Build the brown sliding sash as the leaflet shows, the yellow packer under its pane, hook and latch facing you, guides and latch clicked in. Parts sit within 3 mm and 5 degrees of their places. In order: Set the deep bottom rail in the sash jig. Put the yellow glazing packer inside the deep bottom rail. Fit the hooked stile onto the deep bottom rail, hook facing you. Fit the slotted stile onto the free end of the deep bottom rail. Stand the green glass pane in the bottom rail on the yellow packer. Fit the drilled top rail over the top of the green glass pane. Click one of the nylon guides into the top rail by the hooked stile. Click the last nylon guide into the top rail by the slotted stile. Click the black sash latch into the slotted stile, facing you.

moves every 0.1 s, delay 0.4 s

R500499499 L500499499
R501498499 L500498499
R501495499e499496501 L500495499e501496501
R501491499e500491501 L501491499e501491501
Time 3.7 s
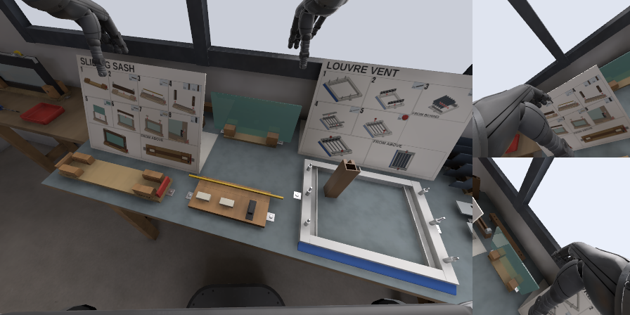C551 R533542357500600500499500600081t513490603i518589604m503590605r489590602l476588586e591502283 L439540347500600500501500400080t513510603i518411604m503410605r489410602l476412586e391508266 E499551

R500485498e500485501 L501485498e501485501
R500480498e500480501 L501480498e500480501
R500474498e499476501 L500474498e501475501
R501469499e499473501 L500469499e501472501
R501466499e499471501 L500466499e502470501
R501466499e499471501 L501466499e502470502
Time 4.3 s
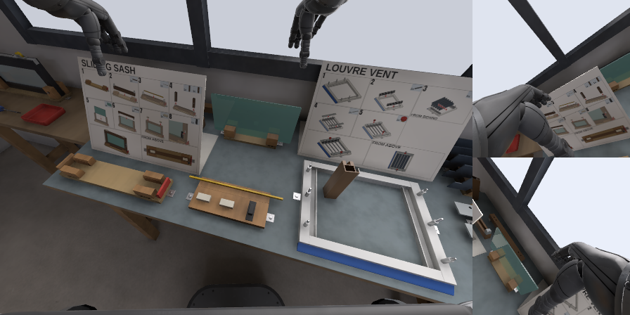C551 R533541357500600500499500600081t513490603i518589604m503590605r489590602l476588586e591502283 L439540347500600500501500400080t513510603i518411604m503410605r489410602l476412586e391507266 E499551

R500469499e499471501 L501468499e501471502
R500469499e499471501 L501469499e501471502
R500469499e499471501 L500469499e501471501
R500471499e499472501 L500471499e501471501
R500471498e499472501 L500471498e501471501
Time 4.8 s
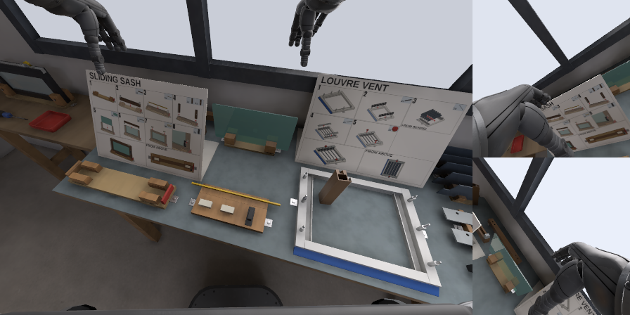C551 R533540357500600500499500600081t513490603i518589604m503590605r489590602l476588586e591501283 L439539347500600500501500400080t513510603i518411604m503410605r489410602l476412586e392507266 E499551

R500472498e500472501 L501472498e501472501
R501470499e499472501 L501470499e501471501
R501471499e499473501 L501471499e501472502
R501472499e499473501 L501471499e501472502
R500473499e500473501 L500472499e500473501
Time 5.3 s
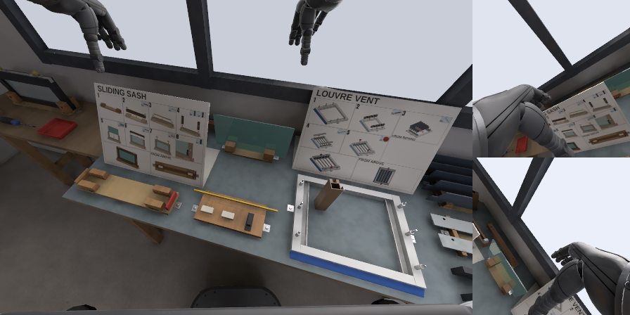C551 R533540357500600500499500600081t513490603i518589604m503590605r489590602l476588586e590500282 L439538347500600500501500400080t513510603i518411604m503410605r489410602l476412586e392506266 E499551

R500471499e499473501 L500471499e500472501
R500471498e499473501 L500472498e500472501
R500472498e500473501 L501472498e501472501
R501473498e500473501 L501473498e500472501
R501472499e500473501 L501472499e501472502
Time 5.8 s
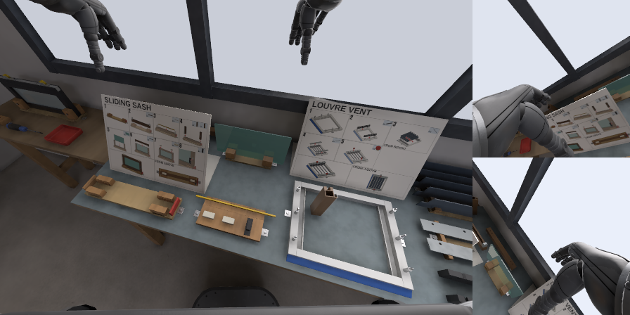C551 R533540357500600500499500600081t513490603i518589604m503590605r489590602l476588586e590500282 L439538347500600500501500400080t513510603i518411604m503410605r489410602l476412586e392506266 E499551

R501471499e499473501 L500471499e501472502
R501472499e499473501 L500472499e501473502
R500473499e499473501 L500472499e501473501
R500473498e499473501 L501473498e500473501
R500472498e499473502 L501472498e501472501
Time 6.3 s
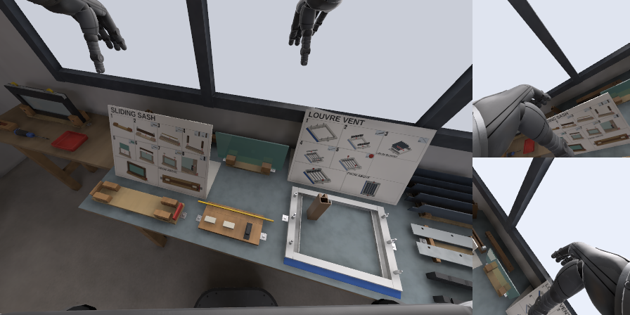C551 R533540357500600500499500600081t513490603i518589604m503590605r489590602l476588586e591500282 L439539347500600500501500400080t513510603i518411604m503410605r489410602l476412586e392506266 E499551

R501472498e500473502 L501472498e501472501
R501472499e500473502 L500471499e501472502
R501471499e499472501 L500470499e501472502
R500471499e499472501 L500471499e501472502
R500473498e499473501 L501474498e500472501
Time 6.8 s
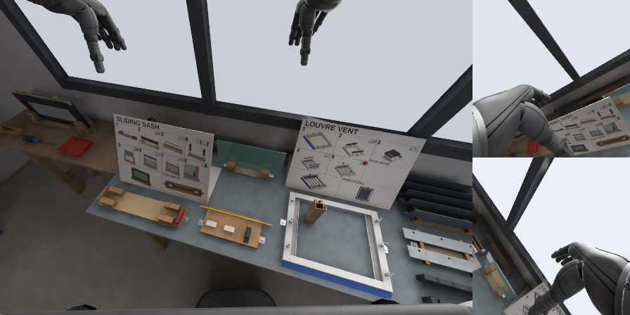C551 R533540357500600500499500600081t513490603i518589604m503590605r489590602l476588586e591501282 L439538347500600500501500400080t513510603i518411604m503410605r489410602l476412586e392507266 E499551

R500478498e500474502 L501478498e499474501
R501484498e500480502 L501483498e499479501
R501489499e500487502
hold
R501497499
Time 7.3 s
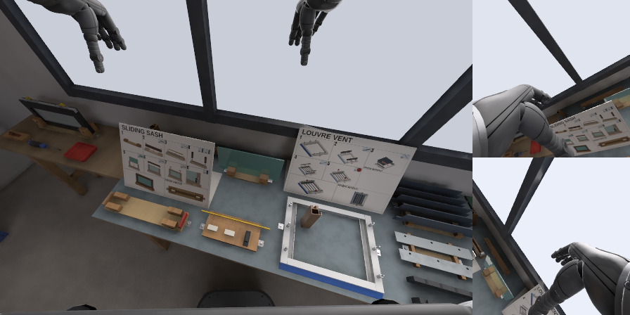C551 R533540357500600500499500600081t513490603i518589604m503590605r489590602l476588586e591501282 L439539347500600500501500400080t513510603i518411604m503410605r489410602l476412586e392507266 E499551

L500498499
hold
hold
hold
hold
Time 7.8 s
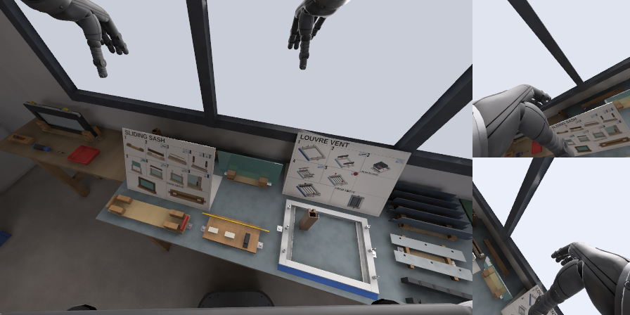C551 R533542357500600500499500600081t513490603i518589604m503590605r489590602l476588586e591502283 L440541347500600500501500400080t513510603i518411604m503410605r489410602l476412586e391508266 E499551

L500501499
L497508501500501499500
L491522504499503497500e489520504
L482541506499504494500e479536504
L471561506499505492500e471552500
L460579503499505491500e465567492
L449593495500504491500e463575478
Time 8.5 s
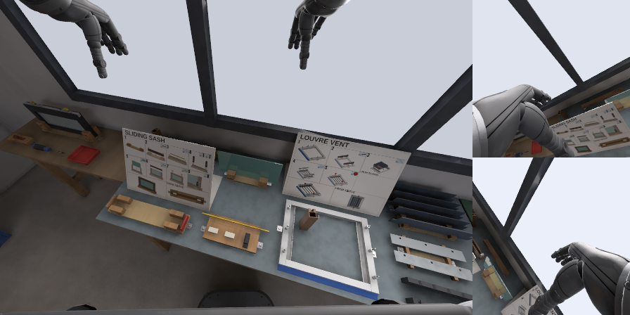C551 R533542357500600500499500600081t513490603i518589604m503590605r489590602l476588586e591502283 L439542347501600500501500400080t513510603i518411604m503410605r489410602l476412586e391508266 E499551

L440601483501502493500e465578463
L433603469502499496500e469572446
L429599455502496500500e477560433
L428588443502495505500e485546427
Re499500502 L432574437501495508500e493529427
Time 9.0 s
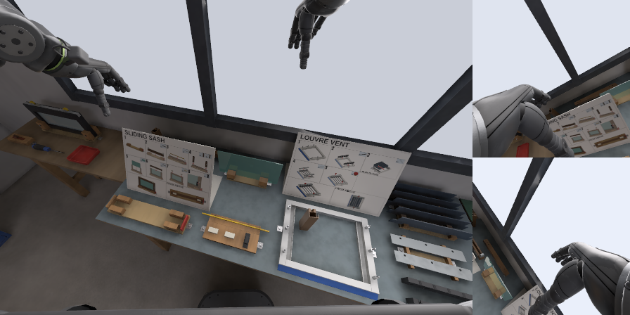C551 R533542357500600500499500600081t513490603i518589604m503590605r489590602l476588586e591502282 L426569349511599498494498400080t513510603i518411604m503410605r489410602l476412586e380528264 E499551

L441557438500496510500e498515435
L452541446499497510500e502504447
L465525459499498509500e503498463
L480513475
L491505487499499503500
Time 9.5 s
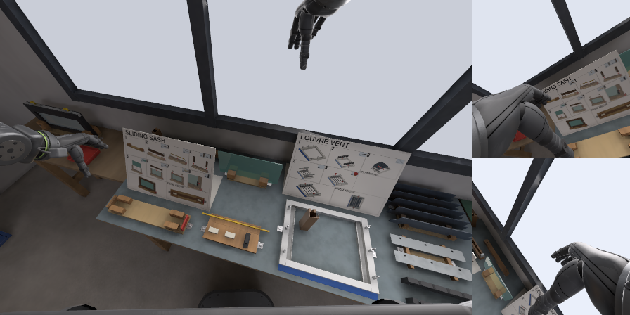C551 R533542357500600500499500600081t513490603i518589604m503590605r489590602l476588586e591502283 L399605331510600501499501400080t513510603i518411604m503410605r489410602l476412586e371552239 E499551

hold
L500500498
hold
hold
hold
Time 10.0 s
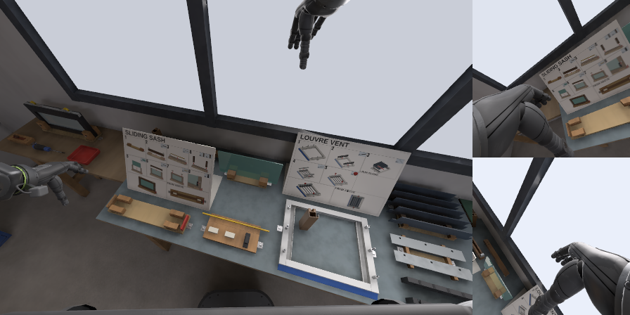C551 R533542357500600500499500600081t513490603i518589604m503590605r489590602l476588586e591502283 L387614319500600500501500400080t513510603i518411604m503410605r489410602l476412586e372552224 E499551

hold
hold
L502498498
L503498498
hold
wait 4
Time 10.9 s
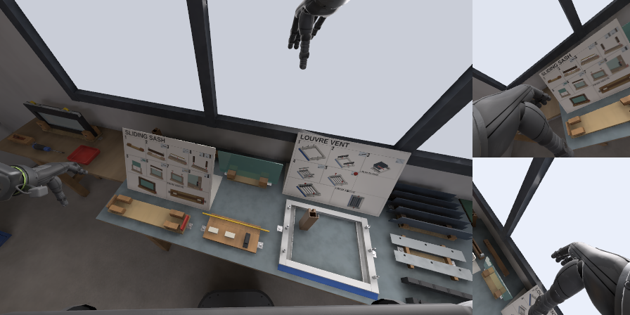C551 R533542357500600500499500600081t513490603i518589604m503590605r489590602l476588586e591502283 L387614318500600500501500400080t513510603i518411604m503410605r489410602l476412586e372552223 E499551

Ri501500500r500491501l500498501
Rm501500500r500464495l502480506
Ri502500500m502500500r502446473l505455497
Rr502457456l506449473
Rr502480463l503468461
Rl502489471
Rl501499488
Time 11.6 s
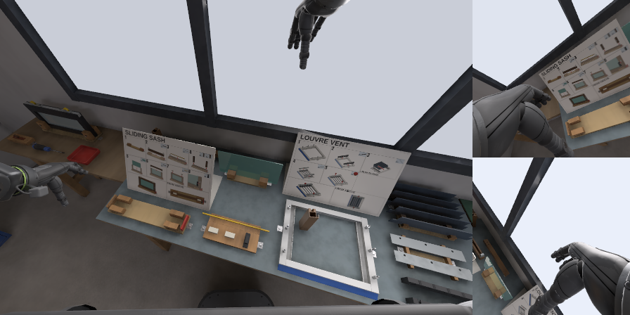C551 R533542357500600500499500600081t513490603i519589604m504590605r489565601l477575591e591502283 L387614318500600500502500400080t513510603i518411604m503410605r489410602l476412586e372552223 E499551

Ri500499500r500500496l501500495
R499504497499501500500t500506501i500491501m500494500l500501496
R496511496498502501500t500511501i500486501m500488500
R489524493496505501500t500511501i500486501m500488500
R483538490494507502500t500512500i500488500m500488500
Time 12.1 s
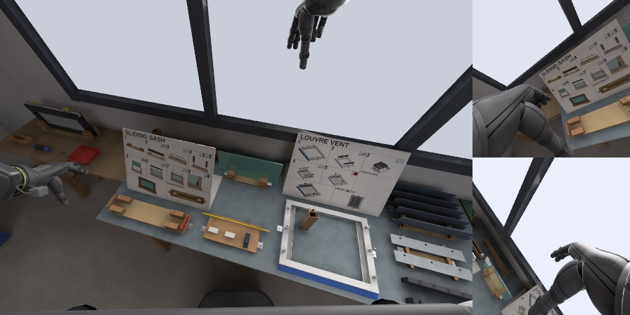C551 R533542357500600500499500600081t513489603i520589604m505590605r491533559l482532553e591502283 L387614318500600500502500400080t513510603i518411604m503410605r489410602l476412586e372552223 E499551

R477550486492509502500t500512500i500489500m500488500e482504516
R473558484491511502500t500512500i500495500m500488500e478505519
R471562483490512503500t500506500i500495500m500495500e474507522
R470563482490513503500t500504500m500496500
R470564482489513503500t500501500i500499500m500499500
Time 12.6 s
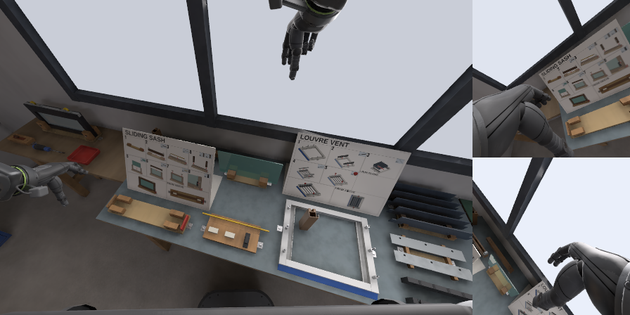C551 R528552355498600494505506600052t513506605i520569606m505572605r491533556l482533550e588503286 L387614318500600500502500400080t513510603i518411604m503410605r489410602l476412586e372552224 E499551

R471564482489513503500t500510499i500495499m500493499r500501498l500500499
R471565483489512503500t500502500i500500499m500499500r500501499l501500500e467522527
R470565483490512503500t500508499i500496499m500496499e465525527
R470565482490512503500t500497500i500502500m500502500r500500501l500500501e464528526
R470564482490513503500e466534526
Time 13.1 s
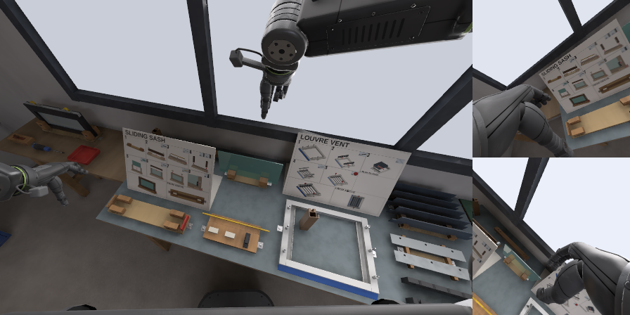C551 R517574348494598482520519596039t513513605i520564606m505565605r491533556l482533550e580506294 L387614318500600500502500400080t513510603i518411604m503410605r489410602l476412586e372552223 E499551

R472561482490512503500e473545526
R474557484491511503500e481553524
R479548486492509503500e486549519
R484536489495507502500e488538513
R491522493497505501500e491522507
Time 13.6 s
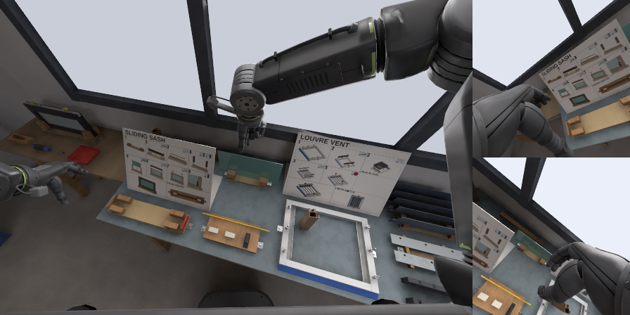C551 R505600342486594470535533587035t513516604i520563605m505563605r492534556l482533550e567515304 L387614318500600500502500400080t513510603i518411604m503410605r489410602l476412586e372552223 E499551

R495511495
hold
hold
hold
hold
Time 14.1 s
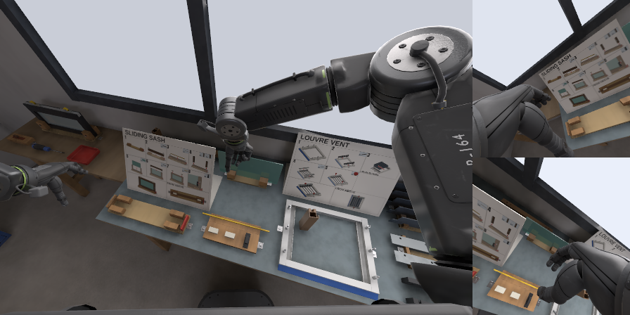C551 R497616337480591463543542580036t513515604i520564605m505564605r492534556l482533550e561532311 L387614318500600500501500400080t513510603i518411604m503410605r489410602l476412586e372552223 E499551

hold
hold
R502499498
R503498498
hold
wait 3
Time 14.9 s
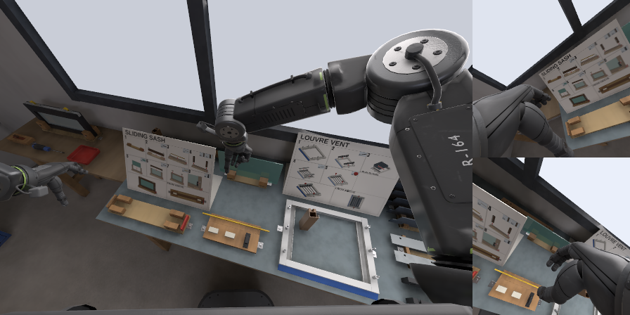C551 R497616337480591463544542580036t513515604i520564605m505564605r492534556l482533550e560533311 L387614318500600500501500400080t513510603i518411604m503410605r489410602l476412586e372552223 E499551

hold
B505502502
B512505505
B520508509
L499501503 B528511512
R499501502 B536515515
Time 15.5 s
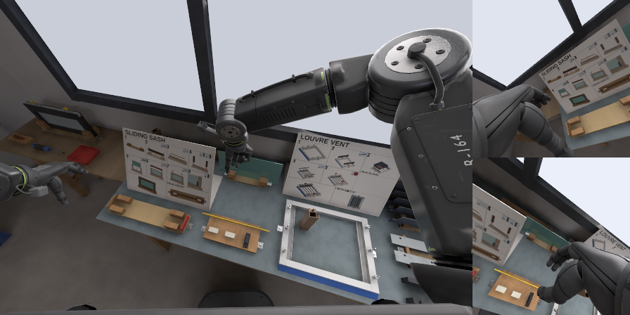C551 R497616337480591463544542580036t513515604i520564605m505564605r492534556l482533550e560532312 L387614318500600500502500400080t513510603i518411604m503410605r489410602l476412586e372552224 E499551

B542518517
B547520520
B551521522
B554523523
B556524523
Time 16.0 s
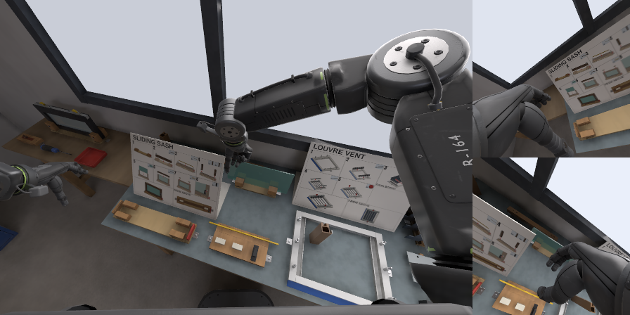C551 R497616337480591463544542580036t513515604i520564605m505564605r492534556l482533550e561533310 L387614319500600500502500400080t513510603i518411604m503410605r489410602l476412586e372552223 E499551

B557524524
B556523524
B554523523
B551522521
B547520520
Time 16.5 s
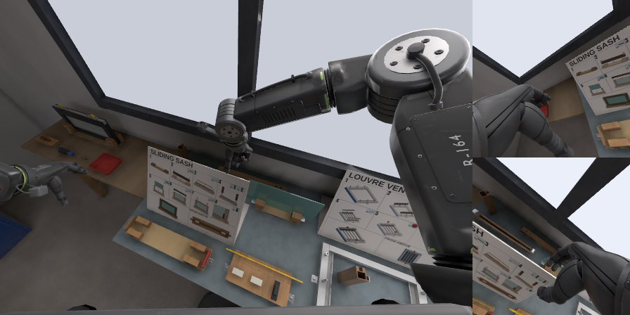C551 R497616337480591463544542580036t513515604i520564605m505564605r492534556l482533550e562533308 L387614318500600500502500400080t513510603i518411604m503410605r489410602l476412586e373552222 E499551

B541517518
B535514515
B528511512
B521509509
B513505505
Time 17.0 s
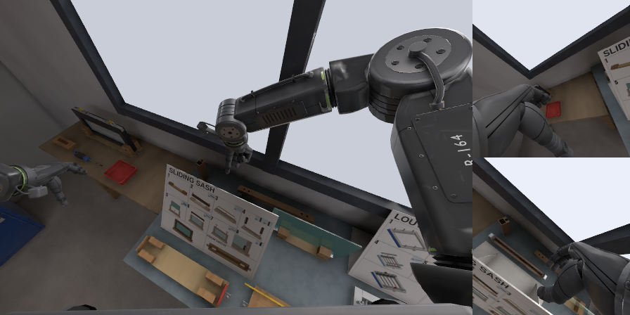C551 R497616336480591463544542580036t513515604i520564605m505564605r492534556l482533550e562532308 L387614318500600500501500400080t513510603i518411604m503410605r489410602l476412586e373552221 E499551

hold
hold
hold
hold
hold
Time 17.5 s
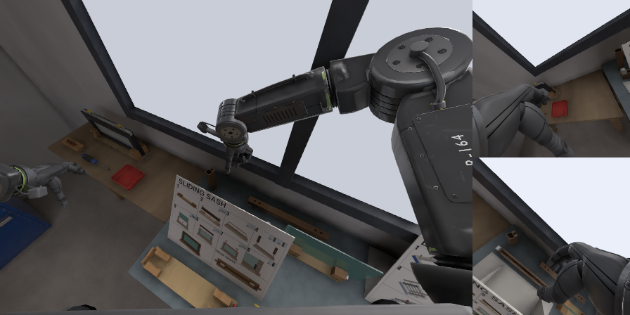C551 R497616336480591463544542580036t513515604i520564605m505564605r492534556l482533550e561532310 L387614317500600500501500400080t513510603i518411604m503410605r489410602l476412586e373552221 E499551

hold
hold
hold
hold
E496501
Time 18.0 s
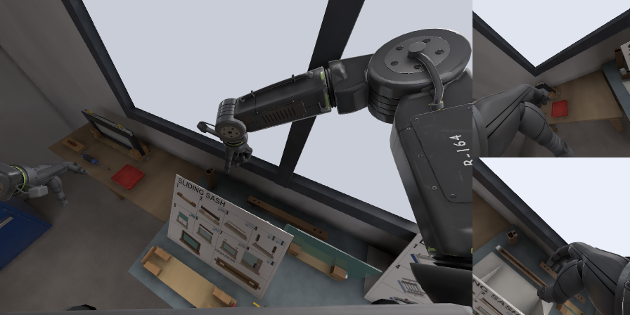C551 R497616337480591463544542580036t513515604i520564605m505564605r492534556l482533550e560532312 L387614318500600500502500400080t513510603i518411604m503410605r489410602l476412586e372552224 E499551

E476503
E446508
E416512
E402514
E409513
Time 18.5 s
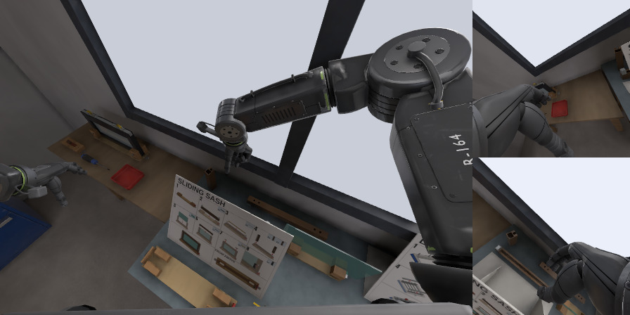C551 R495616337481591463542542581036t513515604i520564605m505564605r492534556l482533550e559532313 L385614316500600500504500400080t513510603i518411604m503410605r489410602l476412586e372552221 E498551

E436509
hold
hold
hold
hold
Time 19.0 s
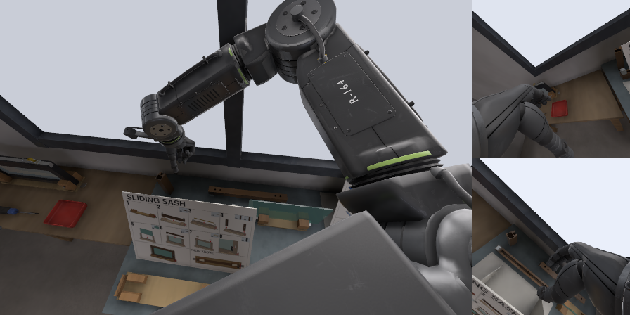C555 R454615327497591458507542591036t513515604i520564605m505564605r492534556l482533550e522531330 L362613265500600500542500409080t513510603i518411604m503410605r489410602l476412586e387551172 E475554

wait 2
R502507499
R501517499e498518503
R501533499e495531504
R501547499e495546505
R502559499e495554504
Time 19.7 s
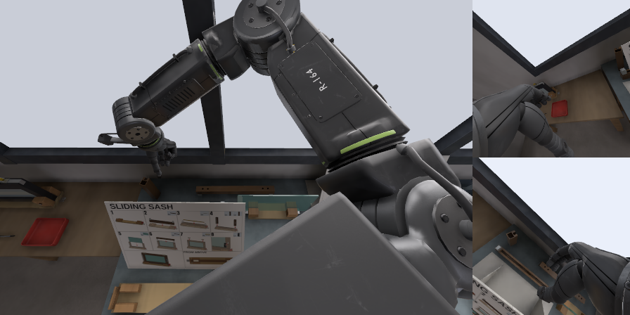C555 R447615323500591458500542591036t513515604i520564605m505564605r492534556l482533550e514531332 L359613254500600500550500413080t513510603i518411604m503410605r489410602l476412586e392551164 E470555

R502566498e497561501
R502570498e495562496
R502572497e496564492
R502573498e495563487
R503573498e495560483
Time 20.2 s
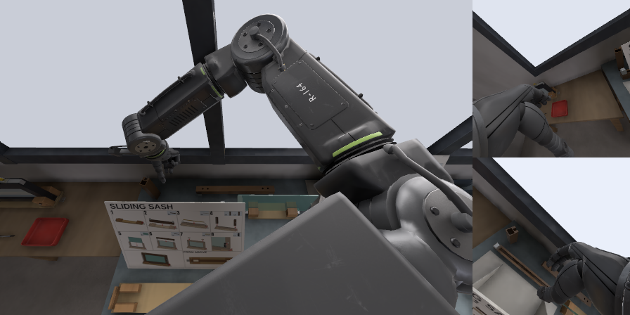C555 R446628323501591458500542591036t513515604i520564605m505564605r492534556l482533550e513543333 L359613254500600500550500413080t513510603i518411604m503410605r489410602l476412586e392551164 E470555

R502568498e497557480
R502560498e497550479
R502547499
R503533499
R502519500
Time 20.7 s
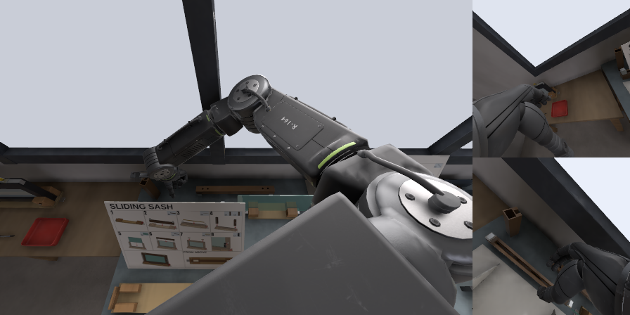C555 R446656323501590457500543590036t513515604i520564605m505564605r492534556l482533550e511567330 L359612254500600500550500413080t513510603i518411604m503410605r489410602l476412586e392551163 E470555

hold
hold
hold
hold
R502505499
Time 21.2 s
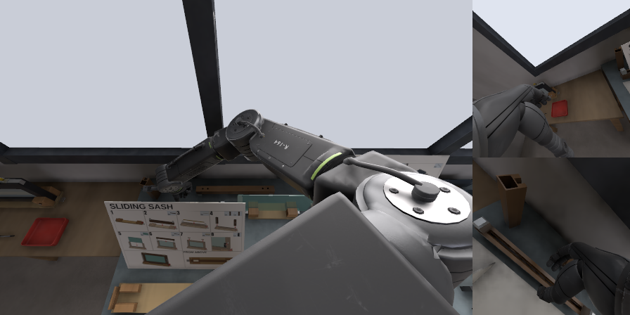C555 R447674322501591458500542591036t513515604i520564605m505564605r492534556l482533550e510582324 L359612254500600500550500413080t513510603i518411604m503410605r489410602l476412586e392551164 E470555

R502512499
R502520500
R502526501
R502529500500500501500
R501528500
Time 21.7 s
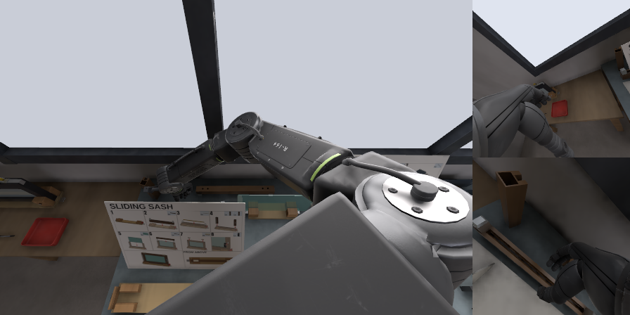C555 R447676322500591458500542591036t513515604i520564605m505564605r492534556l482533550e510583323 L359612254500600500550500413080t513510603i518411604m503410605r489410602l476412586e392551164 E470555

R501524499
R501518499
R502511499500500500500
hold
hold
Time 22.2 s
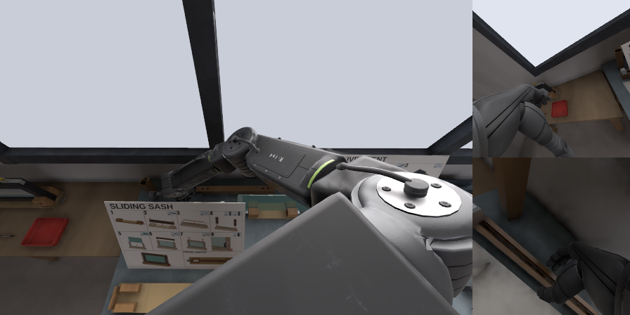C555 R447686323500591457500543591036t513515604i520564605m505564605r492534556l482533550e508589318 L359612254500600500550500413080t513510603i518411604m503410605r489410602l476412586e392551164 E470555

hold
hold
Rt500505500i500496500m500496500
hold
Ri500496500m500496500
Rt500504500i500496500m500496500
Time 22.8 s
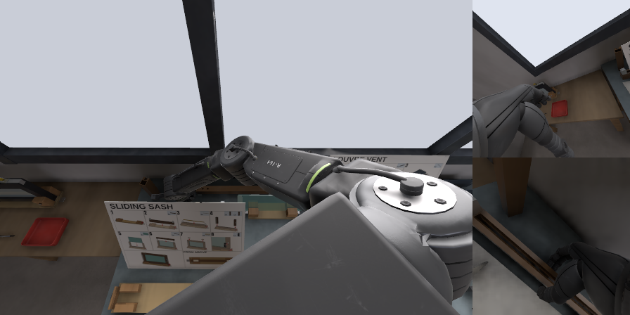C555 R447690322500590457500543590036t513515604i520564605m505564605r492534556l482533550e507593314 L359612254500600500550500413080t513510603i518411604m503410605r489410602l476412586e392551164 E470555

Rt500501500i500501500m500501500
Rt500505499i500499500m500498499r500500499l500500499
Rt501511497i499496499m500495498r500500497l500500498
Rt501515496i499492499m500492498l501500498
Rl501500498
Rt501513497i499492499m500492498r500500498l501501498
R501496499m500492498r500500498
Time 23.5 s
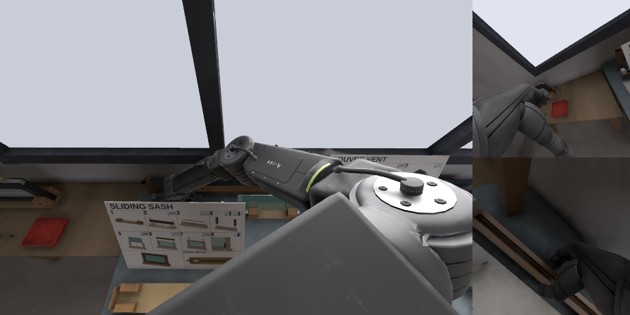C555 R447690322500590457500543590028t513519604i520561605m505560605r492534556l482533550e507593314 L359612254500600500550500413080t513510603i518411604m503410605r489410602l476412586e392551164 E470555

R501490499t501514497i500492498r500500498l500500498
R501483499r500500498l500500498e502488511
R501477500t501514496i499491497m499491497r500500498e503483515
R502478500
R502484500i499491498m499491497r500501498l500500498
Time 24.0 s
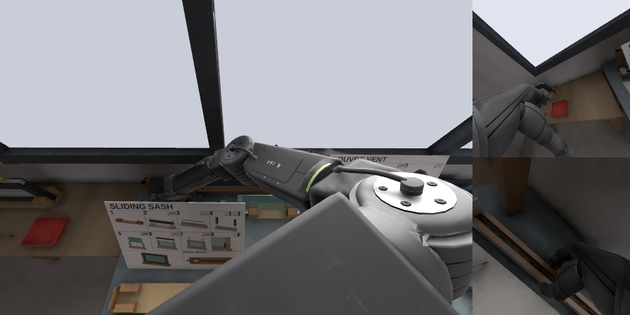C555 R447690322500591458500542591025t513522604i519559605m506559605r492534552l482534547e507593314 L359612254500600500550500413080t513510603i518411604m503410605r489410602l476412586e392551164 E470555

hold
hold
hold
Rt501514496i499492498r500501499l500501499
hold
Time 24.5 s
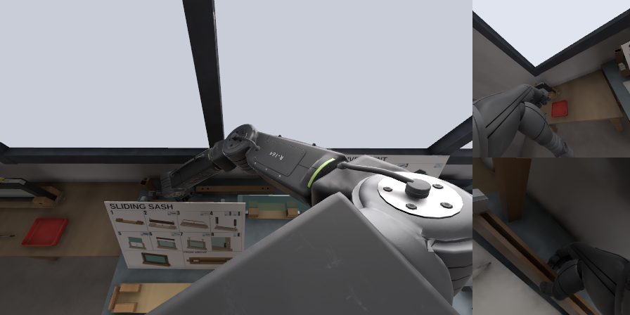C555 R447683322500591458499542591022t513523604i519558605m505558605r492534549l482534545e508588319 L359613254500600500550500413080t513510603i518411604m503410605r489410602l476412586e392551163 E470555

R502494500
R503486500501500500500
R504472499502500500500
R507458498504500500500
R509446497506500500500e512464525
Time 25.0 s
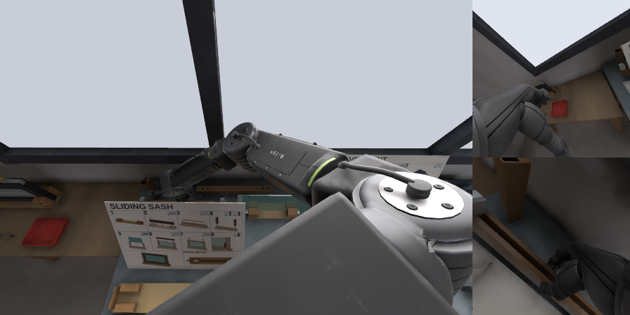C555 R447683322500591457500543591022t513523604i520558605m505557605r492535548l482535543e509587319 L359613254500600500550500413080t513510603i518411604m503410605r489410602l476412586e392551163 E470555

R511437496507499499500e511458525
R512432495508499499500e509456522
R512430495508499498500e509455519
R512430495508500499500e504449515
R512430495508500499500e502442512
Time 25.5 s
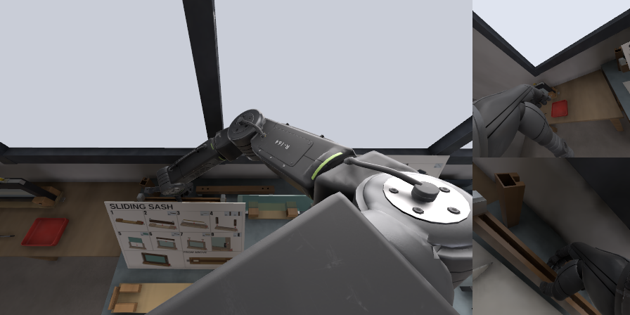C555 R448672322500592461500539592022t513523604i520558605m505557605r492536547l482535543e512580325 L360613254500600500550500413080t513510603i518411604m503410605r489410602l476412586e392551163 E470555

R513430495508500498500e496431507
R513430495508500498500e493425500
R512432495507500498500e493424494
R512438496507500498500e495431490
R511449496506500498500e498444489
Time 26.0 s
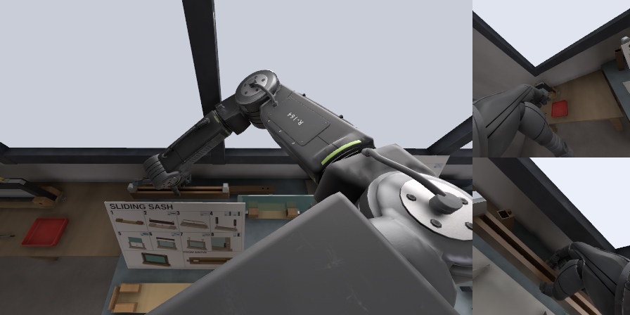C555 R452646321501596472499528596022t513523604i520558605m505557605r492536547l482535543e515561333 L359613254500600500550500413080t513510603i518411604m503410605r489410602l476412586e392551163 E470555

R508462497e498458489
R506475498503500499500e498471491
hold
hold
hold
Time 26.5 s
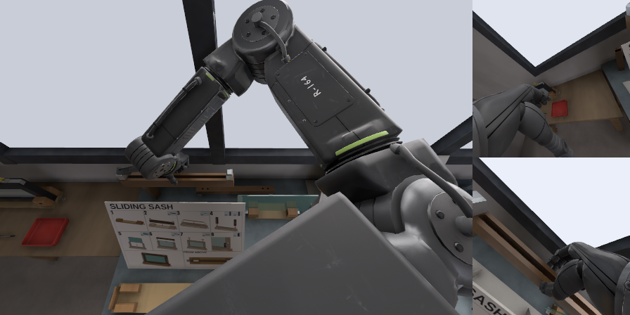C555 R456621320502598482500518598022t513523604i520558605m505557605r492536547l482535543e514534332 L359613254500600500550500413080t513510603i518411604m503410605r489410602l476412586e392551164 E470555

hold
hold
B495504500
B487511500
B478519500
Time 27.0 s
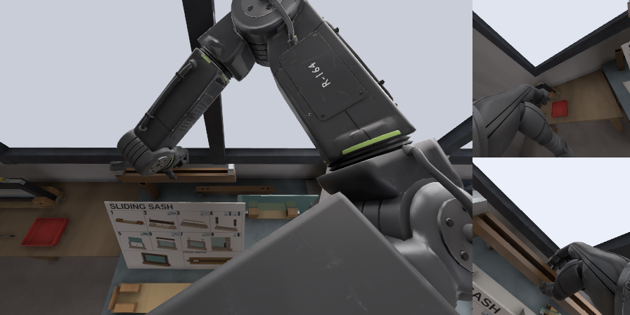C555 R457615319503599484500516599022t513523604i520558605m505557605r492536547l482535543e514526330 L359613254500600500550500413080t513510603i518411604m503410605r489410602l476412586e392551164 E470555

B470526500
B462533501
B456538501
B451541500
B449543500
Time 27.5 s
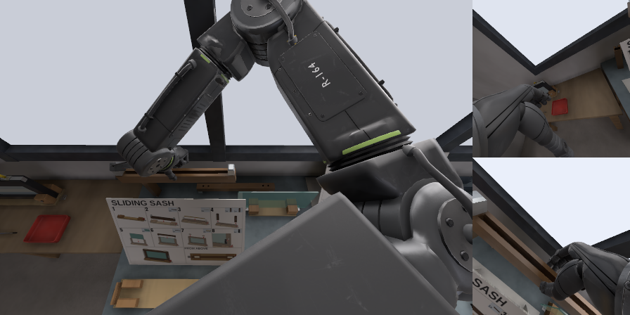C556 R457615318503599484500516599022t513523604i520558605m505557605r492536547l482535543e513526327 L359612252500600500550500413080t513510603i518411604m503410605r489410602l476412586e392551160 E470555

B448544500
B450543501
B453541501
B457537501
B463531500
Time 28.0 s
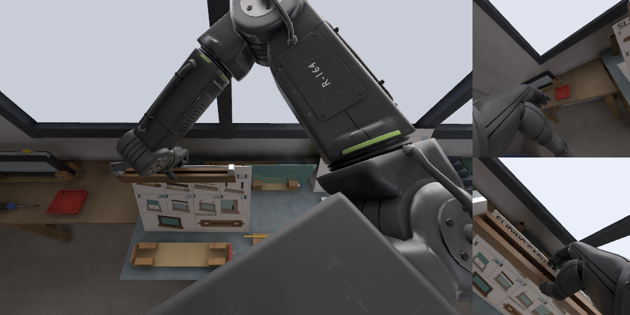C555 R457615319503599484500516599022t513523604i520558605m505557605r492536547l482535543e514526330 L359613253500600500550500413080t513510603i518411604m503410605r489410602l476412586e393551163 E470555

B471525500
Rt500514496 B480518500
B489510500
hold
hold
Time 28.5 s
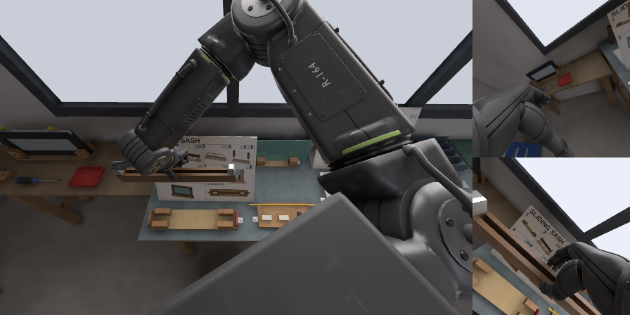C555 R458615320503599485500515599022t513523604i520558605m505557605r492536547l482535543e514527330 L360613255500600500550500413080t513510603i518411604m503410605r489410602l476412586e392551164 E470555

hold
hold
hold
hold
hold
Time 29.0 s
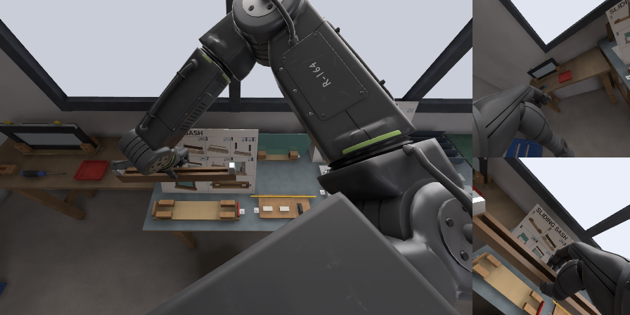C555 R458615320503599484500516599022t512523604i520557605m505557605r492536547l482535543e514527330 L360613254500600500550500413080t513510603i518411604m503410605r489410602l476412586e392551164 E470555

hold
hold
R502507500
R502516499
R503532498
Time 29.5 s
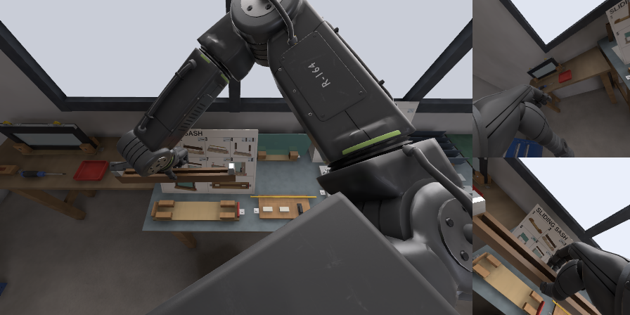C555 R457615319503599485500515599022t512523604i520557605m505557605r492536547l482535543e514526330 L359613254500600500550500413080t513510603i518411604m503410605r489410602l476412586e392551164 E470555

R503546498
R504558499e483541500
R505566499
R505569499e490558500 Le499500502
R505571498e499567501
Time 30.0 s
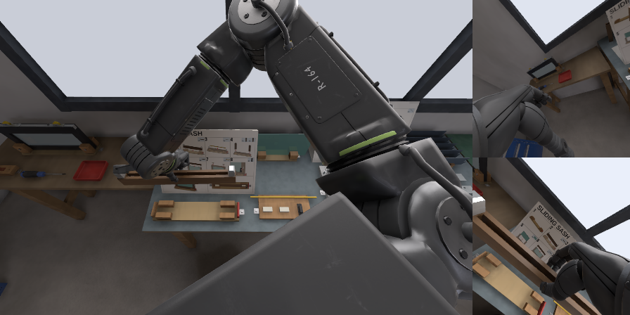C555 R457619319503599484500516599022t512523604i520557605m505557605r492536547l482535543e512529330 L359613254500600500550500413080t513510603i518411604m503410605r489410602l476412586e392551163 E470555

R506571498e504573498
R506571498e509575494
R505566499e510569490
R505560499e511562487
R504546499e507547487
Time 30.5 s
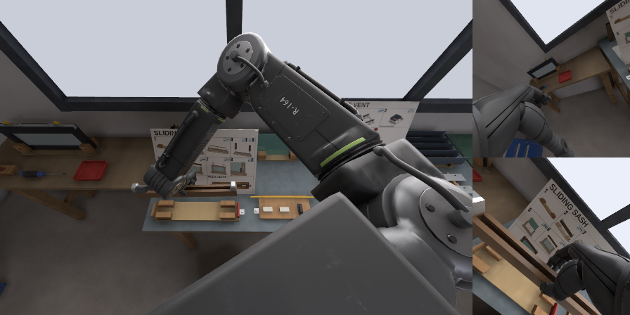C555 R458645319504599484500516599022t512523604i520557605m505557605r492536547l482535543e508549331 L359613254500600500550500413080t513510603i518411604m503410605r489410602l476412586e392551163 E470555

R503532499
R503518500
R502508500
hold
hold
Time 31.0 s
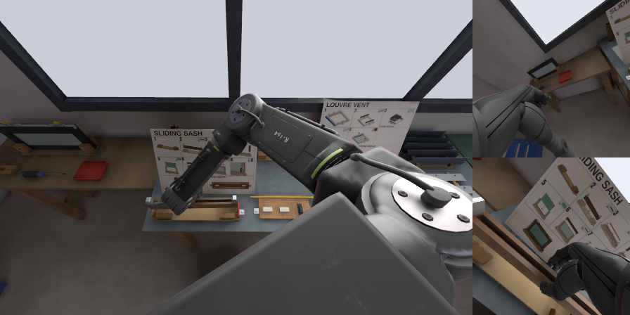C555 R459670319504599484500516599022t512523604i520557605m505557605r492536547l482535543e511575327 L359613254500600500550500413080t513510603i518411604m503410605r489410602l476412586e392551163 E470555

hold
R500502500499501499500
R498506501499502498500
R498511501
R499514501
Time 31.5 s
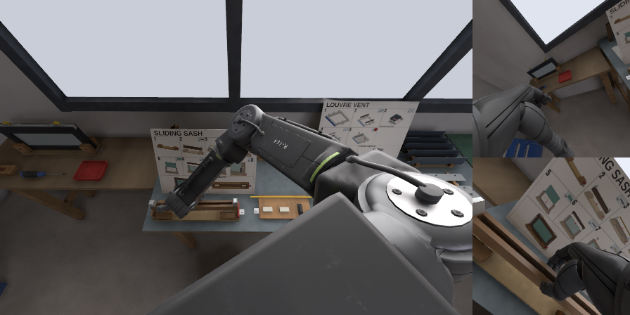C555 R460675319503599484500516599022t512523604i520557605m505557605r492536547l482535543e512579326 L359613254500600500550500413080t513510603i518411604m503410605r489410602l476412586e392551164 E470555

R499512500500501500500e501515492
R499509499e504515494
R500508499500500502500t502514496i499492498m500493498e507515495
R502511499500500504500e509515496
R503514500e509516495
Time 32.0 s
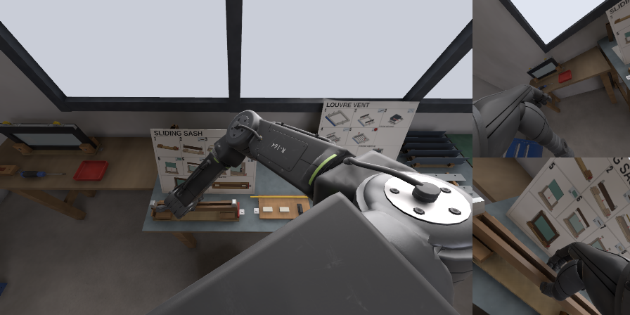C555 R459679319505598483502517599021t512523604i520557605m505557605r492536547l482535543e510582324 L359613254500600500550500413080t513510603i518411604m503410605r489410602l476412586e392551164 E470555

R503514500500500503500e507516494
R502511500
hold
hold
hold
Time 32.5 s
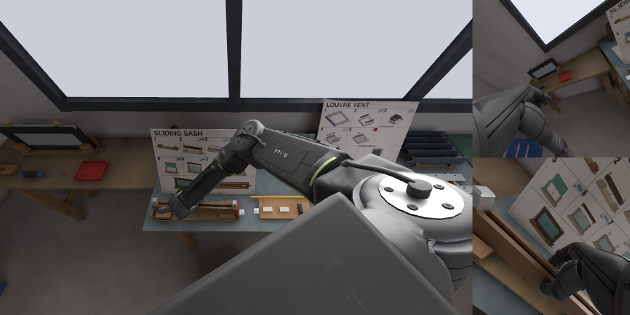C555 R459683319502599483502517599021t513523604i519557605m505557605r492536547l482535543e513587322 L359613254500600500550500413080t513510603i518411604m503410605r489410602l476412586e392551164 E470555

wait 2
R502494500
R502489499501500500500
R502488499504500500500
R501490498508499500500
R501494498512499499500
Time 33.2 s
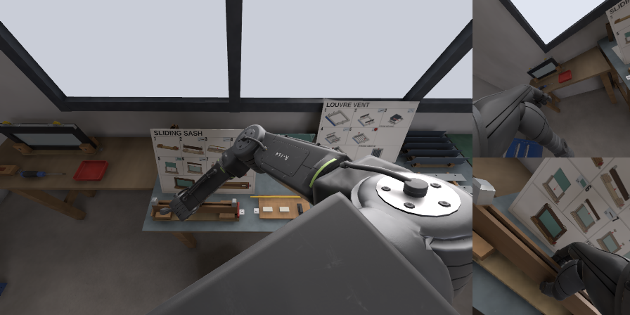C555 R459685319501599483502517599021t513523604i519557605m505557605r492536547l482535543e514590321 L359613254500600500550500413080t513510603i518411604m503410605r489410602l476412586e392551164 E470555

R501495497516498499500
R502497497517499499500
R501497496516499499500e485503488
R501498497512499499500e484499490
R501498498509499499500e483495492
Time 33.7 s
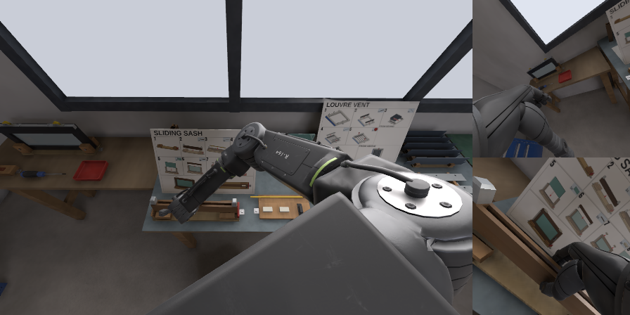C555 R459682319502599490501510599021t513523604i519557605m505557605r492536547l482535543e514589321 L359612254500600500550500413080t513510603i518411604m503410605r489410602l476412586e392551163 E470555

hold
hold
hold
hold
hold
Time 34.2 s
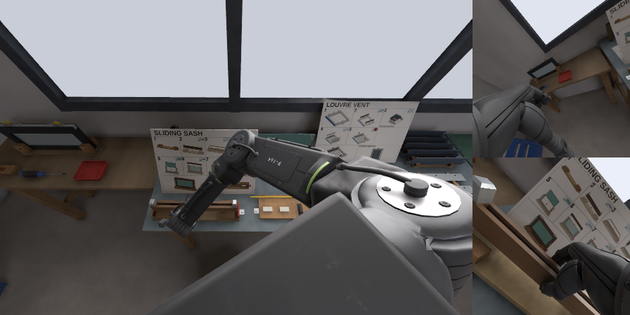C555 R459682319503600509499491600021t513523604i519557605m505557605r492536547l482535543e508590317 L359613254500600500550500413080t513510603i518411604m503410605r489410602l476412586e392551164 E470555

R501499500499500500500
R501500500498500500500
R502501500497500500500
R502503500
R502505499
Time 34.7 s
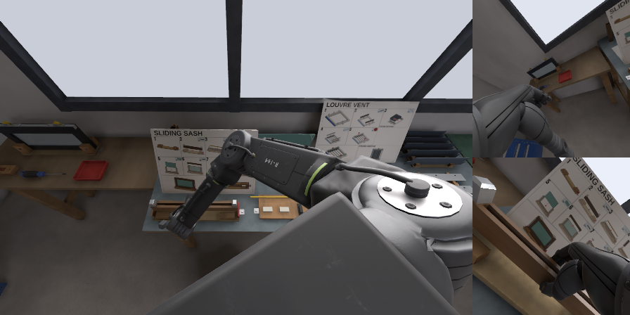C555 R459682319504599511499489599021t513523604i519557605m505557605r492536547l482535543e507590317 L359613254500600500550500413080t513510603i518411604m503410605r489410602l476412586e392551164 E470555

R501507499
R500506499
R499504500
R499503500500500501500
R500504499500500502500
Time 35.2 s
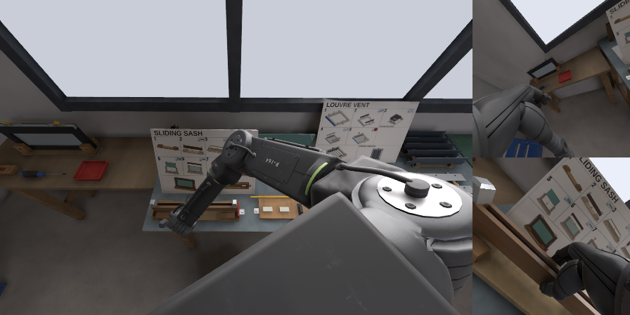C555 R459683319504600508499492600021t513523604i519557605m505557605r492536547l482535543e507590317 L359613254500600500550500413080t513510603i518411604m503410605r489410602l476412586e392551164 E470555

R501505499500500503500
R502506499500499503500
R502507500
R502507500500500502500e504508496
R501506500e504509495
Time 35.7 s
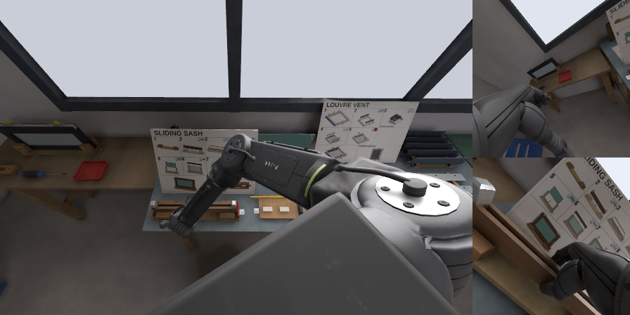C555 R459685319503600508499492600021t513523604i519557605m505557605r492536547l482535543e507592315 L359613254500600500550500413080t513510603i518411604m503410605r489410602l476412586e392551164 E470555

R502506499e504509495
R502505499
hold
hold
hold
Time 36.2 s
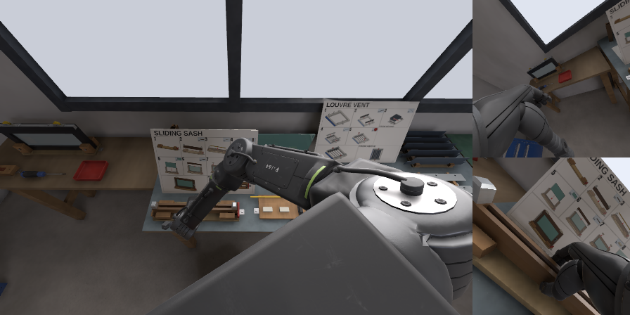C555 R459689319500600508499492600021t513523604i519557605m505557605r492536547l482535543e509595314 L359613254500600500550500413080t513510603i518411604m503410605r489410602l476412586e392551164 E470555

hold
R501500500t500507498i500496499m500496498
Rt500499500i500499500m500499500
Ri500501500m500501500
Rt500499500i500502500m500502500
Rt500499500i500503500m500503500
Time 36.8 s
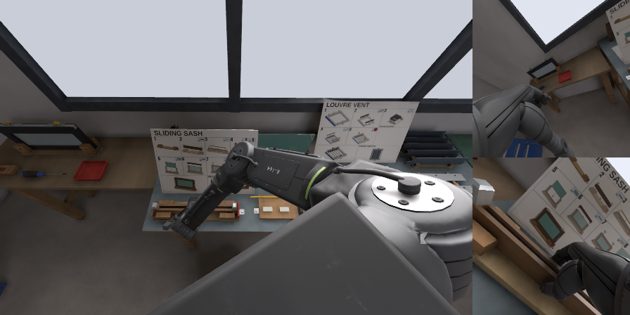C555 R459690319500600508499492600021t513523604i519557605m505557605r492536547l482535543e509596313 L359613254500600500550500413080t513510603i518411604m503410605r489410602l476412586e392551164 E470555

Rt500498500i500503500m500503500
Rt500494500i500505500m500506500r500500501l500500502
Rr500499505l500499503
Ri500503500l501498505
Rr500499503
Rr500500502l500500503
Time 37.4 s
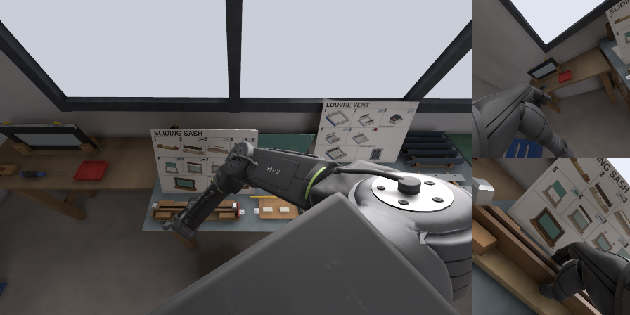C555 R459690319500600508499492600030t513519604i520561605m505561605r492536548l482535543e509596313 L359613254500600500550500413080t513510603i518411604m503410605r489410602l476412586e392551164 E470555

Rr500500502l500500501
Rl500500502
Rr500500502
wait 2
Rr500499501
Li501500500r500507501l500501501
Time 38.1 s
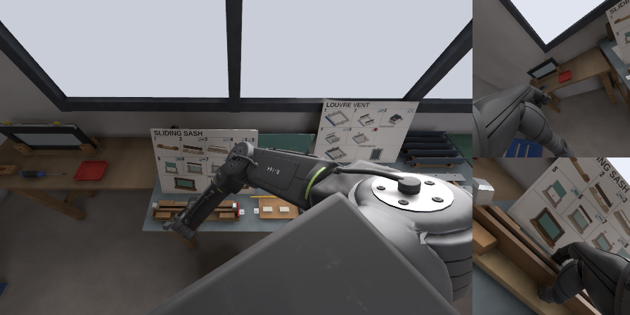C555 R459690319500600508499492600037t513515604i520564605m505565605r492534554l482533549e509596313 L359613254500600500550500413080t513510603i518411604m503410605r489410602l476412586e392551164 E470555

Lm501500500r500532497l501517506
Li502500500m502500500r501553476l505544499
Lr502546460l506553476
Lr501523459l504535460
hold
Lr500500493l500500485
Lr501500498l501500498
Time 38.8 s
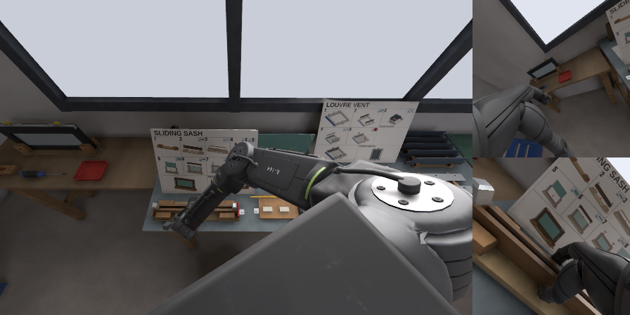C555 R459690319500600508499492600037t513514604i520564605m505565605r492534556l482533550e509596313 L359613254500600500550500413080t513510603i519411604m505410605r491455590l480444590e392551164 E470555

R501495499 L505501503t500495501i500508501m500506500r500500498l501500498
R501487499e508498507 L510504508t500489501i500514501m500511500
R506475502500499500500e515492517 L519509517t500489501i500514501m500512500
R513463506500498500500e515477528 L528515527t500487500i500511500m500512500l500500499
R527458513500495500500e519462538 L537520536t500488500i500511500m500512500
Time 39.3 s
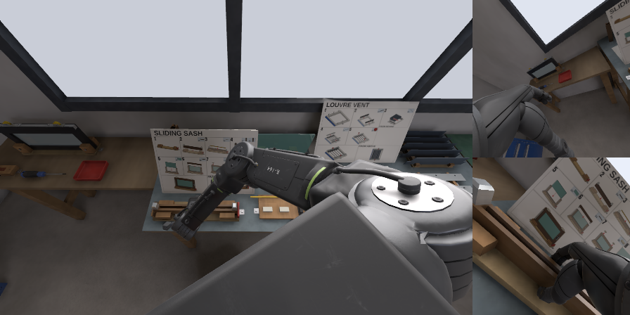C555 R459690319500600508499492600037t513514604i520564605m505565605r492533556l482533550e509596313 L360613254500600500550500413080t513510604i520413605m505412605r492466557l482468552e392551164 E470555

R542461520499493500500e529457542 L544524542t500488500i500510500m500512500
R555467525498491499500e542457542 L548526545t500488500i500511500m500512500
R563471528498490499500e553459538 L550526546t500489500i500511500m500512500
R566473529498490499500e564464532 L551526546t500490500i500506500m500505500
R567474529498490499500e579470524 L551527546t500497500i500504500m500505500
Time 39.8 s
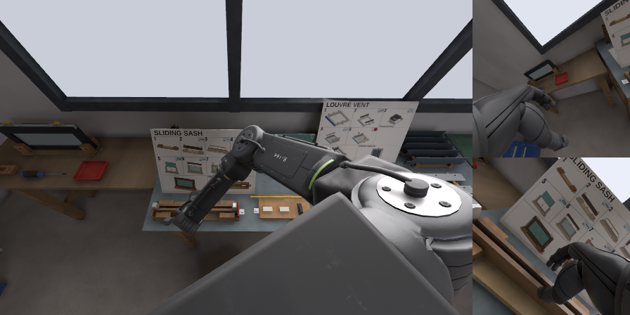C555 R465677322499600508495492600037t513514604i520564605m505565605r492533556l482533550e516587324 L370619265500600500550500413045t513491605i520434606m505431605r491467556l482467550e386552173 E470555

R566474528498489499500e593479513 L550527546t500497500m500503500
R566474529498489499500e603481502 L550528547t500497499i500504499m500503499
R566473529498489500500e606481490 L550527547t501488497i499507498m500506498r500500498l500500498
R566473530499489500500e603482478 L551527547t500498500i500501500m500501500r501500500l500499500
R566473530499489500500e598480468 L550527546t500502501i500497501
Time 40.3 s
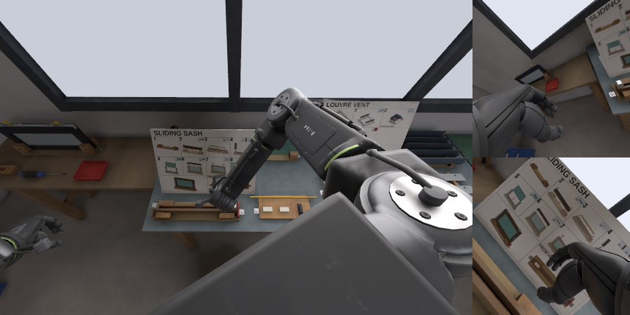C555 R487668332499600506483494598037t513514604i520564605m505565605r492533556l482533550e535575335 L387629281500600499550499413024t513479605i520444606m505442605r491467556l482468550e378554191 E470555

R566473530499489500500e588476462 L550527546r500500501l500500501
R566473530499489500500 L549527546
R566473530499489500500 L549528546
R562474528499489500500 L549528546
R558476526499490500500 L549528546e538528557
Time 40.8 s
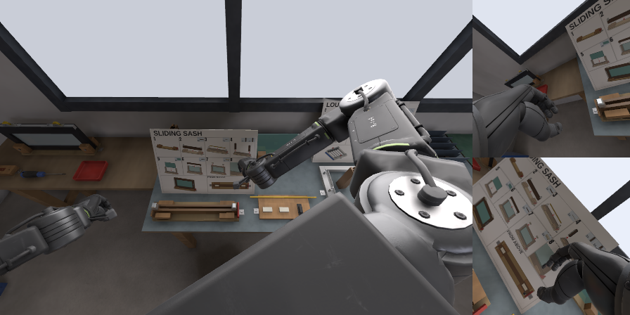C555 R511657343499600503468497595037t513514604i520564605m505565605r492533556l482533550e574568331 L405640299500600499550499413018t513476604i520446605m505445605r492467555l482467550e377562220 E470555

R548480521499492500500 L547526544e541525553
R536484516500494500500 L543524540e541521546
R523489510500496500500 L535519533
L525514524
L515509515
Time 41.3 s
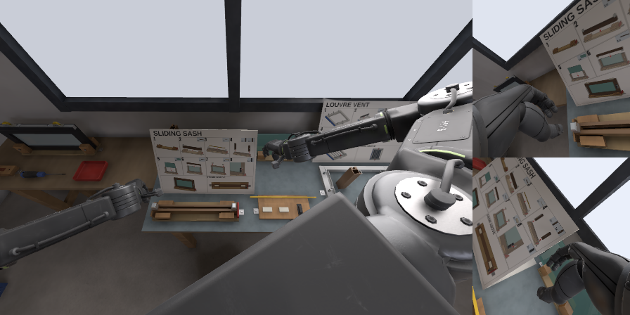C555 R536648354500600500454499589037t513514604i520564605m505565605r492533556l482533550e600557314 L424652318500600499550499413020t513477605i520444606m505445605r492467556l482467550e388574245 E470555

L507505507
hold
hold
hold
hold
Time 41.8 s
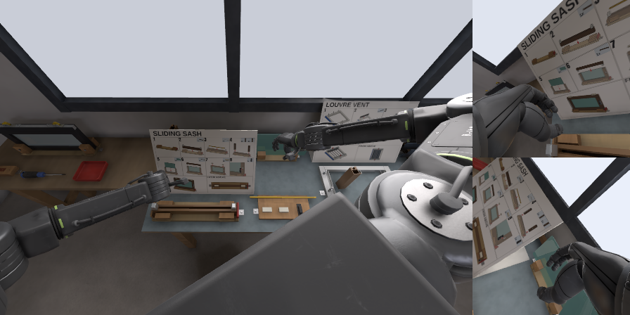C555 R543645358500600500450500587037t513514604i520564605m505565605r492533556l482533550e606554307 L436659329500600499550499413020t513477605i520444606m505445605r492467556l482467550e401581258 E470555

hold
R499499498 L498499498
R498499498 L497500498
hold
R498500498
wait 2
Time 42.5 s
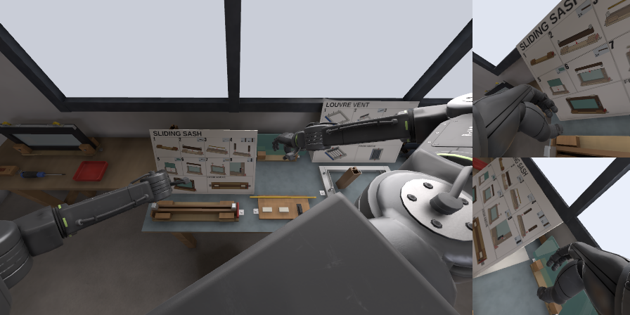C555 R543645358500600500450500587037t513514604i520564605m505565605r492533556l482533550e606554307 L436659330500600500550500413020t513477605i520444606m505445605r492467556l482467550e402581259 E470555

R500499498
hold
B499499498
B497496490
B492490477
B486484462
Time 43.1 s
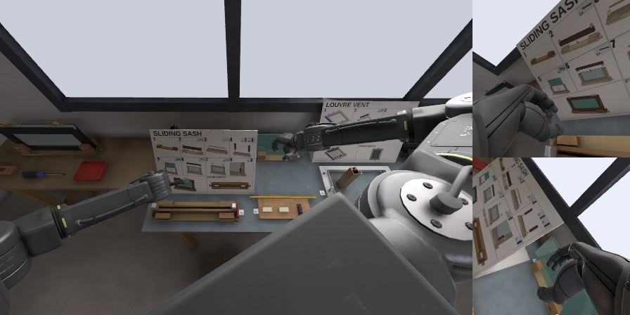C555 R543645358500600500450500587037t513514604i520564605m505565605r492533556l482533550e606554307 L436659330500600500550500413020t513477605i520444606m505445605r492467556l482467550e402581259 E470555

L504498498500500501500 B480478448
L504497498 B476473437
B473470430
B472469425
B471469424
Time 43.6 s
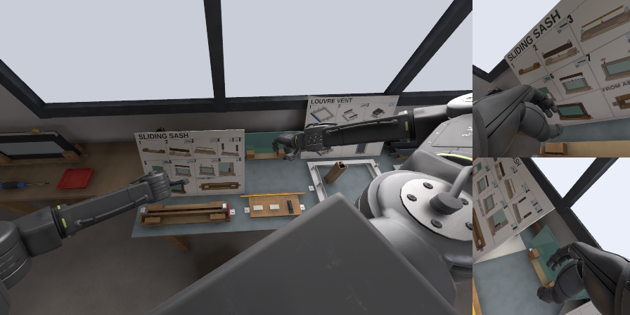C555 R544645357500600500450500587037t513514604i520564605m505565605r492533556l482533550e605554309 L437659329501600500550500413020t513477605i520444606m505445605r492467556l482467550e402581257 E470555

B472470426
B474472432
B478475440
B482479451
B487485464
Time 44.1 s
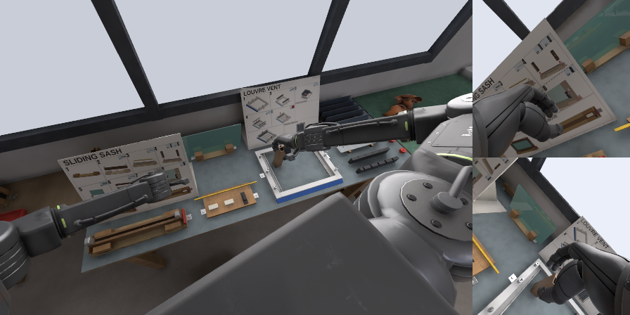C555 R543645357500600500450500587037t513514604i520564605m505565605r492533556l482533550e605554307 L436659329500600500550500413020t513477605i520444606m505445605r492467556l482467550e401581258 E470555

B492491480
hold
hold
hold
hold
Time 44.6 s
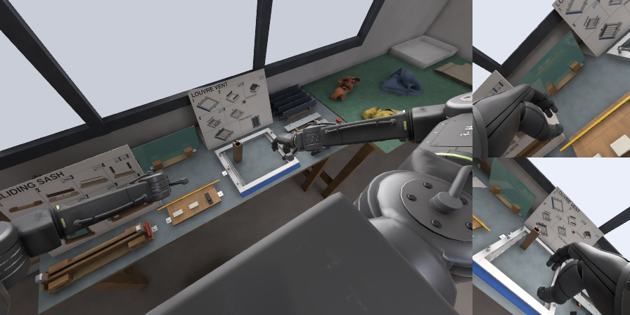C555 R542645358499600500450499587037t513514604i520564605m505565605r492533556l482533550e603554308 L435659330499600500550500413020t513477605i520444606m505445605r492467556l482467550e399581259 E470555

hold
R502499498 E501500
L500499498 E516500
E545500
E577500
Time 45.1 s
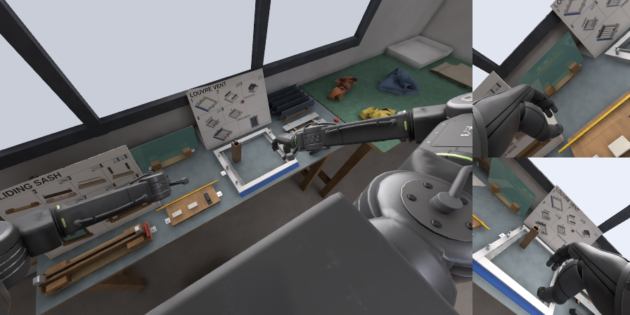C555 R543645358500600500450500587037t513514604i520564605m505565605r492533556l482533550e606554307 L436659330500600500550500413020t513477605i520444606m505445605r492467556l482467550e402581259 E470555

E598500
E599500
E578500
hold
hold
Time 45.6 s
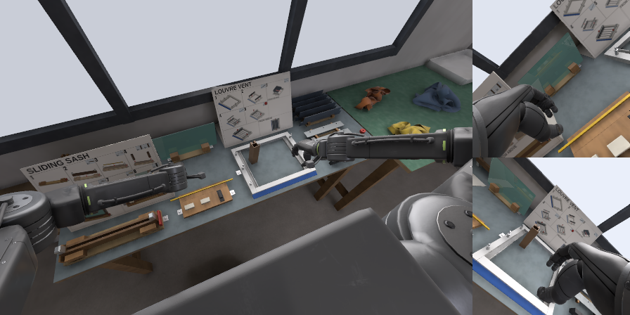C555 R572645343500600500473500596037t513514604i520564605m505565605r492533556l482533550e621554279 L462659343500600500527500404020t513477605i520444606m505445605r492467556l482467550e411581282 E485555

hold
hold
hold
hold
hold
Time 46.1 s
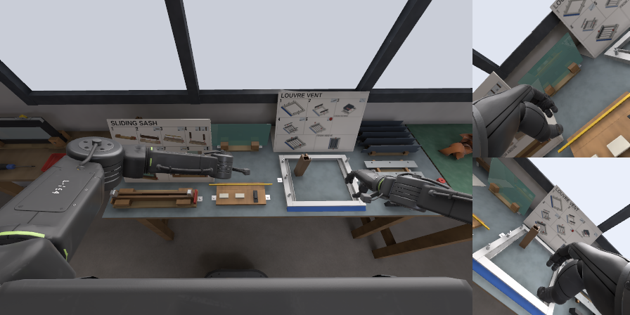C555 R599645320500600500500500600037t513514604i520564605m505565605r492533556l482533550e629554245 L492659349500600500500500400020t513477605i520444606m505445605r492467556l482467550e427581304 E500555

L500506499
L500515500
L502529500
L503540500
L502545499e522524491
L502545499e523523491
L500537499
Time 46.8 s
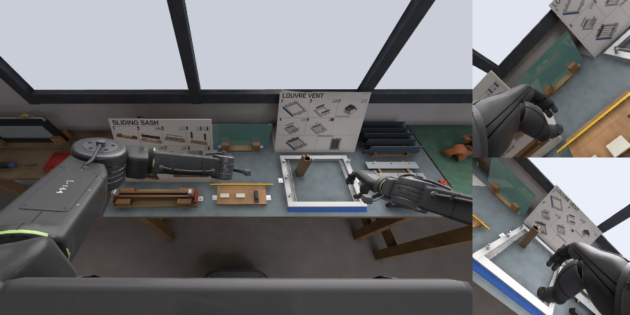C555 R599645320500600500500500600037t513514604i520564605m505565605r492533556l482533550e629554245 L493662349500600500500500400020t513477605i520444606m505445605r492467556l482467550e428582304 E500555

L499527499
L499515499
hold
hold
hold
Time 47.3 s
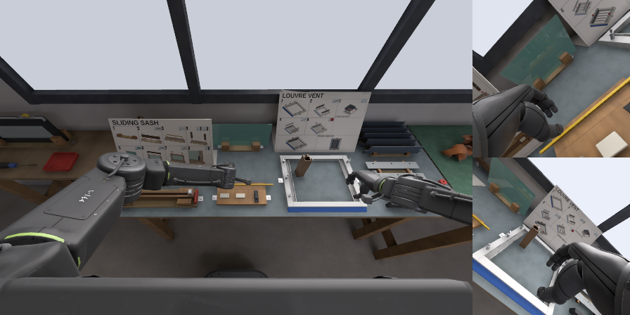C555 R599645320500600500500500600037t513514604i520564605m505565605r492533556l482533550e629554245 L494678349499600500500500400020t513477605i520444606m505445605r492467556l482467550e436591301 E500555

hold
L499506499
L498514500
L498522500
L498525500
L499523499
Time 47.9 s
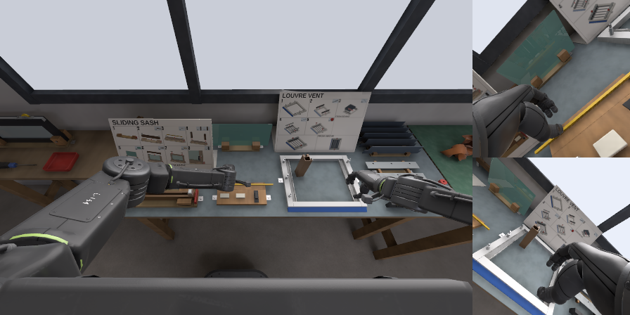C555 R599645320500600500500500600037t513514604i520564605m505565605r492533556l482533550e629554245 L494681349500600500500500400020t513477605i520444606m505445605r492467556l482467550e438593300 E500555

L499518499501499499500
L499511499
hold
L499501499500500500500
L499500499
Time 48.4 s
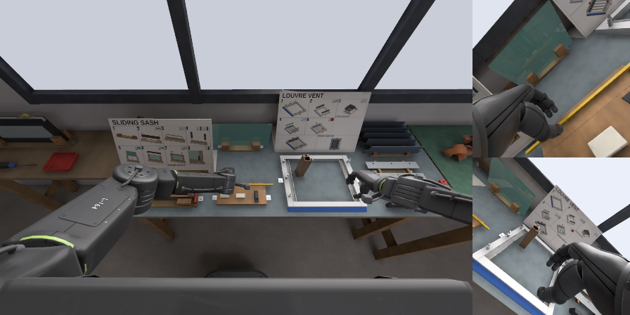C555 R599645320500600500500500600037t513514604i520564605m505565605r492533556l482533550e629554245 L494689350500600500500500400020t513477605i520444606m505445605r492467556l482467550e443598296 E500555

hold
hold
hold
L499500499
L499501499
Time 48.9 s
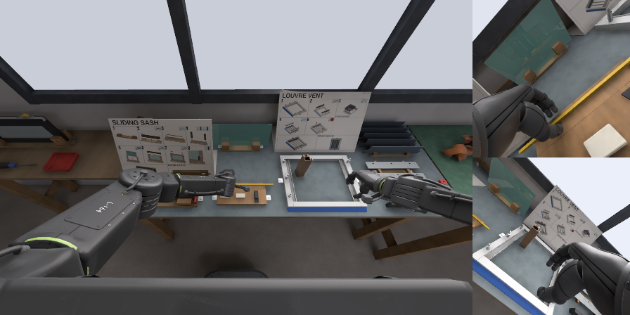C555 R599645320500600500500500600037t513514604i520564605m505565605r492533556l482533550e629554245 L494692350500600500500500400020t513477605i520444606m505445605r492467556l482467550e444599296 E500555

L499503499
L499503499
L500503499
L499499499
hold
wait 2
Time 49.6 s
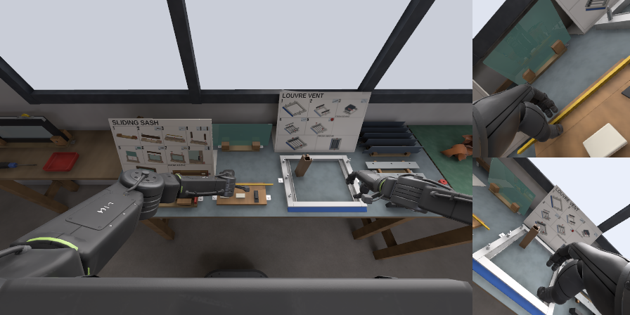C555 R599645320500600500500500600037t513514604i520564605m505565605r492533556l482533550e629554245 L494692350500600500500500400020t513477605i520444606m505445605r492467556l482467550e444600295 E500555

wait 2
Lt500498500i500502500
Lt500494500i500506500m500505500
L499500499i500506500
Lt500494500i500507500m500505500
Lt500495500i500507500m500505500
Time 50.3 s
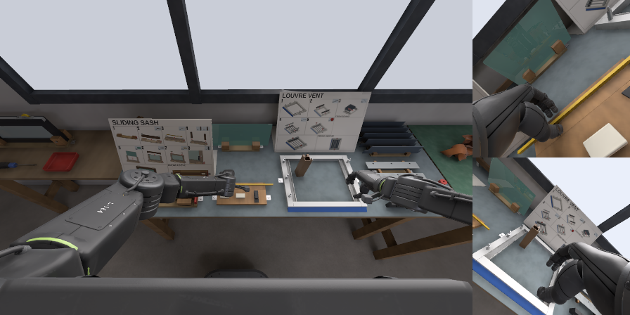C555 R599645320500600500500500600037t513514604i520564605m505565605r492533556l482533550e629554245 L494692350500600500500500400020t513477605i520444606m505445605r492467556l482467550e444600295 E500555

Lt500494500i500504500m500505500
Lt500494500i500501499m500505500
L500501498t500494500m500505500
Lt500495498i499507498m500502499
Lt501491496i499509498m500504497r500500498l501500498
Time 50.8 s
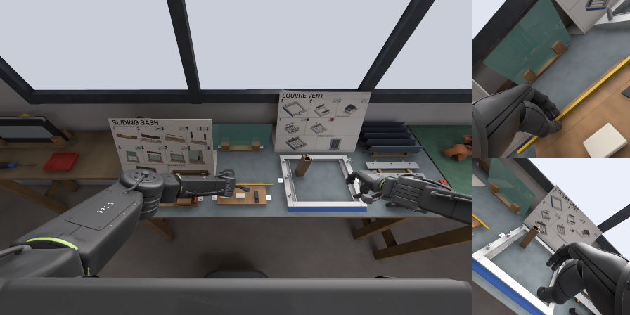C555 R599645320500600500500500600037t513514604i520564605m505565605r492533556l482533550e629554245 L494692350500600500500500400007t513471605i520451607m505451605r492467556l482467550e444600295 E500555

Lm500505497
Li499506498r500500497
Lm499504498l501500498
Lm499503498r500500498
hold
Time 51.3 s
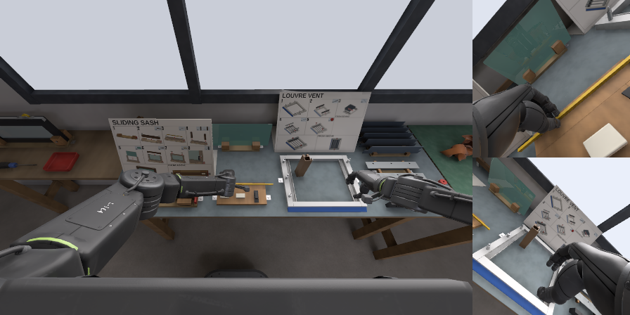C555 R599645320500600500500500600037t513514604i520564605m505565605r492533556l482533550e629554245 L494692350500600500500500400001t512467605i520454606m505454606r492467555l482467550e444600296 E500555

Lr500500498l500500498
hold
hold
L499496499t502491497r500500498l500500498
L499490499
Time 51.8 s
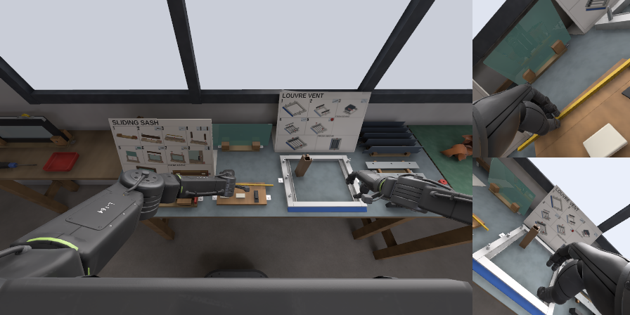C555 R599645320500600500500500600037t513514604i520564605m505565605r492533556l482533550e629554245 L494692350500600500500500400001t512468605i520455606m505454605r492467552l483467547e444600295 E500555

L499483499
L499477499
L499479499t502490497i498506498r500499499l500499499
hold
L499493499
L499497499
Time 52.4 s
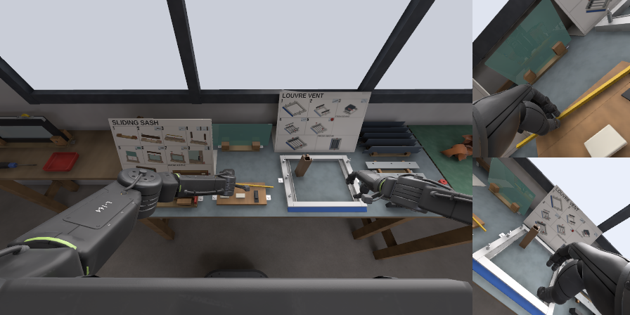C555 R599645320500600500500500600037t513514604i520564605m505565605r492533556l482533550e628554245 L494689350500600500500500400001t513468605i520455606m505454605r492467549l482467544e441598297 E500555

Lm500503499r500499499l500499500
hold
hold
L499494499
L499486499r499499500
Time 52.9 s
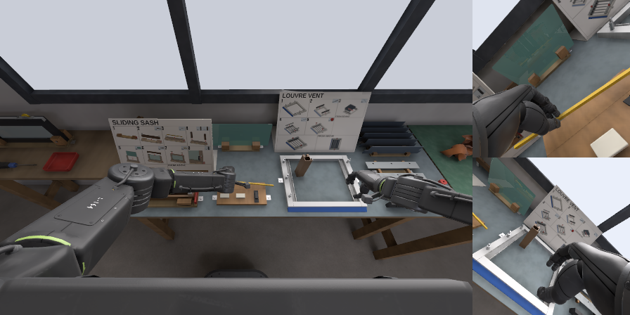C555 R599645320500600500500500600037t513514604i520564605m505565605r492533556l482533550e629554245 L494685350500600500500500400001t513468605i520455606m505454605r492466548l482466543e439596298 E500555

L495473498e484485509
L487461497e472477511
L471461494e459474507
L452469491500499500500e448477499
L437482489e442480490
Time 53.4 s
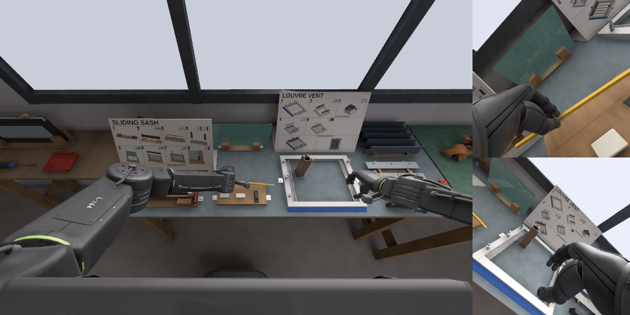C555 R599645320500600500500500600037t513514604i520564605m505565605r492533556l482533550e629554245 L494683350500600500500500400001t513468605i520455606m505453605r492465547l482465543e437595299 E500555

L428490487e440482484
L425495487499499500500e442483479
L424497486499498500500e445483475
L424498486e448483472
L424499486e452482470
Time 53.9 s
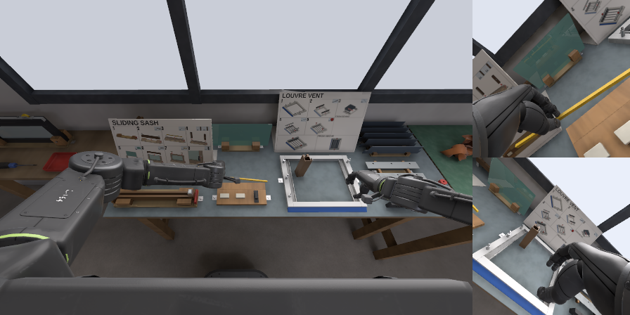C555 R599645320500600500500500600037t513514604i520564605m505565605r492533556l482533550e628554245 L482671348500600501501501400001t513468605i520455606m505453605r491465547l482465543e422587299 E500555

L424499486500499500500e455481468
L424498486e459481467
L424498486500498500500e463481466
L424498486e467481467
L424498486499498500500
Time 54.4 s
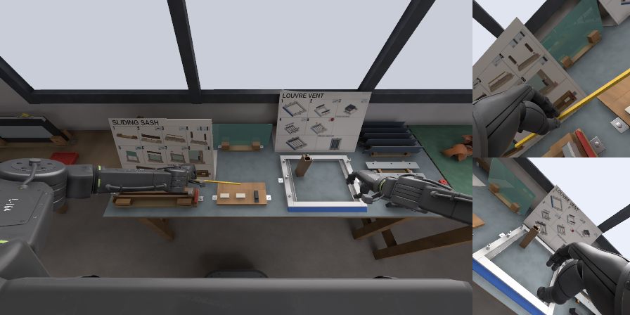C555 R599645320500600500500500600037t513514604i520564605m505565605r492533556l482533550e629554245 L453670343500600500502500400001t513468605i520455606m505453605r491465547l482465543e400580290 E500555

L424498487
L430502487
L438508489500499500500
L455514491
L474517494500499500500
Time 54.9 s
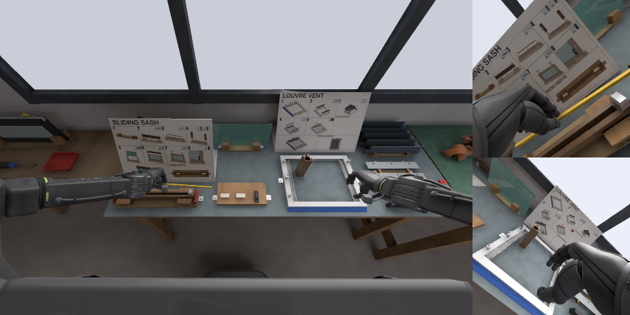C555 R599645320500600500500500600037t513514604i520564605m505565605r492533556l482533550e629554245 L423669338500600500504500400001t513468605i520455606m505453605r491465547l482465543e386573277 E500555

L488515497
hold
hold
hold
hold
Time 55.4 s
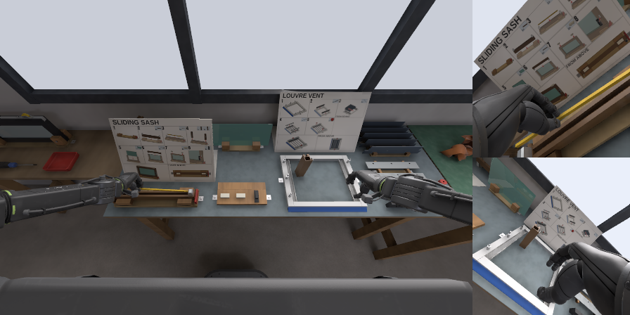C555 R600644320500600500500500600037t513514604i520564605m505565605r492533556l482533550e629554245 L401673334501600499506499400001t513468605i520455606m505453605r491465547l482465543e381572268 E500555

hold
hold
L501500499t503491497i498507497r500499499
L502500499
hold
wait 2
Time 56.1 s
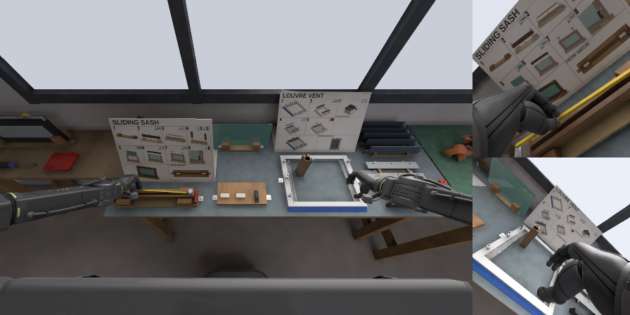C555 R600644320500600500500500600037t513514604i520564605m505565605r492533556l482533550e629554245 L400675334500600499506499400001t513468605i520455606m505453605r491465547l482465543e381573269 E500555

hold
L500499499501499501500
L500499499501498503500
L500499499501498504500
L500499499500498504500
hold
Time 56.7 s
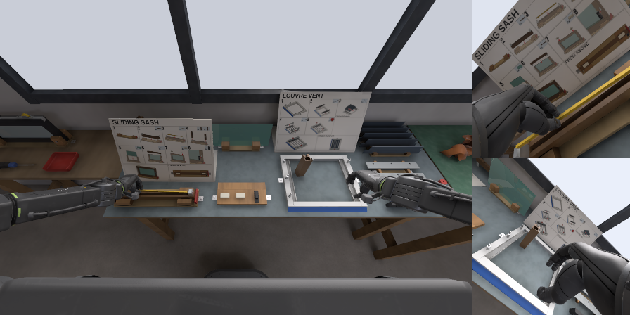C555 R599645320500600500500500600037t513514604i520564605m505565605r492533556l482533550e629554245 L400675334500600499506499400001t513468605i519455606m505454605r491464547l482465543e381573269 E500555

hold
hold
hold
hold
L499502499
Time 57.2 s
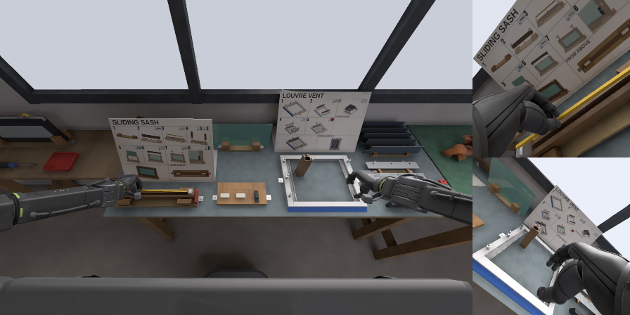C555 R599645320500600500500500600037t513514604i520564605m505565605r492533556l482533550e629554245 L400675334496600500508500400001t513468605i519455606m505454605r491464547l482465543e381573269 E500555

L499504499
L499506499t501491497
L500507499
L500507499e504504505
L500508499501500500500
L500507500
L501507499
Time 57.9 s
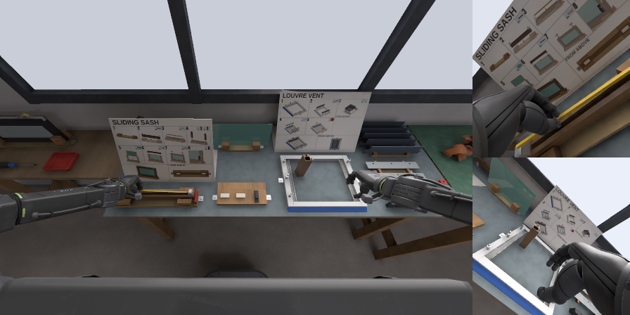C555 R599645320500600500500500600037t513514604i520564605m505565605r492533556l482533550e629554245 L400676334496600500508500400001t513468605i519455606m505454605r491464547l482465543e382574269 E500555

L502506499
L502507499
L502507499
L501507499
L500506499
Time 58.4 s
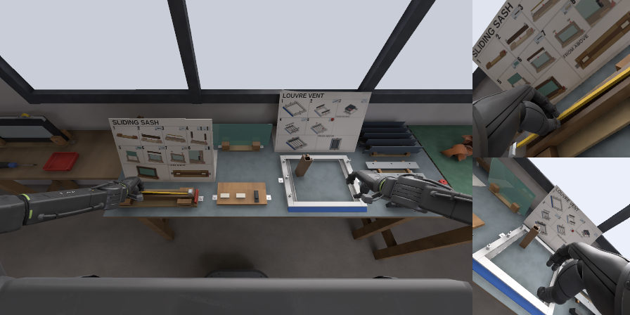C555 R599645320500600500500500600037t513514604i520564605m505565605r492533556l482533550e629554245 L400680334496600500508501400001t512468605i519456606m505454605r491464547l482465543e383576270 E500555

hold
L500499499
hold
hold
Lt503491497i500506498
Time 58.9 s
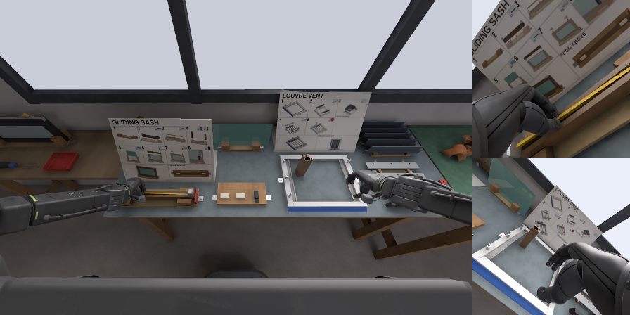C555 R599645320500600500500500600037t513514604i520564605m505565605r492533556l482533550e629554245 L401682335496600501508501400001t512468605i519456606m505454605r491464547l482465543e384578271 E500555

hold
hold
Lt501495499i499503499m500501500
Lt499500500i499500500m500501500
Lt499501500i499499500m500499500
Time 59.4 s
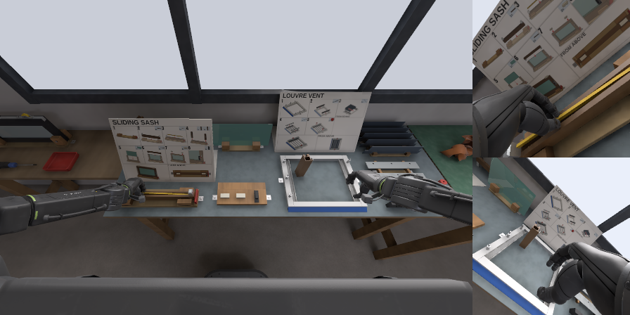C555 R600645320500600500500500600037t513514604i520564605m505565605r492533556l482533550e629554245 L401682334496600500508501400001t513468605i520456606m505454605r491464547l482465543e384578270 E500555

L499500499t500501500i499498500m500498500
Lt500502500i500498500m500497500
Lt500503500i500497500m500497500
Lt500506500i500494500m500496500r500501503l500500501
L500500499t500506500l501502503
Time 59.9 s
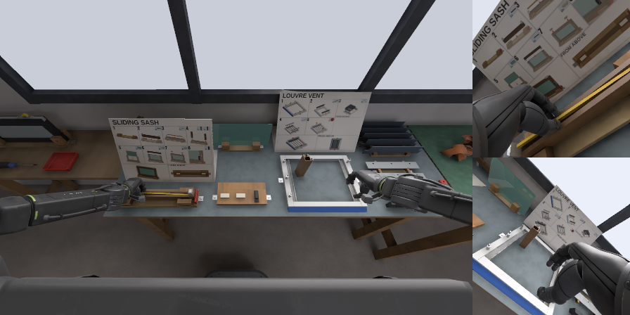C555 R599645320500600500500500600037t513514604i520564605m505565605r492533556l482533550e629554245 L401682334496600500508501400004t512470605i520454606m505452606r491464547l482465543e384578270 E500555

Lt500505500r500502506l501502504
Lt500501500r500500504l500501502
Lt500499500r500500503l500500501
Lt500498500r500500502l500500501
hold
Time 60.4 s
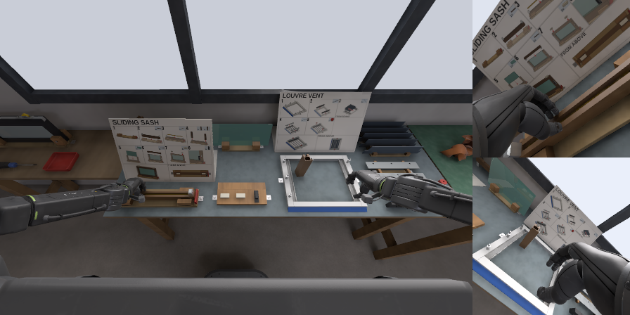C555 R599645320500600500500500600037t513514604i520564605m505565605r492533556l482533550e629554245 L401682334496600500508501400014t512475605i520448606m505448606r491465549l482466545e384578270 E500555

Lr500500502l500500501
Ll500500501
Lr500500501l500500501
Lr500501501l501500501
Ll501500501
hold
L500495499t500504500i500496500m500495500l500500501
L500488499t500510500i500490500m500490500
L504477501t500515500i500485500m500485500
L512466504
L526463508
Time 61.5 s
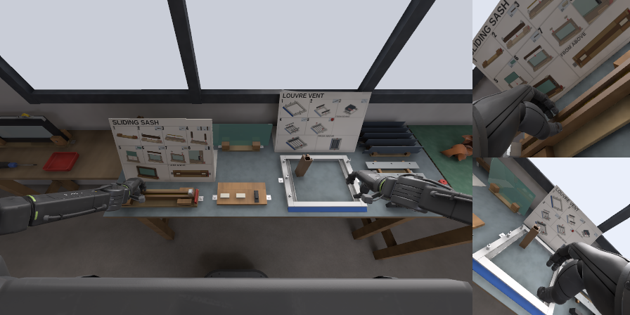C555 R599645320500600500500500600037t513514604i520564605m505565605r492533556l482533550e629554245 L401682334496600500508501400014t512474605i520447606m505447606r492466556l482467549e384578270 E500555

L543469514
L555477518499499499500e512495525
L563483521e520502533
L566486522e525505536
L566487522500499499500e528508535
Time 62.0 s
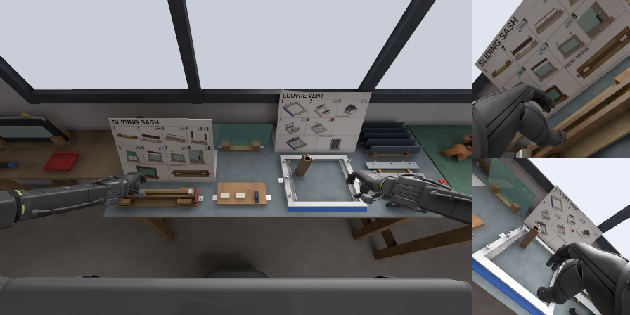C555 R600645320500600500500500600037t513514604i520564605m505565605r492533556l482533550e629554245 L406671336496600501508501400044t512489605i520432606m505432606r492466556l482467550e382573270 E500555

L567487522500499499500e531508535
L567486522500498499500e535509535
L567486522e538508535
L566487522500499499500e541508534
L566487522500499499500e544507532
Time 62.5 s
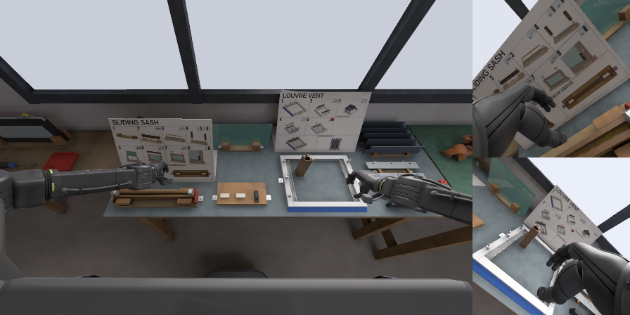C555 R599645320500600500500500600037t513514604i520564605m505565605r492533556l482533550e629554245 L430665344497600500510500400045t512490605i520432606m505432606r492466556l482467550e388573281 E500555

L566486522e547506531
L567486522500499499500e551506529
L567487521500499499500e553505526
L564487520501499498500e553504523
L558488518
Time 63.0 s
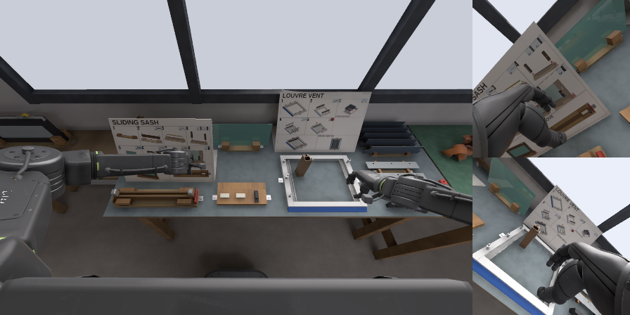C555 R599645320500600500500500600037t513514604i520564605m505565605r492533556l482533550e629554245 L456660354498600499512500401045t512490605i520432606m505432606r492466556l482467550e403576294 E500555

L547490515501499499500
L535492511
L522495507
L511497503
hold
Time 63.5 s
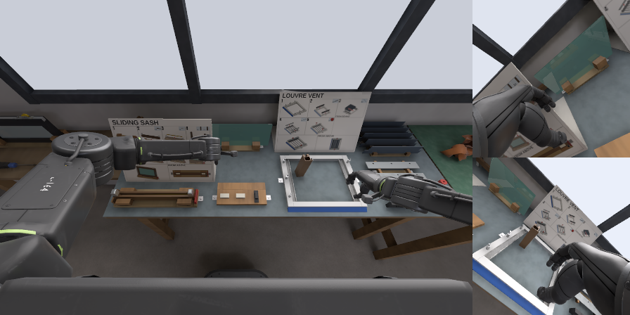C555 R599645320500600500500500600037t513514604i520564605m505565605r492533556l482533550e629554245 L481656362499600499513500401045t512490605i520432606m505432606r492466556l482467550e423578304 E500555

hold
hold
L499499499
hold
L498499499
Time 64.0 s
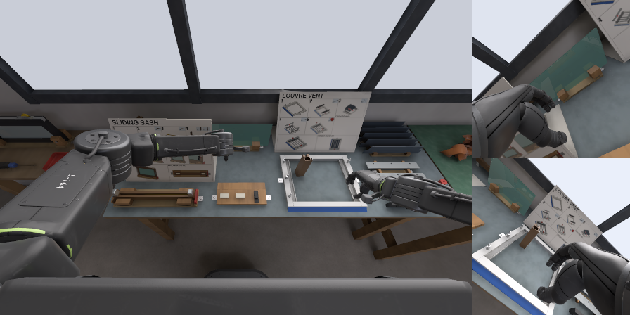C555 R599645320500600500500500600037t513514604i520564605m505565605r492533556l482533550e629554245 L489654365499600500514500401045t512490605i520432606m505432606r492466556l482467550e432579307 E500555

hold
hold
L498499499
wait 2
B500498500
B500492500
B500484500
B500475500
B501467500
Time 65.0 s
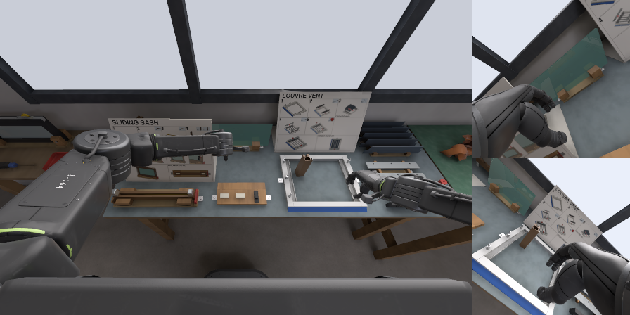C555 R599645320500600500500500600037t513514604i520564605m505565605r492533556l482533550e629554245 L489654365499600500514500401045t512490605i520432606m505432606r492466556l482467550e432579307 E500555

B501459500
B501453500
B501448500
B501444500
B501441499
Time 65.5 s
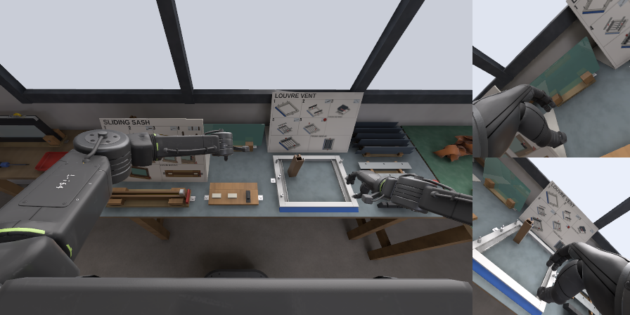C555 R600644320500600500500500600037t513514604i520564605m505565605r492533556l482533550e628554245 L489654365500600500514500401045t512490605i520432606m505432606r492466556l482467550e431579307 E500555

B501440499
B501439500
B501440500
B501443500
B501447500
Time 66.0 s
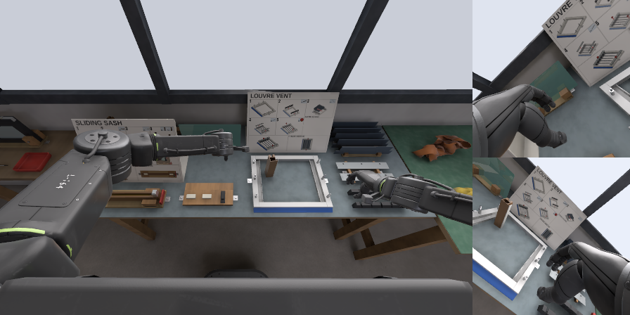C555 R599645320500600500500500600037t513514604i520564605m505565605r492533556l482533550e626554245 L489654365499600500514500401045t512490605i520432606m505432606r492466556l482467550e429579307 E500555

B501451500
B500457500
B500465500
B500473500
B501481499
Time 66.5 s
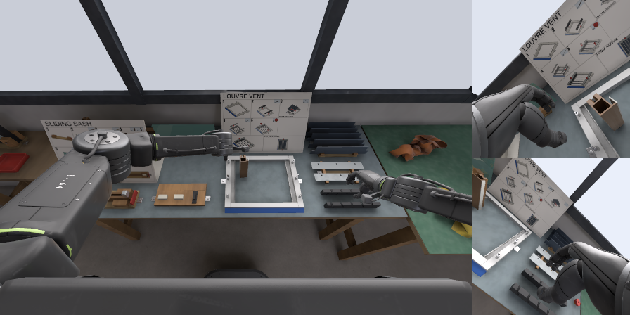C555 R599645320500600500500500600037t513514604i520564605m505565605r492533556l482533550e625554245 L488654365499600500514500401045t512490605i520432606m505432606r492466556l482467550e428579307 E500555

B500489500
hold
hold
hold
hold
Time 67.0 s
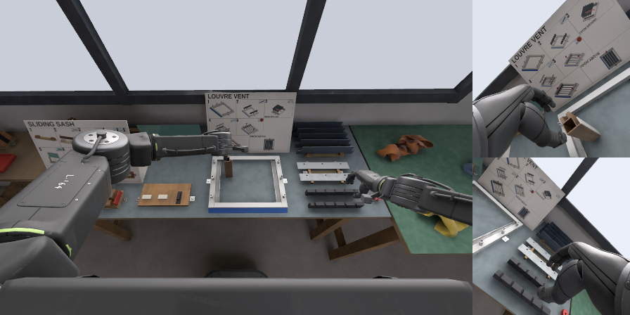C555 R598645320500600500500500600037t513514604i520564605m505565605r492533556l482533550e627554245 L488654365499600500514500401045t512490605i520432606m505432606r492466556l482467550e429579307 E500555

hold
L503507500500502500500
L504516500500504499500
L504526500500504499500
L503532500
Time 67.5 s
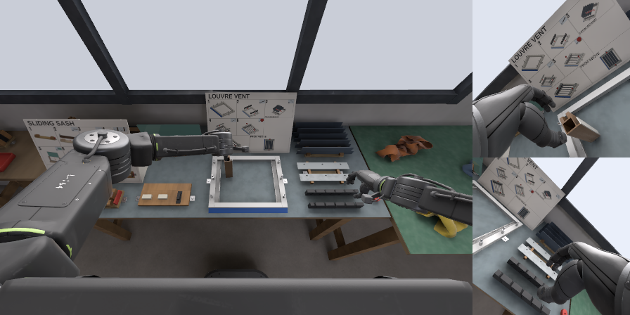C555 R599644320500600500500500600037t513514604i520564605m505565605r492533556l482533550e629554245 L489654365499600500514500401045t512490605i520432606m505432606r492466556l482467550e432579307 E500555

L501531499
L500525499501501500500
L500515499
hold
L499502499
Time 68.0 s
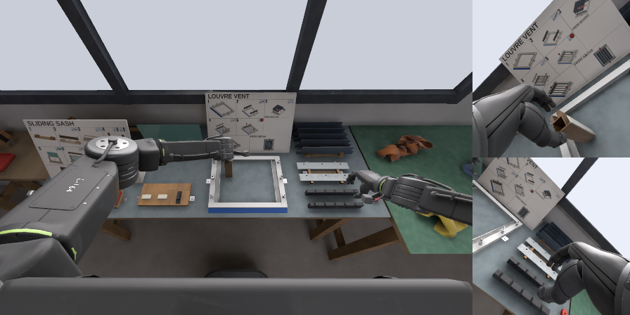C555 R599645320500600500500500600037t513514604i520564605m505565605r492533556l482533550e629554245 L490662366500600499510499401045t512490605i520432606m505432606r492466556l482467550e435582306 E500555

hold
hold
Lt500497500i500503500m500503500
Lt500495500i500505500m500505500
Lt500494500i500506500m500506500
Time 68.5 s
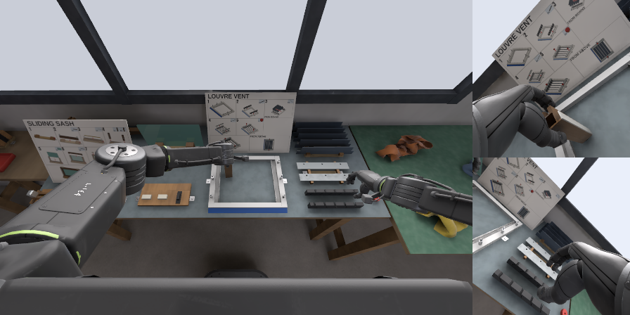C555 R599645320500600500500500600037t513514604i520564605m505565605r492533556l482533550e629554245 L490667366500600500509500400045t512490605i520432606m505432606r492466556l482467550e437586304 E500555

Lt500495500i500506500m500506500
Lt500495500i500507500m500506500
Lt500495500i500507500m500506500
Lt500500499i500502499m500503499
Lt501494499i500503499r500500499
Lt501488497i499505498m500503498r500500498l500500498
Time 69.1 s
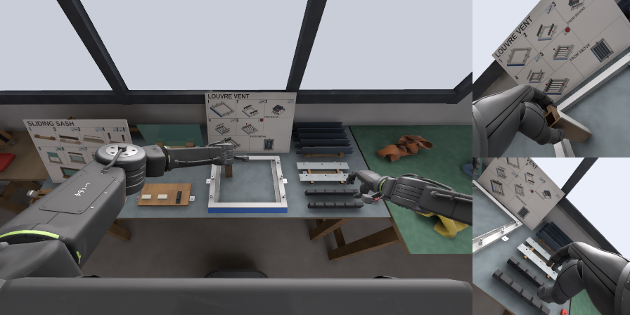C555 R599645320500600500500500600037t513514604i520564605m505565605r492533556l482533550e629554245 L490667365500600500509500400032t512484605i520439606m505440606r492466556l482467550e437586304 E500555

Lt501484497i499507499m500505499r500500497l501500498
Lt501486497m500505498
Lm499506498r500500498l501499498
L499498499i499508498r500500498
L499493499r500500498l500500498
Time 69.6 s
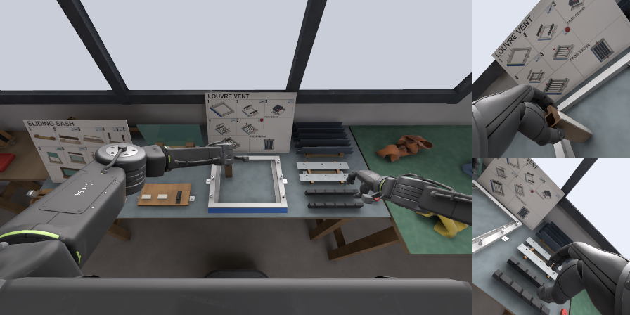C555 R599645320500600500500500600037t513514604i520564605m505565605r492533556l482533550e629554245 L490667365500600500509500400030t512484604i520441605m506441605r492466555l482467549e437586304 E500555

L499487499
L499480499r500500498l500500498e493487506
L499477499
L498481499
Lr500499498l500499498
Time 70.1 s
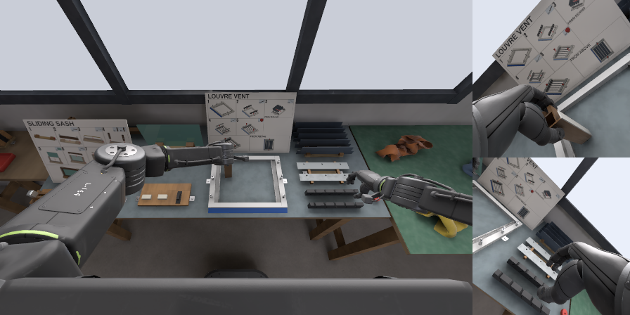C555 R599645320500600500500500600037t513514604i520564605m505565605r492533556l482533550e629554244 L490667365500600500509500400029t512483604i520441606m505441605r492467551l482466546e437586304 E500555

hold
hold
hold
L499490499r500499499
L497481497500501500500
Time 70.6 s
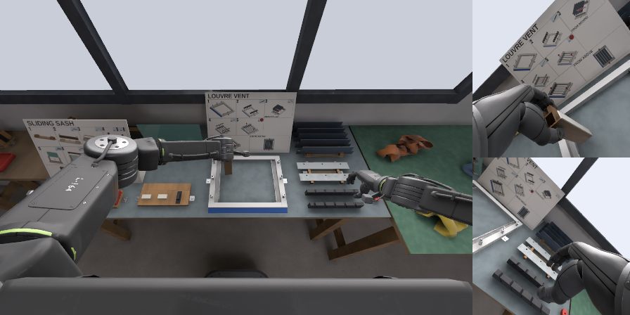C555 R599644320500600500500500600037t513514604i520564605m505565605r492533556l482533550e629554244 L490660365500600500509500400029t512483604i520441606m505441605r492466549l482466544e434582306 E500555

L488472491500505500500
L477468484500511500500
L465473475500517500500e445476491
L456480469499521499500e438476484
L451487465499524499500e437478477
L449490464499526499500e439478472
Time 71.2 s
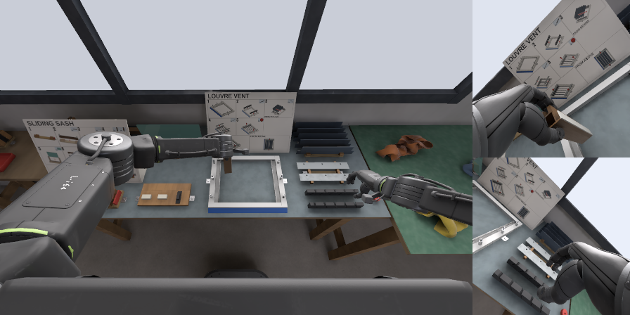C555 R599644320500600500500500600037t513514604i520564605m505565605r492533556l482533550e628554244 L488654364500600500507500400029t512483604i520441606m505441605r492465547l482465543e427578306 E500555

L450491465499526500500e443477469
L450492465499526500500e448476467
L451492465499526499500e453474466
L452493465500526499500e458471466
L452493466500527499500e464468468
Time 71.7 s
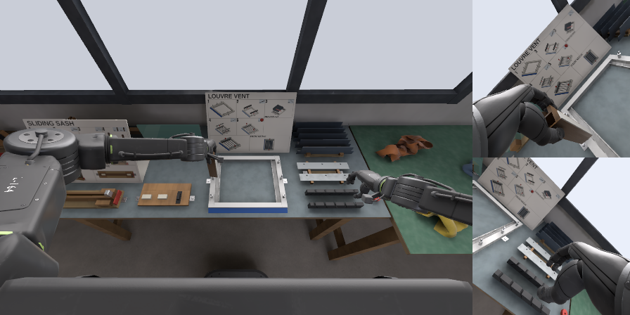C555 R599645320500600500500500600037t513514604i520564605m505565605r492533556l482533550e629554245 L472648353500600501477501403029t512483604i520441606m505441605r492465547l482465543e404569297 E500555

R499499499 L453493466499527500500e470468470
L453493466499527500500e475464473
Re500500501 L455493467499526499500e484459481
Re500500501 L460493472500522499500e489464485
L465493478500517499500e490477483
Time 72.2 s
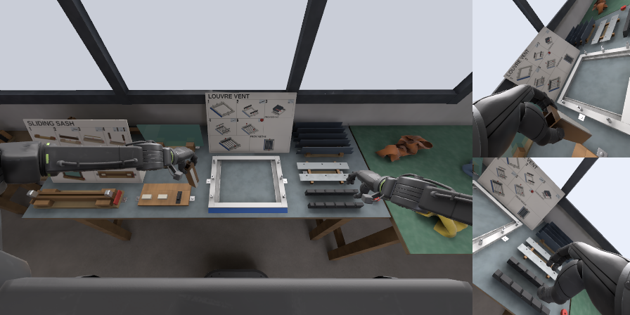C555 R599645320500600500500500600037t513514604i520564605m505565605r492533556l482533550e629554245 L455645341500600501448501415029t512483604i520441606m505441605r492465547l482465543e389561287 E500555

L470494482501515500500e485497474
L471495480500516500500e481514460
L466494475500520499500e478523450
L458492470500523499500e481521449
L453491467500525499500e485514452
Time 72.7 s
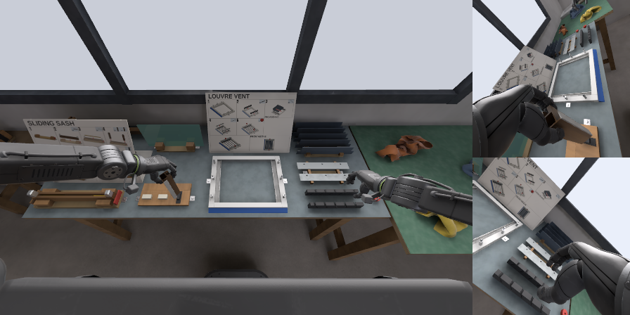C555 R599645320500600500500500600037t513514604i520564605m505565605r492533556l482533550e629554245 L437642329501600500422500438029t512483604i520441606m505441605r492465547l482465543e381547276 E500555

L451491465500526499500e489506460
L450491465500526499500e492500466
L451491466500526500500
L452492467500525500500
L457493470500522500500
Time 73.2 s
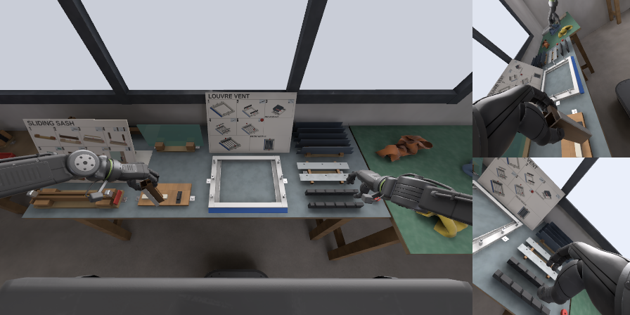C555 R599644320500600500500500600037t513514604i520564605m505565605r492533556l482533550e629554245 L425640320501600499409501459029t512483604i520441606m505441605r492465547l482465543e374554260 E500555

L466495476500517500500
L477497483499511500500
L488498490499506501500
hold
hold
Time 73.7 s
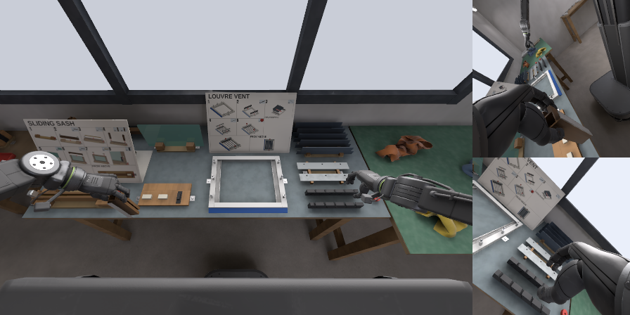C555 R599645320500600500500500600037t513514604i520564605m505565605r492533556l482533550e629554245 L406637307502600500400502491029t512483604i520441606m505441605r492465547l482465543e371553248 E500555

hold
hold
hold
L500500499
hold
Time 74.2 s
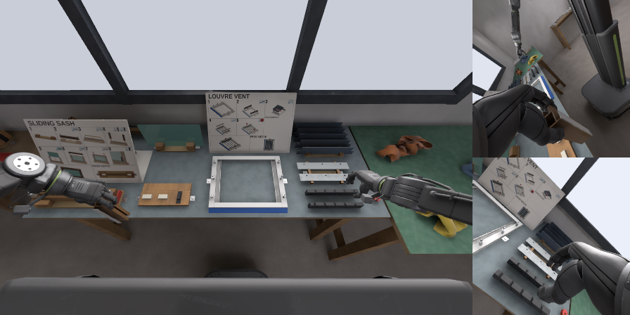C555 R599645320500600500500500600037t513514604i520564605m505565605r492533556l482533550e629554245 L400637303502600499400502501029t512483604i520441606m505441605r492465547l482465543e371553245 E500555

L501500499
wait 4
B501503500
B503510500
B505519500
B507527500
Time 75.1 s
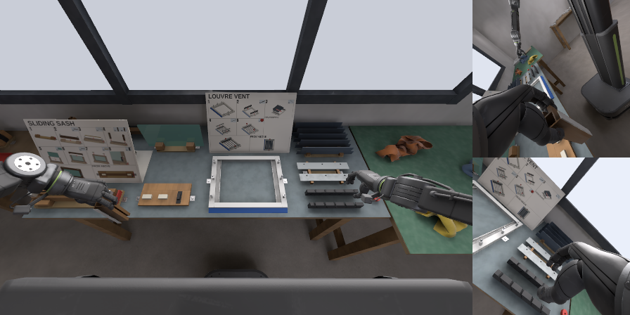C555 R599645320500600500500500600037t513514604i520564605m505565605r492533556l482533550e629554245 L400637303501600499400501501029t512483604i520441606m505441605r492465547l482465543e371553246 E500555

B510535500
B512542500
B514549500
B515554500
B516558501
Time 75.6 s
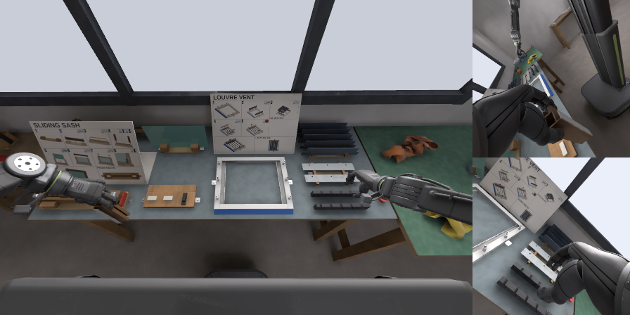C555 R599645320500600500500500600037t513514604i520564605m505565605r492533556l482533550e630554245 L399636303501600499400501501029t512483604i520441606m505441605r492465547l482465543e371553245 E500555

B517562501
B518565500
B518567500
B518567500
B519566500
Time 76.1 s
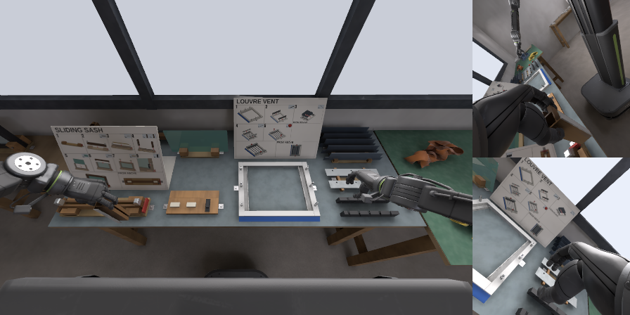C555 R599645320500600500500500600037t513514604i520564605m505565605r492533556l482533550e629554245 L400637303501600499400501501029t512483604i520441606m505441605r492465547l482465543e371553246 E500555

B518565500
B517562501
B516558501
B515554500
B514549500
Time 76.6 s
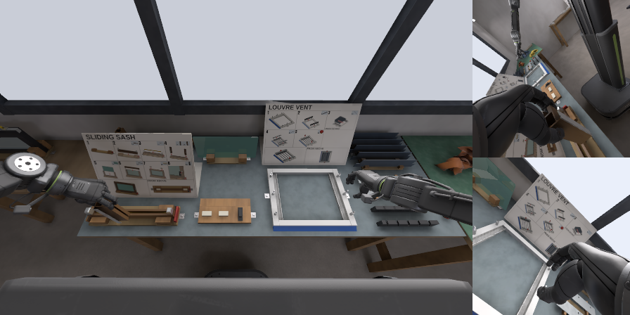C555 R600644320500600500500500600037t513514604i520564605m505565605r492533556l482533550e633554244 L400637303501600499400501501029t512483604i520441606m505441605r492465547l482465543e375553245 E500555

B512542500
B510534500
B507527500
L503498498i499508498m501505499r499499499 B505519500
B503511500
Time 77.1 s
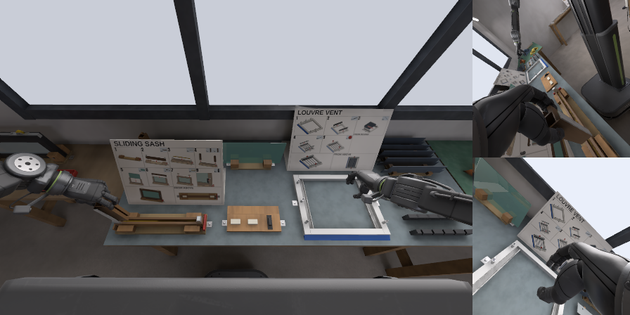C555 R600644320500600500500500600037t513514604i520564605m505565605r492533556l482533550e632554244 L401637303501600499400501501029t512483604i520441606m505441605r492465547l482465543e374553245 E500555

hold
hold
hold
hold
hold
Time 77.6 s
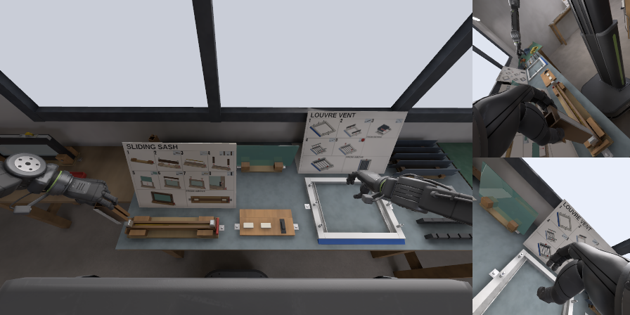C555 R600644320500600500500500600037t513514604i520564605m505565605r492533556l482533550e630554245 L401637303501600499400501501029t512483604i520441606m506441605r491464547l482465543e372553245 E500555

hold
L497508498
L495516496501500500500
L496521496
L497520497
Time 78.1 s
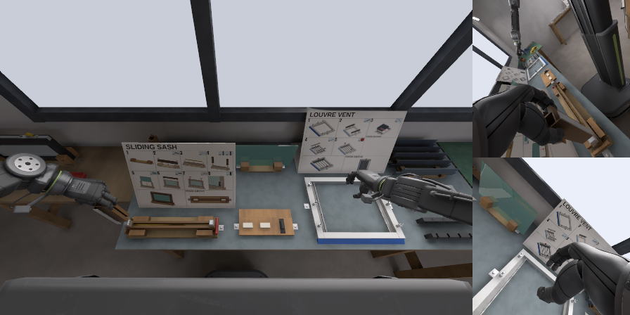C555 R599645320500600500500500600037t513514604i520564605m505565605r492533556l482533550e629554245 L400637303501600499400501501029t512483604i520441606m506441605r491464547l482465543e371553246 E500555

L499514498
hold
L500503499
hold
hold
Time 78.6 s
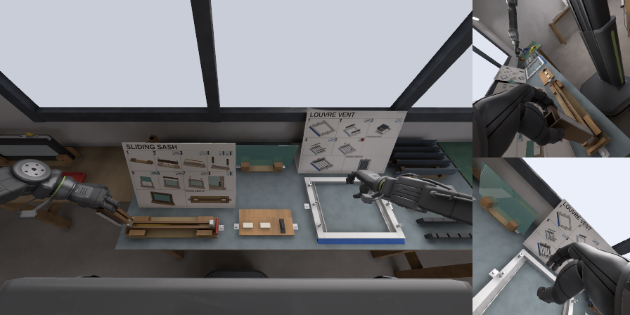C555 R599645320500600500500500600037t513514604i520564605m505565605r492533556l482533550e629554245 L399643302501600499400501501029t512483604i520441606m506441605r491464547l482465543e371554248 E500555

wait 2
L501501498501500500500
L502502496502499500500
L503504495
L502505495502499500500
L501506497
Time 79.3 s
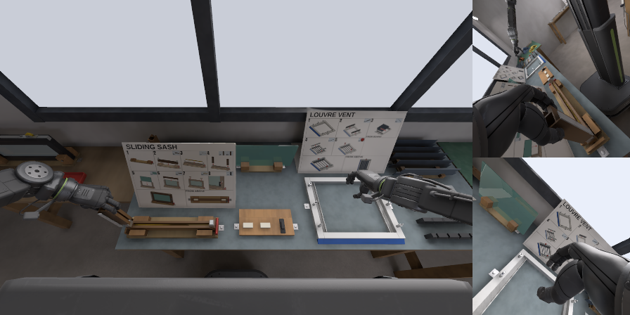C555 R599645320500600500500500600037t513514604i520564605m505565605r492533556l482533550e629554245 L399645302501600500400501501029t512483604i520441606m506441605r491464547l482465543e372555249 E500555

L500507498
L500507499t502487498m499506498
L500507499
L501507499
L501507498
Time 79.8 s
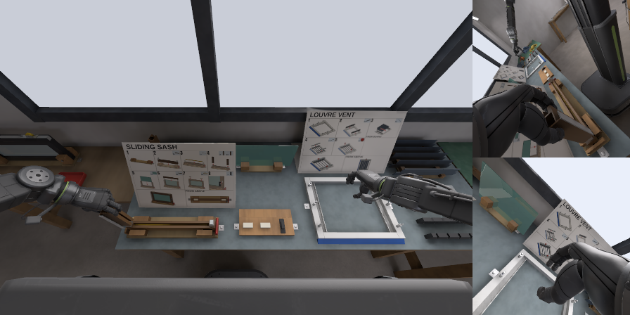C555 R599645320500600500500500600037t513514604i520564605m505565605r492533556l482533550e629554245 L399647302501600502400501500029t512483604i520441606m506441605r491464547l482465543e372555249 E500555

L500507498
L500507499
L500507499
L500507499
L500507499
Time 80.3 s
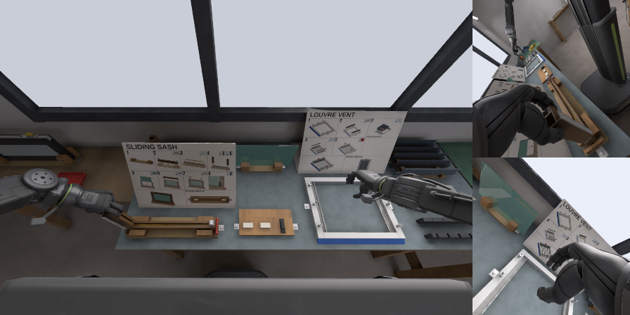C555 R599645320500600500500500600037t513514604i520564605m505565605r492533556l482533550e629554245 L399650301501600502400501500029t512484605i520441606m505441605r491464547l482465543e372556250 E500555

L500507499
L501506499
hold
hold
L500501499
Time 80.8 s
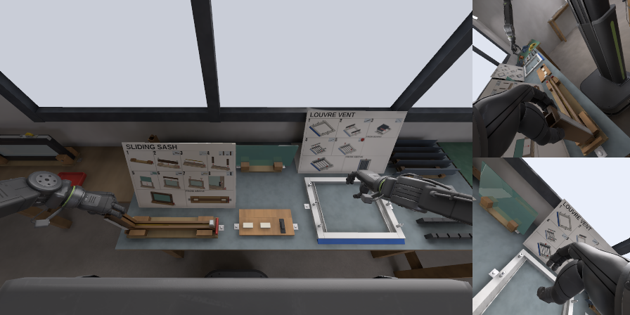C555 R599645320500600500500500600037t513514604i520564605m505565605r492533556l482533550e629554245 L399653301501600502400501500029t512484605i520441606m505441605r491464547l482465543e372557252 E500555

hold
hold
L500499499
hold
hold
L500500499
L500499499
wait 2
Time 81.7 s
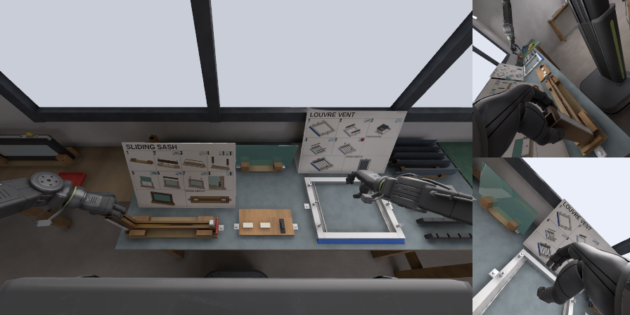C555 R599645320500600500500500600037t513514604i520564605m505565605r492533556l482533550e629554245 L399654301501600502400501500029t512484605i520442605m505442605r491464547l482465543e372557253 E500555

hold
L500500499t501491498i499505499m500503499
Lt500497500i500501500m500501500
Lt500501500i500499500m500499500
Lt500501500i500499500m500499500
Lt500502500i500498500m500498500
Lt500502500i500498500m500497500
Lt500505500i500493500m500493500r500500501l500500501
Li500492500m500492500r500501503l500501503
Lr500502506l501502505
Lt501501500r500500504
Lr500500502l500500503
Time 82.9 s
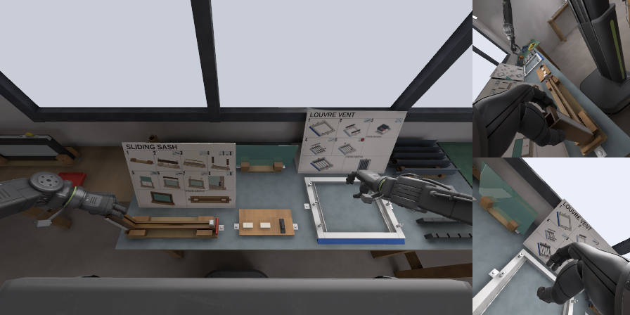C555 R599645320500600500500500600037t513514604i520564605m505565605r492533556l482533550e629554245 L399654301501600502400501500038t512488605i520437606m505437605r491464547l482465543e373557253 E500555

Lr500500502l500500502
hold
hold
L500493499r500500502l500500501
L501485500
L502472504501501500500
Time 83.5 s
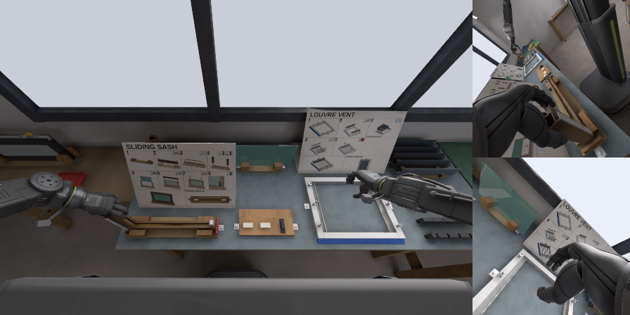C555 R599645320500600500500500600037t513514604i520564605m505565605r492533556l482533550e629554245 L399654301501600502400501500047t513491605i520431606m506431605r491466553l482467549e373557253 E500555

L505462511503502500500
L509458525507504499500r500501500
L514460538510506499500
L517464548512508498500
L520466554513509498500
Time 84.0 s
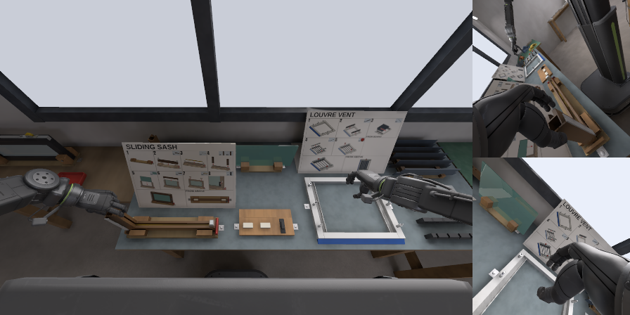C555 R599645320500600500500500600037t513514604i520564605m505565605r492533556l482533550e629554245 L400647303501600503400501501047t513491605i520431606m506431605r491466555l482467550e372555249 E500555

L520467556514509498500
L520468556515509498500
L520468555515509499500e509496533
L520469554515509499500
L519470551514508499500
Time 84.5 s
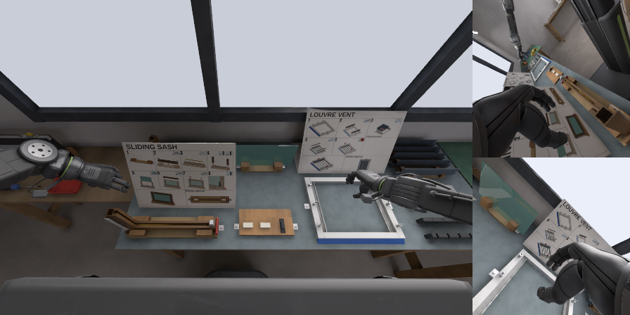C555 R599645320500600500500500600037t513514604i520564605m505565605r492533556l482533550e629554245 L406633321504598518401502511047t513491605i520431606m506431605r491467555l482467550e373554255 E500555

L517474545513507499500
L513480535510505499500
L509485524507504499500
L505491513
hold
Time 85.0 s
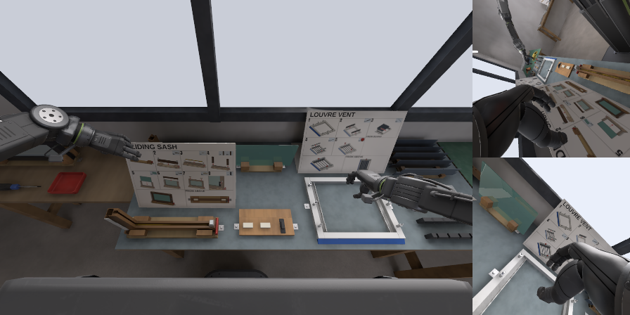C555 R599644320500600500500500600037t513514604i520564605m505565605r492533556l482533550e629554245 L413622341509594534403501522047t513491605i520431606m506431605r491467555l482467550e376553266 E500555

L501498501
L500499500501500500500
hold
hold
hold
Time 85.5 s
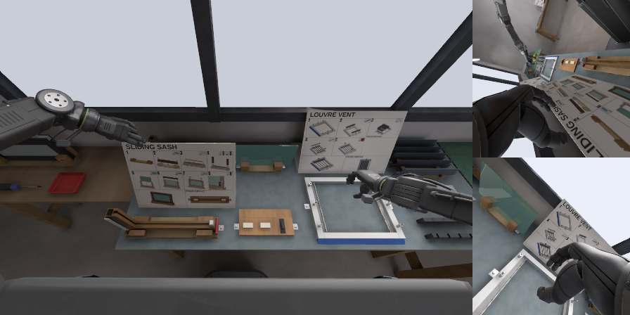C555 R599644320500600500500500600037t513514604i520564605m505565605r492533556l482533550e629554245 L416617350511591540404500527047t513491605i520431606m506431605r491467555l482467550e379553272 E500555

B506502500
B517505500
B529509500
B538512500
B546514500
B551515500
B552516500
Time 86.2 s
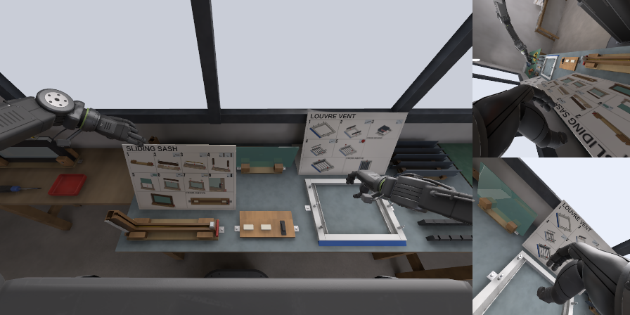C555 R599644321500600501500499600037t513514604i520564605m505565605r492533556l482533550e629555246 L416616351511590541404500527047t513491605i520431606m506431605r491467555l482467550e379553273 E500555

B550515500
B545513500
B537511500
B526508499
B515505499
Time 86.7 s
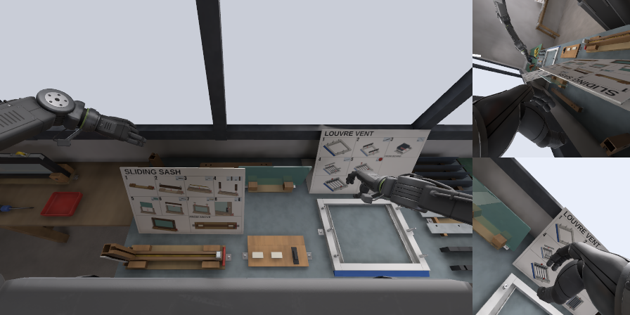C555 R599645320500600500500500600037t513514604i520564605m505565605r492533556l482533550e630554242 L416617350511591540404500527047t513491605i520431606m506431605r491467555l482467550e380553269 E500555

hold
hold
hold
hold
hold
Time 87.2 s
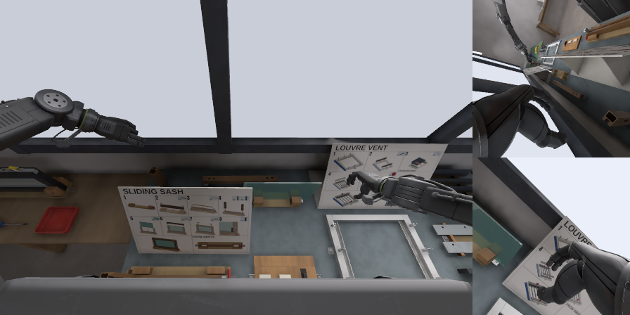C555 R600644319500600500500500600037t513514604i520564605m505565605r492533556l482533550e630554242 L417617349511591541404500527047t513491605i520431606m506431605r491467555l482467550e379553269 E500555

hold
hold
hold
hold
hold
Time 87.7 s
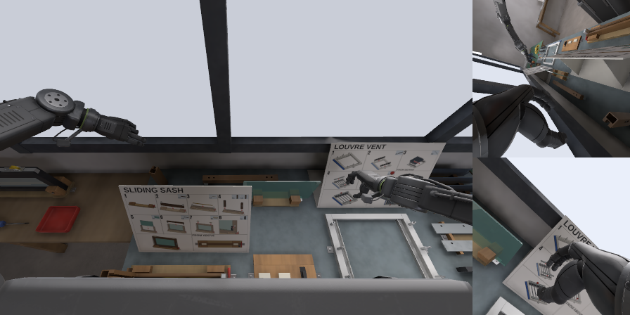C555 R599645320500600500500500600037t513514604i520564605m505565605r492533556l482533550e629554245 L416617350511591541404500527047t513491605i520431606m506431605r491467555l482467550e379553272 E500555

hold
hold
L500508500i500501500m500502500
L500517499t500495500i500502500m500503500l501500500
L499533499t500498500m500502500
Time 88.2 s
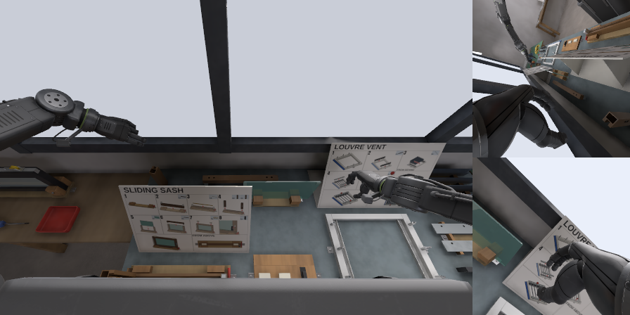C555 R599644320500600500500500600037t513514604i520564605m505565605r492533556l482533550e629554245 L416617350511591541404500527047t513491605i520431606m506431605r491467555l482467550e379553272 E500555

L499546500t500498500
L499559500t500494499i500504499m500504499r500499499l500500499
L499565501500499500500t500498500i500501500m500501500r500499500l500500501
L499565500t500494499i500503499m500503499l500500499
L499559499t500501500i500501500m500500501r500500501l500500501
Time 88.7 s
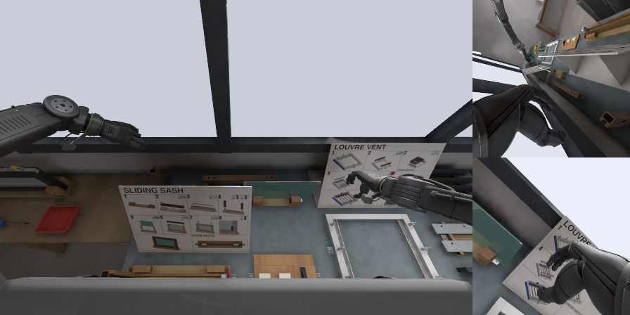C555 R599644320500600500500500600037t513514604i520564605m505565605r492533556l482533550e629554245 L416623350511591541404500527042t513488605i520433606m505433605r491467555l482467550e379555273 E500555

L500547498i500501500
L500533498m500499500e512524505
L500519498
hold
hold
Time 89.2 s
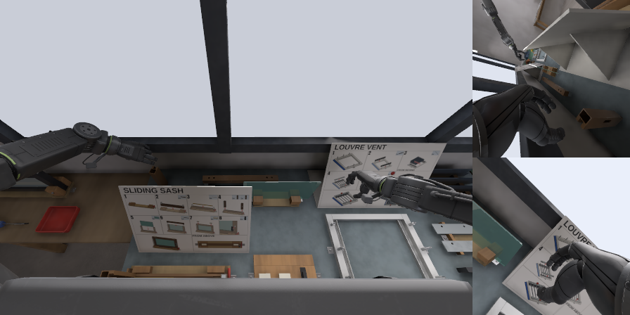C555 R599644320500600500500500600037t513514604i520564605m505565605r492533556l482533550e629554245 L416649351512591540403501526036t513484604i520436605m505436606r491466555l482467550e386569279 E500555

hold
hold
hold
hold
hold
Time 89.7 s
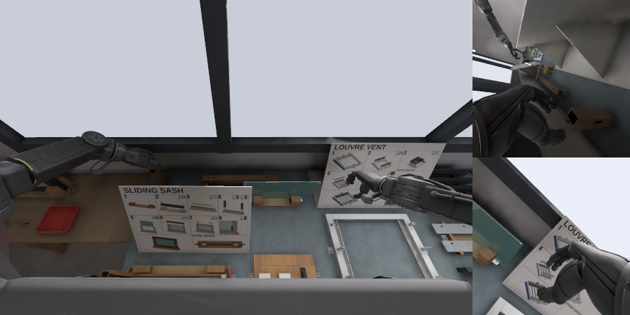C555 R599645320500600500500500600037t513514604i520564605m505565605r492533556l482533550e629554245 L416654351511591541403500526037t513485604i520436605m505435605r491466556l482467550e388573280 E500555

L500498500
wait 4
L500509499
L500518499e509517502
L500528499e515526503
L500533498e518530504
L500531498
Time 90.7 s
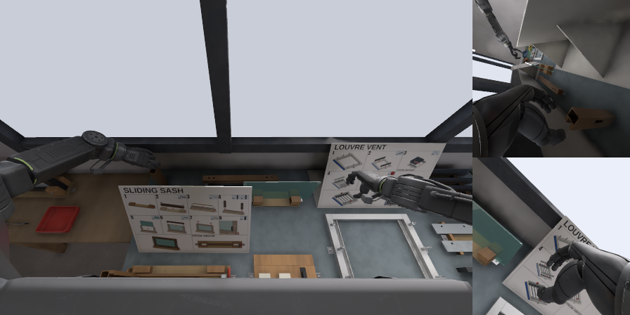C555 R599645320500600500500500600037t513514604i520564605m505565605r492533556l482533550e629554245 L416654351511591541403500526037t513485604i520436605m505435605r491466556l482467550e388573280 E500555

L500526498
L499517499
hold
hold
hold
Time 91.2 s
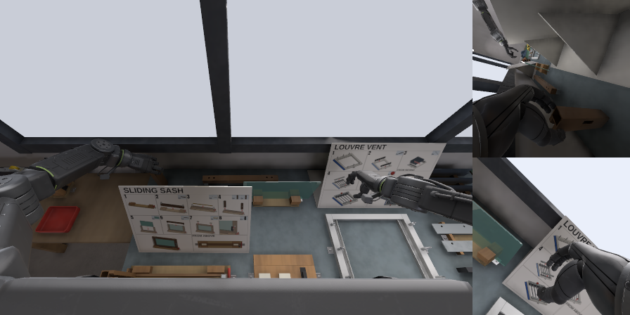C555 R599644320500600500500500600037t513514604i520564605m505565605r492533556l482533550e629554245 L416665351511591540403501526037t513485604i520436605m505435605r491466556l482467550e394583282 E500555

hold
Lt500497500i500502500m500502500
Lt500495500i500505500m500504500
Lm500504500
Lt500496500i500505500m500504500
Lt500496500i500504500m500504500
Li500504500m500504500
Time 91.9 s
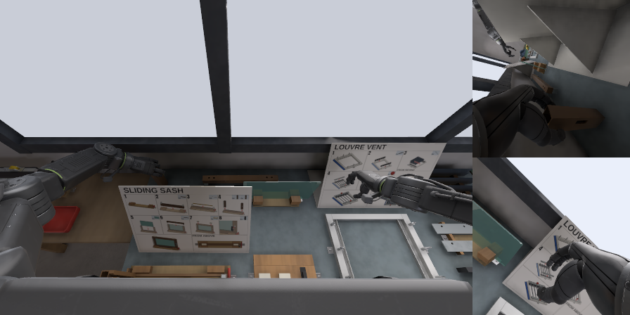C555 R599644320500600500500500600037t513514604i520564605m505565605r492533556l482533550e629554245 L416668351511591541403500526037t513485604i520436605m505435605r491466556l482467550e396585282 E500555

Lt500496500i500505500m500504500
Lt500501500i500499500m500504500
Li500499500m500505500
Lt500495499i500503499m500501500
Lt501488498i499506499m500501499r500500498l501500498
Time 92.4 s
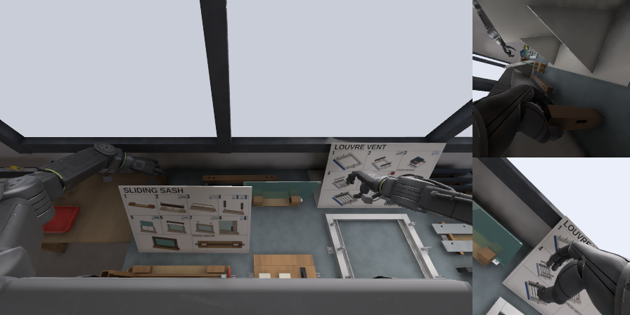C555 R599644320500600500500500600037t513514604i520564605m505565605r492533556l482533550e629554245 L416668351511591541403500526024t513479605i520443605m505442605r491466556l482467550e396584282 E500555

Lt501484496i499507498m500503498
Lt501487497r500500497
Li499508498m499506498l501500498
L500498498r500500498
L500493498r500500498l500500498
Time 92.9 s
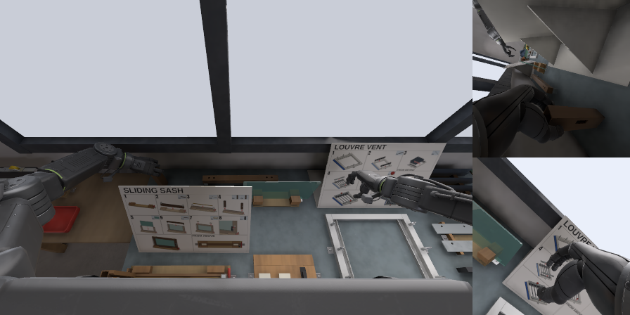C555 R599644320500600500500500600037t513514604i520564605m505565605r492533556l482533550e629554245 L416668351511591541403500526022t513478604i520444605m506444605r491466554l482467549e396584282 E500555

L500486499
L500480499r500500498l500500498
L500477499
L500481499m500505498r500500498l500499498
hold
hold
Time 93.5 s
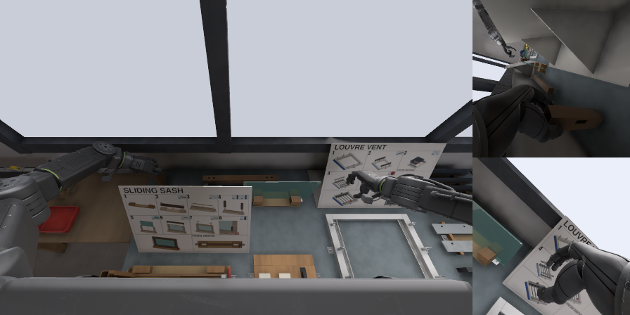C555 R599644320500600500500500600037t513514604i520564605m505565605r492533556l482533550e629554245 L416666351511591541403500526021t513478605i520444605m505444605r492466551l482467546e395583281 E500555

Lt500488497r500499498l500499499
hold
hold
L499491498500498500500
L498483497500495500500
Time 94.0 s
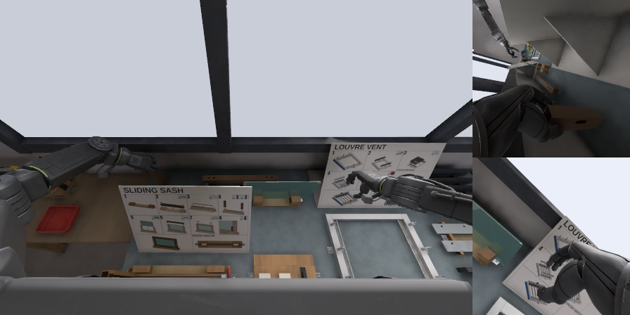C555 R599644320500600500500500600037t513514604i520564605m505565605r492533556l482533550e629554245 L416660351511591541403500526021t513478605i520444605m505444605r492466549l482466544e391580280 E500555

L497475495500489500500
L496471493500484500500t501488497r500499499
L495468491500479500500
L494467489500477499500
L494467489500476499500
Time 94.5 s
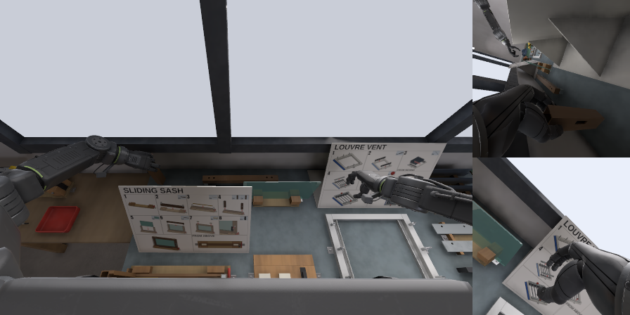C555 R599644320500600500500500600037t513514604i520564605m505565605r492533556l482533550e629554245 L416658351510591541403500523021t512478604i520444605m505444605r492465547l482465543e390579279 E500555

L494467490500476499500
L495468490500475499500
L495468491500475499500
L495469491500475499500
L495469491500475499500
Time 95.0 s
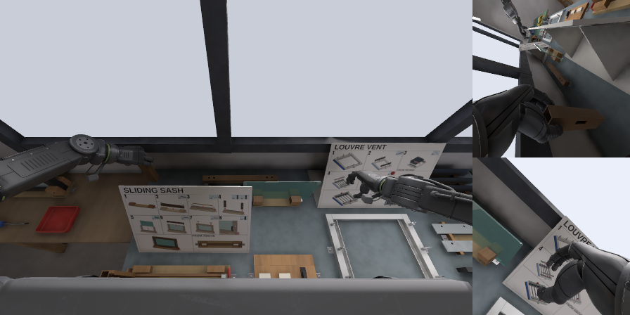C555 R599644320500600500500500600037t513514604i520564605m505565605r492533556l482533550e629554245 L413644347496591541400500491021t512478604i520444605m505444605r492464547l482465543e379567267 E500555

L496469491500475499500
L496469491500475499500
L496469492500475499500
L495470492500475500500
L495469493501475500500
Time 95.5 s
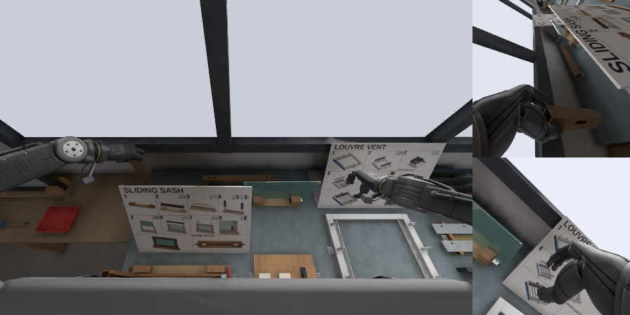C555 R599644320500600500500500600037t513514604i520564605m505565605r492533556l482533550e629554245 L410632344482591537409500458021t512478604i520444605m505444605r492464547l482465543e374558258 E500555

L494470492501475500500
L494469493501474500500
L494469492500474500500
L494469493500474500500
L494468493500475500500
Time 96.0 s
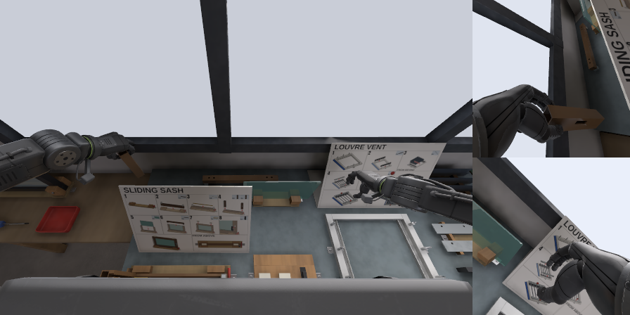C555 R599644320500600500500500600037t513514604i520564605m505565605r492533556l482533550e629554245 L408621341471591529428500430021t512478604i520444605m505444605r492464547l482465543e372554251 E500555

L494468492500475500500
L493468491500475500500
L493467491500475500500
L493468491500475500500
L494468492500476500500
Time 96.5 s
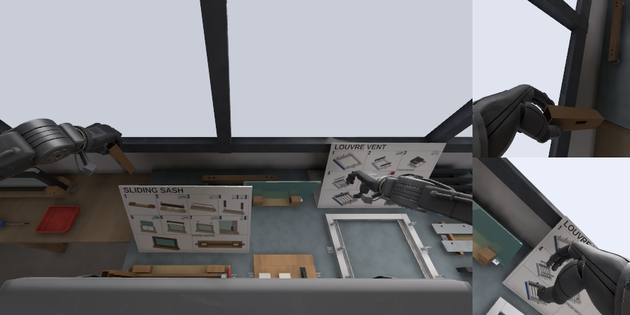C555 R599644320500600500500500600037t513514604i520564605m505565605r492533556l482533550e629554245 L405609338463591518456500410021t512478604i520444605m505444605r492464547l482465543e371552248 E500555

L494471492500479500500
L495476493500483500500
L497482495499488500500
L498490496499493500500
hold
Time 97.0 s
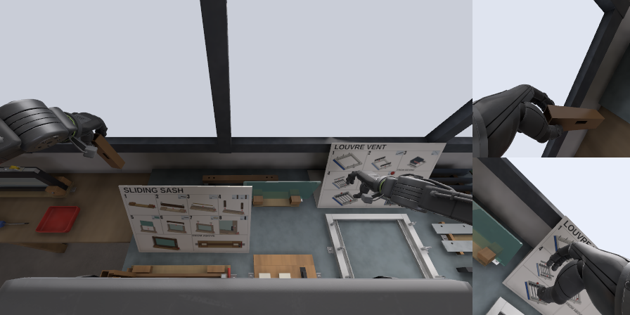C555 R599644320500600500500500600037t513514604i520564605m505565605r492533556l482533550e629554245 L403598335460591506485500401021t512478604i520444605m505444605r492464547l482465543e371551249 E500555

hold
hold
L500499499
hold
B499498500
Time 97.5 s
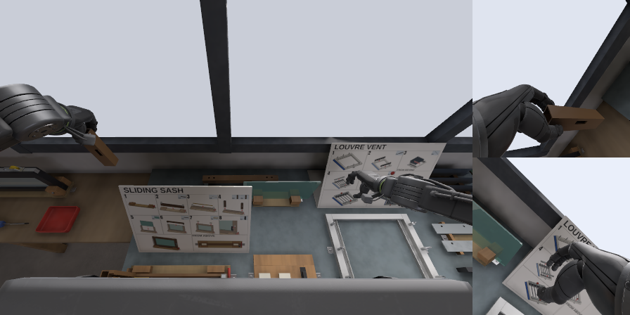C555 R599644320500600500500500600037t513514604i520564605m505565605r492533556l482533550e629554245 L401592333460591500499500400021t512478604i520444605m505444605r492464547l482465543e372550250 E500555

B495494500
B489487500
B483480500
B477472500
B472466500
B467460500
B463456500
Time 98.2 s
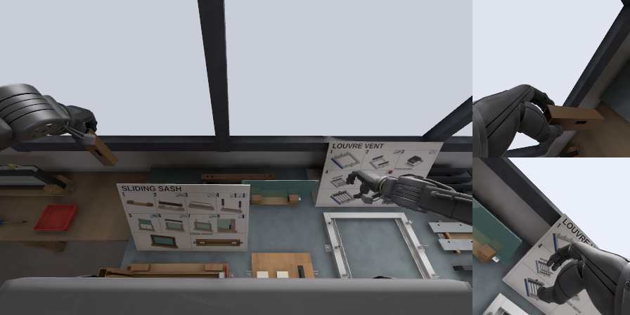C555 R600644319500600500500500600037t513514604i520564605m505565605r492533556l482533550e630554244 L402593333460592500499499400021t512478604i520444605m505444605r492464547l482465543e372550250 E500555

B460452500
B457448500
B455446500
B454445501
B454444500
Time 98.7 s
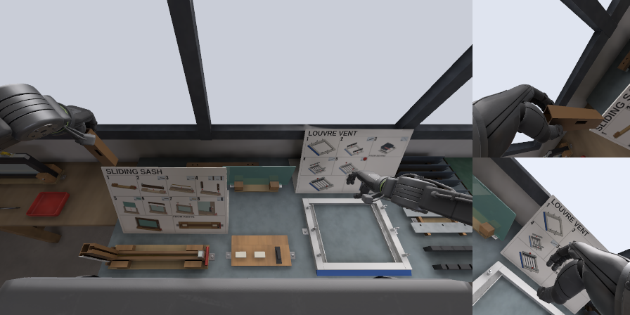C555 R600644320500600500500500600037t513514604i520564605m505565605r492533556l482533550e629554244 L402592333460591500499500400021t512478604i520444605m505444605r492464547l482465543e372550250 E500555

B454444500
Lt502488497r500499500 B455446500
B457449501
B460452500
B463456500
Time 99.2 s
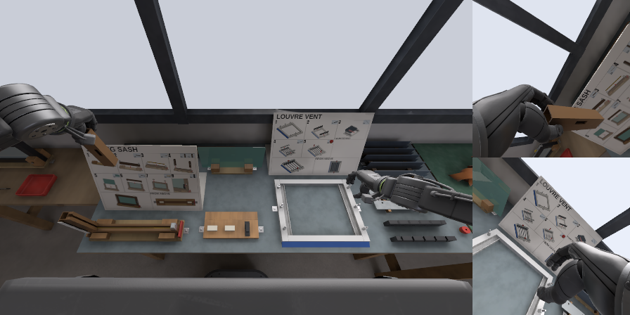C555 R599644320500600500500500600037t513514604i520564605m505565605r492533556l482533550e626554248 L401592333460591500499500400021t512478604i520444605m505444605r492464547l482465543e369550253 E500555

B468461500
B473467500
B478473500
B483480500
B489487500
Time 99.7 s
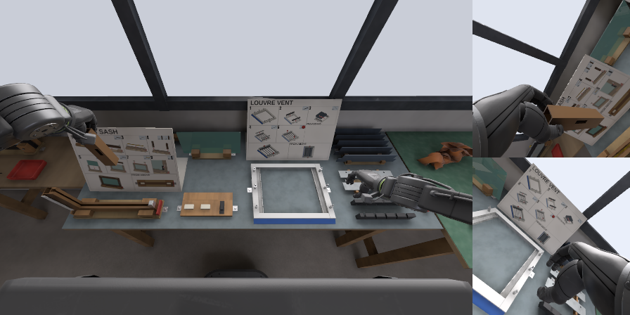C555 R599645321500600500500500600037t513514604i520564605m505565605r492533556l482533550e626554248 L401592334459591500499500400021t513478605i520444605m505444605r492464547l482465543e369550253 E500555

hold
hold
hold
hold
hold
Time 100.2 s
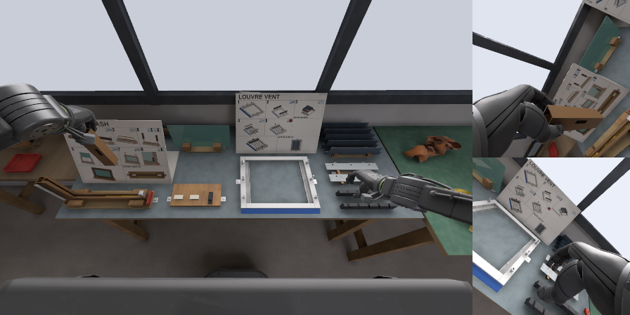C555 R599645321500600501500499600037t513514604i520564605m505565605r492533556l482533550e628554246 L401592334459591500499500400021t513478605i520444605m505444605r492464547l482465543e370550251 E500555

hold
hold
hold
hold
L499509499
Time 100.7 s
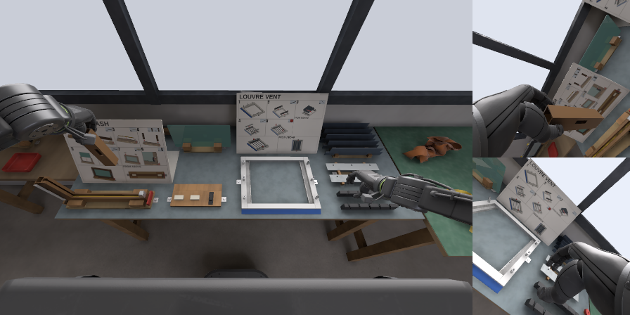C555 R600644320500600500500500600037t513514604i520564605m505565605r492533556l482533550e629554245 L402592333460591500499499400021t513478605i520444605m505444605r492464547l482465543e372550250 E500555

L499519499
L500536498
L499550498
L499564497
L499571497
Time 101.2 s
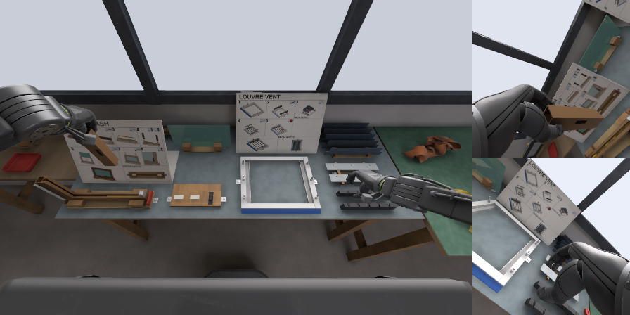C555 R599644320500600500500500600037t513514604i520564605m505565605r492533556l482533550e629554245 L401593333459591500499500400021t513478605i520444605m505444605r492464547l482465543e372550250 E500555

L499575497
L499575497
L500572497
L500565497t500488497
L500552498e508518517
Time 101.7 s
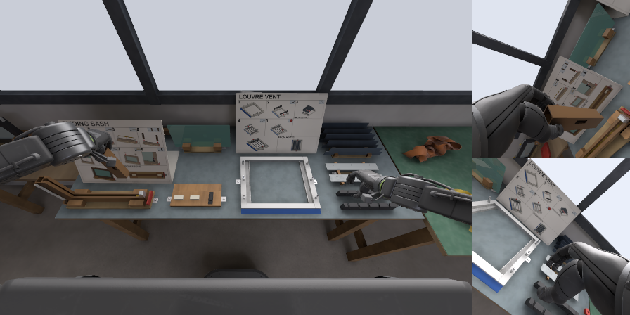C555 R599644320500600500500500600037t513514604i520564605m505565605r492533556l482533550e629554245 L401618333459591500499499400021t513478605i520444605m505444605r492464547l482465543e372555253 E500555

L500536498
L500521498
hold
hold
L500500499
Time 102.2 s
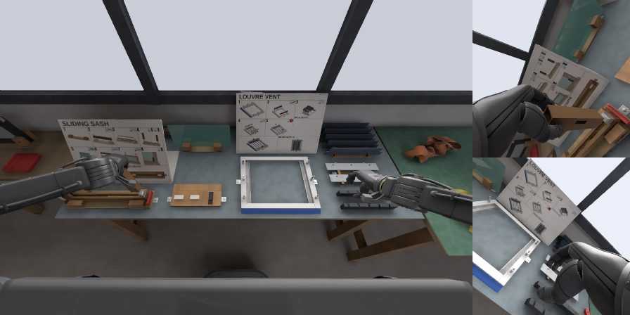C555 R599644320500600500500500600037t513514604i520564605m505565605r492533556l482533550e629554245 L401641333459591500499499400021t513478604i520444605m505444605r492464547l482465543e375563258 E500555

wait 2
L500500499500499500500
L500502498501498500500
L499504498
L499506498501498501500
L499507499
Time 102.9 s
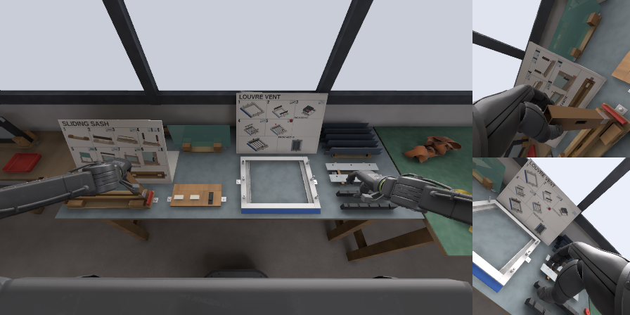C555 R599645320500600500500500600037t513514604i520564605m505565605r492533556l482533550e629554245 L401645333459591500499500400021t513478604i520444605m505444605r492464547l482465543e376564260 E500555

L500507499
L500507499
L500507498
L500507498
L500507499
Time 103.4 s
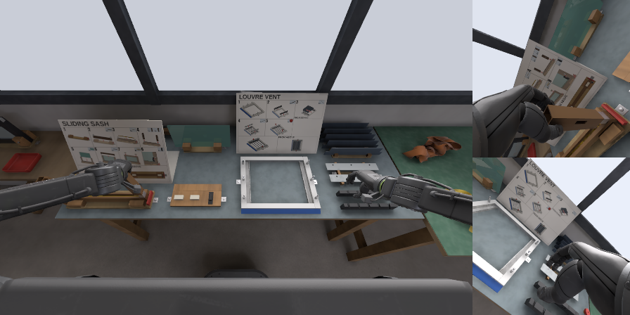C555 R599645320500600500500500600037t513514604i520564605m505565605r492533556l482533550e629554245 L400647332459591500501500400021t513478604i520444605m505444605r492464547l482465543e376565261 E500555

L500507499
L500507499
L500507499
L500507499
L500507499
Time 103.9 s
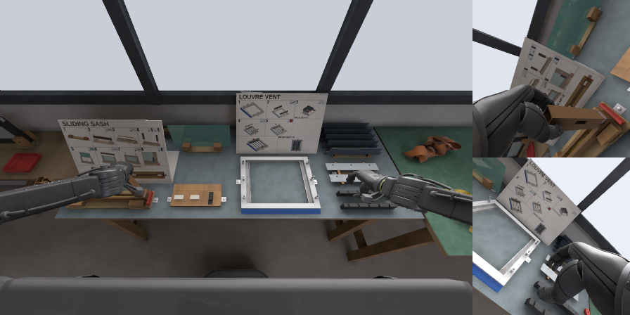C555 R599645320500600500500500600037t513514604i520564605m505565605r492533556l482533550e629554245 L400650332459591500501500400021t512478604i520444605m505444605r492464547l482465543e377567262 E500555

L500507499
L500505499
L500503499
hold
hold
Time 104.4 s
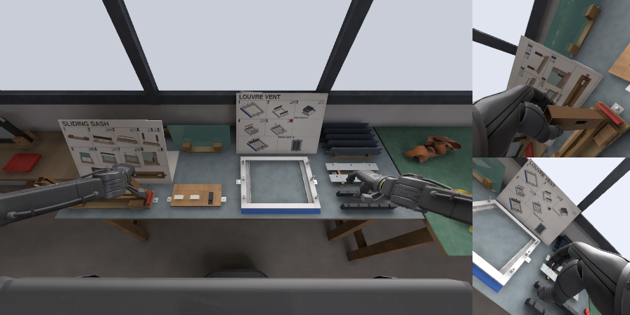C555 R599645320500600500500500600037t513514604i520564605m505565605r492533556l482533550e629554245 L400653332459591500501500400021t512478604i520444605m505444605r492464547l482465543e378569263 E500555

L500499499
hold
hold
L499500499
L500499499
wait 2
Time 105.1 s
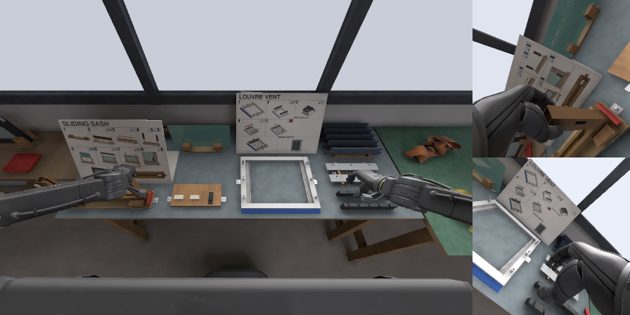C555 R599645320500600500500500600037t513514604i520564605m505565605r492533556l482533550e629554245 L400654332459591500501500400021t512478604i520444605m505444605r492464547l482465543e378569263 E500555

hold
Lt502489497i499507498m500504499
Lt501495499i500503499m500502499
Lt500501500i500499500m500499500
hold
Lt500501500i500498500m500498500
Lt500502500i500498500m500498500
Lt500504500i500496500m500496500
Lt500506500i500493500m500494500r500501504l500500501
Lr500501503l500502505
Lr500502505
Lt501501500r500500503l500501502
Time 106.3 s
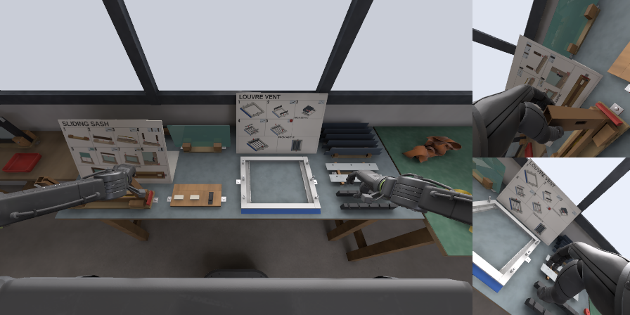C555 R599645320500600500500500600037t513514604i520564605m505565605r492533556l482533550e629554245 L400654332459591500501500400027t512481605i520442605m505441605r492464547l482465543e378569263 E500555

Lr499499503l501500501
Lr500500502l501500501
hold
Ll500500502
Lr500501501
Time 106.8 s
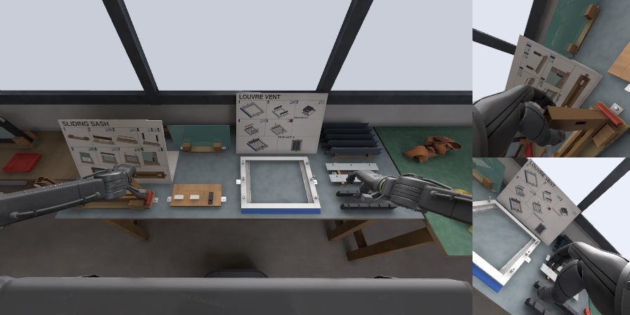C555 R599645320500600500500500600037t513514604i520564605m505565605r492533556l482533550e629554245 L400654332459591500501500400038t512486605i520435605m505436605r492465552l482467548e378569263 E500555

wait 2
L500495499r500500501
L500489499
L505478503500500499500
L513469508500501497500
L526471517500502495500
L540481526499503493500
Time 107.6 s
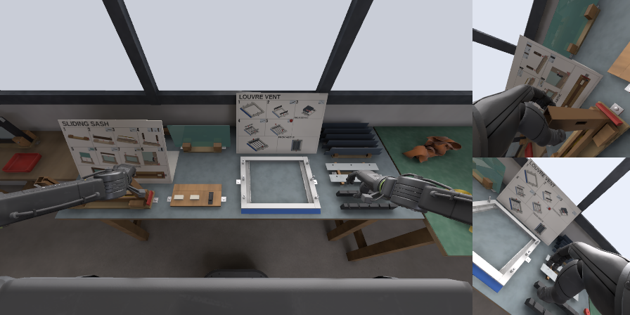C555 R599645320500600500500500600037t513514604i520564605m505565605r492533556l482533550e629554245 L400653332459591500501500400038t513486605i520435605m505436605r492466555l482467550e378569263 E500555

L550492533499504491500
L555499537499504490500
L557501538499504489500e526514540
L558502537499504489500e529514540
L558501537500505489500e531512539
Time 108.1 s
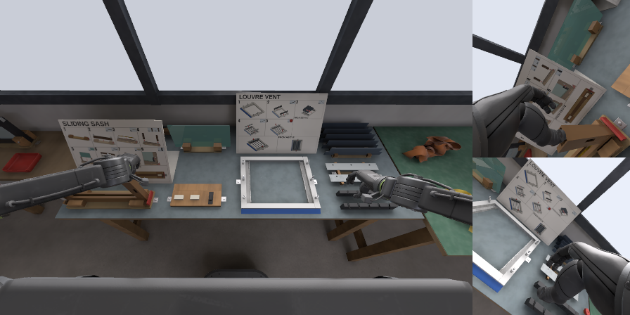C555 R599645320500600500500500600037t513514604i520564605m505565605r492533556l482533550e629554245 L411644340465594500498500400038t513486605i520435605m505436605r492466555l482467550e379568268 E500555

L557502537500505490500e534513538
L557502538500505490500e536512536
L557502538500504489500e539512535
L557502538500504489500
L557502538500504489500
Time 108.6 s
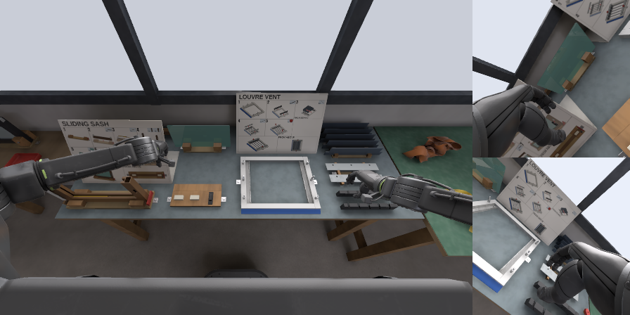C555 R599645320500600500500500600037t513514604i520564605m505565605r492533556l482533550e629554245 L432646353477597500493499400038t513486605i520435605m505436605r492466555l482467550e388573280 E500555

L554502535500504490500
L549502532500504491500
L539501525500503492500
L528501518501502494500
L517500511
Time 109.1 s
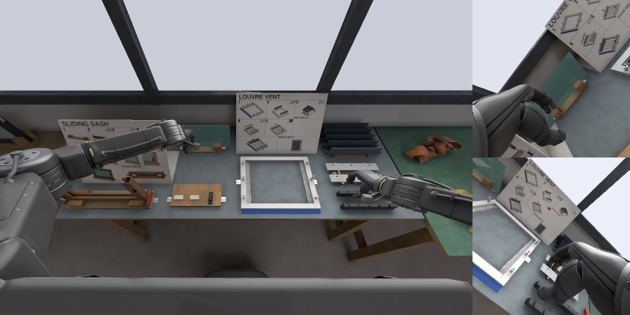C555 R599645320500600500500500600037t513514604i520564605m505565605r492533556l482533550e629554245 L455647369491600500487499401038t513486605i520435605m505436605r492466555l482467550e403577293 E500555

hold
hold
hold
hold
hold
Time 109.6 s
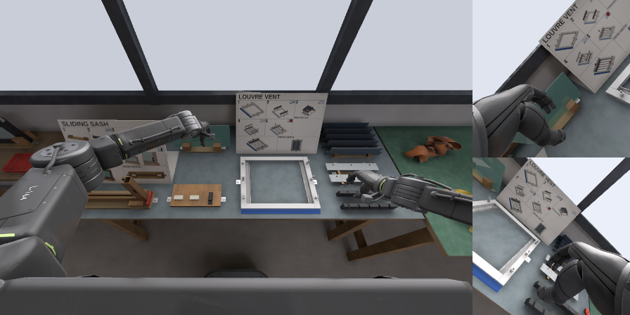C555 R599645320500600500500500600037t513514604i520564605m505565605r492533556l482533550e629554244 L469647377500600500484500401038t513486605i520435605m505436605r492466555l482467550e416580300 E500555

hold
L498500498
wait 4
B505502500
B515507500
B527513501
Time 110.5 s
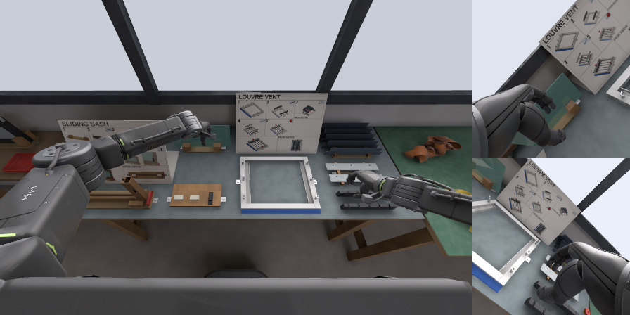C555 R599645320500600500500500600037t513514604i520564605m505565605r492533556l482533550e629554245 L469648378500600500484500401038t513486605i520435605m505436605r492466555l482467550e417581301 E500555

B537518501
B544520502
B545521502
B541519501
B532515500
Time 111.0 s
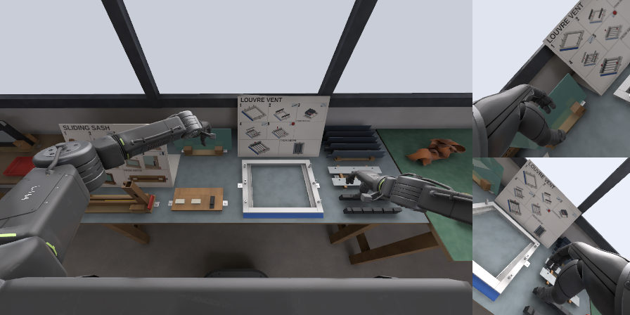C555 R599645321500600501500499600037t513514604i520564605m505565605r492533556l482533550e628555246 L468647379500600501484501401038t513486605i520435605m505436605r492466555l482467550e417581301 E500555

B520509500
hold
hold
hold
hold
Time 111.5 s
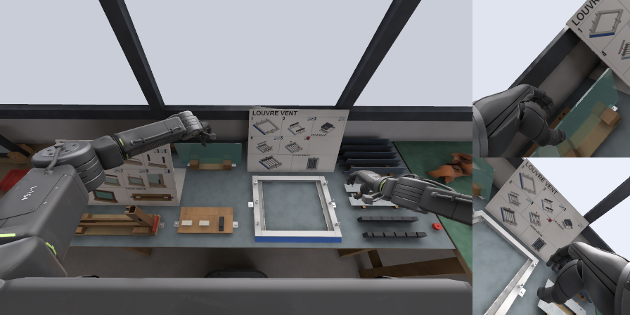C556 R600645318500600500500500600037t513514604i520564605m505565605r492533556l482533550e630554241 L469648376500600500484500401038t513486605i520435605m505436605r492466555l482467550e417580298 E500555

hold
hold
hold
hold
hold
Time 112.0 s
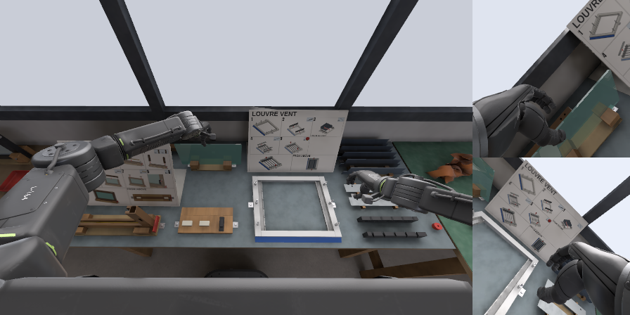C555 R599645320500600501500499600037t513514604i520564605m505565605r492533556l482533550e628554245 L469647378500600500484500401038t513486605i520435605m505436605r492466555l482467550e416581302 E500555

hold
hold
hold
L499508501t500495500i500504500m500504500
L500516502i500505500
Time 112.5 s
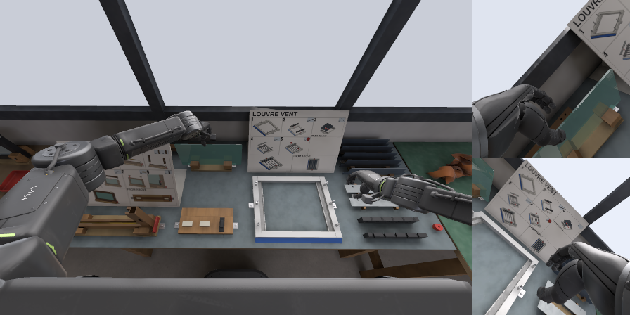C555 R599645320500600500500500600037t513514604i520564605m505565605r492533556l482533550e629554245 L469647378500600500484500401038t513486605i520435605m505436605r492466555l482467550e417581301 E500555

L501526502t500495500i500505500m500504500
L500530501t500495500i500505500m500504500
L500529500t500497500i500501500m500501500
L499524499t501485496i499507498m500507498r500500499l500500499
L499515499t500498499i500501500m500501500r499500500l501500500
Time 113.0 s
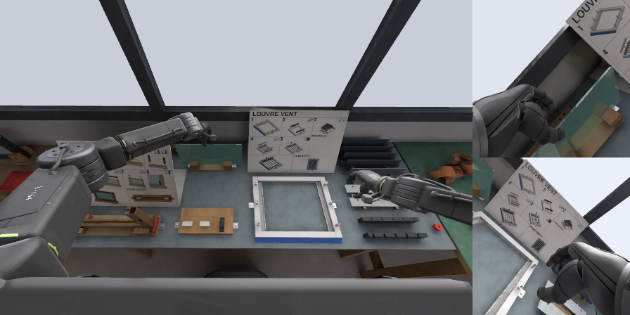C555 R599645320500600500500500600037t513514604i520564605m505565605r492533556l482533550e629554245 L469652378500600500484500401030t513482605i520440605m505440605r492466555l482467550e419582301 E500555

Lt501488497i499507499m500506499r500500499l500500499
Lt499506502i501498501m500499501r500500501l500500501
hold
hold
hold
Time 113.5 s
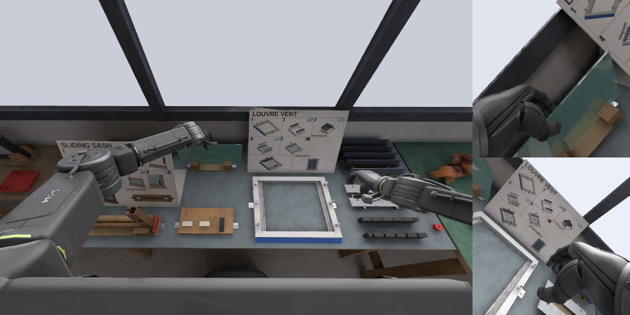C555 R599645320500600500500500600037t513514604i520564605m505565605r492533556l482533550e629554244 L469660379500600500484500401016t513473603i519445605m505444604r491466555l482467550e423586300 E500555

Lt501494500i498506500m498507500
Lt503478495i497515495m498508501
Li498515495m499508501
Li499514494m500505500
Lt502484494i499514493
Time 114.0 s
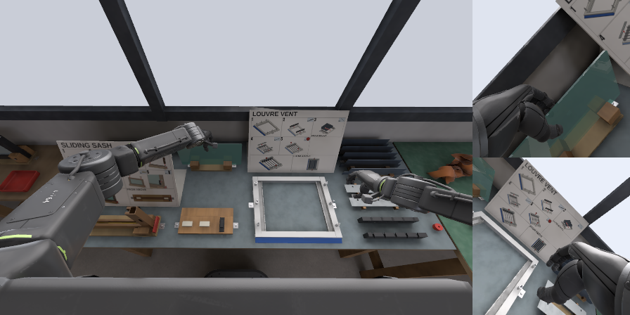C555 R599645320500600500500500600037t513514604i520564605m505565605r492533556l482533550e629554245 L469661379500600500484500401021t512478605i520443605m505444605r492466556l482467550e423587300 E500555

Lt503477489
Lt503474487
Lm500502499
Lt503477488i499516492m500505498
Lm500507497
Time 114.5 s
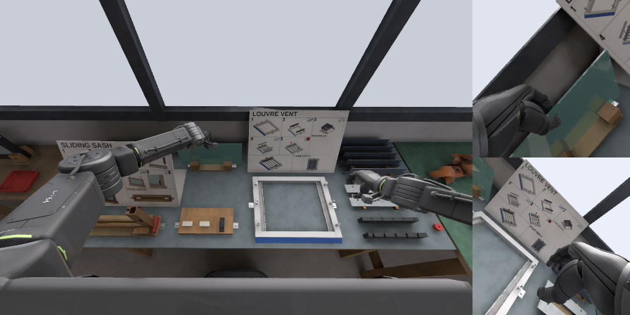C555 R599645320500600500500500600037t513514604i520564605m505565605r492533556l482533550e629554245 L469661379500600500484500401000t515465603i518453603m503453606r492466556l482467550e423587300 E500555

hold
hold
L500494499
L500487499
L500477499
L500469499
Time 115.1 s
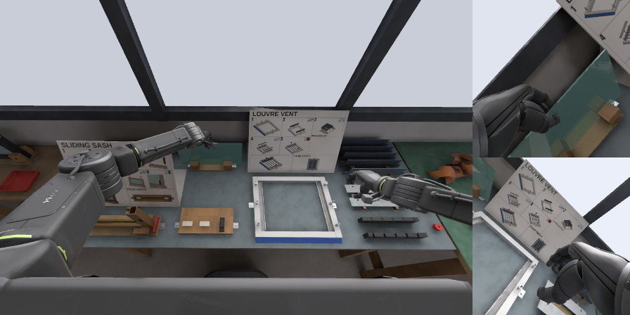C555 R599645320500600500500500600037t513514604i520564605m505565605r492533556l482533550e629554245 L469661379500600500484500401000t516463603i520451604m503453606r492466556l482467550e424587300 E500555

L499466498e488483504
L499469498
L498478499
L499488498
L499494499m501502499
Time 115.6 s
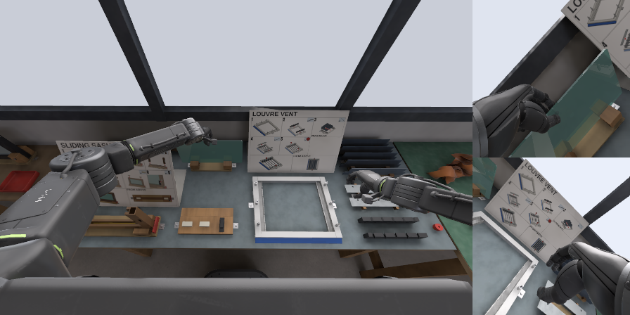C555 R599645320500600500500500600037t513514604i520564605m505565605r492533556l482533550e629554244 L469655379500600500484500401000t516463603i521451604m503453606r492466556l482467550e421585300 E500555

Lm501504498
Lm502506497
Lm501509496
L499496498m500512494
L499489498m500513494
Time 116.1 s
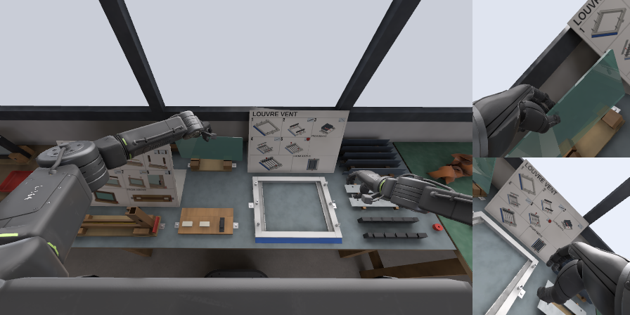C555 R599645320500600500500500600037t513514604i520564605m505565605r492533556l482533550e629554244 L469649379500600500484500401000t516463603i521451604m503451606r492466556l482467550e418581301 E500555

L499479499
L499465499
L499453499
L499443499
L499438498e488472505
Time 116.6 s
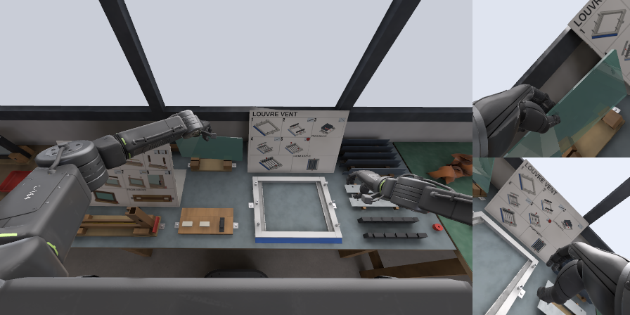C555 R599645320500600500500500600037t513514604i520564605m505565605r492533556l482533550e629554244 L469646379500600500484500401000t516463604i521452603m505453606r492466556l482467550e417580301 E500555

L499436498e490470506
L499436498e491469505
L500436499e494470505
L499435498
L496435496
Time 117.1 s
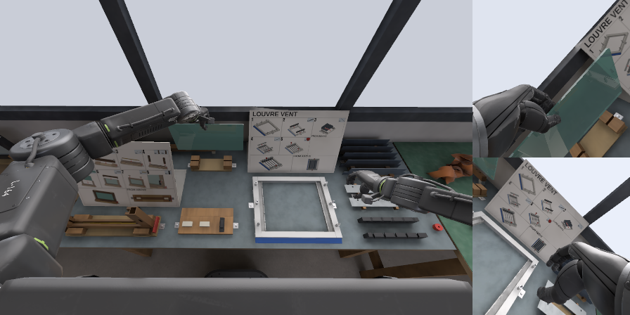C555 R599645320500600500500500600037t513514604i520564605m505565605r492533556l482533550e629554244 L469626379500600501484501401000t517463604i521452603m506454606r492466556l482467550e412571302 E500555

L491436492
L481441483
L469449474
L457464465500499501500e459482472
L447478458
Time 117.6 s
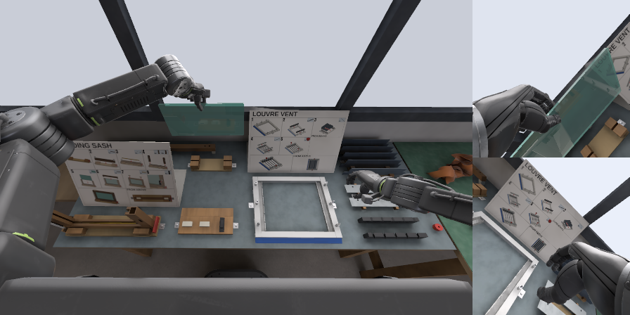C555 R599645320500600500500500600037t513514604i520564605m505565605r492533556l482533550e629554244 L469604378500600501484501401000t517463604i521452603m506454606r492466556l482467550e409562303 E500555

L442488454500499501500
L440494451500499501500
L440497451500498502500
L441499450
L441499450
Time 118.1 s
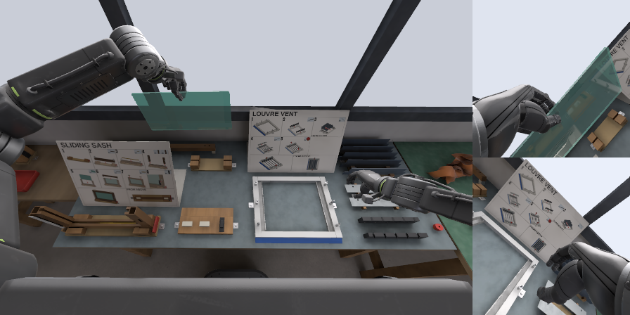C555 R599644320500600500500500600037t513514604i520564605m505565605r492533556l482533550e629554244 L453588366499600501485501401000t517463604i521452603m506454606r492466556l482467550e393553292 E500555

L441498450499499501500
L440498450500498501500
L440499451
L440498451500498501500
L441499451
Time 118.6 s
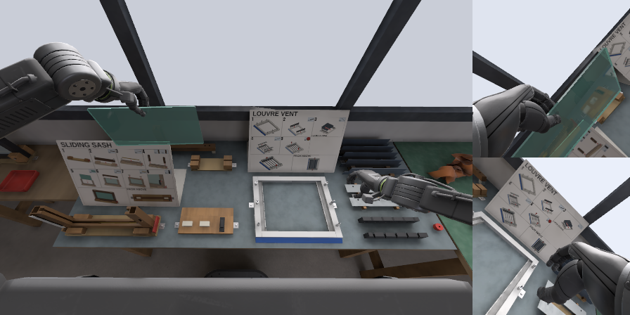C555 R599644320500600500500500600037t513514604i520564605m505565605r492533556l482533550e629554244 L432588349498600502486502401000t517463604i521452603m506454606r492466556l482467550e379553273 E500555

L441498451500499502500
L441498451500499502500
L441498450500498502500e508488429
L441498451
L443502452500498501500
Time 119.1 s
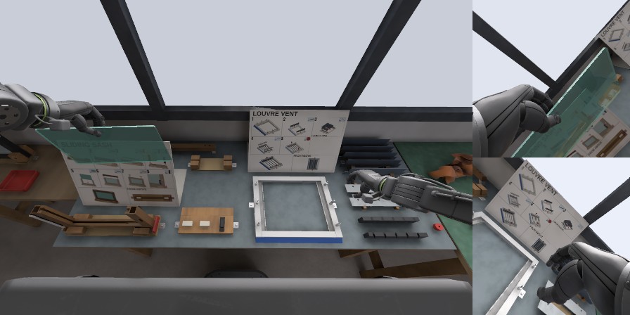C555 R600644320500600500500500600037t513514604i520564605m505565605r492533556l482533550e629554245 L409588331496600503488502401000t517463604i521452603m506454606r492466556l482467550e371548244 E500555

L447509455
L458522464500499501500
L470534474
L483543485500499501500e503502492
L492545492e500504499
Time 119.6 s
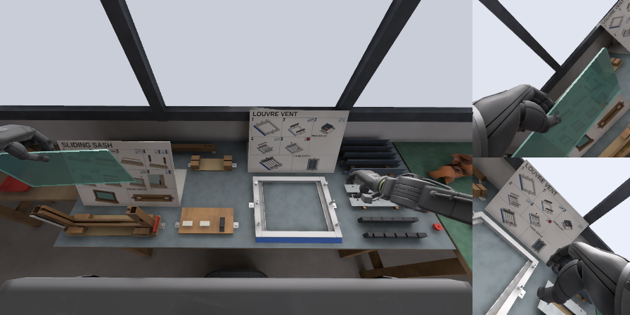C555 R599645320500600500500500600037t513514604i520564605m505565605r492533556l482533550e629554245 L386589312494600503490502401000t517463604i521452603m506454606r492466556l482467550e374544217 E500555

L498538496
L501529498
L501516498
hold
L501501498
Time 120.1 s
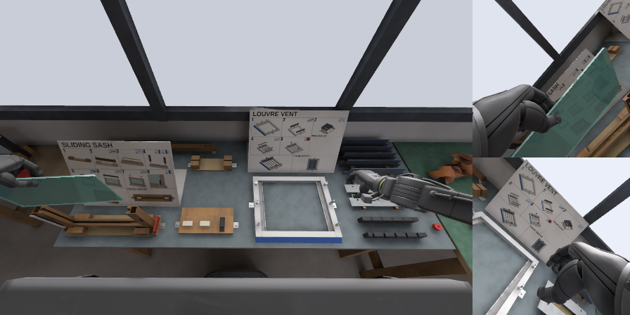C555 R600644320500600500500500600037t513514604i520564605m505565605r492533556l482533550e629554246 L376603304494600503491502400000t517463604i521452603m506454606r492466556l482467550e377543208 E500555

hold
hold
hold
hold
hold
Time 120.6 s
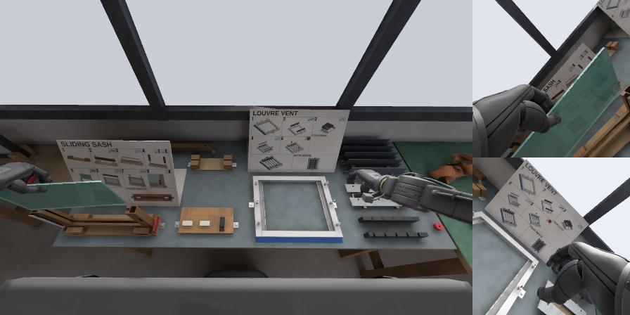C555 R600644320500600500500500600037t513514604i520564605m505565605r492533556l482533550e629554245 L376609304493600503491502400000t517463604i521452603m506454606r492466556l482467550e377543209 E500555

L502497499
hold
hold
hold
hold
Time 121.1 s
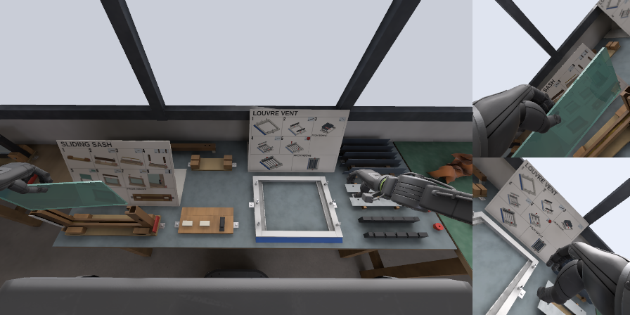C555 R600644320500600500500500600037t513514604i520564605m505565605r492533556l482533550e629554245 L376609304493600503491502400000t517463604i521452603m506454606r492466556l482467550e377543209 E500555

L502498498500503501500
L502499498500505501500
L502502498500507502500
L502504498500507502500
hold
hold
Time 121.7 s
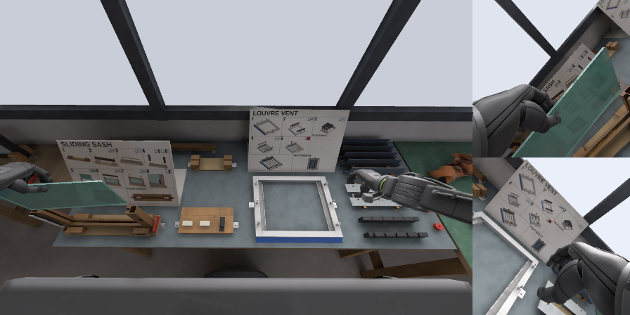C555 R600644320500600500500500600037t513514604i520564605m505565605r492533556l482533550e629554245 L376609304493600503490502401000t517463604i521452603m506454606r492466556l482467550e377543209 E500555

hold
hold
hold
L501499498
L500500498
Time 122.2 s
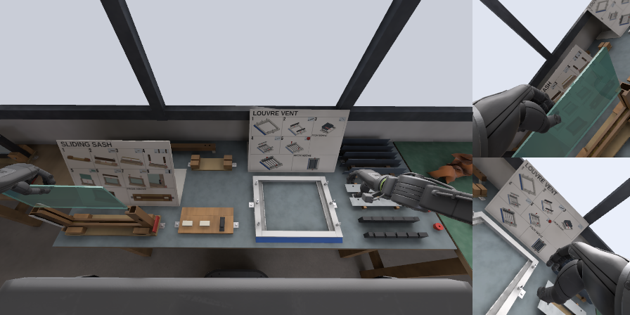C555 R600644320500600500500500600037t513514604i520564605m505565605r492533556l482533550e629554245 L376610304491600503483502401000t517463604i521452603m506454606r492466556l482467550e376543210 E500555

L500502498
L500504498
L501505499
L501505499
L502505499
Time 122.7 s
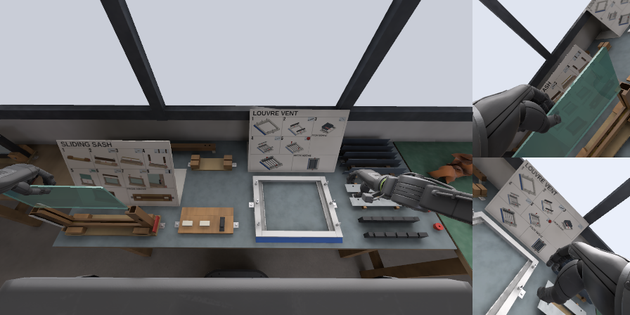C555 R600644320500600500500500600037t513514604i520564605m505565605r492533556l482533550e629554245 L376611304491600503483502401000t517463604i521452603m506454606r492466556l482467550e376543210 E500555

L504503498
L504503498500500499500
L502503499
L499504499500500498500
L497504499500500498500
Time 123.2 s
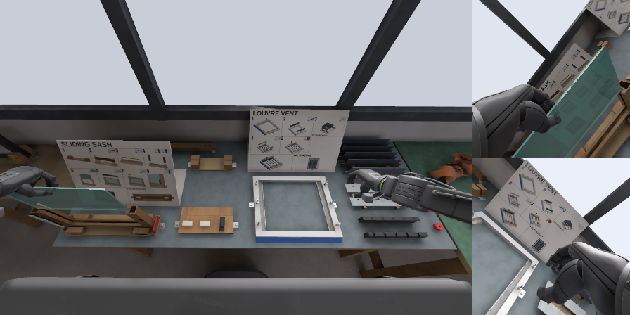C555 R600644320500600500500500600037t513514604i520564605m505565605r492533556l482533550e629554245 L376613304491600503483502401000t517463604i521452603m506454606r492466556l482467550e376543211 E500555

L496504499500500497500
L497504499
hold
hold
hold
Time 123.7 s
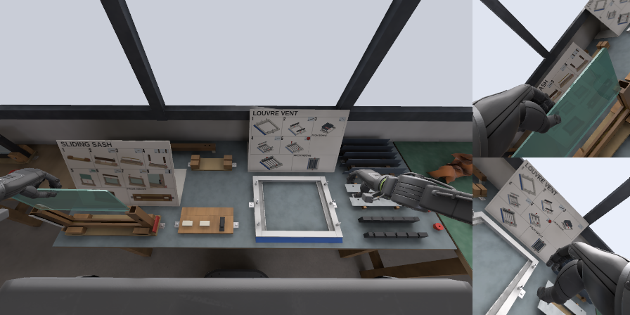C555 R600644320500600500500500600037t513514604i520564605m505565605r492533556l482533550e629554245 L377616304493600503483502401000t517463604i521452603m506454606r492466556l482467550e376543212 E500555

hold
L500505498500500499500
L500514498
L500524498
L500530498
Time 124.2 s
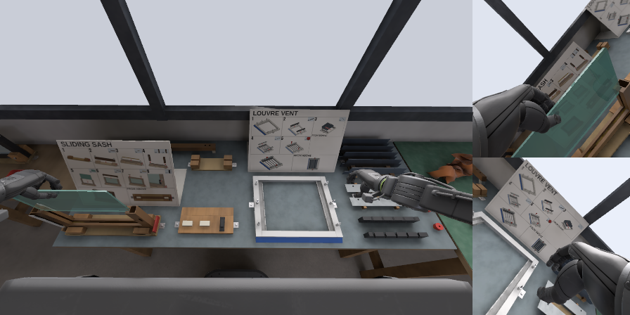C555 R600644320500600500500500600037t513514604i520564605m505565605r492533556l482533550e629554245 L376617304495600503483502401000t517463604i521452603m506454606r492466556l482467550e375544212 E500555

L500533498
L500534498
L501535499501500500500
L501535499
L501535498
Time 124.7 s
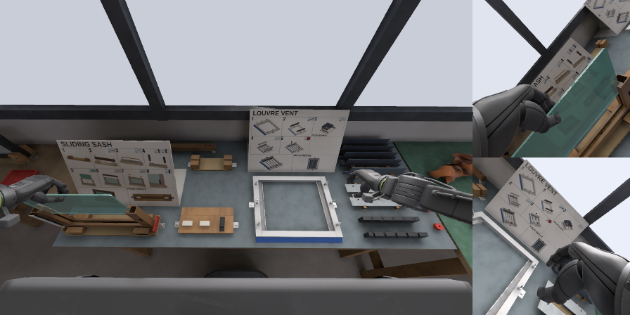C555 R600644320500600500500500600037t513514604i520564605m505565605r492533556l482533550e629554245 L376625304496600503483502401000t517463604i521452603m506454606r492466556l482467550e374544215 E500555

L502534498
L501529498
L501522498
L501512499
L501505499500500500500
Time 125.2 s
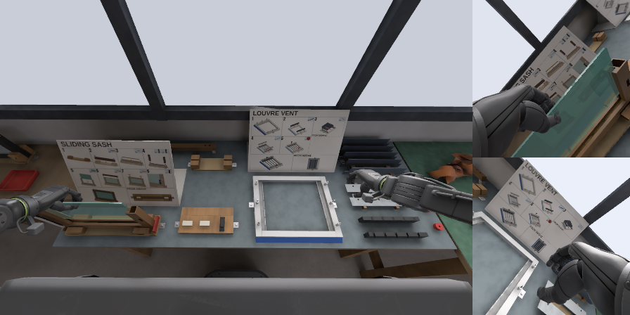C555 R600644320500600500500500600037t513514604i520564605m505565605r492533556l482533550e629554245 L376641304496600503483503401000t517463604i521452603m506454606r492466556l482467550e372548225 E500555

L501500499
hold
hold
hold
L501498499
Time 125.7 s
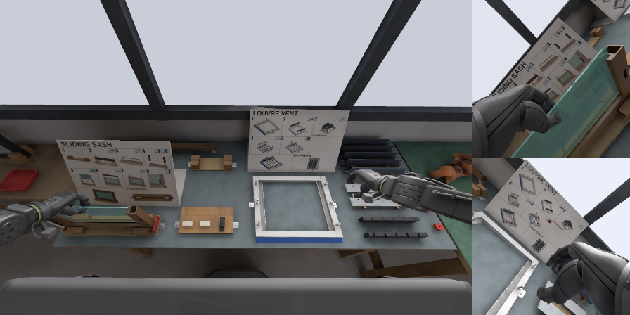C555 R600644320500600500500500600037t513514604i520564605m505565605r492533556l482533550e630554245 L376648304496600503483503401000t517463604i521452603m506454606r492466556l482467550e371550229 E500555

L501500499
L501503499
L501504499
L501505499
L501506499
L501507499
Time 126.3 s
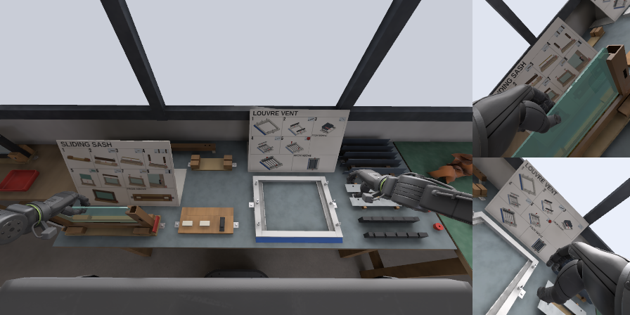C555 R600644320500600500500500600037t513514604i520564605m505565605r492533556l482533550e630554245 L376648304496600503483502401000t517463604i521452603m506454606r492466556l482467550e371550230 E500555

L502497499
hold
hold
hold
hold
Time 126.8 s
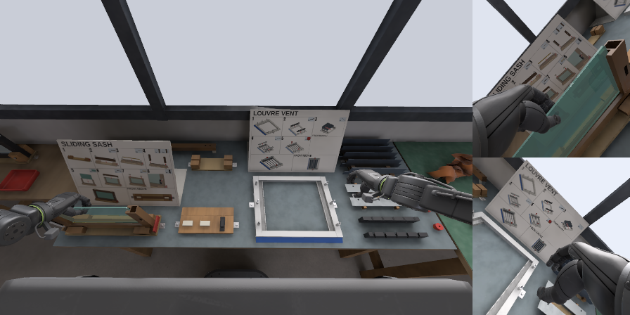C555 R600644320500600500500500600037t513514604i520564605m505565605r492533556l482533550e630554245 L375650304496600504483503401000t516463604i521452603m505454606r492466556l482467550e372551231 E500555

hold
L503495498500500501500
L503493498
L503493499501500502500
hold
L502497499
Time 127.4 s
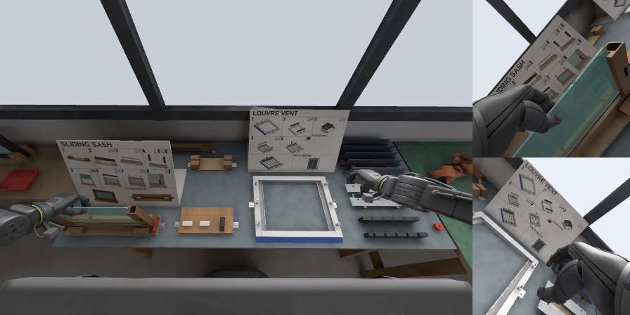C555 R600644320500600500500500600037t513514604i520564605m505565605r492533556l482533550e630554245 L375649304496600503483503401000t517463604i521452603m505454606r492466556l482467550e371551230 E500555

L502498498500500500500
L501498499
hold
hold
hold
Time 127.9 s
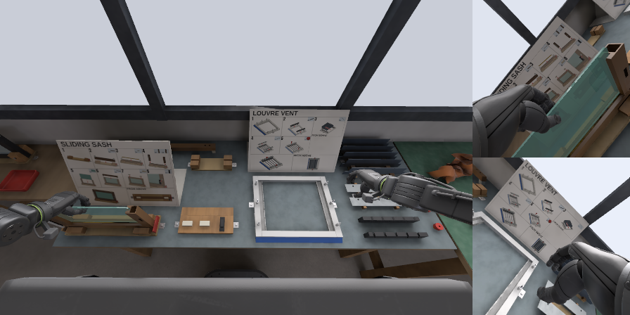C555 R600644320500600500500500600037t513514604i520564605m505565605r492533556l482533550e629554245 L376648304494600504483503401000t517463604i521452603m506454606r492466556l482467550e371552228 E500555

hold
hold
Re500500500 L499498498501501499500e499492508
Re501500500 L499499499502501498500e498488516
L500502499
L501505500501500498500
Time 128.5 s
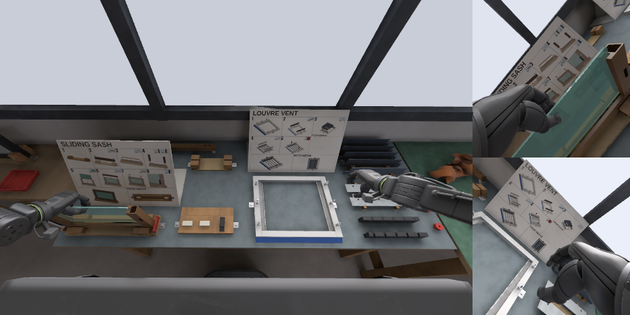C555 R600644320500600500500500600037t513514604i520564605m505565605r492533556l482533550e629554245 L376648304495600504483503401000t517463604i521452603m506454606r492466556l482467550e371552228 E500555

L501505500
L501506499
L501505499
L501503499
hold
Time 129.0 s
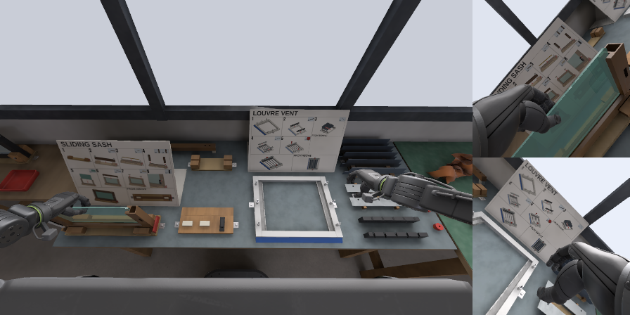C555 R600644320500600500500500600037t513514604i520564605m505565605r492533556l482533550e629554245 L375649304497600505483504402000t517463604i521452603m506454606r492466556l482467550e371549232 E500555

hold
hold
L500498499
hold
hold
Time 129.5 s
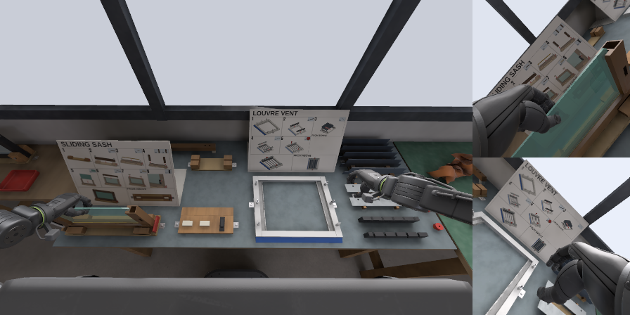C555 R600644320500600500500500600037t513514604i520564605m505565605r492533556l482533550e629554245 L375651304497600505483504402000t517463604i521452603m506454606r492466556l482467550e371551233 E500555

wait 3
L501500498t501479489i496514493m499509495
Lt500490496i498507497m500504498
Lt500501500i501500500m500499500
Li502499500
Lt500501500i501498500m500498500
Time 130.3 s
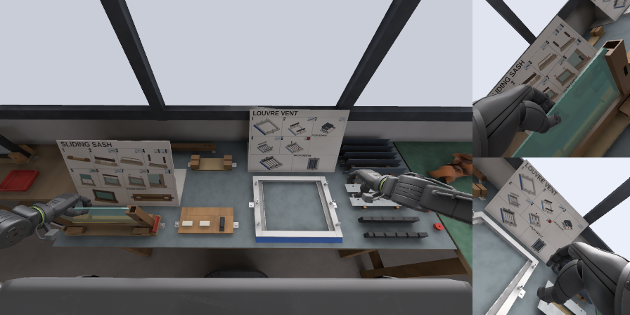C555 R600644320500600500500500600037t513514604i520564605m505565605r492533556l482533550e629554245 L375651304497600505483504402000t517463604i521452603m506454606r492466556l482467550e371551233 E500555

Lt500502500i501498500m500498500
Lt500504500i501496500m500496500
Lt498512500i500489501m500490499
Lt497511500
Li499494501
Lt498504500i499499501m500498500
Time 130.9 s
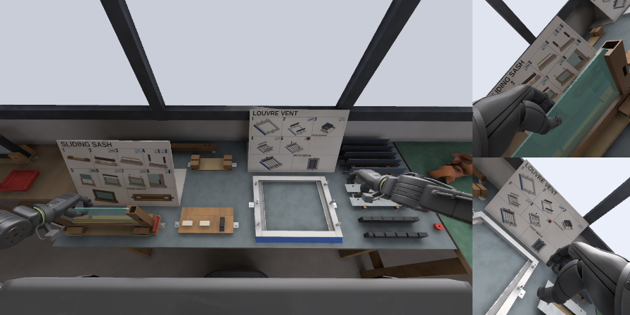C555 R599644320500600500500500600037t513514604i520564605m505565605r492533556l482533550e629554245 L375651304497600505483504402004t517467604i521449604m506451606r492466556l482467550e371551233 E500555

Lt498502500i499502500
Li499503500
Li500503500
hold
hold
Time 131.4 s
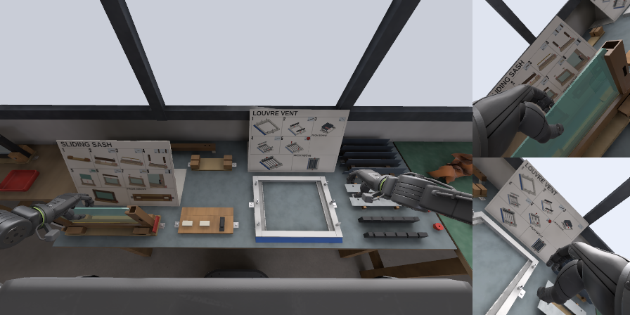C555 R599644320500600500500500600037t513514604i520564605m505565605r492533556l482533550e629554245 L375651304497600505483504402025t514478604i520439605m506442605r492466556l482467550e371551233 E500555

L500491499t500505500i500495500m500495500
L502481500t500507500i500493500m500494500
L509468503499500500500
L520460507497499500500
L537461515494498500500
L551467522492496500500
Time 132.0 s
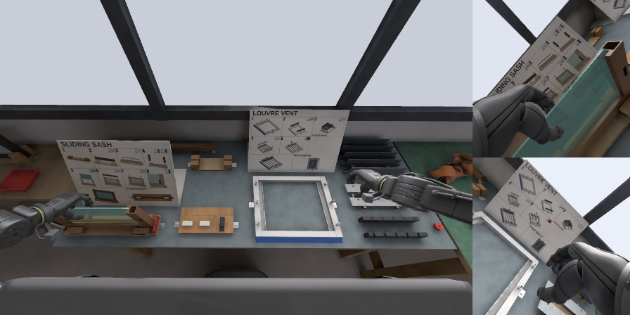C555 R600644320500600500500500600037t513514604i520564605m505565605r492533556l482533550e629554245 L375650304497600505483504402029t513481604i520440605m506440605r492466556l482467550e371551233 E500555

L560473527491495500500
L563476529491495500500
L565478529491495500500
L566478529491495500500
L566478529491495500500
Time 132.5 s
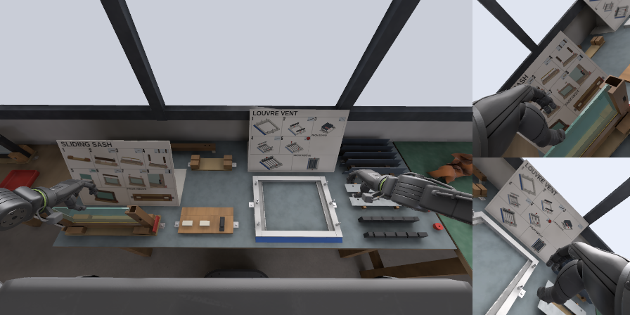C555 R599644320500600500500500600037t513514604i520564605m505565605r492533556l482533550e629554245 L387637309497600498485498401037t513486604i520436605m506436605r492466556l482467550e371547229 E500555

L566478528490495500500
L566478528490495500500e515508571
L566479528490495500500e521504574
L562480527491496500500
L556482524492496500500
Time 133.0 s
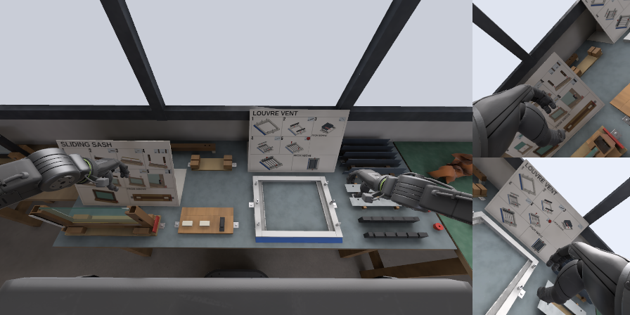C555 R599644320500600500500500600037t513514604i520564605m505565605r492533556l482533550e629554245 L413628320498599485492485401037t513486604i520436605m506436605r492466556l482467550e371552244 E500555

L544485518494497500500
L532489512496498500500
L518494506
L508497502
hold
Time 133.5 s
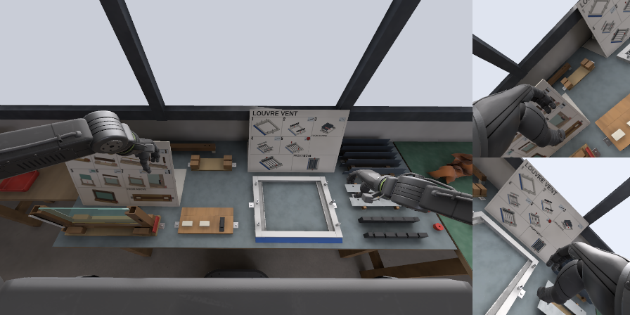C555 R599644320500600500500500600037t513514604i520564605m505565605r492533556l482533550e629554244 L437621331499596472499472404037t513486604i520436605m506436605r492466556l482467550e378555271 E500555

hold
hold
hold
hold
L498500499
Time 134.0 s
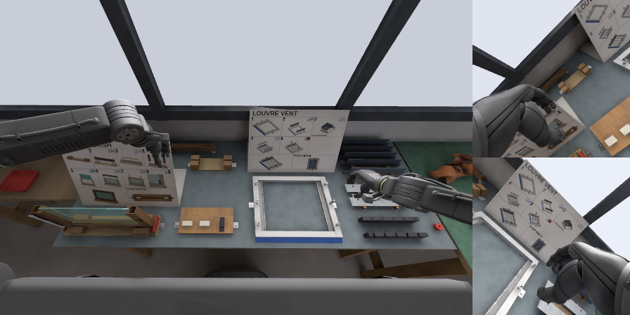C555 R599644320500600500500500600037t513514604i520564605m505565605r492533556l482533550e629554244 L443618333499595470500470405037t513486604i520436605m506436605r492466556l482467550e383555280 E500555

hold
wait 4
B506502500
B516505500
B528508500
B538510499
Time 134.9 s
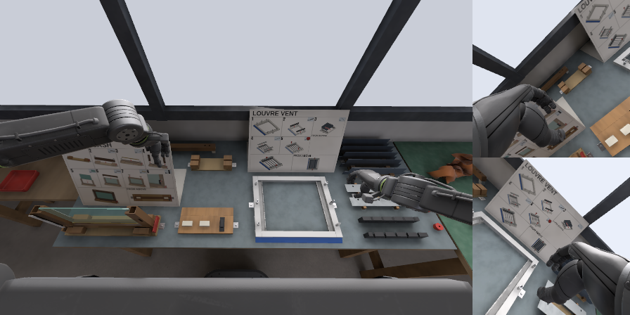C555 R599644320500600500500500600037t513514604i520564605m505565605r492533556l482533550e629554244 L443619333499595470500470405037t513486604i520436605m506436605r492466556l482467550e383555279 E500555

B546513499
B551514499
B552515500
B550514500
L500498496500500500500 B546513499
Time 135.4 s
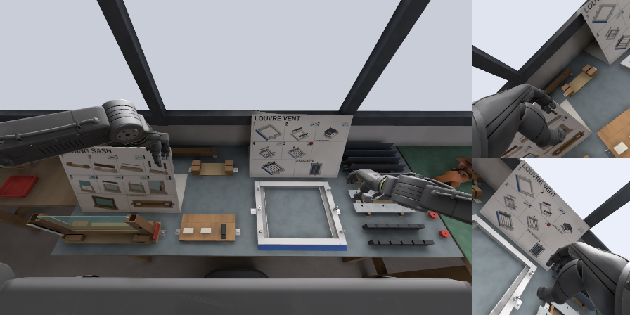C555 R599644321500600501500499600037t513514604i520564605m505565605r492533556l482533550e629554247 L443618334499595470500470405037t513486604i520436605m506436605r492466556l482467550e383555281 E500555

B539510499
B529508500
B517505500
hold
hold
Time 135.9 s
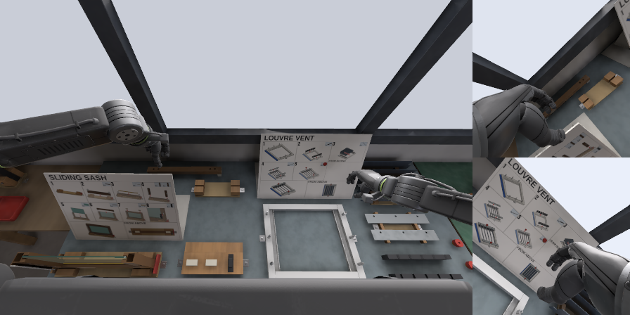C555 R599644320500600500500500600037t513514604i520564605m505565605r492533556l482533550e629554243 L443619333500595470500470405037t513486604i520436605m506436605r492466556l482467550e383555278 E500555

hold
L500500499
hold
hold
hold
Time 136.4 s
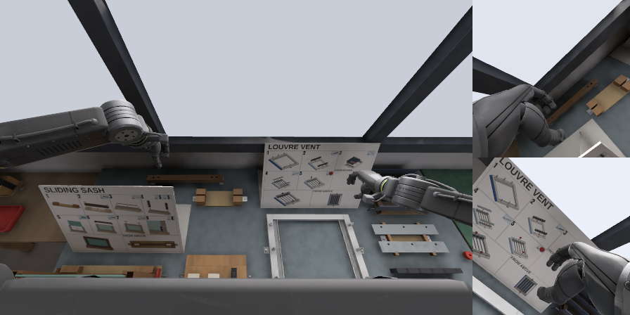C555 R599644319500600501500499600037t513514604i520564605m505565605r492533556l482533550e629554244 L443618333499595470500470405037t513486604i520436605m506436605r492466556l482467550e383555279 E500555

hold
hold
hold
hold
hold
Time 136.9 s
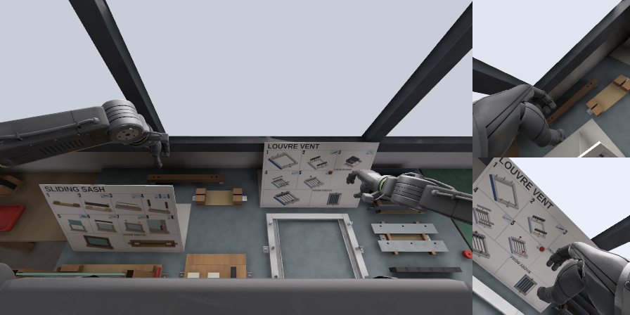C555 R599644320500600500500500600037t513514604i520564605m505565605r492533556l482533550e629554244 L443619333499595469500469405037t513486604i520436605m506436605r492466556l482467550e383555279 E500555

L499507503
L499515506
L500528512
L500539518
L500550524
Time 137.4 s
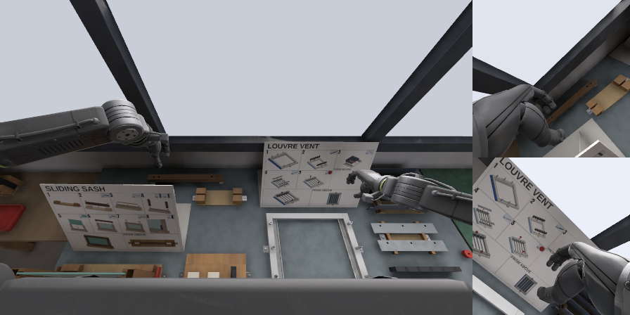C555 R599644320500600500500500600037t513514604i520564605m505565605r492533556l482533550e629554244 L443619333499595469500469405037t513486604i520436605m506436605r492466556l482467550e383555279 E500555

L500557528
L499561529e525527522
L499562529501499500500e528527523
L499563529
L500562528
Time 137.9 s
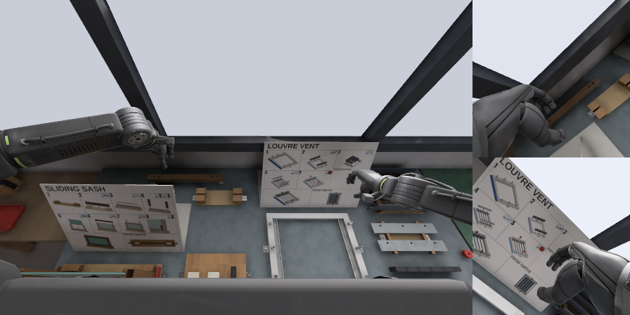C555 R599644320500600500500500600037t513514604i520564605m505565605r492533556l482533550e629554245 L443632340499595469500469405037t513486604i520436605m506436605r492466556l482467550e388562285 E500555

L500559523
L500553519
L499543518500500499500m500491501
L499533517m500492500
L499520514m500497500
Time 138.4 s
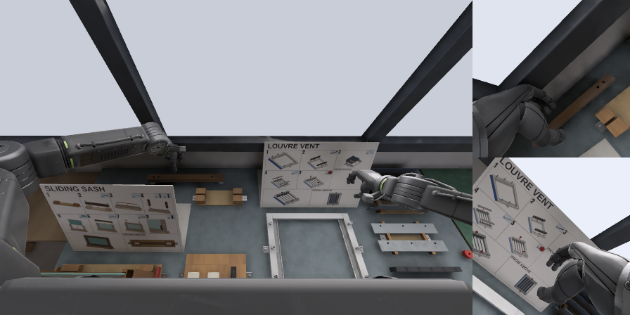C555 R599643320500600501500499600037t513514604i520564605m505565605r492533556l482533550e629554245 L443656351500595468501468405034t513486604i520436605m505443604r492466556l482467550e399573293 E500555

Lm500501500
hold
hold
L499498496
hold
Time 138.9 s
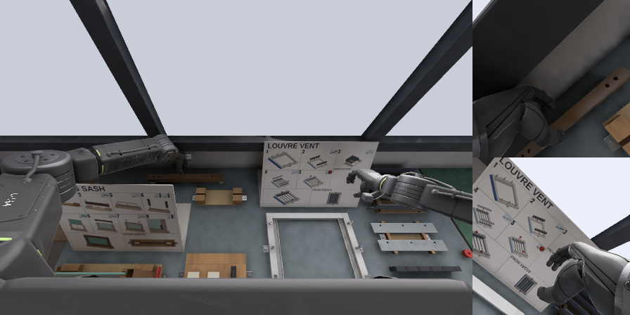C555 R599644320500600500500500600037t513514604i520564605m505565605r492533556l482533550e629554244 L443671355501595469501469405038t513486604i520436605m506434605r492466556l482467550e406580294 E500555

hold
hold
hold
L499499499
hold
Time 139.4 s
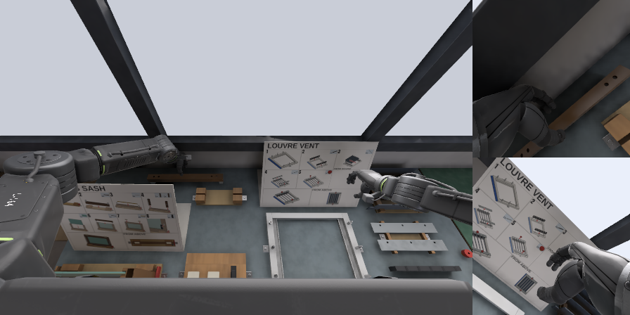C555 R599643320500600501500499600037t513514604i520564605m505565605r492533556l482533550e629554245 L443671356500595469500469405037t513486604i520436605m505436605r492466556l482467550e406580296 E500555

hold
hold
hold
hold
hold
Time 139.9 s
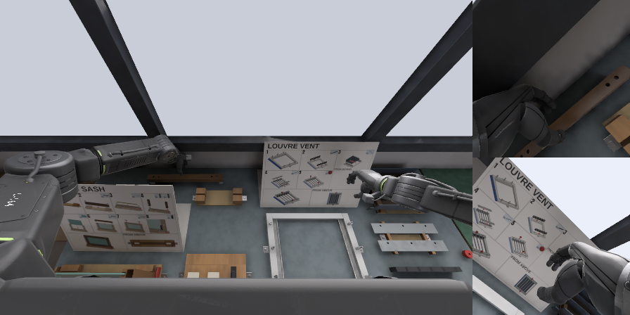C555 R599644320500600500500500600037t513514604i520564605m505565605r492533556l482533550e629554244 L443671355500595469501469405037t513486604i520436605m505436605r492466556l482467550e407580295 E500555

L499505498
L499512497
L499520497e511509502
L498525497
L499528497501500500500
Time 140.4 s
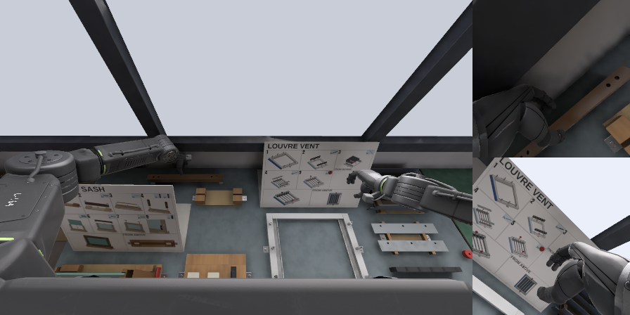C555 R599644320500600500500500600037t513514604i520564605m505565605r492533556l482533550e629554244 L443671355500595469501469405037t513486604i520436605m505436605r492466556l482467550e407580295 E500555

L499528498
L499523498
L499518499
hold
L499505499
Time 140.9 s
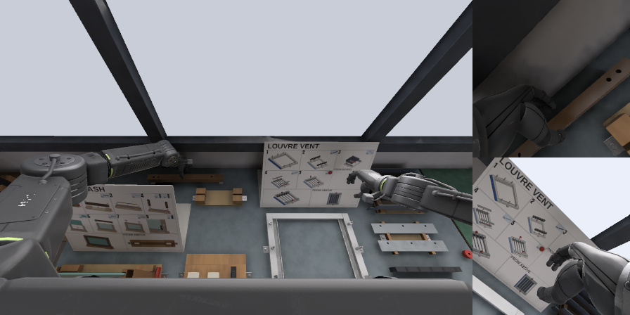C555 R599644320500600500500500600037t513514604i520564605m505565605r492533556l482533550e629554244 L442678355500595469500469405037t513486604i520436605m505436605r492466556l482467550e410584295 E500555

hold
hold
hold
hold
hold
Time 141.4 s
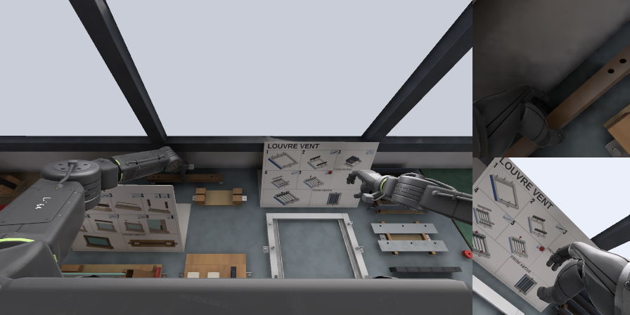C555 R599644320500600500500500600037t513514604i520564605m505565605r492533556l482533550e629554244 L442685355501595469501469405037t513486604i520436605m505436605r492466556l482467550e414588295 E500555

L499499498
hold
hold
L500499498
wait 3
Lt500496500i500504500m500505500
hold
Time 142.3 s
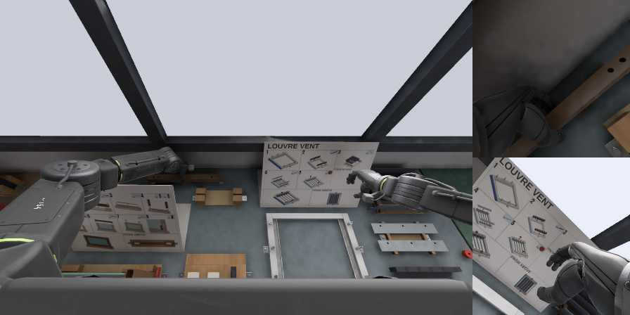C555 R599644320500600500500500600037t513514604i520564605m505565605r492533556l482533550e629554244 L442685354500595470501470405037t513486604i520436605m505436605r492466556l482467550e414588295 E500555

L499499499t500496500i500504500m500505500
Lt500497500i500504500m500505500
Lt500497500i500504500m500505500
Lt500497500i500504500m500505500
Lt500501500i500504500m500499500
Lt500500501i499500500m500501499
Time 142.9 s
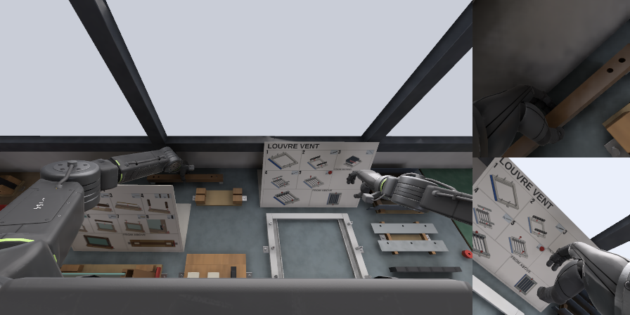C555 R599644320500600500500500600037t513514604i520564605m505565605r492533556l482533550e629554244 L442685354500595469501469405028t513482604i520440605m505442605r492466556l482467550e414588295 E500555

Lt500493499i499502500m500504499r500500499l500500499
Lt501486497i499504499m499507498r500500497l501500498
Lt501483495i499508498m499509497
Lt501485496l501500498
Lt501485496i499509497m500511496r500500498l501500498
Lr500500498
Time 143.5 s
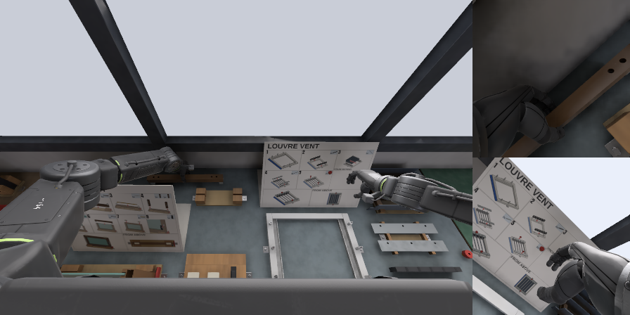C555 R599644320500600500500500600037t513514604i520564605m505565605r492533556l482533550e629554244 L442685354500595470501470405026t513482605i520443605m506443605r492466556l482467550e414588295 E500555

L499496498r500500498l500500498
L499490498r500500498l500500498
L500482499
L500476499t501484496r500500498l500500498
L500477499
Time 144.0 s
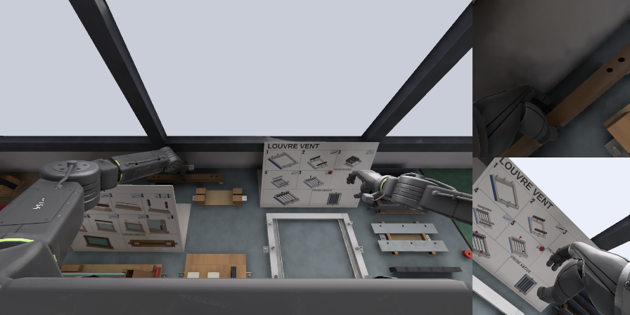C555 R599644320500600500500500600037t513514604i520564605m505565605r492533556l482533550e629554244 L442685354500595470501470405022t513479604i519444605m505444605r492466552l483467547e414588295 E500555

hold
Lr500499498l500499499
hold
hold
hold
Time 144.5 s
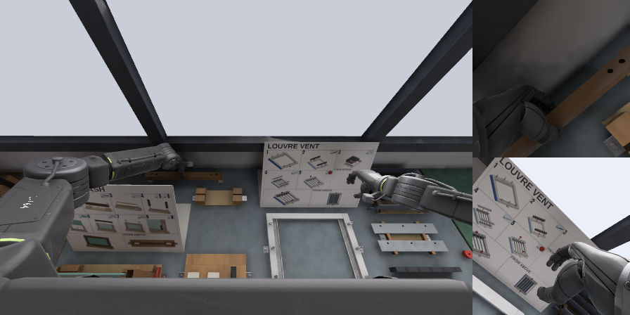C555 R599644320500600500500500600037t513514604i520564605m505565605r492533556l482533550e629554244 L442679354500595470501470405022t513480604i519445605m506445605r492466549l482467544e410585294 E500555

L499490499
L499480499r499499499l500499499
L499465499e485480501
L500453499e482473502
L500445499
L500440499
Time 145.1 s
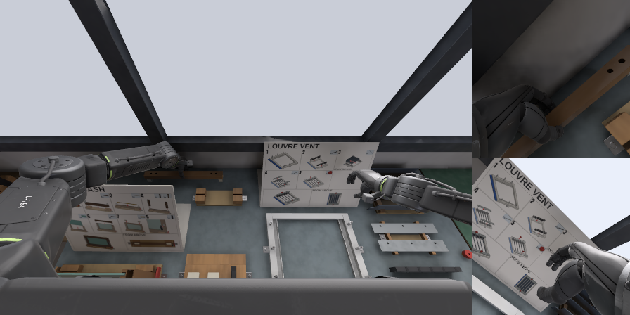C555 R599644320500600500500500600037t513514604i520564605m505565605r492533556l482533550e629554244 L442678354500595469501469405022t513480604i519445605m506445605r492465548l482466543e409584294 E500555

L500429506
L501498499500500500500
hold
hold
hold
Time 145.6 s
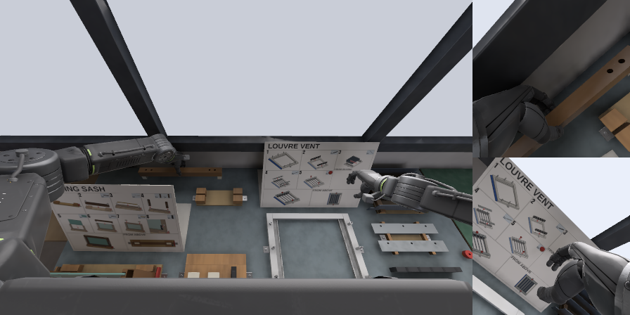C555 R600644320500600500500500600037t513514604i520564605m505565605r492533556l482533550e630554244 L443665351500595468501468405022t513480604i519445605m506445605r491465547l482465542e402576293 E500555

hold
hold
L499499499
L500499498
L500499492
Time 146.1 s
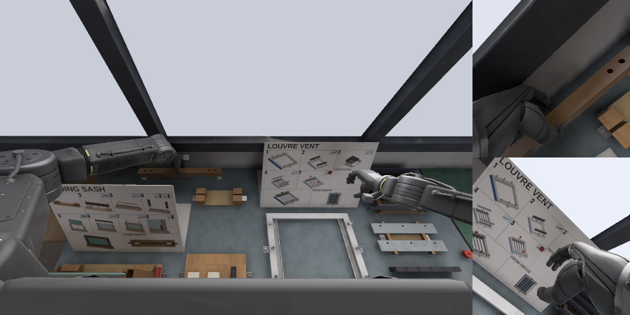C555 R599644320500600500500500600037t513514604i520564605m505565605r492533556l482533550e629554244 L442666351501595468501468405022t513480604i519445605m506445605r491465547l482465542e401577293 E500555

L500498485
L499491478
L499480476
L499462480
L500447488
L500436495e482469494
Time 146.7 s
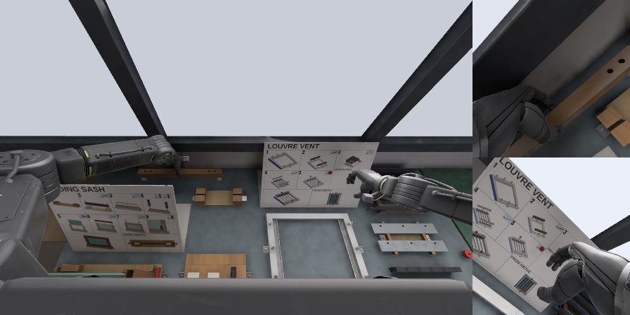C555 R599644320500600500500500600037t513514604i520564605m505565605r492533556l482533550e629554244 L442666348500595468501468405022t513480604i519445605m506445605r491465547l482465542e399576291 E500555

L500431498e484467495
L500429499e486467495
L500428498e488470494
L495429496e487470491
L490431493500500500500
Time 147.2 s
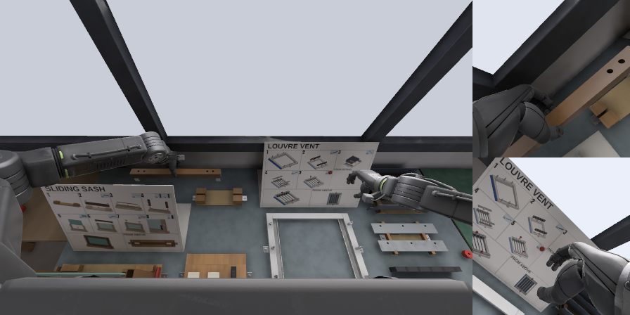C555 R599644320500600500500500600037t513514604i520564605m505565605r492533556l482533550e629554244 L442652343500595469501469405022t513480604i519445605m506445605r491465547l482465542e393570287 E500555

L476440485501501500500
L463452477502501500500
L449469470503501499500
L441482465503501499500
L437491463503501499500
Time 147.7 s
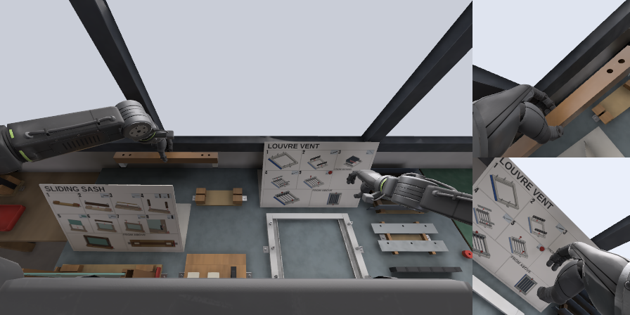C555 R599644320500600500500500600037t513514604i520564605m505565605r492533556l482533550e629554244 L441622342500595469501469405022t513480604i519445605m506445605r491465547l482465542e385555282 E500555

L437495462503501499500
R500500499 L440497464503501500500
L445497467503501500500
L456498473503500500500
L468498480502500500500
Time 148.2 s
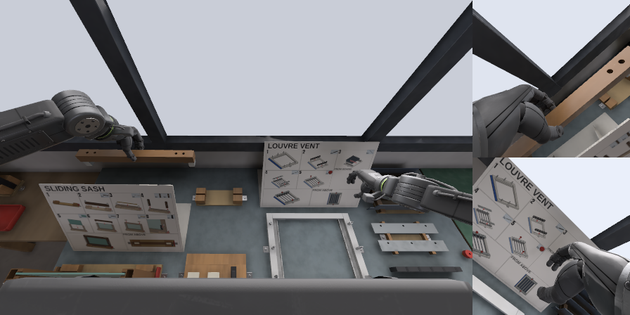C555 R599643320500600500500500600037t513514604i520564605m505565605r492533556l482533550e629554244 L423612332501596473500473404022t513480604i519445605m506445605r491465547l482465542e375552263 E500555

L481499487
hold
L496499497
hold
hold
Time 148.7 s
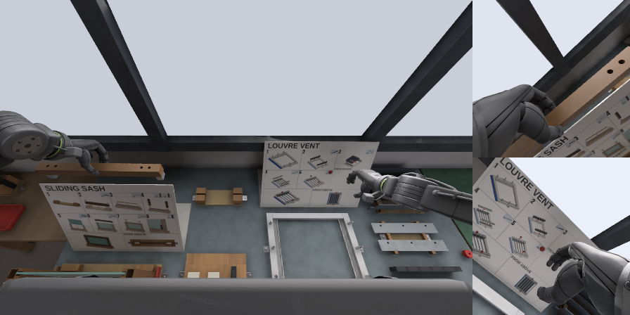C555 R600643320500600500500500600037t513514604i520564605m505565605r492533556l482533550e629554245 L403611321502597477499477403022t513480604i519445605m506445605r491465547l482465542e371550241 E500555

hold
hold
hold
L501498499
hold
L501499498
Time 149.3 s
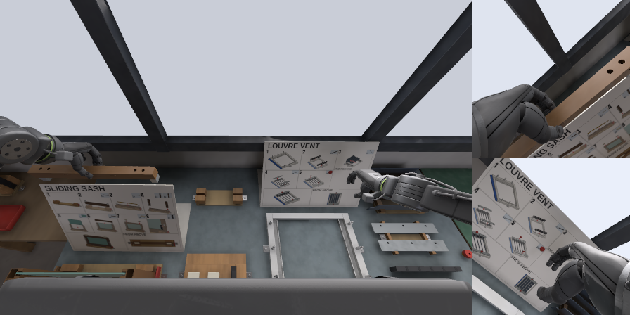C555 R599643320500600500500500600037t513514604i520564605m505565605r492533556l482533550e629554244 L401611319501597477499477403022t513480604i519445605m506445605r491465547l482465542e371550238 E500555

L501499498
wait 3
B495501501
B484503501
B470506500
B458508500
B449510501
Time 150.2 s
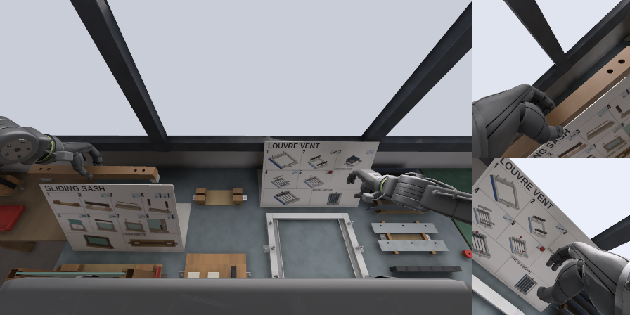C555 R600643320500600500500500600037t513514604i520564605m505565605r492533556l482533550e629554244 L401611319501597477499477403022t513480604i519445605m506445605r491465547l482465542e371550238 E500555

B442512501
B437513501
B436513501
B439512501
B444511501
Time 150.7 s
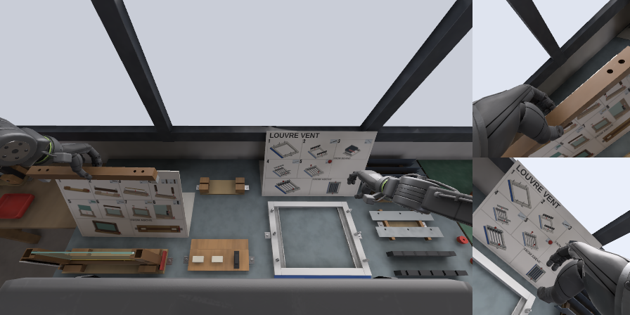C555 R599643319500600501500499600037t513514604i520564605m505565605r492533556l482533550e628554240 L401611318501597477499478403022t513480604i519445605m506445605r491465547l482465542e370549233 E500555

B452510501
B463508500
B476505500
L501500504500500500500 B489502500
hold
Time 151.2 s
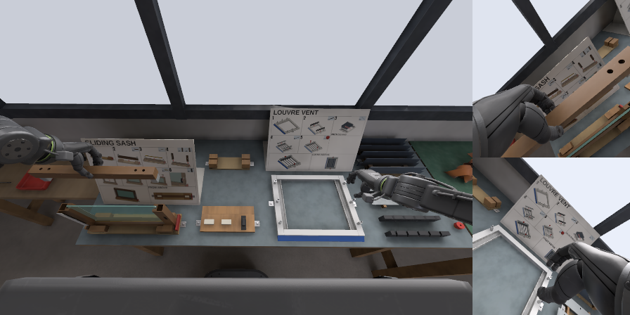C555 R600643321500600500500500600037t513514604i520564605m505565605r492533556l482533550e630554245 L401611319501597477499477403022t513480604i519445605m506445605r491465547l482465542e371550239 E500555

L502500505
hold
hold
L499498495
hold
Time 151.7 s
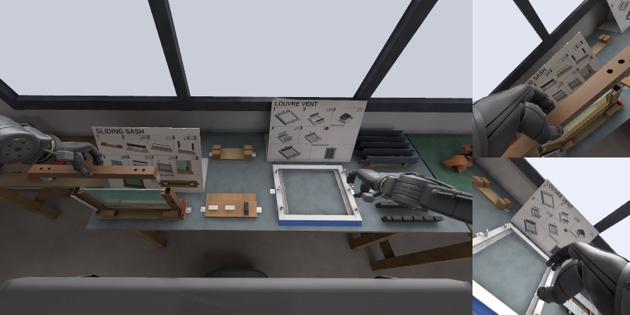C555 R600643321500600500500500600037t513514604i520564605m505565605r492533556l482533550e629554245 L401611319501597478499478403022t513480604i519445605m506445605r491465547l482465542e371550238 E500555

hold
hold
hold
hold
hold
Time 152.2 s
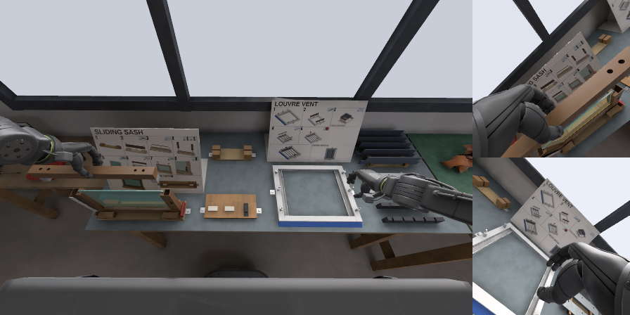C555 R600643320500600501500499600037t513514604i520564605m505565605r492533556l482533550e629554245 L401611319501598478499478402022t513480604i519445605m506445605r491465547l482465542e371550238 E500555

L500506499
L500515500
L500529502
L500539502
L500544501
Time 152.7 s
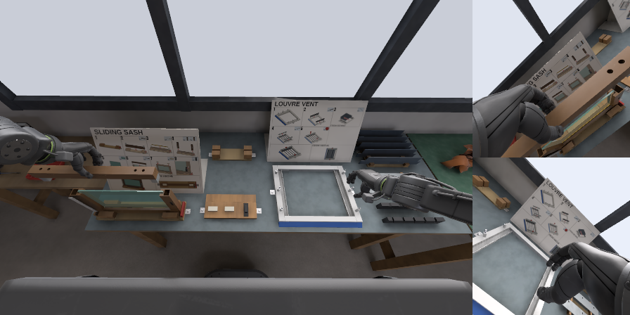C555 R599643320500600500500500600037t513514604i520564605m505565605r492533556l482533550e629554244 L401611319501597478499478403022t513480604i519445605m506445605r491465547l482465542e371549237 E500555

L501544500
L501536499501500500500
L501526498
L500515498
hold
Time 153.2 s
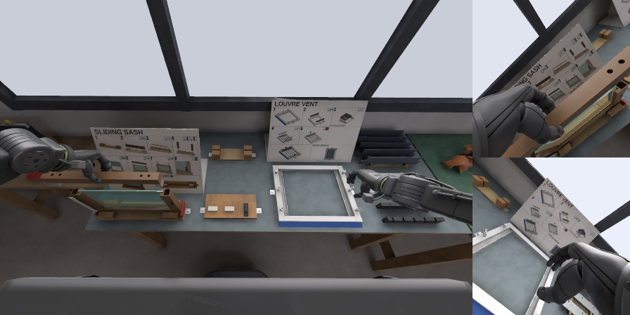C555 R599643320500600500500500600037t513514604i520564605m505565605r492533556l482533550e629554244 L401622320501597477499477403022t513480604i519445605m506445605r491465547l482465542e371551241 E500555

hold
hold
hold
hold
hold
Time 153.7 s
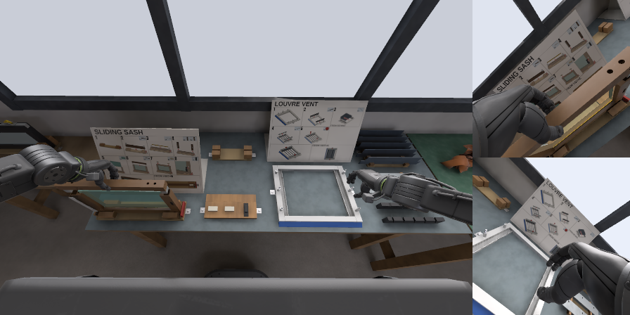C555 R600643320500600500500500600037t513514604i520564605m505565605r492533556l482533550e629554244 L401633320501598478499478402022t513480604i519445605m506445605r491465547l482465542e371553245 E500555

L500498500
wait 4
L501500499
L501503499
L501505499500500499500
L500506499
L500507499
L500507499
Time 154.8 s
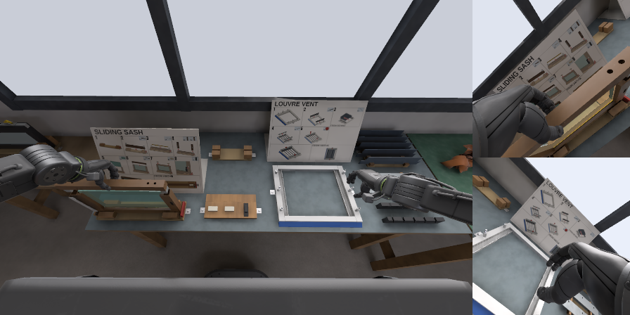C555 R600643320500600500500500600037t513514604i520564605m505565605r492533556l482533550e629554244 L401633320501598478499478402022t513480604i519445605m506445605r491465547l482465542e371553245 E500555

L500507499
L501506499
L501506499500500500500
L501506499
L500507499
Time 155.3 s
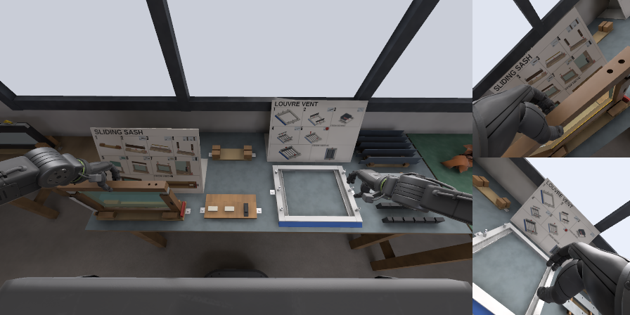C555 R600643320500600500500500600037t513514604i520564605m505565605r492533556l482533550e629554244 L401636320502598478498478402022t513480604i519445605m506445605r491465547l482465542e371553246 E500555

L500507499
L500507499
L500507499
L500506499
L500506499
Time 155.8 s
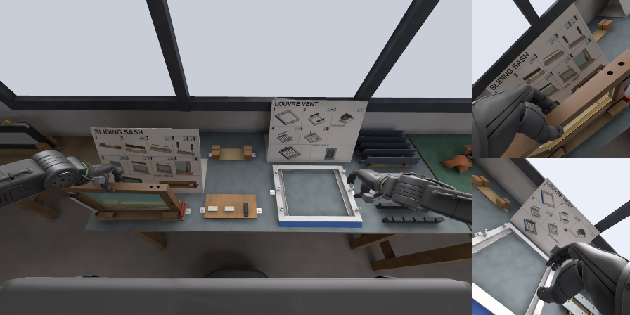C555 R600643320500600500500500600037t513514604i520564605m505565605r492533556l482533550e629554244 L401639320502597478498478402022t513479604i519445605m506445605r491465547l482465542e371554248 E500555

L501506499
L501506499
L500504499
L500502499
Lt502483495i500506499m499508497r500499500
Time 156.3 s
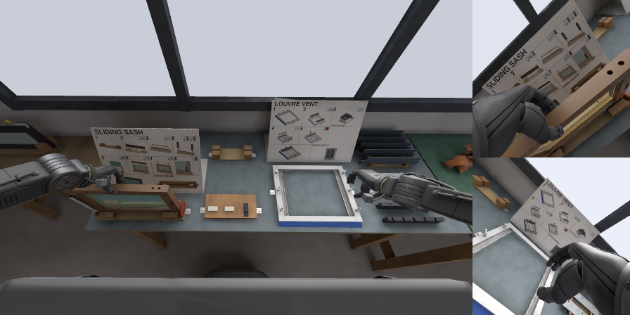C555 R600643320500600500500500600037t513514604i520564605m505565605r492533556l482533550e629554244 L401642320502597478498478402022t513480604i519445605m506445605r491465547l482465542e372555249 E500555

hold
hold
L500499499
hold
hold
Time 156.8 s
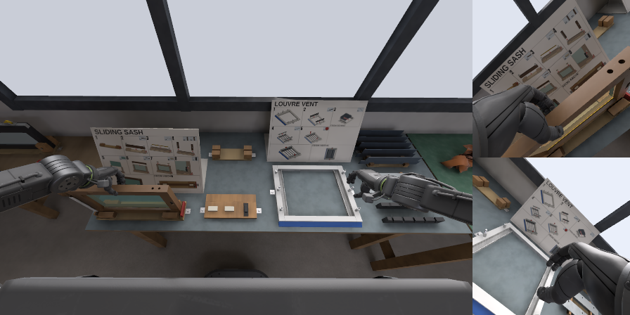C555 R599643320500600500500500600037t513514604i520564605m505565605r492533556l482533550e629554245 L401643321502598478499478402022t512480604i520445605m505445605r491464547l482465542e372555250 E500555

hold
L500499499
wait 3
L500499499
hold
hold
Lt501484496i499508498
Lt501485496i499507498
Lt501493498i499503499m500504498
Lt501500500i500499500m500499500
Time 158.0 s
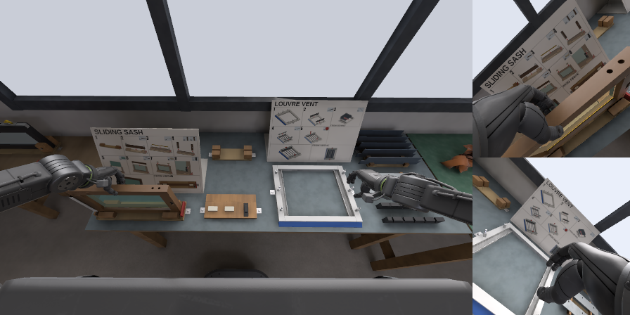C555 R600643320500600500500500600037t513514604i520564605m505565605r492533556l482533550e629554244 L401643320502597478498478402022t513479604i520445605m505445605r491464547l482465542e372555249 E500555

Lt500501500
Lt500501500i500498500m500498500
Lt500501500i500498500m500498500
Lt500503500i500496500m500497500
Lt500506500i500493500m500493500r500500501l500501501
L500500499t500505500r500502505l500502504
Lt500502500r500501504l500501503
Lr500501506l501501505
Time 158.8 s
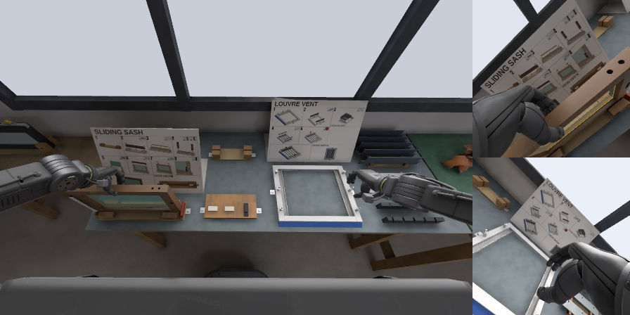C555 R599643320500600500500500600037t513514604i520564605m505565605r492533556l482533550e629554244 L401643320502597478499478402027t513482604i520442605m505442605r491464547l482465542e372555250 E500555

Lr500501504
Lr500501504l501500503
hold
Ll500500501
Ll500500501
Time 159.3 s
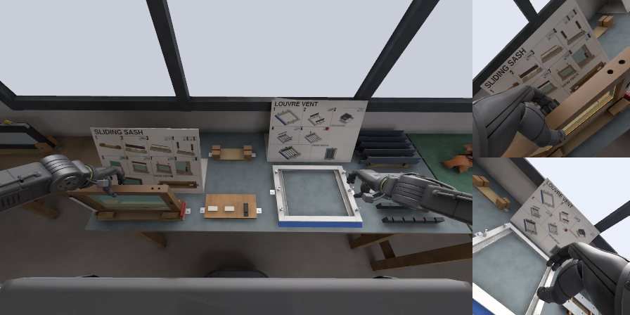C555 R599643320500600500500500600037t513514604i520564605m505565605r492533556l482533550e629554244 L401643320502597478499478402038t513487604i520436605m505435605r491466553l482467547e372555250 E500555

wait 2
L500495499
L501489499
L508480498
L518471498501500500500
L535473499503500500500
L551483499504500501500
L563495499505500501500
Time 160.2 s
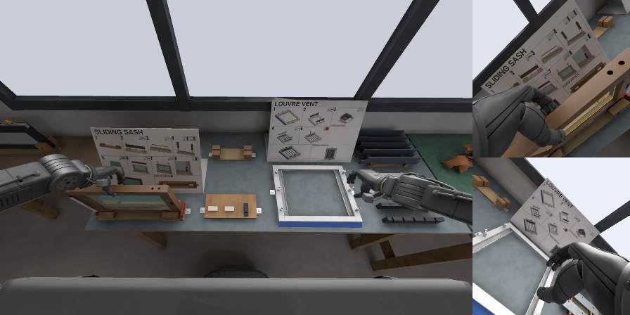C555 R599643320500600500500500600037t513514604i520564605m505565605r492533556l482533550e629554244 L401642320502598478498478402038t513486604i520436605m505435605r491466556l482467550e372555249 E500555

L570503499506500500500
L572506499507500500500
L572507498507500500500e517523546
L572506498507500500500e522525550
L572506498507500500500
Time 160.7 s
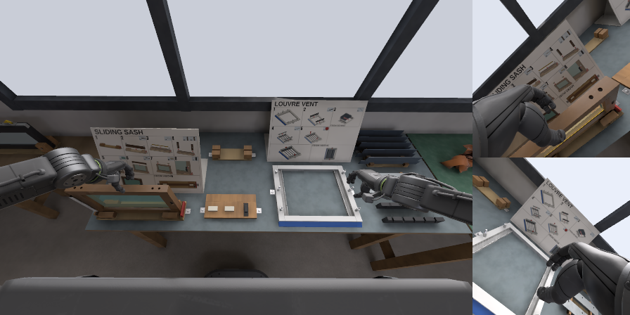C555 R599643320500600500500500600037t513514604i520564605m505565605r492533556l482533550e629554245 L414634320501598481499481402038t513486604i520435605m505435605r491466556l482467550e372555251 E500555

L572507499507500500500
L572509498506500500500
L568515498506500500500e545537547
L562522498505500500500e548538540
L551532498505500500500e545536530
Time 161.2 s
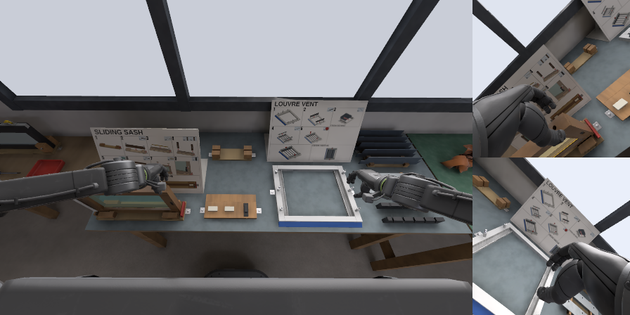C555 R599643320500600500500500600037t513514604i520564605m505565605r492533556l482533550e629554244 L445637320500600491499491400038t513486604i520435605m505435605r491466556l482467550e381567273 E500555

L539541498504500500500e539535518
L525547498e531532508
L515549498e523528501
L506550498e518525497
L501550499e515522495
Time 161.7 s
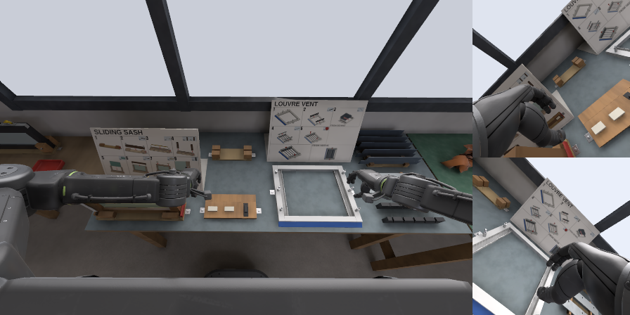C555 R599644320500600500500500600037t513514604i520564605m505565605r492533556l482533550e629554244 L468644320500600497499497400038t513486604i520435605m505435605r491466556l482467550e395579286 E500555

L499550499e514521494
L499549499e515521494
L498542498e513518494
L499533499e511514495
L498521498e507509497
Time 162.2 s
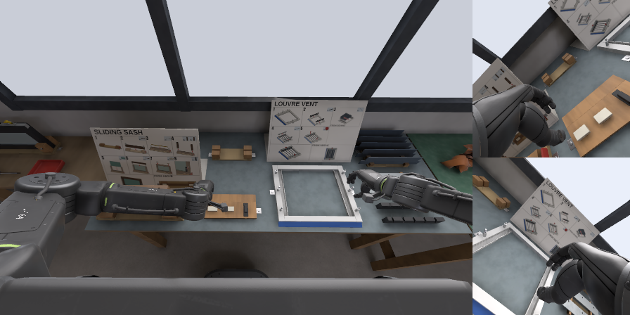C555 R599643320500600500500500600037t513514604i520564605m505565605r492533556l482533550e629554244 L476663321500600499499499400038t513486604i520435605m505435605r491466556l482467550e405590288 E500555

hold
hold
L499501499
hold
hold
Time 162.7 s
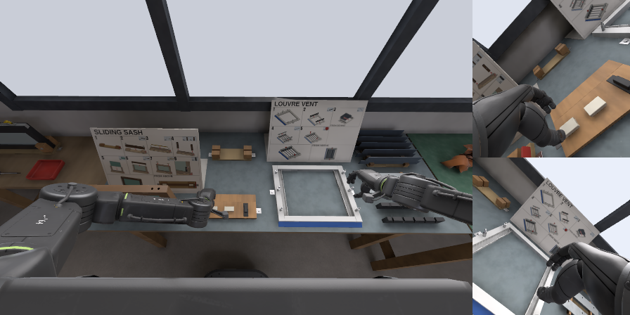C555 R599644320500600500500500600037t513514604i520564605m505565605r492533556l482533550e629554244 L475679320500600499499499400038t513486604i520435605m505435605r491466556l482467550e411597286 E500555

hold
hold
hold
L498500500
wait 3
L499500499m500501500
L498506498t500499500
L498513498501500500500t500494499i500503500m500503499r500500499l500500499
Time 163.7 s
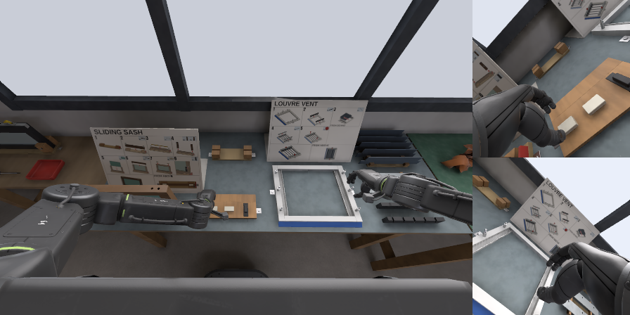C555 R599643320500600500500500600037t513514604i520564605m505565605r492533556l482533550e629554244 L475680320500600500499500400038t513486604i520435605m505435605r491466556l482467550e411597285 E500555

L498521498t500498500i500502500m500502500r501500500l500501500
L498525498t500497500m500502500r501500500l501500500
L499524498t501492499i500504499m500505499r500500499l500500499
L499519499t500499500i500501500m500501500r499500500l500499500
Lt500494499i500504500m500504499r499500499
L499505499t499504501i500499501m500498501r500500501l500500501
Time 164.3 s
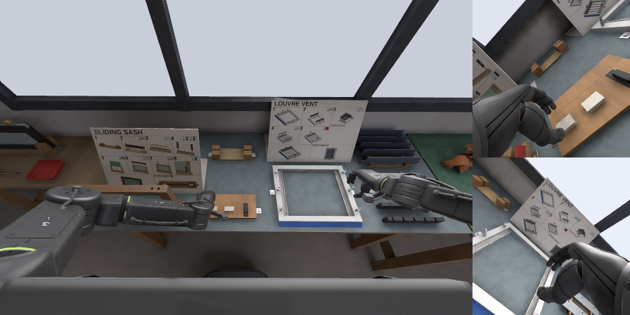C555 R599643320500600500500500600037t513514604i520564605m505565605r492533556l482533550e629554244 L475684320500600500499500400033t513483604i520437605m505438605r492466555l482467550e412600284 E500555

hold
Lt500504501
hold
hold
Lt500494500i500506500m500506500
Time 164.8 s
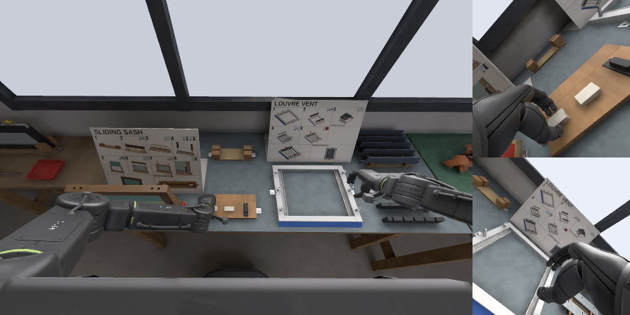C555 R599643320500600500500500600037t513514604i520564605m505565605r492533556l482533550e629554244 L475690320500600500499500400027t513480604i520440605m505440605r492466555l482467550e414602283 E500555

hold
Lt500494500i500506500m500506500
Lt500495500i500506500m500506500
Lt500496500i500506500m500506500
Lt500499499i500503499m500501499
Lt500494498i500502499m500502498r500500499
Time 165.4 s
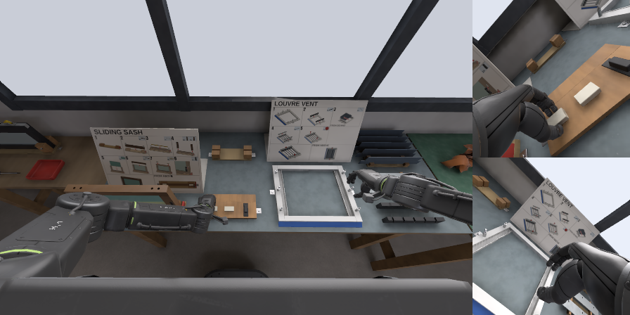C555 R599643320500600500500500600037t513514604i520564605m505565605r492533556l482533550e629554244 L475690320500600500499500400020t513477605i520445606m505445606r492466556l482467550e414602283 E500555

Lt501488497i499504499m500504498r500500498l500500498
Lt501486496i499505498m500506498r500500497l501500498
Li499506498
Li499507497m500507497r500500498l501499498
Li499507498r500500498
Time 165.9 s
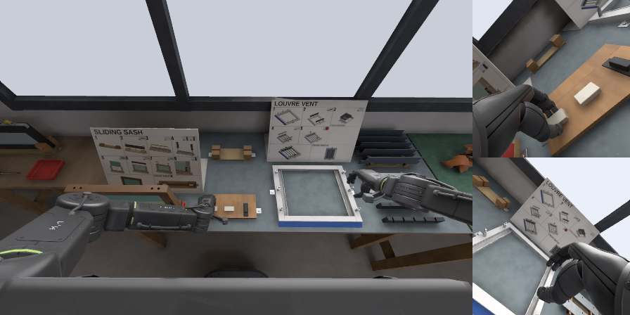C555 R599643320500600500500500600037t513514604i520564605m505565605r492533556l482533550e629554244 L475690320500600500499500400017t512476604i520447606m505447605r492466555l482467550e414602283 E500555

L499496499r500500498l500500498
L499490499e497494504
L499483499r500500498l500500498e494491505
L499478500e491488506
L499480500
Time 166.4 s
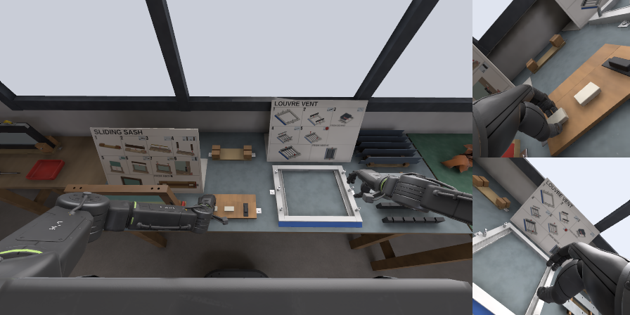C555 R599643320500600500500500600037t513514604i520564605m505565605r492533556l482533550e629554244 L475690320500600500499500400015t513475604i520447605m506447605r492466551l483466547e414602283 E500555

L499486499r500499498l500499498
hold
hold
hold
Lt502487497r499499499
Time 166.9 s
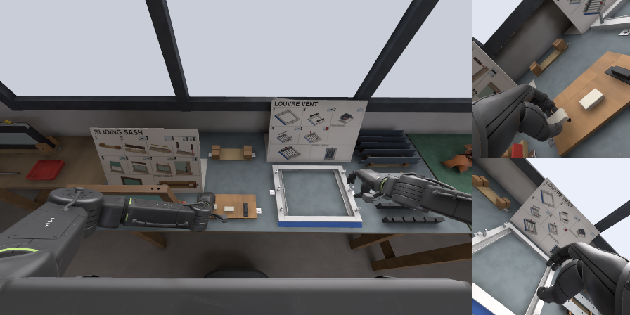C555 R599644320500600500500500600037t513514604i520564605m505565605r492533556l482533550e629554244 L475684320500600500499500400015t513475604i520447605m506447605r492466549l482466545e412599284 E500555

hold
L499495499
L499487499
L499474500
L499461500
L499450499e483478507
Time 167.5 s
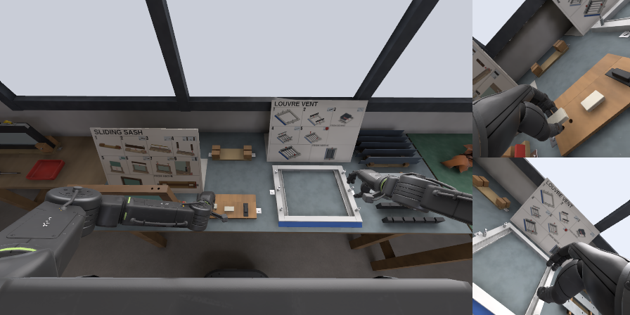C555 R599644320500600500500500600037t513514604i520564605m505565605r492533556l482533550e629554244 L475683320500600500499500400015t513475605i520447605m506447605r491465547l482465543e411598285 E500555

L498443499e482474508
L496440496e480472507
L491440490e477472502
L482445479500500500500e470473493
L471453467
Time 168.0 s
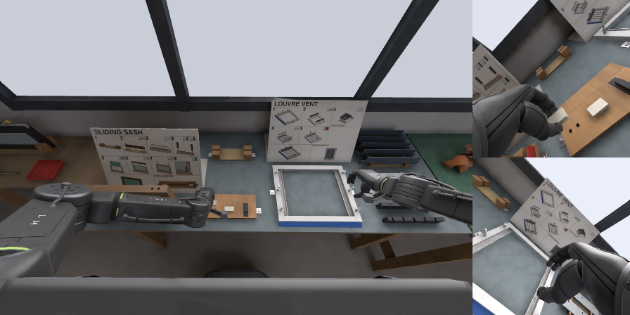C555 R599644320500600500500500600037t513514604i520564605m505565605r492533556l482533550e629554244 L475673320500600500499500400015t513475605i520447605m506447605r491465547l482465543e407594285 E500555

L459463460
L448472459500500500500
L439479468
L433483481500500499500
L429485494
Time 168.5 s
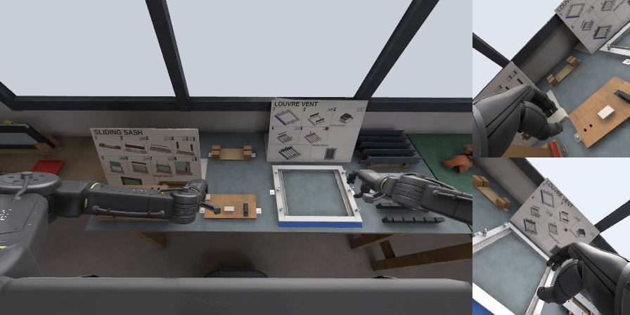C555 R599644320500600500500500600037t513514604i520564605m505565605r492533556l482533550e629554244 L470651315500600501499501400015t513475605i520447605m506447605r491465547l482465543e397584285 E500555

L428486504501500500500
L427487510
L427487512
L426487513
L426487513
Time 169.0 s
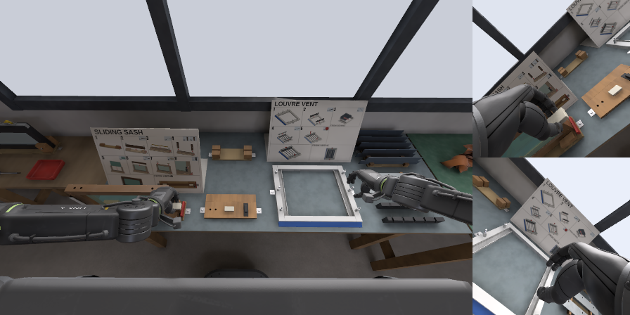C555 R599643320500600500500500600037t513514604i520564605m505565605r492533556l482533550e629554244 L445641305501600501499501400015t513475605i520447605m506447605r491465547l482465543e376566259 E500555

L426487513t501487496m499506498r500499500
L426487514501499500500
L427487514e500484475
L427487514e501488481
L427487513
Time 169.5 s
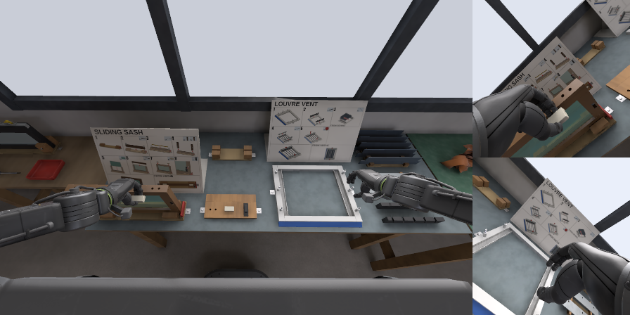C555 R599643320500600500500500600037t513514604i520564605m505565605r492533556l482533550e629554245 L416636310501600501499501400015t513475605i520447605m506447605r491465547l482465543e371551240 E500555

L427487513
L431491513502500500500
L439497512
L454505509
L472511505
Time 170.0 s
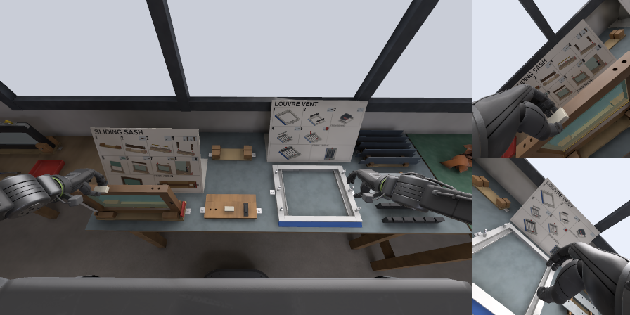C555 R599644320500600500500500600037t513514604i520564605m505565605r492533556l482533550e629554245 L388632316501600501499501400015t513475605i520447605m505447605r491464547l482465543e371546232 E500555

L487512502
L496509499
hold
Lt500487496m500505498
hold
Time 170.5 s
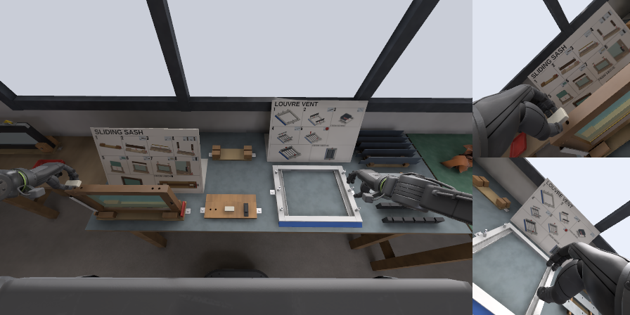C555 R600644320500600500500500600037t513514604i520564605m505565605r492533556l482533550e629554245 L369632320502600503499503400015t513475605i520447605m505447605r491464547l482465543e371546235 E500555

hold
hold
hold
L501499499
L502499499
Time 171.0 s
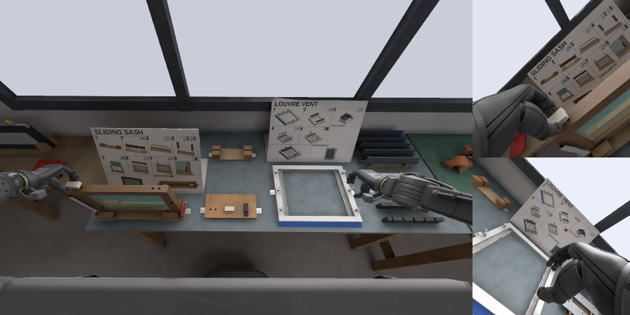C555 R600644320500600500500500600037t513514604i520564605m505565605r492533556l482533550e629554245 L368635320501600503499503400015t513475605i520447605m505447605r491464547l482465543e371547236 E500555

hold
hold
L500499499500500499500
hold
hold
L501500499500500500500
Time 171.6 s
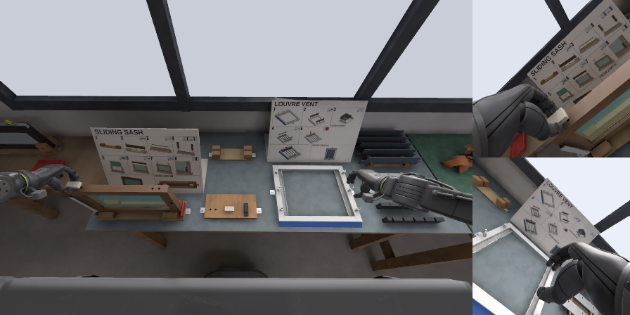C555 R600644320500600500500500600037t513514604i520564605m505565605r492533556l482533550e629554245 L368635320501600503499503400015t513475605i520447605m505447605r491464547l482465543e371547236 E500555

L501502498499500501500
L501504498499500502500
L501506498
L501506499
L500507499
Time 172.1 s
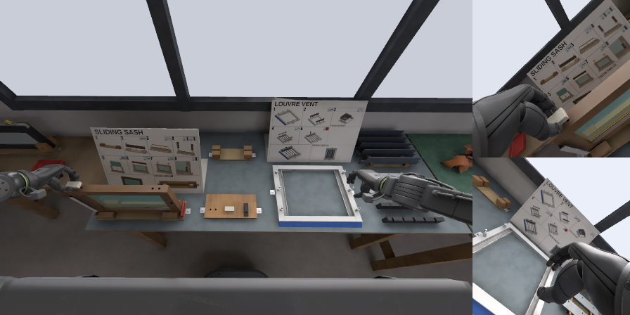C555 R600644320500600500500500600037t513514604i520564605m505565605r492533556l482533550e629554245 L368635320502600503499503400015t513475605i520447605m505447605r491464547l482465543e371547236 E500555

L500506499
hold
L500502499
hold
hold
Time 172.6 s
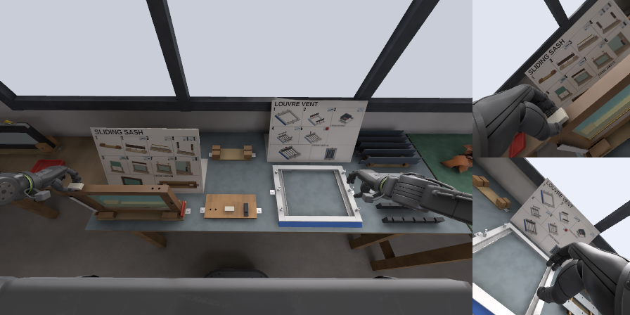C555 R600644320500600500500500600037t513514604i520564605m505565605r492533556l482533550e629554245 L368637320500600502499502400015t513475605i520447605m505447605r491464547l482465543e371548238 E500555

L500501499t502482494i499509497m500508497
L500504499t503473488i498514495m500513495
L500507499t504469485i497517494m499515493
L500508499t504469485m499516493
L500509498
L500510499i498517493
L499510499499500500500
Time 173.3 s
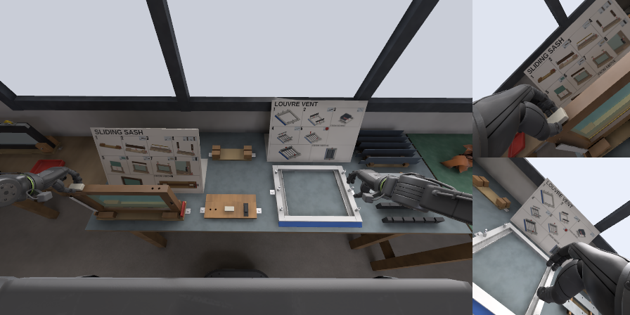C555 R599644320500600500500500600037t513514604i520564605m505565605r492533556l482533550e629554245 L368638320500600502499502400014t513474604i520447605m506447605r491464547l482465543e371549238 E500555

L499511499
hold
hold
hold
L499506498t504472488i499515495m499514494
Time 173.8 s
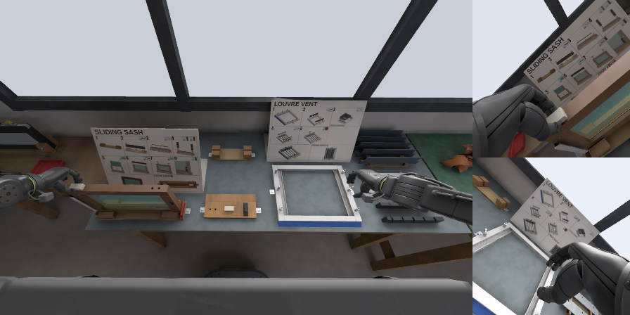C555 R599644321500600500500500600037t513514604i520564605m505565605r492533556l482533550e629554245 L368639321500600503499503400014t512474604i518448605m506447605r491464547l482465543e370549239 E500555

L499502498t502487496i500507498m499507498
L499501499t500501500i499500500m500500501
L499500499i499499500m500499500
Lt500501500i499498500m500498500
L500499498t500501500i500498500m500497500
Lt500503500i500496500m500496500
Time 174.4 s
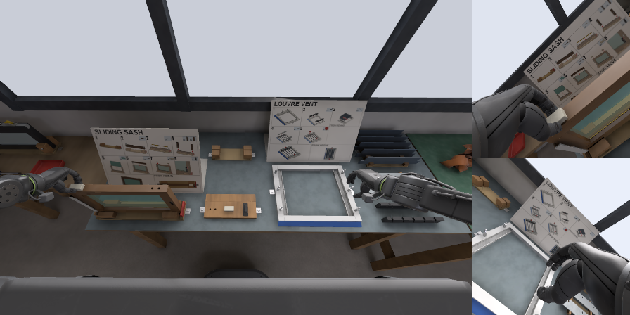C555 R599644321500600500500500600037t513514604i520564605m505565605r492533556l482533550e629554245 L367639320500600502500502400014t512474604i519447605m506447605r491464547l482465543e370549239 E500555

Lt500507500i501494500m500494500r500500501l500500502
Lt500506500r500502505l500501503
Lt501503500i502497500r500501504l500502505
hold
Lr500500502l500500502
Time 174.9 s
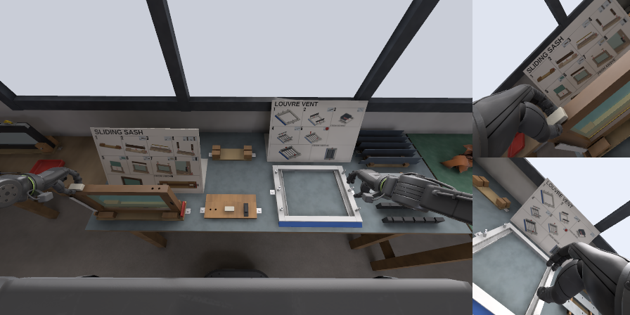C555 R600643320500600500500500600037t513514604i520564605m505565605r492533556l482533550e629554245 L368639320500600502499502400022t512478604i518443605m505443605r491464547l482465543e371549238 E500555

L500498499l501500501
L500491499r500500502l501500501
L502483499r500500502l501500501
L512473499l500500502
L526468499l500500501
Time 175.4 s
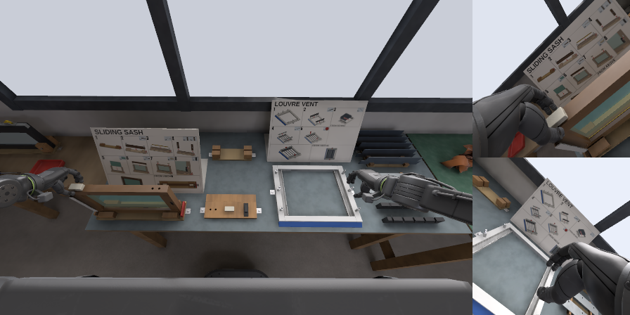C555 R600644320500600500500500600037t513514604i520564605m505565605r492533556l482533550e629554245 L368639320500600502499502400031t513482604i520439606m505439605r491465552l482467548e371549238 E500555

L545476499r500501501
L559488500
L569499500
L572504501
L573505501
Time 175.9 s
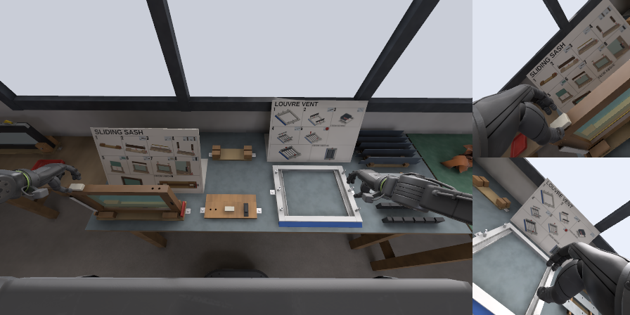C555 R600643320500600500500500600037t513514604i520564605m505565605r492533556l482533550e629554245 L371632320500600502499502400031t513482604i520439606m505439605r492465554l482467550e371546235 E500555

L573506500
L574506499
L574506499
L574506499
L574506500499500500500
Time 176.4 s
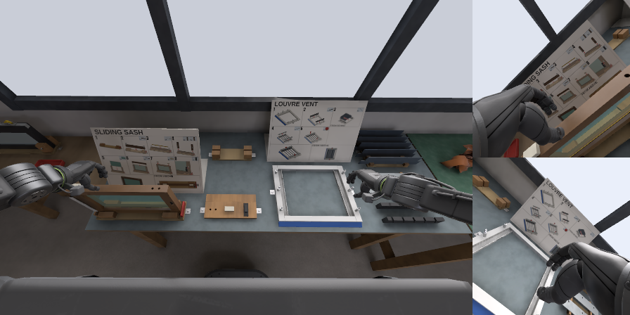C555 R599644320500600500500500600037t513514604i520564605m505565605r492533556l482533550e629554245 L399631320499600501499501400031t513482604i520439606m505439605r492466555l482467550e371549239 E500555

L574506500e517536553
L574507499e523538556
L574507499e529539557
L574507499e536541556
L574506499e543540555
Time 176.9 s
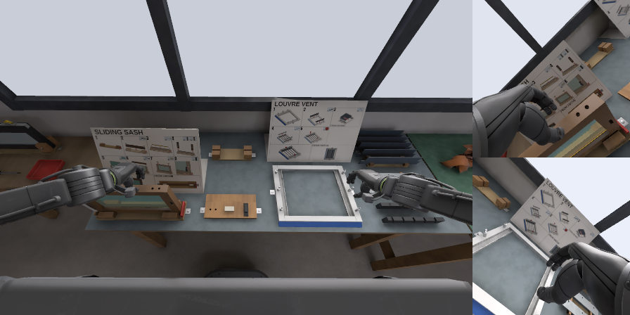C555 R599644320500600500500500600037t513514604i520564605m505565605r492533556l482533550e629554245 L425633320499600501499501400031t513482604i520439606m505439605r492466555l482467550e372559251 E500555

L574506499500500499500e550531558
L571506498e557501572
L566507499e566474581
L560512500e572464577
L555519501e573475560
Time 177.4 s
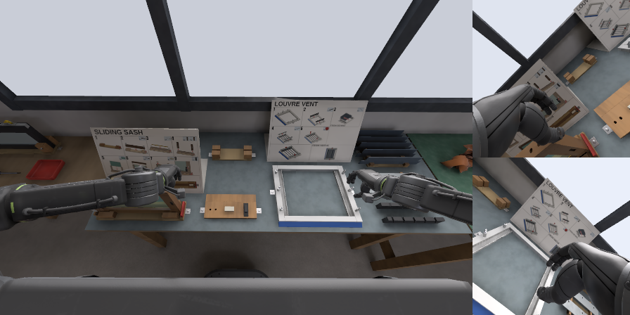C555 R599643320500600500500500600037t513514604i520564605m505565605r492533556l482533550e629554244 L454636320499600500500500400031t513482604i520439606m505439605r492466555l482467550e384574273 E500555

L547529500e566495539
L539538499e554514521
L527546498e540526507
L517550498e528531499
L508551499e520531494
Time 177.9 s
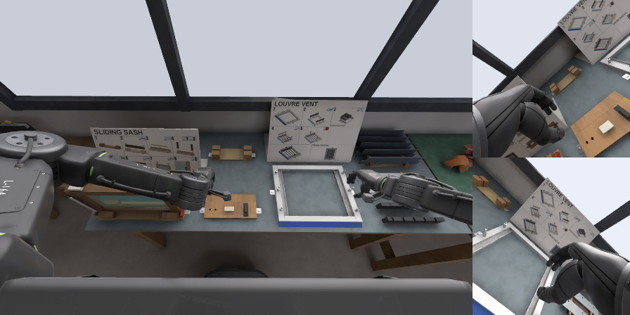C555 R599644320500600500500500600037t513514604i520564605m505565605r492533556l482533550e629554244 L481640320500600500500500400031t513482604i520439606m505439605r492466555l482467550e409570301 E500555

L503551499e515530491
L500551499e513529489
L499550498e513529488
L498544498e511525489
L498534498
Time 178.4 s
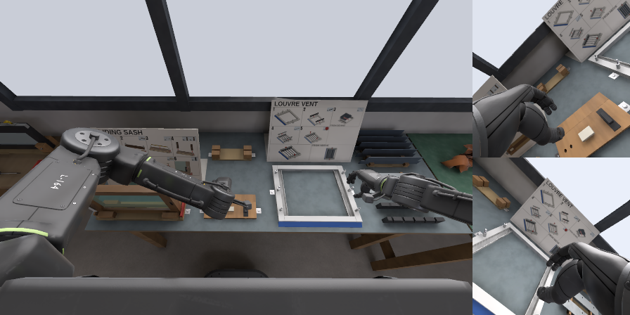C555 R599643320500600500500500600037t513514604i520564605m505565605r492533556l482533550e629554244 L492658321500600500500500400031t513482604i520439606m505439605r492466555l482467550e425578305 E500555

L498522498
hold
hold
L499501499
hold
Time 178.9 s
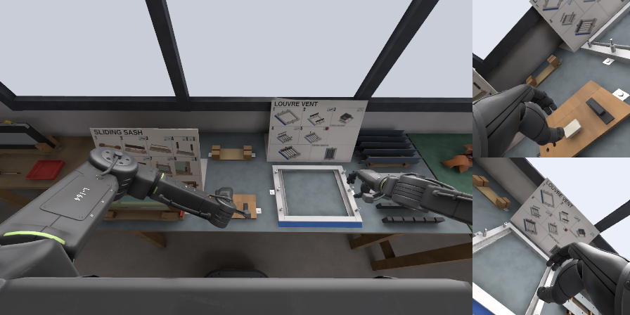C555 R599644320500600500500500600037t513514604i520564605m505565605r492533556l482533550e629554244 L492676321500600500500500400031t513482604i520439606m505439605r492466555l482467550e431589301 E500555

hold
hold
hold
L498500499
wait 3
L499500500
L499506499500501500500
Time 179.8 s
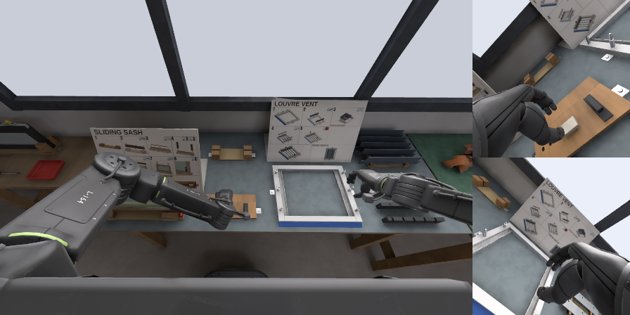C555 R599643320500600500500500600037t513514604i520564605m505565605r492533556l482533550e629554244 L492679320500600500500500400031t513482604i520439606m505439605r492466555l482467550e431591300 E500555

L499514498
L499522497500502500500
L499526498
L499525498e511512493
L499520499
hold
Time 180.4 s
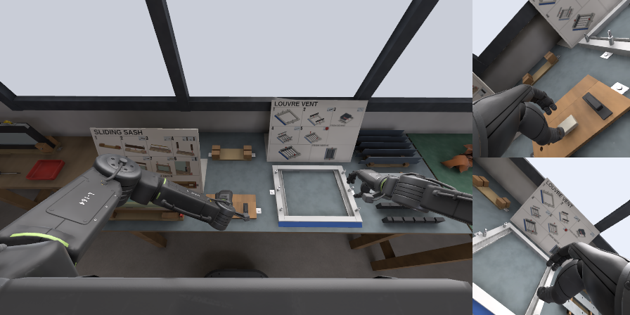C555 R599643320500600500500500600037t513514604i520564605m505565605r492533556l482533550e629554244 L492682320500600500499500400031t513482604i520439606m505439605r492466555l482467550e431591300 E500555

hold
hold
L499500499
L499500499
hold
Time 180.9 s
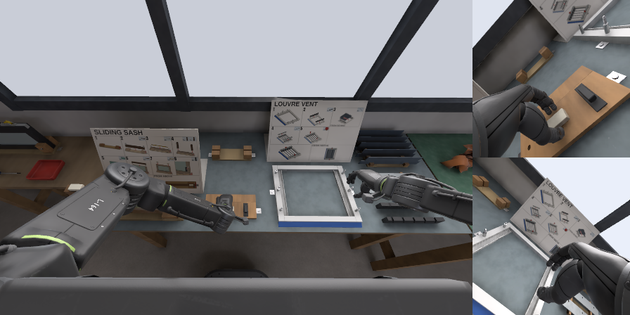C555 R599644320500600500500500600037t513514604i520564605m505565605r492533556l482533550e629554244 L492690320500600500498500400031t513482604i520439606m505439605r492466555l482467550e435596297 E500555

Lt500498500i500503500m500503500
Lt500496500i500506500m500506500
Lt500496500
Lt500496500i500506500m500506500
Lt500496500i500506500m500506500
Li500506500m500506500
Lt500501500i500502499m500501499
Lt500495499i499503499m500502499
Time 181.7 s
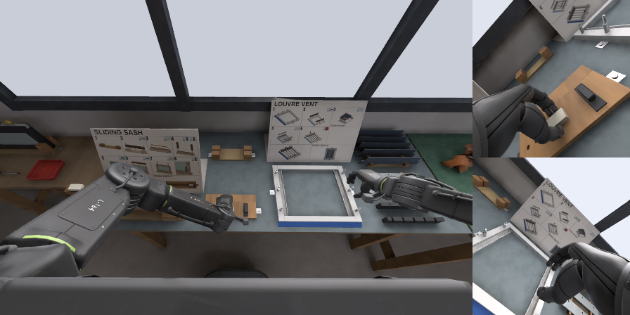C555 R599644320500600500500500600037t513514604i520564605m505565605r492533556l482533550e629554244 L492691320500600500498500400023t513479604i520444606m505444606r492466555l482467550e435596297 E500555

Lt501490497i499504498m500504497r500500498l500500498
Lt501487497i499506498m499505498l501500498
Lr500500497
Li499507498m499506498l501499498
L499499499m500506498r500500498
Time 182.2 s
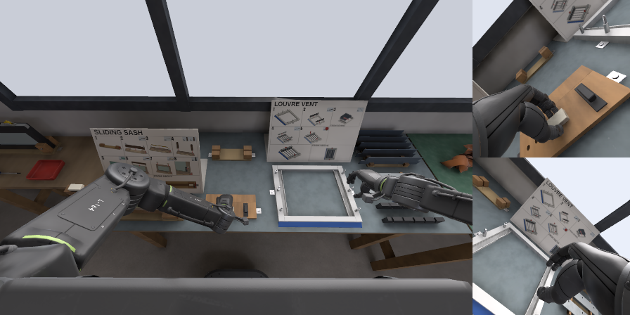C555 R599644320500600500500500600037t513514604i520564605m505565605r492533556l482533550e629554244 L492691320500600500498500400018t513478604i520448605m506448605r492466555l482467550e435596297 E500555

L499493499r500500498l500500498
L499487499
L499480499r500500498l500500498
L499477500
L500482500t501488497r500500498l500499498
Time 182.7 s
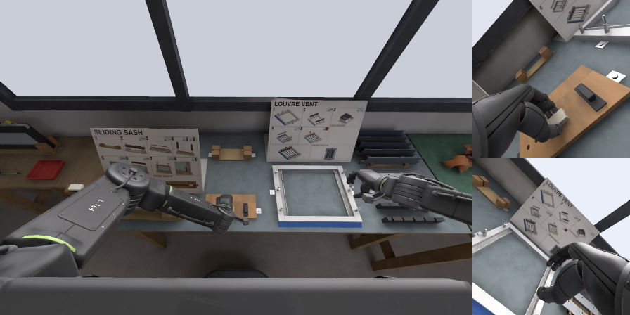C555 R599644320500600500500500600037t513514604i520564605m505565605r492533556l482533550e629554244 L492691320500600500498500400016t513477604i520448605m505448605r492466552l483466547e435596297 E500555

hold
hold
L499498499r500499499l500499499
hold
hold
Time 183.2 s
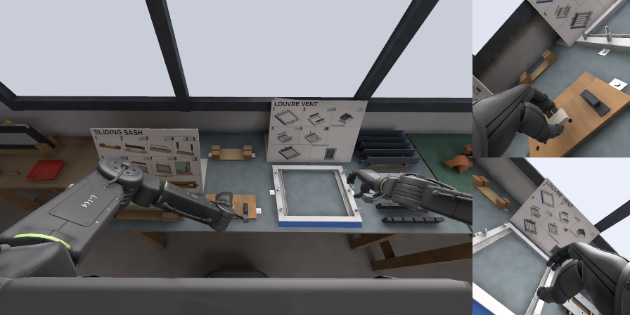C555 R599644320500600500500500600037t513514604i520564605m505565605r492533556l482533550e629554244 L492684320500600500498500400016t513477604i520449605m505448605r492467549l482466544e432593299 E500555

L499492499e499494505
L499483499r500499499e497489507
L499469499e492481510
L499458499e488476511
L498449499e485472512
L496445499e483469512
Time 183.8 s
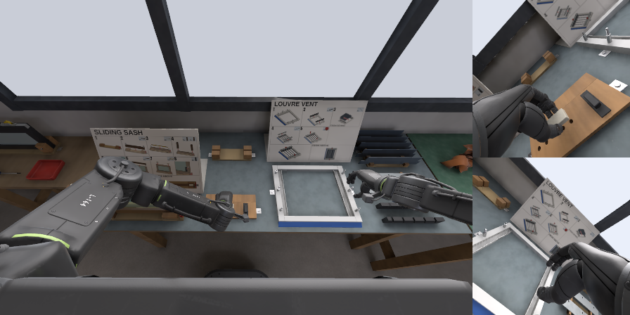C555 R599644320500600500500500600037t513514604i520564605m505565605r492533556l482533550e629554244 L492682320500600500498500400016t513477604i520449605m505448605r492466548l482465543e431591300 E500555

L490443499e478466510
L483443499e473465506
L471446499e462463500
L460451499e455463493
L449459499e446462485
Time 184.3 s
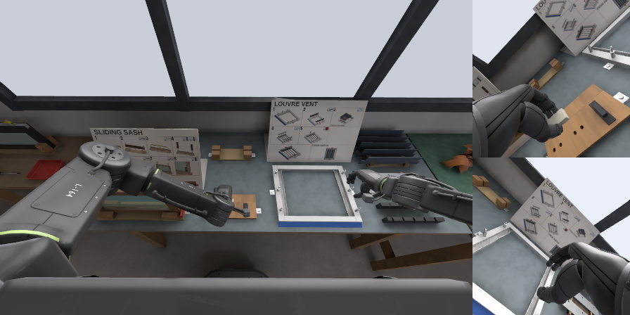C555 R599644320500600500500500600037t513514604i520564605m505565605r492533556l482533550e629554244 L491665320500600500498500400015t513477604i520449605m505448605r492465547l482465543e425581304 E500555

L441466498e441463476
L436471498500500499500e439465466
L433474498
L433475498e437475444
L433475498e440484432
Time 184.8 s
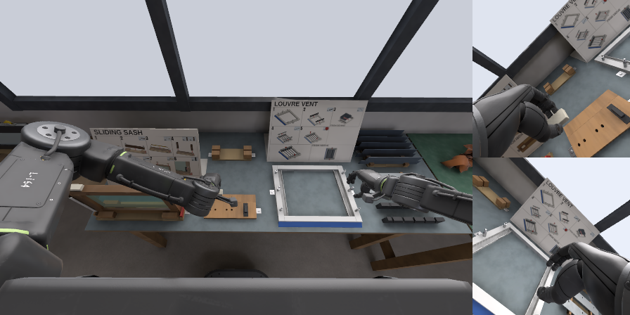C555 R599644320500600500500500600037t513514604i520564605m505565605r492533556l482533550e629554244 L481647320500600501498501400015t513477604i520449605m505448605r492465547l482465543e412569303 E500555

L433476498e444489423
L434477498e453488422
L441485498e467489434
L452495498501500500500
L469506499
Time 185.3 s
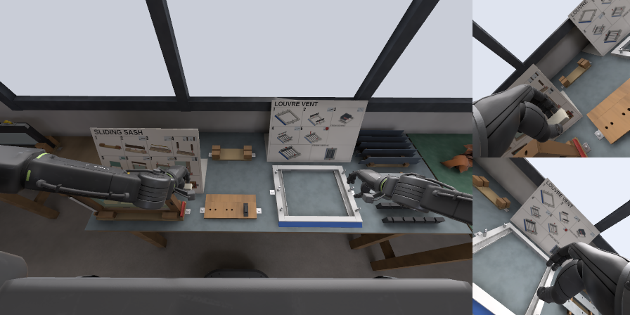C555 R599644320500600500500500600037t513514604i520564605m505565605r492533556l482533550e629554244 L453635320501600500497500400015t513477604i520449605m505448605r492465547l482465543e383557279 E500555

L483512499
L493510499500500500500
L498506499
hold
hold
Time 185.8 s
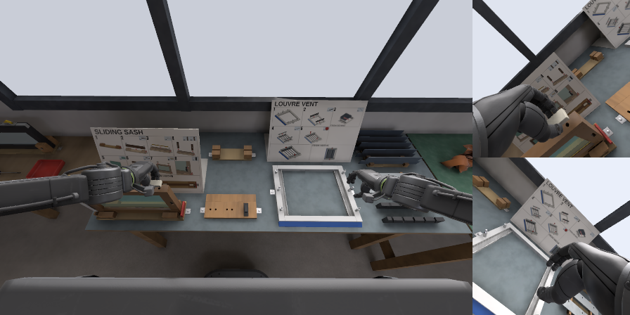C555 R600643320500600500500500600037t513514604i520564605m505565605r492533556l482533550e629554245 L434631320502600501497501400015t513477604i520449605m505448605r492465547l482465543e374554261 E500555

hold
hold
L500500499
L500502499
L501504499501500501500
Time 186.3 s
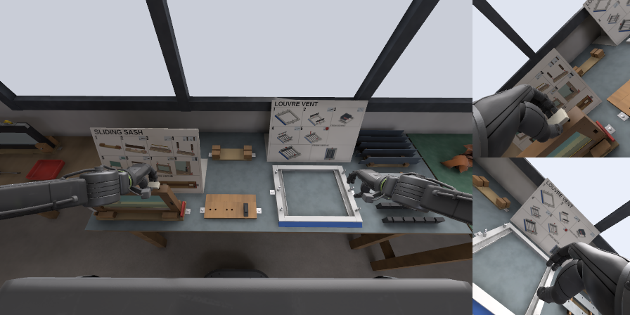C555 R599643320500600500500500600037t513514604i520564605m505565605r492533556l482533550e629554244 L433634320502600501497501400015t513477604i520449605m505448605r492465547l482465543e374555260 E500555

L501506498
L501507498
L500507499500499501500
L500507499
L500506499
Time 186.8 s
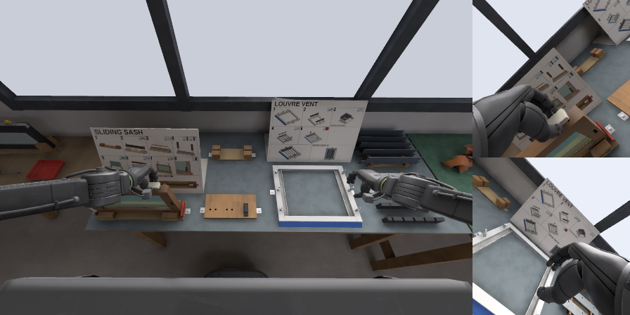C555 R599643320500600500500500600037t513514604i520564605m505565605r492533556l482533550e629554244 L433635320501600501497501400015t513477604i520449605m505448605r492465547l482465543e374555261 E500555

L500504499500500500500
L500502499
hold
hold
L500501499t501482494i499509497m500508497
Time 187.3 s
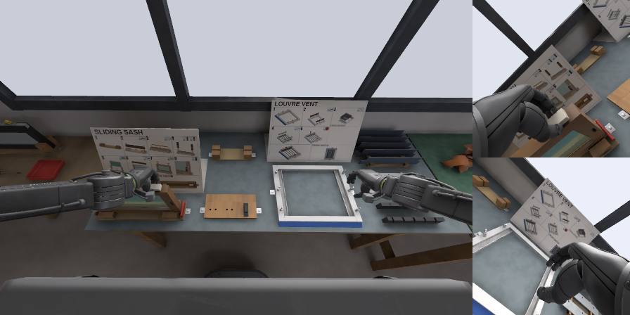C555 R599643320500600500500500600037t513514604i520564605m505565605r492533556l482533550e629554244 L433638320500600501498501400015t513477604i520449605m505448605r492465547l482465543e375556263 E500555

L500504499t503472488i498514495m499512494r499499501
L499507499t503469486i497516494m499514493r499499500
L499508499t504469486m499515493
L499508499
L499509499i498517493
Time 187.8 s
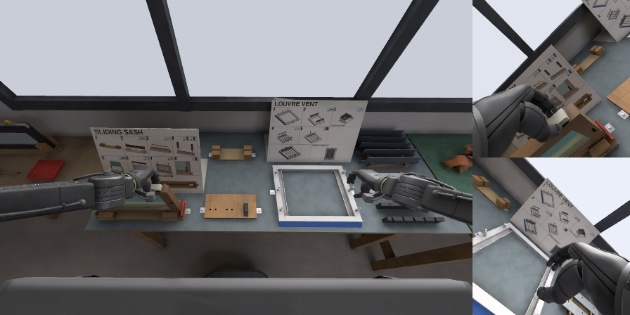C555 R599643320500600500500500600037t513514604i520564605m505565605r492533556l482533550e629554244 L433638320500600501498501400015t512476604i520449605m506448605r492465547l482465543e375557263 E500555

L499509499
L499509499
L499509499
hold
hold
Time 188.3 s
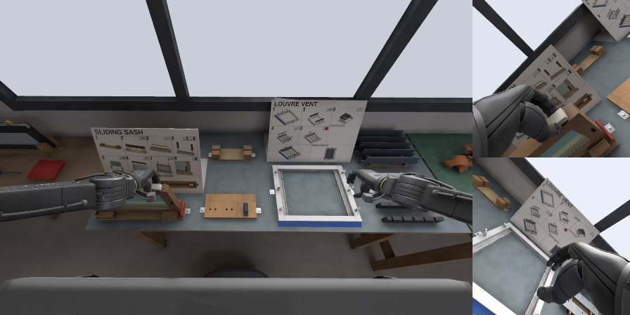C555 R599644321500600500500500600037t513514604i520564605m505565605r492533556l482533550e629554245 L433639320500600502498502400014t512475604i520449605m506449605r491464547l482465543e375557264 E500555

L499505499t503474489i497514495m498513494
L499501498t501488497i499506498m499506498
L499499499t500501500i500499500m501500500
L499499499t500501500m501499500
L499498499t500501500i500498500m501498500
Lt500501500i500498500m500498500
Lt500503500i500495500m500495500
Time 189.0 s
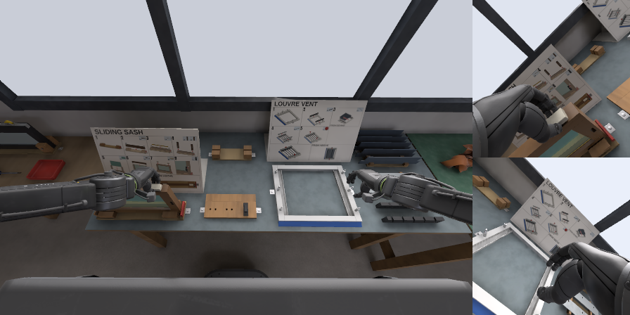C555 R599644320500600500500500600037t513514604i520564605m505565605r492533556l482533550e629554245 L433639320500600502498502400014t512476604i521449605m505449605r491464547l482465543e375557264 E500555

Lt500506500i500492500m500493500r500500503l500500502
Lt500504500i499493500m499494500l500501503
Li499496500r501503504l501502505
Lr500502505l500501503
Lt501500500m500499500r500500503l500500502
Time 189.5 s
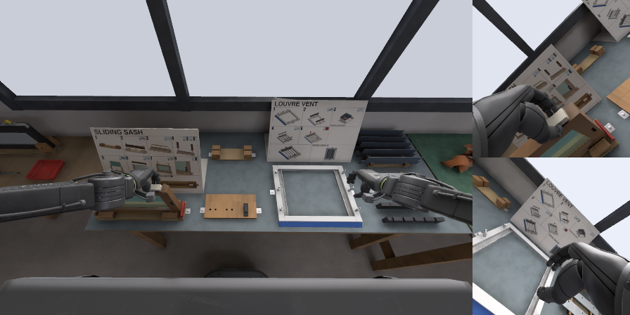C555 R599643320500600500500500600037t513514604i520564605m505565605r492533556l482533550e629554244 L433638320500600501498501400023t512480604i521444605m506444605r491464547l482465543e375557263 E500555

L500498498r500499503l500500501
L500491498r500500502l500500501
L501483499500501500500
L509477499500505500500l501500501
L518477499500510500500
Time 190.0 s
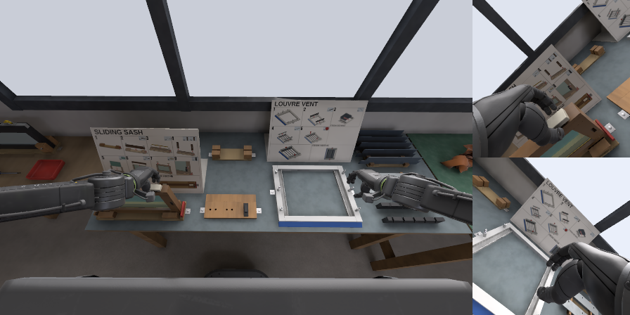C555 R599643320500600500500500600037t513514604i520564605m505565605r492533556l482533550e629554244 L433638320500600501498501400031t512483604i520439605m505439605r491466553l481466548e375557263 E500555

L529490499500516500500
L538505499500521500500
L542517499500524500500l500501501e515505536
L544523499500525500500e519509539
L543524499500525500500e521509539
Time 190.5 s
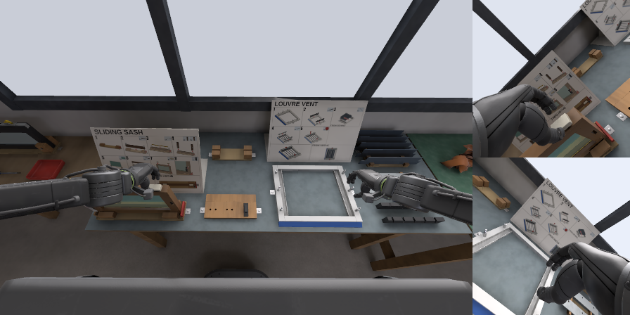C555 R599643320500600500500500600037t513514604i520564605m505565605r492533556l482533550e629554244 L435632320500600501494501400031t513483604i520439605m505439605r491466555l482467549e374555261 E500555

L543524499500525500500
L542524498500526500500
L542524498500526499500
L541524498500526499500
L541523499500525499500
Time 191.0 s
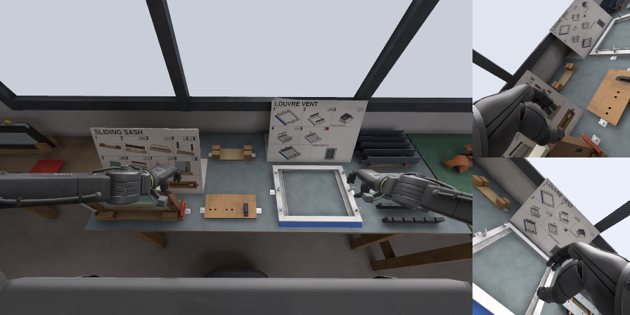C555 R599644320500600500500500600037t513514604i520564605m505565605r492533556l482533550e629554244 L452638320500600501461501408031t513483604i520439605m505439605r491466555l482468550e382558277 E500555

L541523499500525500500e535507536
L541523499500525500500
L541523499500525500500
L541523499500525500500
L541523499500525500500
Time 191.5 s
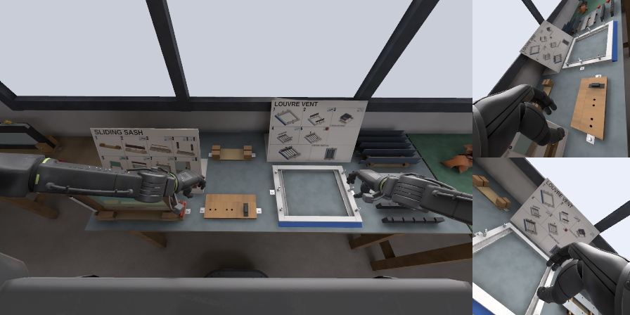C555 R599644320500600500500500600037t513514604i520564605m505565605r492533556l482533550e629554244 L467647320500600501434501425031t513483604i520439605m505439605r491466555l482468550e390562287 E500555

L541523499500525500500
L542523499500525500500
L543523499500525500500
L544524499500526499500
L543525499500525499500
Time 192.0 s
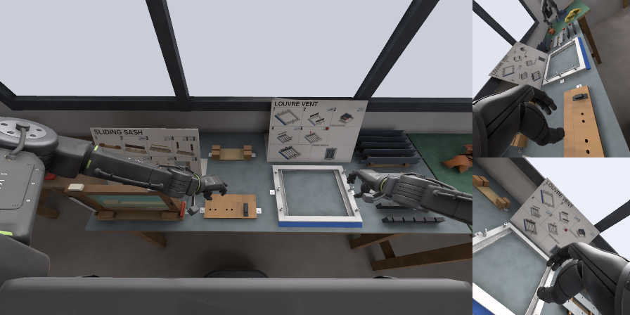C555 R599643320500600500500500600037t513514604i520564605m505565605r492533556l482533550e629554244 L484657319500600500412500452031t513483604i520439605m505439605r491466555l482468550e406565301 E500555

L538529499501522499500
L531532499501517500500
L519531499501511500500
L509526499
L503516499
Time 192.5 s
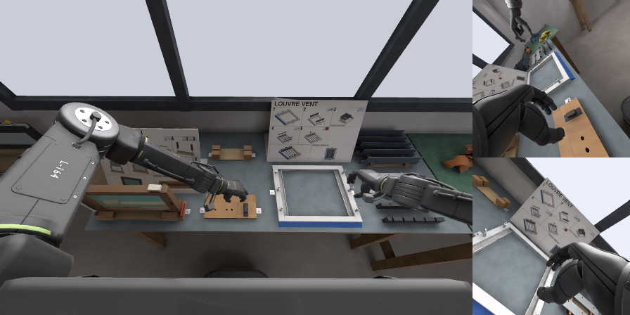C555 R599643320500600500500500600037t513514604i520564605m505565605r492533556l482533550e629554244 L501667319500600500401500485031t513483604i520439605m505439605r491466555l482468550e430566311 E500555

L500508499
hold
hold
hold
L501506500t500498500i500502500m500503500
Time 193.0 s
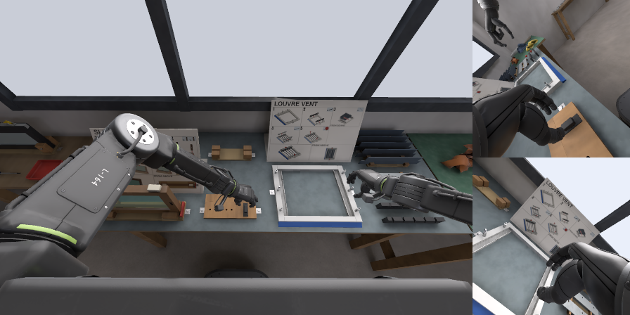C555 R599643320500600500500500600037t513514604i520564605m505565605r492533556l482533550e628554244 L509678319500600500400500500031t513483604i520439605m505439605r491466555l482468550e445573310 E500555

L502514501t500496500m500502500
L503522501500501500500t501486497i499507498m500506498r500500498l500499498
L502527500t500499500i500501500m500501500r501500500l500499500
L501525500t501491498i499506499m500506499r500500499l500500499
L500520499t499506502i500498501m500498501r500500501l500500501
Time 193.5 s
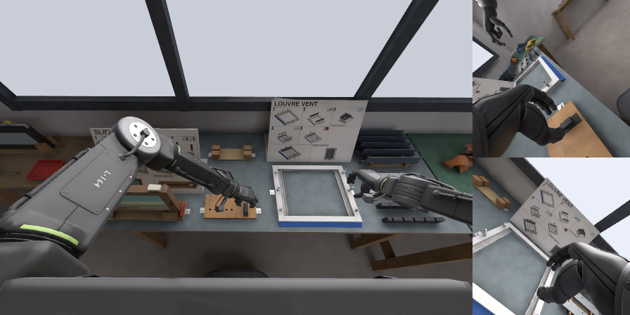C555 R599643320500600500500500600037t513514604i520564605m505565605r492533556l482533550e629554244 L509680320500600500400500500029t513482604i520440605m505440605r491466555l482468550e445574310 E500555

L500512499
hold
hold
hold
hold
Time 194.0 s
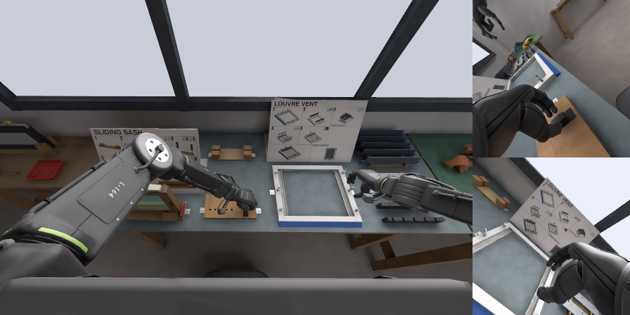C555 R599643320500600500500500600037t513514604i520564605m505565605r492533556l482533550e629554244 L510689320500600500400500501019t513476604i519444605m505444605r492466555l482467549e450582307 E500555

Lt500493500i500505500m500504500
hold
Lt500493500i500505500m500505500
Lt500494500i500505500m500505500
Lt500494500i500505500m500505500
Lt500499499i500505500m500505500
Lt500500499i500501500m500505500
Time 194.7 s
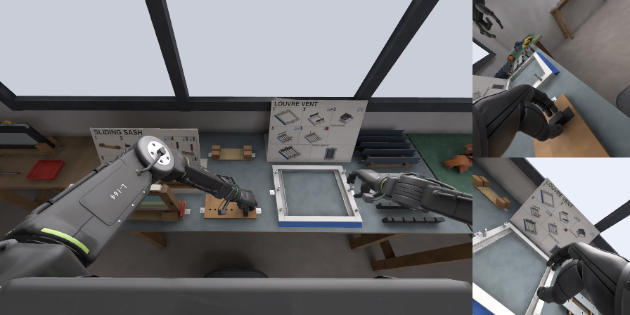C555 R599643320500600500500500600037t513514604i520564605m505565605r492533556l482533550e629554244 L510690320500600500400500501018t512475605i520445605m505444605r492466555l482467550e451584306 E500555

Lt501493498i500502499m500501499
Lt501486497i500503499m500501499r500500499l501500499
Lt502482495i499506498m499503498r500500497l501500498
Lm499505497
Lt501486495i498508497m499506497l501500498
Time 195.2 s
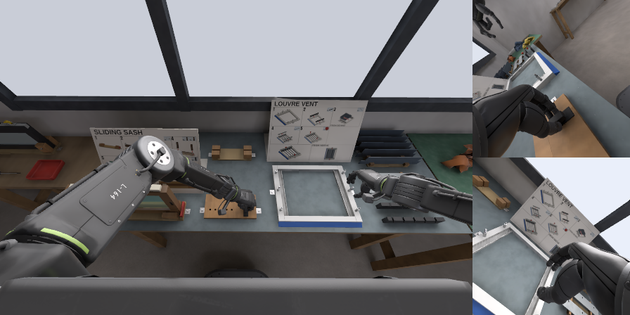C555 R599643320500600500500500600037t513514604i520564605m505565605r492533556l482533550e629554244 L510690320500600500400500501011t512474605i520450606m506450606r492466555l482467550e451584306 E500555

L499496499m500506497r500500498l500500498
L499490499r500500498
L499483499r500500498l500500498
L499478500
L499479499r500500498l500499498
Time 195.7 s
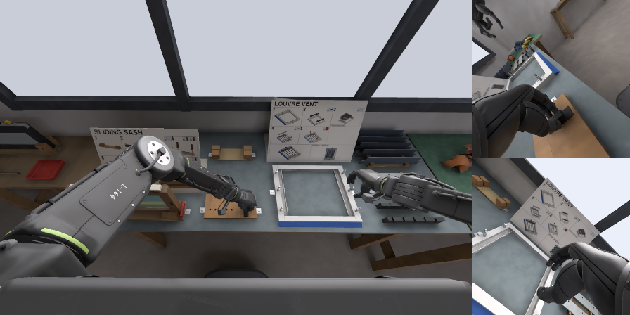C555 R599643320500600500500500600037t513514604i520564605m505565605r492533556l482533550e629554244 L510690320500600500400500501008t513470605i520450606m505449605r492466553l482467548e451584306 E500555

hold
hold
Lr500499498l500499499
hold
L499499499
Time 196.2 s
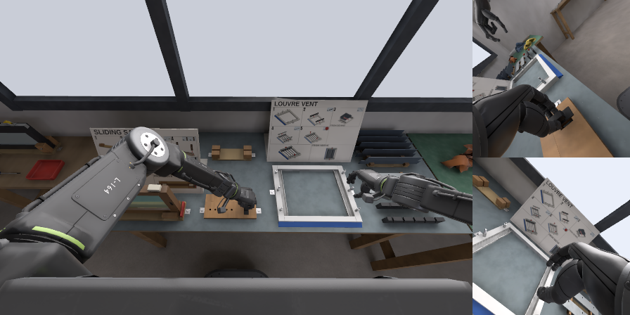C555 R599643320500600500500500600037t513514604i520564605m505565605r492533556l482533550e629554244 L510683320500600500400500501008t512471605i519450606m505449605r492466550l482466545e448578309 E500555

hold
L497496498501500500500r499499499l500500499
L493491497503500500500
L485488495508500500500
L476488493514500499500
L467490491519500499500
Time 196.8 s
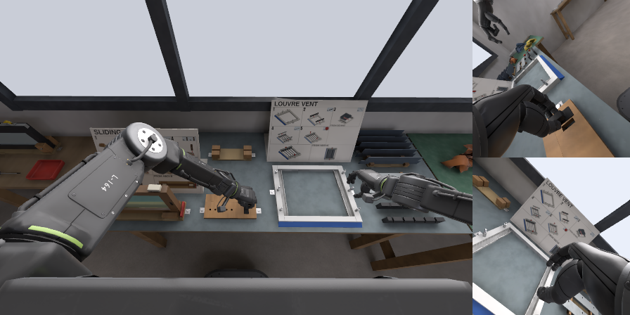C555 R599643320500600500500500600037t513514604i520564605m505565605r492533556l482533550e629554244 L510682320500600500400500501008t512471605i519450606m505449605r492465547l482465543e448577309 E500555

L462490490522499499500e429521474
L459491490524499499500e430524466
L459491490526499499500e434525459
L460492490526500499500
L460493490526499499500
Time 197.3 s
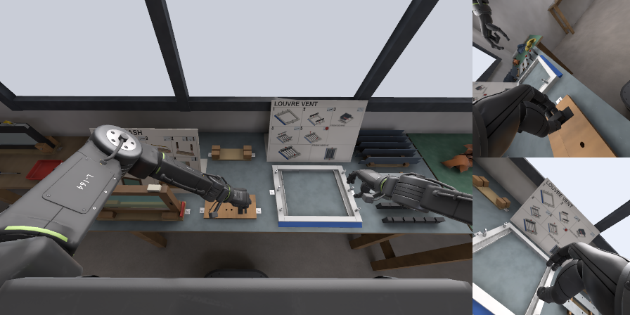C555 R599644320500600500500500600037t513514604i520564605m505565605r492533556l482533550e629554244 L503679318500599515400500501008t512471605i519450605m505449605r491465547l481465543e434578308 E500555

L460493490526499499500
L460494490526499499500
L460494490526500499500
L460495490526500499500
L460495489526500499500e473510447
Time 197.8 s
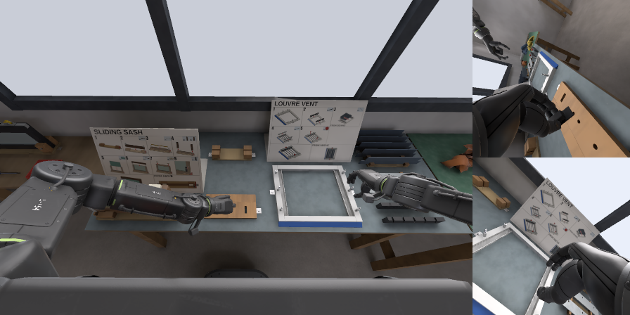C555 R599643320500600500500500600037t513514604i520564605m505565605r492533556l482533550e629554244 L486675316501587550400501500008t512470605i519450605m505449605r491465547l481465543e405589288 E500555

L460496489527499500500e478506454
L460496489526500500500
L461496489526500499500
L462496488526500499500
L461496488526500499500
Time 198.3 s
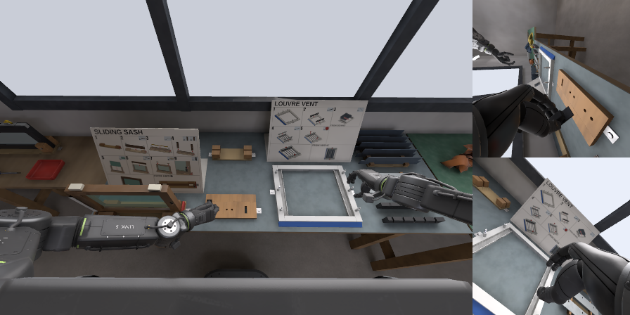C555 R599643320500600500500500600037t513514604i520564605m505565605r492533556l482533550e629554244 L472672314502567574400502500008t512471605i519450605m505449605r491465547l481465543e394594271 E500555

L461496488526500499500
L460496489525500499500
L461496489525500499500
L463496490523500499500
L468496491520500499500
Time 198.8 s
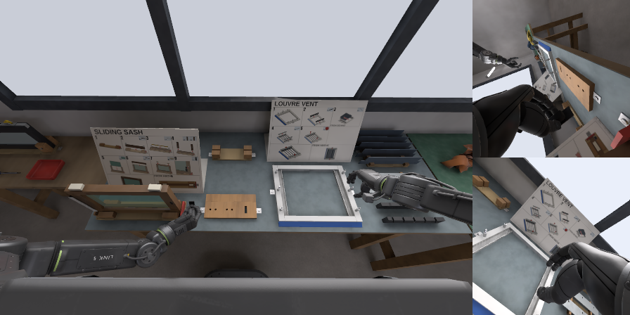C555 R599643320500600500500500600037t513514604i520564605m505565605r492533556l482533550e629554244 L457669311501538593400502500008t512471605i519450605m505449605r491465547l481465543e388593259 E500555

L475497493515500500500
L484498495510500500500
L491499497
hold
hold
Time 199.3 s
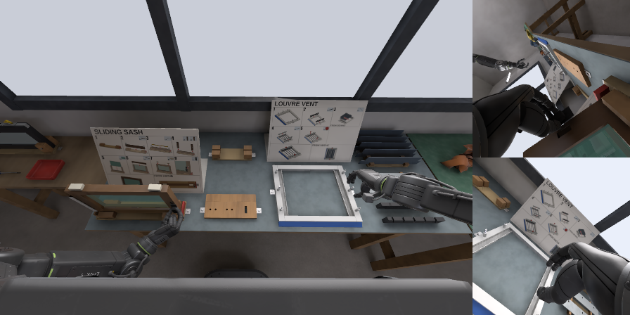C555 R599643320500600500500500600037t513514604i520564605m505565605r492533556l482533550e629554244 L442666308501507600400504501008t512471605i519450605m505449605r491465547l481465543e388595255 E500555

hold
L501500502505499500500
L502501504510499500500e511513497
L502501506514500500500e515518494
L501502506514500500500e515519492
L500501506510500500500e512514494
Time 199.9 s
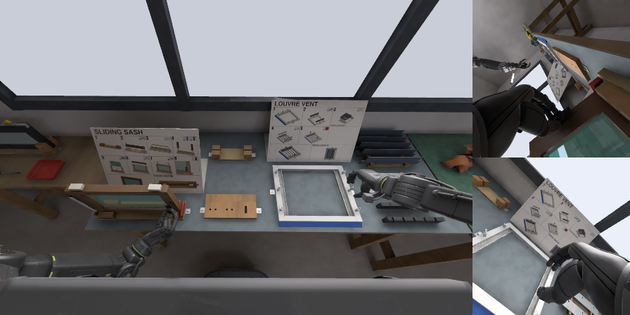C555 R599643320500600500500500600037t513514604i520564605m505565605r492533556l482533550e629554244 L439666307501501600400503501008t512471605i519450605m505449605r491465547l481465543e388595254 E500555

L500501506t503487496r500499500e507509495
L500501505e505506496
L499503503e503504496
L499501502495500500500
L499499502491500500500
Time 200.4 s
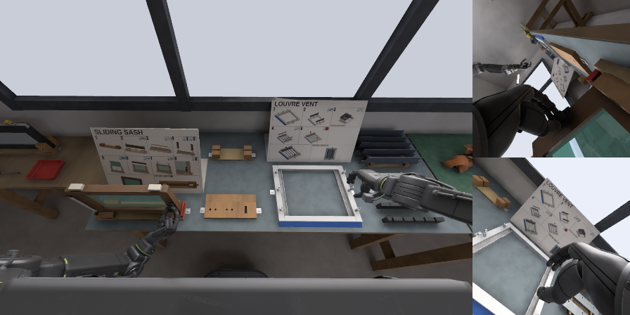C555 R599644320500600500500500600037t513514604i520564605m505565605r492533556l482533550e629554244 L440666310501486599400503502008t512471605i519450605m505449605r491465547l481465543e393601252 E500555

L499497503487500500500
L499497504487500500500
hold
L499499501495500500500
hold
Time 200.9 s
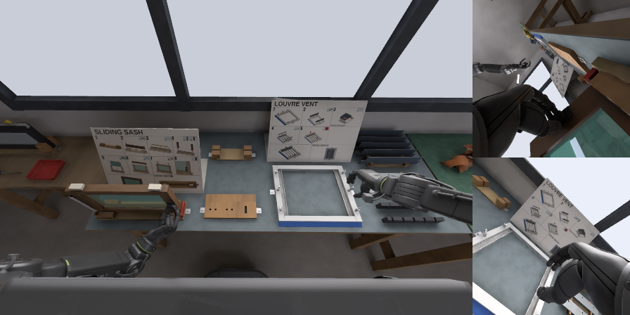C555 R599644320500600500500500600037t513514604i520564605m505565605r492533556l482533550e629554245 L440666312501488599400503502008t512471605i519450605m505450605r491464547l481465543e393602251 E500555

hold
hold
L499500501499500500500
L499500504498500500500
L499499508497500500500
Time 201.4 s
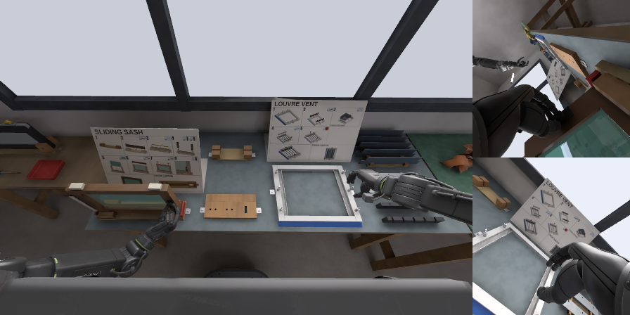C555 R599644320500600500500500600037t513514604i520564605m505565605r492533556l482533550e629554245 L440666312501499600400503501008t512471605i519450605m505450605r491464547l481465543e389598251 E500555

L499499509496500500500
L499500509496500500500
L499500508496500500500
L499500509496500500500
L499501509
hold
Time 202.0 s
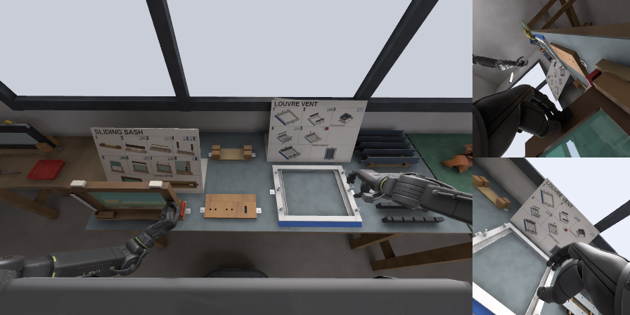C555 R599643320500600500500500600037t513514604i520564605m505565605r492533556l482533550e629554245 L440666314501502600400503501008t511471605i519450605m505450605r491464547l481465543e389597252 E500555

L499502509
hold
hold
L499502509t503485495i500506498
hold
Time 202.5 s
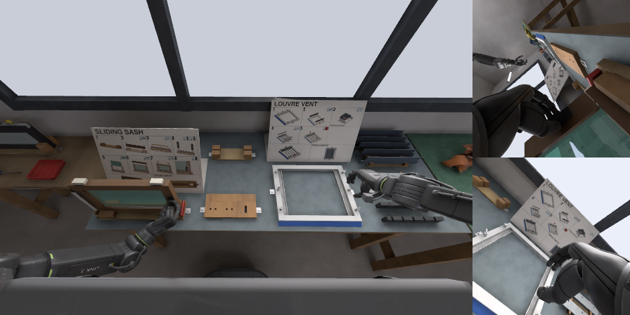C555 R599643321500600501500499600037t513514604i520564605m505565605r492533556l482533550e629554246 L440665316501506600400504501008t511471605i519451605m505450604r491464547l481465543e388596253 E500555

hold
L499502504
L499501501501499501500
L499501497503500501500
L499501494504500500500
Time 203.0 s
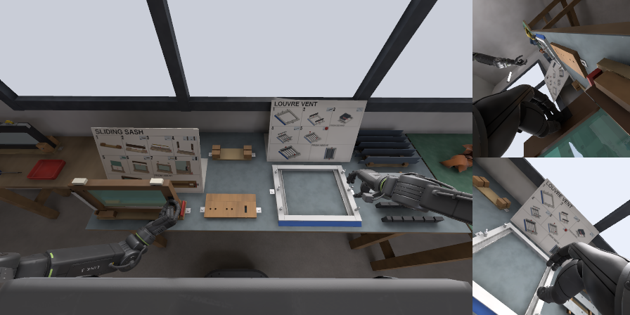C555 R599643321500600501500499600037t513514604i520564605m505565605r492533556l482533550e629554246 L440665316501506600400504501008t511471605i520451605m505450604r491464547l481465543e388596254 E500555

L499502493505500500500
L500502493505500500500
hold
hold
hold
hold
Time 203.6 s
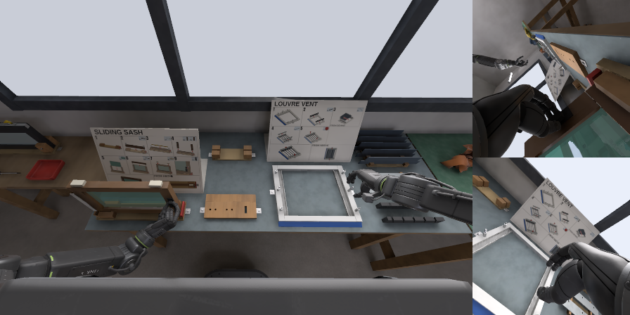C555 R599644320500600500500500600037t513514604i520564605m505565605r492533556l482533550e629554245 L440665314501503600400503501008t511471605i520450605m505449605r491464547l481465543e388596251 E500555

hold
Lt501493498i499503499m500503499
Lt500499500i500500501m500501500
Lt500501500i500499500m500499500
Lt500502500i500499500m500498500
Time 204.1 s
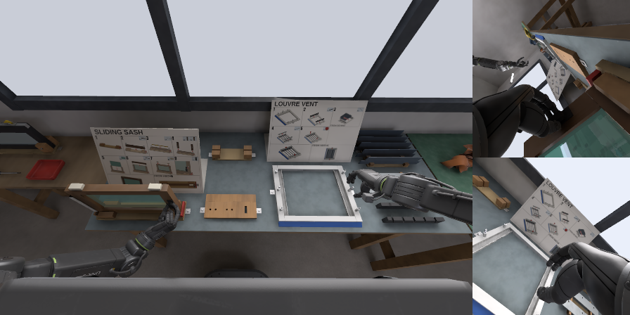C555 R599643320500600500500500600037t513514604i520564605m505565605r492533556l482533550e629554245 L440666312501500600400503501010t511472605i520449606m506449605r491464547l481465543e389597251 E500555

Li500498499m500498499
Lt500502500i500497500m500497500
Lt501507499i500493500m500494500r500501503l500501503
Li500495500m500496500
Lt501504500m500498501r500502506l501502505
Lm500499501r500500503l500500503
L499499495r500500503l500500503
L499499489r500500502
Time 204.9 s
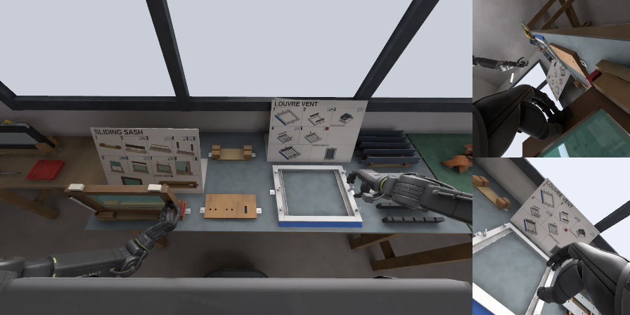C555 R599643320500600500500500600037t513514604i520564605m505565605r492533556l482533550e629554245 L440666312501500600400503501020t512477605i520444605m506444605r491465548l481466544e389597251 E500555

L499498480
L499496470l501500501
L500491462r500500501
L500485457
L499480457l500501501
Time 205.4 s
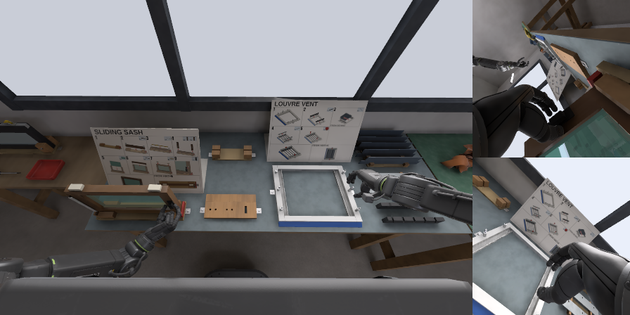C555 R599643320500600500500500600037t513514604i520564605m505565605r492533556l482533550e629554244 L440665311501500600400503501024t512479605i520443605m506442606r491466554l481466549e389597250 E500555

L499478459r500501501
L499479465
L500483473
L500489482
hold
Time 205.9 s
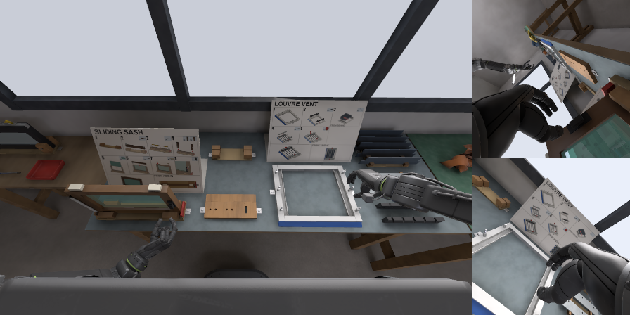C555 R599643320500600500500500600037t513514604i520564605m505565605r492533556l482533550e629554245 L440661296501500600400503501024t512479605i520443605m506442606r491466555l482467550e385593245 E500555

hold
hold
hold
hold
hold
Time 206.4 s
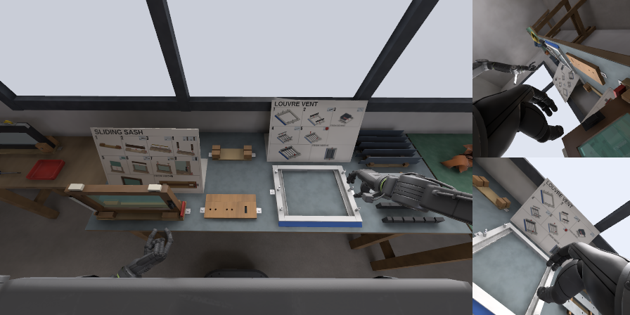C555 R599643320500600500500500600037t513514604i520564605m505565605r492533556l482533550e629554245 L440656288501500600400503501024t512479605i520443605m506442606r491467556l482467550e381588241 E500555

hold
L500500499
hold
hold
hold
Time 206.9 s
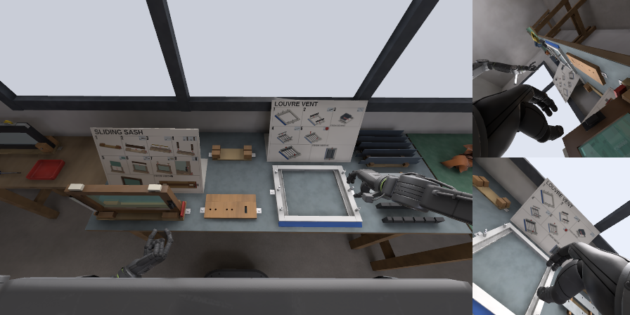C555 R599643320500600500500500600037t513514604i520564605m505565605r492533556l482533550e629554245 L440656287501500600400503501024t512479605i520443605m506442606r491467556l482467550e381589241 E500555

hold
hold
hold
hold
hold
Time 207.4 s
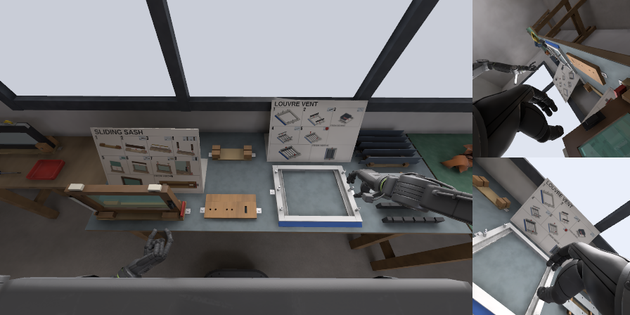C555 R599643320500600500500500600037t513514604i520564605m505565605r492533556l482533550e629554245 L440656287501500600400503501024t512479605i520443605m506442606r491467556l482467550e381589241 E500555

done
